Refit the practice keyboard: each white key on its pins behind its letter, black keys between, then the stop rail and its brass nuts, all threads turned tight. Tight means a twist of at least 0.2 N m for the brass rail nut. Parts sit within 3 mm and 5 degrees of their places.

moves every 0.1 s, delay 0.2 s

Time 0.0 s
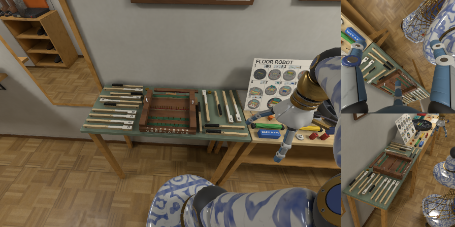C549 R580605317500600501404500474142t500418647i571541647m429541647e537533248

hold
B502501500
B508503500
B516507500
B525511500
B532514500
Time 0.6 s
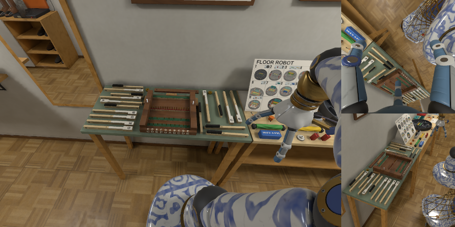C549 R580605317500600501404500474142t500418647i571541647m429541647e538533247

B538516500
B543518500
B547519500
B549521500
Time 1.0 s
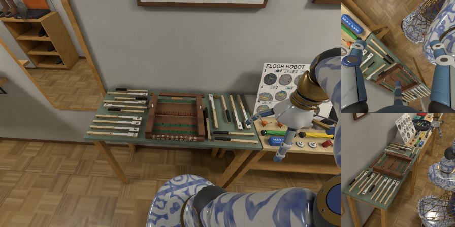C549 R580605317500600501404500474142t500418647i571541647m429541647e539533246

B550521500
B549521500
B547520500
B543518500
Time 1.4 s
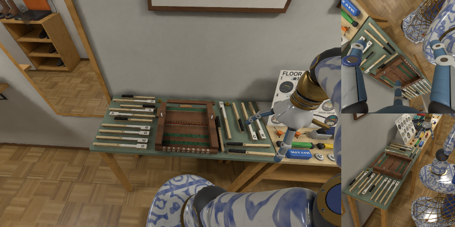C549 R581604317500600501404500474142t500418647i571541647m429541647e539533245

B538516500
B532513500
B525510500
B517507500
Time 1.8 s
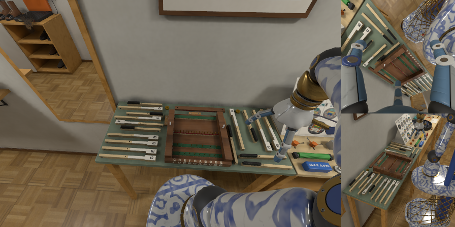C549 R580605317500600500404500474142t500418647i571541647m429541647e538533246

hold
hold
hold
hold
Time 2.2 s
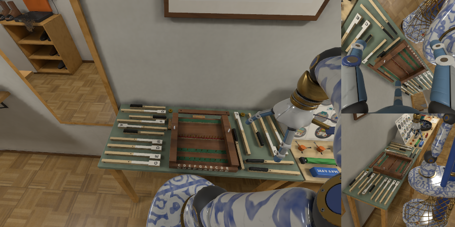C549 R581604317500600500404500474142t500418647i571541647m429541647e538533247

hold
hold
R494499501500503500500t500502500i499499500m501499500
R486498502500506500500t500507500i494497500m506497500
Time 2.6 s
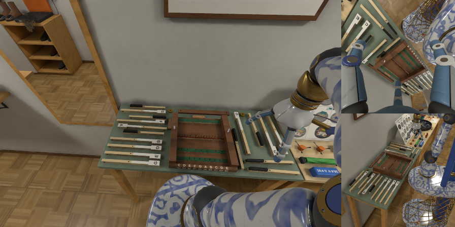C549 R580605317500600501404500474142t500418647i571541647m429541647e537533248

R477498502500509500500t500512500i490494500m510494500
R471499503500511500500t500511500i490495500m510495500
R468500504500513500500t500509499i491495499m509495499
R467500505500513500500t500506500i491495500m509495500
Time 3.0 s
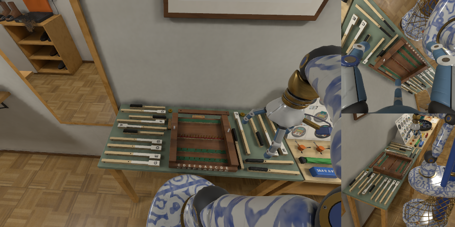C549 R573604318501600501401501483129t500428647i563536647m437536647e537534245

R467500504500513501500t500505500i491494500m509494500
R468499504500513501500t500505500i490494500m510494500
R468500504500513501500t500506500i490494500m510494500
R467500505500513501500t500508500i490494500m510494500
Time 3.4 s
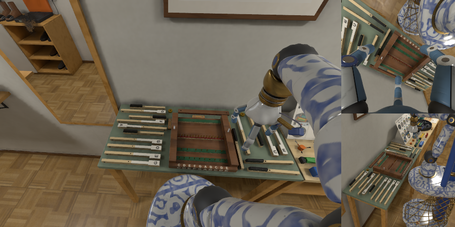C549 R560604320501600500400501502106t500436647i552530647m448530647e535534242

R467500504500513501500t500508500i490494500m510494500
R467499504500513501500t500509500i490494500m510494500
R468500504500513500500t500508500i489494500m511494500
R468500505500513500500t500508500i489494500m511494500
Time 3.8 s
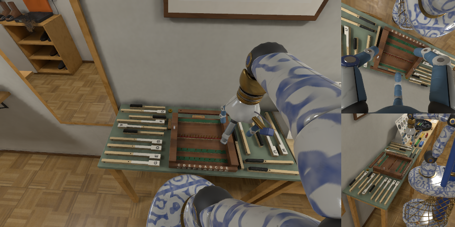C549 R546604322501600500402501521081t500446647i540523647m460523647e533535240

R467500505500513501500t500511500i489494500m511494500
R467500504500513501500t500512500i489494500m511494500
R468500504501513501500t500512500i494496500m506496500
R468500505501513501500t500512500i495497500m505497500
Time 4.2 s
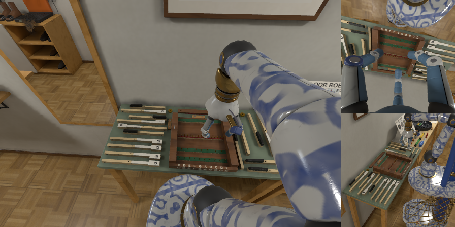C549 R532604323501600500408501540054t500458647i527516647m473516647e531534241

R468499505500513501500t500512500i496498500m504498500
R467500505500513501500t500503499i495497498m505497498
R467500505500513501500t500511496i484491493m516491493
R467500504501513501500t500505500i499500500m501500500
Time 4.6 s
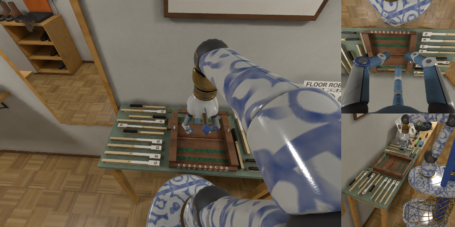C549 R518604325501600500417501556034t500473647i520512647m480512647e529533244

R467502505501513501500t500507498i494496497m506496497
R468505504500513501500t500497502i508504503m492504503
R468509505500513501500t500499501i506503502m494503502
R468514505501513501500
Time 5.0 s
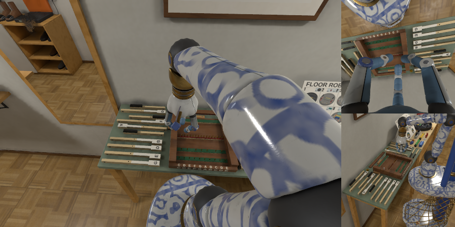C549 R504605327501600500430500571018t500479645i513508644m487508644e527532248

R470519504501512501500
R472523504500511501500
R473525504500511501500
R473525504501511501500
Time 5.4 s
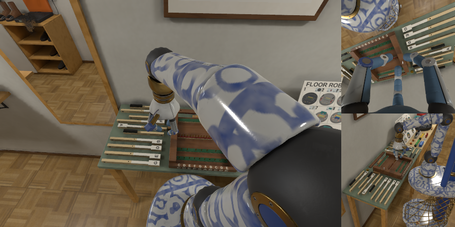C549 R491611329501600500444500583029t500478646i519511646m481511646e525531255

R474525503501510500500
R474526503500510501500
R474526504500510501500
R474526505501510501500
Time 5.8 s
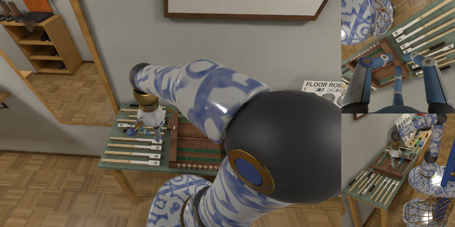C549 R479622330501600500458501591029t500478646i520511646m481511646e522530265

R474525504501510501500
R474525504501510501500
R474526504501510501500
R474526504501511501500
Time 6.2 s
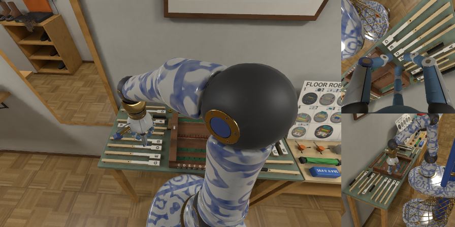C549 R468633332501600500472501596029t500478646i520511646m480511646e518531277

R474526504500511501500
R473526504500510501500
R473526505501510501500
R474525504501510500500
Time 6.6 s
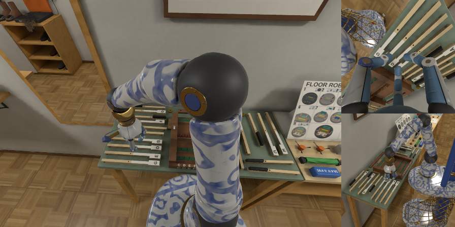C549 R457644333500600499487501599029t500478646i520511646m480511646e512535290

R475525504501510501500
R476524504501510501500
R484519502
R492514501501503501500
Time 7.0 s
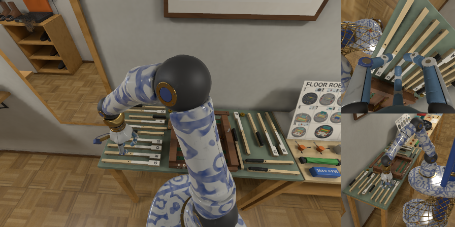C549 R446655334500600500503500600029t500478646i520511646m480511646e502541300

R498507501
R500502501500500500500
hold
hold
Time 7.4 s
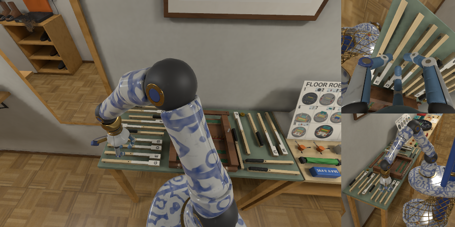C549 R443660335500600500507500600029t500478646i520511646m480511646e497544304

hold
R498505500498500501500t500501500i498499500m502499500
R496510501495500501500t500504499i494497498m506497498
R495515502494500501500t500501500i499499500m501499500
R496517501494500500500t500504499i495497498m505497498
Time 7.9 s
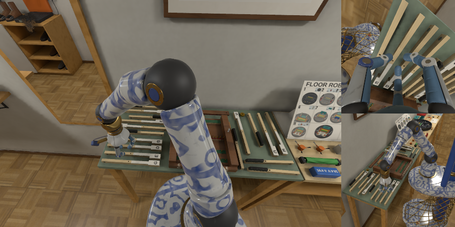C549 R442662335500600498507502600027t500478646i519511646m481511646e497545305

R497515500t500499501i502501501m498501501
R499512500
R500506500
hold
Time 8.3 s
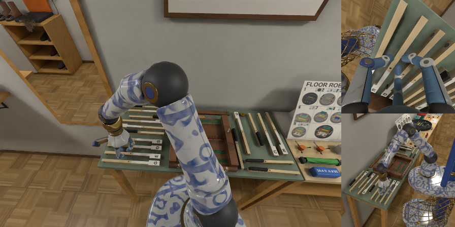C549 R441668335500600491507509599022t500480646i516509646m484509646e494550311

R500500500
Rt500503500i498499500m502499500
Rt500505500i496498500m504498500
Rt500505500
Rt500501500i496498500m504498500
Ri496497500m499500500
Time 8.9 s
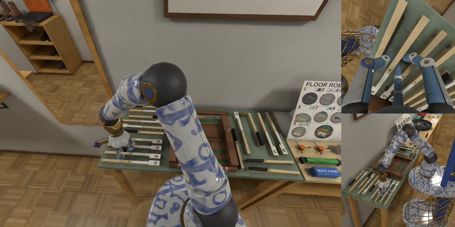C549 R441669335500600492507508599022t500482647i517509646m484509646e494551312

Ri495497500m499500500
Ri495497500
Ri495496499
Ri494495499
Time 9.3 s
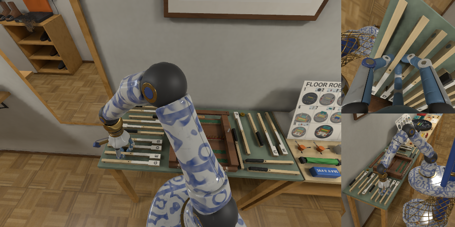C549 R441669335500600492507508599019t500481647i513508647m485509647e494551312

Ri494495499
Ri494495499
Rt500504498i496496497m503498499
Rt500508497i493494495m507496497
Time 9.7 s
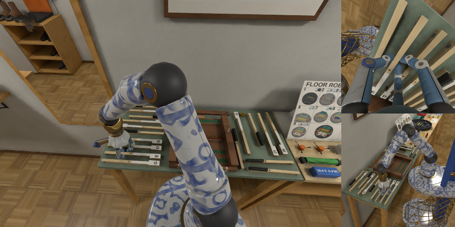C549 R441669335500600492507508599016t500481647i509507648m485509647e494551312

Rt500509496m507496496
Rt500508497
Ri494493495m503497498
Rm502498499
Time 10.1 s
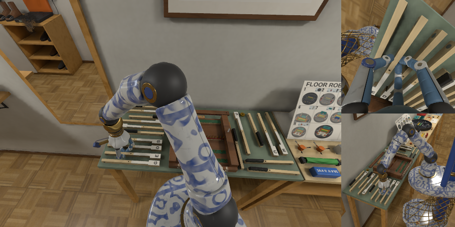C549 R441669335500600492507508599011t500482647i506507647m489507645e494551312

hold
hold
R500492500i496493497m501498500
R501482500
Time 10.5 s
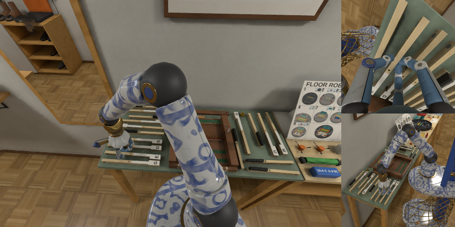C549 R441669335500600492507508599010t500482647i505507646m490507644e494551312

R501470500
R502461500
R510456502500504500500
R522459504500508500500
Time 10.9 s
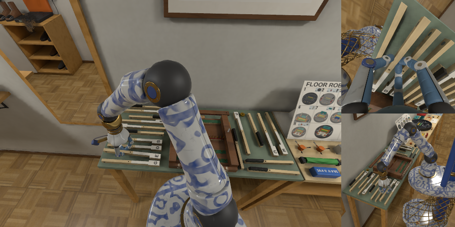C549 R441662335499600492507508599010t500482647i505507646m490507645e496548309

R537474507501513499500
R547490510501517499500
R552499511501519499500i497492497m501497499
R554500511501519499500
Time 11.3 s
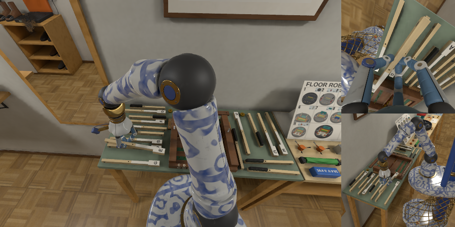C549 R449647337498600493517507598010t500482647i505507646m490507645e505540300

R554500511502519499500
R553500511502519499500
R553500510501519499500
R552499511501519499500
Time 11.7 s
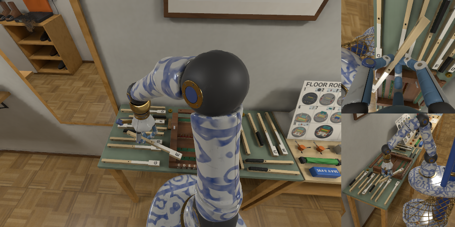C549 R471646342497600496543505590010t500482647i505506646m490507645e514535292

R553499511501519499500
R553500511501519500500
R553500511502519500500
R552500511502519500500
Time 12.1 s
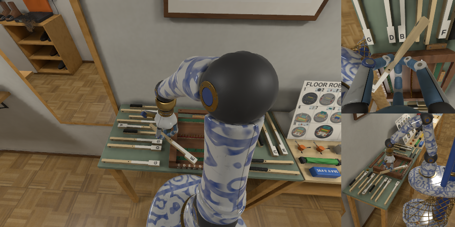C549 R494646347496600498566504575010t500482647i505506646m490507645e520533287

R552500510501519500500
R552500511501519500500
R553500511501519500500
R553499511501519501500
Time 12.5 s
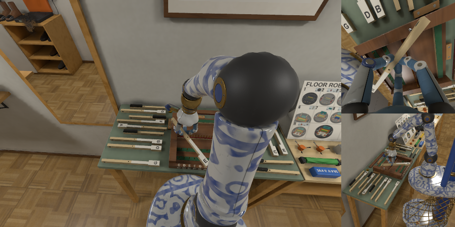C549 R516647351495600502584503554010t500482647i505506646m490507645e524533286

R553500511501519501500t500508496i498492497
R552500512502519501500
R552500512501518501500
R551499511501518501500e517506514
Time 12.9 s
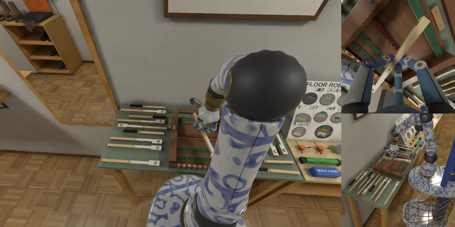C549 R538646356494600504596505529010t500482647i505506646m490507645e529534290

R546501510501517501500e517506513
R538503508501514500500
R522507505501508500500
R508510502
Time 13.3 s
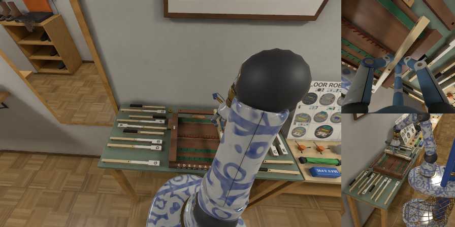C549 R559647361493599507600507503010t500482647i505506646m490506645e535536296

R501507500
hold
hold
hold
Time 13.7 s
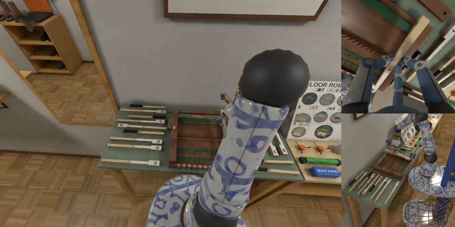C549 R565650362493599509600507496010t500482647i505506646m490506645e538538299

hold
Rm500497499
hold
hold
R500502499499500500500
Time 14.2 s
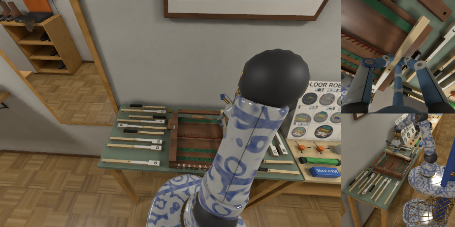C549 R565650362493599509600507496010t500482647i505506646m490506645e538538299

R500505499498501500500
R501507500
R501507500
R500506499
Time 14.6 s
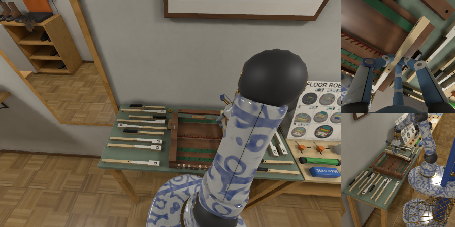C549 R565652362493600507600507495010t500482647i505506646m490506645e538538300

R499506498
R500505498
R500504498
R500504498
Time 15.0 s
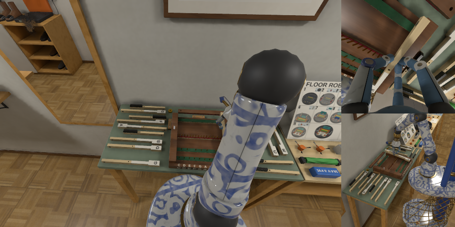C549 R565654361493600507600507495010t500482647i505506646m490506645e539539301

R500505498
R500505499
R500504500499500501500
hold
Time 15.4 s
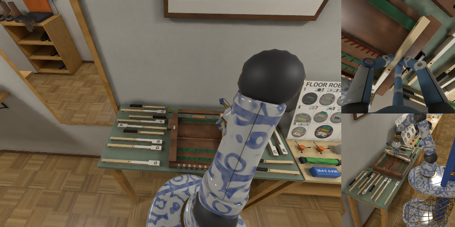C549 R566656360493600507600507495010t500482647i505506646m490506645e539540302

R500500500500500500500
hold
hold
R500500500t500507497i498495498m499498500
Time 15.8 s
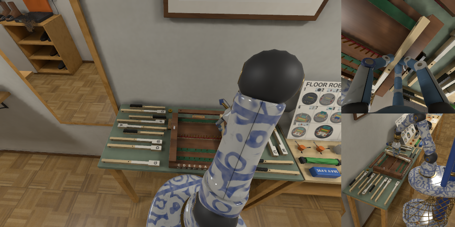C549 R565657360493600506600507495010t500482647i505506646m490506645e540540303

Rt500502499i500498499m500499500
Rt500499500i501500500m499500500
Rt500499500i501500500m499501500
Rt500498500i502501500m498501500
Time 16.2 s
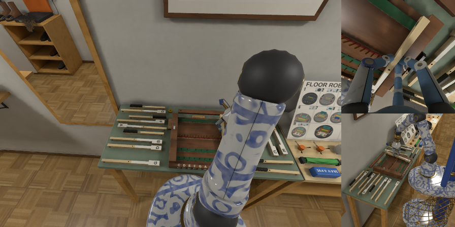C549 R565657360493600507600507495011t500481647i505507646m490506645e540540303

Rt500498500i503501500m497501500
Rt500496499i506503500m495502500
Rt500498499i510504500m496502501
Rt500501500i509503501m496502502
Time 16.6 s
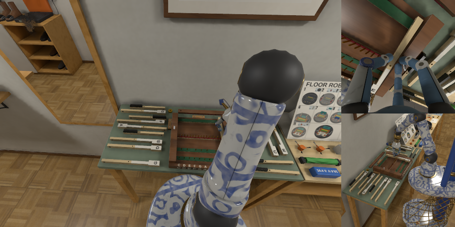C549 R565657360493600507600507495016t500478647i508508646m487507645e540540303

Ri507501500
Rt500502500m498501501
hold
Rm498501500
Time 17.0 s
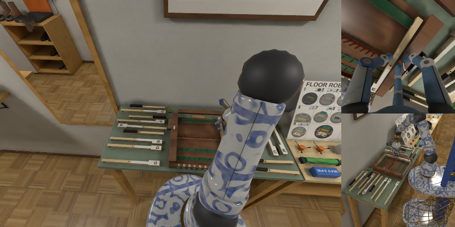C549 R565657360493600507600507495025t500478647i517510647m483510646e540540303

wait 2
R499493500t500499500i501501500m498501500
R495487499500498500500
R479488497500493499500t500499500
R463495495500487499500
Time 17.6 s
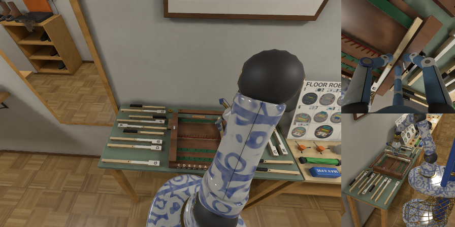C549 R565655360493600507600507495027t500478646i518511646m481511646e539540302

R453499494500483498500
R451500493500482498500
R450500493500482498500
R450500493500481499500
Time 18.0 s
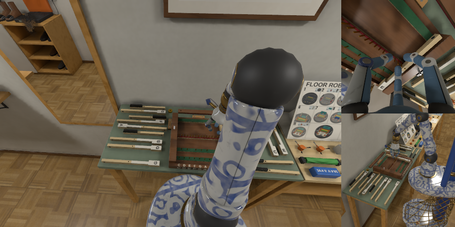C549 R549653358494600506599505515029t500478646i519511646m480511646e534537297

R450499493500481499500
R450500493500482499500
R450500493500482499500
R450500493500482499500
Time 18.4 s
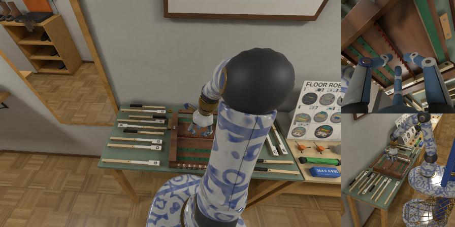C549 R528653355496600505591502540029t500478646i519511646m480511646e528535293

R451499493500482499500
R451500494500482499500
R450501494499482499500
R450501494499482500500
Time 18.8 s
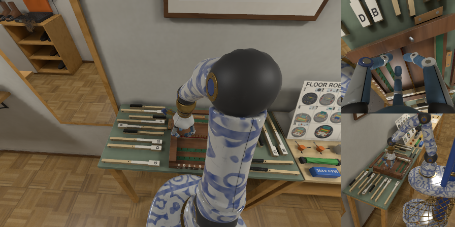C549 R507653353497600504578500563029t500478646i519511646m480511646e522534292

R450502494500482500500
R450504493500482500500
R450506493500482499500
R450506494499481499500
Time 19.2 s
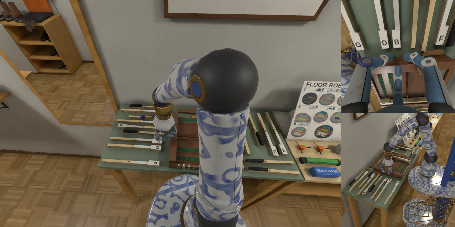C549 R486654350498600503559499581029t500478646i519511646m480511646e517536294

R450506494499481500500
R450507494500482500500e482512517
R450507493500482500500e480514516
R451506494500483500500
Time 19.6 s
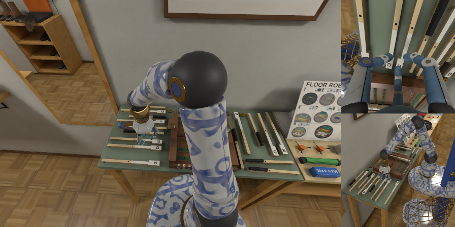C549 R465657347499600501535499594029t500478646i519511646m480511646e508539300

R457505495499485500500
R465505495499487500500
R478507497500492500500
R490508498500496501500
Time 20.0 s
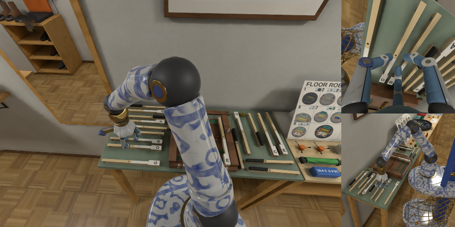C549 R446659344500600500512500599029t500478646i519511646m480511646e499545306

R497505500
hold
hold
hold
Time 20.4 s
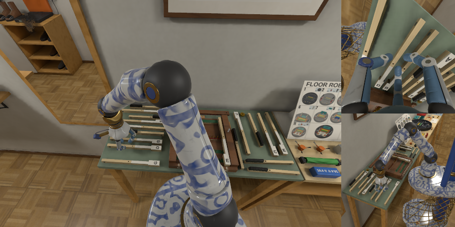C549 R441662344500600499507501600029t500478646i519511646m480511646e495548309

hold
R501505502
R502510504
R501514505
R501515504
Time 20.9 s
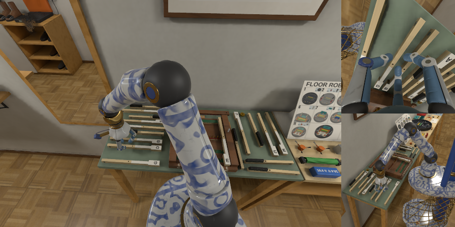C549 R442663344500600500507500600029t500478646i519511646m480511646e495548309

R501513501
R501510500
hold
R499502500
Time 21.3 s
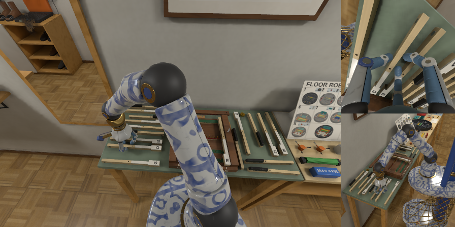C549 R442669345500600500507500600029t500478646i519511646m480511646e494551312

hold
Rt500505500i496498500m504498500
hold
Rt500505500i496498500
Rt500505500i496497500m504498500
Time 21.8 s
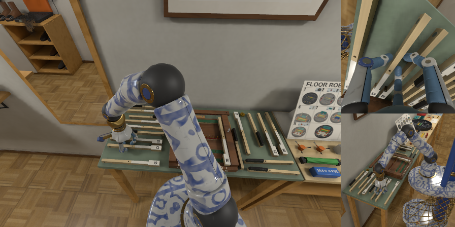C549 R442670345500600500507500600027t500479646i518511646m481511646e493552312

Rt500499500i496497500m504498500
Rt500499500i496497500
Ri495496500m499500500
Ri495496499
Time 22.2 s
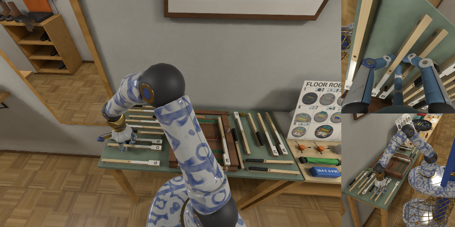C549 R442670345500600500507500600019t500483647i514509647m485509647e493552312

Ri495496499
Ri494496499
hold
Ri494496499
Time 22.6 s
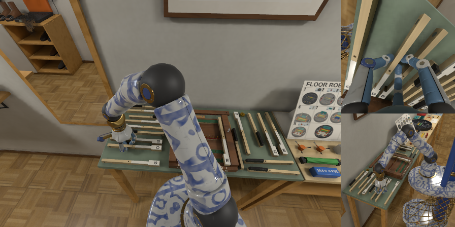C549 R442670345500600500507500600017t500481647i511507647m485509647e493552312

Rt500505498i496496497m504498498
Rt500508497i493494495m508495497
Rm507496497
hold
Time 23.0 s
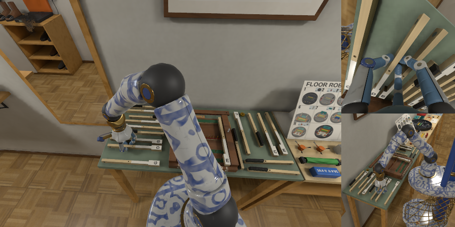C549 R442670345500600500507500600015t500480647i507506648m485509646e493552312

hold
R501491500
R502481500501501500500
R510472501501504500500
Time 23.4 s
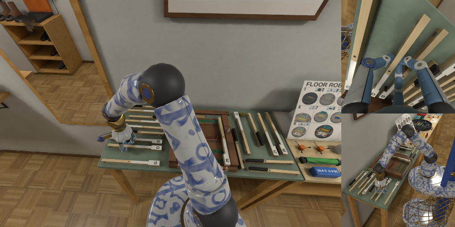C549 R442670345500600500507500600010t500482647i505506646m490507645e493552312

R520467502500508500500
R532464505500512500500
R541464506500516500500
R547471506500518500500t500507497i496493496m501497499
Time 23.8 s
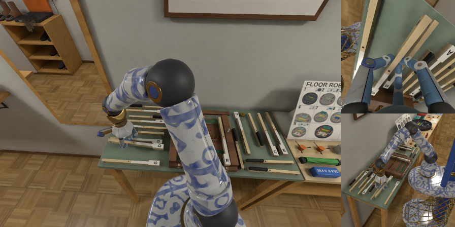C549 R446660346499600501512499599010t500482647i505506646m490507645e498546307

R550480506500519501500
R551489507501520501500
R550495507501520500500
R550499507500520500500
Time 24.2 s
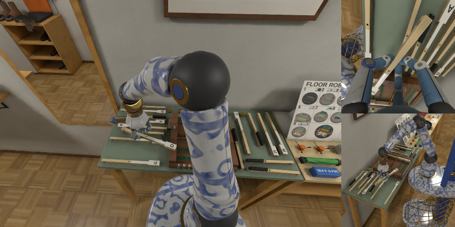C549 R464647349498600502536499593010t500482647i505506646m490506645e510538297

R550500507500519501500
R550500506500519501500
R550500506500519501500i497492497m501498499
R550500507500520501500
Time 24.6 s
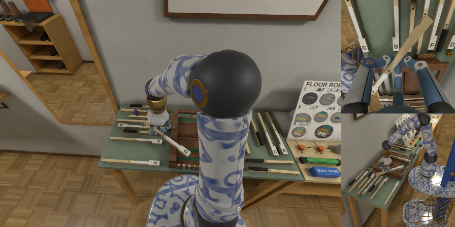C549 R485646352497600503561499579010t500482647i505506646m490506645e517534291

R550500507500520501500
R549499506500519501500
R549499507500519501500
R550500507500519501500
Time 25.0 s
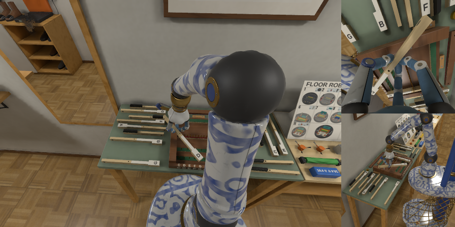C549 R507646355495600504581501559010t500481647i505506646m490506644e522533288

R550501507500519501500
R550501507500519501500
R549502507500520501500
R549504507500520501500
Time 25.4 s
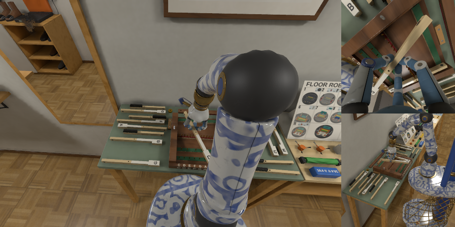C549 R528646357494600506594503535010t500481647i505506646m490506644e526533289

R548505507500519501500e516505514
R544506506500516501500
R536507505500514501500
R521510503
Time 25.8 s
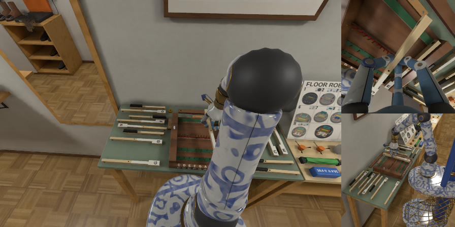C549 R548648360494600507600506507010t500481647i505506646m490506644e532535294

R508511501501503500500
R501507500
R500502500
Rt500508496i498492497m500499500
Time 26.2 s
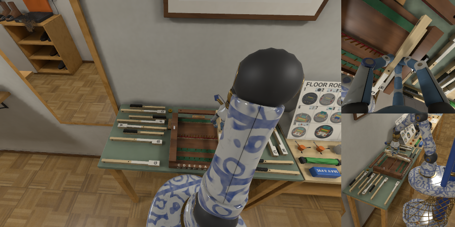C549 R558652362493599508600507494010t500481647i505506646m490506644e536538299

hold
hold
hold
hold
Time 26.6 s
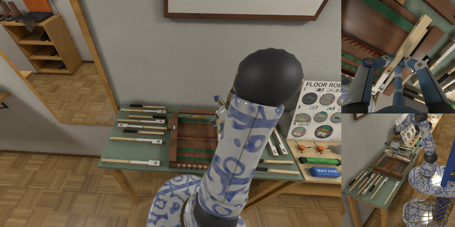C549 R559653362493599508600507494010t500481647i505506646m490506645e536538299

R500500500499499500500
R500501501
R500502501499498500500
R500504501499498501500
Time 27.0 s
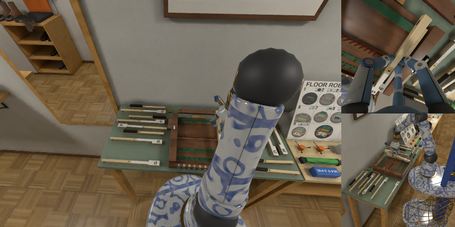C549 R559653362493599508600507494010t500482647i505506646m490507645e536538300

R501505500
R501505499
R500505497
R499504497
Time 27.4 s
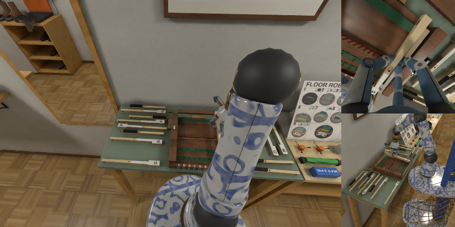C549 R559655362492599506600508496010t500482647i505506646m490507645e537539301

R500504498
R500505499
R500505500
R500504500
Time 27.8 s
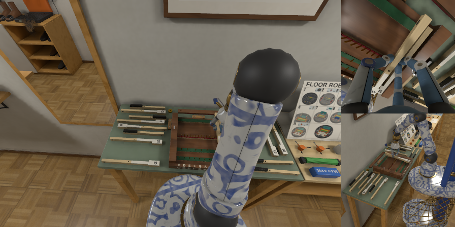C549 R559657361492599507600508496010t500482647i505506646m490507645e537539302

R500502500t500508497m500497500
R500501500
hold
hold
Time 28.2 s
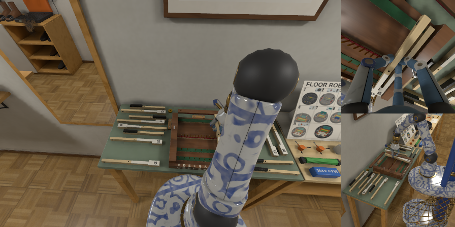C549 R559658361492600506600508496010t500482647i505506646m490506645e537540303

Rt500506497i498495498m500498499
Rt500502499i499498499m500499500
Rt500499500i501500500m499500500
Rt500499500i501501500m499501500
Rt500498500i502501500m498501500
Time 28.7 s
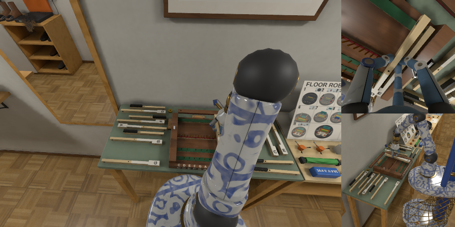C549 R559659361492600506600508496011t500480647i505506646m490506645e537540303

Rt500498500i503501500m497502500
Rt500496500i506502500m495502501
Rt500499499i510504500m495502501
Rt500502499i509503500m496502501
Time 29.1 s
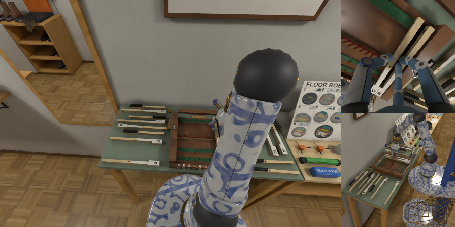C549 R559659361492599507600508496016t500478647i508507646m487508645e538540303

Rm497502501
hold
Ri502500501
hold
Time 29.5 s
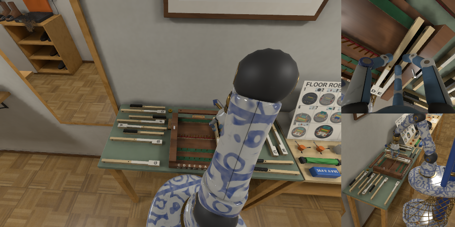C549 R559659361492599507600508496025t500479646i517511646m483510646e538540303

hold
R501493500t500499500i501501500m498501500
R504486500
R516479503499500499500
R531478507i501500500
R543483509498501499500
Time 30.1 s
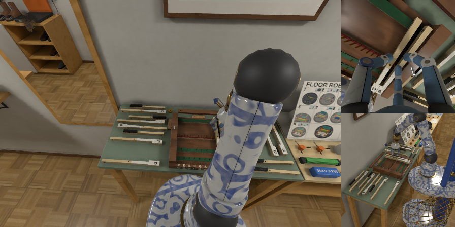C549 R559656361492599507600508496028t500478646i519511647m481511646e537539302

R549490510498501498500
R551496511498501498500
R551499511499501498500
R552500510499501498500
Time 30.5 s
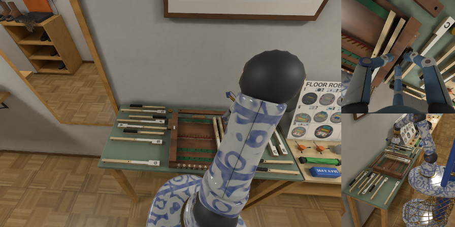C549 R575649364494600504600506495029t500478646i519511647m480511646e542541304

R552500510499501498500
R551502511499501498500
R550505510499501498500
R548513510499501497500
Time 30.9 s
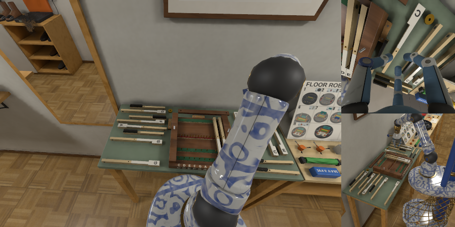C549 R597648369496600502600504494029t500478646i519511647m480511646e551549312

R544521509
R536525508500501498500
R528523506
R516518504
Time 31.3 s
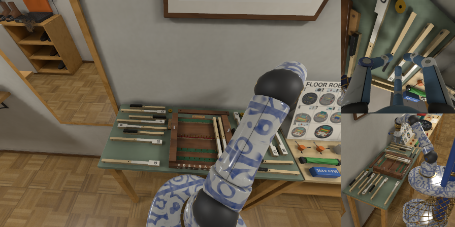C549 R617653372498600500600502493029t500478646i520511647m480511646e563561320

R507513502
R502507500
R500502500
hold
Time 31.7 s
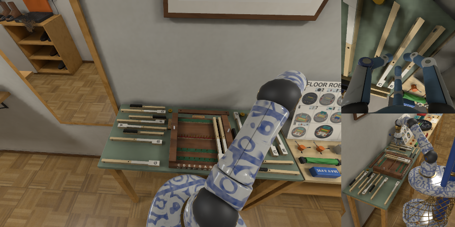C549 R625661374499600500600501492029t500478646i520511647m480511646e569570323

hold
hold
R502505499
R503510499
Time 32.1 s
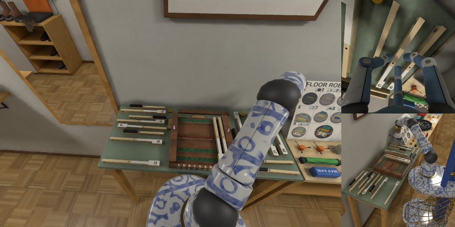C549 R625662374500600500600500492029t500478646i520511647m480511646e569570323

R503514500
R502514500
R501513500
R500510499
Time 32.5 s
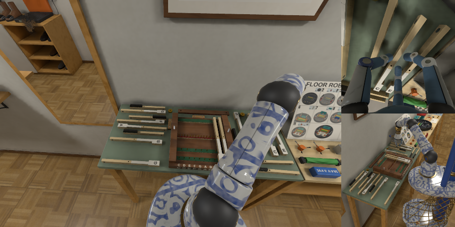C549 R626666374500600500600500492029t500478646i520511647m480511646e570571323

R500505500
hold
R500500500
Rt500502500i497499500m502499500
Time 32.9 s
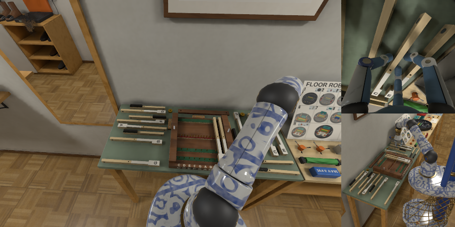C549 R626670374500600500600500492029t500478646i520511647m480511646e571573324

Rt500504500i495497500m504498500
Rt500504500
Rt500504500i495497499m504498500
Rt500502500i495497499m504498500
Rt500499500i499500500m504498500
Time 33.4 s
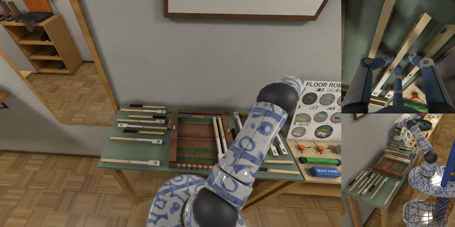C549 R626670374500600500600500492022t500481646i516509647m483510646e571573324

Rm504497500
Ri501500500m504497500
Rm505497500
Rt500502499i497498499m502498499
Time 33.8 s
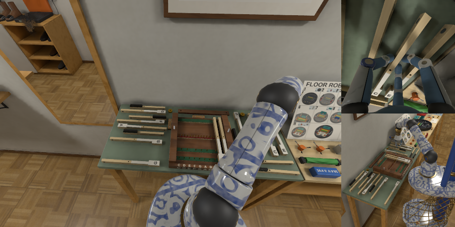C549 R626670374500600500600500492018t500481647i514509647m487508647e571573324

Rt500506498i493496497m505496497
Rt500507497i492495496m505496495
Rm505496496
Rt500507498i498496499
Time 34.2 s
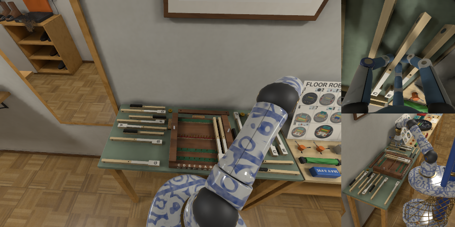C549 R626670374500600500600500492014t500481646i512507646m490507647e571573324

Rt500506498m501495499
hold
hold
R500492500
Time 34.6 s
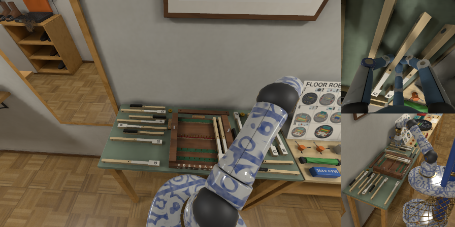C549 R626670374500600500600500492011t500482647i509507645m492507645e571573324

R499484500
R492475498
R482470496i500495499m501495499
R470468495
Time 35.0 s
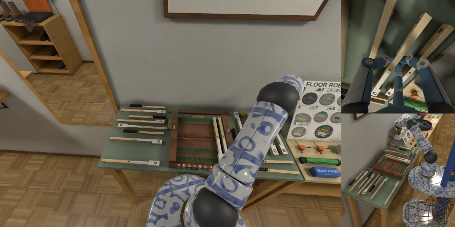C549 R626667374500600500600500492011t500482647i509507645m492506645e570572324

R460469494501499501500e475464483
R455472493501499502500i496497497m504496497e474465479
R452475492501499502500
R449482491501500502500
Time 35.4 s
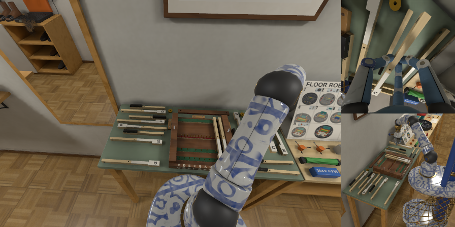C549 R615655372500600501600500493011t500481647i509506645m492506646e561559318

R447489491501500502500
R447496491501499502500
R447500491501499502500
R447502491
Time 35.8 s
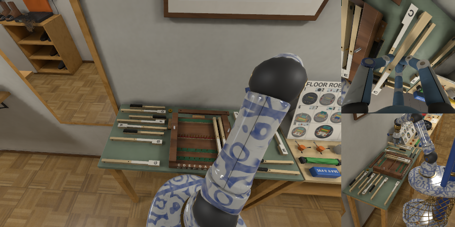C549 R594647369498600504600502493010t500481647i508506644m493506645e549546310

R447503491501500502500
R447504491501499502500
R449505491501499502500
R455506492
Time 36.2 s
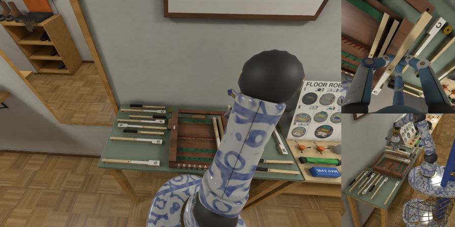C549 R572647365496600506600504494009t500481647i508506644m493506645e539540302

R464507494501500502500
R480509496
R493510499
R499507500
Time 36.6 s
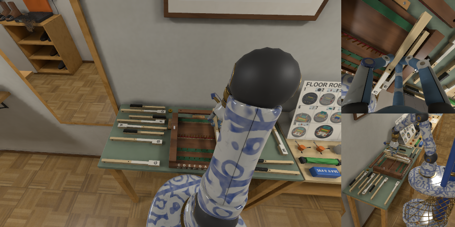C549 R553650362495600508600506495009t500481647i508506644m493506645e533537297

hold
hold
hold
hold
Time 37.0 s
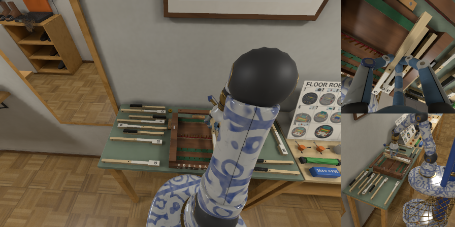C549 R551653362494600508600507495009t500481647i508506644m493506645e533537298

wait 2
R500500500499500501500
R501500501499500502500
R501502501500500502500
R500504500500500502500
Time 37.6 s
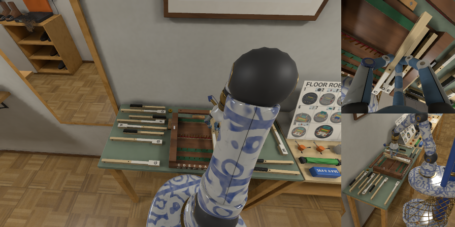C549 R551653362493599507600508494009t500481647i508506644m493506645e533537299

R500505499
R500505498
R500505497
R500504497
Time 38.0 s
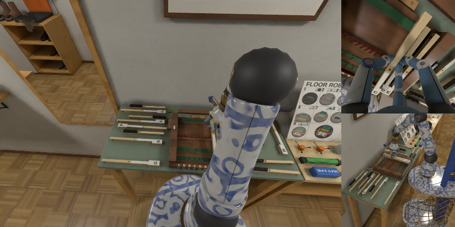C549 R551655362491599507599510494009t500481647i508506644m493506645e534538300

R500505498
R500506499
R500506500
R500505500
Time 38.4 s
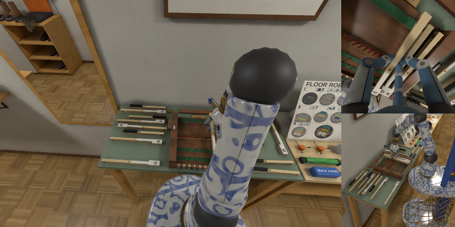C549 R551657361491599507599510494009t500481647i508506644m493506645e534538301

hold
hold
hold
hold
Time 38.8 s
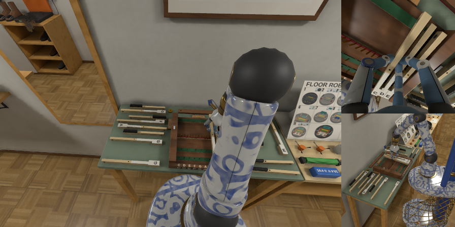C549 R551659361491599507599510494009t500481647i508506644m493506645e535539302

Ri498497499
Rt500504498i501499500m499498499
Rt500500499i506502501m493502501
Rt500498500i510504502m490504502
R500500500t500498500i510504502m489504502
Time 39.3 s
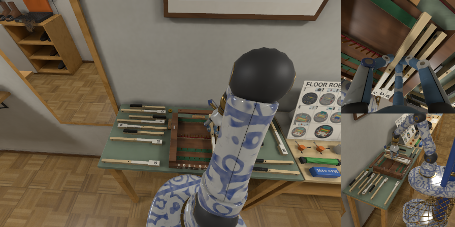C549 R551659361491599507599510494011t500481647i508507645m492507645e535539302

Ri507503501
Ri503501500m497501500
Ri501500500
hold
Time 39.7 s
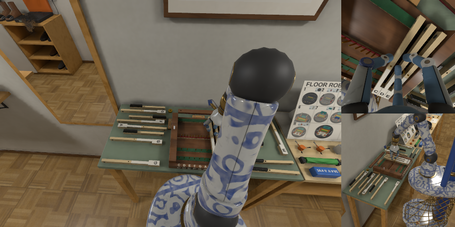C549 R551659361491599507599510494026t500479647i518511646m482510647e535539302

hold
R499493500t500499500i501500500m499501500
R495486500500498500500
R482485499500493499500t500499500
R468489498500487498500
R459491497501483498500
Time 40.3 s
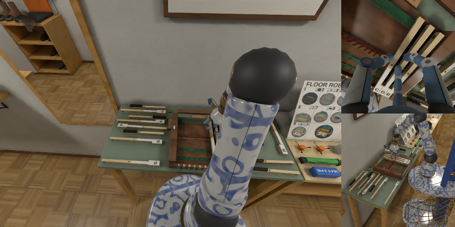C549 R550656361491599507599510495028t500478647i519511646m481511647e534538300

R457491497501482498500
R457491497500482498500
R456492498500482498500
R456494497500482498500
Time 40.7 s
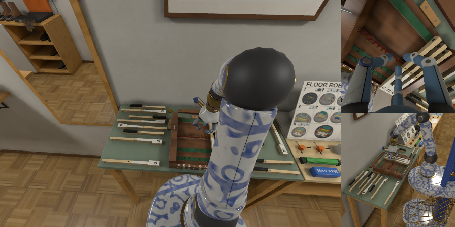C549 R535651360492600506598507517029t500478647i519511646m481511647e529535295

R456495497500482499500
R456497497500481499500
R456498498500481499500
R456499498500482499500
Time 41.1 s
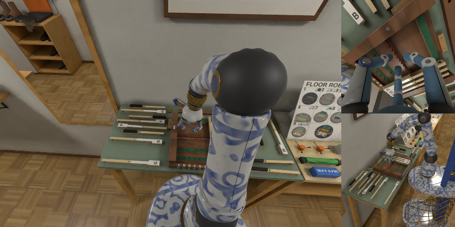C549 R516649359494600505591503542029t500478647i519511646m481511647e524534292

R456500498500482499500
R456501497500482499500
R456502498500482499500
R456505498500482499500
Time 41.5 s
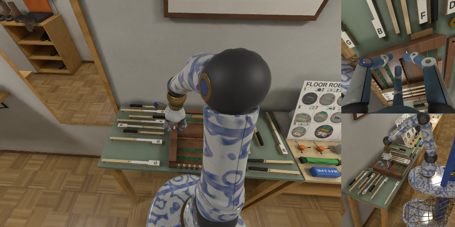C549 R498648358495600503576501565029t500478647i519511646m481511647e519535294

R456507498500482499500
R456509498500482499500
R456511497500482499500e484511518
R456512497500482499500
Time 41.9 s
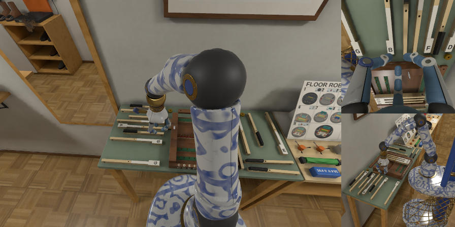C549 R479650356497600502557500582029t500478647i519511646m481511647e513538298

R456511498500482499500
R456511498500481500500
R457511498500482500500
R462510498500485500500
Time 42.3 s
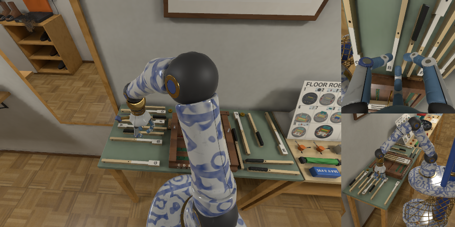C549 R461655355499600501533499594029t500478647i519511646m481511647e505543306

R468509498500487500500
R481509498500492500500
R492509500500496500500
R498505500
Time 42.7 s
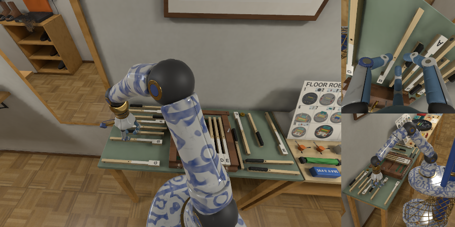C549 R445660354500600500511500599029t500478647i519511646m481511647e497550312

hold
R500500500
hold
hold
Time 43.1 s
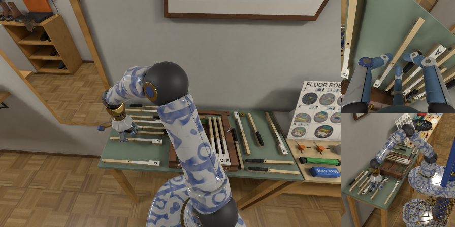C549 R442662354500600500507500600029t500478647i519511646m481511647e495551313

hold
R501505501
R501510503
R501514503
R501514503
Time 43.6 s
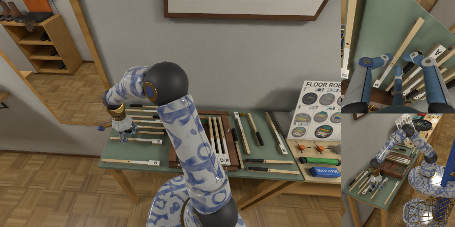C549 R442663354500600500507500600029t500478647i519511646m481511647e495552313

R500513501
R500509500
R500505500
hold
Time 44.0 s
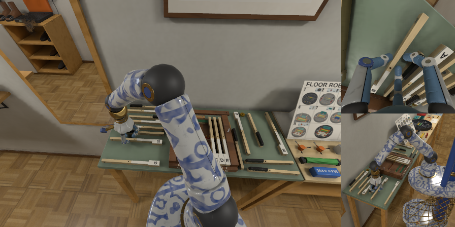C549 R443669355500600500507500600029t500478647i519511646m481511647e493554316

hold
Rt500503500i498499500m502499500
Rt500505500i496498500m504498500
Rt500505500
Rt500505500i496498500m504497500
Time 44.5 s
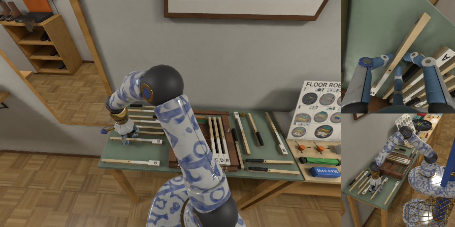C549 R443670355500600500507500600028t500478647i519511646m481511647e493555316

Rt500505500i496498500m504497500
Rt500500499i496498500m504497500
Ri495497500m500500499
Rt500499499m499500499
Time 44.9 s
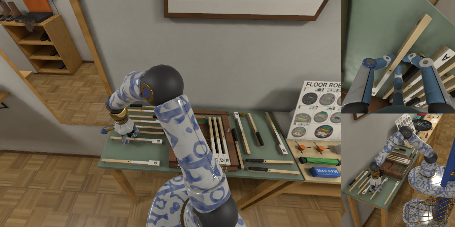C549 R443670355500600500507500600019t500483647i515509647m485509647e493555316

Ri495496500
Ri495496499
Rt500503499i497497498m503498499
Rt500507497i494496495m507496497
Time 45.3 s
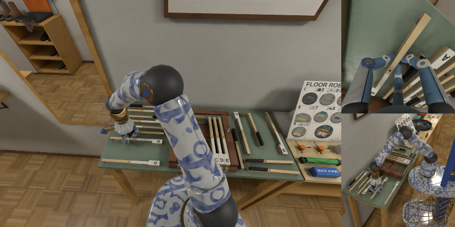C549 R443670355500600500507500600017t500481647i511507648m485509646e493555316

Ri495496496
hold
Ri498495498m502497499
hold
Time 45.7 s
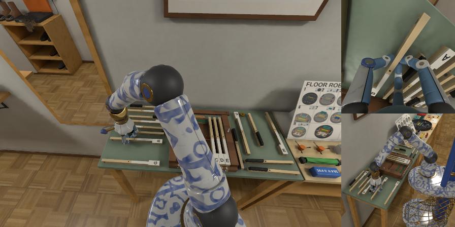C549 R443670355500600500507500600011t500482646i508507646m489507645e493555316

Ri498494498m501497499
R500498500
R500491500
R502483500
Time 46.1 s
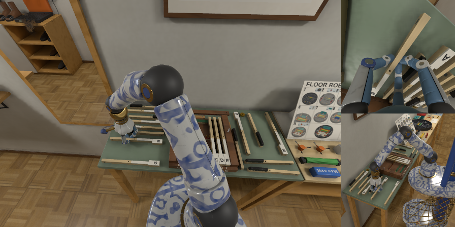C549 R443670355500600500507500600011t500482646i508506646m490507645e493555316

R510473500500504500500
R519465501500508501500i499494498m500496499
R530462501500513501500
R538464502500516500500
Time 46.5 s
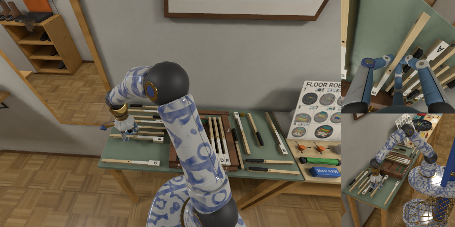C549 R445662356500600500511500599011t500482646i508506646m490507645e495552314

R543471503500519500500
R545480503501519500500
R546490503501520501500
R545497503500520501500
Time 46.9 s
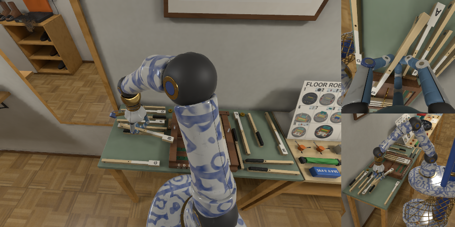C549 R461648357498600501534499594011t500482646i508506645m489506645e506542304

R545500503500519501500t500507497i500495499m500496499
R545500503500519500500
R545499502500519500500
R544499502500519501500
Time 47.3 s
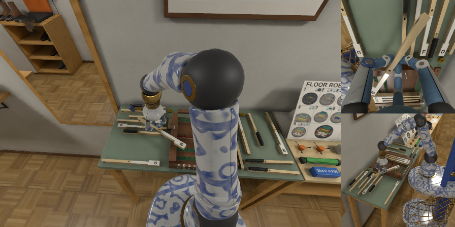C549 R480647358497600503559499581011t500482646i508506646m489506645e513537297

R544500502500520501500
R545500503500520501500
R545500503500519501500
R545500503500519501500
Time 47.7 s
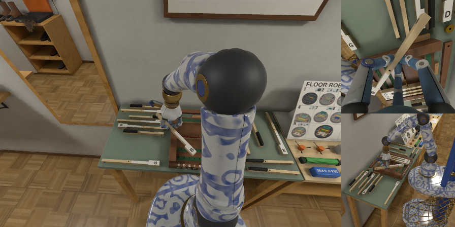C549 R499646359496600504579500561011t500482646i508506646m489506645e519535293

R544500503500519501500
R544500503500519501500
R544501502500519501500
R545502502500519501500
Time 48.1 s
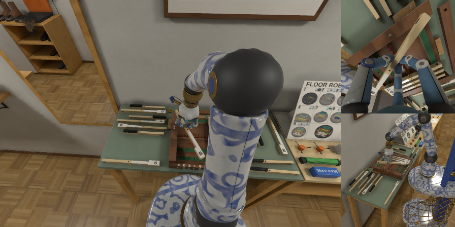C549 R518647361495600505593503537011t500482646i508506646m489506645e523534292

R544504503500519502500
R543505503500519502500
R539506503500517501500e513504509
R532507502500514501500
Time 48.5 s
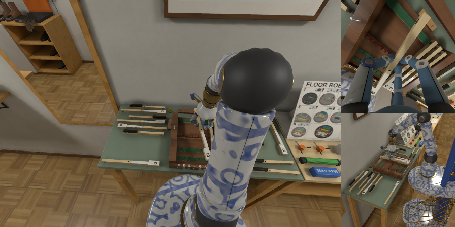C549 R536648362494600507599506510011t500482646i508506646m489506645e527535293

R519510501500508500500
R507511501500503500500
R501508500t500506498i495496497m503498498
hold
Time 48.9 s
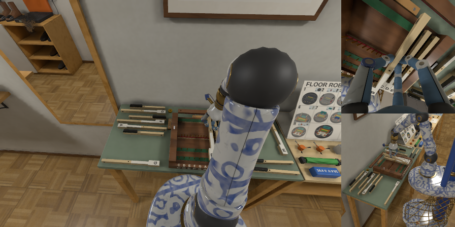C549 R548652362494600508600507493011t500482646i508506646m489506645e532536297

hold
hold
hold
hold
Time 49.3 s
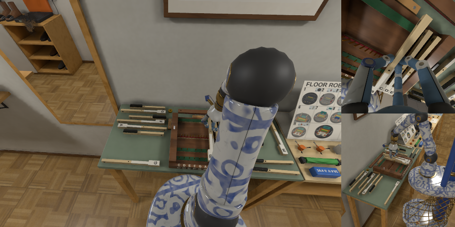C549 R548653362494600508600507493010t500482647i507506645m490506644e532537299

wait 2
R500500500499499501500
R500502500499498501500
R500504500499498501500
R500505500
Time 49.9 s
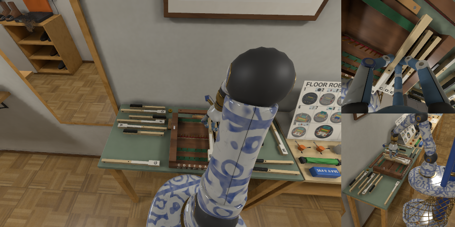C549 R548653362493600507600507494010t500482647i506506645m490506644e532537299

R500505499500499500500
R500504498
R500504497i498494498m502498499
R500504498
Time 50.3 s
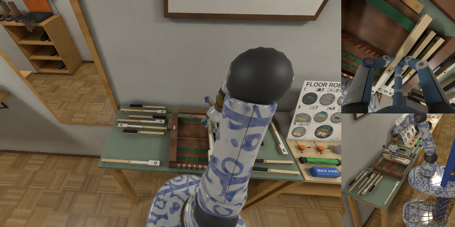C549 R548655362492600506600508496010t500482647i506506645m490506644e533538300

R500504499
R500504499
R500504500
hold
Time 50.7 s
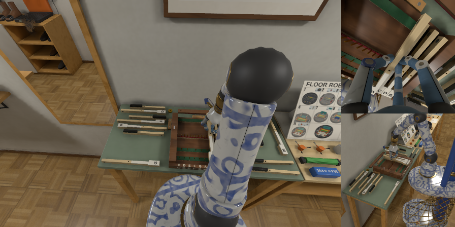C549 R548657361492600506600508496010t500482647i507506645m491506644e533538301

Rm500497500
hold
hold
R500500500t500503499i499497499m500499500
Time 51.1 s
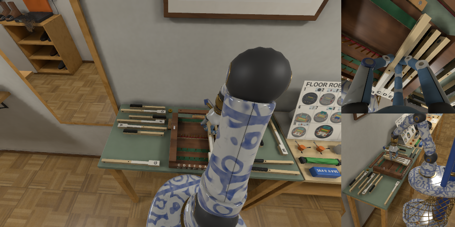C549 R548658361492600506600508496010t500482647i507506645m491506644e533539302

Rt500501500i501500500m500500499
Rt500499500m499501500
Rt500498500i502501500m498501500
Rt500498499i502501500m497501500
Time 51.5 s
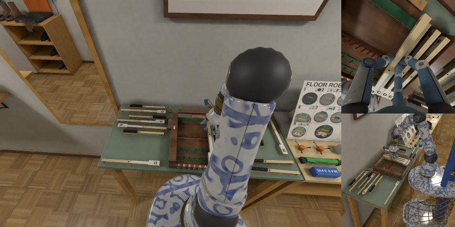C549 R548658361492600506600508496011t500481647i507506645m490506645e533539302

Rt500498499i503501500m497502500
Ri508503501m496502501
Rt500501500i508503501m495502502
Rt500501500i507503501m496502502
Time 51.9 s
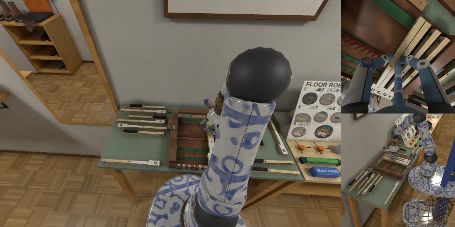C549 R548658361492600506600508496016t500479647i509507645m488508644e533539302

Rm497501501
hold
Ri501500500m498501500
hold
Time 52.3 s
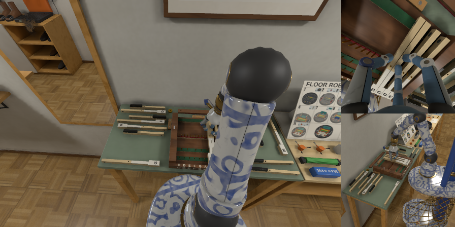C549 R548658361492600506600508496025t500479646i517511647m483510646e533539302

hold
R502492500t500498500i502500500m498501500
R507485501
R523483504500500499500t500499500
R540486507499500498500
R551488509498501497500
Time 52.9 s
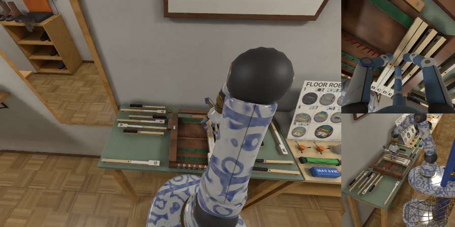C549 R549655362492600506600508496028t500478646i519511647m481511646e533538300

R554489509498501497500
R555491509499500497500
R556494510499500497500
R556497510499500496500
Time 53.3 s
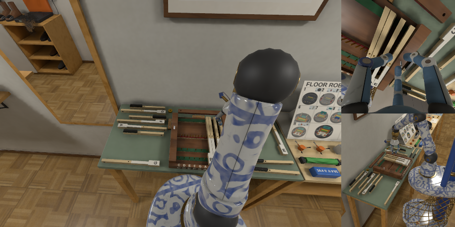C549 R568650365496600504600505495029t500478646i519511647m480511646e538540303

R556500510499500496500
R555503509499500496500
R555507509499501496500
R555511509
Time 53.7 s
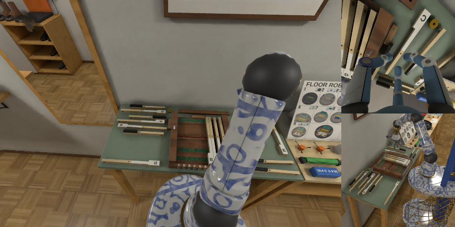C549 R592648369500600502600500496029t500478646i520511647m480511646e547546310

R554514510500500497500e532529515
R554517510500500496500
R552517509500500496500
R547516508500500496500
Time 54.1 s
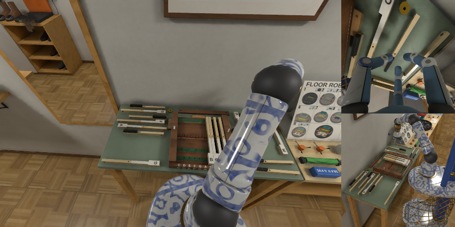C549 R615652372503600500600497495029t500478646i520511647m480511646e559558318

R539514507500500497500
R525512505500500498500
R512511503
R504506501
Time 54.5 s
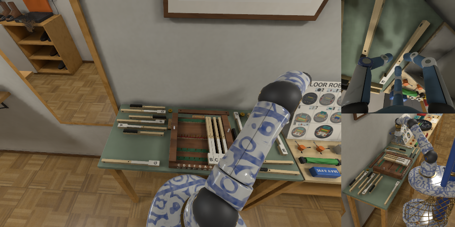C549 R634659375507600499600493495029t500478646i520511647m480511646e571573323

hold
hold
hold
hold
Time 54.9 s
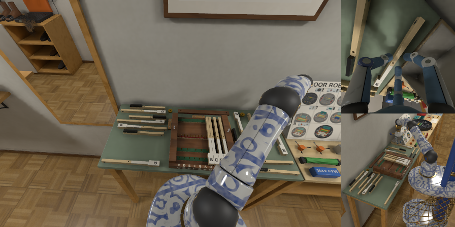C549 R638662376508600499600492495029t500478646i520511647m480511646e574577324

R502505500
R505511500
R506515499
R504515499
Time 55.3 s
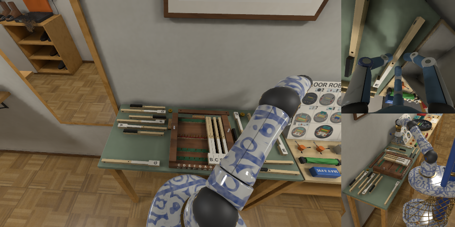C549 R638663376508600499600492495029t500478646i520511647m480511646e574577324

R502513500
R500510501
R500506500
hold
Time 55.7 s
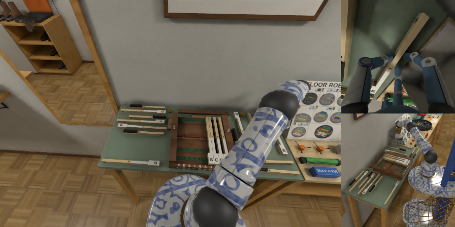C549 R640669376508600499600492495029t500478646i520511647m480511646e576581325

hold
Rt500502500i497499500m502499500
Rt500505500i496498500m504498500
Ri496498500
Rt500505500i496498500m504498500
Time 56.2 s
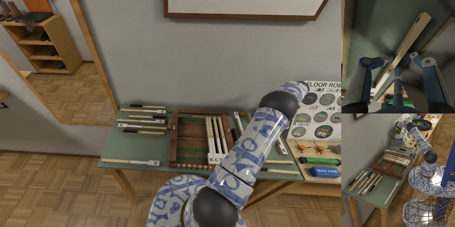C549 R640670376508600500600492495027t500479646i518510647m481511646e576581325

Rt500503500i495498500m504498500
Rt500499500i495497500m504498500
Ri495496499m499500500
Ri495496499m499500500
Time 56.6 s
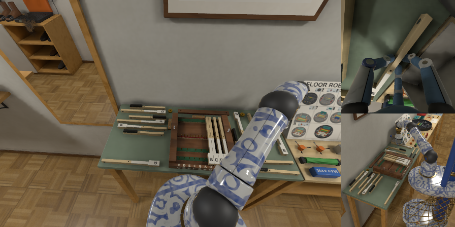C549 R640670376508600500600492495019t500482647i514509647m485509647e576581325

Ri495496499
Ri495496500
Ri495496499
Ri494496499
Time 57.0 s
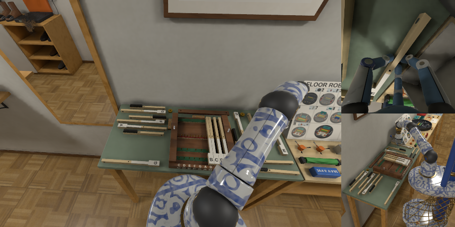C549 R640670376508600500600492495017t500480647i510507647m485509647e576581325

Rt500504498i496496497m503498498
Rt500508497i493494495m507496497
Rm507496497
Ri495494496
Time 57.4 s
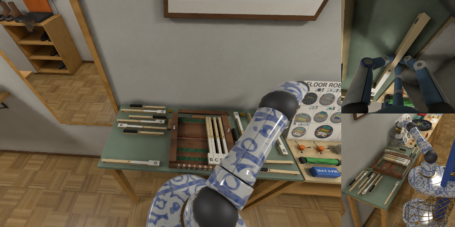C549 R640670376508600500600492495014t500480647i506506647m486508646e576581325

Ri496494497m502498499
Ri497493497m500498500
hold
R500498500
R500492500
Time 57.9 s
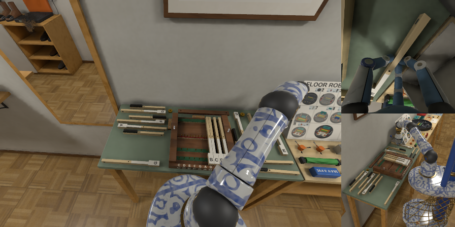C549 R640670376508600500600492495010t500481647i505506646m490507645e576581325

R498484500
R488477499
R477473497i498492497m501498499
R463473496501500501500
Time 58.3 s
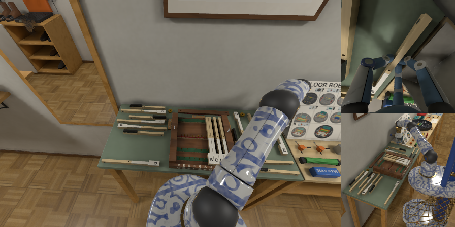C549 R639666376508600500600492495010t500481647i505506646m490506645e575580325

R454475495501500502500
R449476494
R448478494500500502500
R448481494500500503500
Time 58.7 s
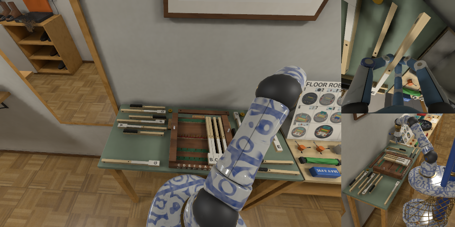C549 R623655374508600501600493495010t500481647i506505646m490506645e565565321

R447485494500500503500
R446490494500500502500
R444494494501500502500
R444497494501501503500i498493497m500497499
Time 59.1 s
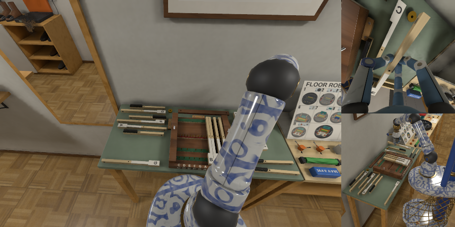C549 R601648372505600503600495495010t500481647i506505646m490506645e552551315

R445499494
R445501494500500503500
R445501494
R445502494501500503500i495495496m502499499
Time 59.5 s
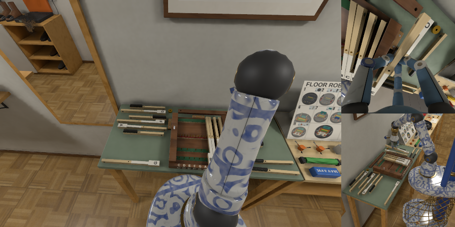C549 R578647370503600504600497494010t500481647i506505646m490506644e540543308

R445503494
R446503494501500502500
R446503494501500502500
R445503494501500503500
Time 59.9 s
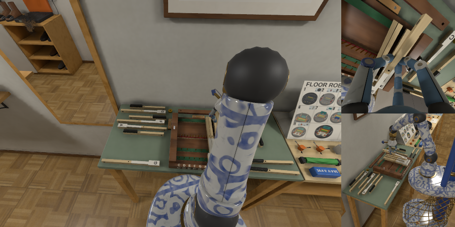C549 R555648367500600506600500494009t500481647i505506646m490506644e532538302

R447503494
R453504495500500502500
R462506496501500502500
R478509498
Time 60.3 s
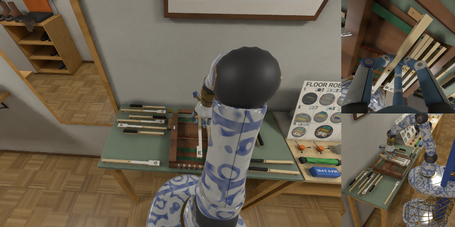C549 R532650365498600507600503494009t500481647i505506645m490506644e526536297

R492510499
Ri497494497m502498499
hold
hold
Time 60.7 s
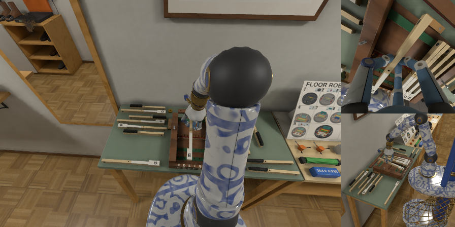C549 R524653364497600508600504494009t500481647i505506645m490506644e523536297

R500500500
hold
hold
hold
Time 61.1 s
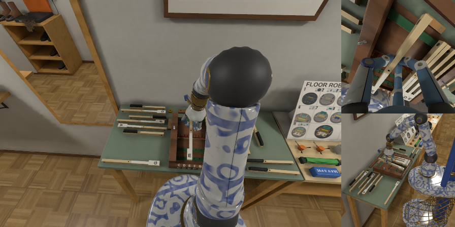C549 R524653364496600508600504494009t500481647i505506645m490506644e523536298

R500500500499499501500
R500500500498499502500
R500501501498499502500e506502504
R500502501498498502500
R500504500
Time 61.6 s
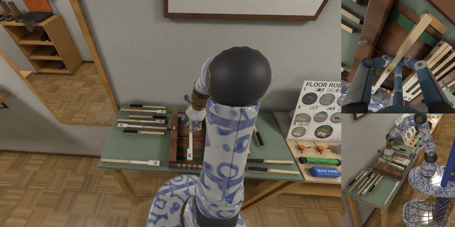C549 R524654364494600506600506495009t500481647i505506645m490506644e523537298

R500506499i498493498
R500506498
R500504497
R500504498i495495496
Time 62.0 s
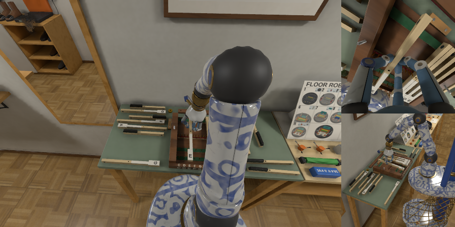C549 R524656364493600504600507496009t500481647i505505646m491506644e525538300

R500504498
R500505499
R500506500
R500506500
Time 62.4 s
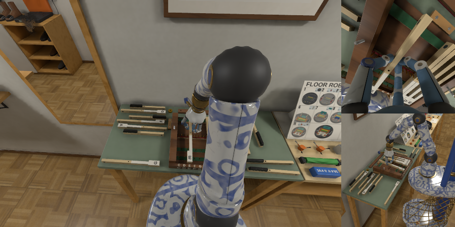C549 R524658363493600505600507496009t500481647i505506645m491506644e525538301

R500505500
R500503500
hold
hold
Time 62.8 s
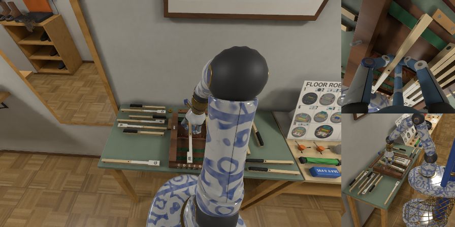C549 R524660363493600504600507496009t500481647i505506645m491506644e525539303

Ri497494498m502499499
Rt500505498i497496498m501499499
Rt500502499i499499499
Rt500499500i500500499m499500500
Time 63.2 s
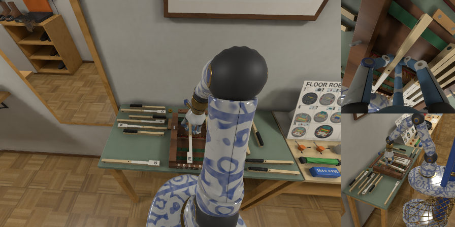C549 R524660363493600504600507496009t500481647i505506646m491506644e525539303

Rt500499500i501500500
Rt500498500i502501500m498501500
Rt500498500i503501500m497501500
Rt500496500i504502500m496502500
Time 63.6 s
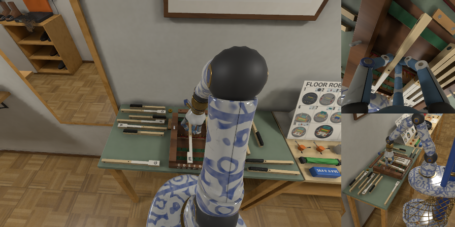C549 R524660363493600505600507496012t500479647i506507646m490507644e525539303

Rt500498499i507503500m496502501
Rt500501500i509503501m496502502
Rt500503500i508502501m496502502
hold
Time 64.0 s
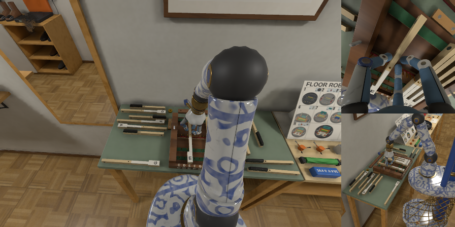C549 R524660363493600505600507496020t500476647i511509645m486509645e525539303

hold
R499492499t500499499i503501500m497501500
R495485497500497500500
R484487492501491499500t500499500
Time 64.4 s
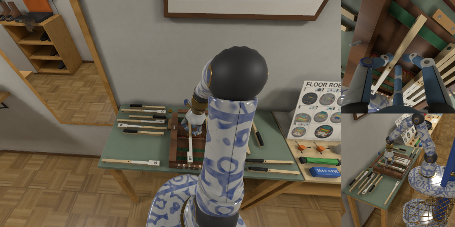C549 R524660363493600504600507496025t500479647i517510646m483510646e525539303

R473493487501485498500
R467495485500482498500
R465495484500481499500
R464496484500481499500
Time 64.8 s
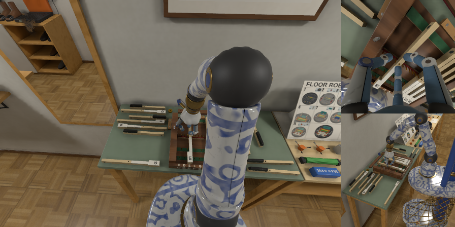C549 R516655359494600505599505511029t500478647i519511646m481511646e523536297

R464496483500480498500
R464497483500480498500
R465498484500481499500
R465499484500481499500
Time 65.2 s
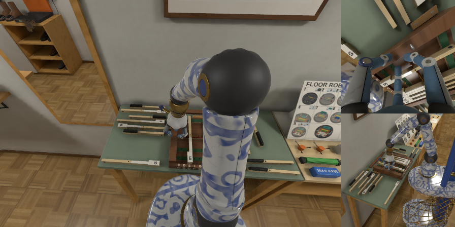C549 R501653352496600504592502539029t500478647i519511646m481511646e520535293

R465500484500480499500
R465500483500480499500
R465500484499481499500
R464501484499481500500
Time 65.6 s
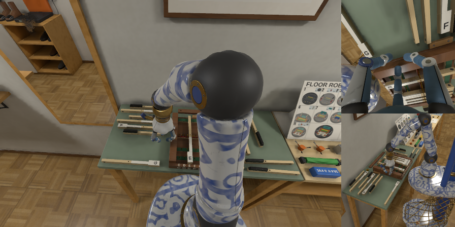C549 R486653345497600503578500563029t500478647i519511646m481511646e516534290

R464503484500481500500
R464505484500481499500
R464506483499480499500
R464507484499480500500
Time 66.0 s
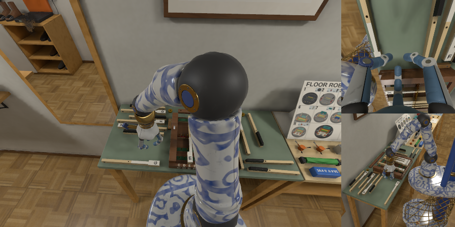C549 R471654338498600502557500582029t500478647i519511646m481511646e512535291

R465507484500481500500
R465507484500481500500
R465507484499481499500
R468506485499483499500
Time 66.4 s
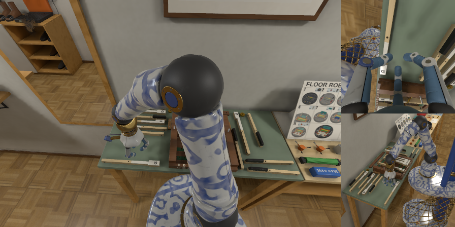C549 R456657331499600501532499595029t500478647i519511646m481511646e505538294

R474506488500486500500
R483507492500491501500
R492508496500495501500
R498506499
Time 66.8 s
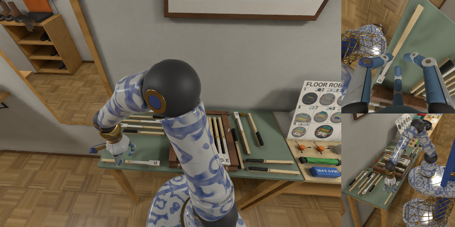C549 R443660326500600500509500600029t500478647i519511646m481511646e498541297

hold
hold
hold
hold
R498505501
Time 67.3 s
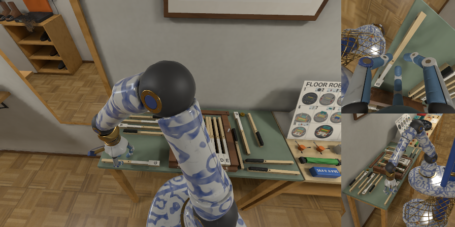C549 R442662325500600500507500600029t500478647i519511646m481511646e496543299

R496510501
R495514501
R497514500
R499513500
R500510500
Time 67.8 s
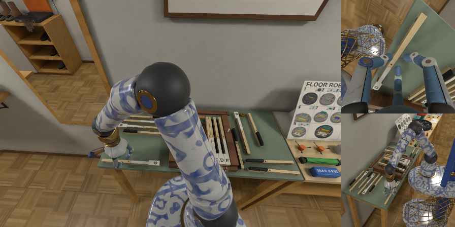C549 R441666325500600500507500600029t500478647i519511646m481511646e493544300

R500505500
hold
hold
Rt500503500i498499500m502499500
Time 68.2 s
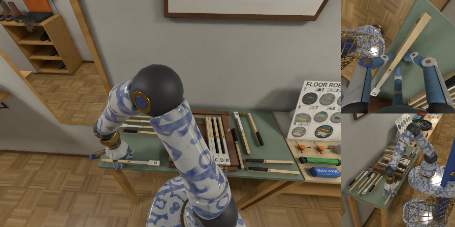C549 R441670325500600500507500600029t500478647i519511646m481511646e491546302

Rt500505500i496498500m504498500
Rt500505500
Rt500505500i496498500m504498500
Rt500506500i496498500m504498500
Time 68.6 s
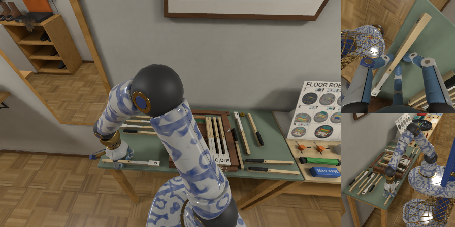C549 R441670325500600500507500600023t500481647i517510646m483510646e491546302

Rt500500499i496497500
Rt500499499i496497500m499500500
Ri495496500
Ri495496500
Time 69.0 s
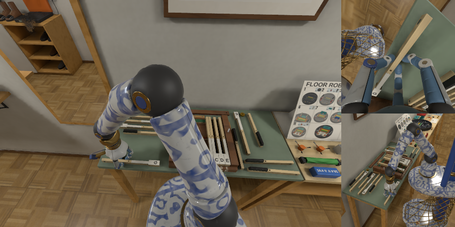C549 R441670325500600500507500600018t500483647i514509647m486509647e491546302

Ri495496499
Rt500503499i497497498m503499499
Rt500507497i494495495m507496497
Rm507496497
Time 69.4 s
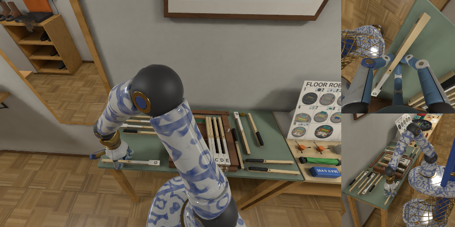C549 R441670325500600500507500600017t500481647i510507648m484509647e491546302

hold
Ri497495498m502497499
hold
Rm500497499
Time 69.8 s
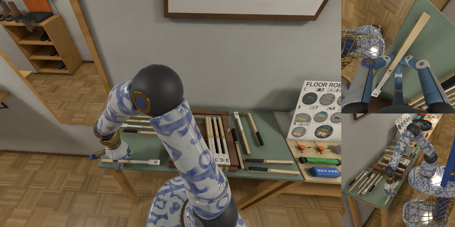C549 R441670325500600500507500600011t500482646i507506645m489507645e491546302

R500498500
R500491500
R502483501500501500500i498494498
R509473504500505500500
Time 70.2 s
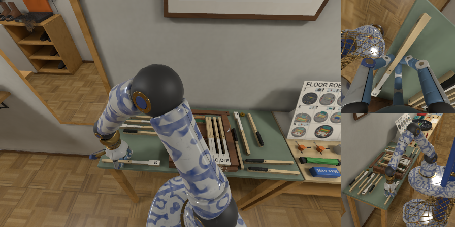C549 R441669325500600500507500600011t500482646i507506646m489507645e491546302

R517465507500509500500
R527462511500513500500i499494498
R535464513500517500500
R539472515501519500500
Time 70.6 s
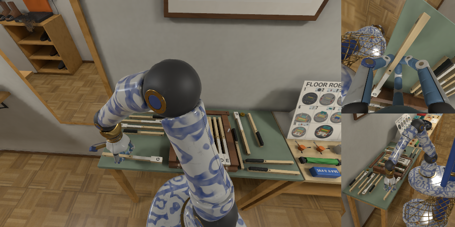C549 R445657327499600501516500599011t500482646i508506646m489507645e498541297

R540481516501519501500
R540491516500520501500
R540497516500520500500m500497500
R540500515500519500500
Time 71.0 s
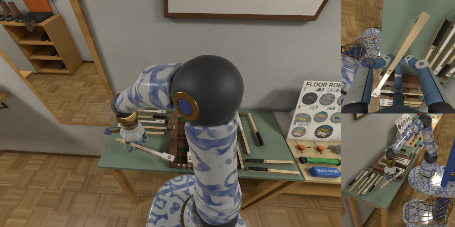C549 R461647334498600502541499591011t500482646i508506646m489507645e509535288

R539500515501519501500
R539500516501520501500
R539499516500520500500t500507497i499494499m499496499
R539499516500519500500
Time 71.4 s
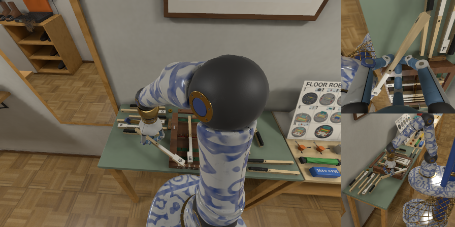C549 R478647341497600503565500576011t500482646i508506646m489507645e515533285

R540500515501519501500
R540500515501519501500
R539500516500519501500
R538500516500519501500i495496496m504499498
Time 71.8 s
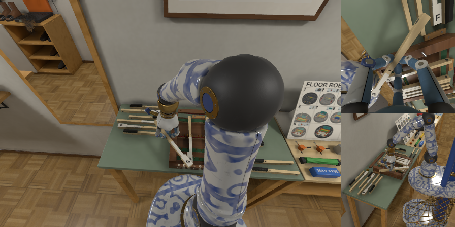C549 R495647347496600504584501555011t500482647i508506646m488506645e519533284

R539500516500520501500
R539501516501520501500
R539503516501519502500
R539504516500519502500t500506498i497495498m501497500
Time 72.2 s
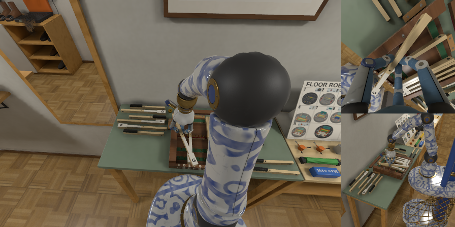C549 R511647354495600505596503529010t500482646i506507645m490507644e522533286

R538505515500519501500
R534506514500517501500
R529507511500514501500e510505514
R518509507500508501500
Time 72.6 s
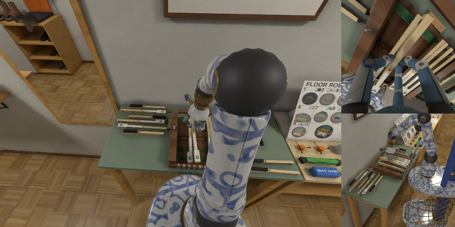C549 R527649361494600507600506502010t500482647i506507645m490507645e524534292

R507511503500503500500
R500507501i498494497m501497498
hold
hold
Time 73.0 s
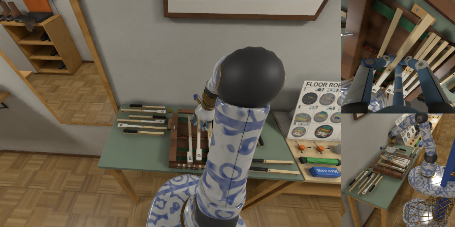C549 R534653363494600507599507491010t500482647i506507645m490507645e527536297

hold
Ri499494498
hold
hold
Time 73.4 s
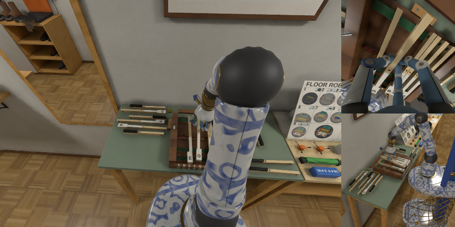C549 R534653363494600507599507492009t500482647i506506645m490506644e527536298

R500500500
R500500500499498501500
R501501500498497503500
R502501500498497504500
R502503500499497503500
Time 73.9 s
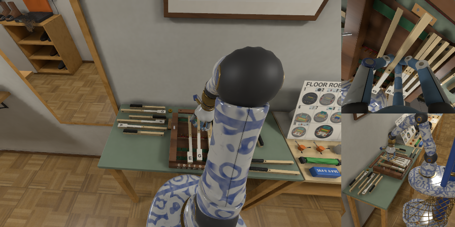C549 R534653363493600507599507493009t500482647i506506645m490506644e527537298

R501505500t500507497i499494499m500498500
R500506499
R499505498
R500504497
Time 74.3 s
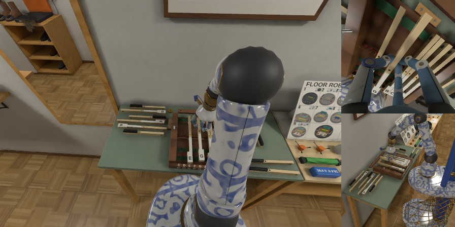C549 R534654363489599505599511496010t500482647i506506645m490506644e529537300

R500504497
R500505498
R500506500
R500506500
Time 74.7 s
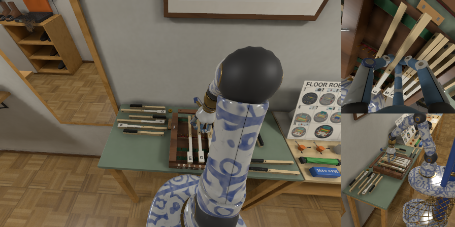C549 R534657362489599505599511496010t500482647i506506646m490506644e529538301

R500505500
hold
hold
R500500500
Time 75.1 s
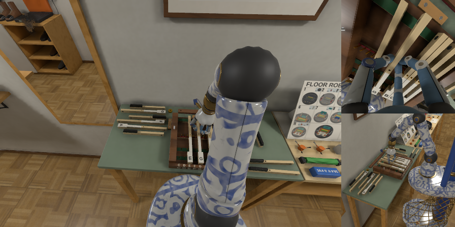C549 R534659362489599505599511496010t500482647i506506646m490506644e529539302

hold
Rt500506498i499496499m500498500
Rt500502499i500499500m500499500
Rt500499500i501500500m499500500
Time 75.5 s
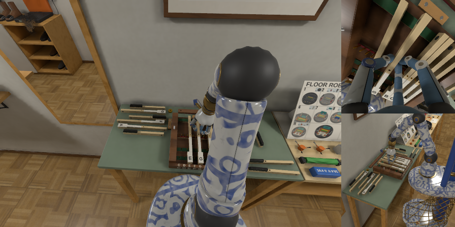C549 R534659362489599505599511496010t500482647i506506646m490506644e529539303

Rt500499500i501500500m499501500
Rt500498500i502501500m498501500
Rt500498500i503501500m497501500
Rt500496500i504502500m496502500
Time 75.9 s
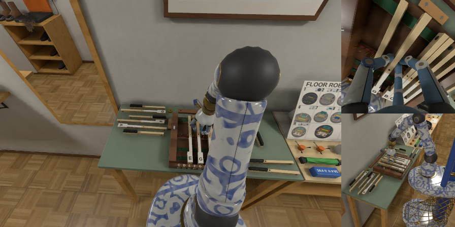C549 R534659362489599505599511496012t500480647i507507646m490507645e529539303

Rt500499500i508504501m496502501
Rt500501499i508503500m496502501
Ri506502500m496502501
Ri504500500m497501501
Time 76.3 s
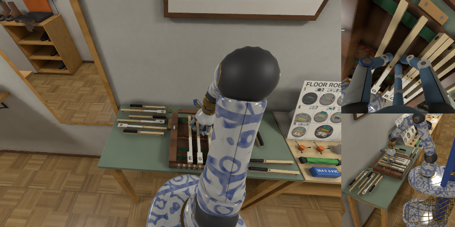C549 R534659362489599505599511496020t500477647i511509646m486509645e529539303

hold
hold
R500492500500499500500
R499485500500497500500
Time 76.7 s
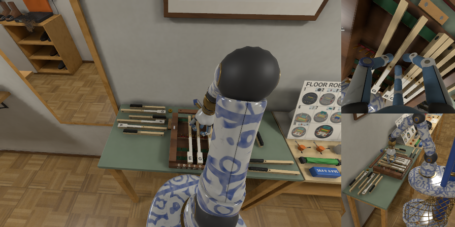C549 R534659362489599505599511496025t500479646i518510646m483510646e529539303

R496487501500491499500
R493493502501486499500
R491497502502482499500
R490497501502481499500
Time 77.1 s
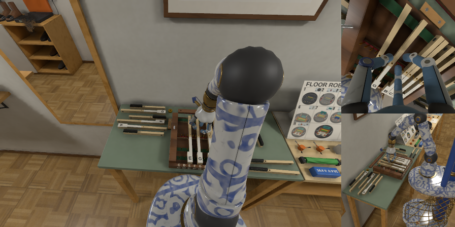C549 R533655362490599504599510505025t500479646i518510646m482510646e529537300

R490497501502480499500
R490497502501480499500
R491497502501481499500
R491497502502481499500
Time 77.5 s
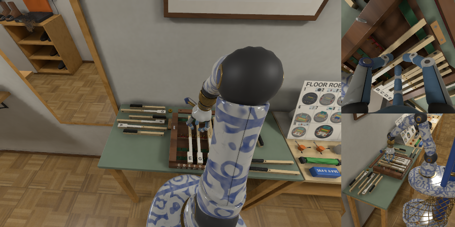C549 R529654363490599504594508532025t500479646i518510646m482510646e528537299

R491497502502481499500
R491497501501481499500
R490497501501481499500
R491496502502481499500
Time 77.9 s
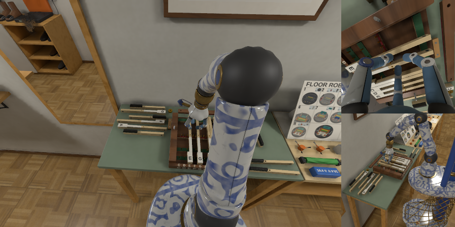C549 R525652364491600504582505557025t500479646i518510646m482510646e528537299

R491496502502480499500
R491497502501480499500
R490497502501481499500
R490497502501481499500
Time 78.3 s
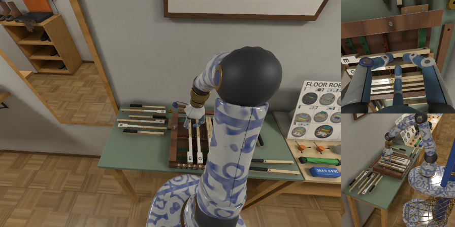C549 R521651364492600504562502578025t500479646i518510646m482510646e527537298

R490497501501481499500
R491497501501481499500
R491497502502481499500
R491497502502481500500
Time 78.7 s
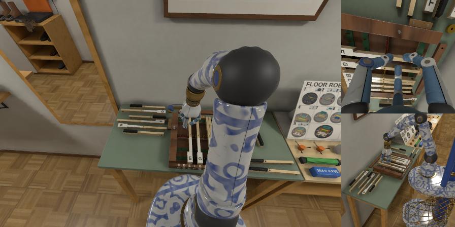C549 R517650365493600503538500592025t500479646i518510646m482510646e527537299

R491498502501481500500
R490499502501480499500
R490500502501480499500
R490500501501481499500
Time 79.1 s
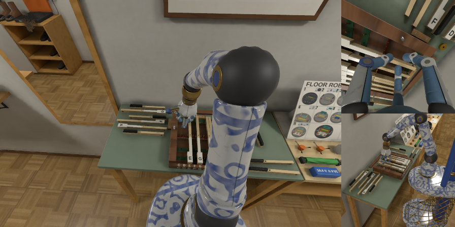C549 R513649366493600503511498599025t500479646i518510646m482510646e526537299

R491500501501481499500
R491500501501481499500
R491500502501481499500
R491500502501481499500
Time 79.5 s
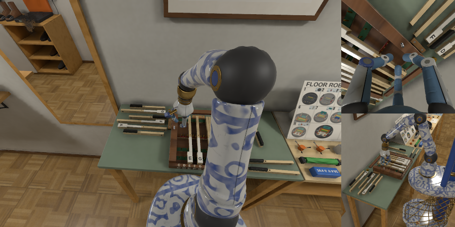C549 R509649366494600503483496598025t500479646i518510646m482510646e526537300

R490500502501480499500
R490500501501480499500
R491500501500481499500
R491500502500481499500
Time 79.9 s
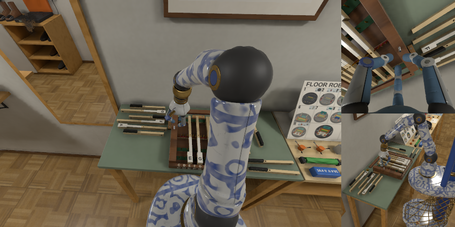C549 R505649367494600503456495589025t500479646i518510646m482510646e526538301

R491500503501481500500
R490499502501481500500e504502504
R491499501501481499500
R491500501501481499500
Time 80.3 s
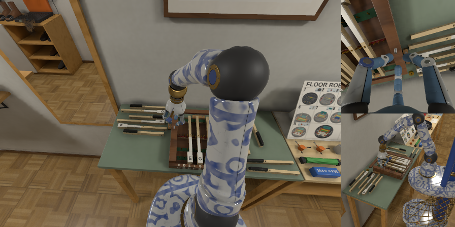C549 R501649368495600502433495574025t500479646i518510646m482510646e526539303

R490500502501480499500
R490500502500480500500
R491500502500481500500
R491501502501481499500
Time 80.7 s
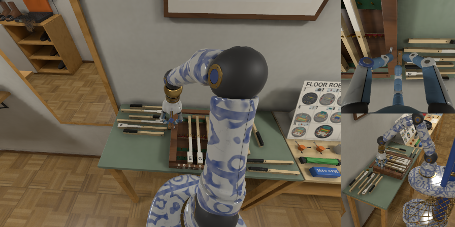C549 R497649368496600502414495551025t500479646i518510646m482510646e526540305

R491502501501481499500
R490503501500481499500
R491504502500481500500
R490504502501480500500
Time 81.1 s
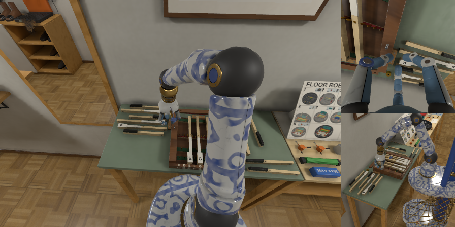C549 R493650369496600501404496526025t500479646i518510646m482510646e526541307

R491504502501480499500
R491503502501481499500
R490504501500481499500
R490504501500481499500
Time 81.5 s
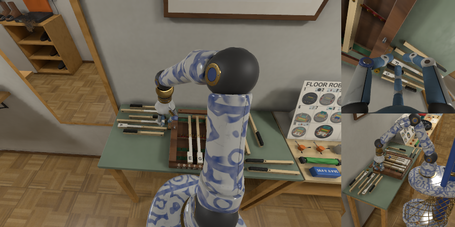C549 R489651370497600501400497497025t500479646i518510646m482510646e526543310

R490503502500481500500
R491503502500481500500
R491504502501480500500
R490504501501480499500
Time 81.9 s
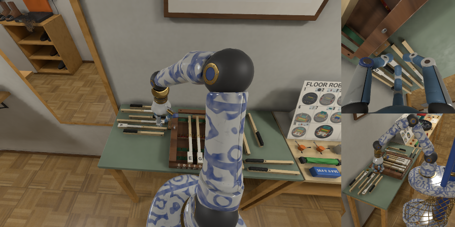C549 R485653370497600501405498470025t500479646i518510646m482510646e526545314

R490504501500481499500
R490503502500481500500
R491503502500481500500
R491503502500481499500
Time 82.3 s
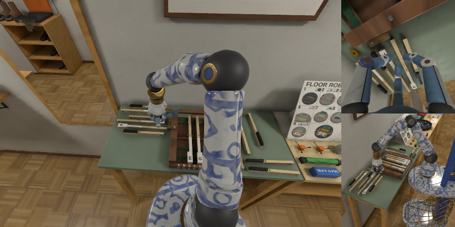C549 R481655371498600500417499444025t500479646i518510646m482510646e525547317

R490504501500480499500
R490504502500480500500
R491504501500481500500
R491504501500481500500
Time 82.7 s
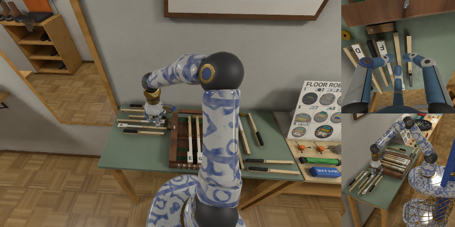C549 R477656372499600500436499423025t500479646i518510646m482510646e525550320

R490504502501481500500
R490503502500481500500
R491503502500481499500
R491504502500481499500
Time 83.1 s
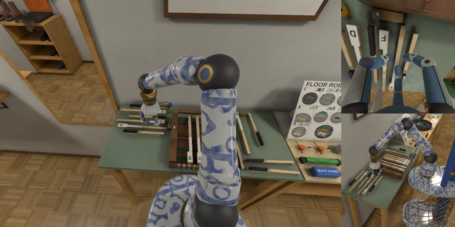C549 R473658372499600500460500408025t500479646i518510646m482510646e525553324

R491503502500482500500
R493503500500486500500
R496505500500491500500
R497507500500495500500
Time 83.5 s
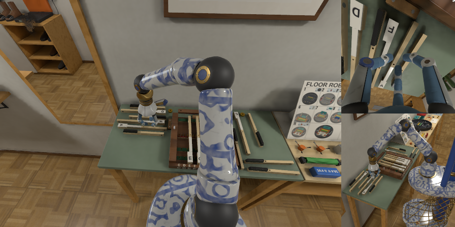C549 R469660373500600499485499401025t500479646i518510646m482510646e524556327

R499506501
hold
hold
hold
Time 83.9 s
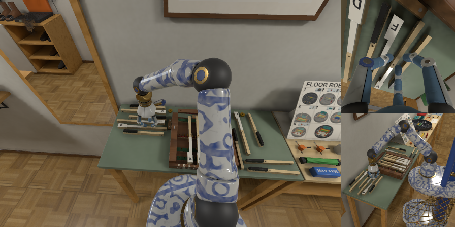C549 R468662373500600499492500400025t500479646i518510646m482510646e523558329

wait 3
R498504497
R497508494
R497512495
R498514497
R499513498
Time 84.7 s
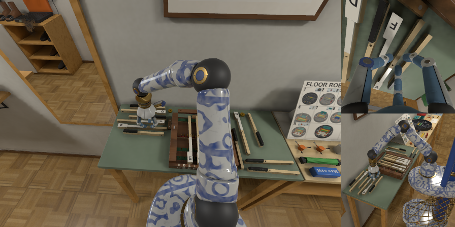C549 R468664372500600500492500400025t500479646i518510646m482510646e523558329

R499510499
hold
R500501500
hold
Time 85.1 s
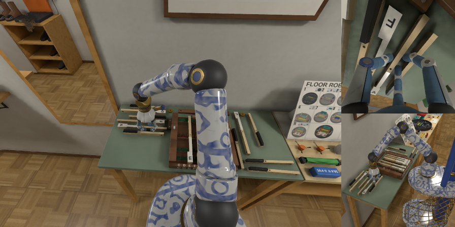C549 R467669371500600500492500400025t500479646i518510646m482510646e521560331

Rt500505500i497498500m503498500
hold
Rt500505500i496498500m503498500
Rt500499500i496498500m504498500
Rt500499500i496498500m499500500
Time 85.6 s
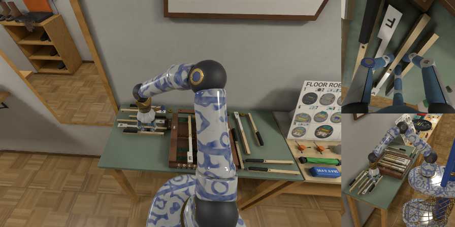C549 R467669371500600500492500400021t500482647i516509646m484509646e521560331

Ri496497500m499500500
Ri496497500
Ri495497500
Ri495497499
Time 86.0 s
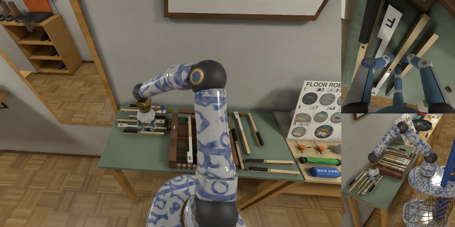C549 R467669371500600500492500400018t500481647i513508647m485509646e521560331

Ri494496499
Ri494496499
Ri497497499
Rt500505498i496496497m504498498
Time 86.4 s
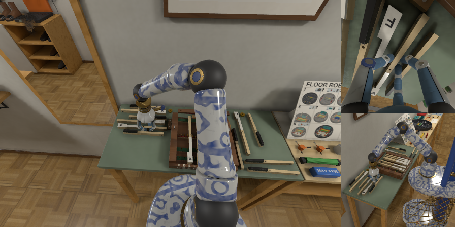C549 R467669371500600500492500400016t500481647i509506647m484509646e521560331

Rt500508497i494494495m507496497
hold
hold
R500492500i495494496
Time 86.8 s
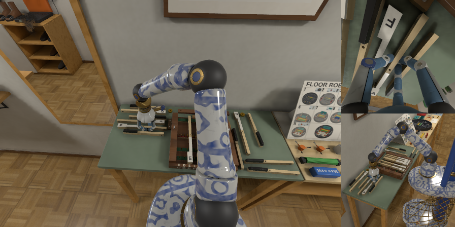C549 R467669371500600500492500400012t500481647i506506647m487507645e521560331

R501483500500501500500
R503477499501506500500e507489491
R506476499500511500500e508488489
R509478499500515500500
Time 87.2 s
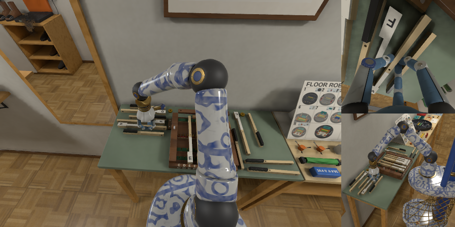C549 R467666371500600500491500400009t500482647i505506646m490506644e522559329

R510482499500518500500
R510484498500519501500
R511485499500519501500
R511485499500519500500
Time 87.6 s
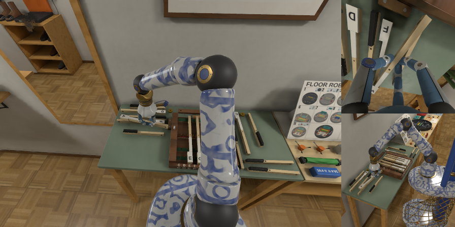C549 R470657371500600501471501404009t500482647i505506646m490506644e524553324

R510485499500519500500i497493497
R511485498500519500500
R511486498500519500500
R511489498500519500500
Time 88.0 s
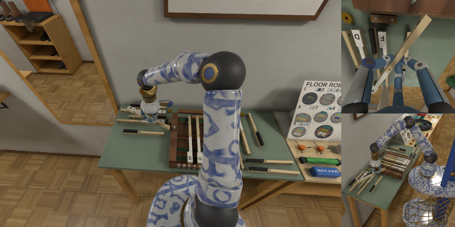C549 R474651370499600501446500416009t500482647i505506646m490506644e526548319

R511492499500520500500
R511495499500520501500
R510498499500519501500
R511500499500519500500
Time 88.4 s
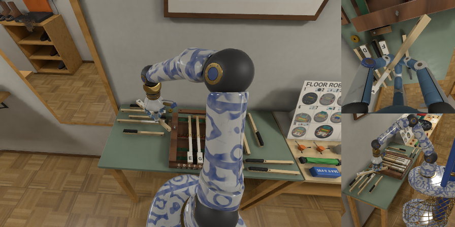C549 R479646370499600501425500434009t500482647i505506646m490506644e526545313

R511500499500519500500
R510499498500519500500
R510499498500519501500
R511500498500519501500
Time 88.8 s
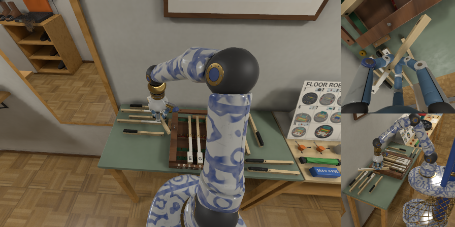C549 R484646369499600502409499458009t500482647i505506646m490506644e526543310

R511500499501519500500
R511500499500519500500
R510500499500519501500
R511499499500519501500t500507497i498493498m500498500
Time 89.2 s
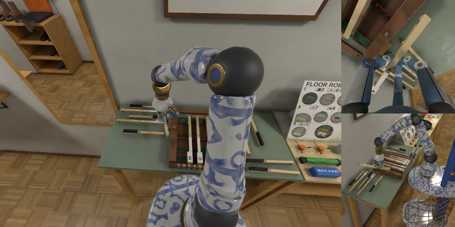C549 R488646369498600503401499485009t500482647i505506646m490506644e526541307

R511499498500519501500
R511500498500519500500
R510500499500519500500
R510499499500519501500
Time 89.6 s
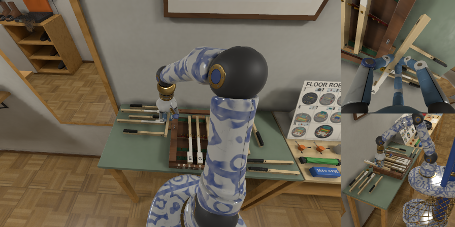C549 R492645368498600503401497512009t500482647i505506646m490506645e526540305

R510499498500519501500
R511500498500519501500
R511500499500519501500
R511500499500519501500
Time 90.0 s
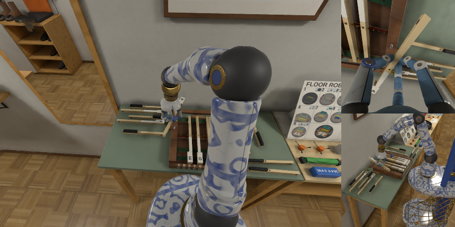C549 R497645368497600503408496539009t500482647i505506646m490506645e526538302

R510499498500519501500
R510499498500519500500
R511500499500519501500
R511500499500519501500
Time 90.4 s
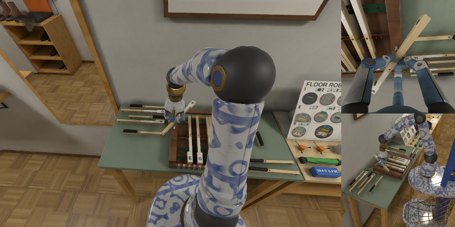C549 R501646367497600504423495563009t500482647i505506646m490506645e526537300

R511500499500519501500
R510499498500519501500
R510500498500520501500
R511499499500519501500
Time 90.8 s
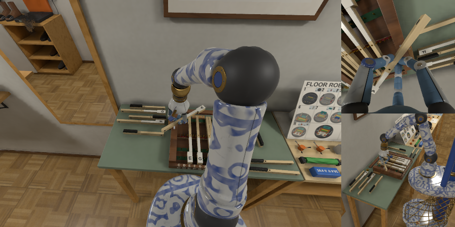C549 R506646367497600505443494582009t500482647i505506646m490506645e526537299

R511499499500519501500
R511500499499519501500
R510500499499519501500
R510500499500519501500
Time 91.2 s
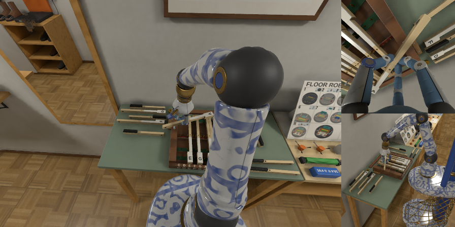C549 R510645366496600506468494595009t500482647i505506646m490506645e527536297

R511500498500519501500
R511499498500519501500
R511499499500519501500
R510499499500519501500
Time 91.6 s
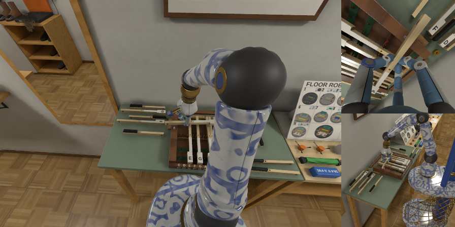C549 R514646366496600506496494600009t500482647i505506646m490506645e527536296

R510500498499519501500
R510500498499519502500
R511500499500519502500
R511500499500520501500
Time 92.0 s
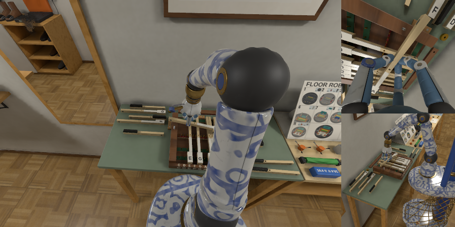C549 R519645365496600506524495597009t500482647i505506646m490506645e527535295

R510500499499519501500
R510500499499519501500
R511500499500519501500
R511500498500519501500
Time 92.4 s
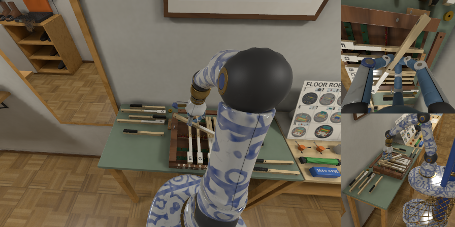C549 R523646365495600507550497587009t500482647i505506646m490506645e528535294

R510500498500519502500
R510501499499519502500
R511502499499519501500
R511502499499519501500
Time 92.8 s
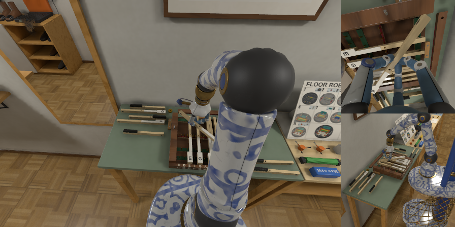C549 R528646364495600507572498569009t500482647i505506646m490506645e528535293

R510502498500519502500
R510502498500519502500
R510502498500519501500
R510502499499519501500
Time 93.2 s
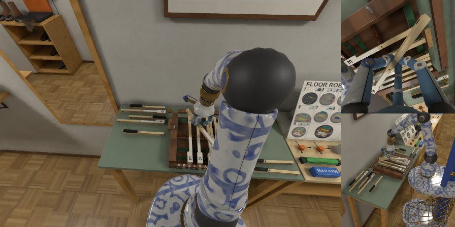C549 R532647364495600508588501547009t500482647i505506646m490506645e529535294

R511501499499519502500
R511501499499519502500
R510502499499519502500
R509503499500517501500
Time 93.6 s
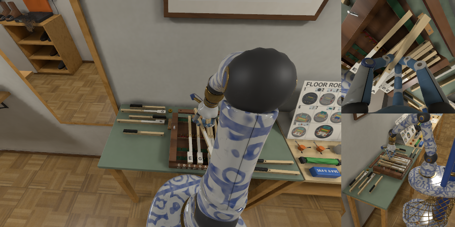C549 R537648363494599508598504521009t500482647i505506646m490506645e529535294

R508504499500514501500
R504508499500508501500
R502511500
R500507500
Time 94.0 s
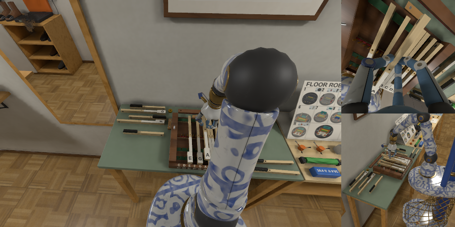C549 R541649363494599509600506496009t500482647i505506646m490506645e530535295

R500502499
hold
hold
hold
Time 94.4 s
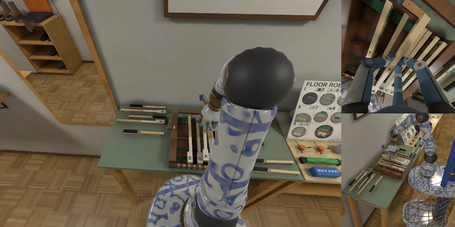C549 R541652363494599509600507494009t500482647i505506646m490506645e530536296

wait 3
Rm499497499
hold
hold
R500500500499500499500
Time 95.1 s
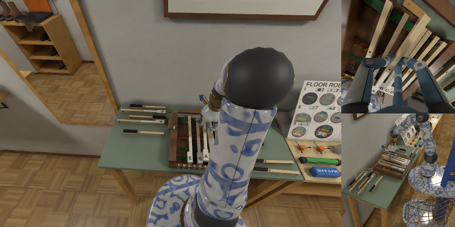C549 R541652363494599509600507494009t500482647i505506646m490506645e530536296

R500500501498499498500
R499502501498499498500
R499504500
R500505499
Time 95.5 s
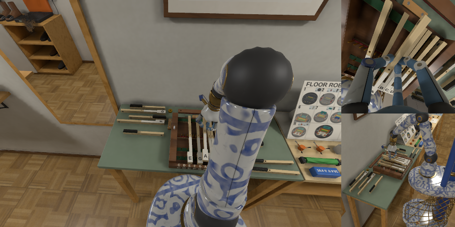C549 R541652363495600508600505494009t500482647i505506646m489506644e530536297

R500505498
R500505498
R500505497
R500506498
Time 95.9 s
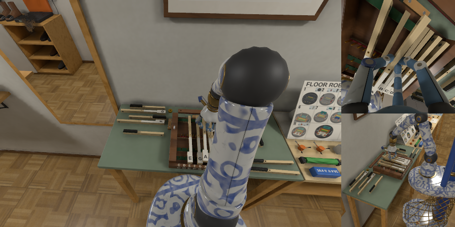C549 R541654362496600507600504495009t500482647i505506646m489506644e529537298

R500506499
R500506501i498492497m500499500
R500506500e504502504
hold
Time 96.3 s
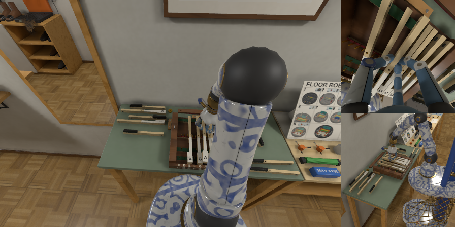C549 R541657362496600507600504495009t500482647i505506646m489505644e530537300

hold
hold
R500497499
R500493499
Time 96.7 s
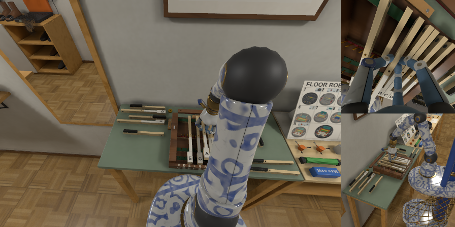C549 R541658362496600507600504495009t500481647i505505646m490506644e531538300

R500488499500499499500
R500487500
R500489500i495495496m503499498
R500491500
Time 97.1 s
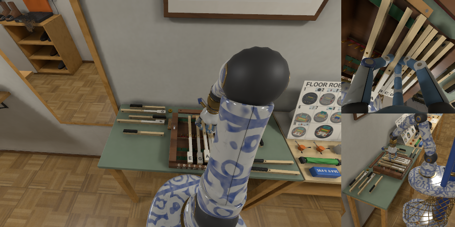C549 R541656362496600507600504495010t500481647i505505646m489506645e530537299

hold
R500498500m501498500
hold
hold
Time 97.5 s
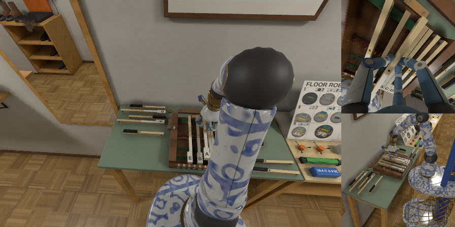C549 R541652362497600507600504496009t500482647i504506646m490506644e530536296

hold
Ri497493497
hold
hold
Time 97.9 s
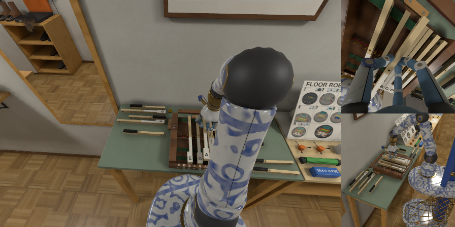C549 R541652362497600507600504495009t500482647i504506646m490506645e530536296

R500500500501500501500
R500501501502500501500
R500501501504499501500
R500502501506498501500
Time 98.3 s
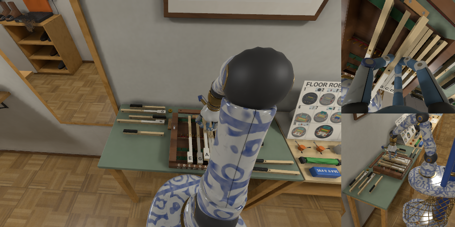C549 R541652362496600507600504496009t500482647i504506646m490506645e530536296

R500502501506498501500
R500503501505498500500
R500504501
R500506499
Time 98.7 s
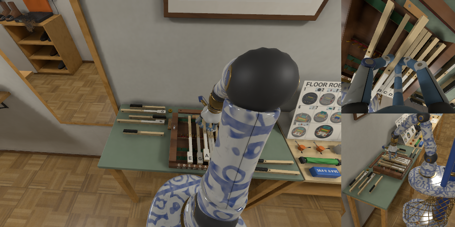C549 R541653362495599514600506498009t500482647i504506646m490506645e530535295

R500506498
R500505497i498492497m501498499
R500504498
R500504499
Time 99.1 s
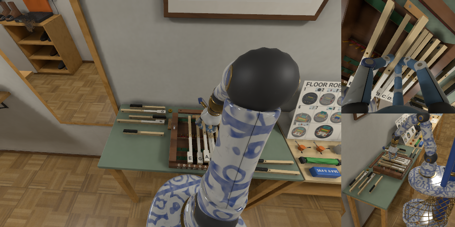C549 R541655362495599516600505499009t500482647i504506646m490506645e531536295

R500505499
R500505499
hold
R500501500
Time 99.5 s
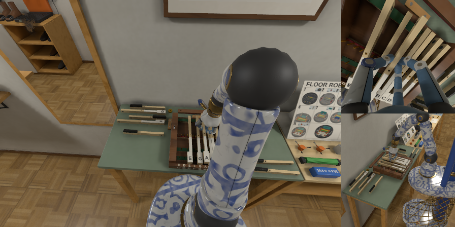C549 R541657362495599517600505499009t500482647i505505646m490506644e531536296

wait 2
Rt500505498i498495498m501499499
Rt500502500i499498500m500499500
Rt500499500i501500500m499500500
Rt500499500i501501500m499501500
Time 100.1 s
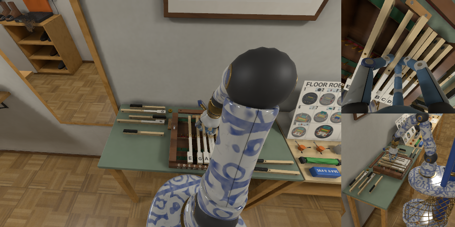C549 R541658362495599516600505499009t500482647i505505646m490506644e531536297

Rt500498499i502501499m498501500
Rt500498499i503501500m497502500
Ri504501500
Rt500501500i509503501m497502501
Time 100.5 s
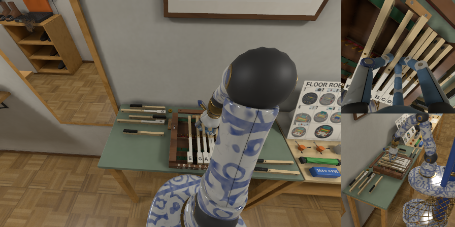C549 R541658362495599516600505499012t500479647i506507646m489507644e531536297

Rt500502500i508503501m497502502
Ri507502501m497501502
Rt500501500m498501501
Ri502500500
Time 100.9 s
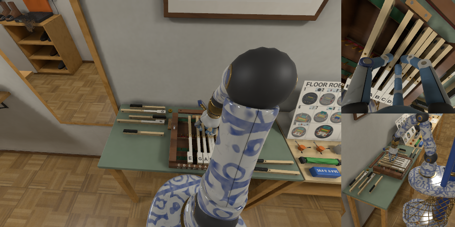C549 R541658362495599517600505499020t500479647i513509646m486509645e531536297

hold
R499499500t500498500i503501500m497502500
R498492500t500497500i503502500
R495485501500498500500
R483485504501492499500t500499500i501501500
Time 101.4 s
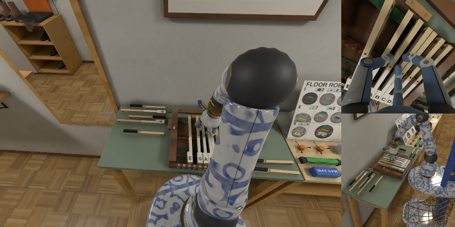C549 R541658362495599516600505499024t500480647i517510647m483510646e531536297

R469489507501486497500
R461491509502482496500m499500500
R459490509502481496500
R459491509502481496500
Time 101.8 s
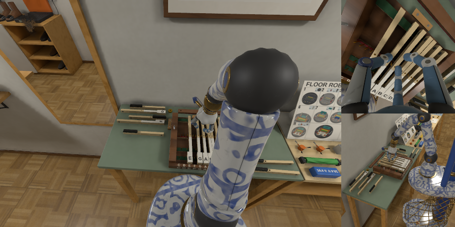C549 R534653363495598517599503509029t500477647i519511647m481511646e528535293

R458492509502481496500
R458494509502481496500
R459496509501481496500
R459498510501481496500
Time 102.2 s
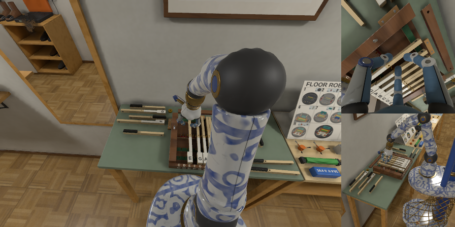C549 R516649367497598518593496536029t500477647i519511647m480511646e524535293

R459499509502481496500
R459500509502481495500
R459501509502482495500
R458503509502482496500
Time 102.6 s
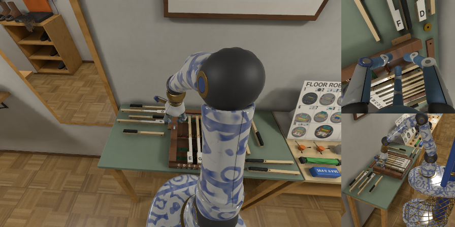C549 R499648371498598519579490560029t500477647i519511647m480511646e519536296

R458505509501481496500
R459508509501481496500
R458511510502481495500
R458512509502481495500
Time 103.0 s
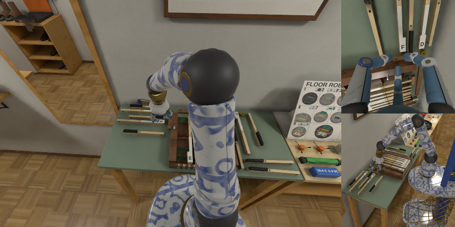C549 R481649375499598521559484579029t500477647i519511647m480511646e512540303

R458512509501482496500e482517520
R459512509501482496500
R460512509501482495500
R463511507502483496500
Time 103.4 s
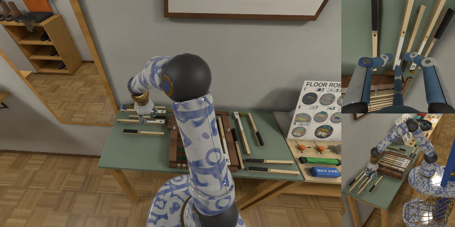C549 R464654378501598522535479591029t500477647i519511647m480511646e504546311

R469510506501486497500
R481510504501491498500
R490510502501496499500
R497506501
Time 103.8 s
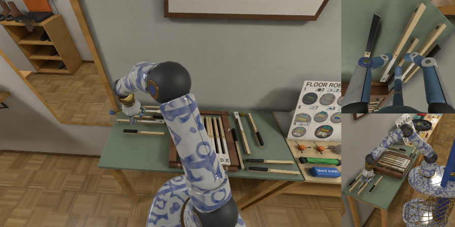C549 R449659382502597523511477597029t500477647i519511647m480511646e496554317

hold
hold
hold
hold
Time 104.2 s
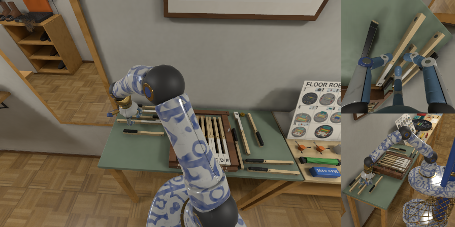C549 R446662382502597524507476597029t500477647i519511647m480511646e493556318

R499504503
R498509507
R497514507
R498515506
R499514503
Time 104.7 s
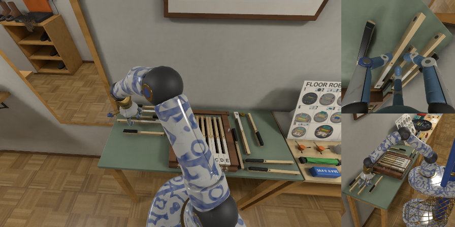C549 R446664384502597524507476597029t500477647i519511647m480511646e493558319

R499511501
hold
hold
R501500500
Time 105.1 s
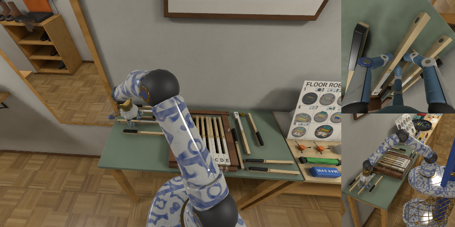C549 R445670385502597524507476597029t500478646i519511647m480511646e491561322

Rt500502500i497498500m502499500
Rt500505500i495497500m504498500
hold
Rt500505500i495497500m504498500
Rt500501500i495497500m504498500
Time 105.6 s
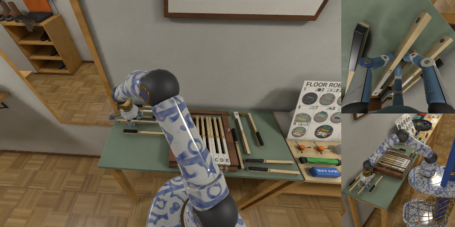C549 R445670385502597524507476597025t500480647i517510647m482510646e491561322

Rt500499500i495497499m504498500
Ri494496499m504497500
Ri494496499m504497500
Rm504497500
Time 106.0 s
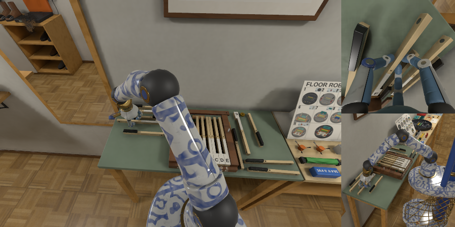C549 R445670385502597524507476597018t500481647i513508647m486509647e491561322

Ri495496500m505497500
Ri495496499m500499499
Rt500505498i496496497m504497497
Rt500508497i494495495m506496496
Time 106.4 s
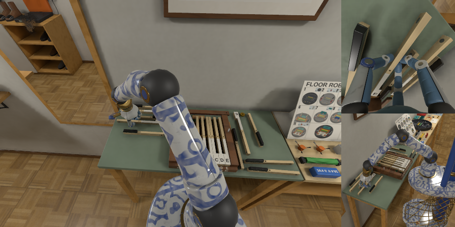C549 R445670385502597524507476597012t500480647i508506648m490506647e491561322

hold
Ri495495496m504496498
hold
hold
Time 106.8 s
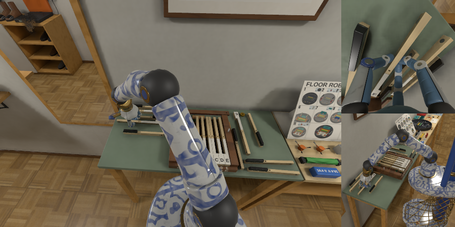C549 R445670385502597524507476597008t500481647i506505646m492505646e491561322

R500491500
R501482500
R507471498499503501500i496494497m503496498
R514463496499507502500
R523457494499512503500
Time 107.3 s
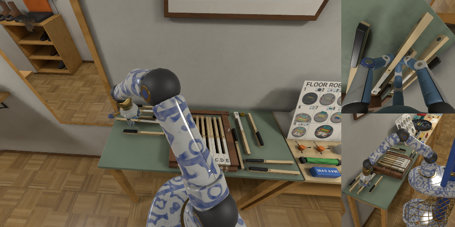C549 R445666385502597524507476597008t500481647i506505646m492505646e492560321

R530457493499516504500
R535465491498518504500
R536476491497519504500
R536488491497520504500
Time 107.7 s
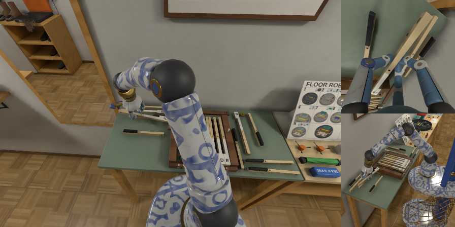C549 R454650383501597523523477595008t500481647i506505646m492505646e500549313

R536495491497520503500
R536499491498519503500i497493497m502496498
R535500491498519503500
R536500491498519503500
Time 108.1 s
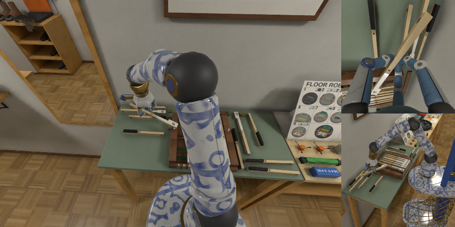C549 R468643379501598520549482585008t500481647i506505646m492505646e507542306

R536500490497519503500
R536499490497519503500
R535499491498519503500t500508497m501496499
R535500491498519503500
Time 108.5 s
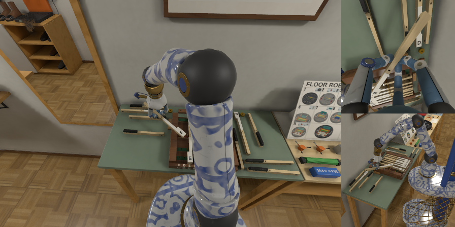C549 R483643375501599517571488569008t500481647i506504646m492505646e513539301

R535500491498519503500
R535500491498519502500t500507497i494496496m506497497
R535501491497519502500
R535503491497519502500
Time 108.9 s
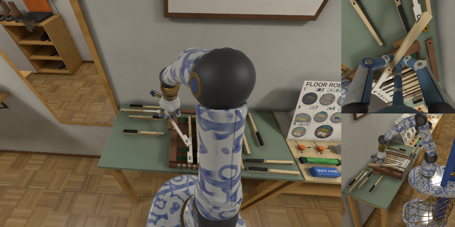C549 R498643371500599514588493547008t500481647i506504646m492505646e518536296

R535505491498519502500
R535508490498519502500
R535511491498519502500
R531512492498517501500
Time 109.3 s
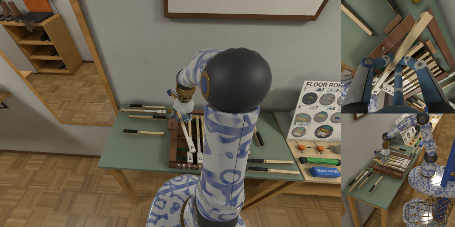C549 R513645367500599511598498521008t500481647i506505646m493505646e521535294

R525512493498514501500
R514513496499508500500e506502508
R506512499i495494496m504496497e505503508
R501507500
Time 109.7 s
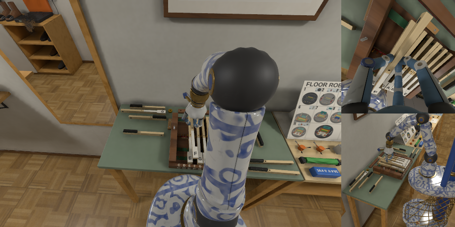C549 R526650364500600508600501497008t500481647i506505646m493505646e524535295

R500502500
hold
R500500500
hold
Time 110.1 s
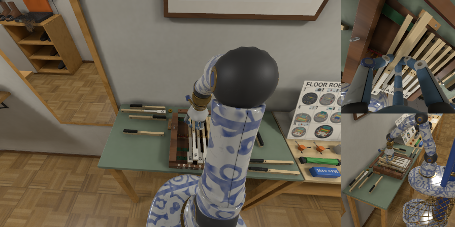C549 R528653364500600508600500494008t500481647i506505646m493505645e525536297

hold
hold
R500500500499500501500
R500501500499500503500
R501502500498500503500
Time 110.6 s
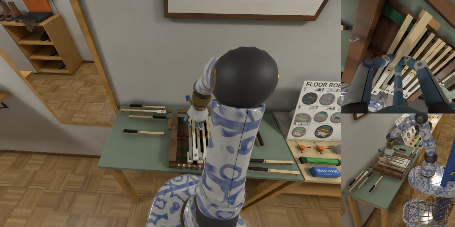C549 R527653364500600508600500494008t500481647i506505646m493505645e525536297

R501502500498500503500
R501504500
R500506499
R500506498
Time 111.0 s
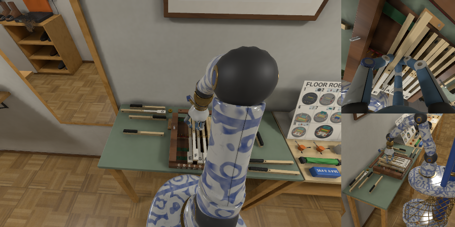C549 R528654363496600505600504494008t500481647i506505646m493505645e526537299

R500504497
R500504497
R500504498
R500505499
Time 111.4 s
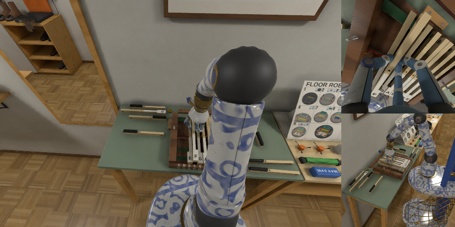C549 R528656363496600505600504494008t500481647i506505646m493505645e526537300

R500504500
hold
Ri496494497m503496498
R500500500
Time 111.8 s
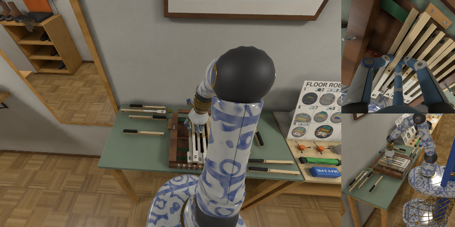C549 R528658362496600505600504494008t500481647i506505646m493505645e526538301

hold
Rt500506498i497495498m502497499
Rt500502499i499498499m501499499
Rt500499500i501500500m499500500
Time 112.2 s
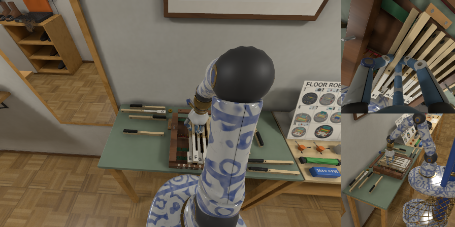C549 R528659362496600505600504494008t500481647i506505646m493505645e526538301

Rt500499500i501501500m499501500
Rt500499500i502501500m498501500
Rt500498500i502501500m498501500
Rt500495499i506503500m494503500
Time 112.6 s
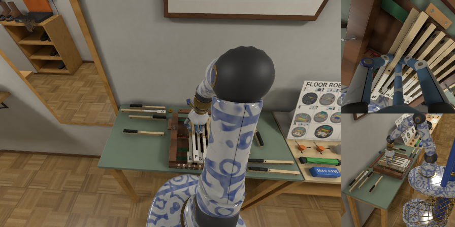C549 R528659362496600505600504494011t500479647i507506646m492506646e526538301

Rt500497499i510505500m492504501
Rt500500499
Rt500503500m495502501
Rt500504500
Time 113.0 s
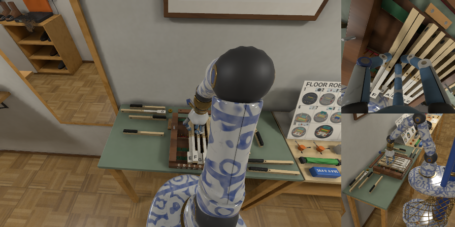C549 R528658362496600505600504494023t500475647i514509646m486509646e526538301

hold
Ri502501501m499501500
hold
hold
R500494500t500494500i507504500m495503500
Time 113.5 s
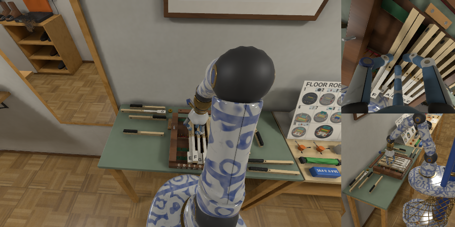C549 R528658362496600505600504494025t500479646i518510646m482510646e526538301

R500488499t500489500i513507500m490506500
R500485497499500500500t500489500i511506500m490506500
R500487493498500499500i506503500
R500492486497500497500i501501500
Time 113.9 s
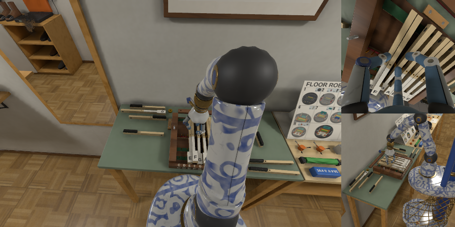C549 R528655362496600505600504494041t500471647i526515647m476514646e526537299

R499497477496500496500
R499499473496500495500
R499500472495500495500
R499500473495500495500
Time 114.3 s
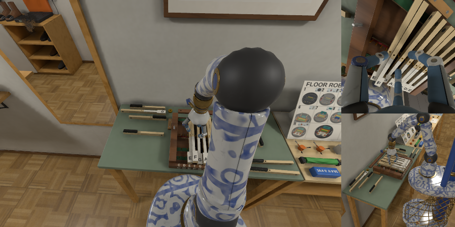C549 R527652355500600501600500494051t500467647i529517647m471517646e525535294

R499500473495500495500
R499500473495500495500
R499500473495500495500
R499500473495500495500
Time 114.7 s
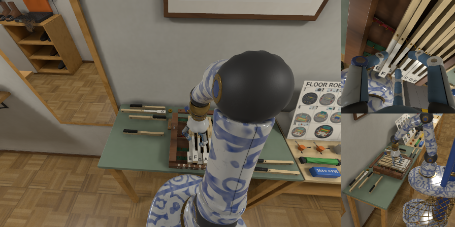C549 R527652343507600495600492495051t500467647i529517647m471517646e524533288

R499500474495500495500
R499502478495500496500
R499504484496500497500
R500507491498500498500
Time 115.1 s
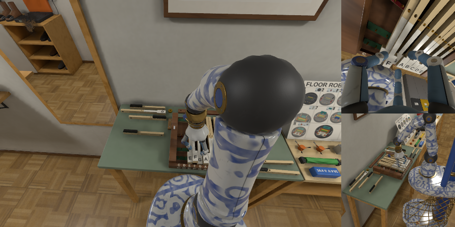C549 R527653332514598488599485495051t500467647i529517647m471517646e523532283

R500510496
R500509500
R501506501
R502502500
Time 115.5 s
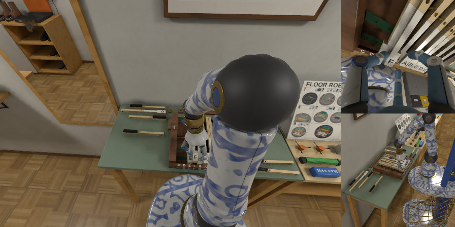C549 R527656328517598485598482496051t500467647i529517647m471517646e523532284

R503500500
hold
R502499500
R500496500
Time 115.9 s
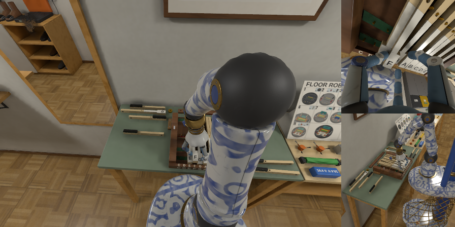C549 R528657329517598485598483496051t500467647i529517647m471517646e522533286

R499492500t500503500i497498500m502499500
R498490505501500501500t500508500i493496500m507496500
R500490511502500503500t500502500i498499500m502499500
R501493521504500505500t500505499i493496498m507496498
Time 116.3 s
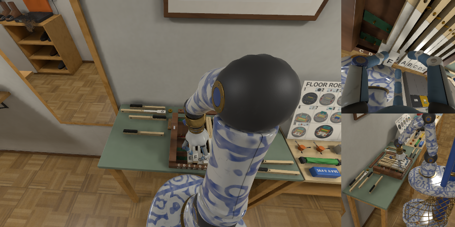C549 R527655329516598486598483496048t500469647i527516647m472516646e523532284

R502497529507500507500t500504500i497498500m503498500
R502500533508500508500i496498500m503498500
R502500532507500508500t500503501i498499501m502499501
R502500525506500507500t500503499i496498499m504498499
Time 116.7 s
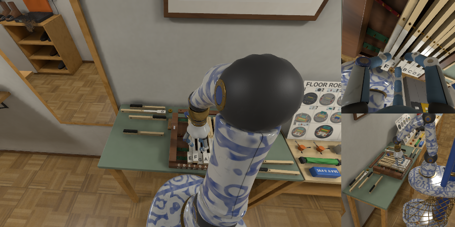C549 R528652339509599493599491495035t500475646i522513646m478513646e524532284

R501500517504500505500t500501500i499499500m501499500
R501499508
Rm500500501
R500500500501500500500
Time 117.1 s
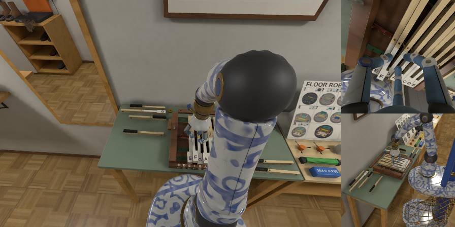C549 R528652348500600499600500494029t500477646i519511646m480511646e525533289

hold
hold
hold
R499495500500499500500t500495500i505503500m495503500
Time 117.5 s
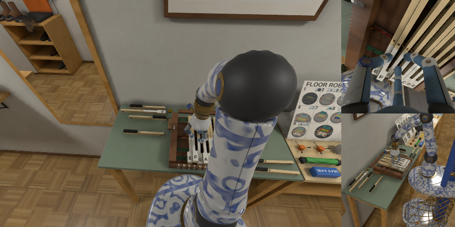C549 R528652348500600500600500494030t500477647i520511646m480511647e525533289

R499491501500497500500t500490500i509505500m491505500
R497493503500492501500
R496498505500487502500
R494500507500484503500
R494500507501482504500
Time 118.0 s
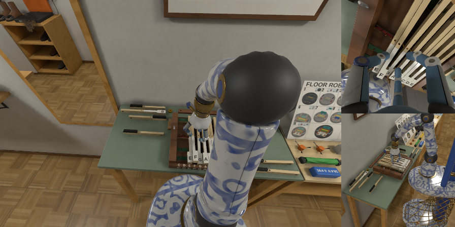C549 R528650349500600501600500500046t500469647i526515646m473515647e525533287

R494500507501481504500
R493500508501481503500
R493500508502481503500
R494500507502482503500
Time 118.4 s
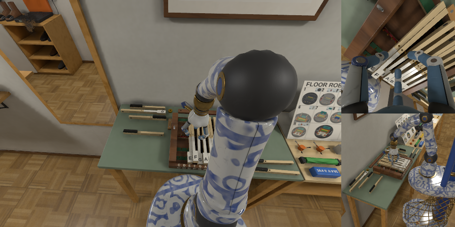C549 R525650352495600501597505525050t500467647i528516646m471516647e525534289

R494499507502482503500
R493500507502481504500
R493500507502481504500
R494500508503481503500
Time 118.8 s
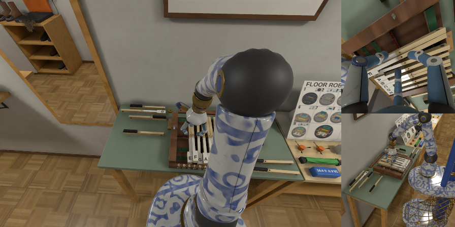C549 R522650355491600501586507550050t500467647i528516646m471516647e526534292

R494500508503482503500
R494500507503483503500
R495500506502486503500
R496501504502489502500
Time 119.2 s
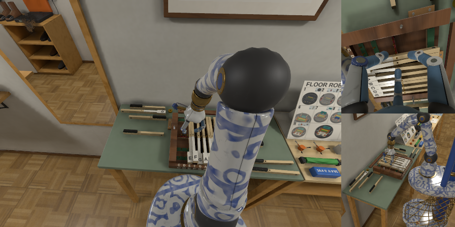C549 R519650358486599502569509572050t500467647i528516646m471516647e527535294

R498504502502493501500
R499508501
R499510500500499500500
R499510500
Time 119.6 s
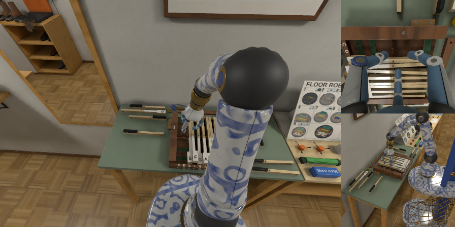C549 R517651360483598502556508583050t500467647i528516646m471516647e528536296

R500507500
R500504500
R500503500
R500502500
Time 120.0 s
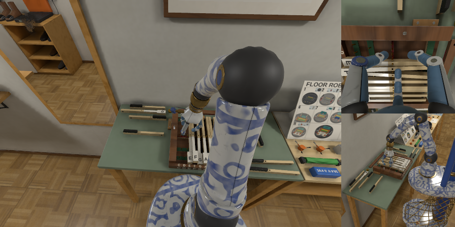C549 R517655360483598502555508583050t500467647i528516646m471516647e528537299

R500502500
R500503500
R500503500
R500503500
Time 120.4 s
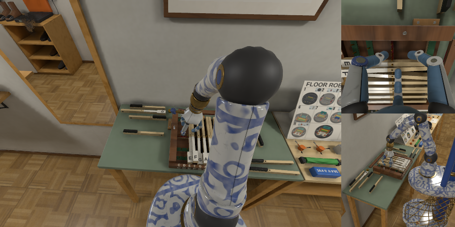C549 R517656360483598502555508583050t500467647i528516646m472516647e528537300

hold
R499500500m498502501
R499497500
R500494500m497502501
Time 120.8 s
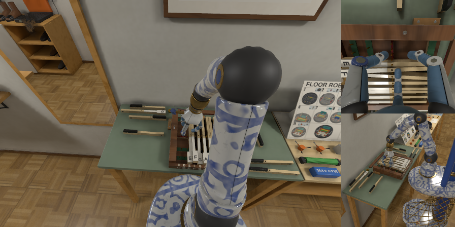C549 R517656360483599502555508583049t500467647i528516646m473515646e528537300

R501488500m499501501
R501485499500501500500t500503500i498499500m502499500
R501487498499505500500t500505500i493496500m508495500
R503493497498509499500t500505500i496498500m505497500
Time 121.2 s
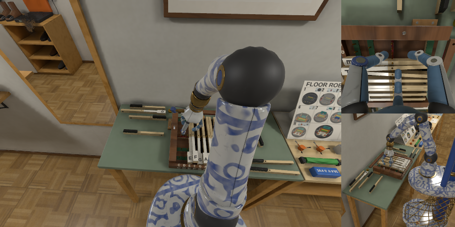C549 R517653360483598502555508583051t500467647i528516646m471517647e528537298

R505497495498513498500t500505500i496498500m505497500
R506499493497516497500t500505500i496498500m504497500
R506500492497519497500t500502499i497498499m504498498
R506500493497519497500t500505498i493496497m508495497
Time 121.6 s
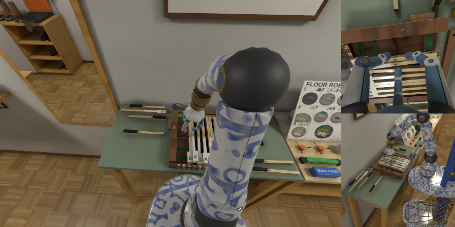C549 R519650358485599502567509574038t500474647i523514646m477513647e527535295

R507500492498519497500t500501500i499500500m501500500
R507499492498519497500t500503499i497498499m503498499
R507500493498519497500t500503499i496498499m504498499
R507500493498519497500t500499501i501500501m500500501
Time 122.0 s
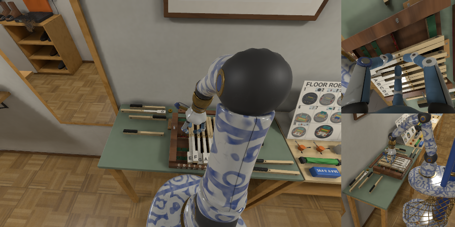C549 R522650355489599502585508552028t500477646i519511645m482510646e526534292

R506500492498518497500t500501500i498499499m503499499
R506499492499519497500t500498502i503502502m496502502
R506500493499519496500t500499501
R507500493499518497500
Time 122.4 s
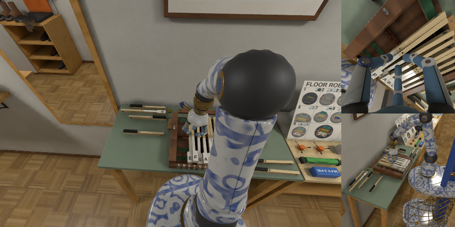C549 R524650352494600501596506527024t500478646i517510645m484509645e525534290

R506500494499516497500
R505500494499514498500
R503500496499510498500
R502500497500506499500
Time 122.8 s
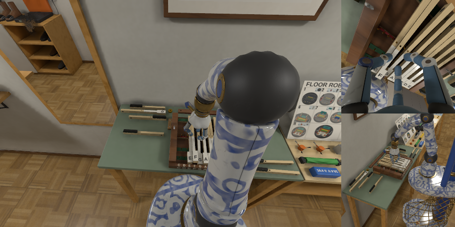C549 R527650349498600501600502502029t500477647i520512647m481511647e525533287

R501500499500503499500
hold
hold
hold
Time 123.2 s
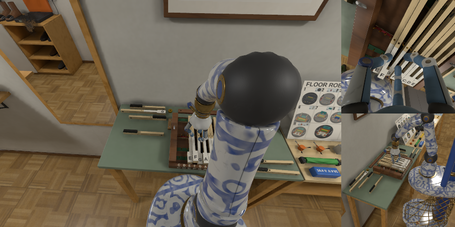C549 R528650348500600501600500494029t500477647i520512647m481511647e525533287

hold
R499500493499500498500t500495500i505502500m495503500
R499501486497500497500t500490500i509505500m491505500
R499502479495500495500
R499503476494500494500
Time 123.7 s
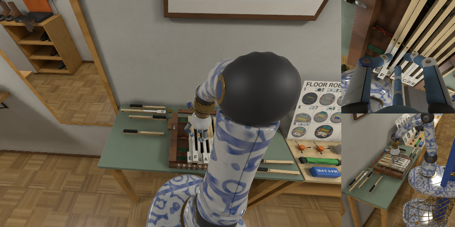C549 R528650347501600500600499494032t500476647i520512647m480512647e525533286

R498503475494500493500
R498502475494499493500
R498503476494499494500
R498504479495500495500
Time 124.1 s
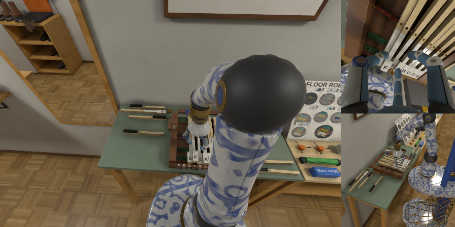C549 R527651338509599493599491494049t500467647i528516647m472516647e524532283

R499507486496500496500
R500509494
R500510499
R500508500
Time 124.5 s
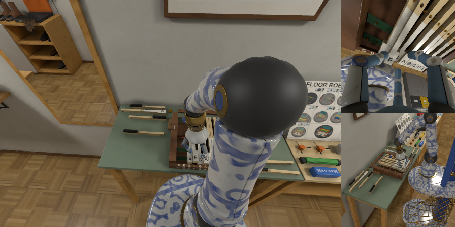C549 R527653329516598486598483496050t500467647i529516647m472516647e523532282

R501505500
R502502500
R503500500
R503499500
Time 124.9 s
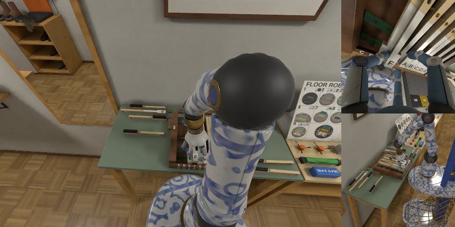C549 R527657329517597485598482496050t500467647i529516647m472516647e522533285

hold
R500498500
R498495500
R498491501t500503500i497499500m503498500
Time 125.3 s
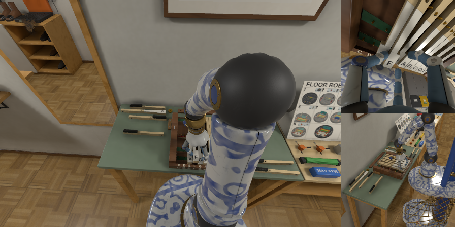C549 R528657329517598485598483496050t500467647i529516647m472516647e522533285

R499490507502500502500t500505500i495497500m505497500
R501491514503500504500t500505500
R502495522505501506500t500505500i496497500m505497500
R502498529506501507500t500505500i495497500m505498500
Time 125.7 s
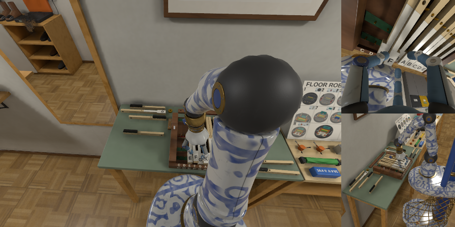C549 R527654330516598487599484496045t500470647i526515647m474515647e523532283

R501499531507500508500t500503499i496498499m504498499
R501500530507500507500t500506498i492496497m508496497
R502500523506500506500t500501499i498499499m502499499
R502500516504500504500t500503499i496498498m505497498
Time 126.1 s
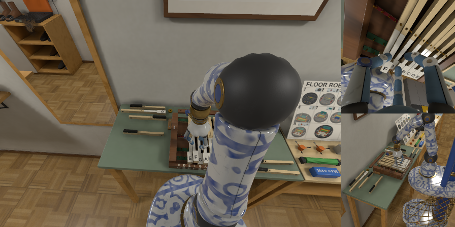C549 R528652341506600494600493494032t500476647i521512647m479512647e524533285

R501500508t500499501i502501501m497502501
Rt500501500i499499500m501499500
Rt500498501i503501502m496502502
Rt500499501
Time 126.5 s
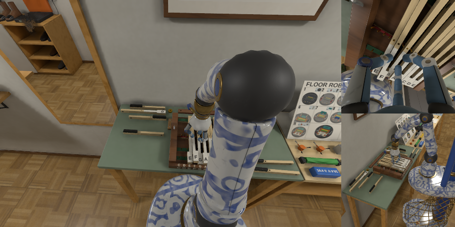C549 R528652348500600500600500494024t500478645i517510645m484510645e524533289

hold
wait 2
R499495500500499501500t500495500i505503500m495503500
R499491501500497501500t500490500i509506500m491505500
R497493503501492501500i508505500
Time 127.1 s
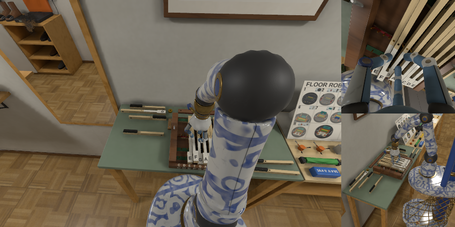C549 R528652348500600500600500494030t500477647i520511647m480511647e525533289

R495498505500487502500
R494500507500484503500
R494500507501482503500
R494500507501481503500
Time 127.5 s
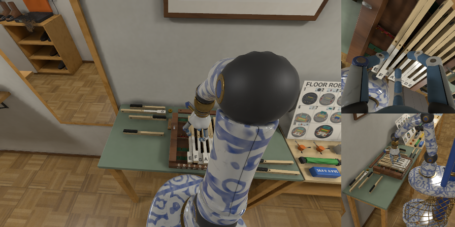C549 R527650350499600501600501505049t500467647i528516647m472516647e525533288

R493500507501481503500
R493500508501481504500
R494499508502482504500
R494500507502481503500
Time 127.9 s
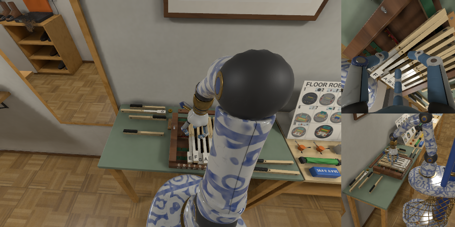C549 R524650353494600501595505532050t500467647i529516647m471516647e525534290

R493500507502481503500
R494500507502481503500
R494500508503482503500
R494500507503482503500
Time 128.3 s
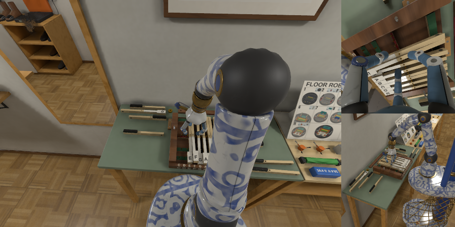C549 R521650356489599501582508556050t500467647i529516647m471517647e526535293

R494500507503483503500e507502505
R494500506502485503500
R496500505502489502500
R497504503501493502500
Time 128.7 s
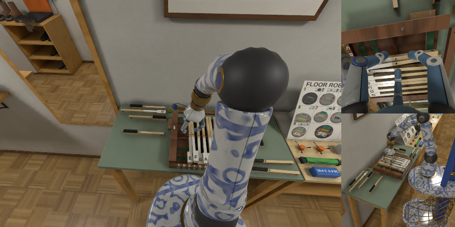C549 R519650359485599502564508576050t500467647i529516647m471516647e527535295

R499508501501497501500
R500510500
R500510499
R500507500
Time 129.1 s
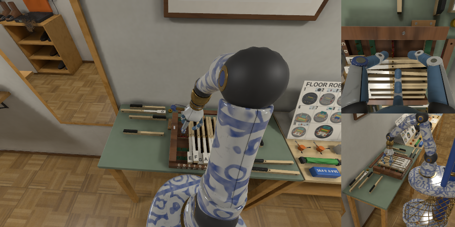C549 R517652360482598502555508583050t500467647i529516647m471517647e529536297

R500504500
R500503500
R500503500
R500503500
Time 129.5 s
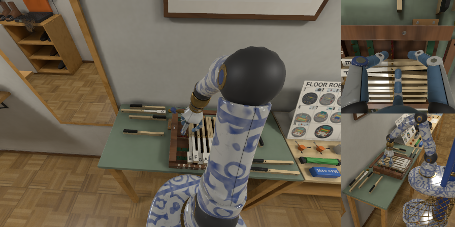C549 R517655360483598502555508583050t500467647i529516647m471516647e529537299

R500502500
R500502500
R500503500
hold
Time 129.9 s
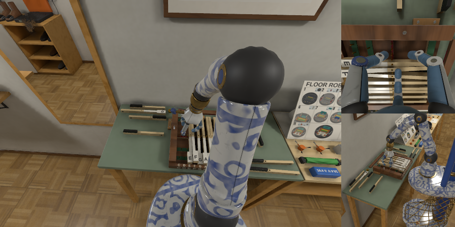C549 R517656360483598502555508583050t500467647i529516647m472516646e529537300

R499500500
R499497500
R499494500m499501501
R500488499
R501484499t500503500i497499500m503499500
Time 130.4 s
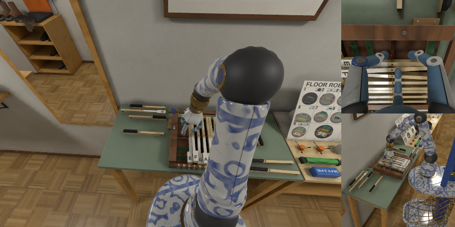C549 R517656360483599502555508583050t500467647i529516647m471516647e529537300

R502487498499504499500t500505500i496497500m505497500
R503493497498509499500t500505500i496497500
R505498495497514498500t500505500i496497500m505497500
R506499493497517497500t500505500i495498500m505497500
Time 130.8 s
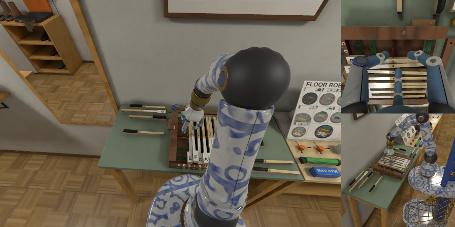C549 R517650360483599502557508582045t500470647i527516647m473516647e528536296

R506500492497519497500t500502500i498499500m502499500
R507500493498519497500t500504499i495497498m505497498
R507500493498519497500t500502500i498499500m502499500
R506500492498519497500t500503499i497498499m504498499
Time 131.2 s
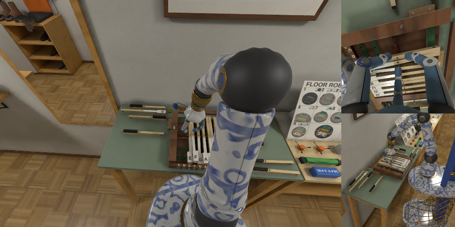C549 R520650357487599501574509566034t500475647i522513647m479512647e527535294

R506500492498519497500t500505498i494497498m506496498
R507500492498519497500t500499500i500500501m499500500
R507499493498518497500t500498501i502501501
R507499493499518496500
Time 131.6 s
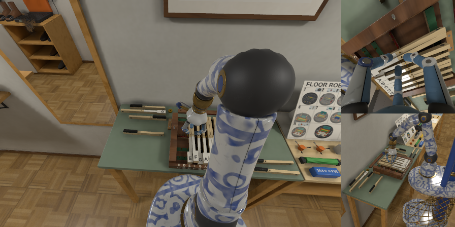C549 R523650354491600502590507543025t500479646i518510645m483510646e526534291

R506500493499519496500
R506500492499519497500
R506500494499516498500
R505500495499513498500
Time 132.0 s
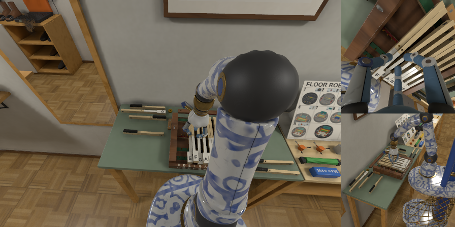C549 R526650351496600501598503517029t500477646i520511646m480511646e525533288

R504500496499510498500
R502500497500506498500
R501500499500503499500
hold
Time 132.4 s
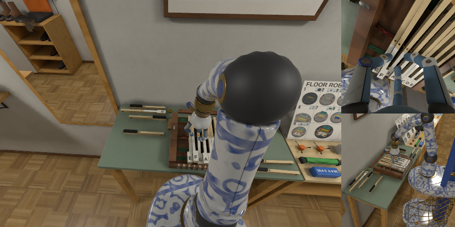C549 R528650349499600500600501497030t500477646i520511646m480511646e525533287

hold
hold
hold
R499500498500497501500t500494500i505503500m495503500
R499500496500494501500t500490500i509505500m491506500
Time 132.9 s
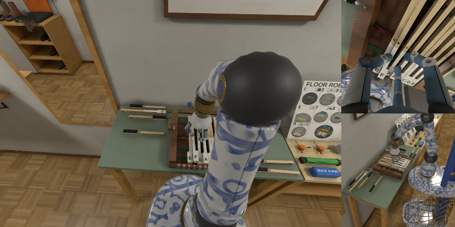C549 R528650348500600500600500494030t500477646i520511646m480511646e525533287

R498500493499489502500
R497501490498485503500i505503500
R497502488498483504500
R498502488498482504500
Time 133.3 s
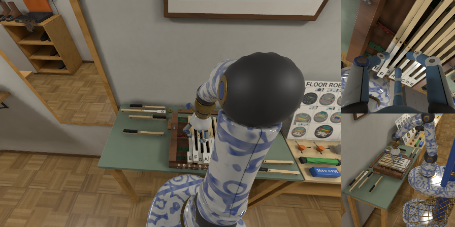C549 R528650347498600500600502503046t500469647i527515646m473515646e525533286

R497501488498482504500
R497501488499482504500
R497502488499482504500
R497502488499482504500
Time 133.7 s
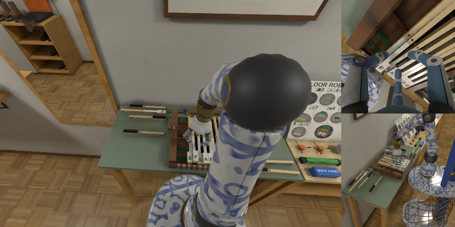C549 R526651342494600496596507528050t500467646i529516646m471517646e526532284

R497502488499482505500
R497501488499482505500
R497501488500482505500
R497502488500482505500
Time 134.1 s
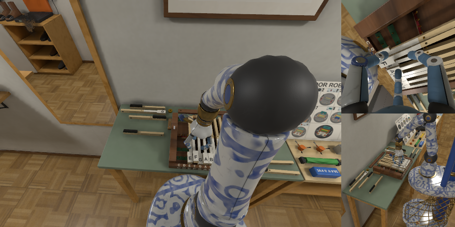C549 R525652337489599493584513552050t500467646i529516646m471517646e526532282

R498502489500483505500
R498502490500484505500
R498502492500487504500
R498502494500491503500
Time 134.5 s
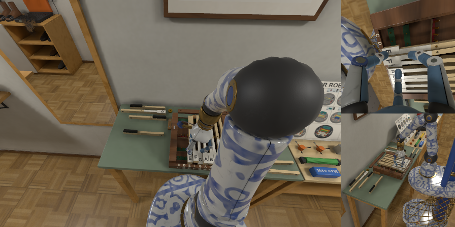C549 R523652332484598490567518572050t500467646i529516646m471517646e527532281

R499506497500495501500
R500509498
R500510499
R499508500
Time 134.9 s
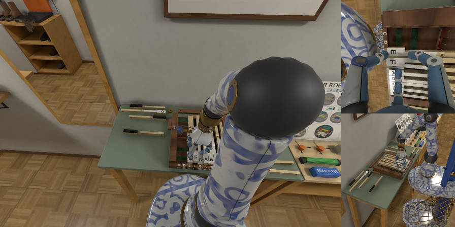C549 R523654329482598488555520581050t500467646i529516646m471517646e527532282

R498504500
R498501500
R497500500
hold
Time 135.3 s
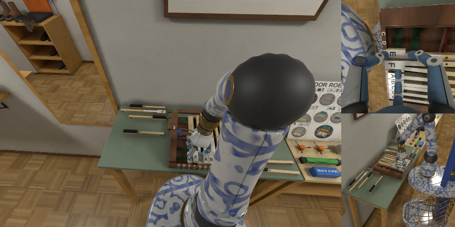C549 R522657329482598488555520581050t500467646i529516646m471517646e527532285

R500499501
R502496500t500502500i498499500m502499500
R502491500t500508500i493496500m507496500
R501487501500501500500t500501500i498499500m501499500
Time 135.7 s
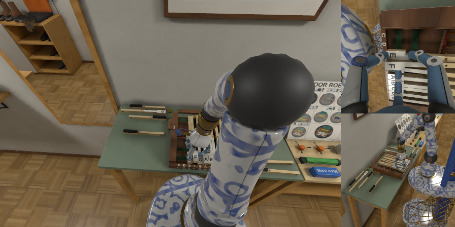C549 R522657329482598488555520581050t500467646i529516646m471517646e527532285

R501490504499506499500t500504498i494497498m505497498
R502495507499510497500t500504500i497498500m502498500
R503499510499514496500t500504501i497498501m503498501
R503500511500517495500i498499501
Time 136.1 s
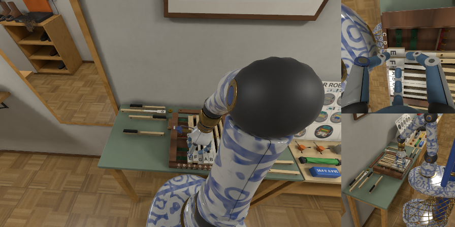C549 R522653330482598488558520579042t500471646i524514646m475515646e527532282

R503500512500518495500t500502500i498499500m503498500
R503499512500518495500t500504498i495497498m504498498
R504499512500518495500t500502500i499499500m502499500
R504500512501518495500t500502499i497498499m503499499
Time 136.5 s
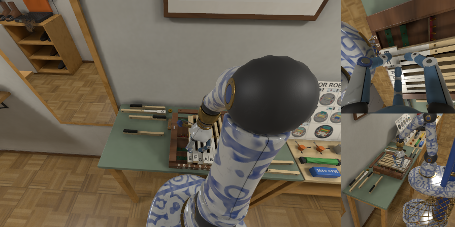C549 R524653334486599491575516564034t500475647i521512647m478513647e527532283

R503500512501519495500t500504499i495497498m506497498
R503500512501519495500t500499501i501501501m500500501
R503500512501518496500t500498501
R504500512502518496500
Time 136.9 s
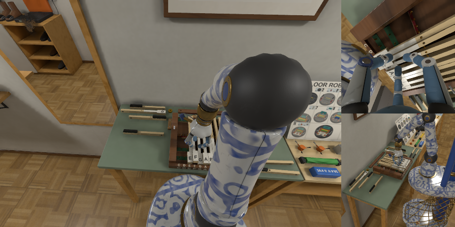C549 R525653339491599494591511541025t500479645i517510645m482511645e526532285

R504499512502518496500
R503499511502518496500
R503500510501516497500
R502500509501513497500
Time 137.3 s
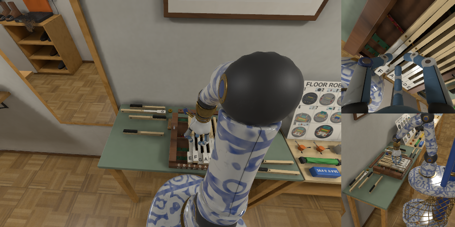C549 R527653344496600498599505516029t500477647i520511647m481511647e525533287

R502500506501509498500
R501500503501505499500
R501500502501503499500
R500500501
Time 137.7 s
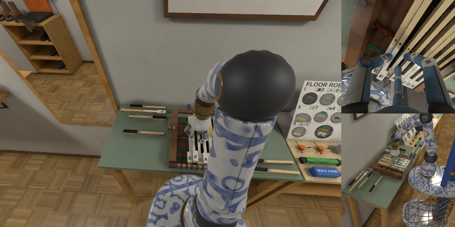C549 R528653348499600499600501496030t500477647i520511647m481511647e525533289

hold
hold
hold
R500499498500497501500t500495500i505503500m495503500
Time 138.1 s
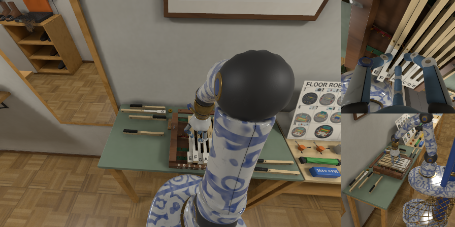C549 R528653348500600500600500493030t500477647i520511647m481511647e525533289

R499499496499493502500t500490500i509505500m491505500
R498500492499489502500
R497501489499485503500
R497500487498482504500
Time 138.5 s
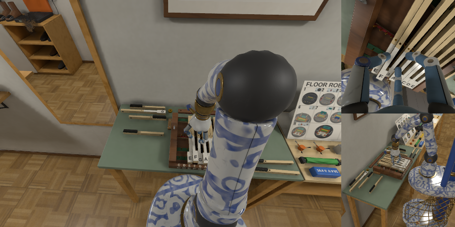C549 R528653347499600500600501500043t500470647i525515647m475514647e525533288

R497500487498481504500
R497500488498481504500
R496500487499481504500
R496500487499481504500
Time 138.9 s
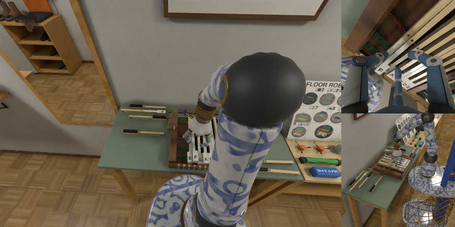C549 R526653342494600497596506526050t500467647i529516647m472516647e526533286

R497500487499481504500
R497500488499481505500
R497500487499481505500
R496500487500482505500
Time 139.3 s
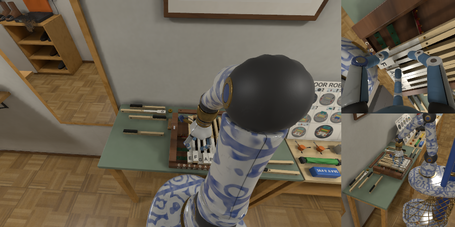C549 R525653337490599494585512551050t500467647i529516647m472516647e526532283

R496500487500482505500
R497500488500483505500
R498501490500485505500
R498502493500489503500
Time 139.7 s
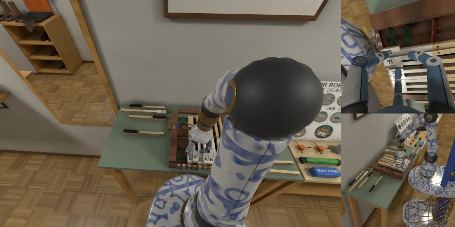C549 R523653331485598490567517572050t500467647i529516647m472516647e526532281

R499504495500493502500
R499508497
R500510499
R499508500
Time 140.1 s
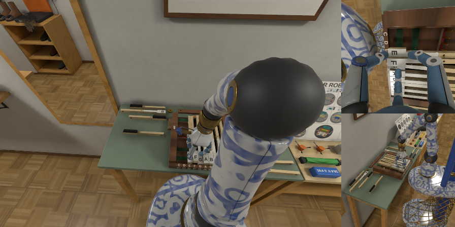C549 R522654328482598489556520581050t500467647i529516647m472516647e527532281

R499505501
R498503500
R497501500
R497500500
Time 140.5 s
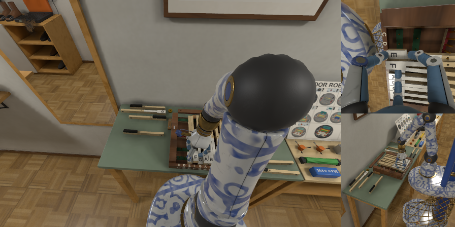C549 R522657328482598488556520581050t500467647i529516647m472516647e527532284

hold
R499500501
hold
hold
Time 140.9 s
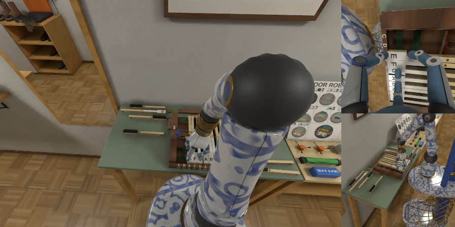C549 R521658328482598488556520581050t500467647i529516647m472516647e527532284

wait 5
R501499500
hold
R501499499
R501495499
R501490500
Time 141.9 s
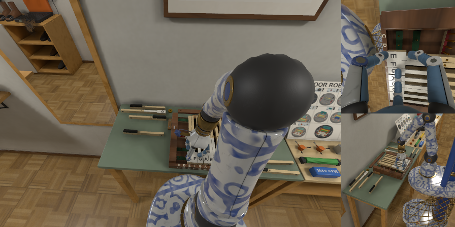C549 R521657328482598488556520581050t500467647i529516647m472516647e527532284

R500488500
R500490500
R500494500
hold
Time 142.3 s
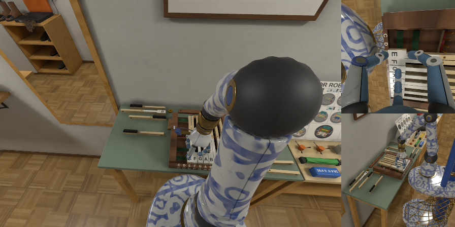C549 R521654328482598489556520581050t500467647i529517647m472516647e527532281

hold
hold
R503498502500497500500t500506500i495497500m505497500
R507496503501494500500t500510500
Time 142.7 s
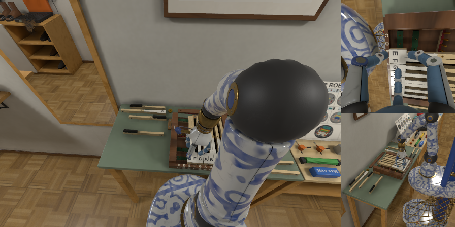C549 R521653328482598489556520581050t500467647i529517647m472516647e526531280

R513495506503489501500t500505500i495497500m505497500
R518494509504485501500t500505500i495497500m505497500
R521494511504482500500t500501499i497499499m502499499
R522495511504481500500t500506498i494496497m506497497
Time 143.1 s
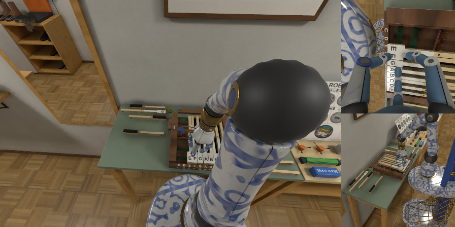C549 R525651330483598489546518587037t500475647i524514647m477513647e527531280

R522496511504481500500t500501500i498499499m502499499
R522498511504481500500t500503500i495497499m505497499
R522499510503481500500t500503499i495497499m505497499
R522499511503481500500t500499500i501500501m499500501
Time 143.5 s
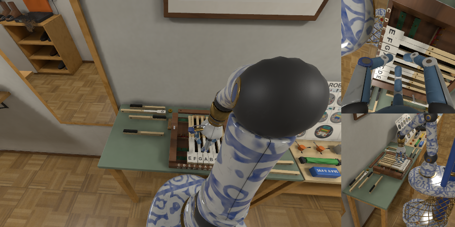C549 R534649335485598491520512597028t500478646i519511645m481511645e528532281

R522500511504481500500t500498501
R522500511504481499500
R522500511504481499500
R522500510503481500500
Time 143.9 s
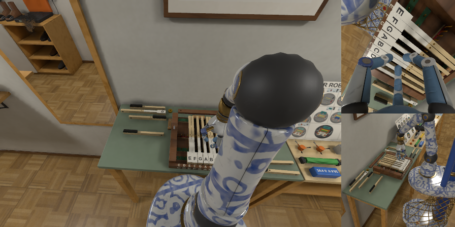C549 R544649339487599492493507599027t500478646i519510646m482510646e531533286

R522500511503482500500
R522500511503482499500
R522500511503481499500
R522500510503481499500
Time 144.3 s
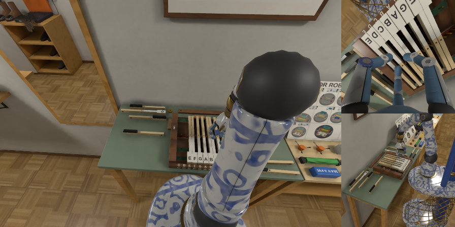C549 R553649344489599493466503594029t500478646i519511646m481511646e533534290

R523499511503481499500e512504506
R522499511503481499500
R523500510503481499500
R522500510503481499500
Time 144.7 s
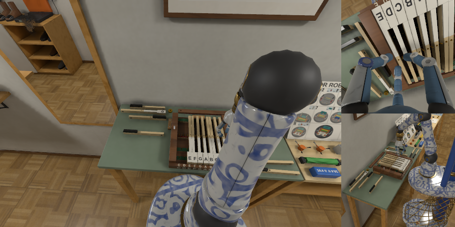C549 R563649348492600495441500581029t500478646i519511646m481511646e537536294

R522500511502481499500
R522500511502481499500
R522502511502481498500
R522505511502481498500
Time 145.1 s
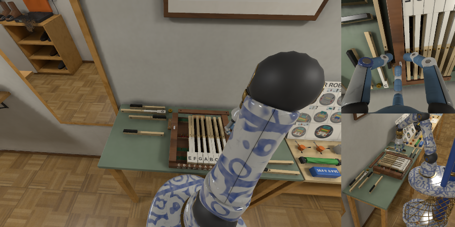C549 R572649353494600496421498562029t500478646i520511646m481511646e542538297

R522509511502481499500
R523512511502481499500
R523515511502481498500
R522516510502481498500
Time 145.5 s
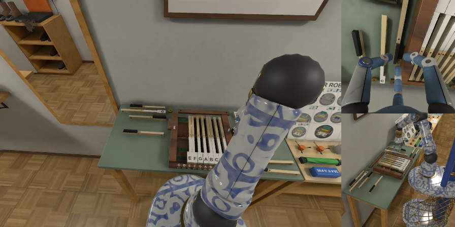C549 R582652357497600497407498537029t500478646i520511646m481511646e547541301

R519515509502483498500
R516512508502486499500
R510511505501491499500
R505510502
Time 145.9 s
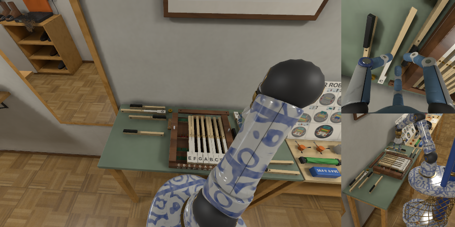C549 R591658361499600499401499512029t500478646i520511646m481511646e554546306

R501506501
R500502500
hold
hold
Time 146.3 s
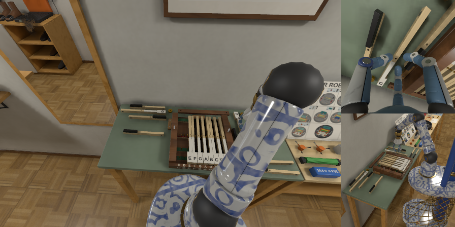C549 R593662362500600500400500507029t500478646i520511646m481511646e557549308

hold
R499505500
R497510500
R497513500
R498514499
R499512499
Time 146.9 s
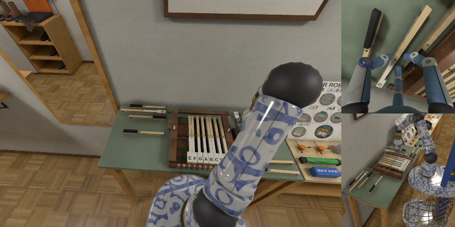C549 R592664362500600500400500507029t500478646i520511646m481511646e557549309

R499509500
R500505500
hold
hold
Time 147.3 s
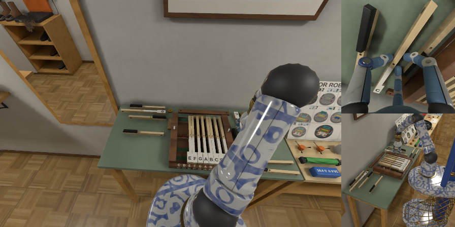C549 R592669362500600500400500507029t500478646i520511646m481511646e559551311

Rt500503500i498499500m502499500
Rt500505500i496498500m504498500
Rt500505500
Rt500505500i496498500m504498500
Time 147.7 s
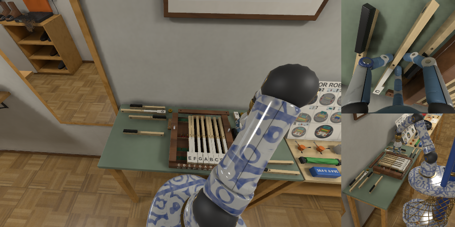C549 R592669362500600500400500507026t500479647i519510646m481510646e559551311

Rt500500499i496498500m504498500
Rt500499500i500500501
Ri501500500m504497500
Rm504497500
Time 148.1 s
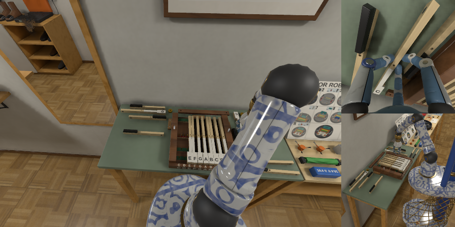C549 R592669362500600500400500507019t500482647i515509647m486509647e559551311

Rm504497500
Rt500502499i498499499m501499499
Rt500506498i494497498m504497497
Rt500507497i492496497m506495496
hold
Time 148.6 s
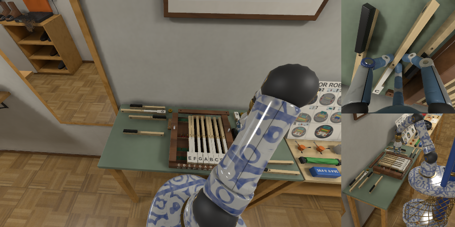C549 R592669362500600500400500507018t500481647i516509647m489507647e559551311

Ri496496498
Rt500506498i499496499
hold
hold
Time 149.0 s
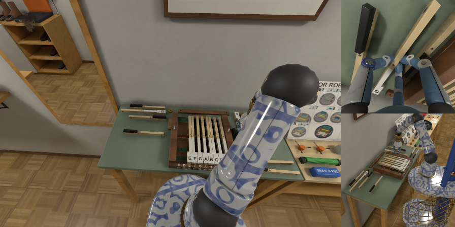C549 R592669362500600500400500507012t500482646i510508645m491507646e559551311

R500491500m502494498
R499483500
R495476500501504500500
R491473499501510500500i497497498m505496497
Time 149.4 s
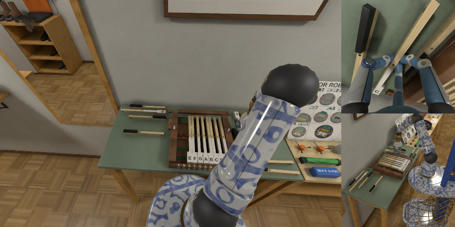C549 R592668362500600500400500507012t500482647i511507645m491507646e558551310

R486474499500515500500
R484477499500518501500
R483479499501519501500
R483480499501519501500
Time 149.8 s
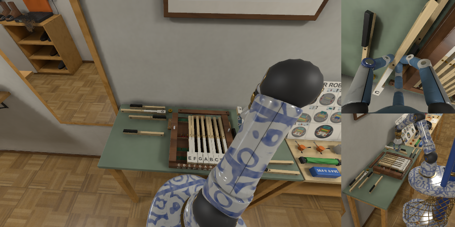C549 R588658362500600501402500519011t500482647i510507645m492507645e553546306

R482483499500519501500m502495498
R482487500500519501500
R483491500501519501500
R483495499501519501500
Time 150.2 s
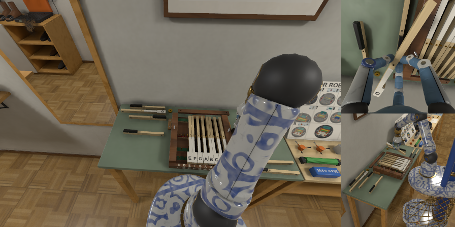C549 R581650362499600502411498546011t500482647i510507645m493507645e546541302

R483498499501519501500
R482499499500519501500
R482499499500519502500
R483500499501519502500
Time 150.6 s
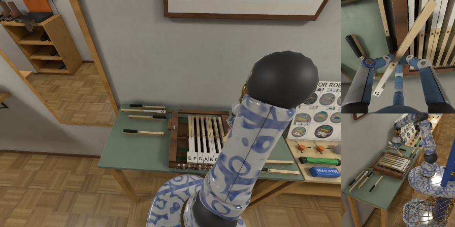C549 R574647362499600504427497568011t500482647i510507645m493507645e542539299

R483500500501519502500
R483500500501519501500
R483500499500519501500
R482500499500518502500m501494498
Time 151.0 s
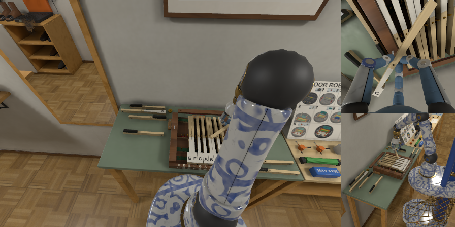C549 R566647361498600505449494586011t500482647i510507645m493507645e538537297

R482499499501518502500
R483499500501519502500
R483500499500519502500m503496498
R483500500500519502500
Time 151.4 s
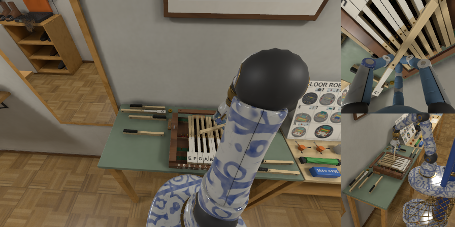C549 R559647361498600507474493596011t500482647i510507645m492506645e535536296

R482499499501519502500
R483499499501519502500
R483500499500519502500
R483500499500519502500
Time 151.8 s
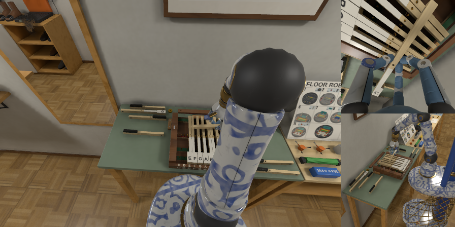C549 R551647361497600508502492600011t500482647i509507645m492507645e532535294

R482499499500519503500
R483499499501519503500
R483500500501519502500
R482500500500518502500
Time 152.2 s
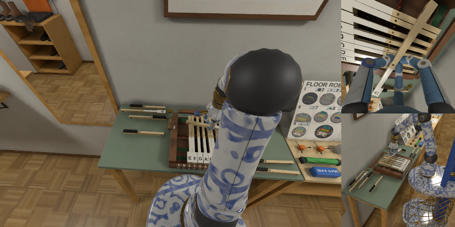C549 R544647361497600509530492595011t500482647i509507645m492507645e529534292

R483500499500518503500
R483500499500519503500
R483499499500519503500
R482499499500519503500
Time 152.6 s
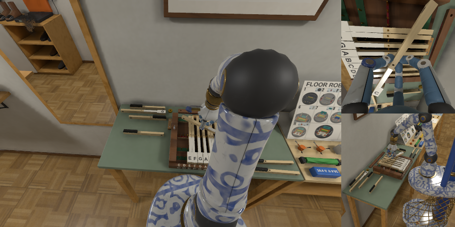C549 R537647361496599511554493584011t500482647i509507645m492507645e527534290

R483500499501519503500
R483500500501519502500
R483500500500519503500
R482499499500519503500
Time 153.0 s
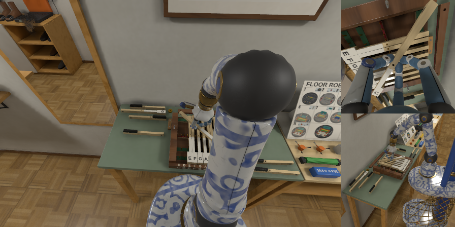C549 R529647360495599512576495565011t500482647i509507645m492507645e525533289

R483499499500519503500
R483499499500518503500
R483500500500518503500
R483500500500519503500
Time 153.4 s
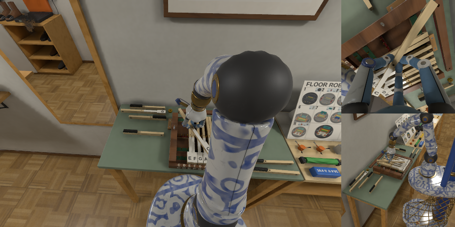C549 R522647360495599514591498542011t500482647i509507645m492507645e523533288

R483500499500519504500
R483500499500518504500
R485501499500516503500
R487503499500514502500
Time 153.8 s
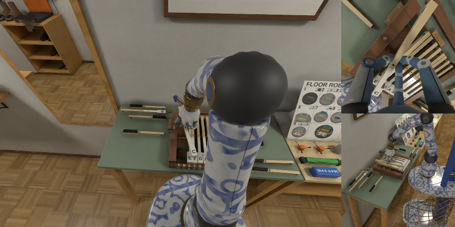C549 R515647360495599515599503516011t500482647i509507645m492507645e521533287

R493507500500508502500
R497509500500503501500
R500507500
hold
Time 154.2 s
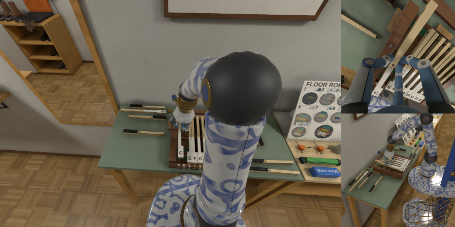C549 R509649360494599516600506497011t500482647i509507645m492507645e520533288

hold
hold
hold
hold
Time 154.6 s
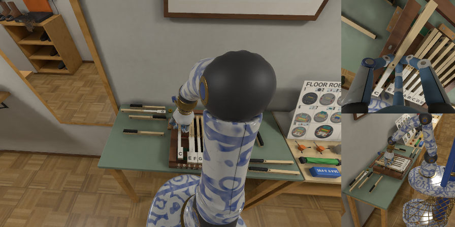C549 R509650360494599516600507496011t500482647i509507645m492507645e519534289

hold
R500501500500501501500
R500503500
R500505499500501502500
R500506499501502502500
R500506500501501502500
R500507500500500501500
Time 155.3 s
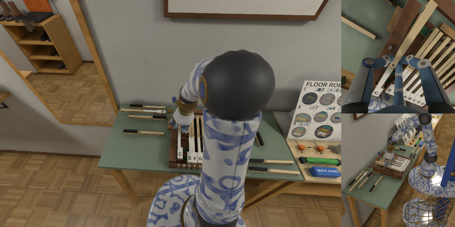C549 R509652360493598516600508495011t500482647i509507645m493507645e519534290

R500506499
R500505498
R500504497
R500504498
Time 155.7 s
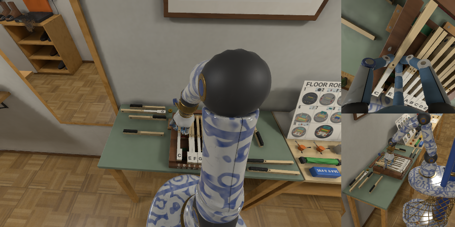C549 R509655360491598516599510494011t500482647i509507645m492507645e519534292

R500504499
R500503500
R500502500
hold
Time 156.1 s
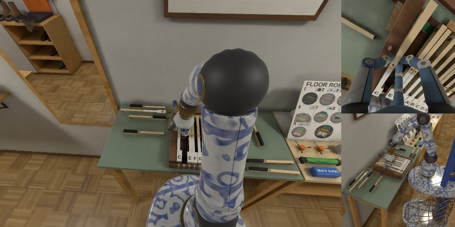C549 R509657359491598517599510494011t500482647i509507645m492507645e519535293

hold
hold
Rt500503499i499499499m502498499
Rt500501500i499500500m501500500
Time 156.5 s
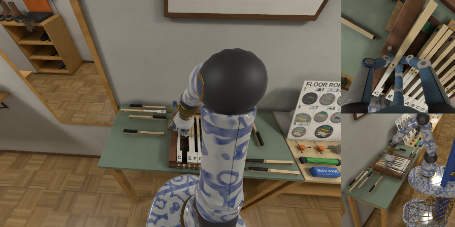C549 R509657359491598517599510494011t500482647i509507645m493507645e519535293

Rt500499500i501500500m499500500
Rt500498500i502501500m498500500
Rt500498500i503501500m497501500
Rt500497499i503501500m497501500
Rt500499500i505502501m493503501
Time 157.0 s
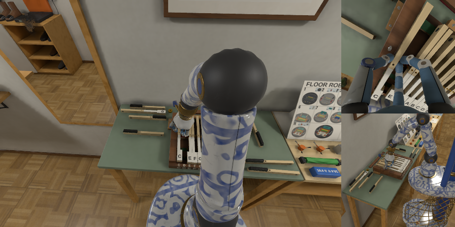C549 R509657359491598517599510494013t500480648i510508645m492508645e519535293

Rt500500499i505502501m493503501
Rm494502501
Ri503501501m496501501
hold
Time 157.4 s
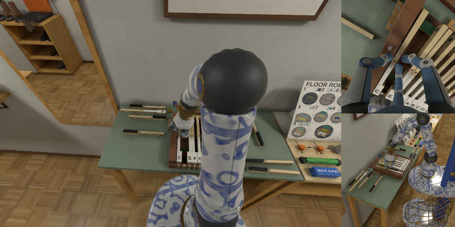C549 R509657359491598517599510494022t500478647i515509645m486510646e519535293

hold
R500492500
R497485502500498499500
R490482507501493498500
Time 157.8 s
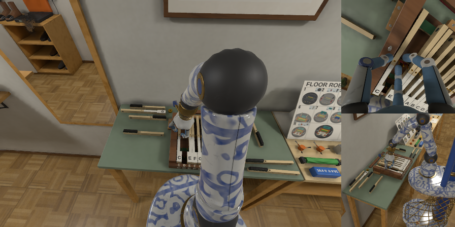C549 R509657359491598516599510494025t500479646i517510646m483511647e519535293

R482483513502487497500
R477485517502484496500i501500500
R475488518502482496500
R475493518502482496500
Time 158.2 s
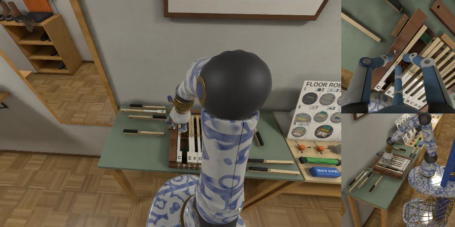C549 R504650362492598517600507507026t500479646i517510646m482511647e519534290

R475496518502482496500
R474498518502482496500
R475499518503482495500
R475500518503482495500
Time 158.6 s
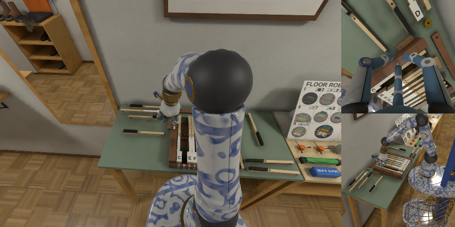C549 R493647370494598518595500533026t500479646i518510646m482511647e515536294

R475500517502482496500
R475500517502482496500
R475499518502483496500
R475499518502483496500
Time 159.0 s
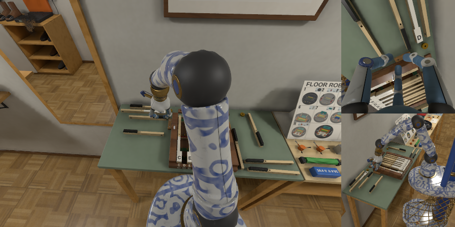C549 R483647377496598519582492556026t500479646i518510646m482511647e510539301

R475500518502482495500
R475500518502482495500
R475500518502482495500
R475501517502482495500
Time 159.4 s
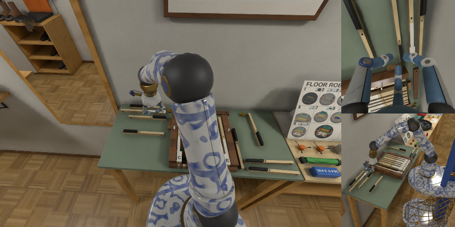C549 R472647385498598520565486575026t500479646i518510646m482511647e505544307

R475503517502482495500
R474507518501482496500
R474512518501483496500
R475517518502483495500
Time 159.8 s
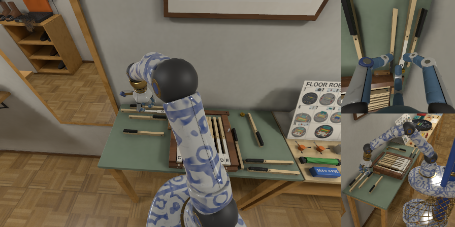C549 R462648392500598522542480589026t500479646i518510646m482511647e500550314

R476521517502483495500
R478521515501484496500
R482519513501487497500
R489515508501492498500
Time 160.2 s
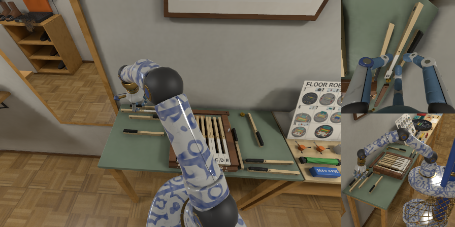C549 R451655399501597523517477596026t500479646i518510646m482511647e493560322

R495511503
R499506501501499500500
hold
hold
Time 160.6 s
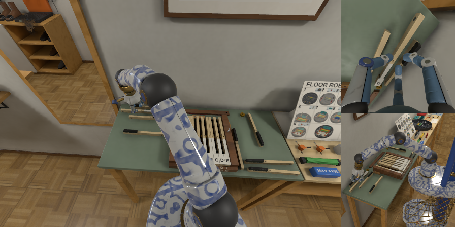C549 R447661402502597524507476597026t500479646i518510646m482511647e489567326

hold
hold
R499501501498500500500
R499504503495500500500
R498507505492500501500
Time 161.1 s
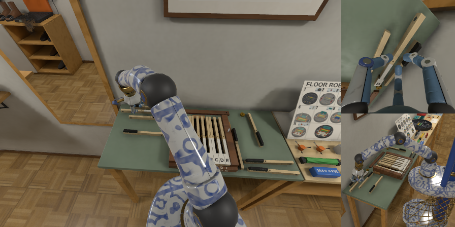C549 R447662402502597524507476597026t500479646i518510646m482511647e489567326

R498509507490500501500
R498511506491500501500
R499513503494500500500
R499512501
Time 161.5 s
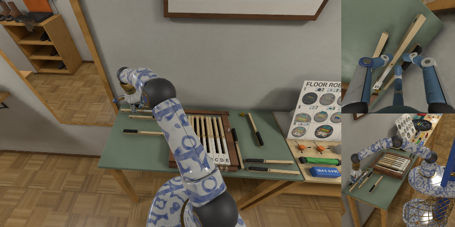C549 R446665404501599512507488599026t500479646i518510646m482511647e489574331

R499510500
R500506500
hold
hold
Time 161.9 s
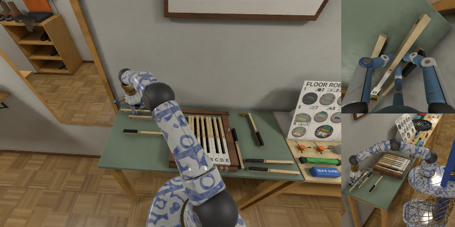C549 R446670405501600509507491599026t500479646i518510646m482511647e489581334

Rt500502500i498499500m503498500
Rt500504500i496498500m504497500
Rt500504500m505497499
Rt500504500i496498500m505497499
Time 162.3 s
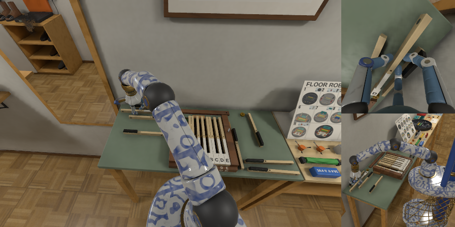C549 R446670405501600509507491599024t500480646i518510646m483510647e489581334

Rt500499500i496498500m505497500
Rt500499500i496497500
Ri496497500m505496500
R500500500i495497500m500499499
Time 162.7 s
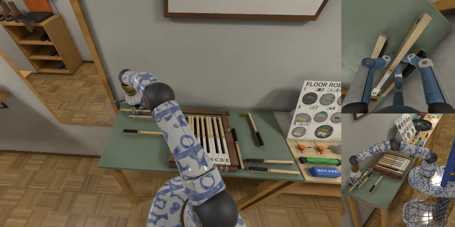C549 R446670405501600509507491599017t500481647i513508647m488508647e489581334

Ri495497500
Ri495496499
Ri494496499
Rt500503499i496497498m503498499
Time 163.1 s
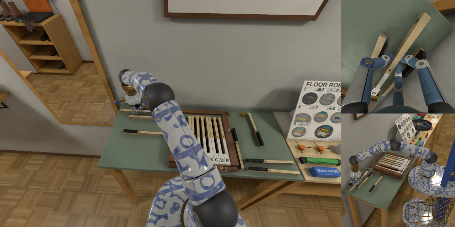C549 R446670405501600509507491599014t500480647i509507648m489507647e489581334

Rt500507497i493495495m507495496
hold
Rt500507497i494495496m505496497
hold
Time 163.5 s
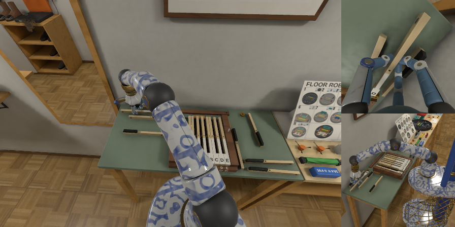C549 R446670405501600509507491599009t500480647i506505646m491506645e489581334

hold
R500491500
R501482499
R507474496500504501500
R515470492500509501500
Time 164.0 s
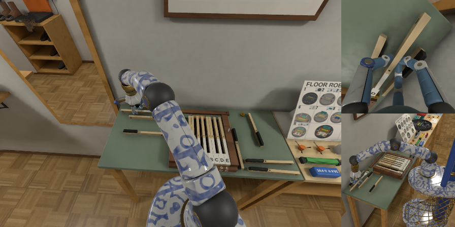C549 R446669404501600509507491599009t500481647i505505646m492506645e489580334

R523469487499514502500
R528470484499518502500
R531472483499519502500
R531473482500519502500
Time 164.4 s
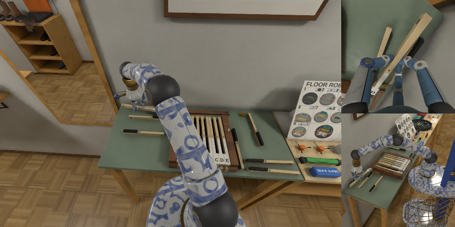C549 R452657401500600509518491598009t500481647i505505646m492506645e493569330

R531476482499520502500
R530480482499520502500i496494497
R530487483499519502500
R531492483499519501500
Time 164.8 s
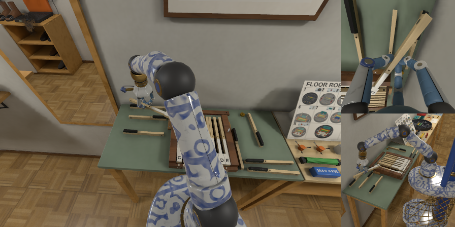C549 R464646394499600509545492589009t500481647i505505646m492506645e501555321

R530496483499519501500
R529499483499519502500
R529500483499519502500
R531501483499519502500
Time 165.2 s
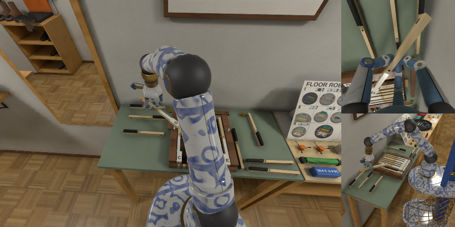C549 R477642387498600509568494573009t500481647i505505646m492505645e506547312

R530502483498519502500
R530503483498519502500
R529505483499519501500
R530506483499519501500
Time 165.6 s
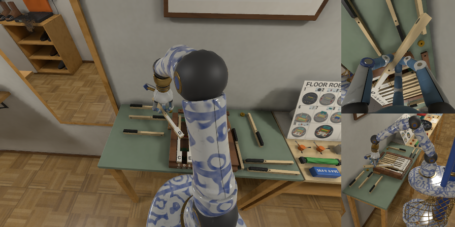C549 R489643380497600509585498552009t500481647i505505646m492505645e511541306

R530506483499519502500
R530506483499518502500
R529506483499518502500
R528506483499519502500
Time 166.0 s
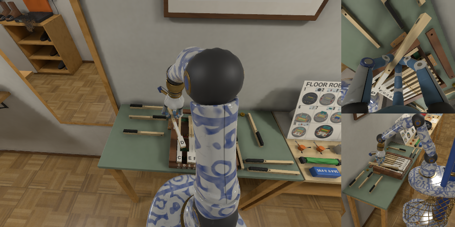C549 R502645373497600508596501527009t500481647i505505646m492505645e515538300

R526507485499517501500
R521508487499513501500
R512510493499508501500
R505511497499503500500
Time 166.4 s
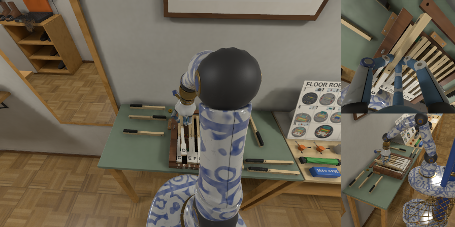C549 R513648366496600508600504501009t500481647i505505646m492505645e519536296

R501507500
hold
hold
R500500500
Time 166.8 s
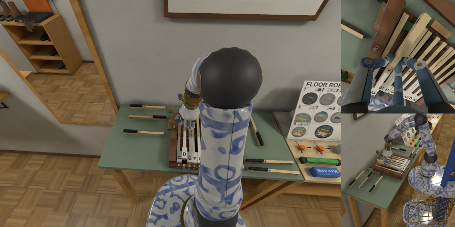C549 R517652364496600507600505494009t500481647i505505646m492505645e519536297

hold
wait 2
R500500500500500499500
R500501500500500498500
R501503500500500497500
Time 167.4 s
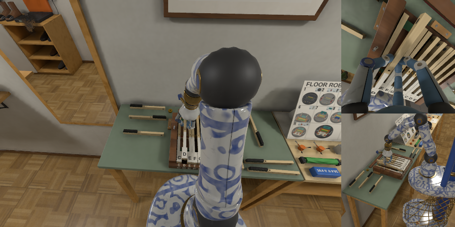C549 R517652365496600507600505494009t500481647i505505646m492505645e519536297

R501505500
R500506499500500499500
R500506498
R500505497
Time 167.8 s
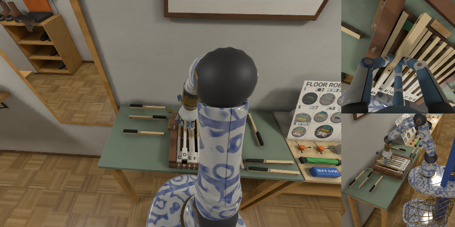C549 R517654365499600507600502494009t500481647i505505646m492505645e518537298

R500504497
R500504498
R500505499
R500506500
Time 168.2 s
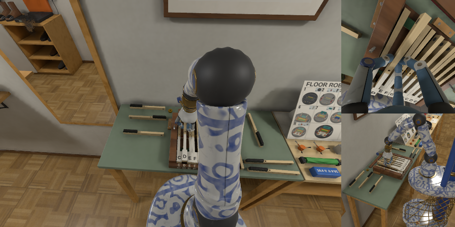C549 R517656364499600507600501494009t500481647i505505646m492505645e518537299

R500505500
hold
hold
hold
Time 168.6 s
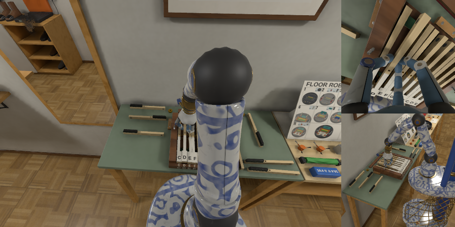C549 R517658363499600507600501494009t500481647i505505646m492505645e518538300

R500500501t500504498i498497498m502498499
Rt500501500i499500500m501500500
Rt500499500i501500500m499500500
Rt500498500i502501500m498501500
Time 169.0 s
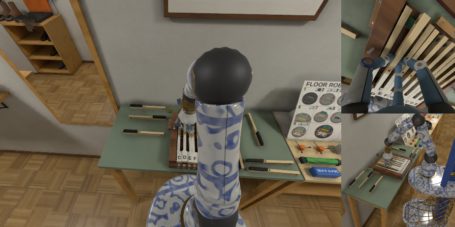C549 R517659364499600507600501494009t500480647i505505646m492506645e517538301

Rt500498500i502501500m498501500
Rt500498500i503501500m497501500
Rt500497499i508504500m494503500
Rt500499500i510504500m493503501
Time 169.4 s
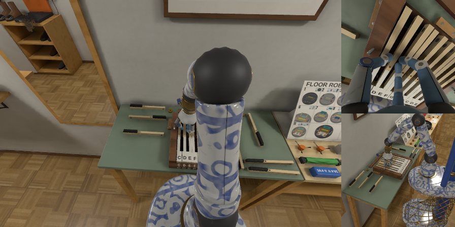C549 R517659364499600507600501494014t500478647i507507646m490507645e517538301

Rt500502500
Rt500503500
hold
Ri501500500m499501500
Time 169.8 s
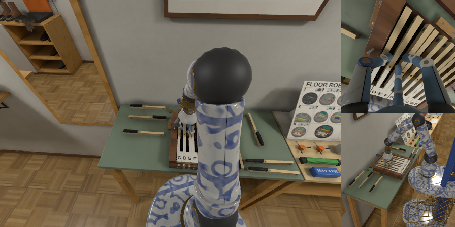C549 R517659364499600507600501494025t500477647i516510646m483510646e517538301

Ri501500500
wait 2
R501493500t500499500i502501500m498501500
R505487500
R521486503
R538490505499500500500
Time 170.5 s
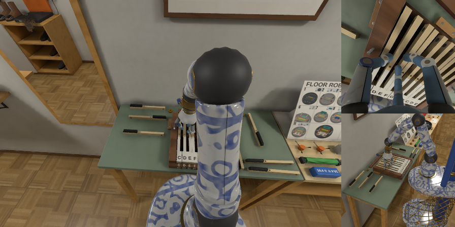C549 R517658364499600507600501494027t500479647i518511646m482511646e518538300

R548494507
R551495508498499500500
R552496507
R553496508499500499500
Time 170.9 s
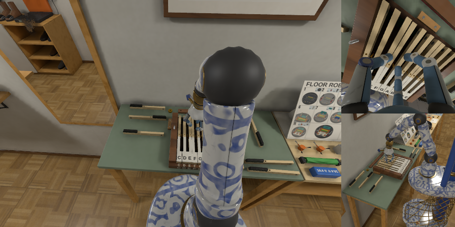C549 R530653365499600507600502494029t500478647i520512646m481511646e522537299

R552498508499500499500
R553499508
R553500508499500499500
R552501508
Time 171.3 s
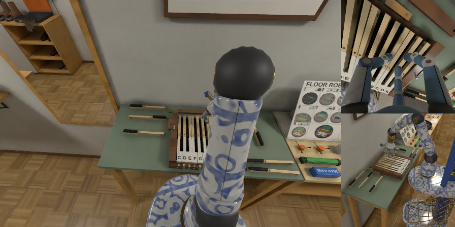C549 R553652369499600505600501495029t500478647i520512646m481511646e529540305

R552504508499500500500
R552506507499500500500e528517518
R552509507499500499500e529519517
R552510508
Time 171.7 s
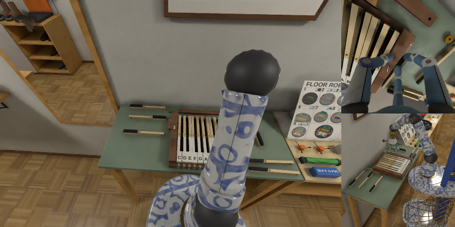C549 R575652372499600503600501495029t500478647i520512646m481511646e538545312

R551511508499500499500
R550510507
R544509507
R536508506500500499500
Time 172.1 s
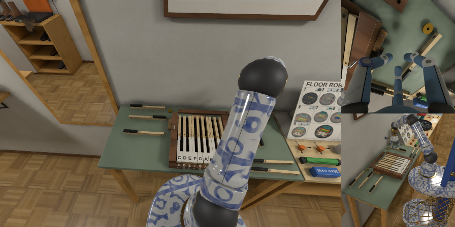C549 R596656375499600501600501495029t500478647i520512646m481511646e550554320

R522509503
R510509501
R503505501
hold
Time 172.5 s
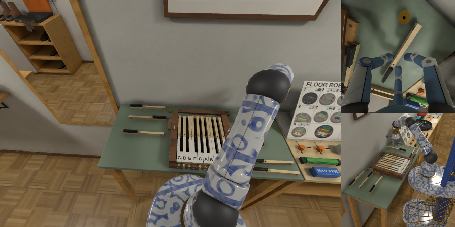C549 R611660377500600499600500495029t500478647i520512646m481511646e559563324

R500500500
hold
hold
R501505499
R503510499500499500500
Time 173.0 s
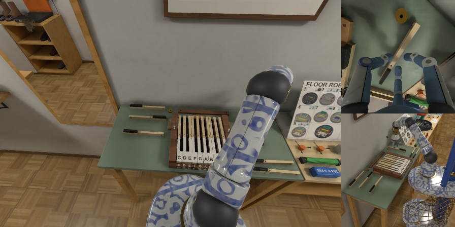C549 R612662377500600500600500495029t500478647i520512646m481511646e560564324

R504514500
R503515500
R501513500
R500510500
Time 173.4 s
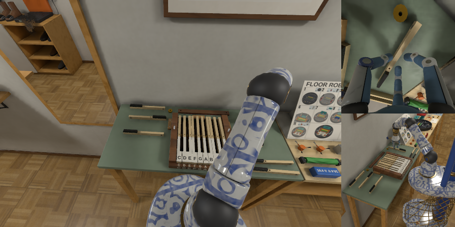C549 R614666377500600500600500496029t500478647i520512646m481511646e561566325

R500505500
hold
R500500500
Rt500503500i498498500m502499500
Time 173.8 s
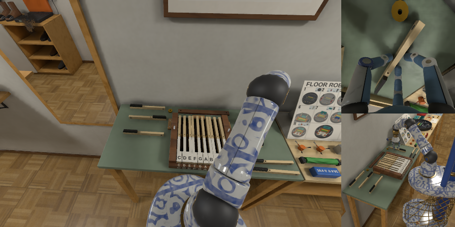C549 R614670377500600500600500496029t500478647i520512646m481511646e562568326

Rt500505500i496497500m503498500
Rt500505500m503498500
Rt500505500i496498500m504498500
Rt500505500i496498500m504498500
Rt500500499i496498500m504498500
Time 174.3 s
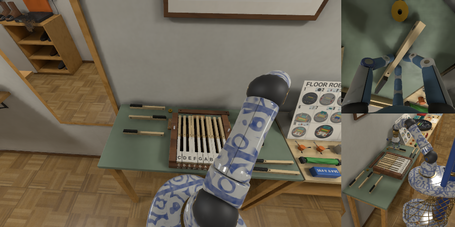C549 R614670377500600500600500496022t500482647i517510647m483510646e562568326

Rt500499499i500499500m504497500
Ri501500500m504497500
Rm504497500
Rm505496500
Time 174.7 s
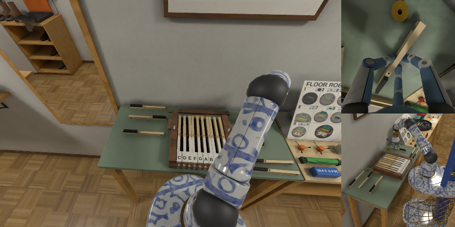C549 R614670377500600500600500496018t500482647i514509647m486509647e562568326

Rm505496499
Ri498499499m502498499
Rt500505498i494496497m505496496
Rt500507497i492495496m506495495
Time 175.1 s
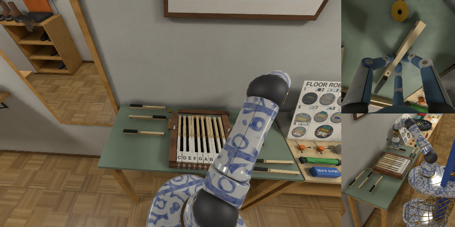C549 R614670377500600500600500496016t500481647i515509647m490507648e562568326

hold
Ri497497499m504496498
Ri497498499m504495498
hold
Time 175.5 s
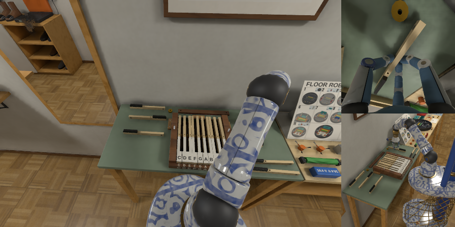C549 R614670377500600500600500496010t500482646i510506645m493506645e562568326

hold
R500491500
R498482500
R491473498
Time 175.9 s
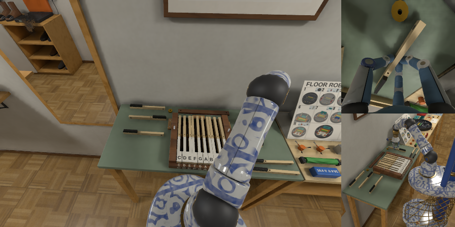C549 R614670377500600500600500496009t500482646i509507645m493506646e562568326

R482468495500500501500
R471465492
R461467490501501502500
R454474488501501502500
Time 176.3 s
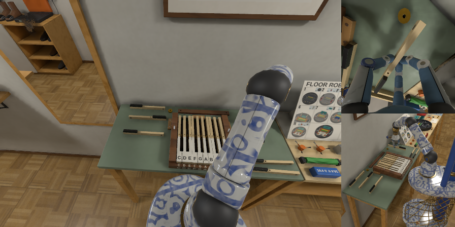C549 R610660376500600500600500496009t500482646i509507645m493506646e558562323

R450481487501501502500
R447490487501501503500
R445496487
R445500486500501503500
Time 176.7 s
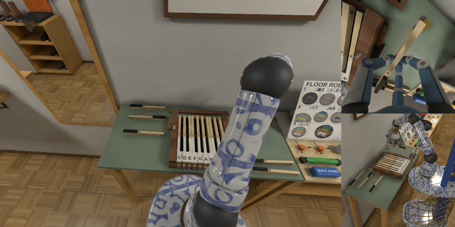C549 R592649372498600503600502495009t500482646i509507645m493506646e546548314

R447501487501501503500
R458507489
R471513492
R485515497
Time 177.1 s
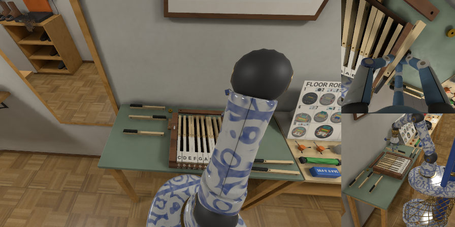C549 R569648366495600505600505493009t500482646i509507645m493506646e537540305

R495513499500500501500
R499508500
hold
R500500500
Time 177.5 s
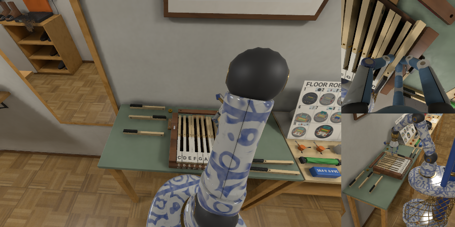C549 R562654364494600505600506493009t500482646i509507645m493506646e535540305

hold
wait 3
R501500499500500499500
R502501499
R501502498500500498500
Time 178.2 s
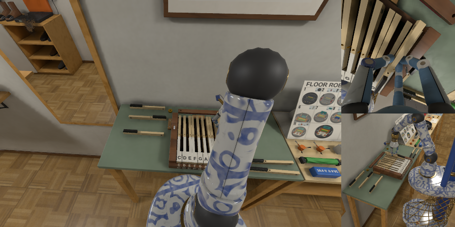C549 R562654364494600505600507493009t500482646i509507645m493506646e535540305

R501503498
R500503497
R500503496
R500503497
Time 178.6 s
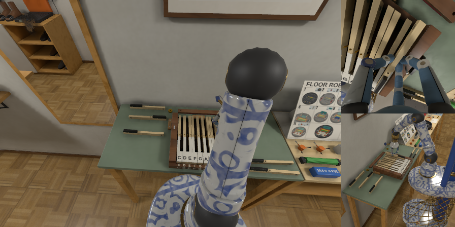C549 R562656364496600505600504493009t500482646i509507645m493506646e534540305

R500503498
R500504499
R500504500
hold
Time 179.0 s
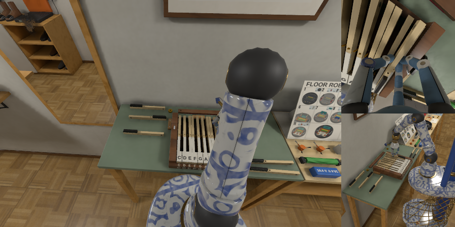C549 R562657362496600505600504493009t500482646i509507645m493506646e535540305

hold
hold
Rt500504499i499498499m503496498
Rt500501499i500499499m501499499
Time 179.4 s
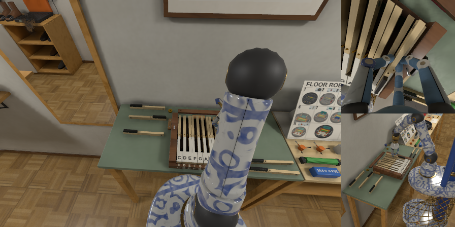C549 R562658362496600505600504493009t500482646i508507645m494506646e535541306

Rt500499500i501500500m499500500
Ri501501500m499501500
Rt500499500i502501500m498501500
Rt500498500i503502500m497501500
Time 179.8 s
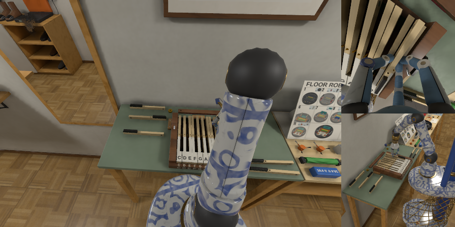C549 R562658362496600505600504493011t500480647i509507644m493507646e535541306

Rt500496499i504502500m496502500
Rt500498500i505502501m492504500
Rt500501500i505502502m492503501
Ri505501502m493502501
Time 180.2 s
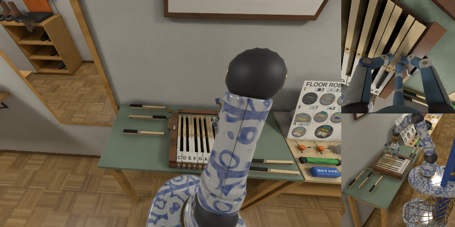C549 R562658362496600505600504493018t500478646i512509644m490508646e535541306

Ri503501501
hold
Rm499500500
Ri501500500
hold
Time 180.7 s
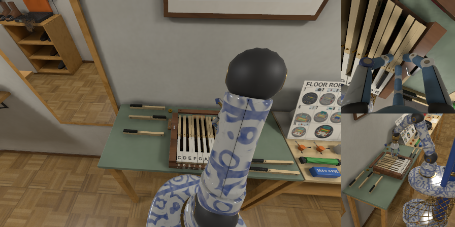C549 R562658362496600505600504493025t500479646i518510646m482510647e535541306

R500499500t500498500i502501500m498501500
R501492499
R503485498500502500500
R511485493499509500500
R518489487499515500500
R523491484499518500500
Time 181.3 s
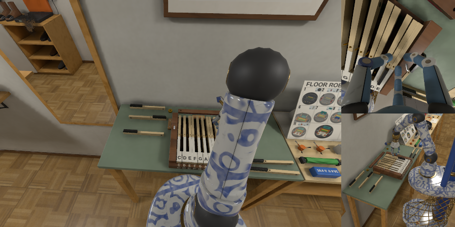C549 R563654362496600505599504491029t500477646i519511646m481511647e534540304

R524491483499519500500
R524491483498520500500
R524492483498520500500
R524494483498519500500
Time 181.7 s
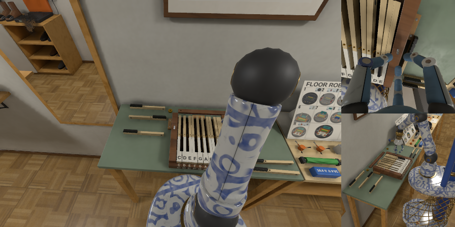C549 R573650355497600505594504465029t500477646i519511646m480512647e535538300

R524496483499519500500
R524498484499520500500
R524499483498520500500
R524500483498519500500
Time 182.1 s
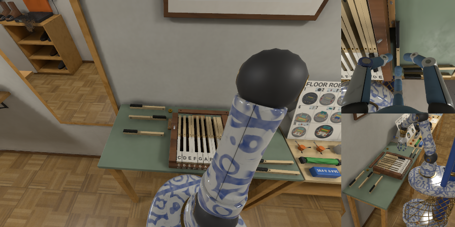C549 R583648348498600504580504440029t500477646i519511646m480512647e537538298

R524502483499519500500
R524504483499520500500
R524506483499520499500
R523508484499519499500
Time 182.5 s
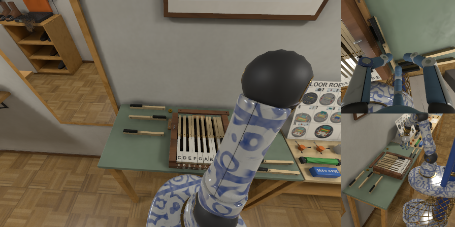C549 R593648341498600502560503420029t500477646i519511646m480512647e540538299

R523511484499519499500
R524512484499519500500
R524513483499519500500
R524513483499519499500e516508508
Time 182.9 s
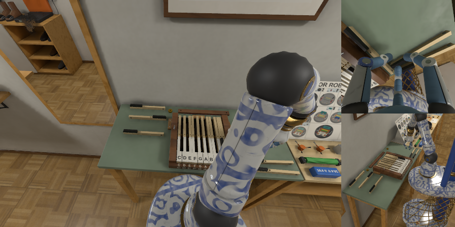C549 R603652334499600502535502406029t500477646i519511646m480512647e544541302

R523513483499519499500e516509507
R521511485499518499500e515509507
R518510488499515499500
R512510492500509499500
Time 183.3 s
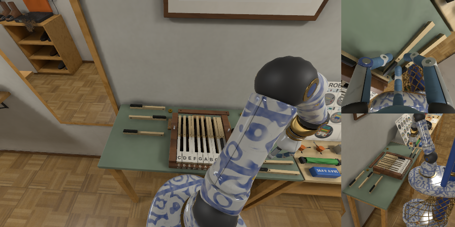C549 R613658327499600500508501400029t500477646i519511646m480512647e551545306

R505510496500504499500
R501506498
hold
R500500500500500500500
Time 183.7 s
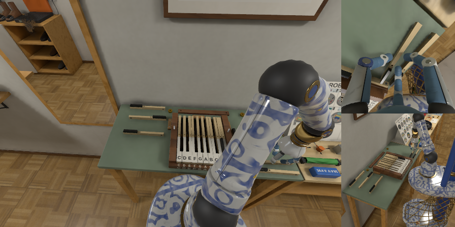C549 R617662324500600500496500400029t500477646i519511646m480512647e555548308

hold
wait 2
R500504498
R500510496
R500514496500499500500
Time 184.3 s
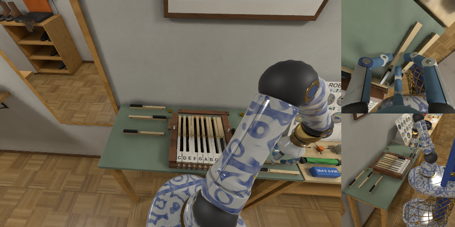C549 R617662323500600500496500400029t500477646i519511646m480512647e555548309

R499515497
R499512498
R499509499
R500505500
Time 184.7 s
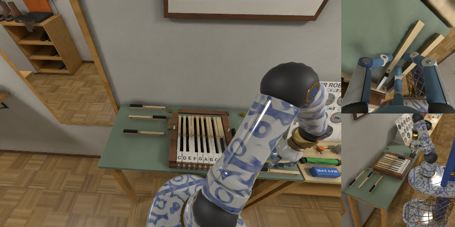C549 R617668322500600500497500400029t500477646i519511646m480512647e557550310

R500502500
hold
Rt500502500i498499500m502498500
Rt500505500i496498500m504497500
hold
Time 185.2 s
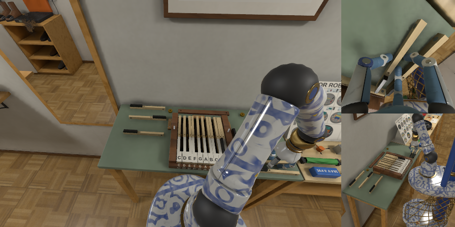C549 R617670322500600500497500400029t500477646i519511646m480512647e558551311

Rt500505500i496498500m505498500
Rt500505500i496498500m505498500
Rt500501500i496498500m505497500
Rt500499500i498499500m500499500
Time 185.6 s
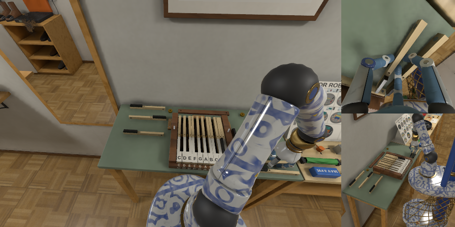C549 R617670322500600500497500400020t500482647i516509646m484509647e558551311

Rt500504498i497497498m504497498
Rt500508497i495496497m506496496
hold
Rm504495497
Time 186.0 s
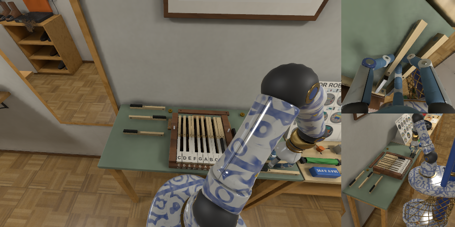C549 R617670322500600500497500400016t500482647i513508647m487508647e558551311

Ri496496497m504495497
Rm504495498
R500498500
R500492500
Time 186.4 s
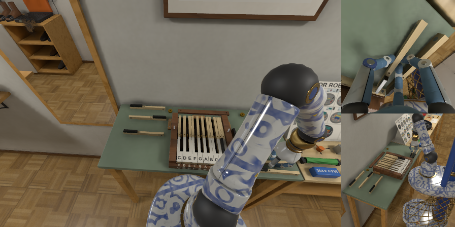C549 R617670322500600500497500400013t500484647i511508645m490508645e558551311

R499484501500499500500
R495474503500496500500
R489466507501492501500
R482463512501487501500
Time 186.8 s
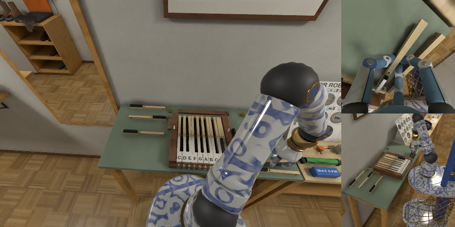C549 R617667322500600500497500400012t500484647i510508645m491508646e557549309

R477465516500483501500
R474474518500482501500
R473484519500481501500
R473492518501481501500
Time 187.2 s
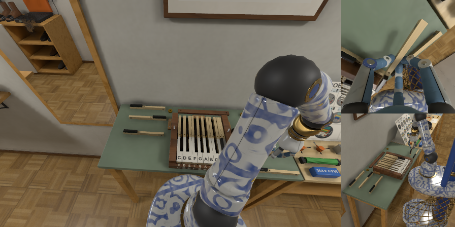C549 R610652327500600501515501401011t500484647i510508645m491508645e548542303

R473497518501481501500
R474499518501481501500
R474500518501481501500
R474500518501482501500
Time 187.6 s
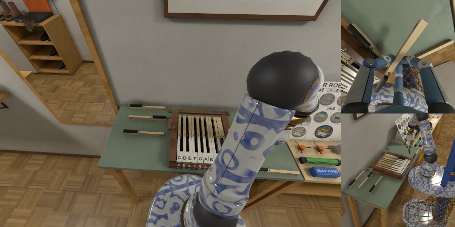C549 R599648334499600501541502409011t500484647i510508645m491508645e542539299

R474500518501482501500
R474500518501481501500
R474499518501481501500
R474499518502481501500
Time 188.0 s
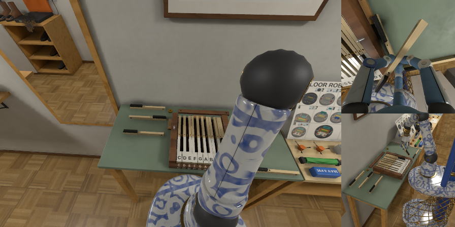C549 R588648342497600502564503423011t500484647i510508645m491508645e538538298

R474500518502482501500
R474500517502482501500
R474500517501481501500
R474501518501481501500
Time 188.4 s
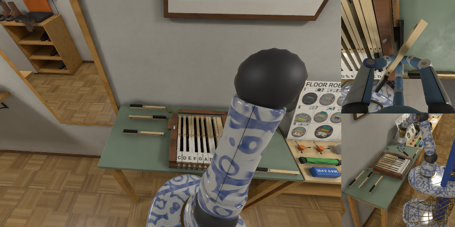C549 R576648350496600503582505443011t500484647i510508645m491508645e535537298

R474503518502481500500
R474504518502482500500
R474505517502482501500
R478506516502484501500
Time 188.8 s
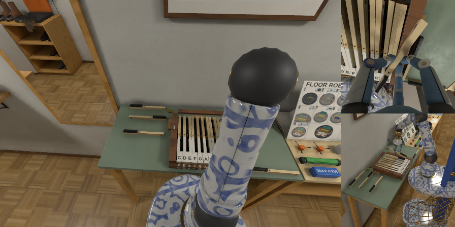C549 R565649357495600503594506468011t500484647i510508645m491508645e533537299

R482508513502487500500
R489509507501492500500
R496510502
R500507500
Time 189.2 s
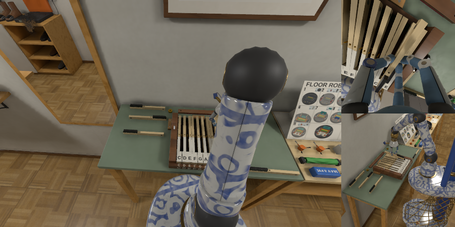C549 R556651364494600504599507490011t500484647i510508645m491508645e532539303

hold
hold
hold
hold
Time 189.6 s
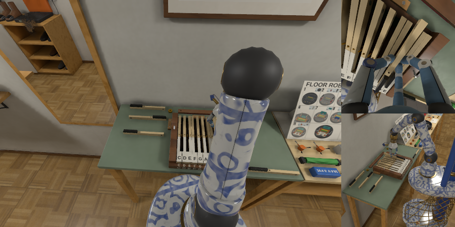C549 R555654365493600504600507493011t500484647i510508645m491508645e532540304

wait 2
R500502499500500501500
R499503498
R499504497500500501500
R500504496
R501504497
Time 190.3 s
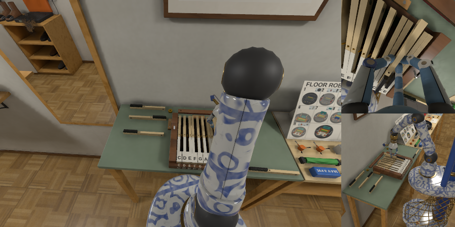C549 R555655364493600504599508493011t500484647i510508645m491508645e532540305

R500504498
R500505499
R500505499
hold
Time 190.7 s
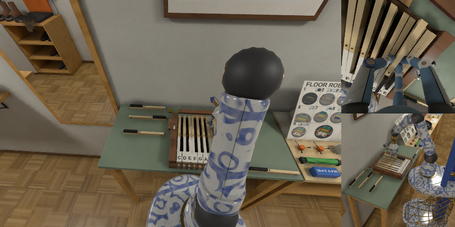C549 R554657363492600504599508493011t500484647i510508645m491508645e533540305

hold
hold
R500500500t500503499i499498500m502498499
Rt500501500i499500500m501500500
Rt500499500i501500500m499500500
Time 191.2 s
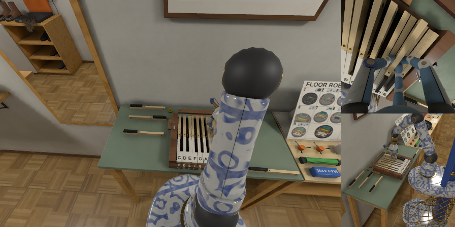C549 R555658363492600504599508493011t500484647i510508645m491508645e533540306

Rt500498500i502501500m498500500
Ri503501500m497501500
Rt500498499i503501500m497501500
Rt500497499i503501500m495502500
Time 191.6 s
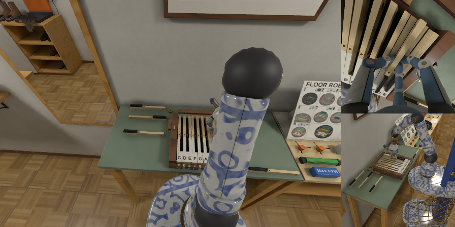C549 R555658363492600504599508493014t500482647i511508645m490508646e533540306

Rt500498500i504501501m495502501
Rt500499500i504501501m495501501
hold
Ri502501501
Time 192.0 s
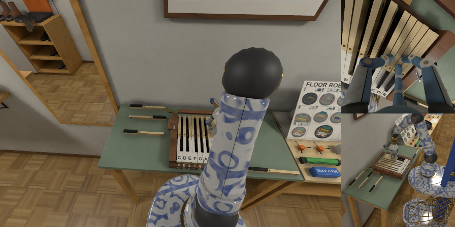C549 R555658363492600504599508493022t500479647i514510645m485510646e533540306

hold
Rm499500500
Ri501500500
hold
R500496500t500499500i502501500m498501500
R501488499
R507483495500504500500t500499500
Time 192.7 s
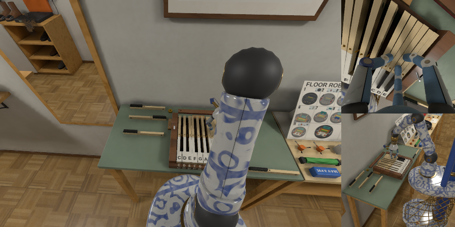C549 R554658363492600504599508493026t500479647i518511646m482510647e533540306

R515482488499511500500
R521485483498516500500
R524487480498518500500
R526490480498519500500
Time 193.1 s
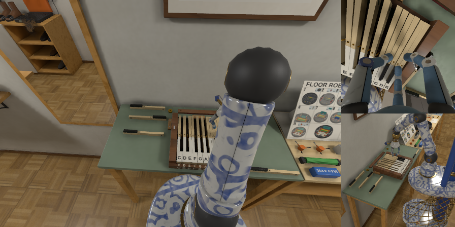C549 R559652360493600504598508483029t500478647i519511646m480511647e533538301

R525494480498519500500
R525498480497518499500
R525499479498518499500
R526500479498518499500
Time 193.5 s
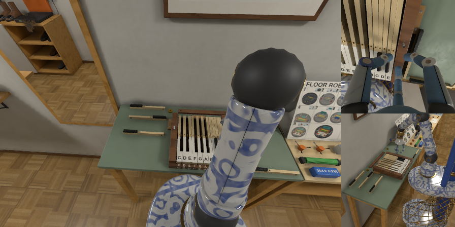C549 R569648351493600504590508457029t500478647i519512646m480511647e534536296

R526500480498519499500
R525500481498519500500
R525500480498518500500
R525500479498518499500
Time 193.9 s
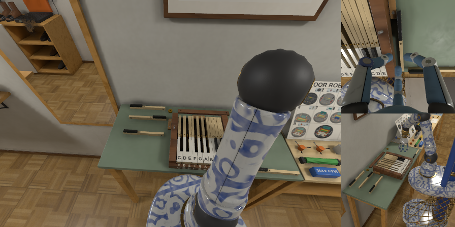C549 R580648342495600503575505434029t500478647i519512646m480511647e536536295

R525500480498518499500
R525500480499519499500
R526500480499519499500
R525500480499518499500
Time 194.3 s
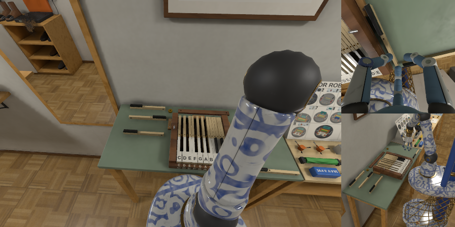C549 R591648334496600502555504417029t500478647i519512646m480511647e539537295

R525501480498518499500
R526505479498518498500
R526509480499519498500
R525514480499519499500e517508508
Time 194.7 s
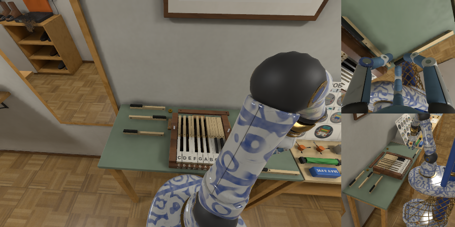C549 R602648325497600501531502405029t500478647i519512646m480511647e542538296

R525519480499518499500
R523521481499517499500
R520518484499515499500
R514515488500511499500
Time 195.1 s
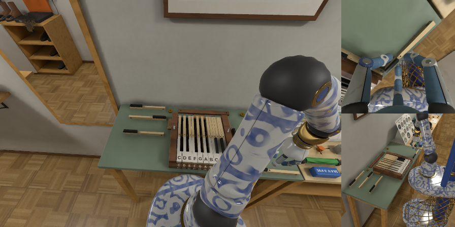C549 R612655316499600500505500400029t500478647i519512646m480511647e549541300

R508513494
R503509498500502499500
hold
R500501500
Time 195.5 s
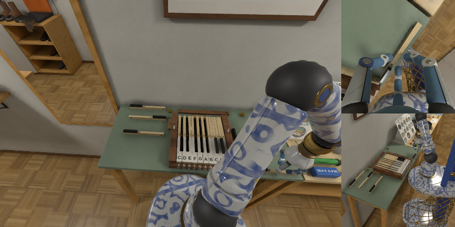C549 R618662312499600500492500400029t500478647i519512646m480511647e556546304

hold
hold
hold
R500504498
R500509496
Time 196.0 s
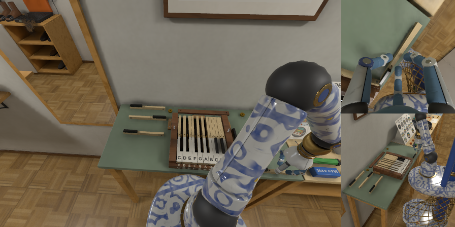C549 R618662312500600500491500400029t500478647i519512646m480511647e556546304

R500513496
R499515497
R499513499
R500509500
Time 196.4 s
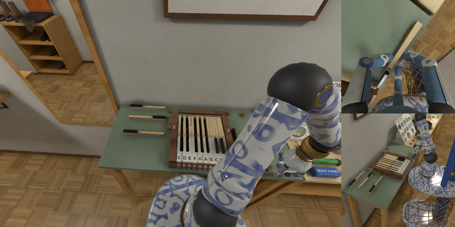C549 R618666311500600500491500400029t500478647i519512646m480511647e558547305

R500505500
hold
hold
Rt500503500i498499500m502499500
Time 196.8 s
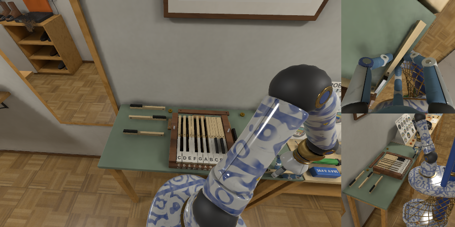C549 R618670311500600500491500400029t500478647i519512646m480511647e560549306

Rt500505500i496497500m504498500
Rt500505500
Rt500505500i496497500m504497500
Rt500505500i496498500m504497500
Rt500500499i498499500m505497500
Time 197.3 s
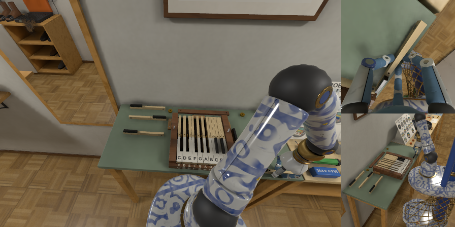C549 R618670311500600500491500400021t500482647i516509647m483510647e560549306

Ri500500499m505497500
Rt500500499m506496499
Rt500503499i497498499m502498498
Rt500507497i493496497m505496496
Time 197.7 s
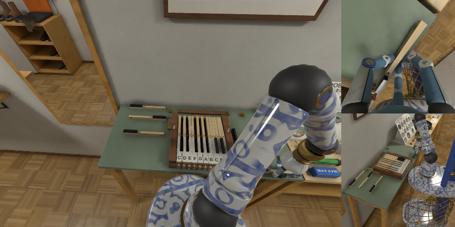C549 R618670311500600500491500400017t500482647i514509646m488508648e560549306

Rt500508497i492495497m505496496
Ri495496497m504496497
Rt500506498i498496499
Ri499496499m502495498
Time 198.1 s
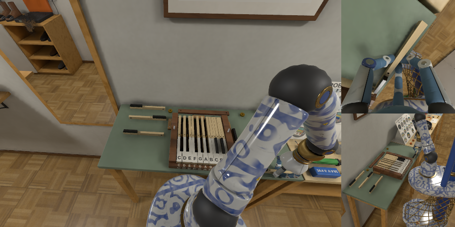C549 R618670311500600500491500400012t500483646i510508645m490507646e560549306

Ri500496499
R500498500
R500491500
R499483501500499500500
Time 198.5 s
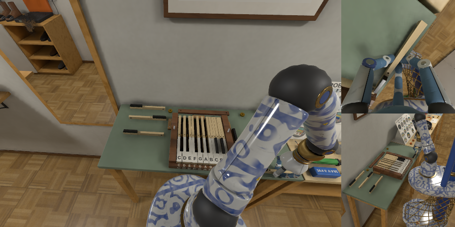C549 R618670311500600500491500400012t500483647i510507645m490507645e560549306

R492477505500495500500i499496499m501495499
R484474511500490500500
R477475517500485501500
R472478521500482501500
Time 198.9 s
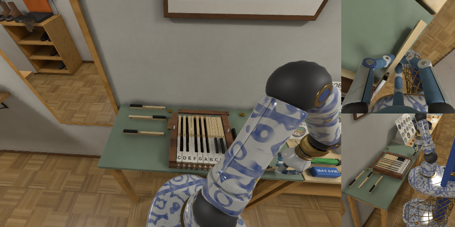C549 R615662312500600500496500400012t500483647i510507645m490507646e556546304

R470480523501481501500t500507497i500495499m500495499
R469481523501480501500
R470483522501480501500
R470486522501481501500
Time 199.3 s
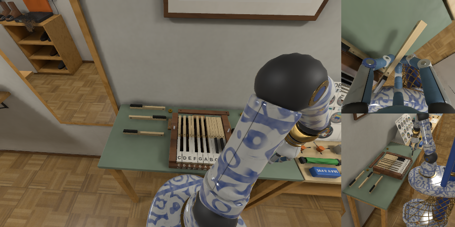C549 R604653321499600501522501402012t500483647i510507645m490507646e546540299

R469491523501481501500
R469495523500481501500
R470497523501481501500
R470499522501481501500
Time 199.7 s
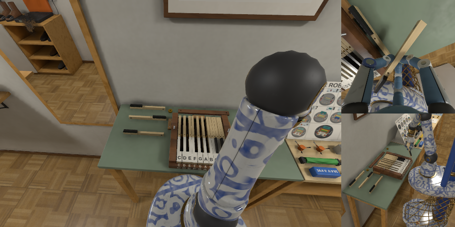C549 R591648331499600502548502412012t500483647i510507645m490506646e539536293

R470500522501481501500
R470500523501480501500
R470501523502480501500
R469502522502481501500
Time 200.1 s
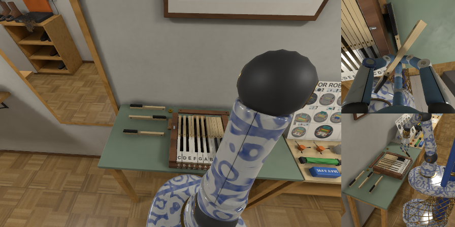C549 R578648340497600502570503429012t500483647i510507645m490506646e535535292

R469502522502481501500
R470502523502481501500
R470502523502481501500
R470503523502481501500
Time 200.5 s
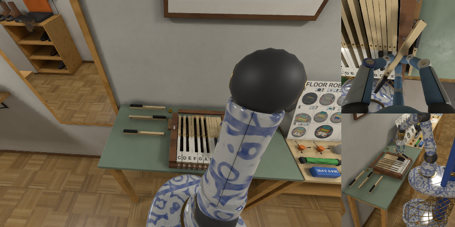C549 R565649350496600503588505452012t500483647i510507645m490506646e532535294

R470503523502481501500
R471503523502481500500
R473503520502483500500
R478505516501486500500
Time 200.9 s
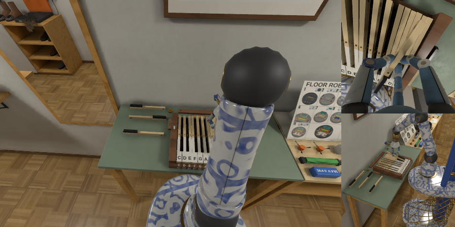C549 R552650360494600504597506478012t500483647i510507645m490506646e530537298

R487508510501492501500
R495510504
R500507500
hold
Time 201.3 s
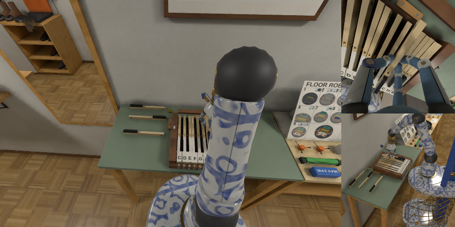C549 R544653366493600504600507495012t500483647i510507645m490506646e528538302

hold
hold
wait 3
R499501499501500500500
R499502497502500500500
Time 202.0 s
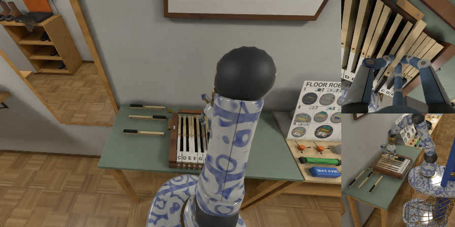C549 R544654366493600504600507494012t500483647i510507645m490506646e528539303

R500502497
R500503497501500500500
R500504497
R500503497
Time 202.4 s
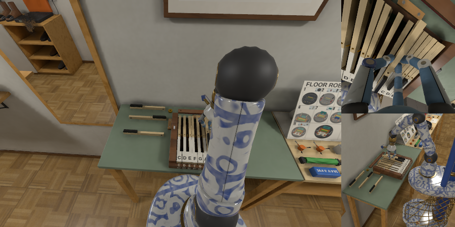C549 R544655365493600506600507495012t500483647i510507645m490506646e528539303

R500503498
R500504499
R500505499
R500504500
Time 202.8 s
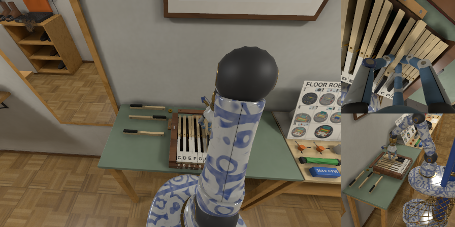C549 R544657364493600506600507495012t500483647i510507645m490506646e528539303

hold
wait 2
Rt500504499i500498500m500498500
Rt500499500i499500500m501500500
Ri501500500m499500500
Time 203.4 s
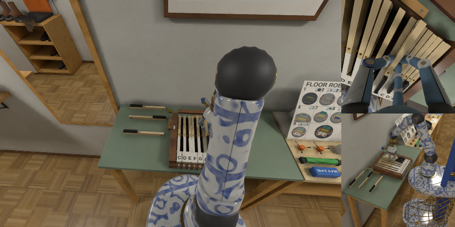C549 R544658364493600506600507495012t500483647i510507645m490506646e529539304

Rt500499500i502501500m498501500
Rt500498500i503501500m497501500
Ri503501500m497501500
Rt500497499i504502500m495502500
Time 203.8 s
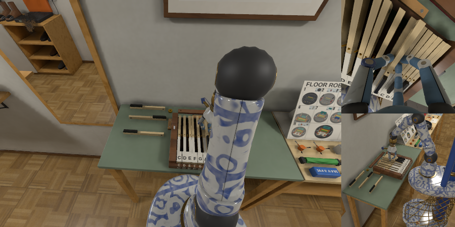C549 R544658364493600506600507495014t500481647i511507645m489507646e529539304

Rt500499499i504502500m495502500
Ri504502501
hold
hold
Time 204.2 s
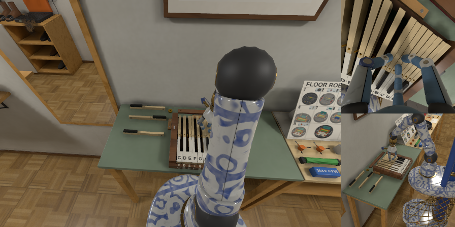C549 R544658364493600506600507495022t500478647i515509645m485509646e529539304

Rm499501500
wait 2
R498493500500499500500t500499500i502501500m498501500
R494486501500497499500
R483488505500491499500
R472495510500485499500
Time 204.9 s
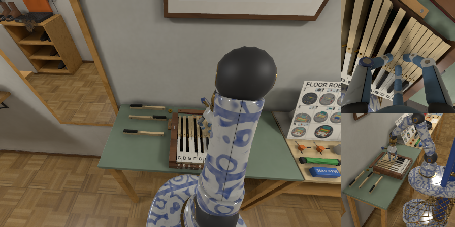C549 R544657364493600506600507495026t500478646i518511646m482511646e528539303

R465500513500482498500
R462500512500481498500
R462500512501480498500
R463500512501480499500
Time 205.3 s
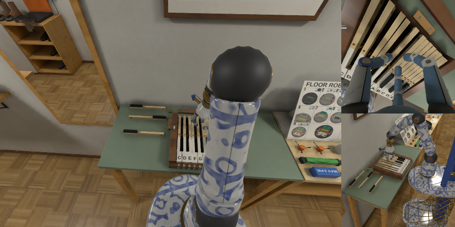C549 R534654367494600505599505513029t500478646i519511646m481512646e525538302

R462500512500481499500
R462499512500481499500
R462499513500481499500
R463500513500480499500
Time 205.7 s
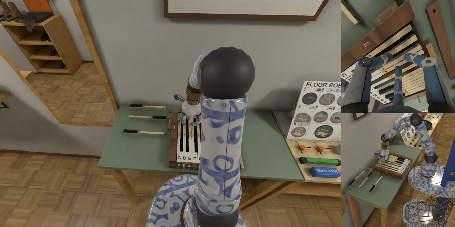C549 R518654372496600504591502541029t500478646i519511646m481512646e520540306

R463500513501480499500
R463500512501481499500
R462501512500481499500e490510513
R462503513500481499500e490512515
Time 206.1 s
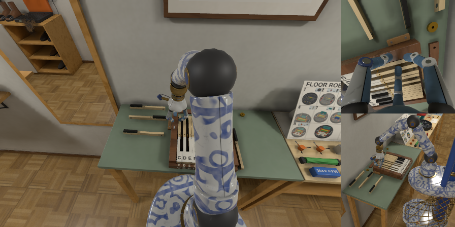C549 R502654377497600503576501565029t500478646i519511646m481512646e515543310

R462504513500481499500
R462505512500480499500
R463506512500480499500
R463506513500481499500
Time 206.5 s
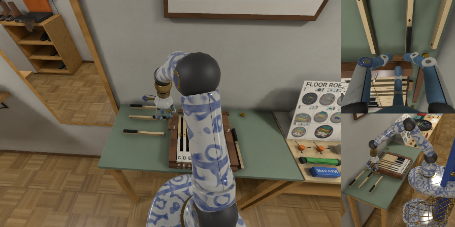C549 R486655382498600502555500583029t500478646i519511646m481511646e510548316

R462506512500481500500
R463506512500481500500
R467506511500483500500
R472505509500486500500
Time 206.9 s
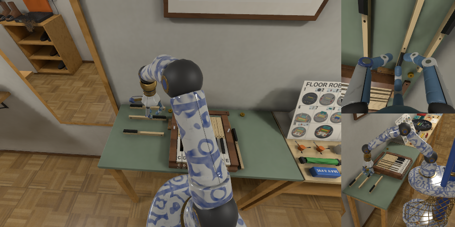C549 R470658387499600501530500596029t500478646i519511646m481511646e503556323

R482506506500490500500
R491508503500495500500
R497506501
hold
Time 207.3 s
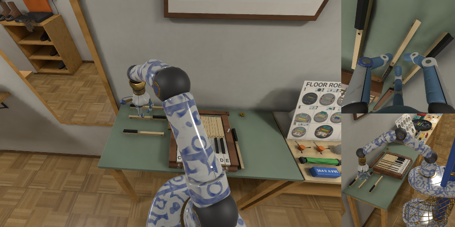C549 R459660391500600500509500600029t500478646i519511646m481511646e498564328

hold
hold
hold
R500505502
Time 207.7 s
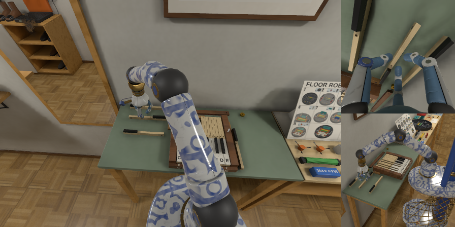C549 R458662391500600500508500600029t500478646i519511646m481511646e497565328

R500510504500499500500
R500514504
R500514502
R500513501
R500509500
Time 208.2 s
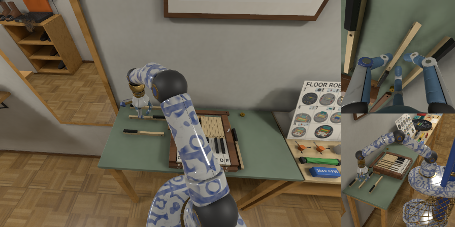C549 R458666392500600500507500600029t500478646i519511646m481511646e497567330

R500505500
hold
hold
Rt500502500i499499500m501499500
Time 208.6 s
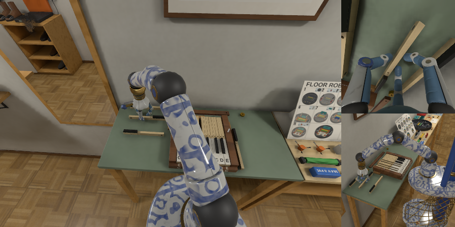C549 R458670393500600500507500600029t500478646i519511646m481511646e496569331

Rt500505500i497498500m503498500
hold
Rt500505500i496498500m503498500
Rt500505500i496498500m503498500
Rt500505500i496498500m503498500
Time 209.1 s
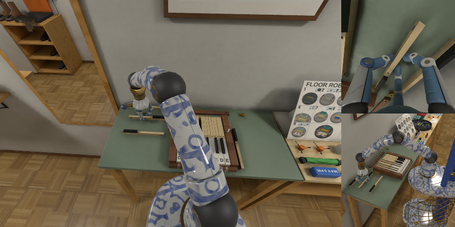C549 R458670393500600500507500600023t500481647i517510646m483510646e496569331

Rt500499500i496497500m501499500
Ri496497500m499500500
Ri495496500
Rt500503499i499498499m502499499
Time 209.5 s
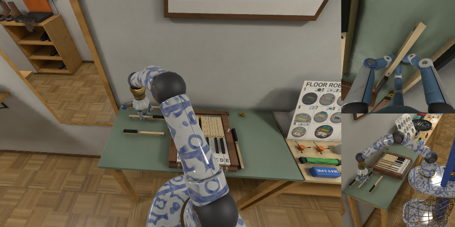C549 R458670393500600500507500600018t500484647i514509647m485509647e496569331

Rt500508497i496496496m506496497
Rt500509497i495496496m508496497
Rt500507497m505496498
Ri496495498
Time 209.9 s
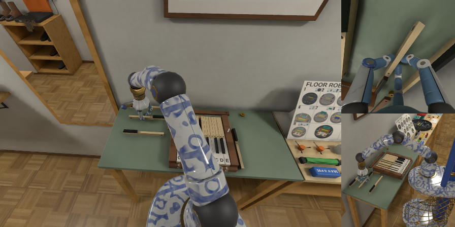C549 R458670393500600500507500600016t500483647i511508647m486509646e496569331

Rm501496499
Ri497494498
hold
R500498500
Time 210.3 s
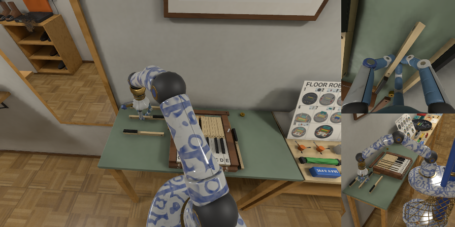C549 R458670393500600500507500600013t500484647i510508646m488508645e496569331

R500491500
R501482500500501500500
R508472497500504500500i498494498m501496499
R516466494500509500500
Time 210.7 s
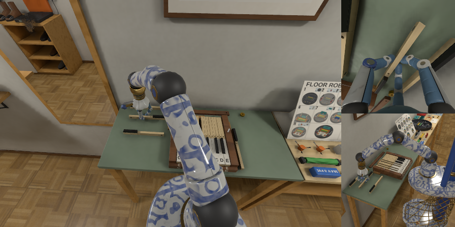C549 R458669393500600500507500600013t500484647i510508646m488508645e496568331

R525463491500514501500
R531465489500517501500
R534474488500519500500
R534484488500520500500i499494498m500495499
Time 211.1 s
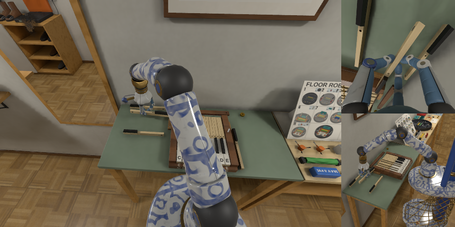C549 R463656391499600501519500598013t500484647i510507646m488508645e501559325

R534493489500520501500
R534497489500519501500
R534499488499519501500
R533500488499519500500i496496497m504498498
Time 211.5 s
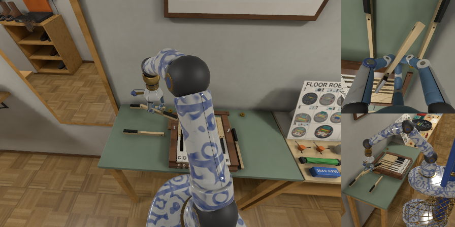C549 R478648386498600502545499589013t500483647i510507646m488507645e507549317

R534500489500519500500
R534500488500519501500
R534499488500519501500
R533499489500519501500
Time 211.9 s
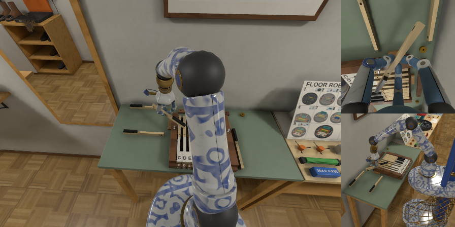C549 R492648381497600502568500574012t500483647i509507645m489508645e512544311

R533500489499519501500m501496499
R534500488499519501500
R534500488499519501500
R534500488499519501500i497496498m502497498
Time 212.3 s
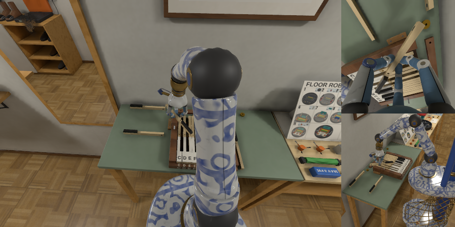C549 R506648377496600503585502552012t500483647i509507645m489508645e517541306

R533502489499519501500
R533503489500519501500
R533504488500519501500
R532505488499519501500
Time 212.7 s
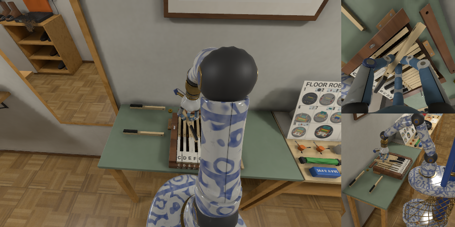C549 R520648372495600504596504526011t500483647i509507645m489507644e521539302

R529506490499517501500
R524507492499514501500
R515509495500508500500
R506511498
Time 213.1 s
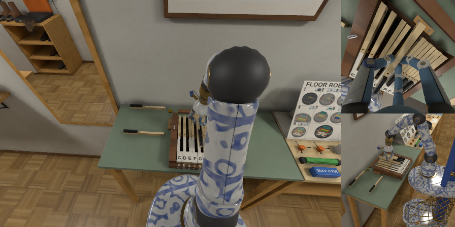C549 R533650367494600505600506500011t500483647i509508645m489507644e524538301

R501508500
hold
hold
hold
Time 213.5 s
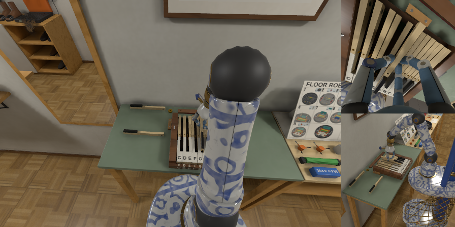C549 R537654366494600505600506493011t500483647i509508645m489507644e526538302

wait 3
R500500500500500501500
R500501500500499502500
R501502499500498503500i497495498m502498499
R501502499
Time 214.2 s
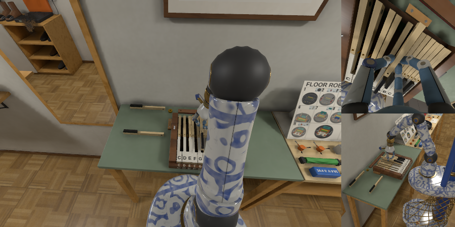C549 R537654366494600505600506493011t500483647i509508645m489507644e526539303

R500503498500499501500
R499504497
R500504497
R500504497
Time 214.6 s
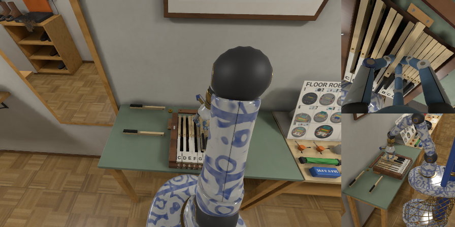C549 R537656366491599505599509495011t500484647i509507645m489508644e527539303

R500504499
R500504500
hold
hold
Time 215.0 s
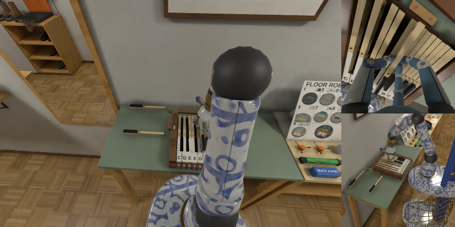C549 R537657365491599505599509495011t500484647i509507645m490508644e527539304

hold
Rt500503499i499498499m501498500
Rt500500499i499500500m500499500
Rt500499500i501500500m499501500
Rt500498500i502501500m498501500
Rt500498500i503501500m497501500
Rt500497500i503501500m497501500
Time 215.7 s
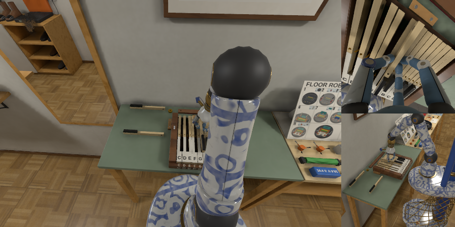C549 R537658365491599505599509495013t500482647i509508645m490508644e527539304

Ri503501500m497501500
Ri504502500
Ri505501501m497501501
Ri505501501m497501502
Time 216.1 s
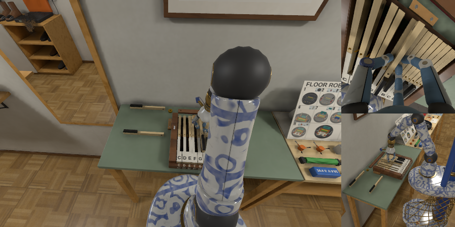C549 R537658365491599505599509495019t500479647i512509645m487510644e527539304

Rm497500502
Rm497500501
hold
hold
R499493500t500499500i502501501m498501501
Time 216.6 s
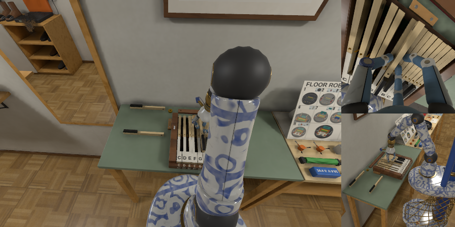C549 R537658365491599505599509495025t500479647i517511646m483510646e527539304

R497486500500498500500
R488485500501492499500t500499500m499501500
R479489500501487499500i501500500
R473491500501484498500
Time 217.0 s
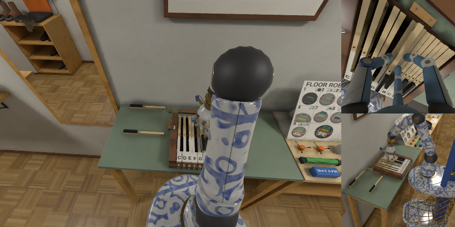C549 R536654365491599505600509497028t500478647i519512647m481511647e526538302

R472491500501482498500
R471492500501481498500
R471492500500482499500
R471493499500482499500
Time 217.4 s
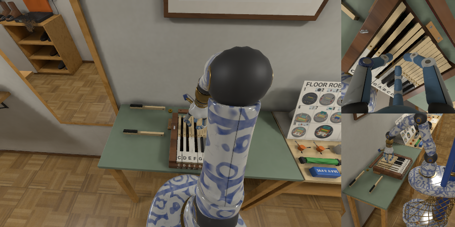C549 R525651365493600505598506521029t500478647i519511647m481511646e524537299

R472495499500482499500
R472497500501482498500
R471499500500482498500
R471499500500482499500
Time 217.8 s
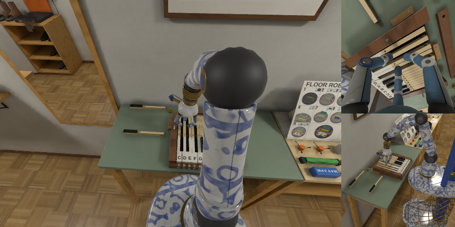C549 R513648364494600503589504546029t500478647i519511647m481511646e521536297

R471500500500482499500
R471501500501482499500
R471502500500482499500
R471505500500482499500
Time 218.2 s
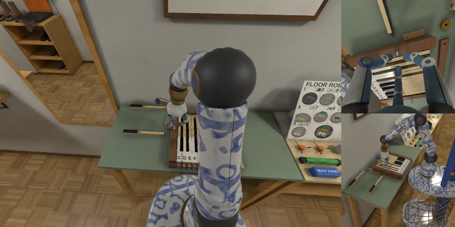C549 R501648364496600502574501568029t500478647i519511647m481511646e518537298

R471508500500481499500
R471510500500481499500
R472511500500482499500e493508513
R471511500500482499500
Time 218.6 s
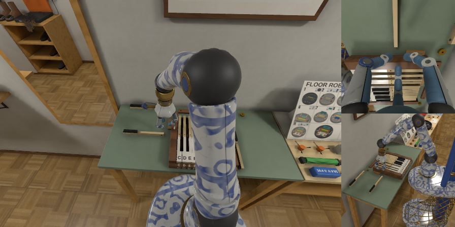C549 R488651364497600501553500585029t500478647i519511647m481511646e514539301

R471512500500482499500
R471512499500482499500
R472512500500483500500
R475510500500484500500
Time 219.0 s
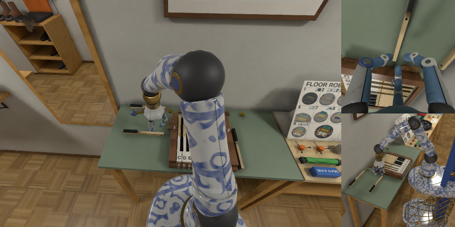C549 R476656364499600500529500596029t500478647i519511647m481511646e510542306

R480509500500487500500
R488509499500492500500
R494508500500497500500
R498505500500499500500
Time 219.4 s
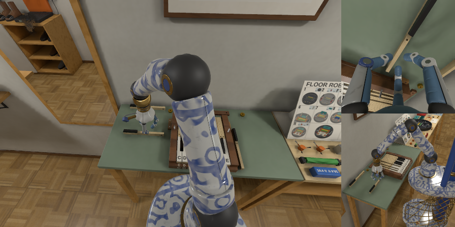C549 R467660364500600500508500600029t500478647i519511647m481511646e505546311

R500502500
hold
hold
hold
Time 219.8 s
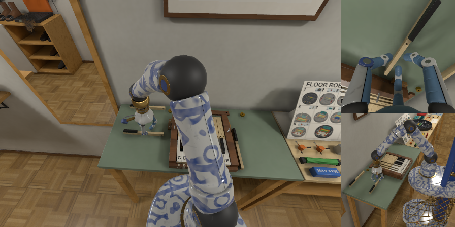C549 R466662364500600500506500600029t500478647i519511647m481511646e504547312

R501504502
R501510504
R501514504
R500515503
R500513501
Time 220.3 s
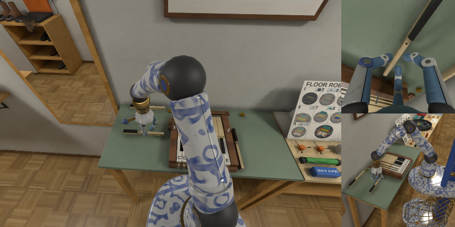C549 R466664365500600500507500600029t500478647i519511647m481511646e503548314

R500510500
hold
hold
R500500500
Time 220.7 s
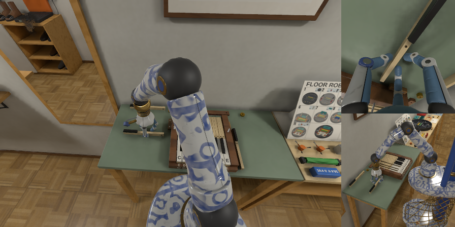C549 R466669365500600500507500600029t500478647i519511647m481511646e502551316

Rt500506500i495497500m504498500
hold
Rt500506500m504497500
Rt500506500i495497500m504497500
Rt500501499i495497499m504497500
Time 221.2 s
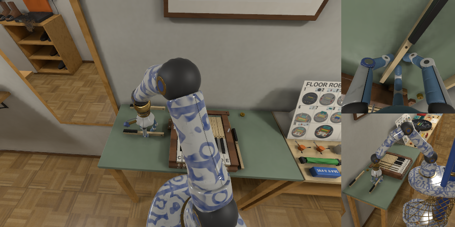C549 R466670365500600500507500600022t500482647i516510647m483510647e502551317

Rt500500499i495496499m500499500
Ri494496499m499500499
hold
Rt500505498i497497498m505497498
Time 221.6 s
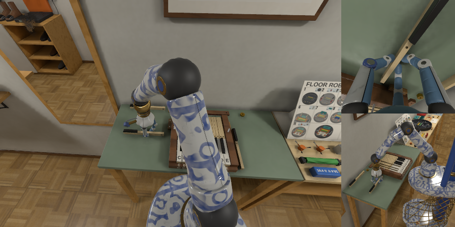C549 R466670365500600500507500600017t500483647i512508647m486508647e502551317

Rt500508497i495495496m509495497
hold
Rm504496498
Ri497495497m501496499
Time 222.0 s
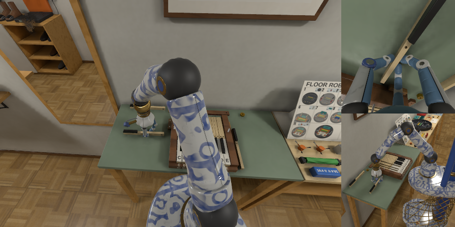C549 R466670365500600500507500600013t500483647i509507647m488508646e502551317

Rm500496499
hold
R500495500i499494498m500496499
R500488500i496496497m503497498
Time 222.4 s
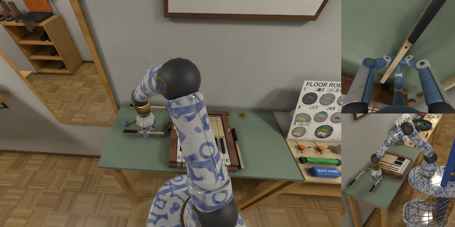C549 R466670365500600500507500600010t500483647i508507646m491507645e502551317

R504480500500498500500
R510474500500493500500
R517474499500488499500
R522476499500484499500
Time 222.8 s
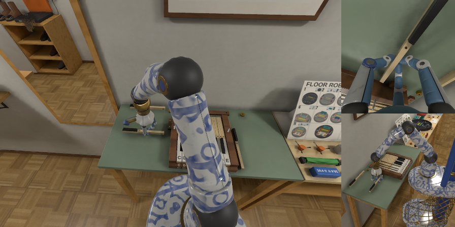C549 R467665365500600500506500600010t500483647i508507645m491507645e503549314

R525479500500482499500i498495498m503496498
R526480500500481499500
R526481500500481498500
R526484499500481498500
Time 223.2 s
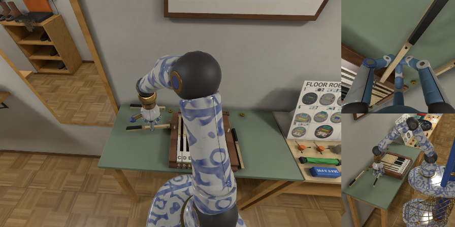C549 R475655365501600501484499599010t500483647i507507645m491507645e510543309

R526489500500481498500
R526493500499481498500
R526496500499481498500
R526499500500481498500
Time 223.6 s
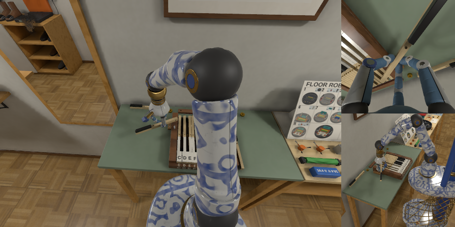C549 R486649365502600502458499591010t500483647i507507645m491507645e516540304

R526500499500481498500
R526500499499482498500
R526501499499482498500
R526501500499481499500
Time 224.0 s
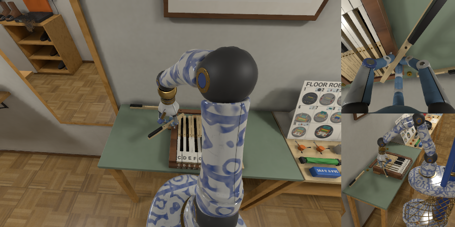C549 R497648365504600503434500575010t500483647i507507645m491507645e521538301

R526501500500481498500
R526502500500481498500
R525503499499481498500
R525503499499481498500
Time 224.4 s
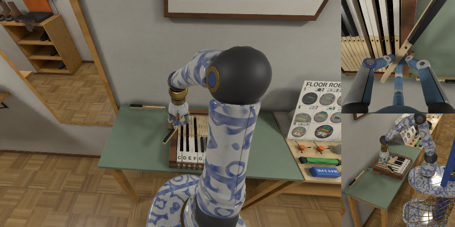C549 R508648365505600503416502555010t500483647i507507645m491507645e525537300

R526503500499481498500
R526502500499482498500
R524503500499483498500
R520504499499485498500
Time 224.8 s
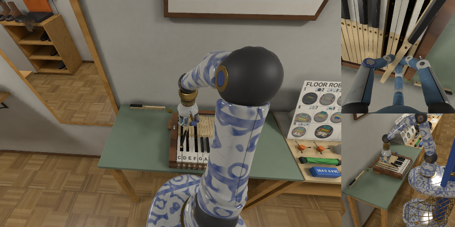C549 R519650365506600504405505529010t500483647i507507645m491507645e528537299

R514507499500489499500
R507510500500495499500
R502509500
R500505500
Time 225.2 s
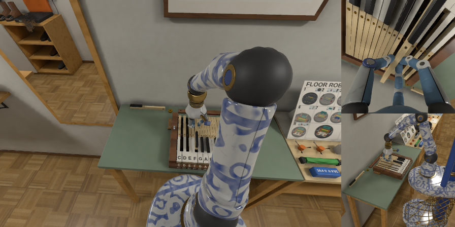C549 R527652365507600505401507508010t500483647i507507645m491507645e531537299

R500501500500500500500
hold
hold
hold
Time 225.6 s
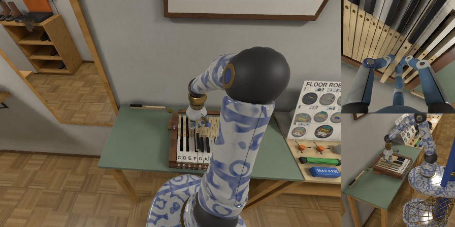C549 R528654365508600505401507507009t500483647i507507645m491507645e532538301

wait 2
R500500499501500500500
R500500499502500499500
R500501500502500499500
R499501500502501500500
R499503500
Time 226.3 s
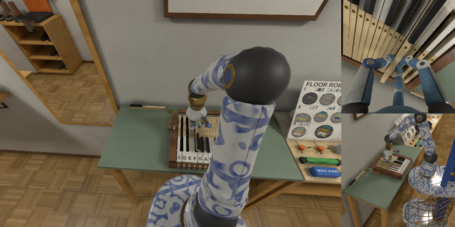C549 R528655365508599506401508507009t500483647i507507645m491507645e531538300

R500504501501500500500
R500505501
R500504500
R500504500
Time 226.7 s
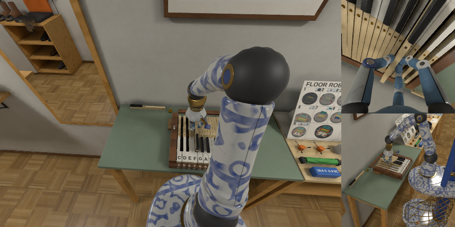C549 R528656365508599508401508508009t500483647i507507645m491507645e531538300

R500504500
hold
hold
hold
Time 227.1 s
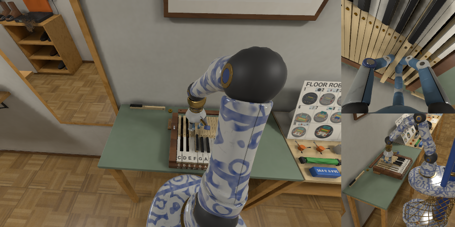C549 R528658365509599508401508508009t500483647i507507645m491507645e531538302

R500500500t500506498i498497499m501497499
Rt500502498i503499500m497500500
Rt500498499i509503501m492503501
Rt500496500i510503502m491503502
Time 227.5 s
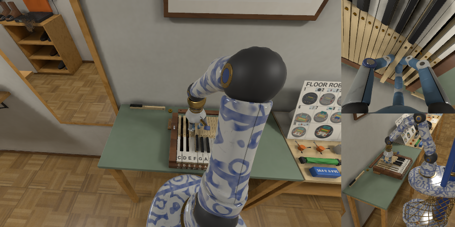C549 R528658365509599508401508508010t500483647i507507645m491507645e531538302

Rt500496500i510503502m491503502
Rt500498500m496502501
Ri502501500m499501500
hold
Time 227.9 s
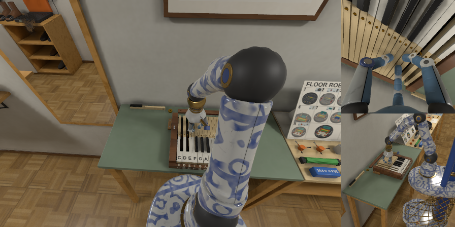C549 R528658365509599508401508508025t500479647i518510647m482510646e531538302

hold
R501493499
R505487497500500501500
R519489490499500504500
R535495483498500507500
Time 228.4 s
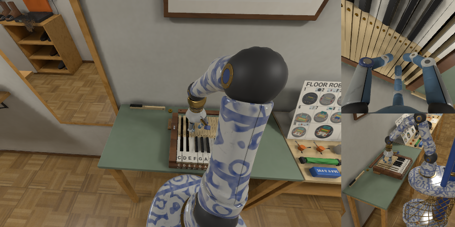C549 R528656365508599508401508508027t500479647i518511647m482511646e531538301

R545499478498499509500
R547499476498499510500
R547500476498499510500e525500487
R548500476498499510500
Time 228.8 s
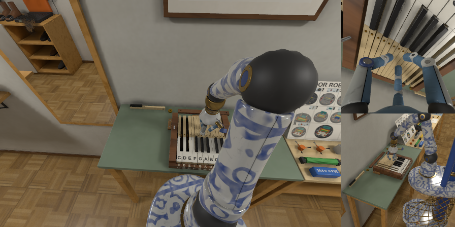C549 R542654357498600506400498507027t500479647i518511647m482511646e536536294

R548500476498500510500
R548501477498500510500
R548505477498499509500
R546509478498499509500
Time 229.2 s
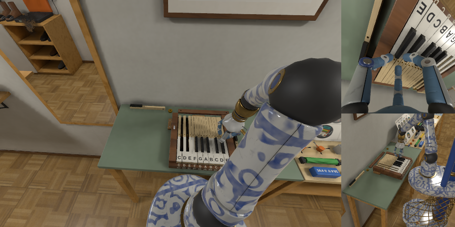C549 R562654347483599504402483507027t500479647i518511647m482511646e547536289

R539512481499499508500
R531514485499499506500
R518513491499500503500
R508510496
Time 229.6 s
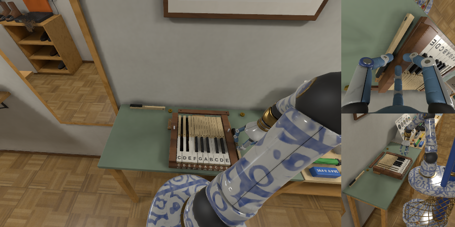C549 R580658339471596503405471506027t500479647i518511647m482511646e560541289

R502506499
hold
hold
hold
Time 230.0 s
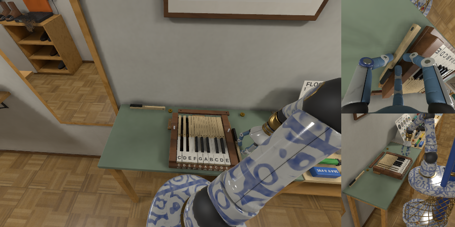C549 R583662337469595502405469506027t500479647i518511647m482511646e566545290

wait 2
R495504501
R490508502
R489512502
R492514502
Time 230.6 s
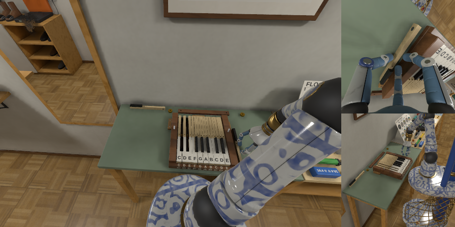C549 R583662337470595502405469506027t500479647i518511647m482511646e566545290

R495513501
R498510501
R499506500
R500502500
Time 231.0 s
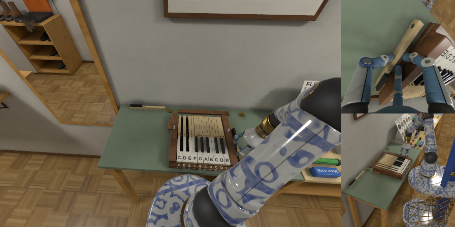C549 R579668338469595502405469506027t500479647i518511647m482511646e567546292

hold
Rt500502500i498499500m502499500
Rt500505500i496498500m504498500
hold
Rt500505500i496498500m504498500
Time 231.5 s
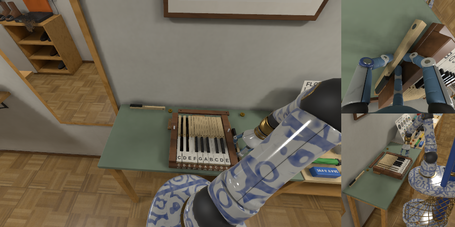C549 R579669338469595502405469506026t500479646i518510646m482511646e568547293

Rt500499500i495497500m504497500
Rm504497500
Ri495496500m504496500
Ri495496500m505497500
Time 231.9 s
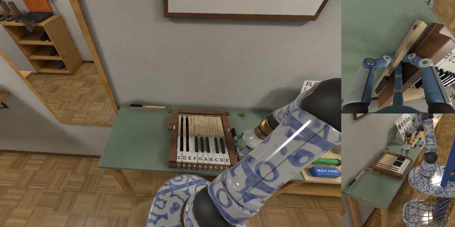C549 R579669338470595502405469506018t500482647i514509647m486509647e568547293

Ri495496500m501499500
Ri494496499
Rt500502499i497498498m502498499
Rt500506498i494495496m507495497
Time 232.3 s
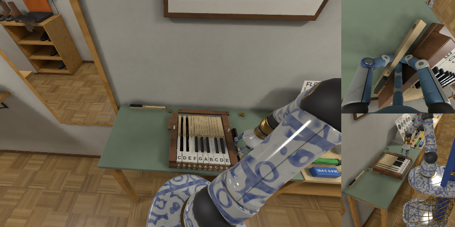C549 R579669338470595502405469506013t500480647i509506648m490506647e568547293

Rt500507497i493495494m509495495
Rt500507497m507496496
Rt500507497i494495496m505496497
Ri495495497
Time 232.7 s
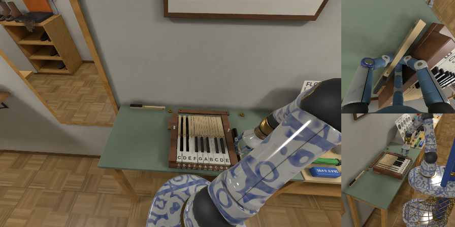C549 R579669338470595502405469506008t500481647i506505646m493505646e568547293

hold
R500498500
R500491500
R500482500
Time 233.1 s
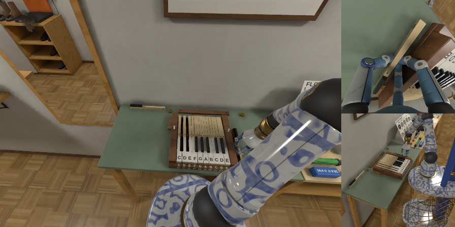C549 R579669338470595502405469506008t500481647i506505646m493505646e568547293

R500471500
R499462500500501500500
R497459501498505500500
R494464503497509500500
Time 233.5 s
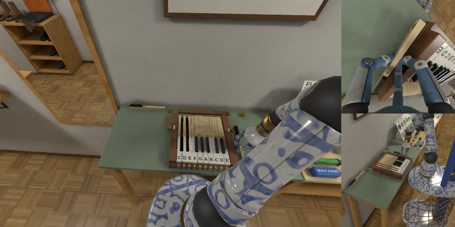C549 R579662338470595502405470506008t500481647i506505646m493505646e564544290

R490478505496514500500
R488492506495517499500
R488499506494518499500i496494497m504495498
R488500506495518499500
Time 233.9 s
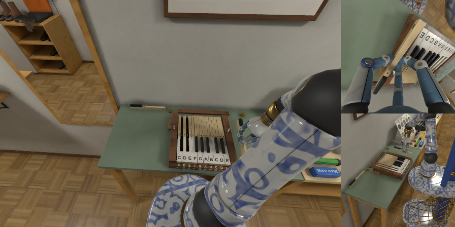C549 R577648339471596503406471519008t500481647i506505646m493505646e555538286

R487500506495519499500
R487500506495519499500
R488500506495519499500
R488500506496518498500
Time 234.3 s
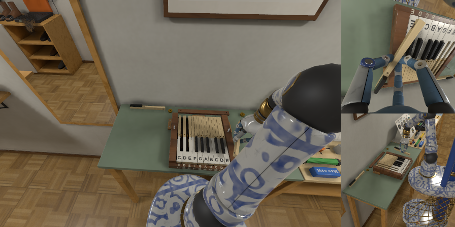C549 R571648342473596503414475545008t500481647i507504646m493505646e551537287

R487499506496518498500
R487499506496519499500
R488500506496519499500
R488500506496518499500
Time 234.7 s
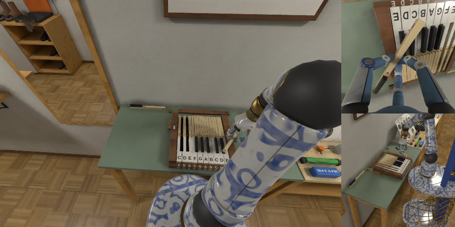C549 R566648344476597503429480568008t500481647i507504646m493505646e547536288

R487500506496518499500
R487499506497519499500t501508497m502495497
R488499506497519498500
R488500506497519499500
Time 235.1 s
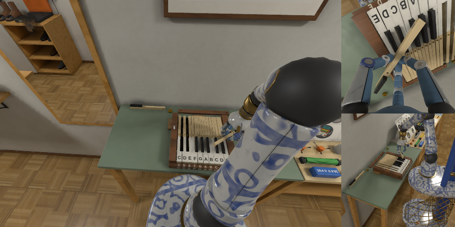C549 R561648347478598503450486586008t500481647i507504646m493505646e544535288

R487500506497519499500
R487499506497519499500
R488499506497519499500
R488500506497519499500
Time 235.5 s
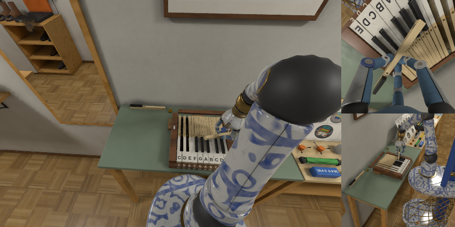C549 R556648349481598504476491597008t500481647i506504646m493504646e541535288

R488500506497518499500
R487499506497518499500
R488499506498519499500
R488500506498519499500
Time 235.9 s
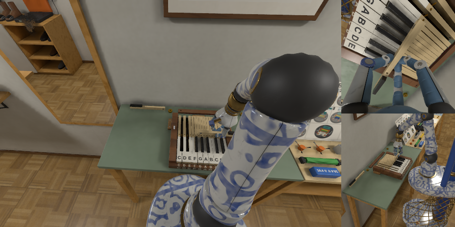C549 R551648352484599504503496600008t500481647i506504646m493504646e538535289

R488500506498519499500
R487500506498519499500i497495498
R487499506498519499500
R488499506498519499500
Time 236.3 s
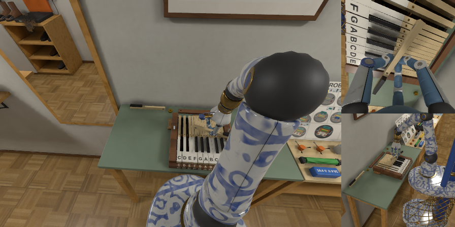C549 R545648354487599505530499595008t500481647i506504646m493504646e536534290

R488500506499519499500
R488500506499519499500
R488500506499519500500
R487501506499519500500
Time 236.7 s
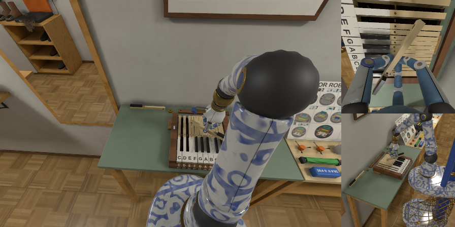C549 R540648357490599505555501584008t500481647i506504646m493504646e533534291

R487502506499519499500
R487502506499519499500
R488501506499519499500m502496499
R488501506499519499500
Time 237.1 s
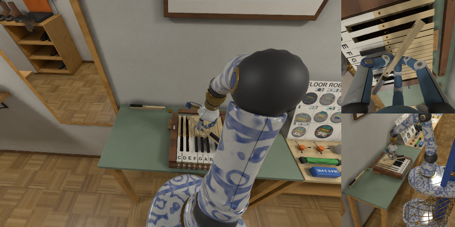C549 R535649360492600506576502565008t500481647i506504646m493504646e531535292

R488502506500519500500
R488502506500520500500
R488502506500520499500
R487502506500519499500
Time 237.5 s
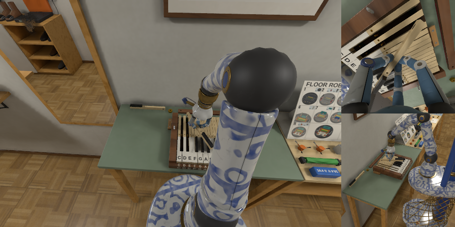C549 R530649362495600506591502542008t500481647i506504646m493504646e529535294

R487501506500519499500
R488501506500518500500
R489503506500517500500
R491505505500514500500
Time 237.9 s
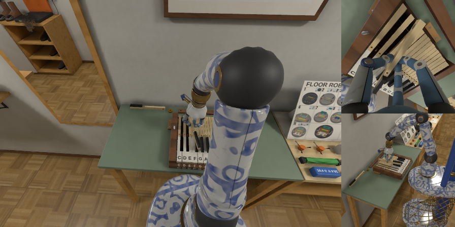C549 R524650365498600507599501514008t500481647i506504646m493504646e526536297

R494508503500508500500
R498510500
R500507499500501500500
R500502500
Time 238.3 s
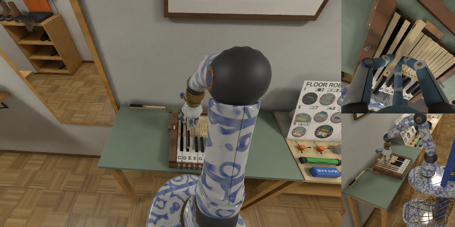C549 R521652367499600507600501495008t500481647i506504646m493504646e524537300

hold
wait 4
R501500499
R501501499500499502500
R500503498
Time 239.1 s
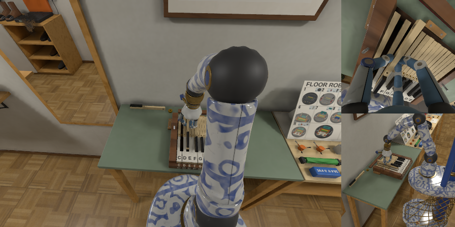C549 R521654367499600507600501494008t500481647i506504646m493504646e524538301

R500504497
R500504496
R500504496
R500505498
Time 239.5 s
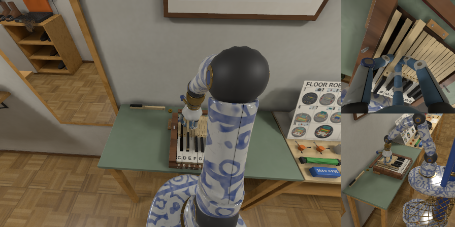C549 R521656366498600507600503495008t500481647i506504646m493504646e524538301

R500505500
hold
hold
R500500500
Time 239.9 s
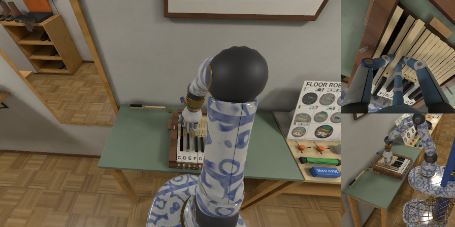C549 R521658365498600507600503495008t500481647i506504647m493504646e524538302

hold
Rt500506498i497496498m501497499
Rt500502499i499499499m500499499
Rt500499500i501500500m499500500
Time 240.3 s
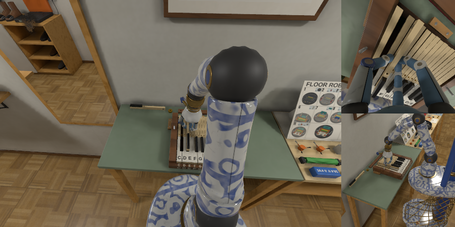C549 R521658365498600506600503495008t500481647i506504647m493504646e524538302

Rt500499500i501501500m499501500
Rt500498500i502501500m498501500
Rt500498500i503501500m497501500
Rt500495499i507503500m493503500
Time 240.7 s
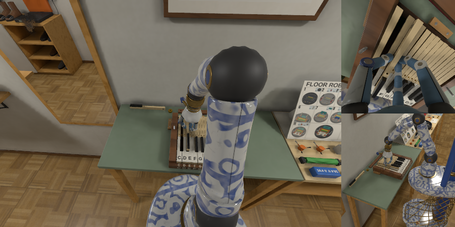C549 R521658365498600506600503495011t500479647i507505647m492505646e524538302

Rt500497499i510505500m491505500
Rt500500499
Rt500503500
Rt500504500
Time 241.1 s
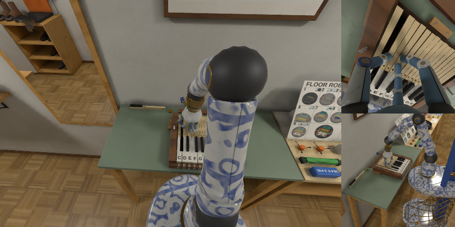C549 R521658365498600507600503495022t500475647i513508647m486508646e524538302

hold
hold
hold
R499493500t500499500i501500500m499501500
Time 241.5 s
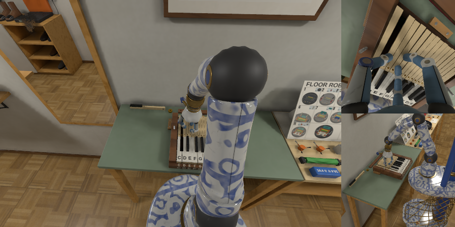C549 R521658365498600507600503495027t500479646i518511647m482510646e524538302

R498486502500498500500
R491488508501492499500
R484495514501487499500
R480499517501483498500
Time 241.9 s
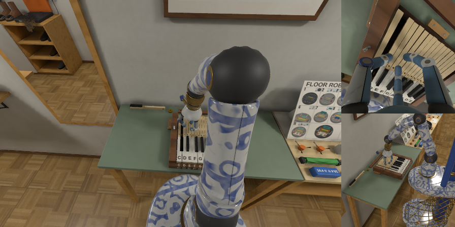C549 R520654366498600507600503497028t500478646i519511647m481511646e524538300

R479500518501482498500e499506513
R479500518502482498500
R480500519502482499500
R478500518502481499500
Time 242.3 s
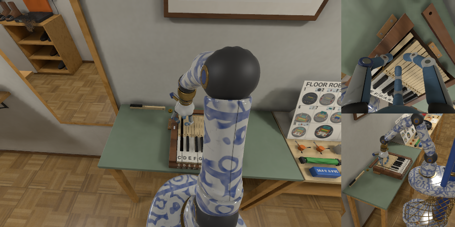C549 R512654373499600508598500521028t500478646i519511647m481511646e523539304

R479500518502482498500
R479499518502482498500
R479499518502482498500
R479500518502482498500
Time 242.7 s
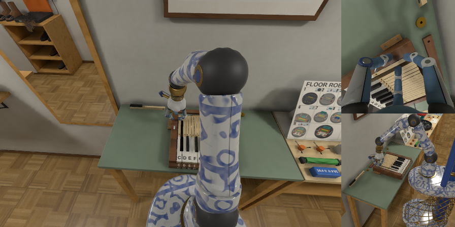C549 R503654381499600510589496546028t500478646i519511647m481511646e521543310

R479500518502482498500
R479500518502482498500
R478501518502482498500
R478502518502482497500
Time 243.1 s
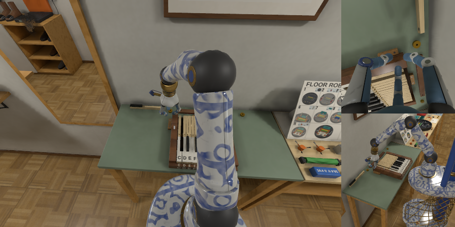C549 R494654388500599512573493568028t500478646i519511647m481511646e518546315

R479504519502482497500
R479505518502482497500
R479505518502482498500
R479505518501482497500
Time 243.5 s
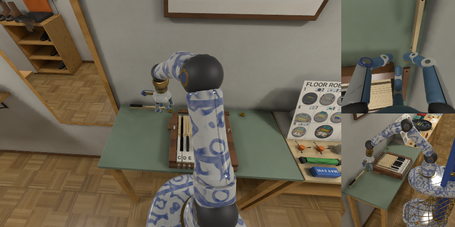C549 R485655396500599513553488584028t500478646i519511647m481511646e515552321

R479505518501482497500
R478506518502482497500
R480505518502483497500
R482505516502484498500
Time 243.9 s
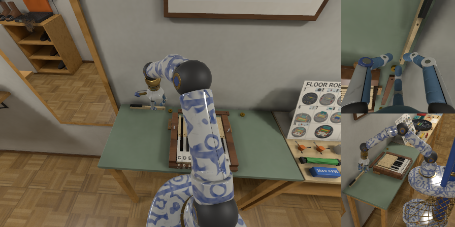C549 R476658403501599515528486595028t500478646i519511647m481511646e511559328

R485505513501487498500
R491506508501492499500
R495507504
R499505501501499500500
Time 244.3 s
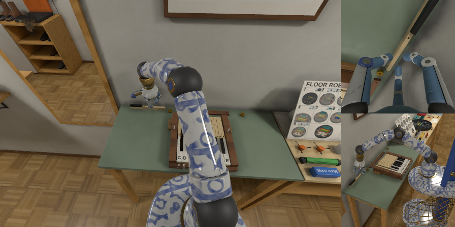C549 R469660409501599516508484598028t500478646i519511647m481511646e507566333

R500502500
hold
hold
hold
R498505503
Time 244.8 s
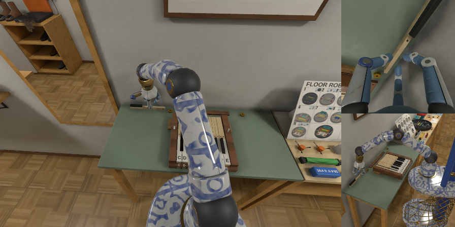C549 R468662410501598517506483598028t500478646i519511647m481511646e506568334

R496510505
R496514506500501500500
R498515504
R499514502
R499510501
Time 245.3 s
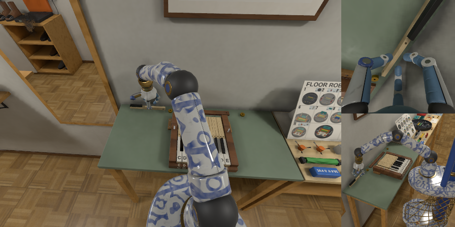C549 R467665412501598517506483598028t500478646i519511647m481511646e505571336

R500505500
R500502500
hold
Rt500502500i497499500m502499500
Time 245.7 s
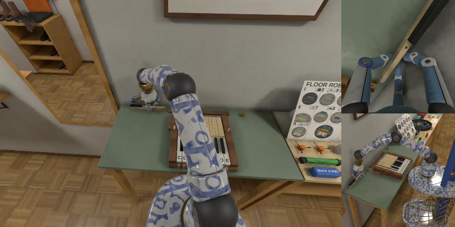C549 R467670412501598517507483598028t500478646i519511647m481511646e504574337

Rt500505500i495498500m503498500
Ri495497500m503498500
Rt500505500i495497500m504498500
Rt500505500i495497500m504498500
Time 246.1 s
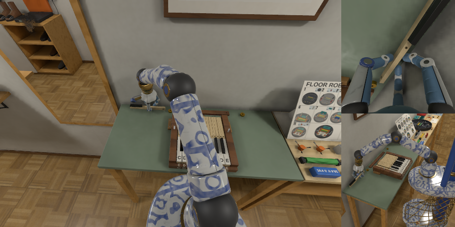C549 R467670412501598517507482598023t500481647i516510647m483510646e504574337

Rt500499500i495497499m504498500
Ri494496499m504497500
Rt500499499i494495499m502498500
Rm499500500
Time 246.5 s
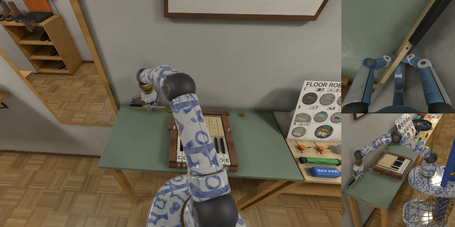C549 R467670412501598518507482598016t500482647i512508647m487509647e504574337

Ri495496500
Ri498498498m501499499
Rt500505498i494495496m506496497
Rt500507497i493494494m508495496
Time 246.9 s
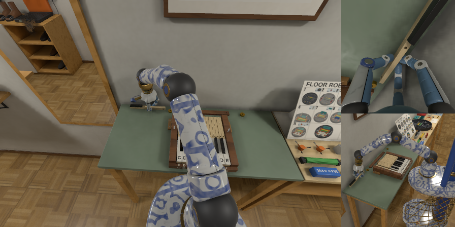C549 R467670412501598518507482598014t500480647i508506648m487508647e504574337

Ri494495496
Rm503498499
Ri496495497
Rm502498499
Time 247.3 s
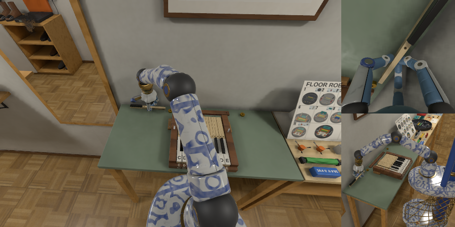C549 R467670412501598517507482598008t500481646i505505646m492505644e504574337

R500498500
R500491500
R501483499500499500500
R505476494499495499500
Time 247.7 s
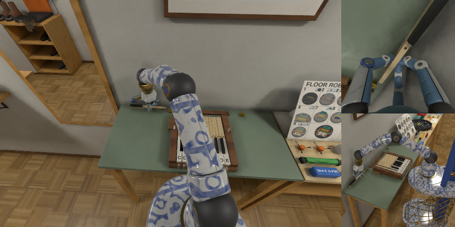C549 R467669412501598517507482598008t500481646i505505646m491506645e504574337

R510473489499490498500i497494498m502497499
R515474484498485497500e519477489
R518477481498482497500
R519479480498481497500
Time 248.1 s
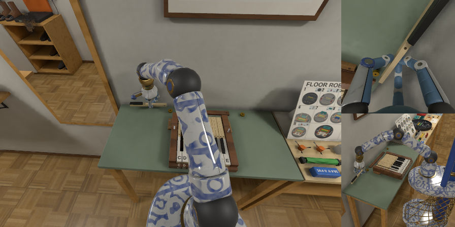C549 R470660409501599517497483598009t500481646i506505646m491505645e507568334

R518480480498481497500
R519482480497481496500
R519486480497481496500
R519492480497480497500
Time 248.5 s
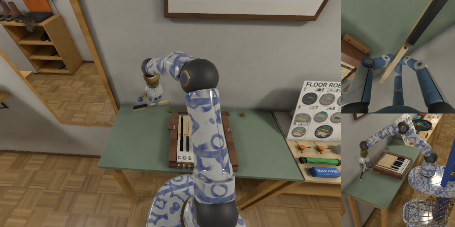C549 R477651401501599515470486594008t500481646i506505646m492505645e515558328

R519496480497480497500
R519498480497481497500
R519499480497481497500
R519500480497481497500i497493497m501497499
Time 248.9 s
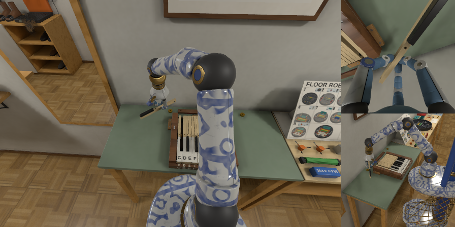C549 R485648393502599513444490582008t500481646i506505646m492505645e522551322

R518500480498481498500
R518500480498481498500
R519500480497481498500
R519500480497481497500
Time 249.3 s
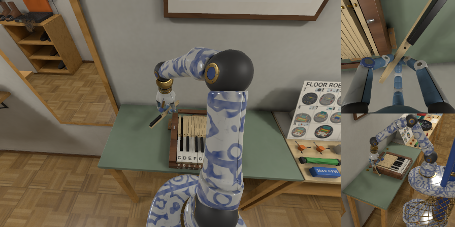C549 R493648384501599511423494563009t500481646i506505646m491505645e527547316

R519499480497481497500
R518499480497480498500
R518500481497481499500e514494487
R518500480497481499500
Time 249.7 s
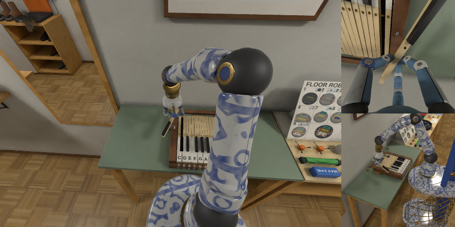C549 R501648376502600508408499540009t500481646i506505646m491505645e532543310

R518501481498482498500
R515507484498485498500
R511513489498489499500
R506515494499494500500
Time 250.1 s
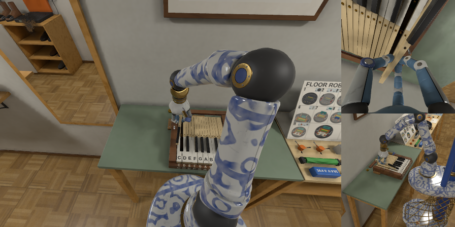C549 R508648368502600507401501513009t500481646i506505646m491505645e536540304

R502513498
R500508499i497494497m500497499
hold
hold
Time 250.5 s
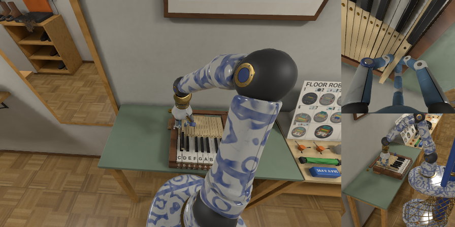C549 R510654366502600506400502506009t500481646i506505646m491505645e538540304

hold
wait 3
R499500500501500500500
R498502500502500501500
R499503500502501501500
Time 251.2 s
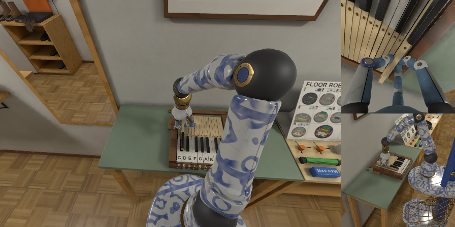C549 R510654365502600506400502506009t500481647i506504646m491505645e538541305

R499504501502501501500
R499505501
R500505500
R501505500
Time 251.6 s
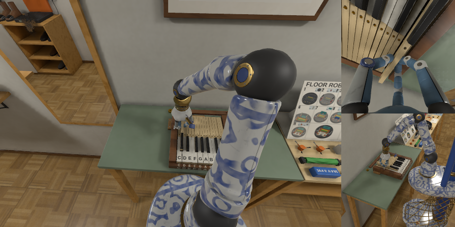C549 R509656366501600508400500507009t500481647i506504646m491505645e538541305

R500505500
hold
hold
hold
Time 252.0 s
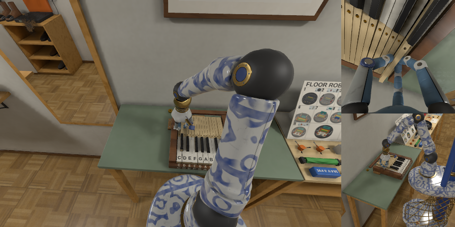C549 R509658366501600509400500507009t500481647i506504646m491505645e538541306

hold
Rt500505498i498496498
Rt500502500i499499500m500499500
Rt500499500i501500500m499500500
Rt500499500i501501500m499501500
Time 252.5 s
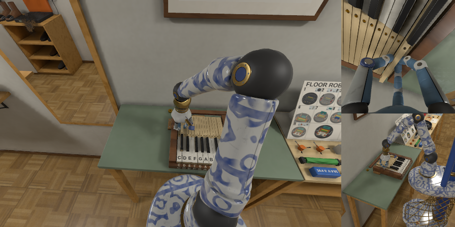C549 R509658366501600509400500507009t500481647i506504646m491505645e538541306

Rt500498500i502501500m498501500
Rt500498499i503501500m497502500
Rt500496499i504502500m496502500
Rt500498500i509504500m494503501
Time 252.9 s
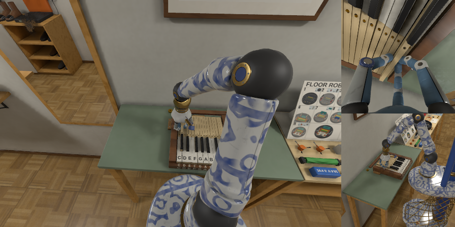C549 R509658366501600509400500507012t500478647i507506646m490506645e538541306

Rt500501500i509504500m495503501
Rt500503500m496503501
Rt500503500i505502501
Ri504502501
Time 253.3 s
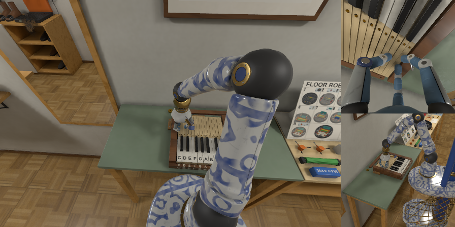C549 R509658366501600509400500507023t500476647i514508646m485509646e538541306

Ri503503501
Ri503503501
Ri503503501
R500499500t500497500i506505501m497501500
R500493500t500492500i512509501m492504500
R502487502500502500500t500491500i514510501m491505500
R508490506500508500500
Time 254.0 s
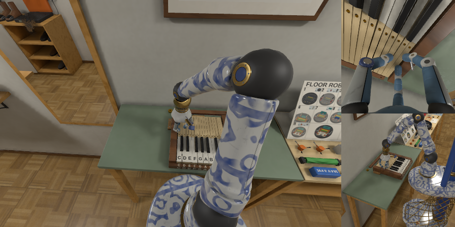C549 R509658366501600509400500507026t500478647i518510646m482511646e538541306

R513495511500514501500t500497500i502501500
R517499515500517502500i497498500
R517500515500518502500i496497500
R518500515500519501500
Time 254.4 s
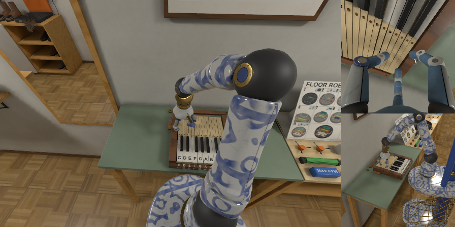C549 R512654368501600509402500517049t500470647i531519647m474515646e538541305

R517499515501518501500
R517499515501518501500
R518500515500519502500
R518500516500519502500
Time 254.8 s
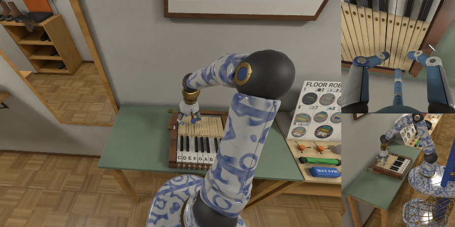C549 R520654375501600508409497542046t500469647i527516647m473515646e540542307

R518500516501518501500
R517500515501518501500
R517500515500518501500
R517500515500518501500
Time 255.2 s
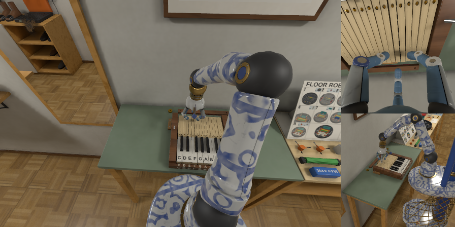C549 R527654381501600508424495565046t500469647i527516647m473515646e542545310

R517501515500518501500
R517502515501518501500
R518503515501518501500e508509509
R518504515501518502500e508510510
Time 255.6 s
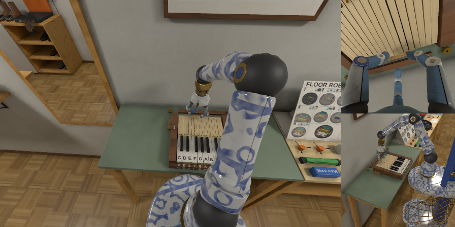C549 R534655387501600507444495583046t500469647i527516647m473515646e543548314

R518506515500518502500e506511511
R517506515500519501500
R517506515500519501500
R517506515501518501500
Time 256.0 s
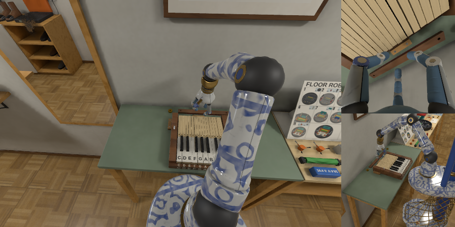C549 R542656394500600507468493594046t500469647i527516647m473515646e546552319

R517506515501517501500
R515504514501515501500
R512504511500513501500
R508506506500509500500
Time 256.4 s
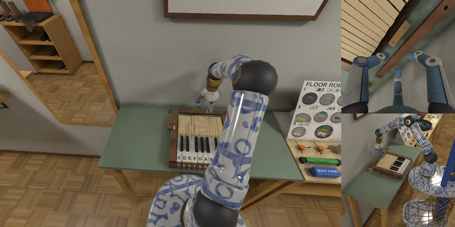C549 R549659400500600507494493600046t500469647i527516647m473515646e547557324

R504508503
R501505501501501500500
R500502500
hold
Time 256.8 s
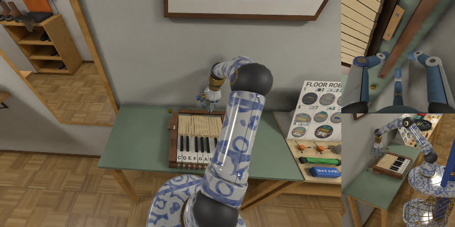C549 R553662403500600506507494600046t500469647i527516647m473515646e548560327

hold
hold
R500506502499500500500t500498500i502501500m498501500
R499512504
R499516504499500500500
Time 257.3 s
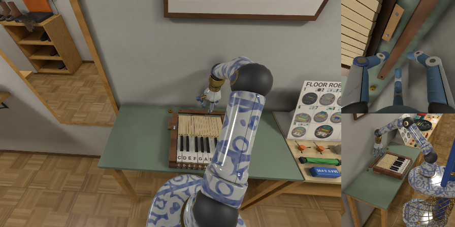C549 R553662403500600507507493599046t500469647i527516647m473515646e548560327

R499516503499500500500
R500514502
R500511501
R500507500
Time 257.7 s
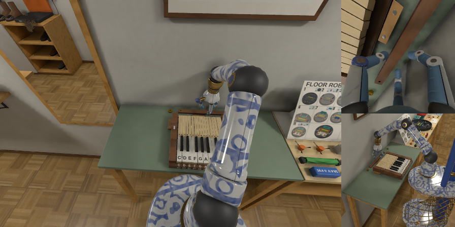C549 R553668404500600506508494600050t500467647i529517647m471516646e548564330

hold
Rt500503500i497498500m502499500
Rt500505500i495497500m504498500
hold
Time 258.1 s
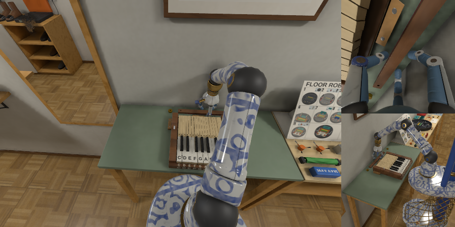C549 R553671405500600506508494600050t500467647i529517647m471516646e549565331

Rt500505500i495497499m504498500
Rt500505500i495497500m504498500
Rt500501500i495497500m504498500
Rt500499500i500499500m504497500
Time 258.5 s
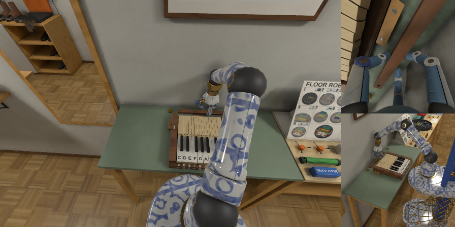C549 R553671404500600506508494600040t500472647i524514647m475514646e549565331

Ri501500499m504497500
Rm504497500
Rm505496500
Rm505496499
Rm506496499
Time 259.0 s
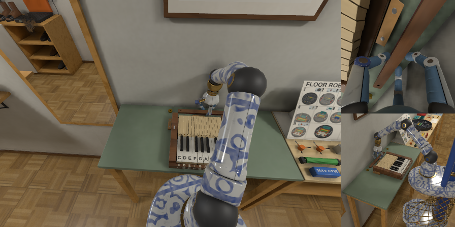C549 R553671405500600506508494600037t500471647i523514646m479513647e549565331

Rm506495499
hold
Rm506495499
Rm506494499
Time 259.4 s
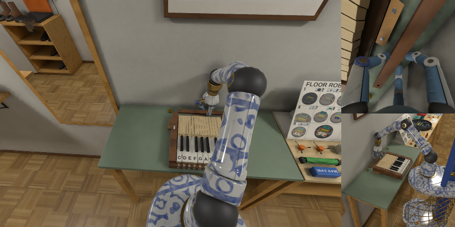C549 R553671405500600506508494600035t500471647i523514646m483512648e549565331

Rm507494498
Rm507493498
Rm507493498
Rt500503499i497498499m505494496
Rt500506498i495496498m507492495
hold
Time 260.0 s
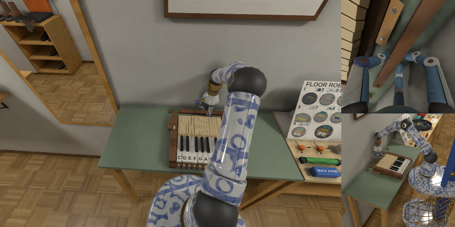C549 R553671405500600506508494600033t500471647i523514646m487511649e549565331

Ri497498499
Rm506493496
hold
R499500501
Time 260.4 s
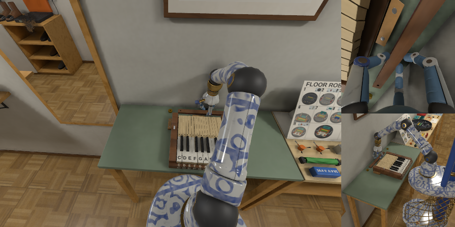C549 R553671405500600506508494600029t500471647i519512645m488510647e549565331

R499494501
R500486501
R500476500
R499468498
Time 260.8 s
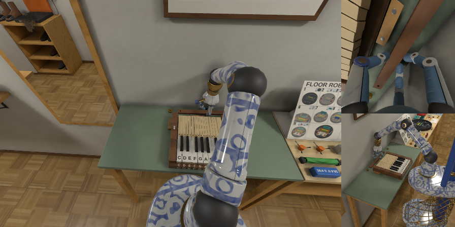C549 R552670404500600506508494600028t500471647i519511645m489511647e548565330

R497463490
R495461480
R493460471
R491463466
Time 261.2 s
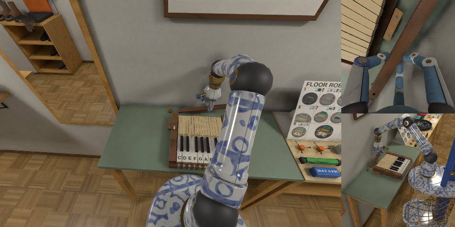C549 R552657402500600506507494600027t500471647i518511645m490510646e547559326

R490474459
R488486453
R487494449
R487498450
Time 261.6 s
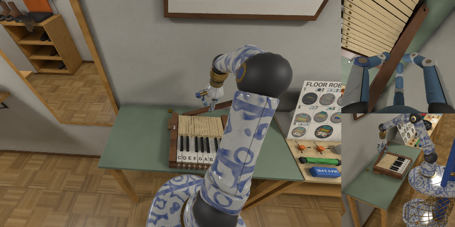C549 R548644387500600506508494600026t500471647i518510645m491510646e543546312

R489500455
R491501464m505494497
R494504478i499499500
R497506490t500499502i502501502m497501503
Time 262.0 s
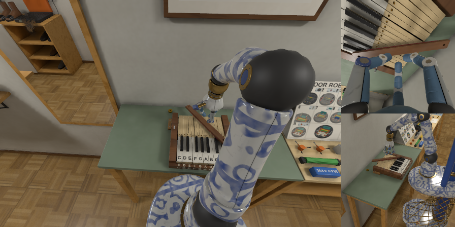C549 R543643368500600506508494600019t500476645i518510645m493504644e537537296

R499505497t500501502i499500502m499500503
R500502499t500502501i498499501m500500502
Rt500505500i496498500m503498500
Rt500505500i496497500m504498500
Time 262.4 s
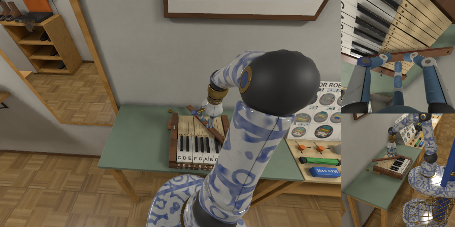C549 R542645363500600505508495600020t500476647i518511647m492504646e536535293

Rt500505500i496498500
Rt500505500i496498500
Rt500505500i496498500
Rt500505500i496497500
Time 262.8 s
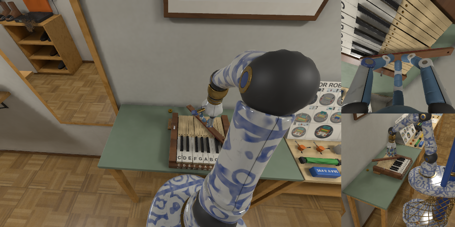C549 R542645363500600505508495600010t500482647i514508647m496503647e536535293

Rt500505500i496497500
Rt500505500i496497500
Rt500499500i501501500m492504500
R500499501500502500500t500492500i507504500m488507500
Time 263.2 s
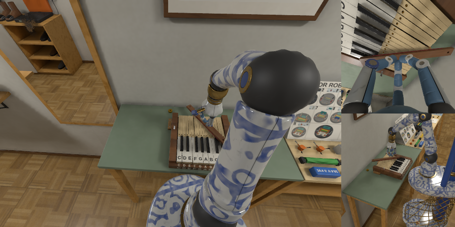C549 R542645363500600505508495600003t500488647i510506647m496502647e536535293

R500498502499506500500t500487500i512507500m484509500
R500498505499511500500t500484500i515509500m483510500
R501499507499515500500t500485500i514508500m485508500
R501500508498518500500
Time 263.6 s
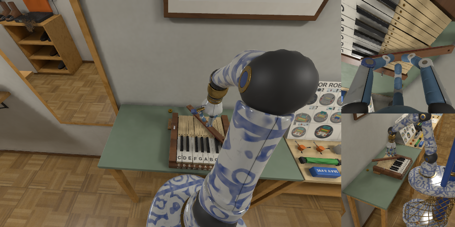C549 R542644364500600504513496599024t500479647i517510647m484509647e536535293

R500500508498519500500m495503500
R500500508498519500500
R501499508499519500500
R501500508499519499500
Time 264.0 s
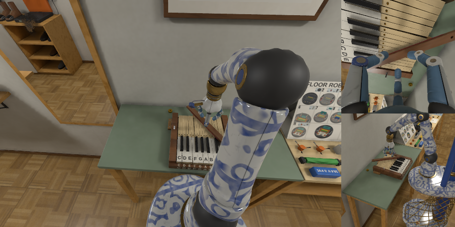C549 R542644367501600502538498592050t500467647i528516647m472516647e536537297

R500501508499519499500
R500503508498519499500
R501504508498519499500
R501505509499519499500
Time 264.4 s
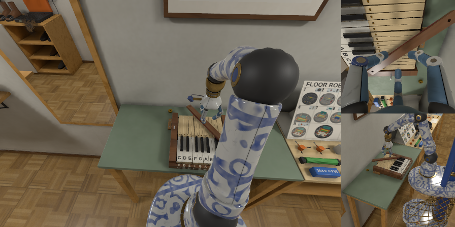C549 R542645370502600499562500578050t500467647i529516647m471516647e536538301

R500505508499518499500
R500505507499516499500
R500505506499513499500
R500506504500509499500
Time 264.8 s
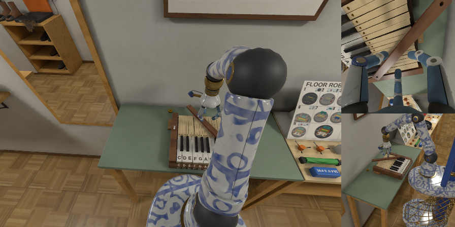C549 R542647374502600495581501559050t500467647i529516647m471516647e535541306

R501507501
R501505500500501500500
R500502500
hold
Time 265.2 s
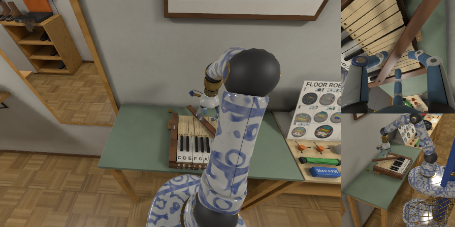C549 R543650375503600495587500550050t500467647i529516647m471516647e535543309

hold
hold
R501506500
R503511500
R503515500500501500500
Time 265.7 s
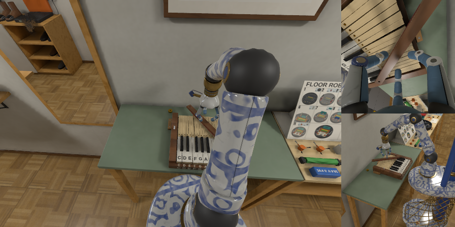C549 R542650375503600494587501550050t500467647i529516647m471516647e535543309

R502516500
R501514499
R501511499
hold
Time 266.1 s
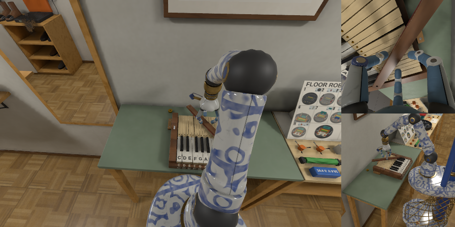C549 R543656375503600494587501549050t500467647i529516647m471516647e536545312

hold
hold
Rt500506500i495497500m504498500
hold
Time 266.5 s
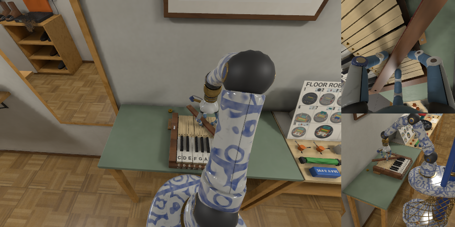C549 R544658375503600494587500549050t500467647i529516647m471516647e536546313

Rt500506500i495497500m504498500
Rt500506500i495497500m504498500
Rt500501500i499500500m504497500
Rt500500499m504497500
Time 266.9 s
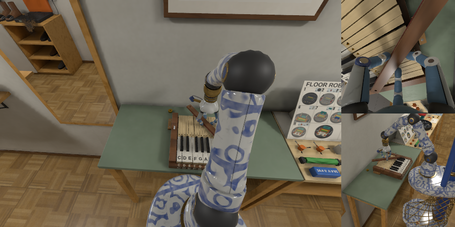C549 R544658375503600495587500549040t500473647i524514647m475515647e536546313

Rm505497500
Rm505496499
Rt500502499i498498499m502498499
Rt500506498i494496497m504496497
Rt500507498i493495497m505496497
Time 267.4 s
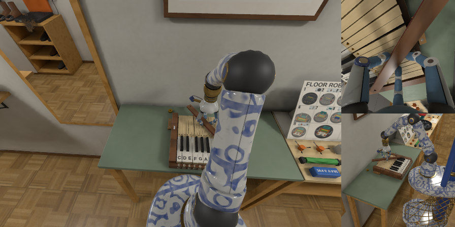C549 R544658375503600495587500549038t500471647i524514647m480513647e536545313

R500500500t500507498m504496498
Ri498497499
Ri500497500m502495499
hold
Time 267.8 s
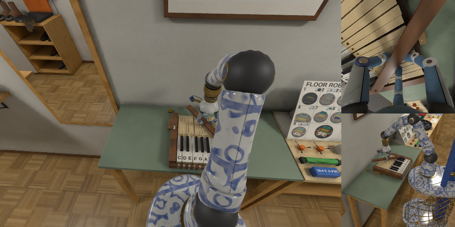C549 R544658375503600495587500549032t500472647i519512645m482513646e536546313

hold
R500492500
R500484500500499500500m501494498
R499479498500496500500
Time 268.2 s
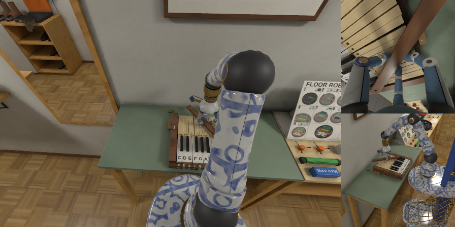C549 R544658375503600494587500549033t500472647i519512646m481512646e536546313

R497479496500492500500
R496484495501487501500
R496490494501483502500i501496500m501495499
R496494493501482502500
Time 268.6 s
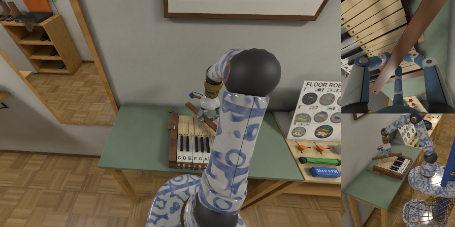C549 R543650374503600495583500556033t500472647i519512646m481512646e535543309

R495495493501482501500
R495497492501482501500
R495499492501482501500
R495499493501482502500
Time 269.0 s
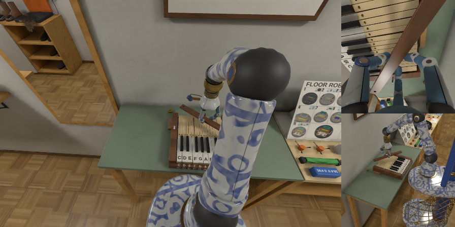C549 R541647371502600498565500576033t500472647i519512646m481512646e535540304

R495499493501482501500
R495500493501482501500
R495500493501482501500e504497492
R495500492501482501500
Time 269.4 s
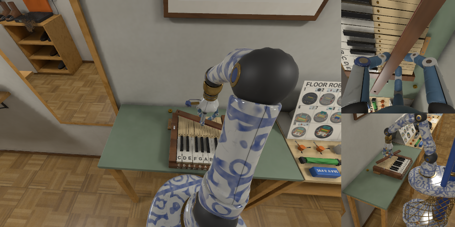C549 R539647368501600500543499590033t500472647i519512646m481512646e535538301

R496500492502482501500
R496500494502484500500
R497500495501487500500
R498503497500492500500
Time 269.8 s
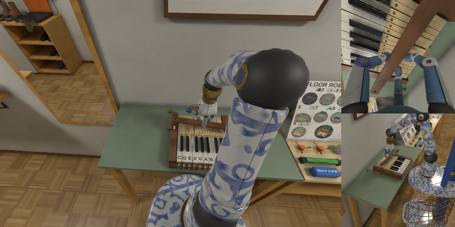C549 R537647365499600503518497598033t500472647i519512646m481512646e536537297

R499506499500496501500
R499505500
R500502499500500500500
R500500499
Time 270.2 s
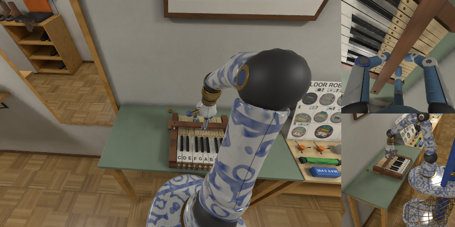C549 R536649364498600504508497600033t500472647i519512646m481512646e536537296

hold
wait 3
R501501500
R501502501500500501500
R501504501499500502500
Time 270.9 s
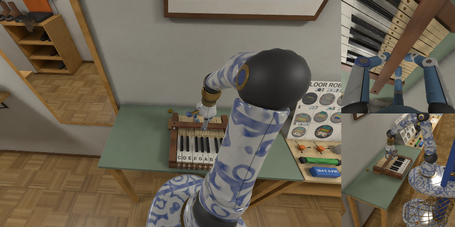C549 R536649364499600504508496600033t500472647i519512646m481512646e536537296

R501505500
R500505500
R500504500
R500504500
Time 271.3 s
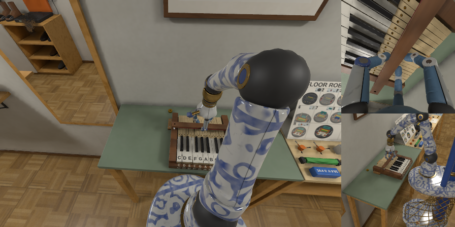C549 R536651364497600503508498600033t500472647i519512646m481512646e537537298

R500503500
R500502500
hold
hold
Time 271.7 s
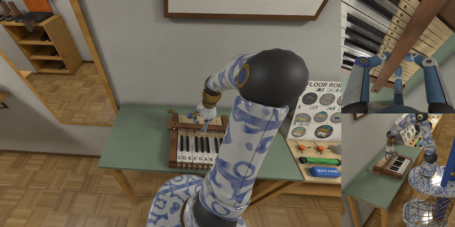C549 R536653364497600503508497600033t500472647i519512646m481512646e538538299

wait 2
R500500501
hold
R499500501
R499500500
hold
R500500499
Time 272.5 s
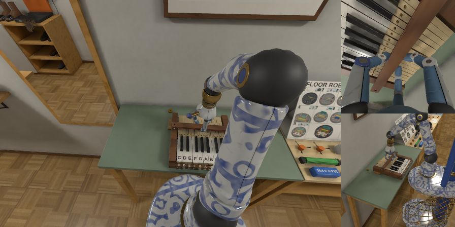C549 R536653364497600503508498600033t500472647i519511646m481511646e538538299

hold
R501501499
hold
R501500500
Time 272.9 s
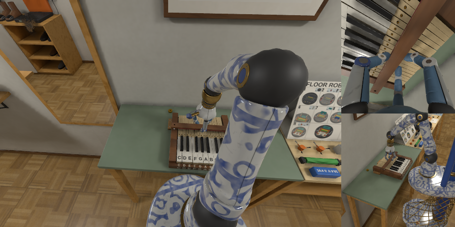C549 R536653364497600503508497600033t500472647i520512646m481512646e538538299

R501500501
hold
R500500501
hold
R499500501
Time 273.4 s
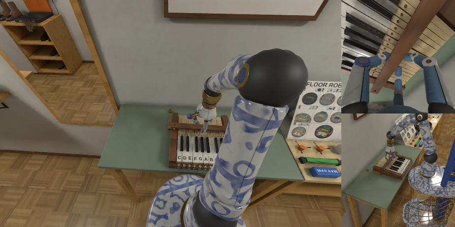C549 R536653364497600503508497600033t500472647i520511646m481511646e538538299

R499500500
R499500500
R500500500
R501501500
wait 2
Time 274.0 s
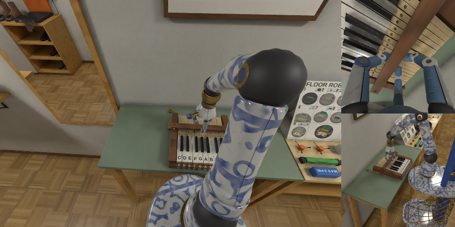C549 R536654364497600503508497600033t500471647i520511646m481511646e538538300

hold
R500504500
R500508500
R500510500
R500508500t500506498m501497499
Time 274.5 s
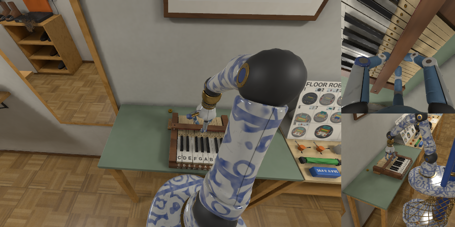C549 R536655364497600503508497600033t500471647i520511646m481511646e538538300

R500505500t500502500i500499500m500499500
Rt500499500i501500500m499500500
Rt500499500i501501500m498501500
Rt500498500i502501500m498501500
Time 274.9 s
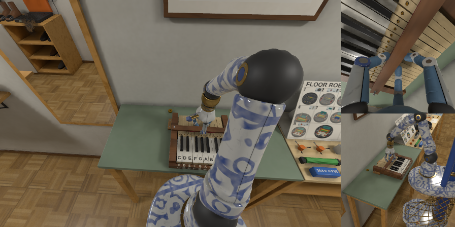C549 R536658364497600503508498600033t500471647i520511646m481512646e539540302

Rt500498500i503501500m497501500
Rt500496500i504502500m496502500
Rt500497500
Rt500500499i504502500m495502500
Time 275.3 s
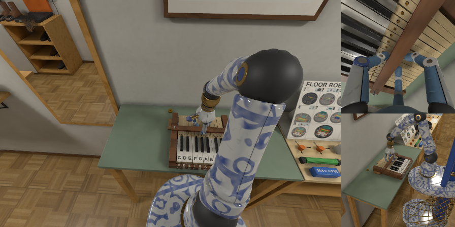C549 R536658364497600503508498600038t500469647i521513646m479513646e539540302

Ri504502500
Rm497501501
hold
hold
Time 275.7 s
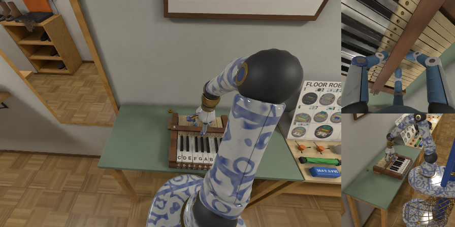C549 R536658364497600503508497600046t500467647i526515646m474515646e539540302

R500492500t500504500i497498500m504498500
R504485502
R518486509t500504500i497498500m504498500
R534492517t500501500i499500500m501499500
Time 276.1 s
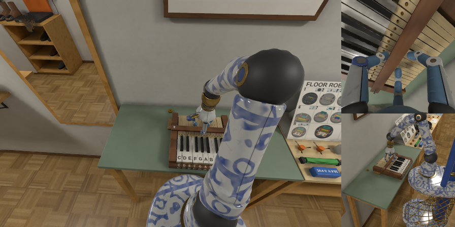C549 R536656364497600503508497600044t500470646i526515646m475515647e538539301

R545497523499500500500t500504499i495497499m505497498
R549499525499499499500t500501500i499500500m501499500
R549500525t500501500i498499500m502498500
R549500525500500499500t500504499i496497498m505497498e525518517
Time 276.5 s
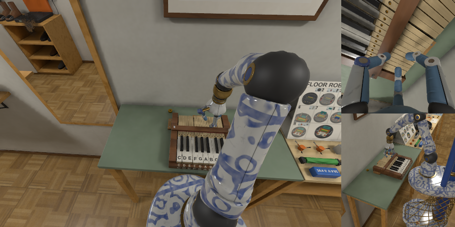C549 R551653372497600502508498600036t500473646i523513646m479512646e543541303

R550500525t500500501i500499500m501500500e525520517
R550500525500500498500t500503499i496498499m504498499e524523518
R550500525t500498501i502502502m496502502
R549499526500500498500m496502501
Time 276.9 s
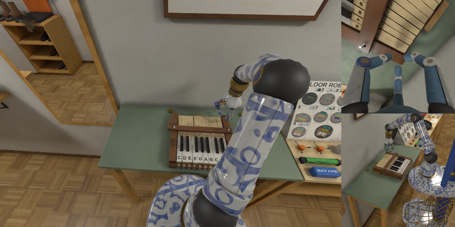C549 R572653382497600501507499600031t500475646i521511645m481511645e553549311

R550499526
R547502524
R535513518
R520523511
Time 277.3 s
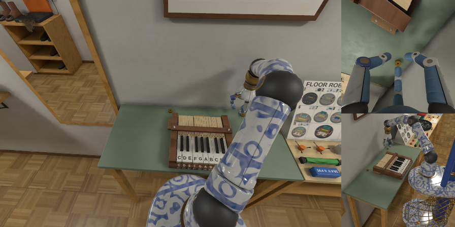C549 R593653392499600500507500600036t500474647i522513647m478513646e563561319

R508522505
R502515502
R500508500500500499500
hold
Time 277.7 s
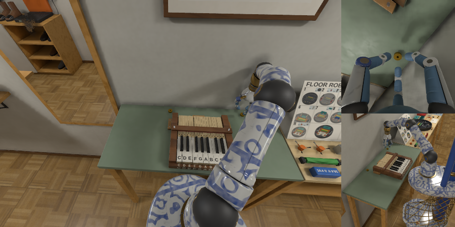C549 R601661396499600500507500600036t500474647i522513647m477513646e568572325

hold
hold
hold
R503505502
R506511503
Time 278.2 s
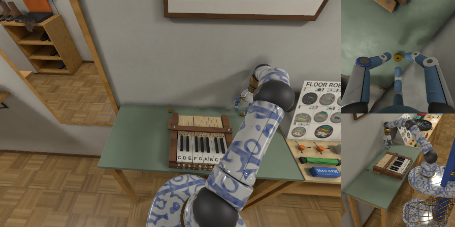C549 R601662396500600500507500600036t500474647i522513647m477513646e568573326

R507516503
R506516502
R504515501
R502511501
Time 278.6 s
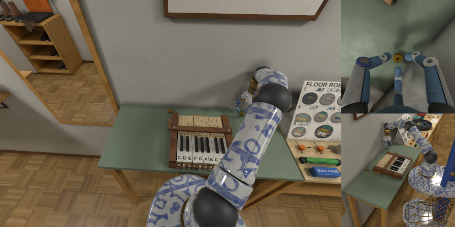C549 R603667397500600500507500600036t500474647i522513647m477513646e569576327

R500506500
hold
hold
Rt500503500i497498500m502499500
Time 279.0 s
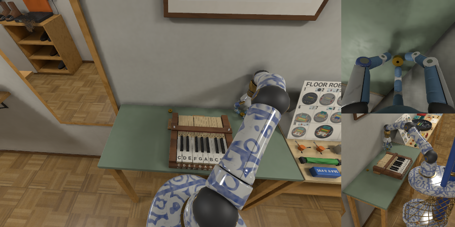C549 R604671397500600500507500600036t500474647i522513647m477513646e570579328

Rt500505500i495497500m504498500
Rt500505500
Rt500505500i495497500m504498500
Rt500505500i495497500m504498500
Rt500505500i495497500m504498500
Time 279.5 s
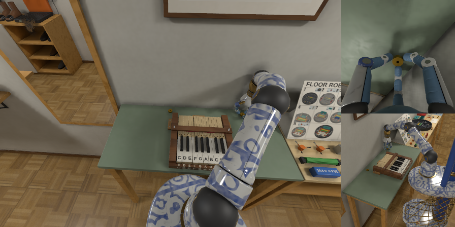C549 R604671397500600500507500600028t500478647i518511647m480511646e570579328

Rt500501500i499499499m504497500
Rt500503498i495497497m503498498
Rt500506497i491495495m507496496
Rt500507497m507496496
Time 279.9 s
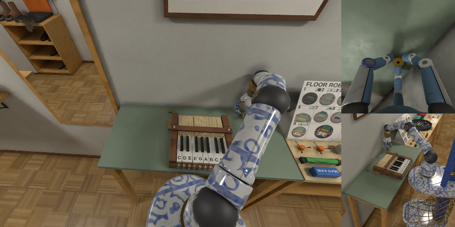C549 R604671397500600500507500600022t500481647i516509648m483510647e570579328

hold
Ri492495496
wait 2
R500492500
R499483499500499500500
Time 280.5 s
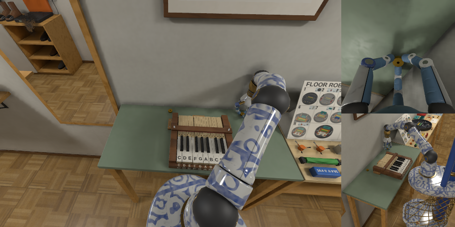C549 R604671397500600500507500600021t500482647i515509647m483509646e570579328

R496478496500494500500
R494477492500488500500
R492479490500484500500
R490480489500482500500
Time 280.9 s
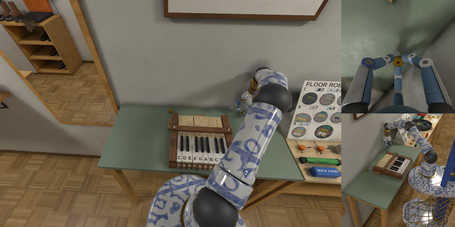C549 R603665397500600500504500600021t500482647i515509647m483509646e569576327

R489482488499480500500
R489482488499480500500t500508497i490494496m509495496
R490483488499481501500t500509496i489493495m510495495
R490483488500481501500i489493494m511494495
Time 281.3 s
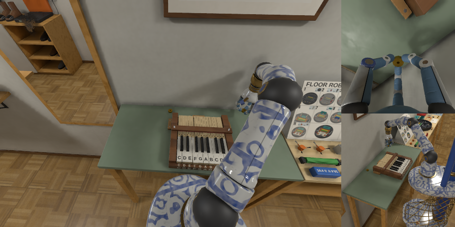C549 R599657393501600501478499598021t500482647i515509647m483509646e568567321

R490484488500481500500t500507497i490494495m509495496
R489486488499481500500
R489491489499481500500t500508496i489494494m510494495
R490495489499481500500e502491487
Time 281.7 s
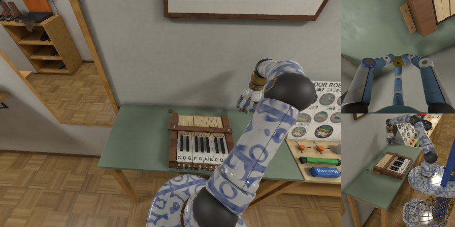C549 R595650388500600501452499588020t500482646i515509647m484510646e566559315

R490497488500481501500e502492488
R490499488500481501500e501492489
R490500489499481500500
R490500489499481500500
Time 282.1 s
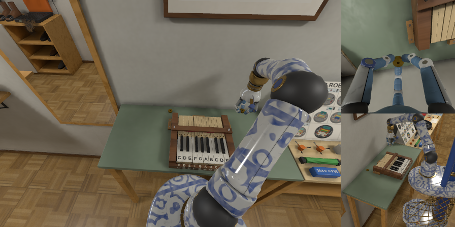C549 R590647383500600501430500571020t500482646i515509647m483509646e566555310

R490500488500481500500
R490500488500481500500
R490499489499480500500
R490500488499481501500
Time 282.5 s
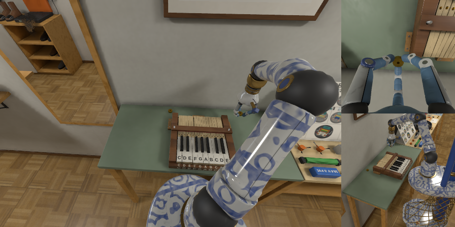C549 R586648378500600501413500549020t500482646i515509647m483509646e565551305

R489500488500481501500
R490499488500481500500
R490500489499481500500
R490500489499481500500
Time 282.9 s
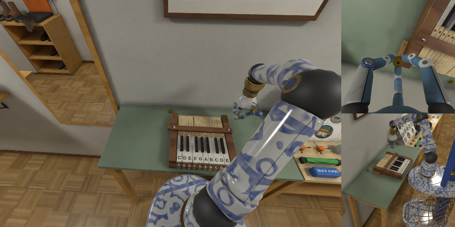C549 R582648373500600501403500523020t500482646i515509647m483509646e564548301

R490500488500481500500
R490499488500481500500
R490500488499481501500
R490500489499481501500
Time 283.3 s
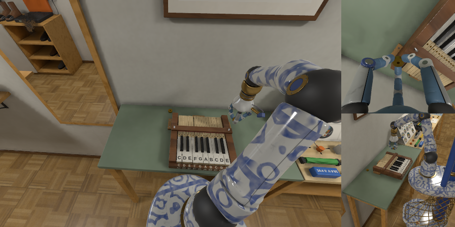C549 R578648368501600501400501495020t500482646i515509647m483509646e563546297

R490500488500481500500
R490500488500481500500
R491500490499483500500
R493500492499486500500e502499493
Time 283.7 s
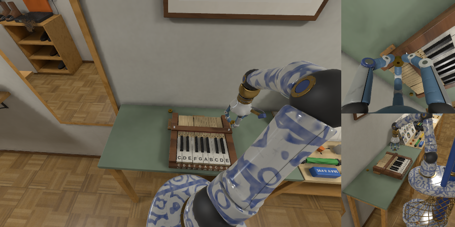C549 R573647363500600501405500468020t500482646i515509647m483509646e561543293

R495503495500491501500e504501496
R497506497500496501500
R499506499
hold
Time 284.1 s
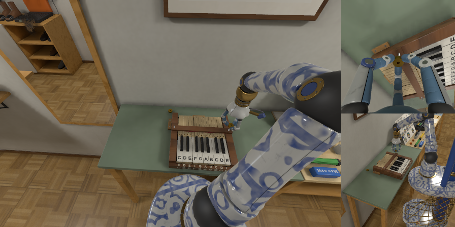C549 R570648360500600500414500449020t500482646i515509647m483509646e562542290

R500500500500500500500t500508497m511494495
R500499500
hold
hold
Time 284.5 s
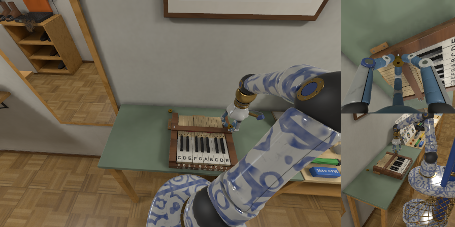C549 R570650360500600500414500448020t500482646i515509647m483509646e562543291

hold
R500501500
R500503500
R500505500500499500500
R500505500
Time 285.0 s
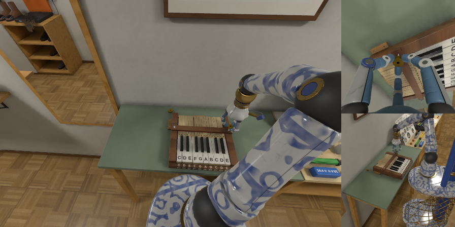C549 R570650360500600500414500448020t500482646i515509647m484509646e562543291

R500506500
R499507500
R499506500
R500504500
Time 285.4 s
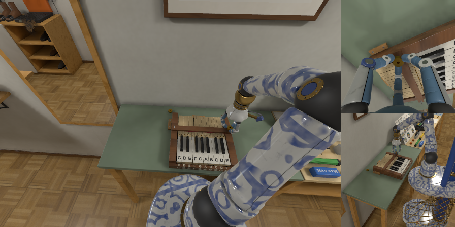C549 R570652360500600500415500448020t500482646i515509647m484509646e563544292

hold
hold
R499501500500508500500
R499500500500518500500
R499500500500532500500
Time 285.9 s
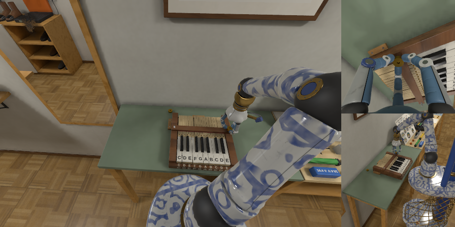C549 R570653360500600500415500448020t500482646i515509647m484509646e563544292

R499500500500543500500i487496495m509493495
R499500500501549500500
R499500500501550499500
R499500500500550500500
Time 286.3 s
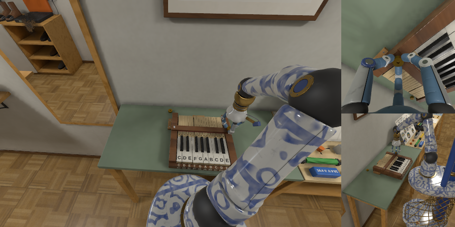C549 R570653360500600500401500487020t500482646i516507647m485510646e560543294

R499500501500550500500
R500500501500550500500
R499500501500550500500t500509496i487498495m509493495
R499500501501550500500
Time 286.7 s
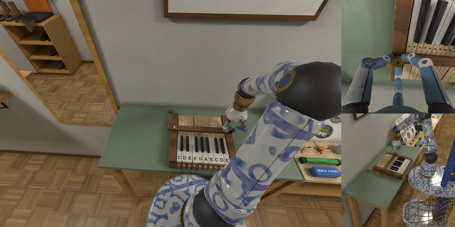C549 R570653359500600500417500556020t500482647i515507647m484509646e554541296

R500500501501550500500
R500500501500550500500e495499503
R500500501500550500500
R500500501500550500500
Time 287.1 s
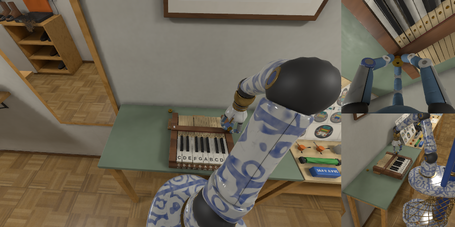C549 R570653360500600500475500597020t500482647i514508647m483509646e550540298

R500500501501546499500
R500500501501529499500i489496495m511493494
R500500501500511500500
hold
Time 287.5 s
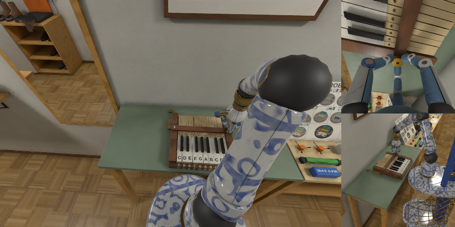C549 R570654360500600500544500590020t500482646i514509647m483509646e547540299

R500500500500500500500
hold
R500500500500501500500
R500500500500508500500t500506497i493498497m508496496
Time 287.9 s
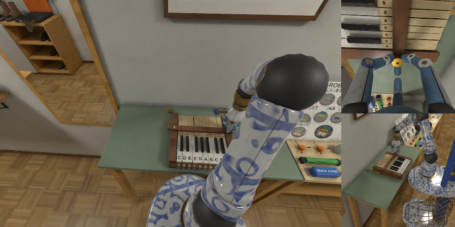C549 R570653360500600500552500585020t500482646i514508647m483509646e547540299

R501500500500517500500
R501500500500531500500
R500500500500542500500
R500500500501548500500
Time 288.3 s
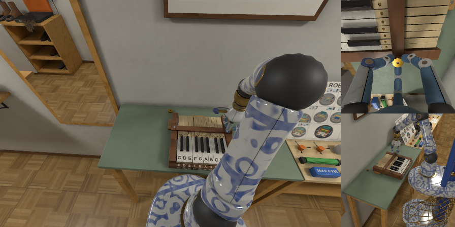C549 R570653360500600500562500578020t500482646i514509647m483509646e546540299

R500500500500550500500t500507497i490497495m509494495
R501500500500550500500t500508497i489496495m510493495
R501500500500550499500m511492495
R500500499500550499500
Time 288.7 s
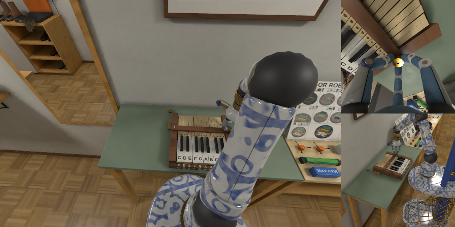C549 R570654360500600500597500524020t500482646i515509647m483510646e543540301

R500500499500550500500
R500500499500550500500i488496495e496500502
R500500499500550500500
R500500499500550500500
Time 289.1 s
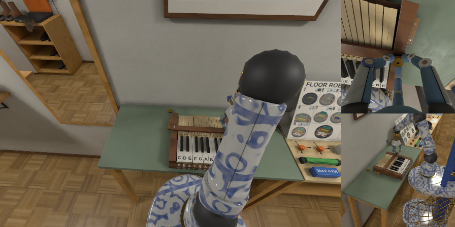C549 R570654360500600500589500454020t500482646i515508647m484510646e540540303

R500500499500550500500
R500500499500550500500
R499500499500546500500
R499500499500529500500
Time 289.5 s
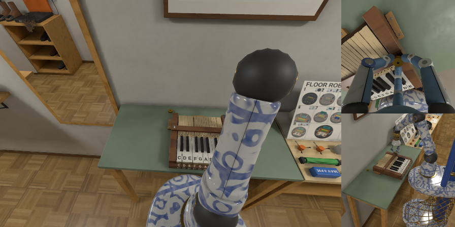C549 R570654360500600500536500407020t500482646i515508647m484509646e537540304

R499500499500511500500
hold
R499500499499500500500t500509496i487498494m510493494
hold
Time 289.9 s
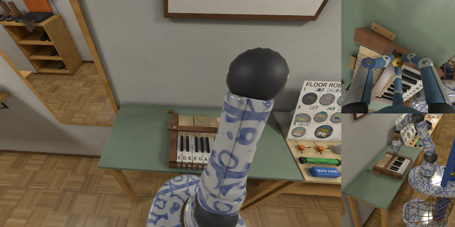C549 R570654360500600501492501400020t500482646i515508647m484509646e535540305

hold
Rt500507497i491498496m507494496
Rt500502499i497499499m503498499
Rt500499500i501500500m500501500
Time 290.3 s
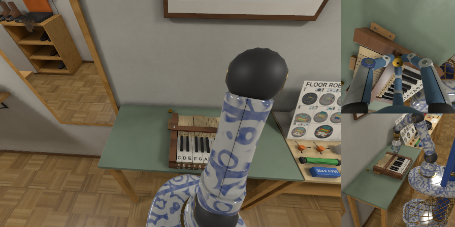C549 R570654359500600500491500400021t500481647i516508647m484509646e535540305

Rt500499500i501501500m499501500
R500501500t500499500i501502500m498501500
Rt500498500i501502500m498501500
R500500500t500496500i503503500m496502500
Ri503502500m498501500
Ri503502500
Rm499500501
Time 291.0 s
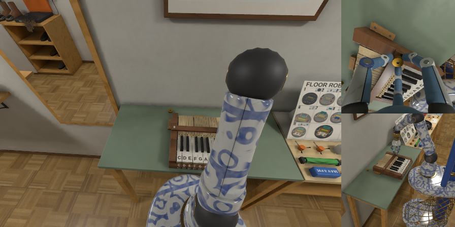C549 R570654359500600500492500400027t500478647i518510647m481511646e535541305

R500500500500499500500
R500500500500492500500
R500500500500483500500
R500499501500467500500
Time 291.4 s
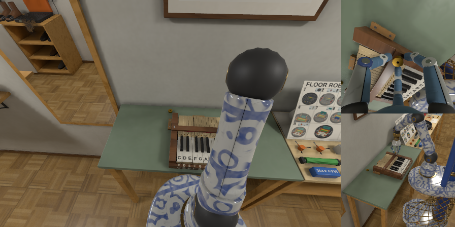C549 R570654359500600500494500400032t500476647i521512647m479512647e535541305

R500499500500453500500
R500500500500446500500m500501500
R500500500500445500500
R500500500500445500500
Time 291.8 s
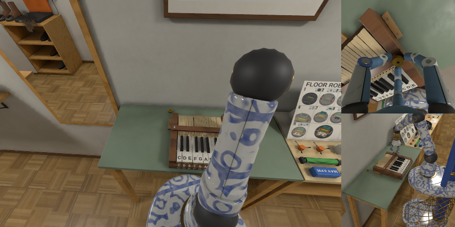C549 R570654359500600500545500411032t500476647i521512647m479512647e537540304

R500499500500445501500e512499493
R500499500500445501500
R501500500500445500500
R500500500500445500500
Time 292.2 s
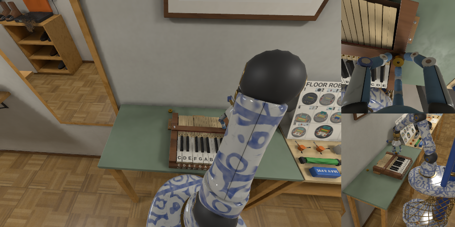C549 R570654360500600500595500470033t500476647i521512647m479512647e540540302

R500500500500445500500
R500500500500445501500
R500500500499444501500
R500500500499444500500
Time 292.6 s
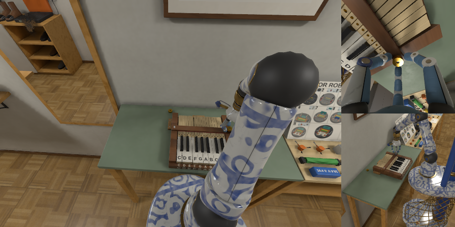C549 R570654360501600501588499547033t500476647i521512647m479513647e544540300

R500500500500445500500e511501495
R500500500500445500500
R500500500499445500500
R500500500499445500500
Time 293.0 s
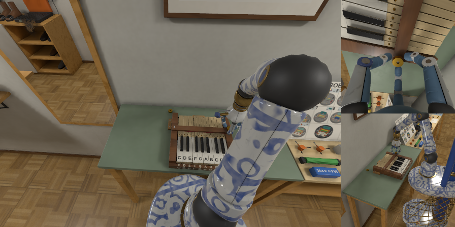C549 R570654360500600500527500596033t500476647i521512647m479513647e548540299

R500500500500445500500
R500500500500445501500
R500500500499445500500e514503495
R500499501499445500500
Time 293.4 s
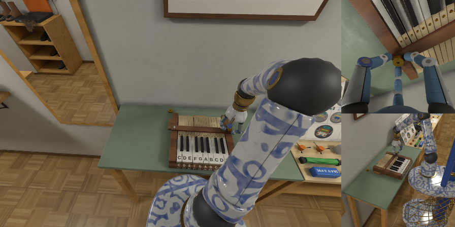C549 R570654360500600501450500587033t500476647i521512647m479513647e551541297

R500499500499445500500
R500500500500445500500
R500500500500445500500
R500500500499445500500
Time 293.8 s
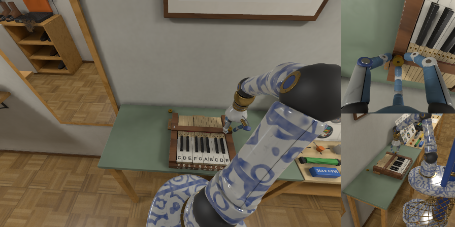C549 R570654360500600500403500525033t500476647i521512647m479513647e557542295

R500500500499448500500
R500500500500467501500
R500500500500487501500
R499500500500498500500
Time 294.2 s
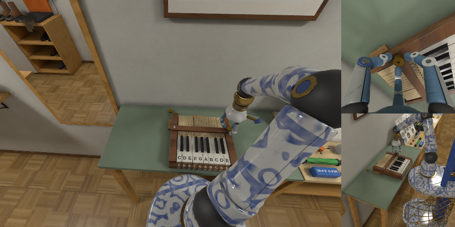C549 R570654360500600500412500452033t500476647i521512647m479513647e562544293

Rt500503500i496498500m503498500
R500500500t500506500i495497500m505496500
Ri495497500
Rt500506500m506497500
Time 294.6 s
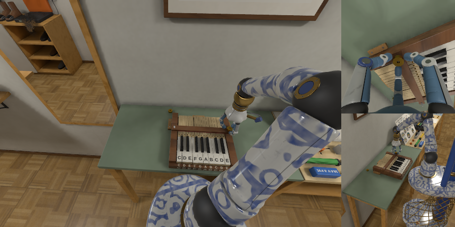C549 R570654360500600500415500448029t500477647i519511647m480512647e563544293

Rt500506500i499500499m506497499
Rt500502499i496498498m503499499
Rt500505497i490494496m507496496
Rt500508495i486492493m511493493
R500500500500501500500i487493494m510493494
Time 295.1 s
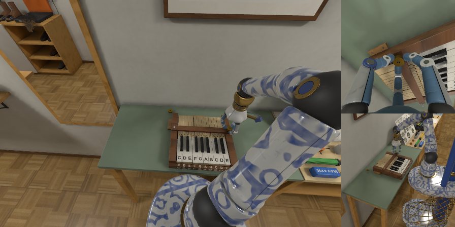C549 R570654360500600500415500448022t500482647i518510647m485509648e563544293

R500499500500508500500i488493494
R500499500500517500500m510494495
R500499500501533500500e494498502
R500499500501547500500
R500499500500554500500
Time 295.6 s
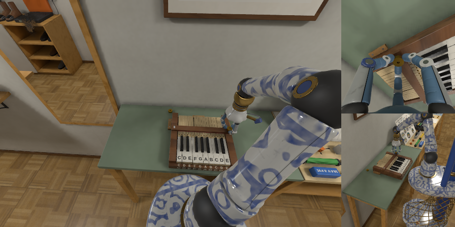C549 R570654360500600500409500458020t500482646i517509647m485509647e562544293

R500499500500555500500t500510496i486493494m512492494
R500499500500555500500i485493493m513492493
R500499500501555499500t500512495i484493492m513491492
R500499500500555499500
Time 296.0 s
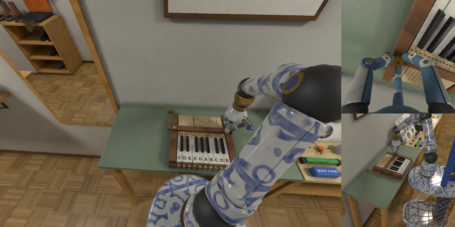C549 R570654360500600500404500529020t500482646i517509647m485509647e557542295

R500499500500555500500
R500499500501556500500m514492492
R500499500501556500500
R499499500500555500500
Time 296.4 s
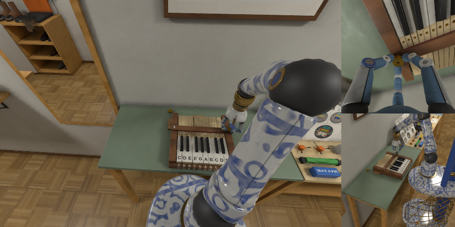C549 R570654360500600500454500589020t500482647i516509647m485508647e552541297

R500499500500555500500
R500499500500555499500e493499502
R500499500501555499500
R500499500501555500500
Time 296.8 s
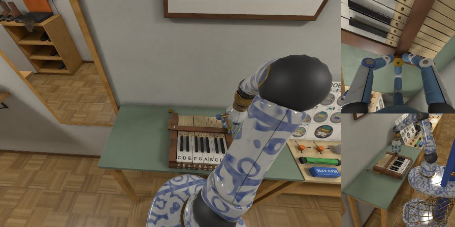C549 R570654360500600500532500595020t500482647i516509647m485508647e547540299

R500499500500555500500
R500499500500556500500
R500499500500556500500
R500499500501555500500
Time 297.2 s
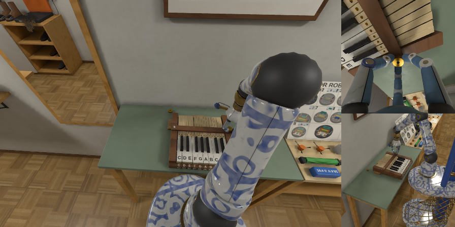C549 R570654360500600500590500543020t500482647i516509647m485508647e544540301

R500499500500555499500
R500499500500555499500
R500499500500555500500
R500499500500555500500
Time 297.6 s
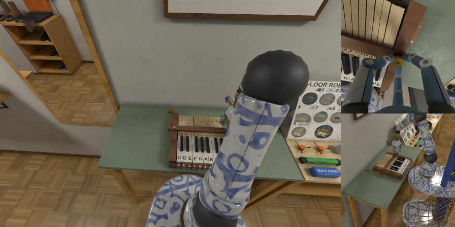C549 R570654360500600500594500465020t500482647i516509647m485509647e540540302

R500500500500556500500
R500499500500555499500e494501503
R501499500500551500500
R501499500500533500500
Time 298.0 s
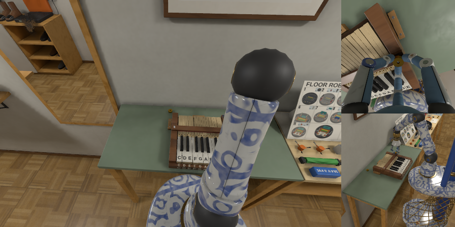C549 R570654360500600500540500408020t500483646i516509647m485509647e537540304

R500499500500513500500i486491493m514490492
Rt500509495i488492494m512492493
Rt500508496i489493495m511492494
Ri490494495m510493494
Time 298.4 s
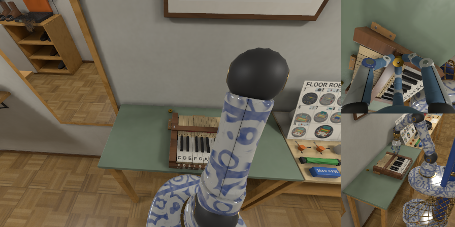C549 R570654360500600501492500400020t500483646i516509647m485509647e535540305

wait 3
R501498500
hold
hold
Rt500506497i492495496m509494495
Rt500502499i497498499m503498499
Rt500499500i501500500m499500500
R500499500t500499500i501501500m499501500
Rt500498500i502501500m499501500
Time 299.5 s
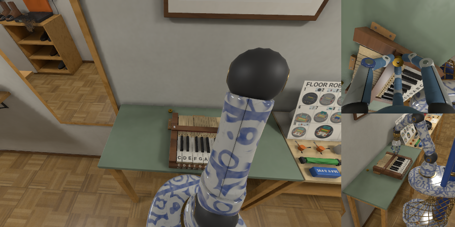C549 R570654360500600500492500400022t500482646i516509647m483509647e535540305

Rt500498500i502501500m499501499
Rt500496500i504502500m497502499
hold
hold
Rt500499500i501501499
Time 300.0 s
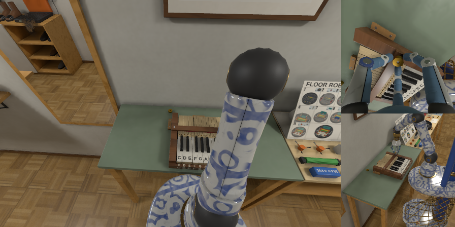C549 R570654360500600501492500400029t500478647i520511647m481511646e535540305

R500500500500499500500
R500499500500493500500
R500499500500483500500
R500499500500467500500
R500499500500453500500
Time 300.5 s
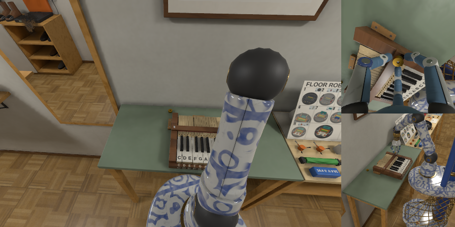C549 R570653360500600500496500400032t500476647i521512646m479512646e535540305

R500499500500446500500
R500500500500445500500
R500500500500445500500
R500500500500445500500
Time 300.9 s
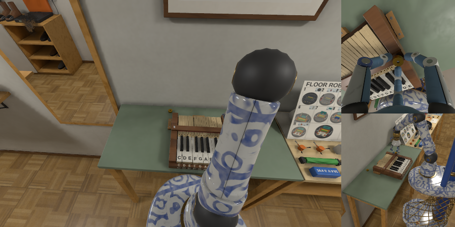C549 R570653360500600500554500416032t500476647i521512646m479512646e538540303

R500499500500445500500
R500499500500445500500
R500500500499445500500e512500495
R500500499499445500500
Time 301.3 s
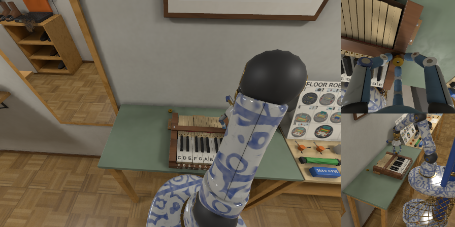C549 R570653360500600500598500480032t500476647i521512646m479512646e541540302

R501500500500445501500
R500500500500445501500
R500500500499445500500
R500500500499445500500
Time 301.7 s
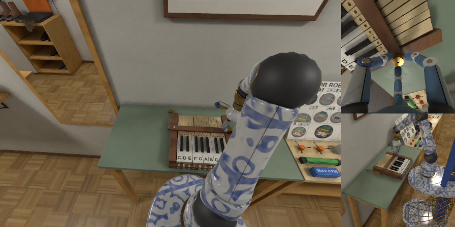C549 R570653360500600500583500556032t500476647i521512646m479512646e545540300

R500500500500444500500
R500500500500444501500
R499500500499445500500
R500500501499445500500e512502495
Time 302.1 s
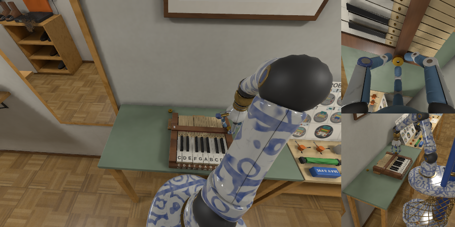C549 R570653360500600500517500598032t500476647i521512646m479512646e548540298

R500500500500445500500
R501500500500445501500
R499500500499445500500
R499500500499445500500
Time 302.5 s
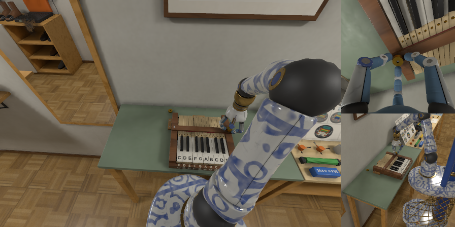C549 R570653360500600500442500581032t500476647i521512646m479512646e553541296

R500500500499445500500
R501500500500445500500e516504494
R500500500500445500500
R500500500499448500500
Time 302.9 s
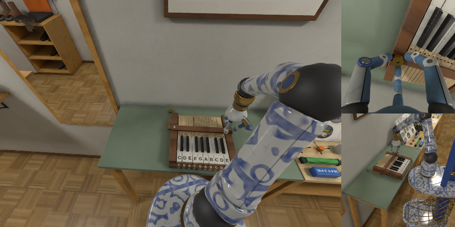C549 R570653360500600500401500515032t500476647i521512646m479512646e557542295

R500499500499467500500
R500500500500487500500
hold
R500500500t500503500i498499500m502499500
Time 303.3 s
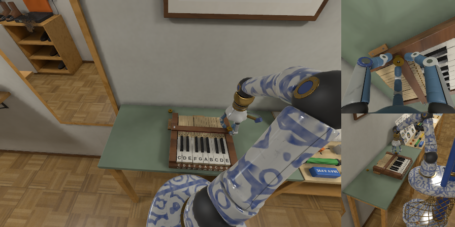C549 R570654360500600500414500449032t500476647i521512646m479512646e563544293

Rt500505500i496498500m504498500
Rt500505500
Rt500505500i496498500m504498500
Rt500505500i496498500m504498500
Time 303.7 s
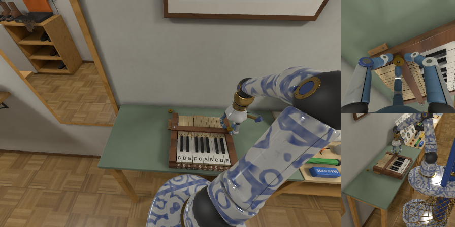C549 R570654360501600500415501447029t500479647i520512646m480511646e563544293

Rt500501500i501500500m504498500
Rt500503498i496497498m505497498
Rt500508496i490494495m509494495
R500500500500502500500
R500500500500508500500
R500499500500517500500
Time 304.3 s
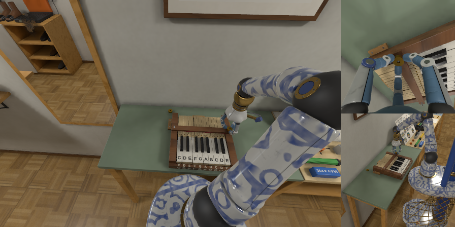C549 R570654360501600500415501448021t500483646i517510646m484509647e563544293

R500499500501533500500
R500500500501547500500
R500499500500554500500m509494495
R500499500500555500500t500509496i489494495m510493494
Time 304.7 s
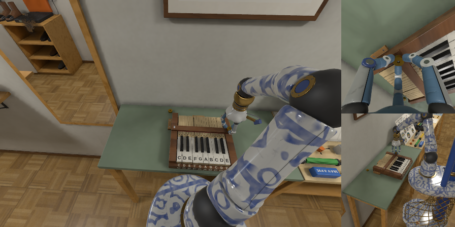C549 R570654360500600500404500471021t500483646i517510646m485509646e561543293

R500499499501555500500t500510495i487494493m511492493
R499499499501555500500m511492493
R499499500500555500500
R499499500500555500500i488493494
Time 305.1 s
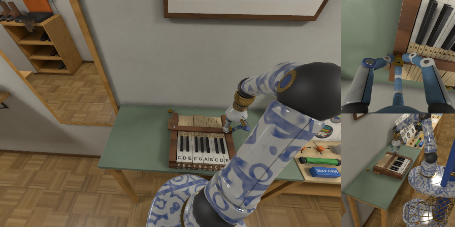C549 R570654360500600500412500547020t500483646i517509646m485509646e555541296

R500499500501556500500e492499502
R500499500501556500500
R500499500500555500500
R499499500500555500500
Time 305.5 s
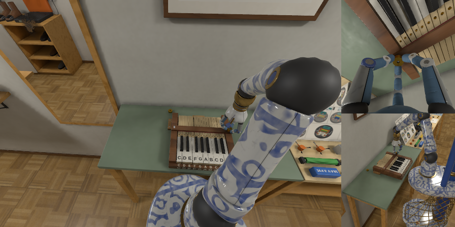C549 R570654360500600500473500596020t500483646i516509646m484509646e551541297

R500499500500555500500
R500499500501555499500
R500499500500555499500
R500499500500555500500
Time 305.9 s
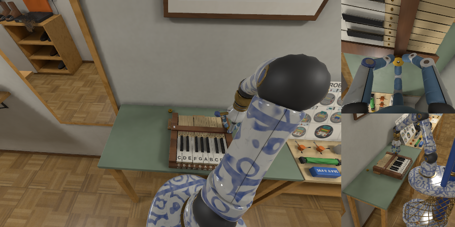C549 R570654360500600500550500587020t500483646i516509646m484509646e547540299

R500499501500556500500
R500499501501556499500
R500499500501555499500
R500499500500555500500e494500502
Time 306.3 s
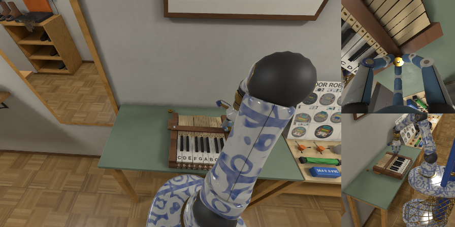C549 R570654360500600500597500524020t500483646i516509646m484509646e543540301

R500499500500555500500
R501499500500555500500
R501499500500555499500
R501499500500555500500
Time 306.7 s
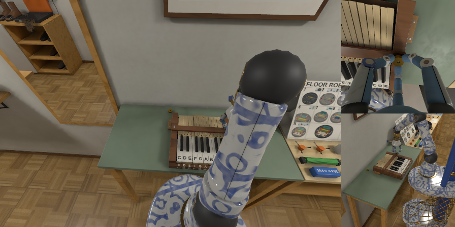C549 R570654360500600500585500447020t500483646i516509646m484509646e540540302

R501499500500556500500
R501499500500552500500t500511495i490493495m512491494
R500499500500533499500
R500499500500513499500
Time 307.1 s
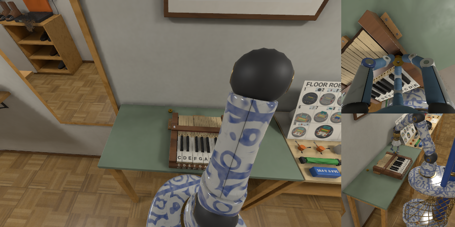C549 R570654360500600500521501402020t500483646i516509646m484509646e536540305

hold
hold
Rt500508497i492494496m509493495
Rt500503499i497498499m503498499
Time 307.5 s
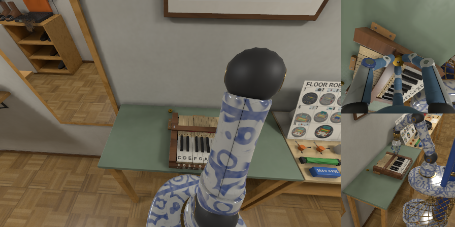C549 R570653360500600501491501400020t500483646i516509646m484509646e534540305

Rt500499500i501500500m499500500
Rt500499500i501501500m499501500
Rt500498500i502501500m499501500
Rt500498500i502501500m499501500
Rt500496500i503502500m497502500
Rm497501499
Rt500497500
Ri501500500m499501500
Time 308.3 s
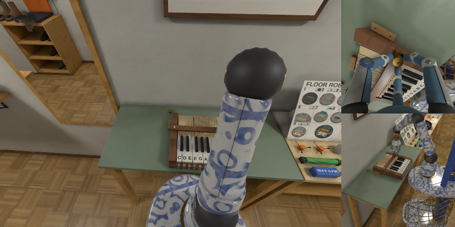C549 R570653360501600501492501400029t500478647i519512646m480511647e534540305

R500500500500498500500t500499500i501500500
R500500500500492500500t500499500
R500499500500483500500
R500499500500467500500
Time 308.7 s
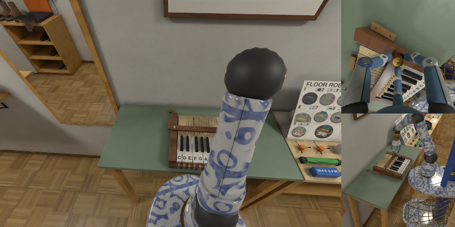C549 R570653360501600501494501400032t500476647i521512646m479512647e534540305

R500499499499453500500
R500500500499446500500e512499495
R500500500500445501500
R501499500500445501500
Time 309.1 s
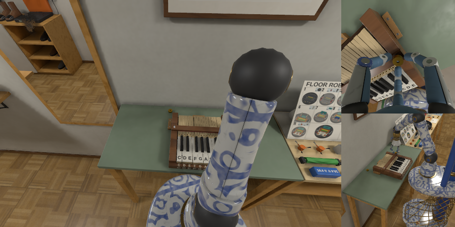C549 R570653360501600500545500411033t500475647i521512646m479512647e536540304

R500499500500445500500
R499500500500445500500
R500500500500445500500
R500500500500445501500
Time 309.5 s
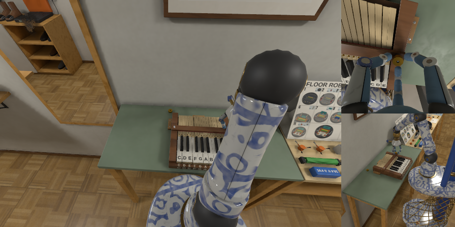C549 R570653360501600500595500470033t500475647i521512646m479512647e540540302

R500500500500445501500
R500500500500445500500
R500499500500445500500e511500495
R500499500499444500500
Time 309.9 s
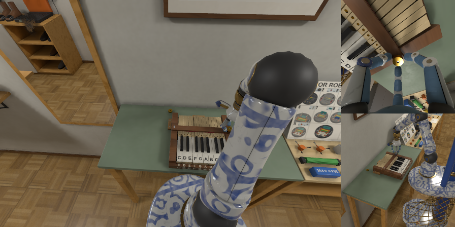C549 R570653360500600501588500547033t500475647i521512646m479512647e543540300

R500500500499444500500
R499500500500445500500
R500500500500445500500
R501500500499445500500
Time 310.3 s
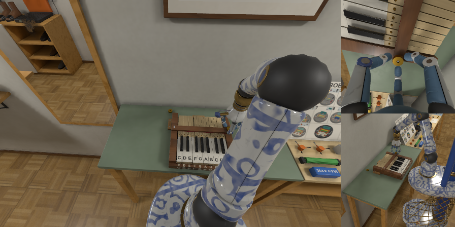C549 R570653360500600500527500596033t500475647i521512646m479512647e547540299

R500500501499445500500
R499500500499445500500e513503495
R500500500500445500500
R501500500500445501500
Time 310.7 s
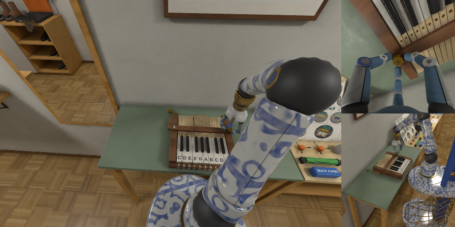C549 R570653360500600500450500587033t500475647i521512646m479512647e551540297

R500500500499445501500
R499500500499445500500
R500500500500445500500
R500500500500445500500
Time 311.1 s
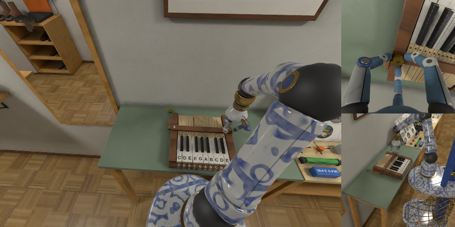C549 R570653360500600500403500524033t500475647i521512646m479512647e556542295

R500500500499448500500
R500500500500467500500e511504496
R500500500500487500500
R500500500
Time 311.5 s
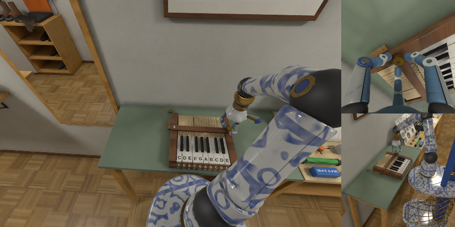C549 R570653360500600500412500452033t500475647i521512646m479512647e561543293

Rt500503500i498499500m503499500
Rt500505500i496498500m505498500
Rt500505500m505497500
Rt500505500i496498500m504497500
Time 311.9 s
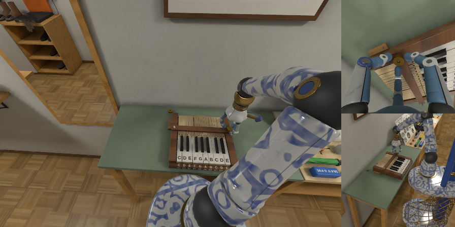C549 R570653360500600500415500447031t500477647i520512646m480512647e563544293

Rt500505500i496498500m505497500
Rt500505500i501500500m501500500
Rt500503499i497498499m504498498
Rt500506496i491495495m509494494
Rt500510495i485492493m514491492
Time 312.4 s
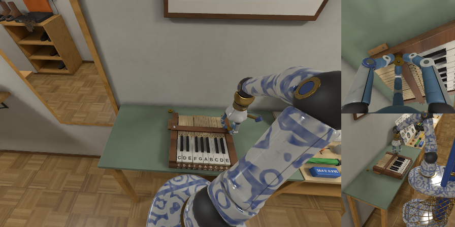C549 R570653360500600500415500448022t500483647i518510647m484510647e563544293

Rt500510494i486492492m514492492
R500499500500501500500t500510495i487492493m514493493
R500499500500508500500
R500499500500517500500
R500499500501533500500
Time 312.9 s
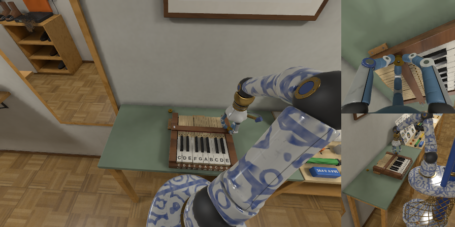C549 R570653360500600500414500449020t500483646i516509646m485508646e563544293

R500499499501547500500
R499499499501554500500
R499499499500555500500
R499499499500555500500
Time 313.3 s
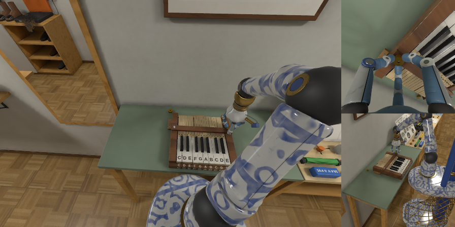C549 R570654360500600501400500500019t500483646i517509646m485509646e559543294

R499499499500556500500i486494493
R499499499500556500500
R499499500500555500500
R499499500500555500500
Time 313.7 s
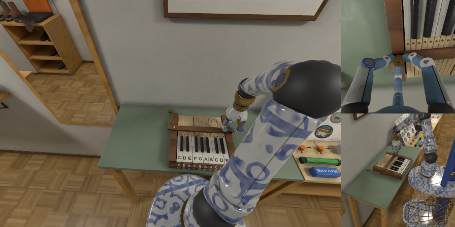C549 R570654360500600500430500572019t500483646i516509646m485509646e554541296

R499499500500555500500
R499499500501555500500e493499502
R499499500501555499500
R499499501500556500500
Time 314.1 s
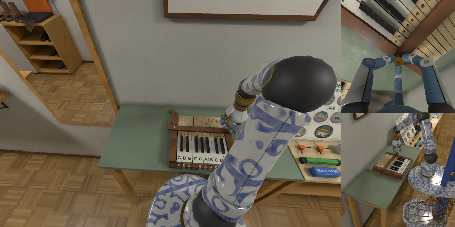C549 R570654359500600500502500600019t500483646i516509646m485508646e549540298

R499499501500555500500
R499499501500555500500
R500499501501555499500
R500499501501555499500
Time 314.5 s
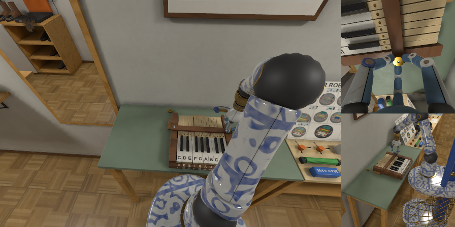C549 R570654359500600500573500568019t500483646i516509646m485508646e546540300

R500499501501555500500
R500499501500556500500
R501499501500556500500
R501499501500555500500
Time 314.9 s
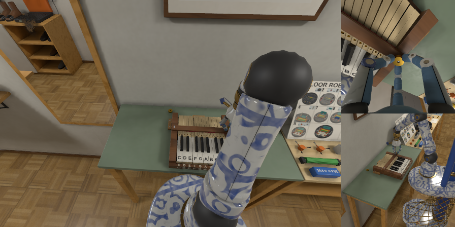C549 R570654359500600500600500495019t500483646i516509646m485508646e542540301

R501499501500555500500e494500503
R501499500500555499500
R501499500500555499500
R501499500500556499500
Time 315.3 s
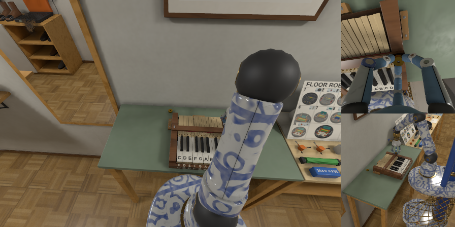C549 R570654360499600500566500425019t500483646i516509646m485508646e539540303

R501499500500552500500
R501499500500533500500
R501499499500513500500
hold
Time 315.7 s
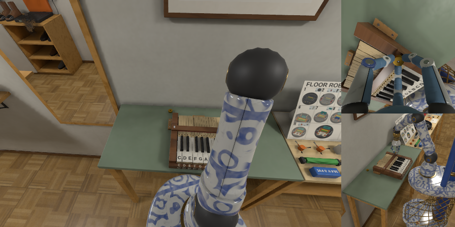C549 R570654360500600500497500400019t500483646i516509646m485508646e535540305

hold
Rt500508496i490496495m510495495
Rt500503499i496498499m504498499
Rt500499500i501500500m499500500
Rt500499500i501501500m499501500
R501500500t500498499i502501499m499501499
Rt500498499m499501499
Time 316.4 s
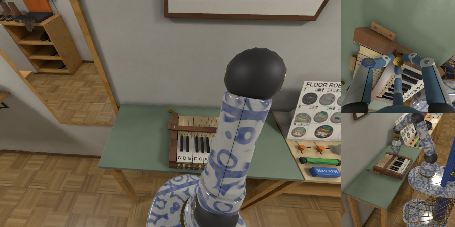C549 R570653360500600500491500400023t500481647i517509646m483509647e534540305

Rt500496500i504502500m497503499
Rt500496501i503502501m496503500
hold
Rm499501500
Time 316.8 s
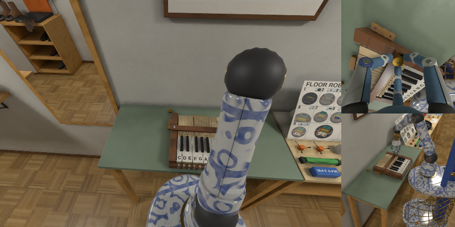C549 R570654360500600500492500400029t500478646i520511646m481511646e534541306

R500500500500498500500t500499500
R500499500500492500500
R500499500500483500500
R500499500500467500500
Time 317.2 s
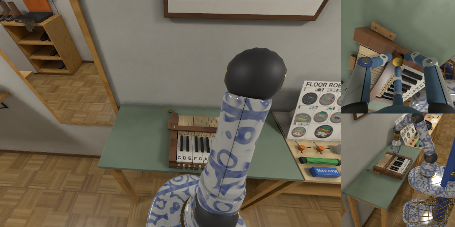C549 R570654360500600500494500400033t500476647i521512646m479512646e534541306

R500500500500452500500
R500500500500445500500
R500499500500444500500e511498493
R500499500500444500500
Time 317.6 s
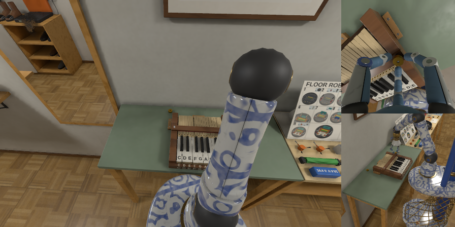C549 R570653360500600500546500411033t500475647i521512646m479512646e536540304

R500499500500444500500
R500500500500444500500
R500500500500444501500
R500500500500444501500
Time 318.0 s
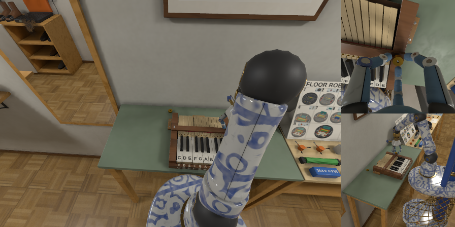C549 R570653360501600500596499472033t500475647i521512646m479512646e540540302

R500500500500444500500
R500500500500444500500
R500500500499444500500e511501495
R500500500499444500500
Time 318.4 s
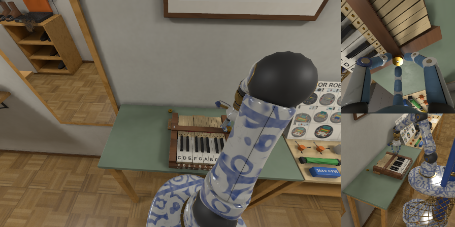C549 R570653360500600501586499550033t500475647i521512646m479512646e543540301

R500499500500443500500
R499499500500443500500
R500500500499444500500
R500500500499444500500
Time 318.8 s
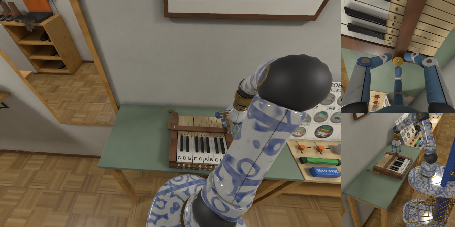C549 R570653360500600501522499598033t500475647i521512646m479512646e547540299

R500500500499444501500
R500500500499444501500e514502495
R500500500500444500500
R500500500500444500500
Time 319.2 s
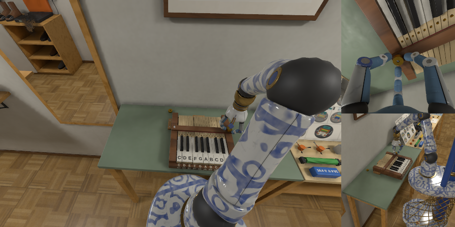C549 R570653360500600500444500583033t500475647i521512646m479512646e551540297

R499500500499444500500
R500500501499444500500
R500500500500447500500e515504494
R500500500500466500500
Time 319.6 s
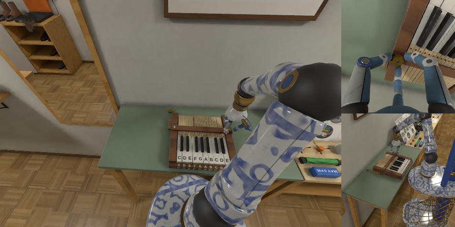C549 R570653360500600500401500517033t500475647i521512646m479512646e556542295

hold
hold
Rt500503500i498499500m502499500
R500499499500500500500t500505500i496498500m503498500
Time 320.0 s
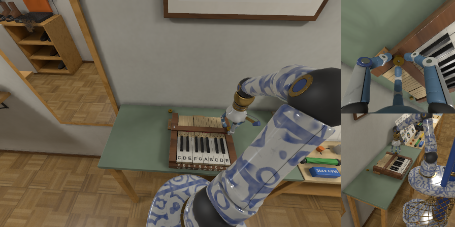C549 R570654360500600500403500477033t500475647i521512646m479512646e560543294

Rt500505500m503498500
R500500500t500505500i496498500m504498500
Rt500505500i496498500m504498500
Rt500501500i500501500
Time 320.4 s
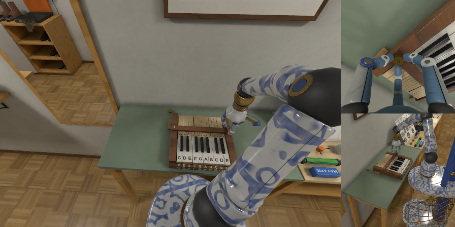C549 R570653360500600500403500477025t500480647i518510647m481511646e560543293

Rt500499500i500500499m504498501
Rt500506497i493495496m505497497
Rt500511495i487492494m510494494
Rt500512495i486492493m511493493
R500499500500501500500i487492494
R500499500500508500500
R500500500500517500500
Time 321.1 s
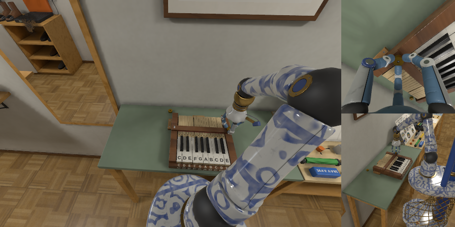C549 R570654360500600500403500477020t500483646i517509646m485509646e560543294

R500500500501533500500i487493494
R499499500501548500500
R499499500501555500500i486493493
R500499500500556500500t500512494i485492492m513491492
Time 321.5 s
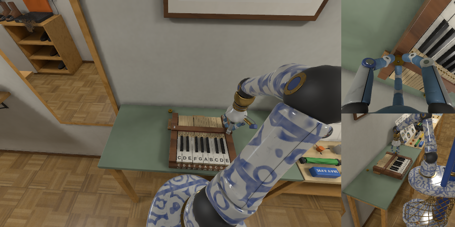C549 R570654360500600500401500511020t500483646i517509646m485509646e558542294

R500499500500556500500t500514493i483491491m515490491
R500499500500557500500i482490491
R500499500501557500500t500514493
R500499501501556500500m516490491
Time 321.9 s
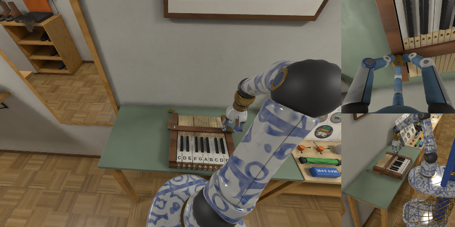C549 R570654359500600500440500580020t500483646i516509646m485509646e553541297

R500499501501556500500
R500499501500556500500
R500499500500556499500
R500500500500556499500e493500502
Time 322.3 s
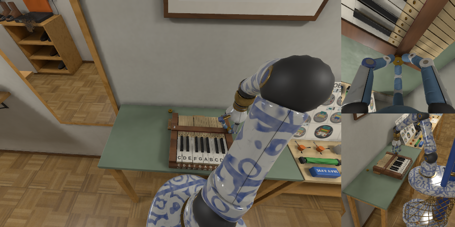C549 R570654360500600500517500598019t500483646i516509646m485509646e548540298

R500499500500556500500
R500499500501556500500
R500500500500556499500
R500499500500557499500
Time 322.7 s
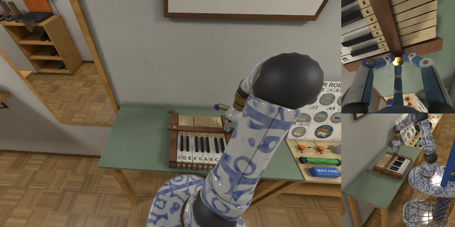C549 R570653360500600500583500555019t500483646i516509646m485509646e545540300

R501500500500557500500
R500500500501556500500
R500499500500556500500
R500499500500556500500
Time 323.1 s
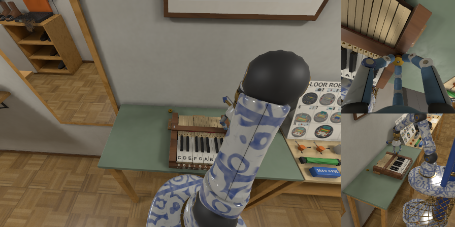C549 R570654360500600500597500477019t500483646i516509646m485509646e541540302

R500500500500556500500
R500500499500556499500
R500500500499557500500
R500500500500553500500e494501504
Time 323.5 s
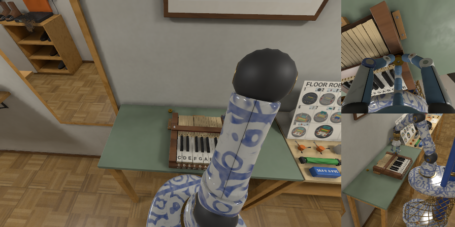C549 R570653360500600501551501414019t500483646i516509646m485509646e537540304

R501500500500534500500i482492490m514488490
Rt500510496i487496494m508488494
Ri485496493m508487493
Rt500512495i483495492m510486492
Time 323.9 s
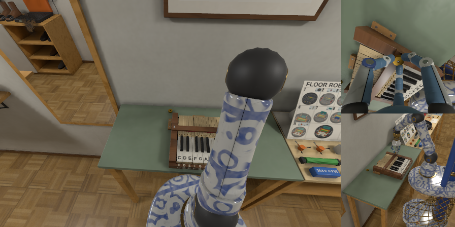C549 R570654360500600500493500400019t500483646i517507646m487511646e535540305

Rt500510496i487496494m510491494
R500500500500501500500t500504498i496499498m503497498
Rt500499500i501500500m500501500
Ri501500500m499501500
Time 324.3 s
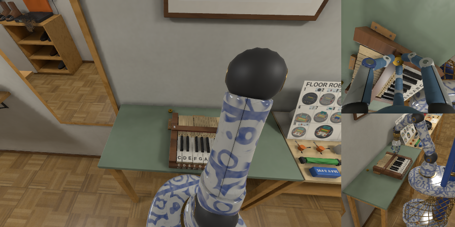C549 R570654360500600500493500400020t500483647i517508646m486511646e535540305

Rt500498500i502501500m498500500
Rt500498500i502501500m498500500
Rt500494500i505503500m495502500
Rt500494500i503503500m494501500
Ri502503500
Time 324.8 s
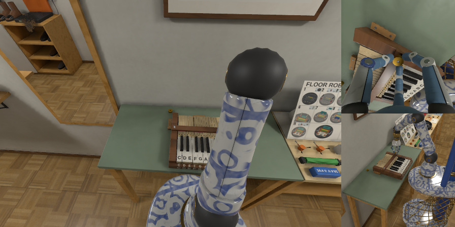C549 R570654360500600500492500400025t500480647i519509647m484513646e535540305

Rm497499500
R500499500500498500500
R500500499500492500500i500501500
R499500497500484500500
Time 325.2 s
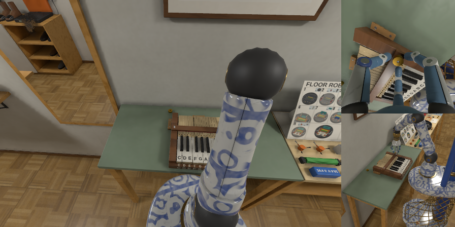C549 R570654360500600500492500400035t500474647i522512647m478513646e535540305

R499500498500471500500
R500500499500461500500
R501500500500456500500
R501499500500455500500
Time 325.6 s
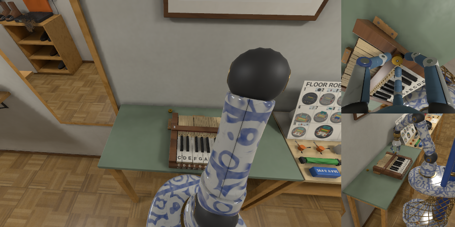C549 R570654359500600500516500401035t500474647i522513647m478513646e535540304

R501499500500455500500
R502500500500458500500
R501500500500473500500
hold
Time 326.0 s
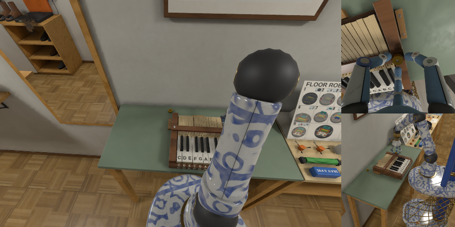C549 R570654359500600500572500430035t500474647i522513647m478513646e538540303

hold
Rt500503500i497499500m502499500
Rt500506500i496498500m504498500
Ri496497500
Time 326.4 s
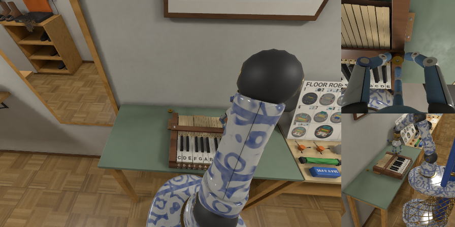C549 R570654359500600500586500449035t500474647i522513647m478513646e539540303

Rt500506500i496497500m504498500
Rt500500499i496497500m504498500
Ri495497500m504498500
Ri500500499m504498500
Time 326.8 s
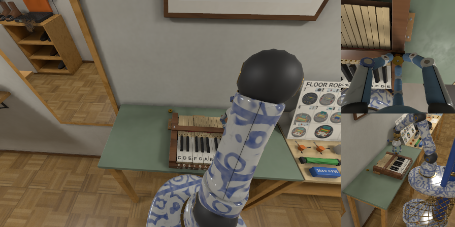C549 R570654359500600500586500449026t500479648i518510647m482510646e539540302

Rm504498500
Rm504497500
Ri499500500m500499500
Rt500509497i488493495m510494494
Rt500517492i479488488m519489487
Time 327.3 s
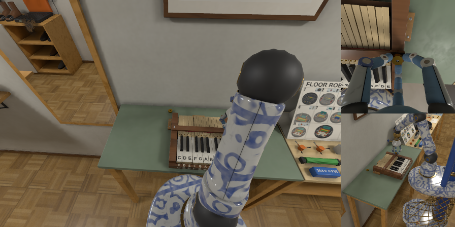C549 R570654359500600500586500449023t500477646i518510646m487508647e539540303

Rt500518492i478487487m521488486
Rt500516492i481488488m520488487
R500499500500501500500t500518491i479486486m522487485
R500499500500507500500t500520489i477484483m525485482
R500499500500515500500t500523488i474483481m527484479
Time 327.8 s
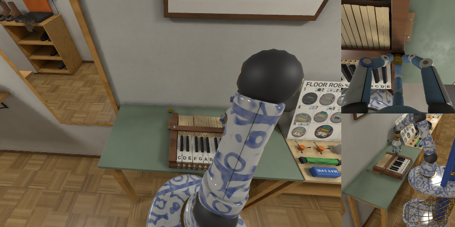C549 R570654359500600500586500449019t500480646i514509646m488507646e539540303

R500499501500519500500t500522488
R500499501500519500500m525483480
R500499501500519500500m524481480
R501499501500519500500
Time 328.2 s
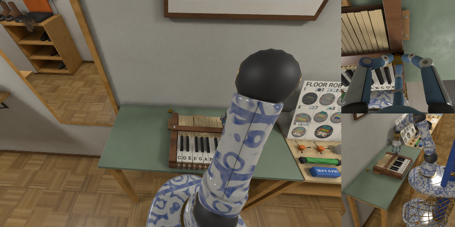C549 R570654359500600500576500435018t500480645i515508646m490509645e538540303

R501499501500519500500i471487480m522479480
R501499501501518500500e500500499
R501499501501512499500i470489481m520477481
hold
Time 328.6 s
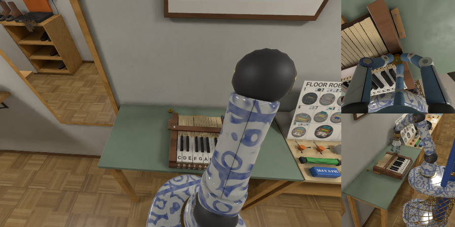C549 R570654359500600500556500417018t500480645i516505645m492510645e537540304

R501499501500502500500i470490481m520476480
hold
hold
R501499501500508500500i470491481m519475480
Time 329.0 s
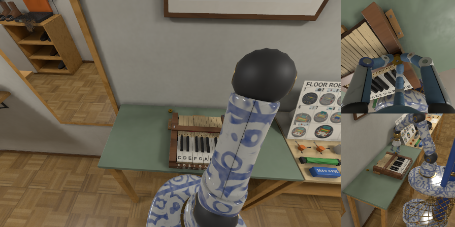C549 R570654359500600500547500411018t500480645i516505645m491510645e537540304

R501499501500515500500
R501499501500512500500i470492481m519474480
hold
hold
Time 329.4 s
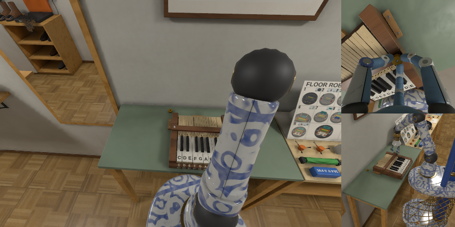C549 R570654359500600500537500407017t500480645i515506645m491510645e537540304

R501499501500508499500m518473479
R501499501500515499500
R501499501500512500500
hold
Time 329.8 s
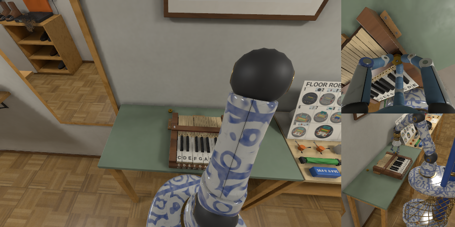C549 R570654359500600500530500405017t500480645i514508645m491510645e536540304

R502499501500502500500i472490482m518472479
hold
R502499501500503500500
R501499501501509500500
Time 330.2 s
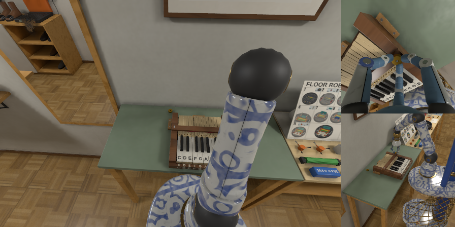C549 R570654359500600500521500402017t500480645i514508645m491509645e536540305

R501499501501514499500i473491483m517471479
R501499501500512499500
hold
hold
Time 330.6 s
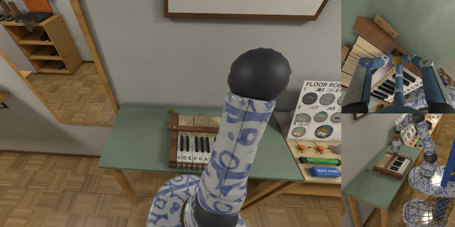C549 R570654359500600501511501401017t500479646i514508645m491509645e535540305

R502499501t501518491i480492488m516477484
Rt500506498i492498497m506493496
Rt500499500i500501500m499500500
Rt500499500i501501500m499500500
Rt500498500i501501500m498499500
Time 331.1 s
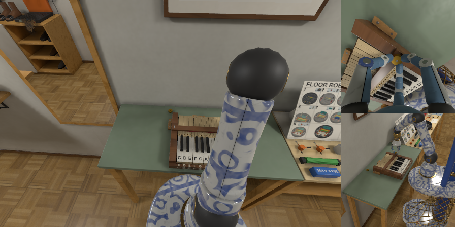C549 R570654359500600500507500400018t500479646i515507645m491510645e535540305

Rt500498500i502501500m498499500
Rt500494500i506504500m493501499
Rt500492500i508505500m486504499
Rt500495501i507505501m485504500
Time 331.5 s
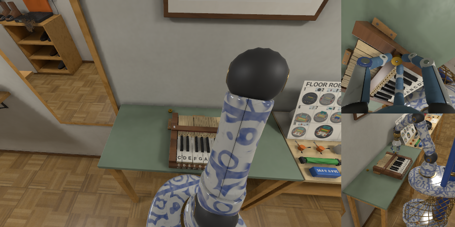C549 R570654359500600500506500400024t500476646i517509646m488512646e535540305

Rt500499500m492502501
Rt500502500
Ri501501500
Rt500501500
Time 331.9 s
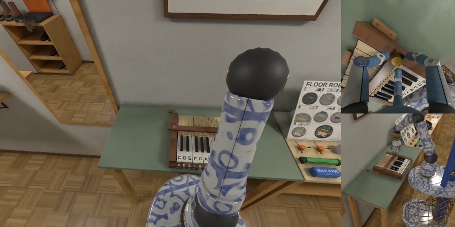C549 R570654359500600500506500400042t500470646i524514646m474515646e535540305

Ri501500500
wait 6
R499493500500499500500
R497487501500497500500t500506498i492496497m507496497
R492488505500492500500t500502500i498499500m501499500
R486495508500486500500t500503499i496498499m504497499
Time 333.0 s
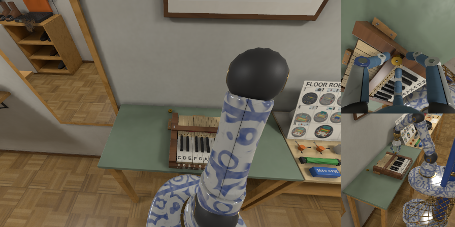C549 R570653359500600500506500400042t500471646i525514646m475515646e535540304

R482499511500482500500t500510497i488493495m513492495
R482500511500481500500t500499500i500500501m500500501
R482500511500481500500t500505499i493496498m506497498
R482500511500481501500t500494502i507504503m493504503
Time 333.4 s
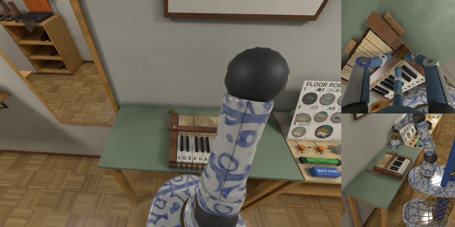C549 R565650362501600500524500403028t500477645i518511644m481511644e533539303

R481500511500481501500t500496502m495503502
R481500511500481500500
R481500511500481500500
R482499511500481500500
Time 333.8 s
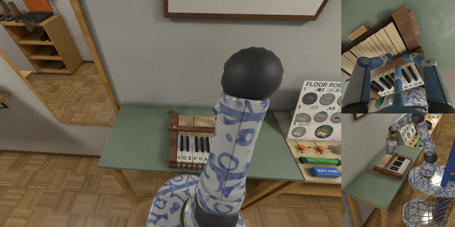C549 R557650367500600500550500413030t500476646i519511645m480511645e532540304

R482499510500481500500
R482500510500481500500
R482500511500481500500
R482500512500481501500e502502505
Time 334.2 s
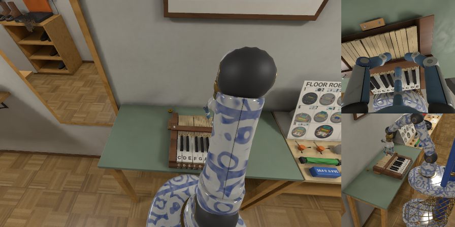C549 R550650371501600500572500430035t500474647i522513646m478513646e530540306

R481500511500481501500
R482499511500481500500
R481500510500482500500
R482500511501482500500
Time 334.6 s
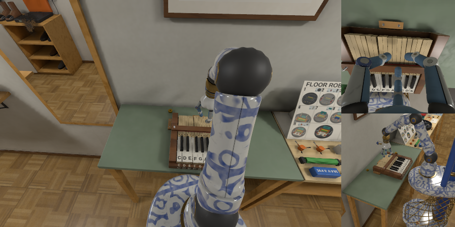C549 R542650376500600500588500453035t500474647i522513646m478513646e530542308

R482500511501481500500
R481499511500481501500
R482500511500481500500
R482500511500481500500
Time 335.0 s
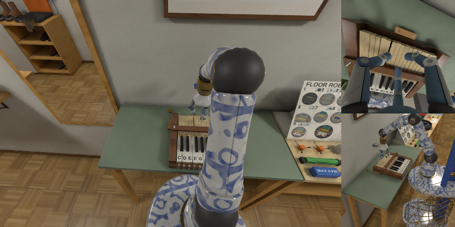C549 R534650380501600500598500478035t500474647i522513646m478513646e528543311

R482500511500481500500
R481501511500481501500
R482503511500481500500
R481504511500481500500
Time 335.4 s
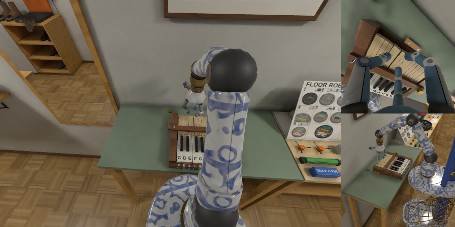C549 R526650385501600500600499506035t500474647i522513646m478513646e527545314

R481506511500481500500
R482506511500481500500
R482506511500481501500
R481506511501481501500
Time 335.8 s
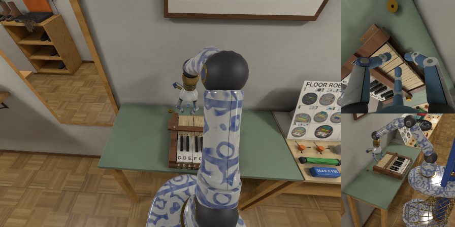C549 R518652389501600500594500533035t500474647i522513646m478513646e526548319

R482506511501482500500
R481505511500481500500
R482505511500481500500
R482506511500481500500
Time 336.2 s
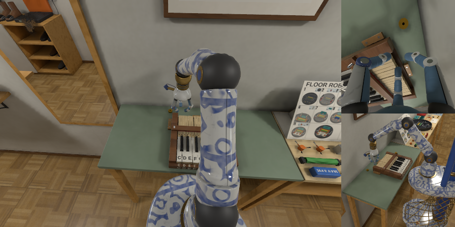C549 R510654394500600500582500557035t500474647i522513646m478513646e524552323

R481506511500481500500
R481506511500481500500e499513511
R481506510501481501500
R482506510501482501500
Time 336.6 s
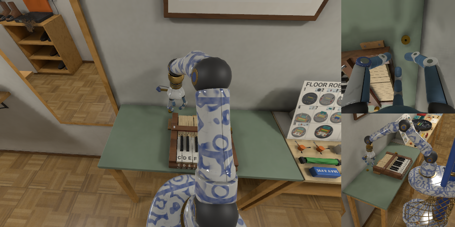C549 R503657399501600500563500578035t500474647i522513646m478513646e522557328

R484505510500484500500
R487505508500486500500
R491506505500491500500
R496507502500496500500
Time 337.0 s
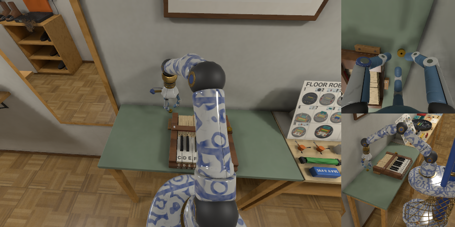C549 R495659403500600500541500591035t500474647i522513646m478513646e521563333

R499506501
hold
R500500500
hold
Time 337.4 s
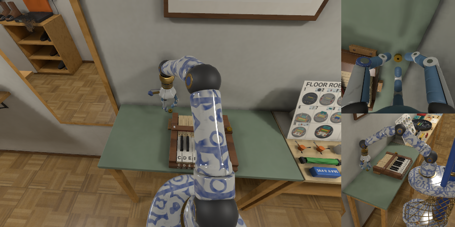C549 R493662404500600500532500595035t500474647i522513646m478513646e520566335

hold
R504505501
R508510501
R509515501
R507516501
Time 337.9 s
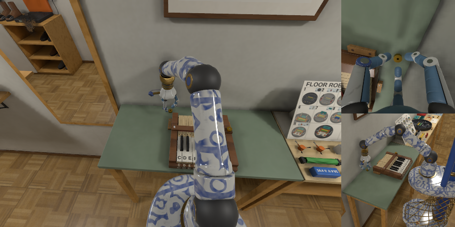C549 R494663405500600500533500595035t500474647i522513646m478513646e520566335

R504515501
R502511500
R500506500
hold
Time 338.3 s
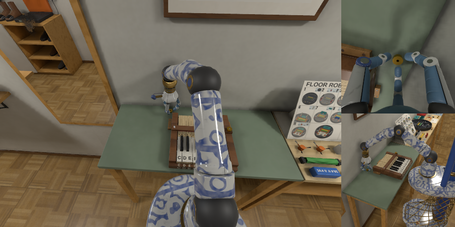C549 R496670405500600500533500595035t500474647i522513646m478513646e521568337

hold
Rt500503500i498499500m502499500
Rt500505500i497498500m504498500
Rt500505500i497498500
Rt500505500i496498500m504498500
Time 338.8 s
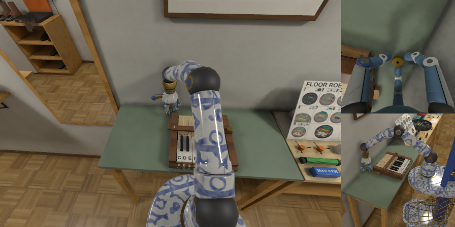C549 R496671405500600500533500595033t500475647i521512646m478512646e521569337

Rt500505500i496498500m504498500
Rt500505500m504498500
Rt500501500i496498500m504497500
Rt500502499i498499499m502498499
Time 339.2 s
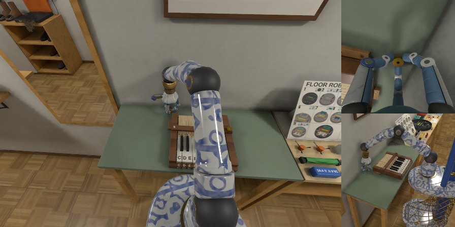C549 R496671405500600500533500595023t500481647i517510646m483510647e521569337

Rt500506497i494496497m506496496
Rt500509496i490494495m510494494
Rt500509496i490494495m511494494
hold
hold
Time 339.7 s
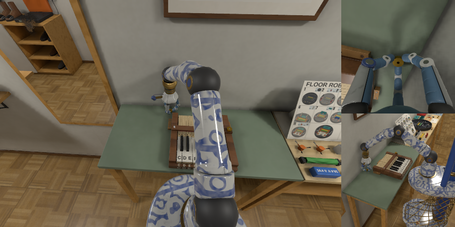C549 R496671405500600500533500595020t500483646i516509646m484510646e521569337

R500492500
R500484499500499500500i490495495
R501479497501494500500
R501479494500488500500
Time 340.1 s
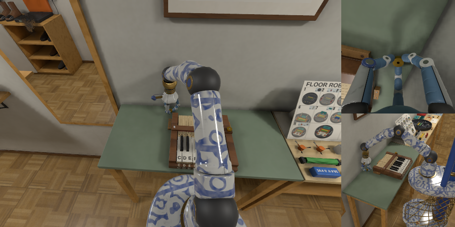C549 R496670405500600500533500595020t500483646i516509646m484510646e521569337

R501482492500484500500
R501485492500482500500
R502486492499481500500
R501486491499481500500
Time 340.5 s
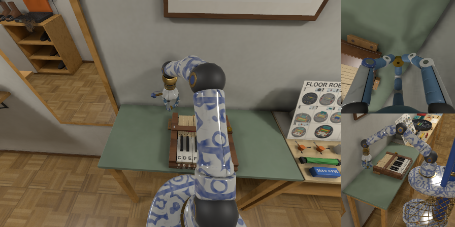C549 R497662403500600501518499598020t500483646i516509646m484510646e523563333

R501487491499481500500
R502487491500481500500
R501487492500481500500i490496495m510493495
R502486492499481500500
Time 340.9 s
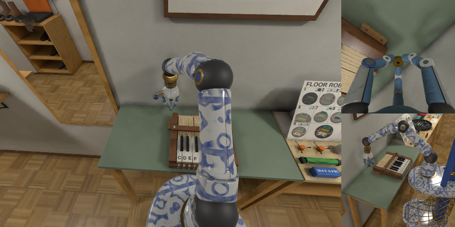C549 R497656400500600500491500600020t500483646i516509646m484510646e525559330

R501486491499481500500e509493493
R502487491500481500500e509493493
R501488491500481500500e507493493
R501490491499481499500
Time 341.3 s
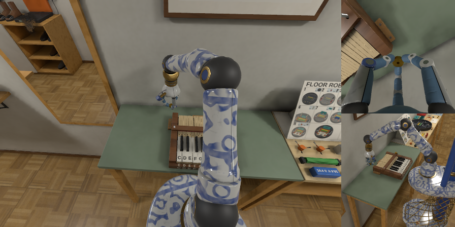C549 R498650396500600500464499593020t500483646i515509646m484509646e528556326

R502493492499481499500
R501495492499481500500
R501497491500482500500
R501499491500482500500
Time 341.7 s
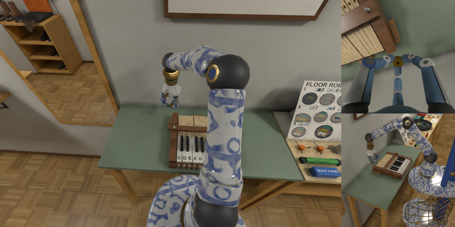C549 R498646392500600500439500580020t500483646i515509646m483509646e531553323

R501500491499481500500
R502500492499481500500
R502500492499481500500
R501500491500481500500
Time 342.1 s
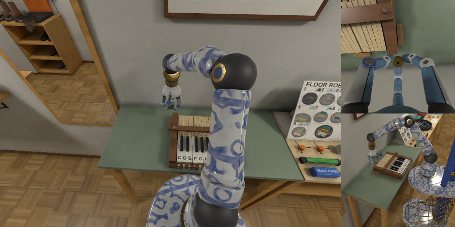C549 R499646389500600500420500560020t500483646i515509646m483509646e533551321

R501500491500481500500i492495496m511494495
R501499491500481500500
R502499492499482500500
R501500491499482500500e509499497
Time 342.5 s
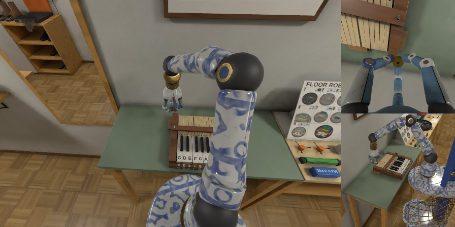C549 R499646385500600501407500536020t500483646i515509646m483509646e535550319

R501500491500481500500
R502500492500481500500
R501500492499481500500
R501500491499481500500
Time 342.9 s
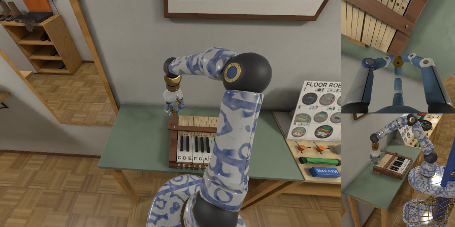C549 R500646381500600500400500509020t500483646i515509646m484509646e538549317

R502500491500481500500
R502499491500481500500
R501500492500481500500
R501500492499481500500
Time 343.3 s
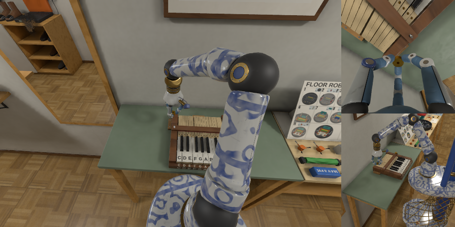C549 R500646378500600500402500482020t500483646i515509646m484509646e541548315

R501500491499481500500
R502500491500481499500
R502500491500481500500
R501499491500482500500
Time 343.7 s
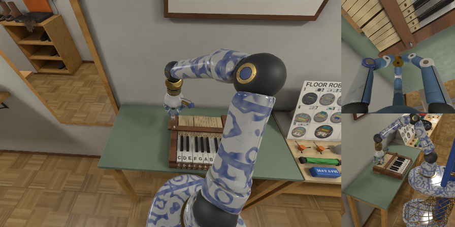C549 R501646374500600500411500455020t500483646i515509646m484509646e543547314

R501500492500482500500
R501500492499481500500e509501498
R502500492499481500500e510502498
R502500491500481500500e508501497
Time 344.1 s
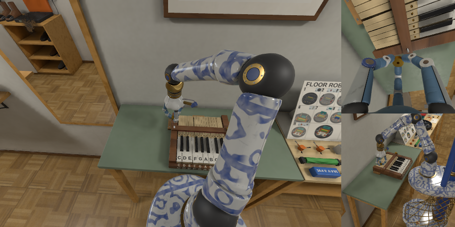C549 R501646371500600501426500433020t500483646i515509646m484509646e545546312

R501500491500481500500
R501499492500482500500
R501500493499484500500
R501501494499486500500
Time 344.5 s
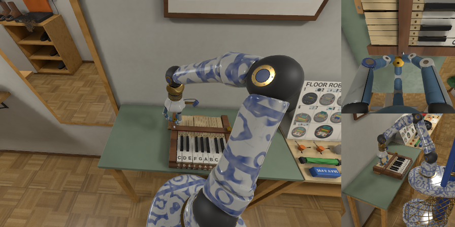C549 R502646367500600501447500415020t500483646i515509646m484509646e549547310

R500504496500491500500
R500506497500496500500
R500505499
hold
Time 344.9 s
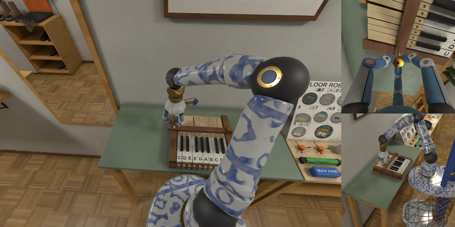C549 R502647365499600500465500406020t500483646i515509646m484509646e551547310

hold
hold
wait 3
R499503499500499500500
R498506498
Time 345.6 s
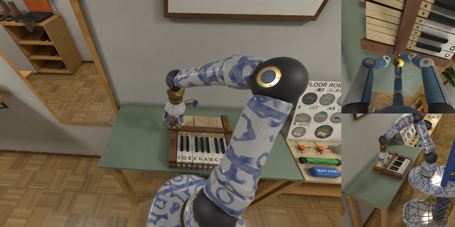C549 R502648364499600500466500406020t500483646i515509646m484509646e551547310

R498507498
R499507499
R499507499501499500500
R500508500
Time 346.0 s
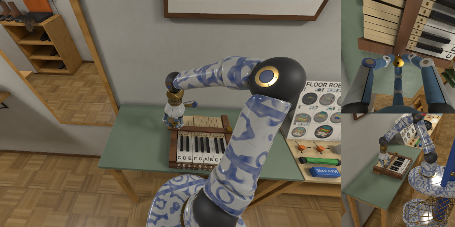C549 R501650364500600500467500406020t500483646i515509646m484509646e551548311

R500507500500500500500
R499506500
R499503500
hold
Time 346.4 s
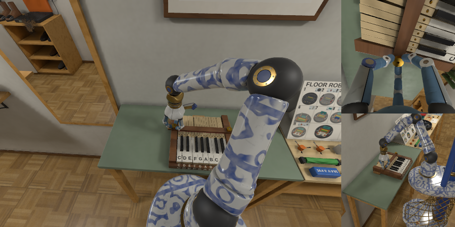C549 R501653364500600500467500406020t500483646i516509646m484509646e551549313

hold
R500501500500508500500
R500500500500517500500
R500500499500531500500
R500500499500543500500i490497496
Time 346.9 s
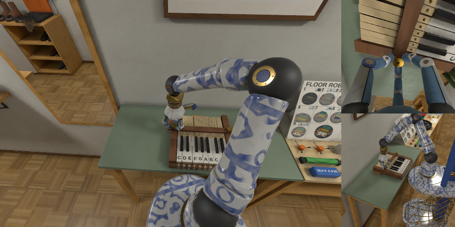C549 R501654364500600501463500407020t500483646i516508646m485510646e550549313

R500500499500549500500
R500500499500550500500
R500500500501550500500e486494495
R499500500501550500500
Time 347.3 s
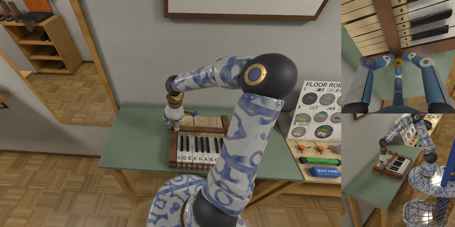C549 R502653364500600500420500440020t500483646i516508646m484510646e544545310

R499500499501550500500
R499500499500550500500
R500500500500550500500
R500500500501550501500
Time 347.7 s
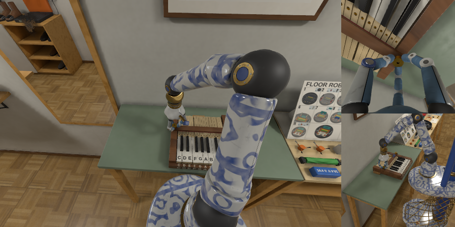C549 R501653364500600501400500508020t500483646i516508646m484510646e538542308

R500500500501550500500
R500500500500550500500i490497496m510492494
R500500500500550500500
R500500500501546500500
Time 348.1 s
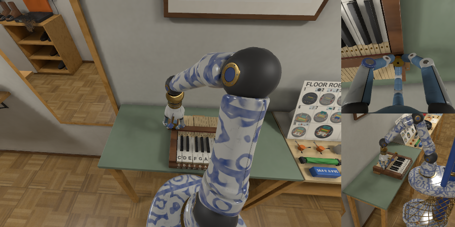C549 R501653364500600501431500572020t500483646i516509646m484510646e532541306

R500500499501529500500
R500500500500512500500
R500500500500502500500
hold
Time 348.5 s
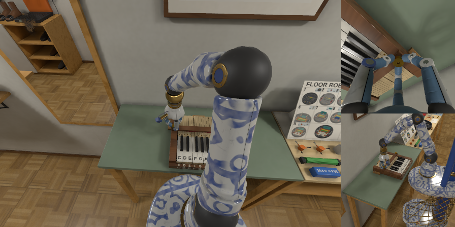C549 R501653364500600500485500599020t500483646i515509646m484510646e528540305

R500500500500501500500
R500500500500508500500
R500500500500516500500
R500500500501530500500
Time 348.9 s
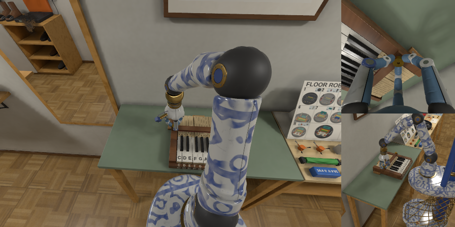C549 R501653364500600500487500599020t500483646i515509646m484510646e528540305

R500500501501543500500
R500500500500549500500e495499499
R501500500500550501500
R501500500501550500500
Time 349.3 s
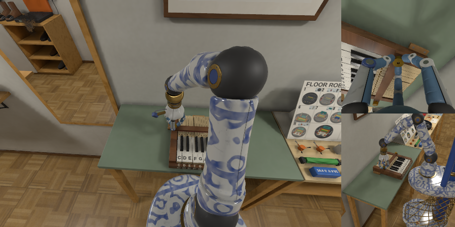C549 R501653364500600501528499596020t500483646i515509646m484509646e525539304

R500500500501550500500
R500500500500550500500
R501500500500550500500
R501500500500550500500
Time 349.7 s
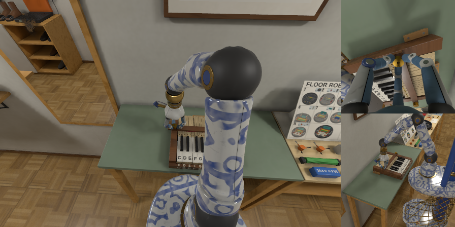C549 R501654364500600500584500554020t500483646i516509646m484509646e523539304

R500500500501550500500
R500500500501550500500
R500500499500550500500
R500500499500549500500
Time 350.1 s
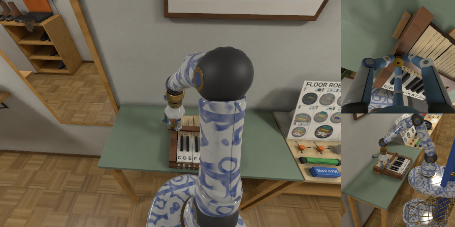C549 R501654364500600500599500484020t500483646i515509646m484509646e519539303

R500500499500546500500
R500500499500530500500
hold
R500500500500502499500
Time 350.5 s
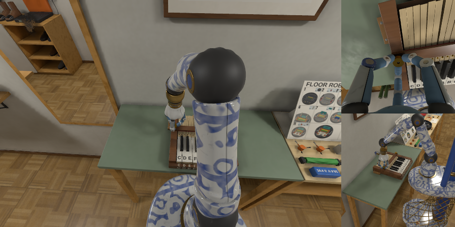C549 R501654364500600500565501424020t500483646i516509646m484509646e516539302

hold
hold
Rt500506498i492497497m508495497
Rt500502499i497499499m503498499
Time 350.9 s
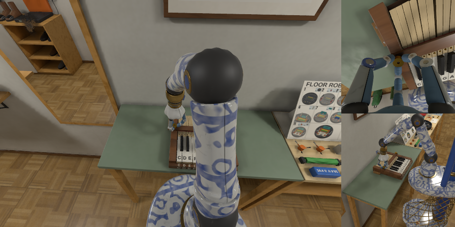C549 R502654364500600500557500418020t500483646i516509646m484509646e515539302

Rt500499500i501500500m499500500
Rt500499500i501501500m499500500
Rt500498500i502501500m498501500
Rt500498500i502501500
Rt500495500i504502500m496502500
Ri503502500m497502500
Rm498501500
Rt500498500i501501500
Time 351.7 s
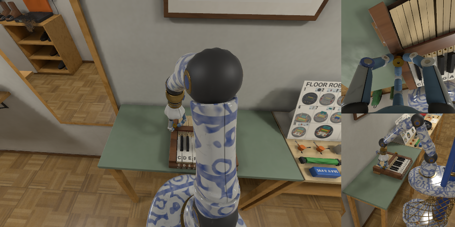C549 R501654364501600500557500418027t500479647i519510646m481511646e515539302

R500500500500499500500t500499500
R500499500500492500500
R501499500500482500500
R501499500500467500500e509500502
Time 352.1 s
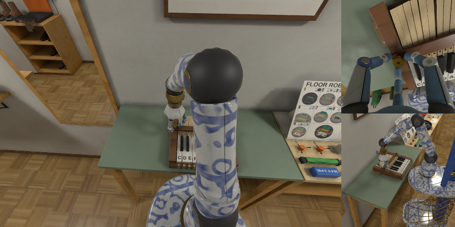C549 R501654364501600500558500419033t500475647i521512646m479512646e515539302

R500500500499453500500
R500500500499446500500
R500500499500445500500
R500500499500445501500
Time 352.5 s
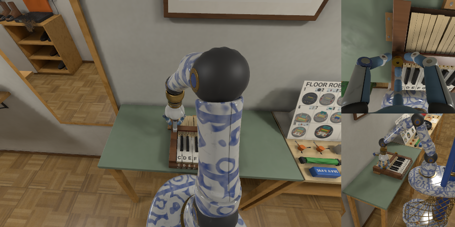C549 R501654364501600500592499460033t500475647i521512646m479512646e518539303

R500500500499445500500
R500500501499445500500
R500500500499445500500
R500500499499445500500e512501503
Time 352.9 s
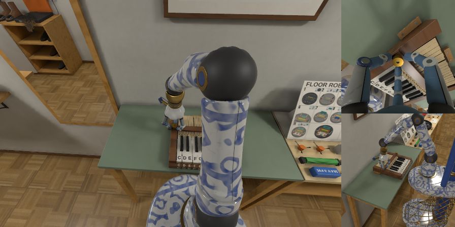C549 R501654364501600500593499537033t500475647i521512646m479512646e521539303

R500500500500445500500
R500500500500445500500
R500500500499445500500
R500500500499445500500
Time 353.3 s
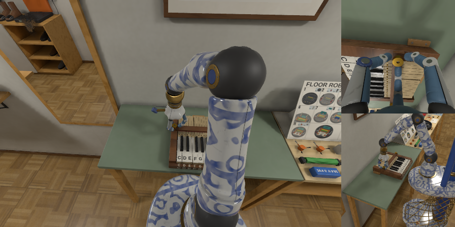C549 R502654364500600501538499592033t500475647i521512646m479512646e525539304

R500499500499444500500
R500499499499444500500e514503504
R500500500499445500500
R500501501499445500500
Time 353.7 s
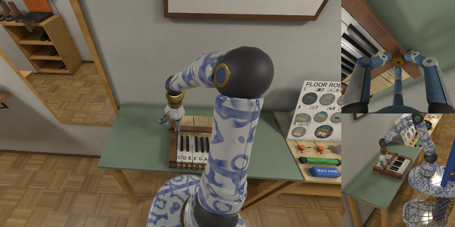C549 R501653364500600500460500592033t500475647i521512646m479512646e529540305

R499500500500445500500
R499500499500445500500
R500500499499445500500e516506506
R500500500499445499500
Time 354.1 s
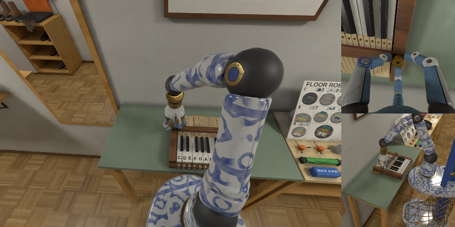C549 R501654364500600500406500535033t500475647i521512646m479512646e535542307

R500500501499445499500
R500500500500445500500e519509507
R500500500499445500500
R500500500499445500500
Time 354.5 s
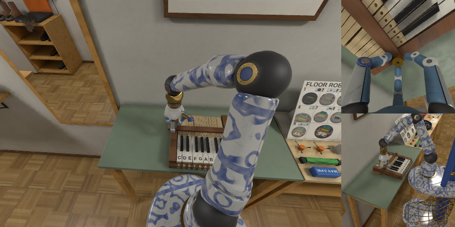C549 R501654364501600500410501457033t500475647i521512646m479512646e541544310

R500500500499449500500
R500500500500467500500
hold
R500500499500498500500
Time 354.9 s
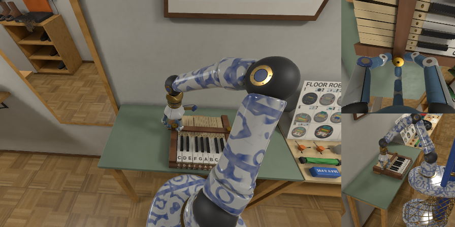C549 R501654364500600500463500407033t500475647i521512646m479512646e549548313

Rt500503500i498499500m502499500
R500500500t500505500i496498500m504498500
Rt500505500
Rt500505500i496498500m504498500
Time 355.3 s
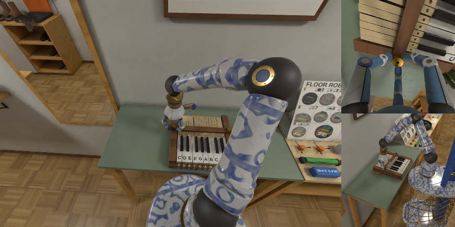C549 R501654364500600500467500405031t500477647i520512646m480512646e550549313

Rt500505500i496498500m504498500
Rt500501500i496497500m504498500
Rt500502499i498499499m501499499
Rt500506497i494496497m506496497
Rt500511495i489493494m511494494
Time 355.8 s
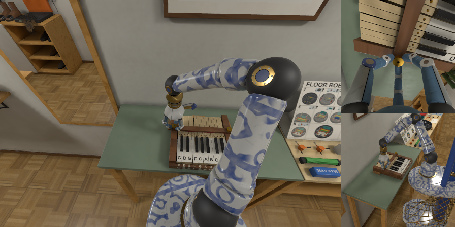C549 R501654364500600500467500406022t500481647i517510647m484509647e550549313

Rt500513494i486492492m513492493
R500499500500501500500t500512495
R500499500500508500500
R500499500501517500500i488491493
R500499500501533500500t500508497i492494496m508494496
R500499500500547500500
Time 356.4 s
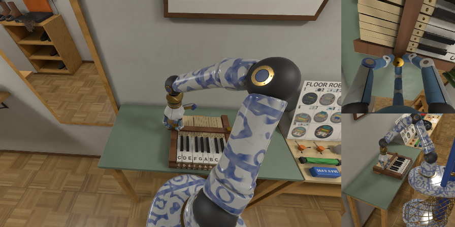C549 R501654364500600500463500407020t500482647i515510646m485509646e550549313

R500499500500554500500t500509496i491494495
R501499500501555500500t500510495i489494494m509492494e484492493
R500499499501555500500t500511495i487493494m511491494
R500499499501555501500i487492493m511491493
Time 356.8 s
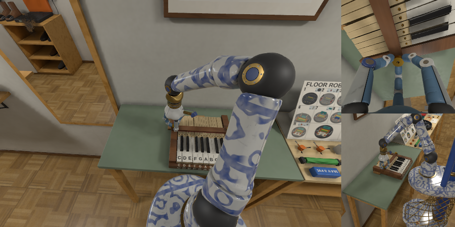C549 R501654364500600500417500444020t500482647i516509646m485510646e543545310

R500499500501556501500t500511495
R500499500500556500500
R500499500500555500500
R500499500501555500500
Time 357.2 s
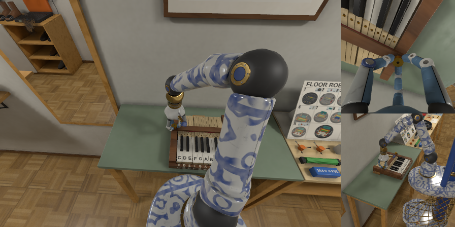C549 R501654364500600501402500521020t500482647i515509646m485509646e537542308

R500499499501555500500
R500499499501555500500
R500499500501555500500
R500499500501555500500e493498498
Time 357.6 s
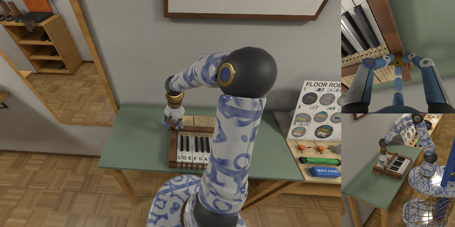C549 R501654364500600500447500585020t500482647i515509646m485509646e530540306

R500499500500555500500
R500499500500555501500
R500499500501556500500
R500499500501556500500
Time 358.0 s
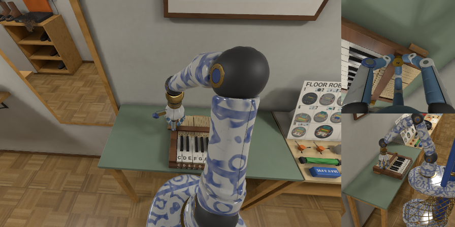C549 R501654364500600500523500597020t500482647i515509646m485509646e527540305

R500499500501555500500
R500499500501555500500
R500499500501555500500
R500499500500555500500
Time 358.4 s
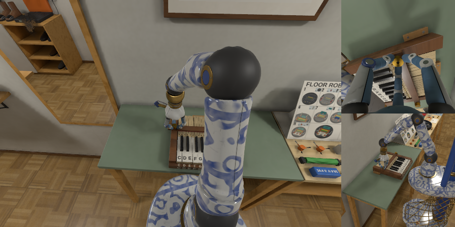C549 R502654364500600500586500551020t500482647i515509646m485509646e522539304

R500499501500555500500
R500499501500556500500m511490494
R501499501501556499500
R500499501501551499500
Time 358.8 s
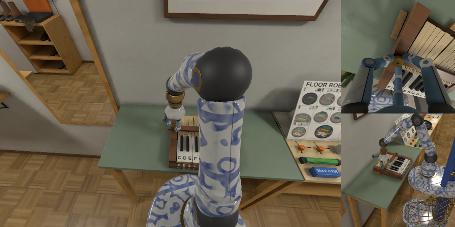C549 R502654364500600500596500474020t500482647i515509646m485509646e518539303

R500499501500533500500i489491494m512490493
R500499501500513500500
hold
hold
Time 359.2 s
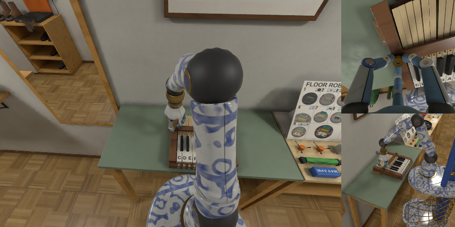C549 R502654364500600500558500419020t500482647i515510646m484509646e515539302

Rt500509496i492493495m509493494
Rt500503499i497497499m503497499
Rt500499500i501500500m499500500
Rt500498500i501501500m499500500
Rt500498500i502501500m499500500
Rt500498500m498500500
Rt500496500i504502500m497501500
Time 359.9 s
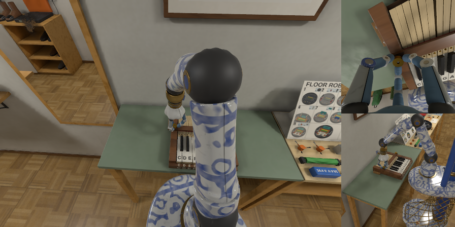C549 R502654364500600500557500418023t500481647i516511647m483510647e515539302

Rt500496500i503501500m496502499
Rm498501500
Rm499501500
R501500499500499500500i501500500
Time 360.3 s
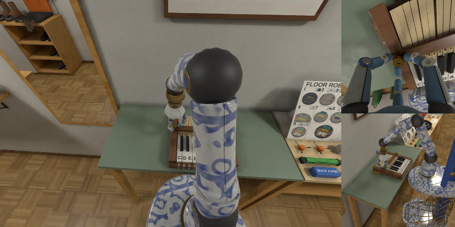C549 R502654365500600500557500418031t500477647i520512647m479512647e515539302

R500499499500492500500
R500499500500483500500e507500501
R500499500500467500500
R501499500500453500500
R500499500500446500500
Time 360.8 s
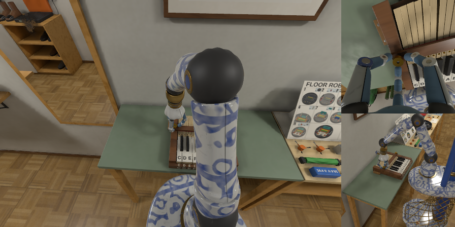C549 R502654364500600500566500425033t500476647i521512647m479512647e516539302

R499500500499445500500
R500500500499445500500
R500500500499445500500
R500500499500445500500
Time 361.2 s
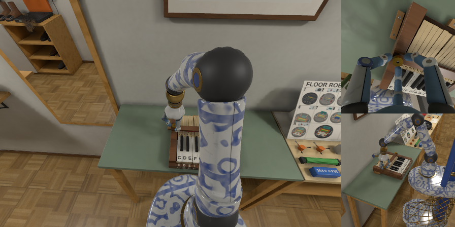C549 R502653364500600500599500488033t500476647i521512647m479512647e519539303

R500500500500444500500
R500500500499444500500e512501504
R500500500499445500500
R500500500499445500500
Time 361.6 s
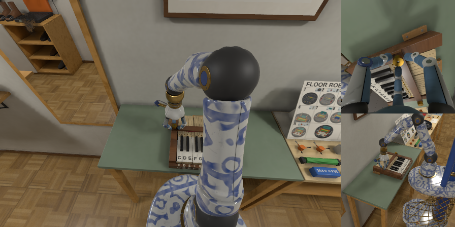C549 R501653364500600501578499563033t500476647i521512647m479512647e522539303

R500500500499445500500
R500500500499445500500
R500500500500445500500
R500500500500445500500e514503504
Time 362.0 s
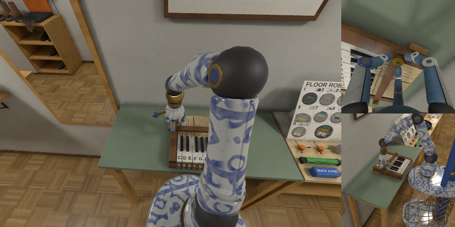C549 R501654364500600500509500600033t500476647i521512647m479512647e527540305

R500500500499445500500
R501500500499445500500
R500500500499445500500
R500500499499445500500
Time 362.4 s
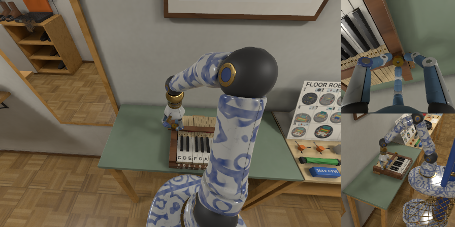C549 R501654364500600500435500576033t500476647i521512647m479512647e532541306

R500500500500445500500
R500500500500444500500e517507506
R500500500499444499500
R500500500499445499500
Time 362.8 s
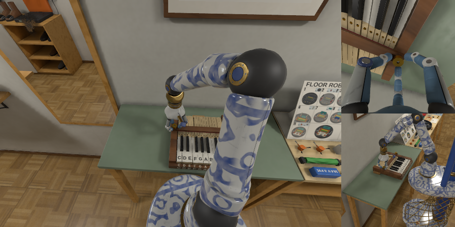C549 R501654364500600500400500506033t500476647i521512647m479512647e537542308

R499500500500445500500
R500500500500445500500e520511507
R500500500499449500500
R500500500499467500500
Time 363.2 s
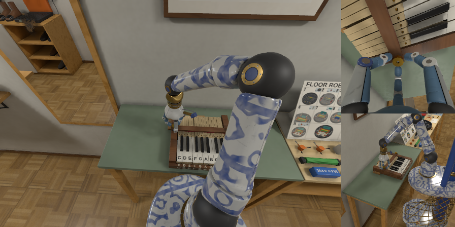C549 R501654364500600500426500432033t500476647i521512647m479512647e545546311

hold
hold
Rt500503500i497498500m503498500
Rt500506500i495497500m505497500
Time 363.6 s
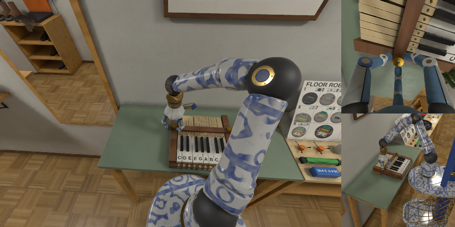C549 R501653364500600500467500405033t500476647i521512647m479512647e550549313

hold
Rt500506500i495497500m505497500
Rt500501500i495497500m505497500
Rt500503498i496498498m504498498
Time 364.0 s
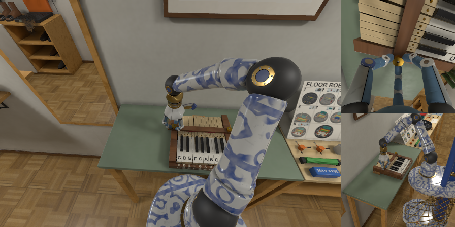C549 R501654364500600500467500406023t500481647i517510647m483510647e550549313

Rt500507496i492495495m508495495
Rt500512494i487492492m513492492
R500499500500501500500t500512495i486492492m514492492
R500499500501507500500
R500499500501517500500m513492493
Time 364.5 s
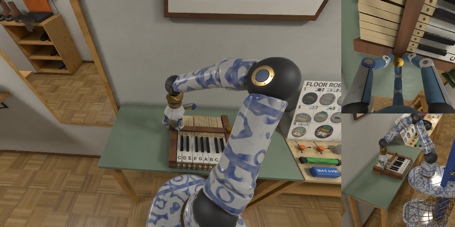C549 R501654364500600500467500406020t500482646i515509646m485509646e550549313

R500499500500533500500
R500499500500547500500
R500499500501554500500
R500499499501555500500
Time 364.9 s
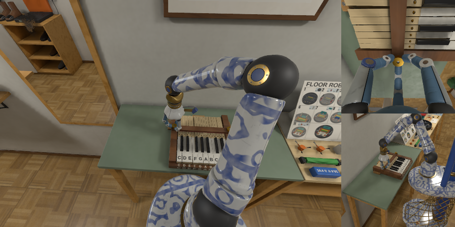C549 R501654364500600500437500422020t500482646i515509646m485509646e547547312

R500499499501555500500
R500499500500555500500
R501499500500556501500e488495496
R500499500501556501500
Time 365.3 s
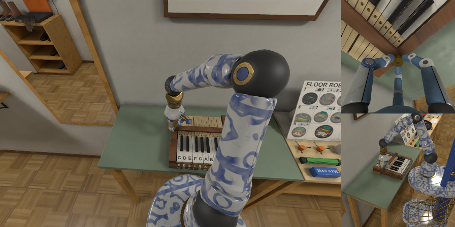C549 R501654364500600500400501491020t500482647i515509646m485509646e539543309

R500499499501555500500
R500499499501555500500
R500499500500555500500
R500499500500555500500
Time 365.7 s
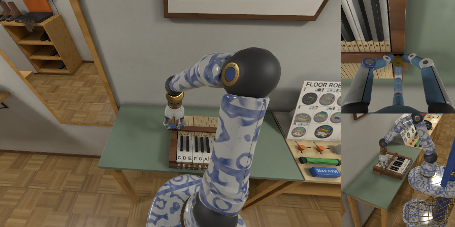C549 R501654364500600500424500565020t500482646i515509646m485509646e533541307

R500499500501555500500
R500499500501555500500
R500499500501555500500i488491493m513491493e493498497
R500499500501555500500
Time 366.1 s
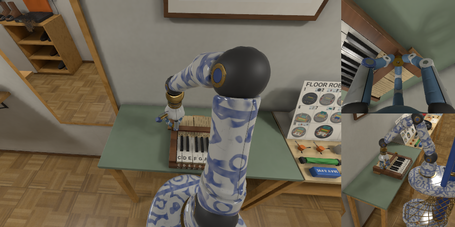C549 R501654364500600500494500600020t500483646i515509646m485509646e528540305

R500499500501555500500
R500499500501556500500
R500499500501556500500
R500499500500555500500
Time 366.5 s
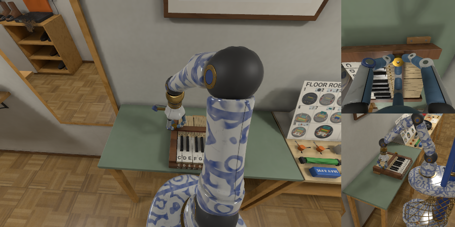C549 R502654364500600500567500574020t500482646i515509646m485509646e524539304

R500499500500555500500
R500499501501555500500
R500499500501555500500
R500499501501555500500
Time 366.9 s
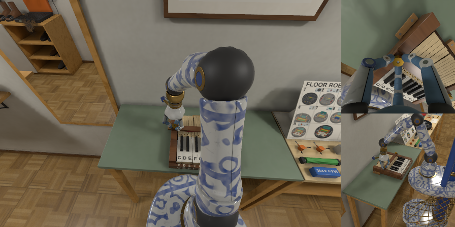C549 R502654364500600500600500503020t500482647i515509646m485509646e520539303

R500499501500556500500
R500499501500552500500i487492493m512490492
R501499501500533500500
hold
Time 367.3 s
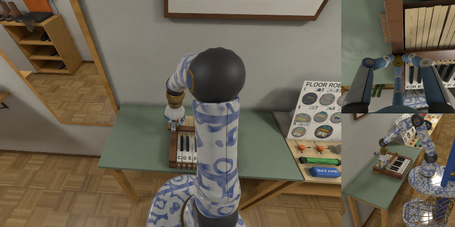C549 R502654364500600500572500431020t500482646i515509646m485509647e516539303

R500499500500502499500
hold
hold
hold
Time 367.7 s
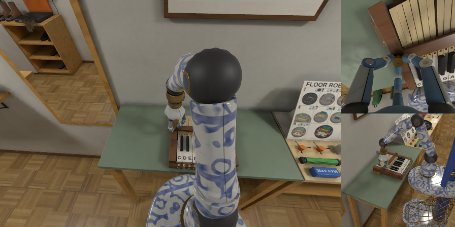C549 R501654364500600500556500417020t500483646i515510646m484509646e515539302

hold
Rt500505498i494495497m507495497
Rt500499500i499500500m501500500
Ri501500500m499500500
Rt500499500i501501500m499501500
Rt500498499i502501499m498501499
Rt500497499i502501499m498501499
Rt500496500i504502500m497502500
Ri504501500
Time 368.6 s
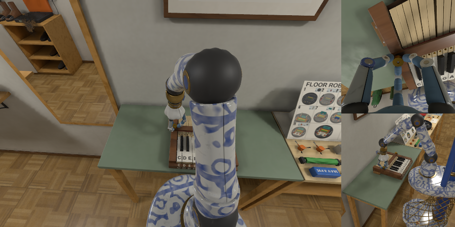C549 R502654364500600500557500418025t500480647i517511647m482510647e515539302

hold
Rt500499500
R500499500500496500500
R500499500500488500500e506500500
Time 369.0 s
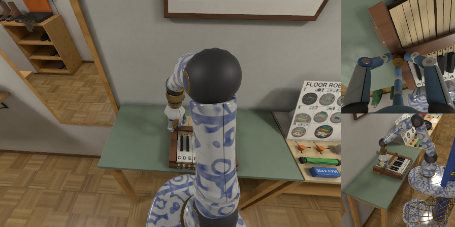C549 R502654364500600500557500418032t500477647i520512646m479512647e514539302

R500499500500475500500
R501499500500459500500
R500499500500449500500
R500500500500445500500
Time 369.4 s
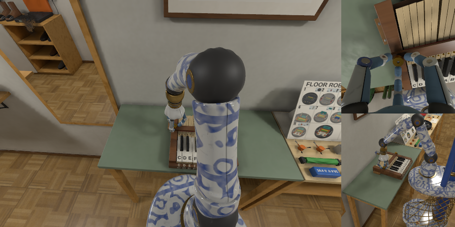C549 R501654364500600500571500429032t500476646i521512646m479512647e516539302

R500500500499445500500
R500500500499445500500
R500500500499445500500
R500500500499445500500e512500503
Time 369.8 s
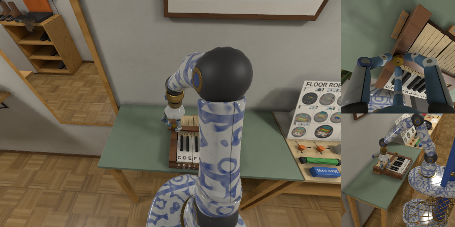C549 R502653364501600500600499498032t500476646i521512646m479512647e519539303

R500500500500445500500
R500500500500445501500
R500500499499444500500
R500500500499445500500
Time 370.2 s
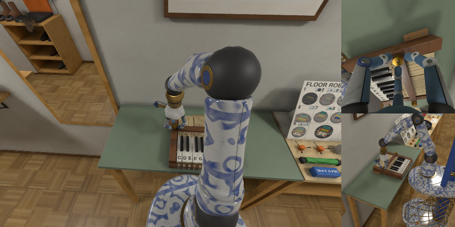C549 R501654364501600501571499570032t500476646i521512646m479512647e523539304

R500500500499445500500
R500500500499445500500
R500499500499445500500e513503504
R500500500500445500500
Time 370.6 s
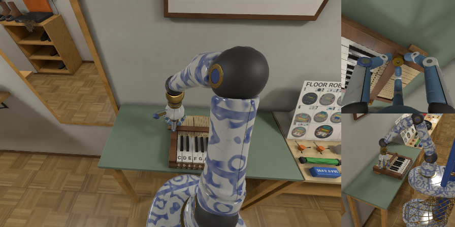C549 R501654364500600500499500600032t500476646i521512646m479512647e527540305

R500500500500444500500
R500500500499444499500
R500500500499445499500e515505506
R500500500499445500500
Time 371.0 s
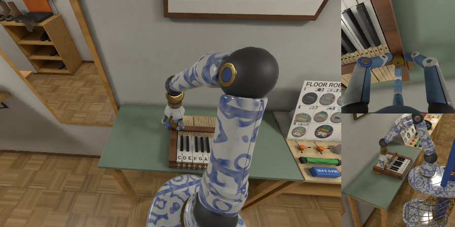C549 R501654364500600501427500569032t500476646i521512646m479512647e532541306

R500500500499445500500
R500500500499445500500
R500500500500445500500
R500500500500445500500
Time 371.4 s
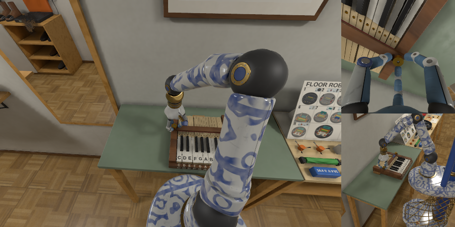C549 R501653364500600500400500496032t500476646i521512646m479512647e538543309

R500500500499445500500e520510508
R500500500499445500500
R500500500500457500500
R500500500500478500500
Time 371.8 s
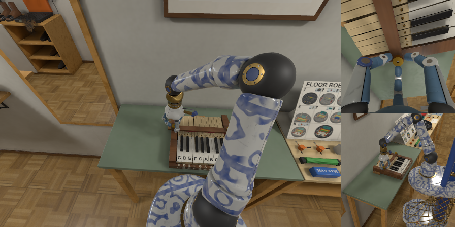C549 R501653364500600500433500425032t500476646i521512646m479512647e545546311

hold
hold
Rt500505500i497498500m505497500
hold
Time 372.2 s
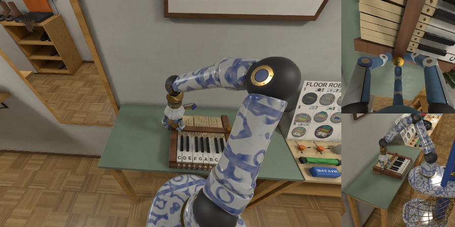C549 R501654364500600500468500405032t500476646i521512646m479512647e550549313

Rt500505500i497498500
Rt500505500i496498500m505497499
Rt500500501m501500499
Rt500499500i496498501
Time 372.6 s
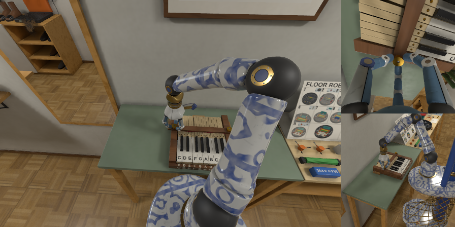C549 R501654364500600500467500406024t500481647i518510646m483510647e549549313

Rt500504498i497498499m505497498
Rt500509496i493496496m510494496
Rt500510496i492495495m511493495
hold
R500499499500504500500t500508497
R500499499500511500500
R500500499500525500500
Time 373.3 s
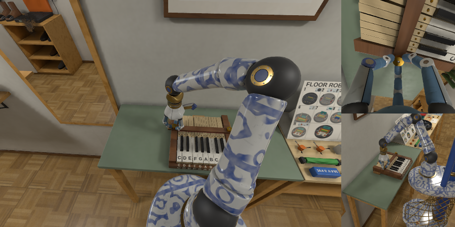C549 R501654364500600500467500406020t500482646i516509646m485509646e549549313

R501500499501541500500
R501499499501551500500t500510496i490495495m510494495
R501499499500555500500t500511495i489494494m512493494e484492494
R500500499500556500500t500512494i488494493m513493493
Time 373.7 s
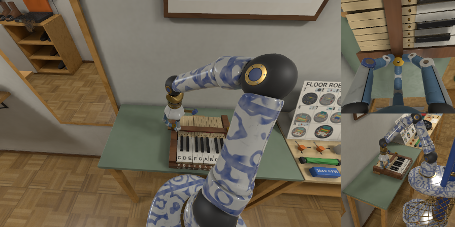C549 R501654364500600501430500429020t500482647i516509646m485509646e546546311

R500500499500556500500i488493493
R500499499501556500500t500511495m513492493
R500499499501556500500
R500499499501556500500
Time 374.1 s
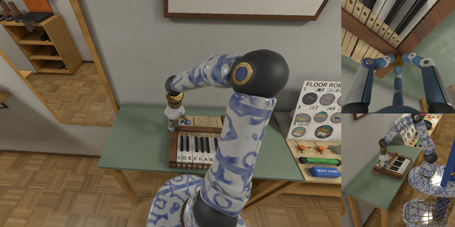C549 R501654364500600500400500501019t500483646i516509646m485509646e539543309

R500499499500555501500
R499499500500555501500
R499499500500555500500
R499499500501555500500e491498497
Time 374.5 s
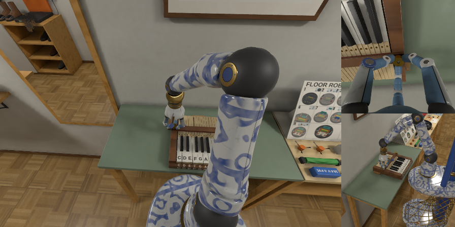C549 R502654364500600500431500572019t500483646i516509646m485509646e532541306

R499499500501555500500
R500499500501556500500
R500499500501555500500
R499499500501555500500
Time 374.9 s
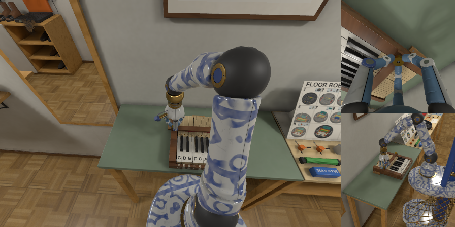C549 R501654364500600500504500600019t500483646i516509646m485509646e528540305

R500499501501555500500
R500499501501556500500
R500499501501556500500
R500499501501555500500
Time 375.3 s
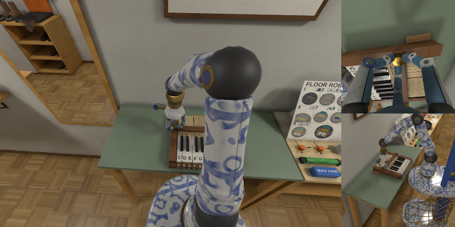C549 R502654364500600500574500567020t500483646i516509646m485508646e523539304

R500499501501555500500
R500499501501555500500
R501499501501555500500
R501499501501555500500e495500498
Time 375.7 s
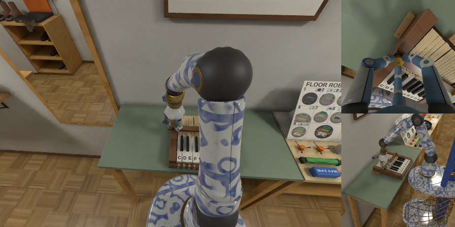C549 R501654364500600500600500493020t500483646i516509646m485508646e519539303

R501499501500556500500
R501499501500544500500
R501499500500522500500
R501499500
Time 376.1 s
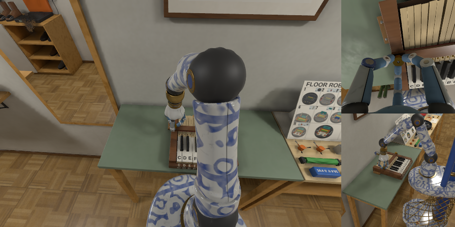C549 R501654364500600500565500424020t500483646i516509646m485508646e516539302

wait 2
Rt500505498i494496497m507496497
Rt500499500i499500500m501500500
Ri501500500m499500500
Rt500499500i501501500m499501500
Rt500498499i502501499m499501499
Rt500498500i503501500m498501500
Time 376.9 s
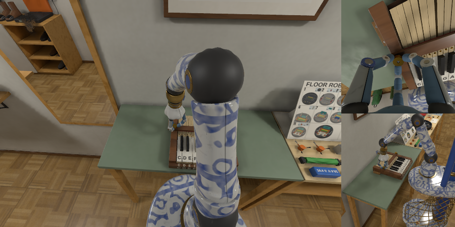C549 R501654364500600500557500418023t500481647i517510646m483510647e515539302

Rt500495500i504502500m496503499
Ri502502501
Ri501501501m498502500
hold
R500500500500496500500i501500500
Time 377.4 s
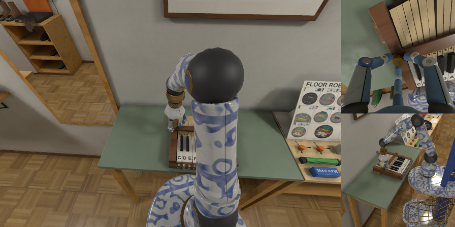C549 R502654364500600500557500418031t500476647i520512646m480512646e515539302

R500499500500489500500
R500499500500475500500
R500499500500459500500
R500500500500448500500
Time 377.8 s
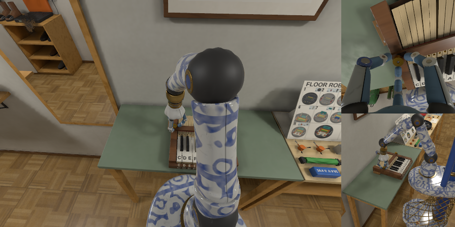C549 R501654364500600500563500422033t500475647i521512647m479513647e516539302

R500500500500444500500
R500500500500444500500
R500499500500444500500
R500499500499444500500e512501503
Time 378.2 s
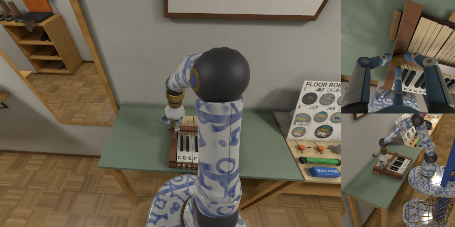C549 R501654364500600500598500479034t500475647i521512647m479513647e518539303

R501500500499443500500
R501500500499443500500
R500500499500444500500
R499500499500444500500
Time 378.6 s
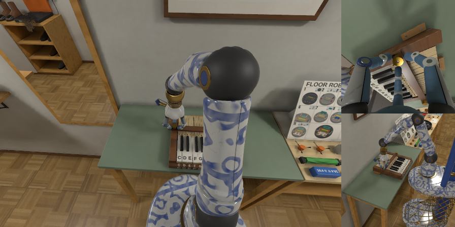C549 R501653364500600500582500557034t500475647i522512647m479513647e523539304

R500500500499444500500
R500500500499444500500
R500500500499444500500e513502505
R500500500500444500500
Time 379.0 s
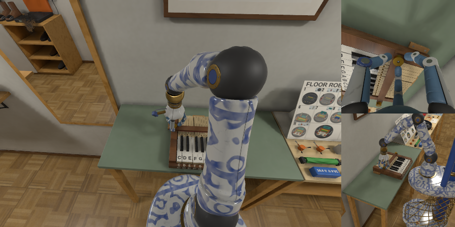C549 R501653364500600500515500599034t500475647i522512647m479513647e526539304

R500500501500444500500
R500500500499444500500
R500500500499444499500
R500500500499444499500e516505505
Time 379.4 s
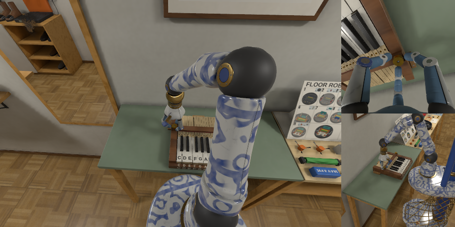C549 R501654364500600501438499579034t500475647i522512647m479513647e531540306

R500500499499444500500
R500500500499444500500
R500500500500443500500
R500500500500443500500
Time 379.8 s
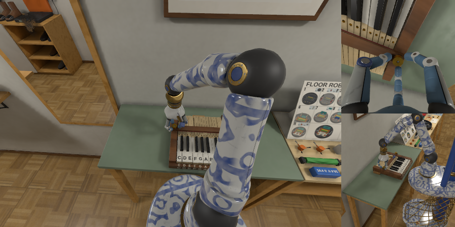C549 R501653364500600500400500509034t500475647i522512647m479513647e537542308

R500500500499444500500e520509508
R500500500499457500500
R500500501500478500500
hold
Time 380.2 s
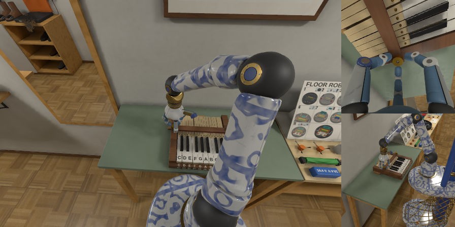C549 R501654364500600500425500434034t500475647i522512647m479513647e544545311

hold
Rt500505500i496498500m504497500
hold
Rt500505500i496498500m504497500
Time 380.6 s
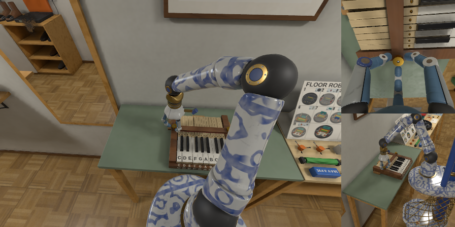C549 R501654364500600500440500420034t500475647i522512647m479513647e546547311

Rt500505500i496498500m504497500
Rt500505500i496498500m504498500
Rt500500499i499500500m502499500
Rt500505497i493496496m507496496
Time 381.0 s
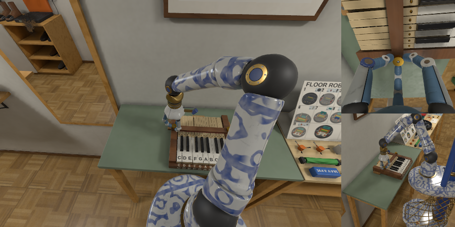C549 R501654364500600500439500420024t500481647i518510647m483510647e546547311

Rt500511494i486492492m513492492
Rt500515493i482489489m518490489
Ri483490490m517490490
R500499500500504500500
R500499500500511500500
R500499500500525500500t500511495i486491493m513491493
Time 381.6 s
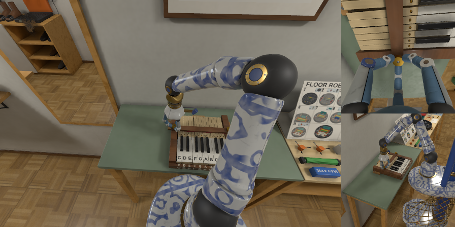C549 R501654364500600500439500421019t500483646i516510646m485509646e546547311

R500499499501541500500t500509496i489493494m510492494
R500499499501552500500t500510496i488492494m511491494
R500499499501556500500t500511495i486492493m513490493
R501499500500557501500t500513494i485491491m515490491
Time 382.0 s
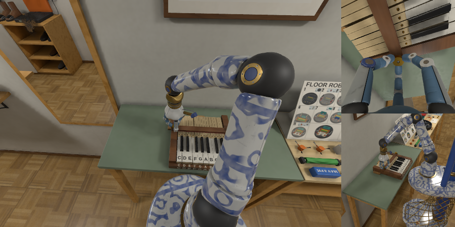C549 R501654364500600500416500446020t500483646i516509646m485509646e542545310

R501499500500556501500t500514493i484490491m516489490
R500499500501556500500
R500499499501556500500e488497496
R500499499500556500500
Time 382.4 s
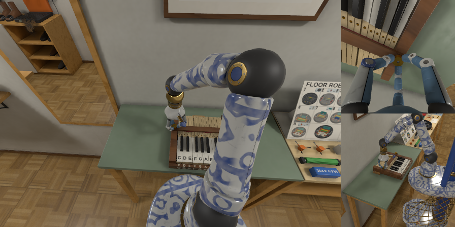C549 R501654364500600500403500524019t500483646i516509646m485509646e535542308

R500499500500556500500
R500499500501556500500
R500499500501557500500
R500499500501557500500
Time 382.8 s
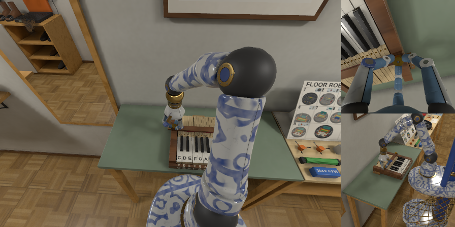C549 R501654364500600500450500587019t500483646i516509646m485509646e530541306

R500499500501556500500
R500499500501556500500
R500499500501556500500m515488491
R500499500501556500500
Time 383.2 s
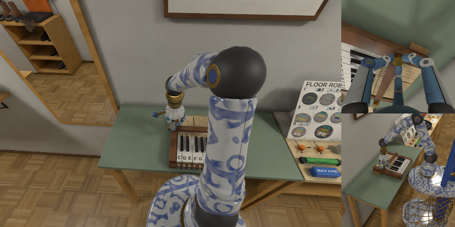C549 R501654364500600500530500595019t500483646i516509646m485509646e525540305

R500499500501556500500
R500499500500556500500
R500499500500556500500e495500498
R500499500501556500500
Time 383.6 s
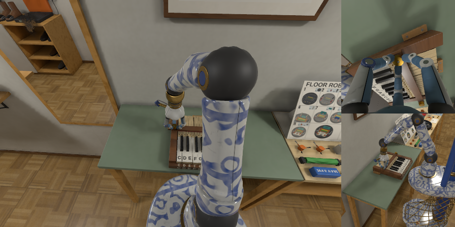C549 R502654364500600500590500544019t500483646i516509646m485509646e521539303

R500499500501557500500
R500499500501557500500
R500499501500556500500m514487490
R500499501500544500500
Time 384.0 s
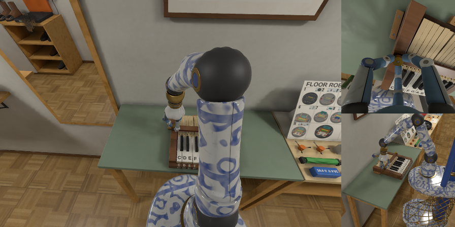C549 R502654364500600500594500465019t500483646i516509646m485509646e518539303

R500499501500523500500
Rt500513494i482493491m512484490
R501499501
Ri481495491m512483490
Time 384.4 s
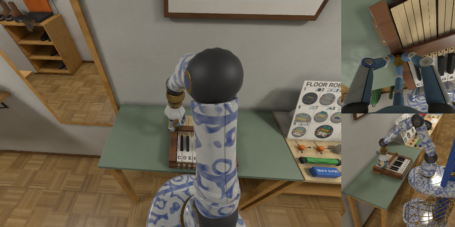C549 R501654364500600500557500418019t500483646i517506646m487511646e515539302

Rt500507497i490497496m507492496
Rt500501500i500499500m501500500
Rt500499500i501500500m499501500
Rt500498500i501501500
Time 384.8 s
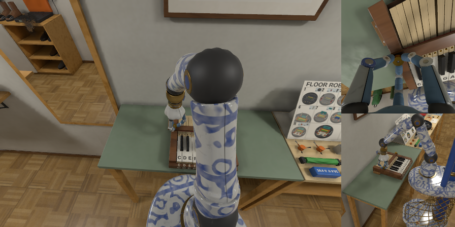C549 R501654364500600500557500418020t500482646i517507646m486511646e515539302

Rt500498499i502501499m498500499
Rt500498499m498500499
Rt500494500i504504500m493501500
Rm493501500
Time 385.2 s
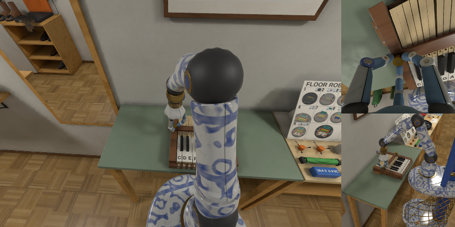C549 R502654364500600500557500418025t500480646i519508646m484513647e515539302

Ri503504501
Rm498500500
R500500499500496500500
R500500498500488500500i500501500
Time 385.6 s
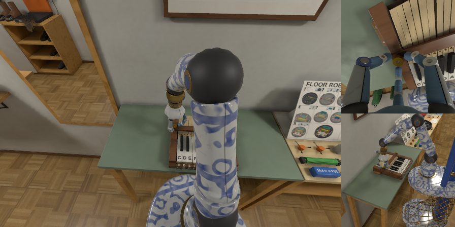C549 R502654364500600500557500418035t500474646i522511646m478514646e515539302

R501500498500477500500
R501500499500466500500
R501500500500458500500
R501500500500455500500
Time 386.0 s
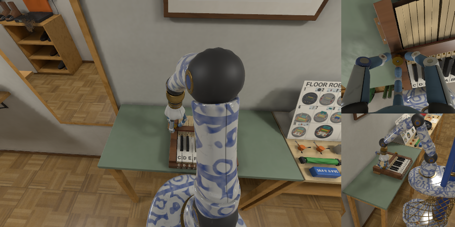C549 R502654364500600500570500429037t500474646i523513647m477514646e516539302

R501500500500455500500
R501500501500455500500
R501500501500465500500e509500503
R501499501500482500500
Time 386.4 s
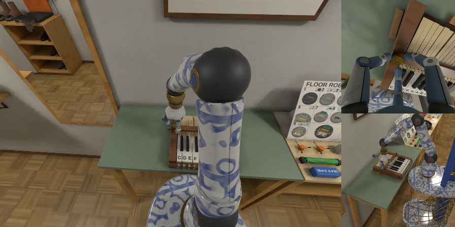C549 R502654364500600500599500483037t500474646i523513647m477514646e518539302

R500499500
hold
Rt500504500i496498500m503498500
hold
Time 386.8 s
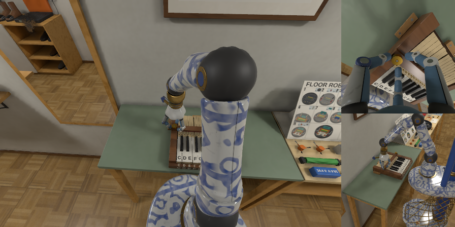C549 R502654364500600501599500516037t500474646i523513647m477514646e521539303

Rt500504500i496498500m504498500
Rt500504500i495498500m504498500
Rt500504500i496498500m504498500
Rt500499500i496497500m504497500
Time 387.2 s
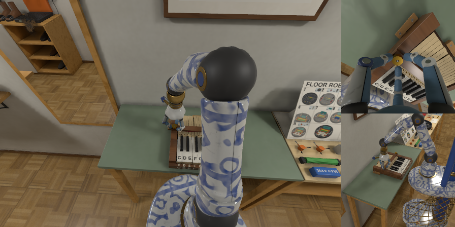C549 R502654364500600501599500516029t500478646i519511647m480512646e521539303

Rt500499500i500499500m504497500
Rm504497500
Rm504498500
Rt500501500i498499499m501500500
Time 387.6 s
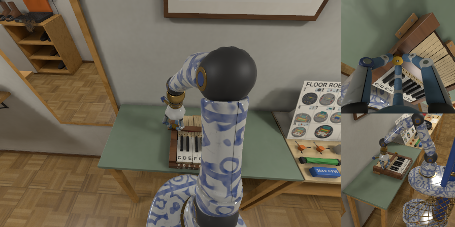C549 R502654364500600501599500515024t500478647i517510647m484509646e521539303

Rt500510496i487493494m511494494
Rt500515493i481489489m517490489
Rt500516492i479488487m519488487
Rt500517492i480487487m520488487
R500500500500504500500t500516492
R500499500500512500500
R500499500500517500500
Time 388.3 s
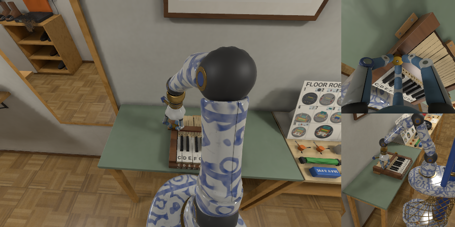C549 R502654364500600500599500515018t500480646i514509646m487508646e521539303

R500499500500519500500
R500499501500519500500t500517491i477489486m519486486
R500499501500520500500t500520490i474488484m520483484
R500499501500520500500t500522488i471488481m522481481
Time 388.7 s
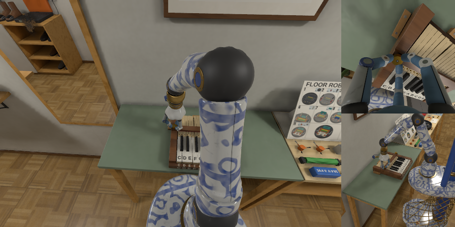C549 R502654364500600500600500491018t500480646i516506646m490510645e520539303

R500499501500520500500t500523488i469488480m522478480
R500499501500515500500
R501499501501508500500i469489480
Ri469490480m520476481
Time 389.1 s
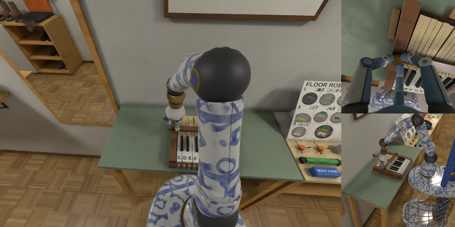C549 R502654364500600500593500464018t500481646i516505646m491511645e518539303

hold
hold
R500499501500508499500i468491480m520475480
R500499501500515500500
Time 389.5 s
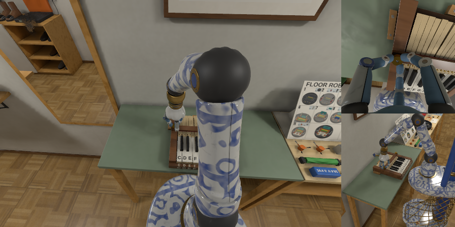C549 R502654364500600501592501461018t500481646i516506646m491511645e518539302

R501499501500512500500m519474480
hold
Ri468492480m519473480
hold
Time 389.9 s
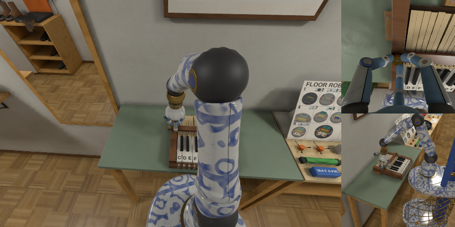C549 R502654364500600500586500449018t500480646i515506646m490511645e517539302

R501499501500503500500
R501499501500509500500m519472479
R500499501500514500500
R500499501500512500500i470491481m518472480
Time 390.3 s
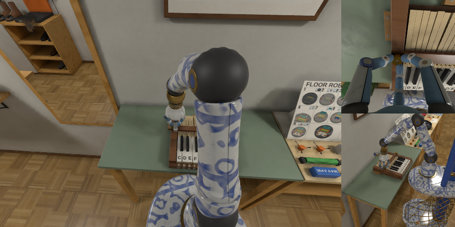C549 R502654364500600500585500447017t500480646i514508646m490510645e517539302

hold
hold
Rt500518491i477493487m517478485
Rt500506497i492498496m506493496
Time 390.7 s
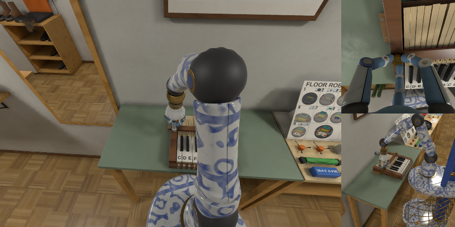C549 R502654364500600500578500437018t500480646i514508646m490510645e516539302

Rt500499500i501500500m499500500
Rt500499500i501501500m499500500
R501500501t500498500i501501500m498500500
Rt500498500i501501500
Rt500495500i506504500m493501500
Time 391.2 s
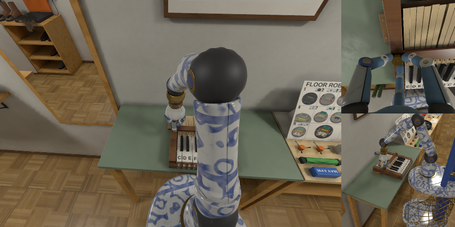C549 R502654364500600500578500437023t500477646i516509646m488513646e516539302

Rt500492500i508505500m487503500
Rt500494500m486503500
Rt500498500i505503500m492502500
Rt500501500
hold
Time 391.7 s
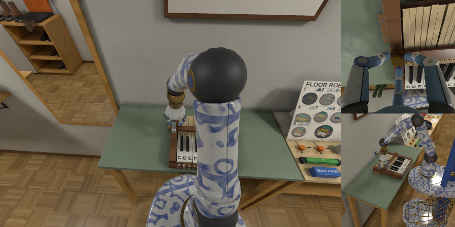C549 R502654364500600500577500437039t500470646i523513646m478514646e516539302

Rm500499500
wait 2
R500493500t500493500i506504500m495503500
R500485499t500491500i508505500m493505500
R500477495
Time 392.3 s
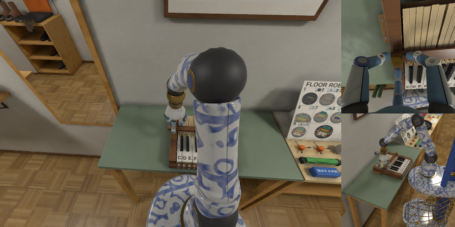C549 R502654364500600500577500437042t500471646i525514646m474514646e516539302

R499473490
R499471482
R499471475
R499474473
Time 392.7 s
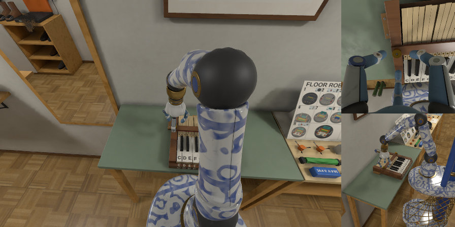C549 R502645362500600501577501437059t500462646i533519646m468519646e518536296

R498477476
R499484483499500499500
R499490489
R500495495
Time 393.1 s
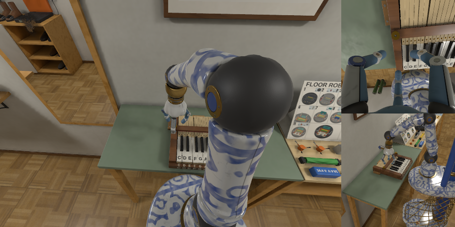C549 R501634352500600501577501437060t500462646i533519646m467519646e521532282

hold
hold
hold
hold
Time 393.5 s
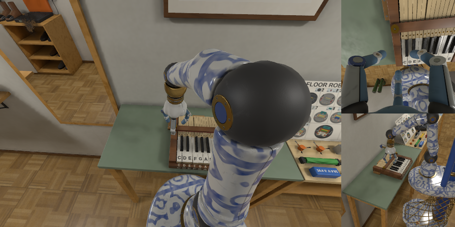C549 R501631349500600500577500437060t500462646i533519646m467519646e522531278

hold
hold
hold
hold
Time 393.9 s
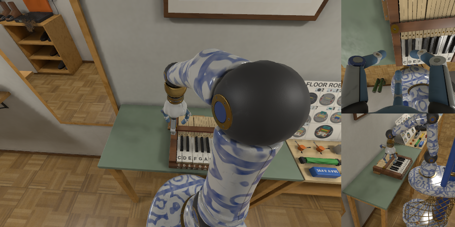C549 R501631349500600500577500437060t500462646i533519646m467519646e522531279

hold
hold
hold
hold
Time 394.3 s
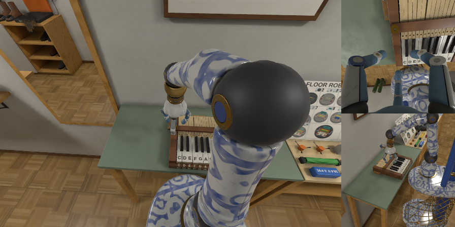C549 R501631349500600500577500437060t500462646i533519646m467519646e522531279

done
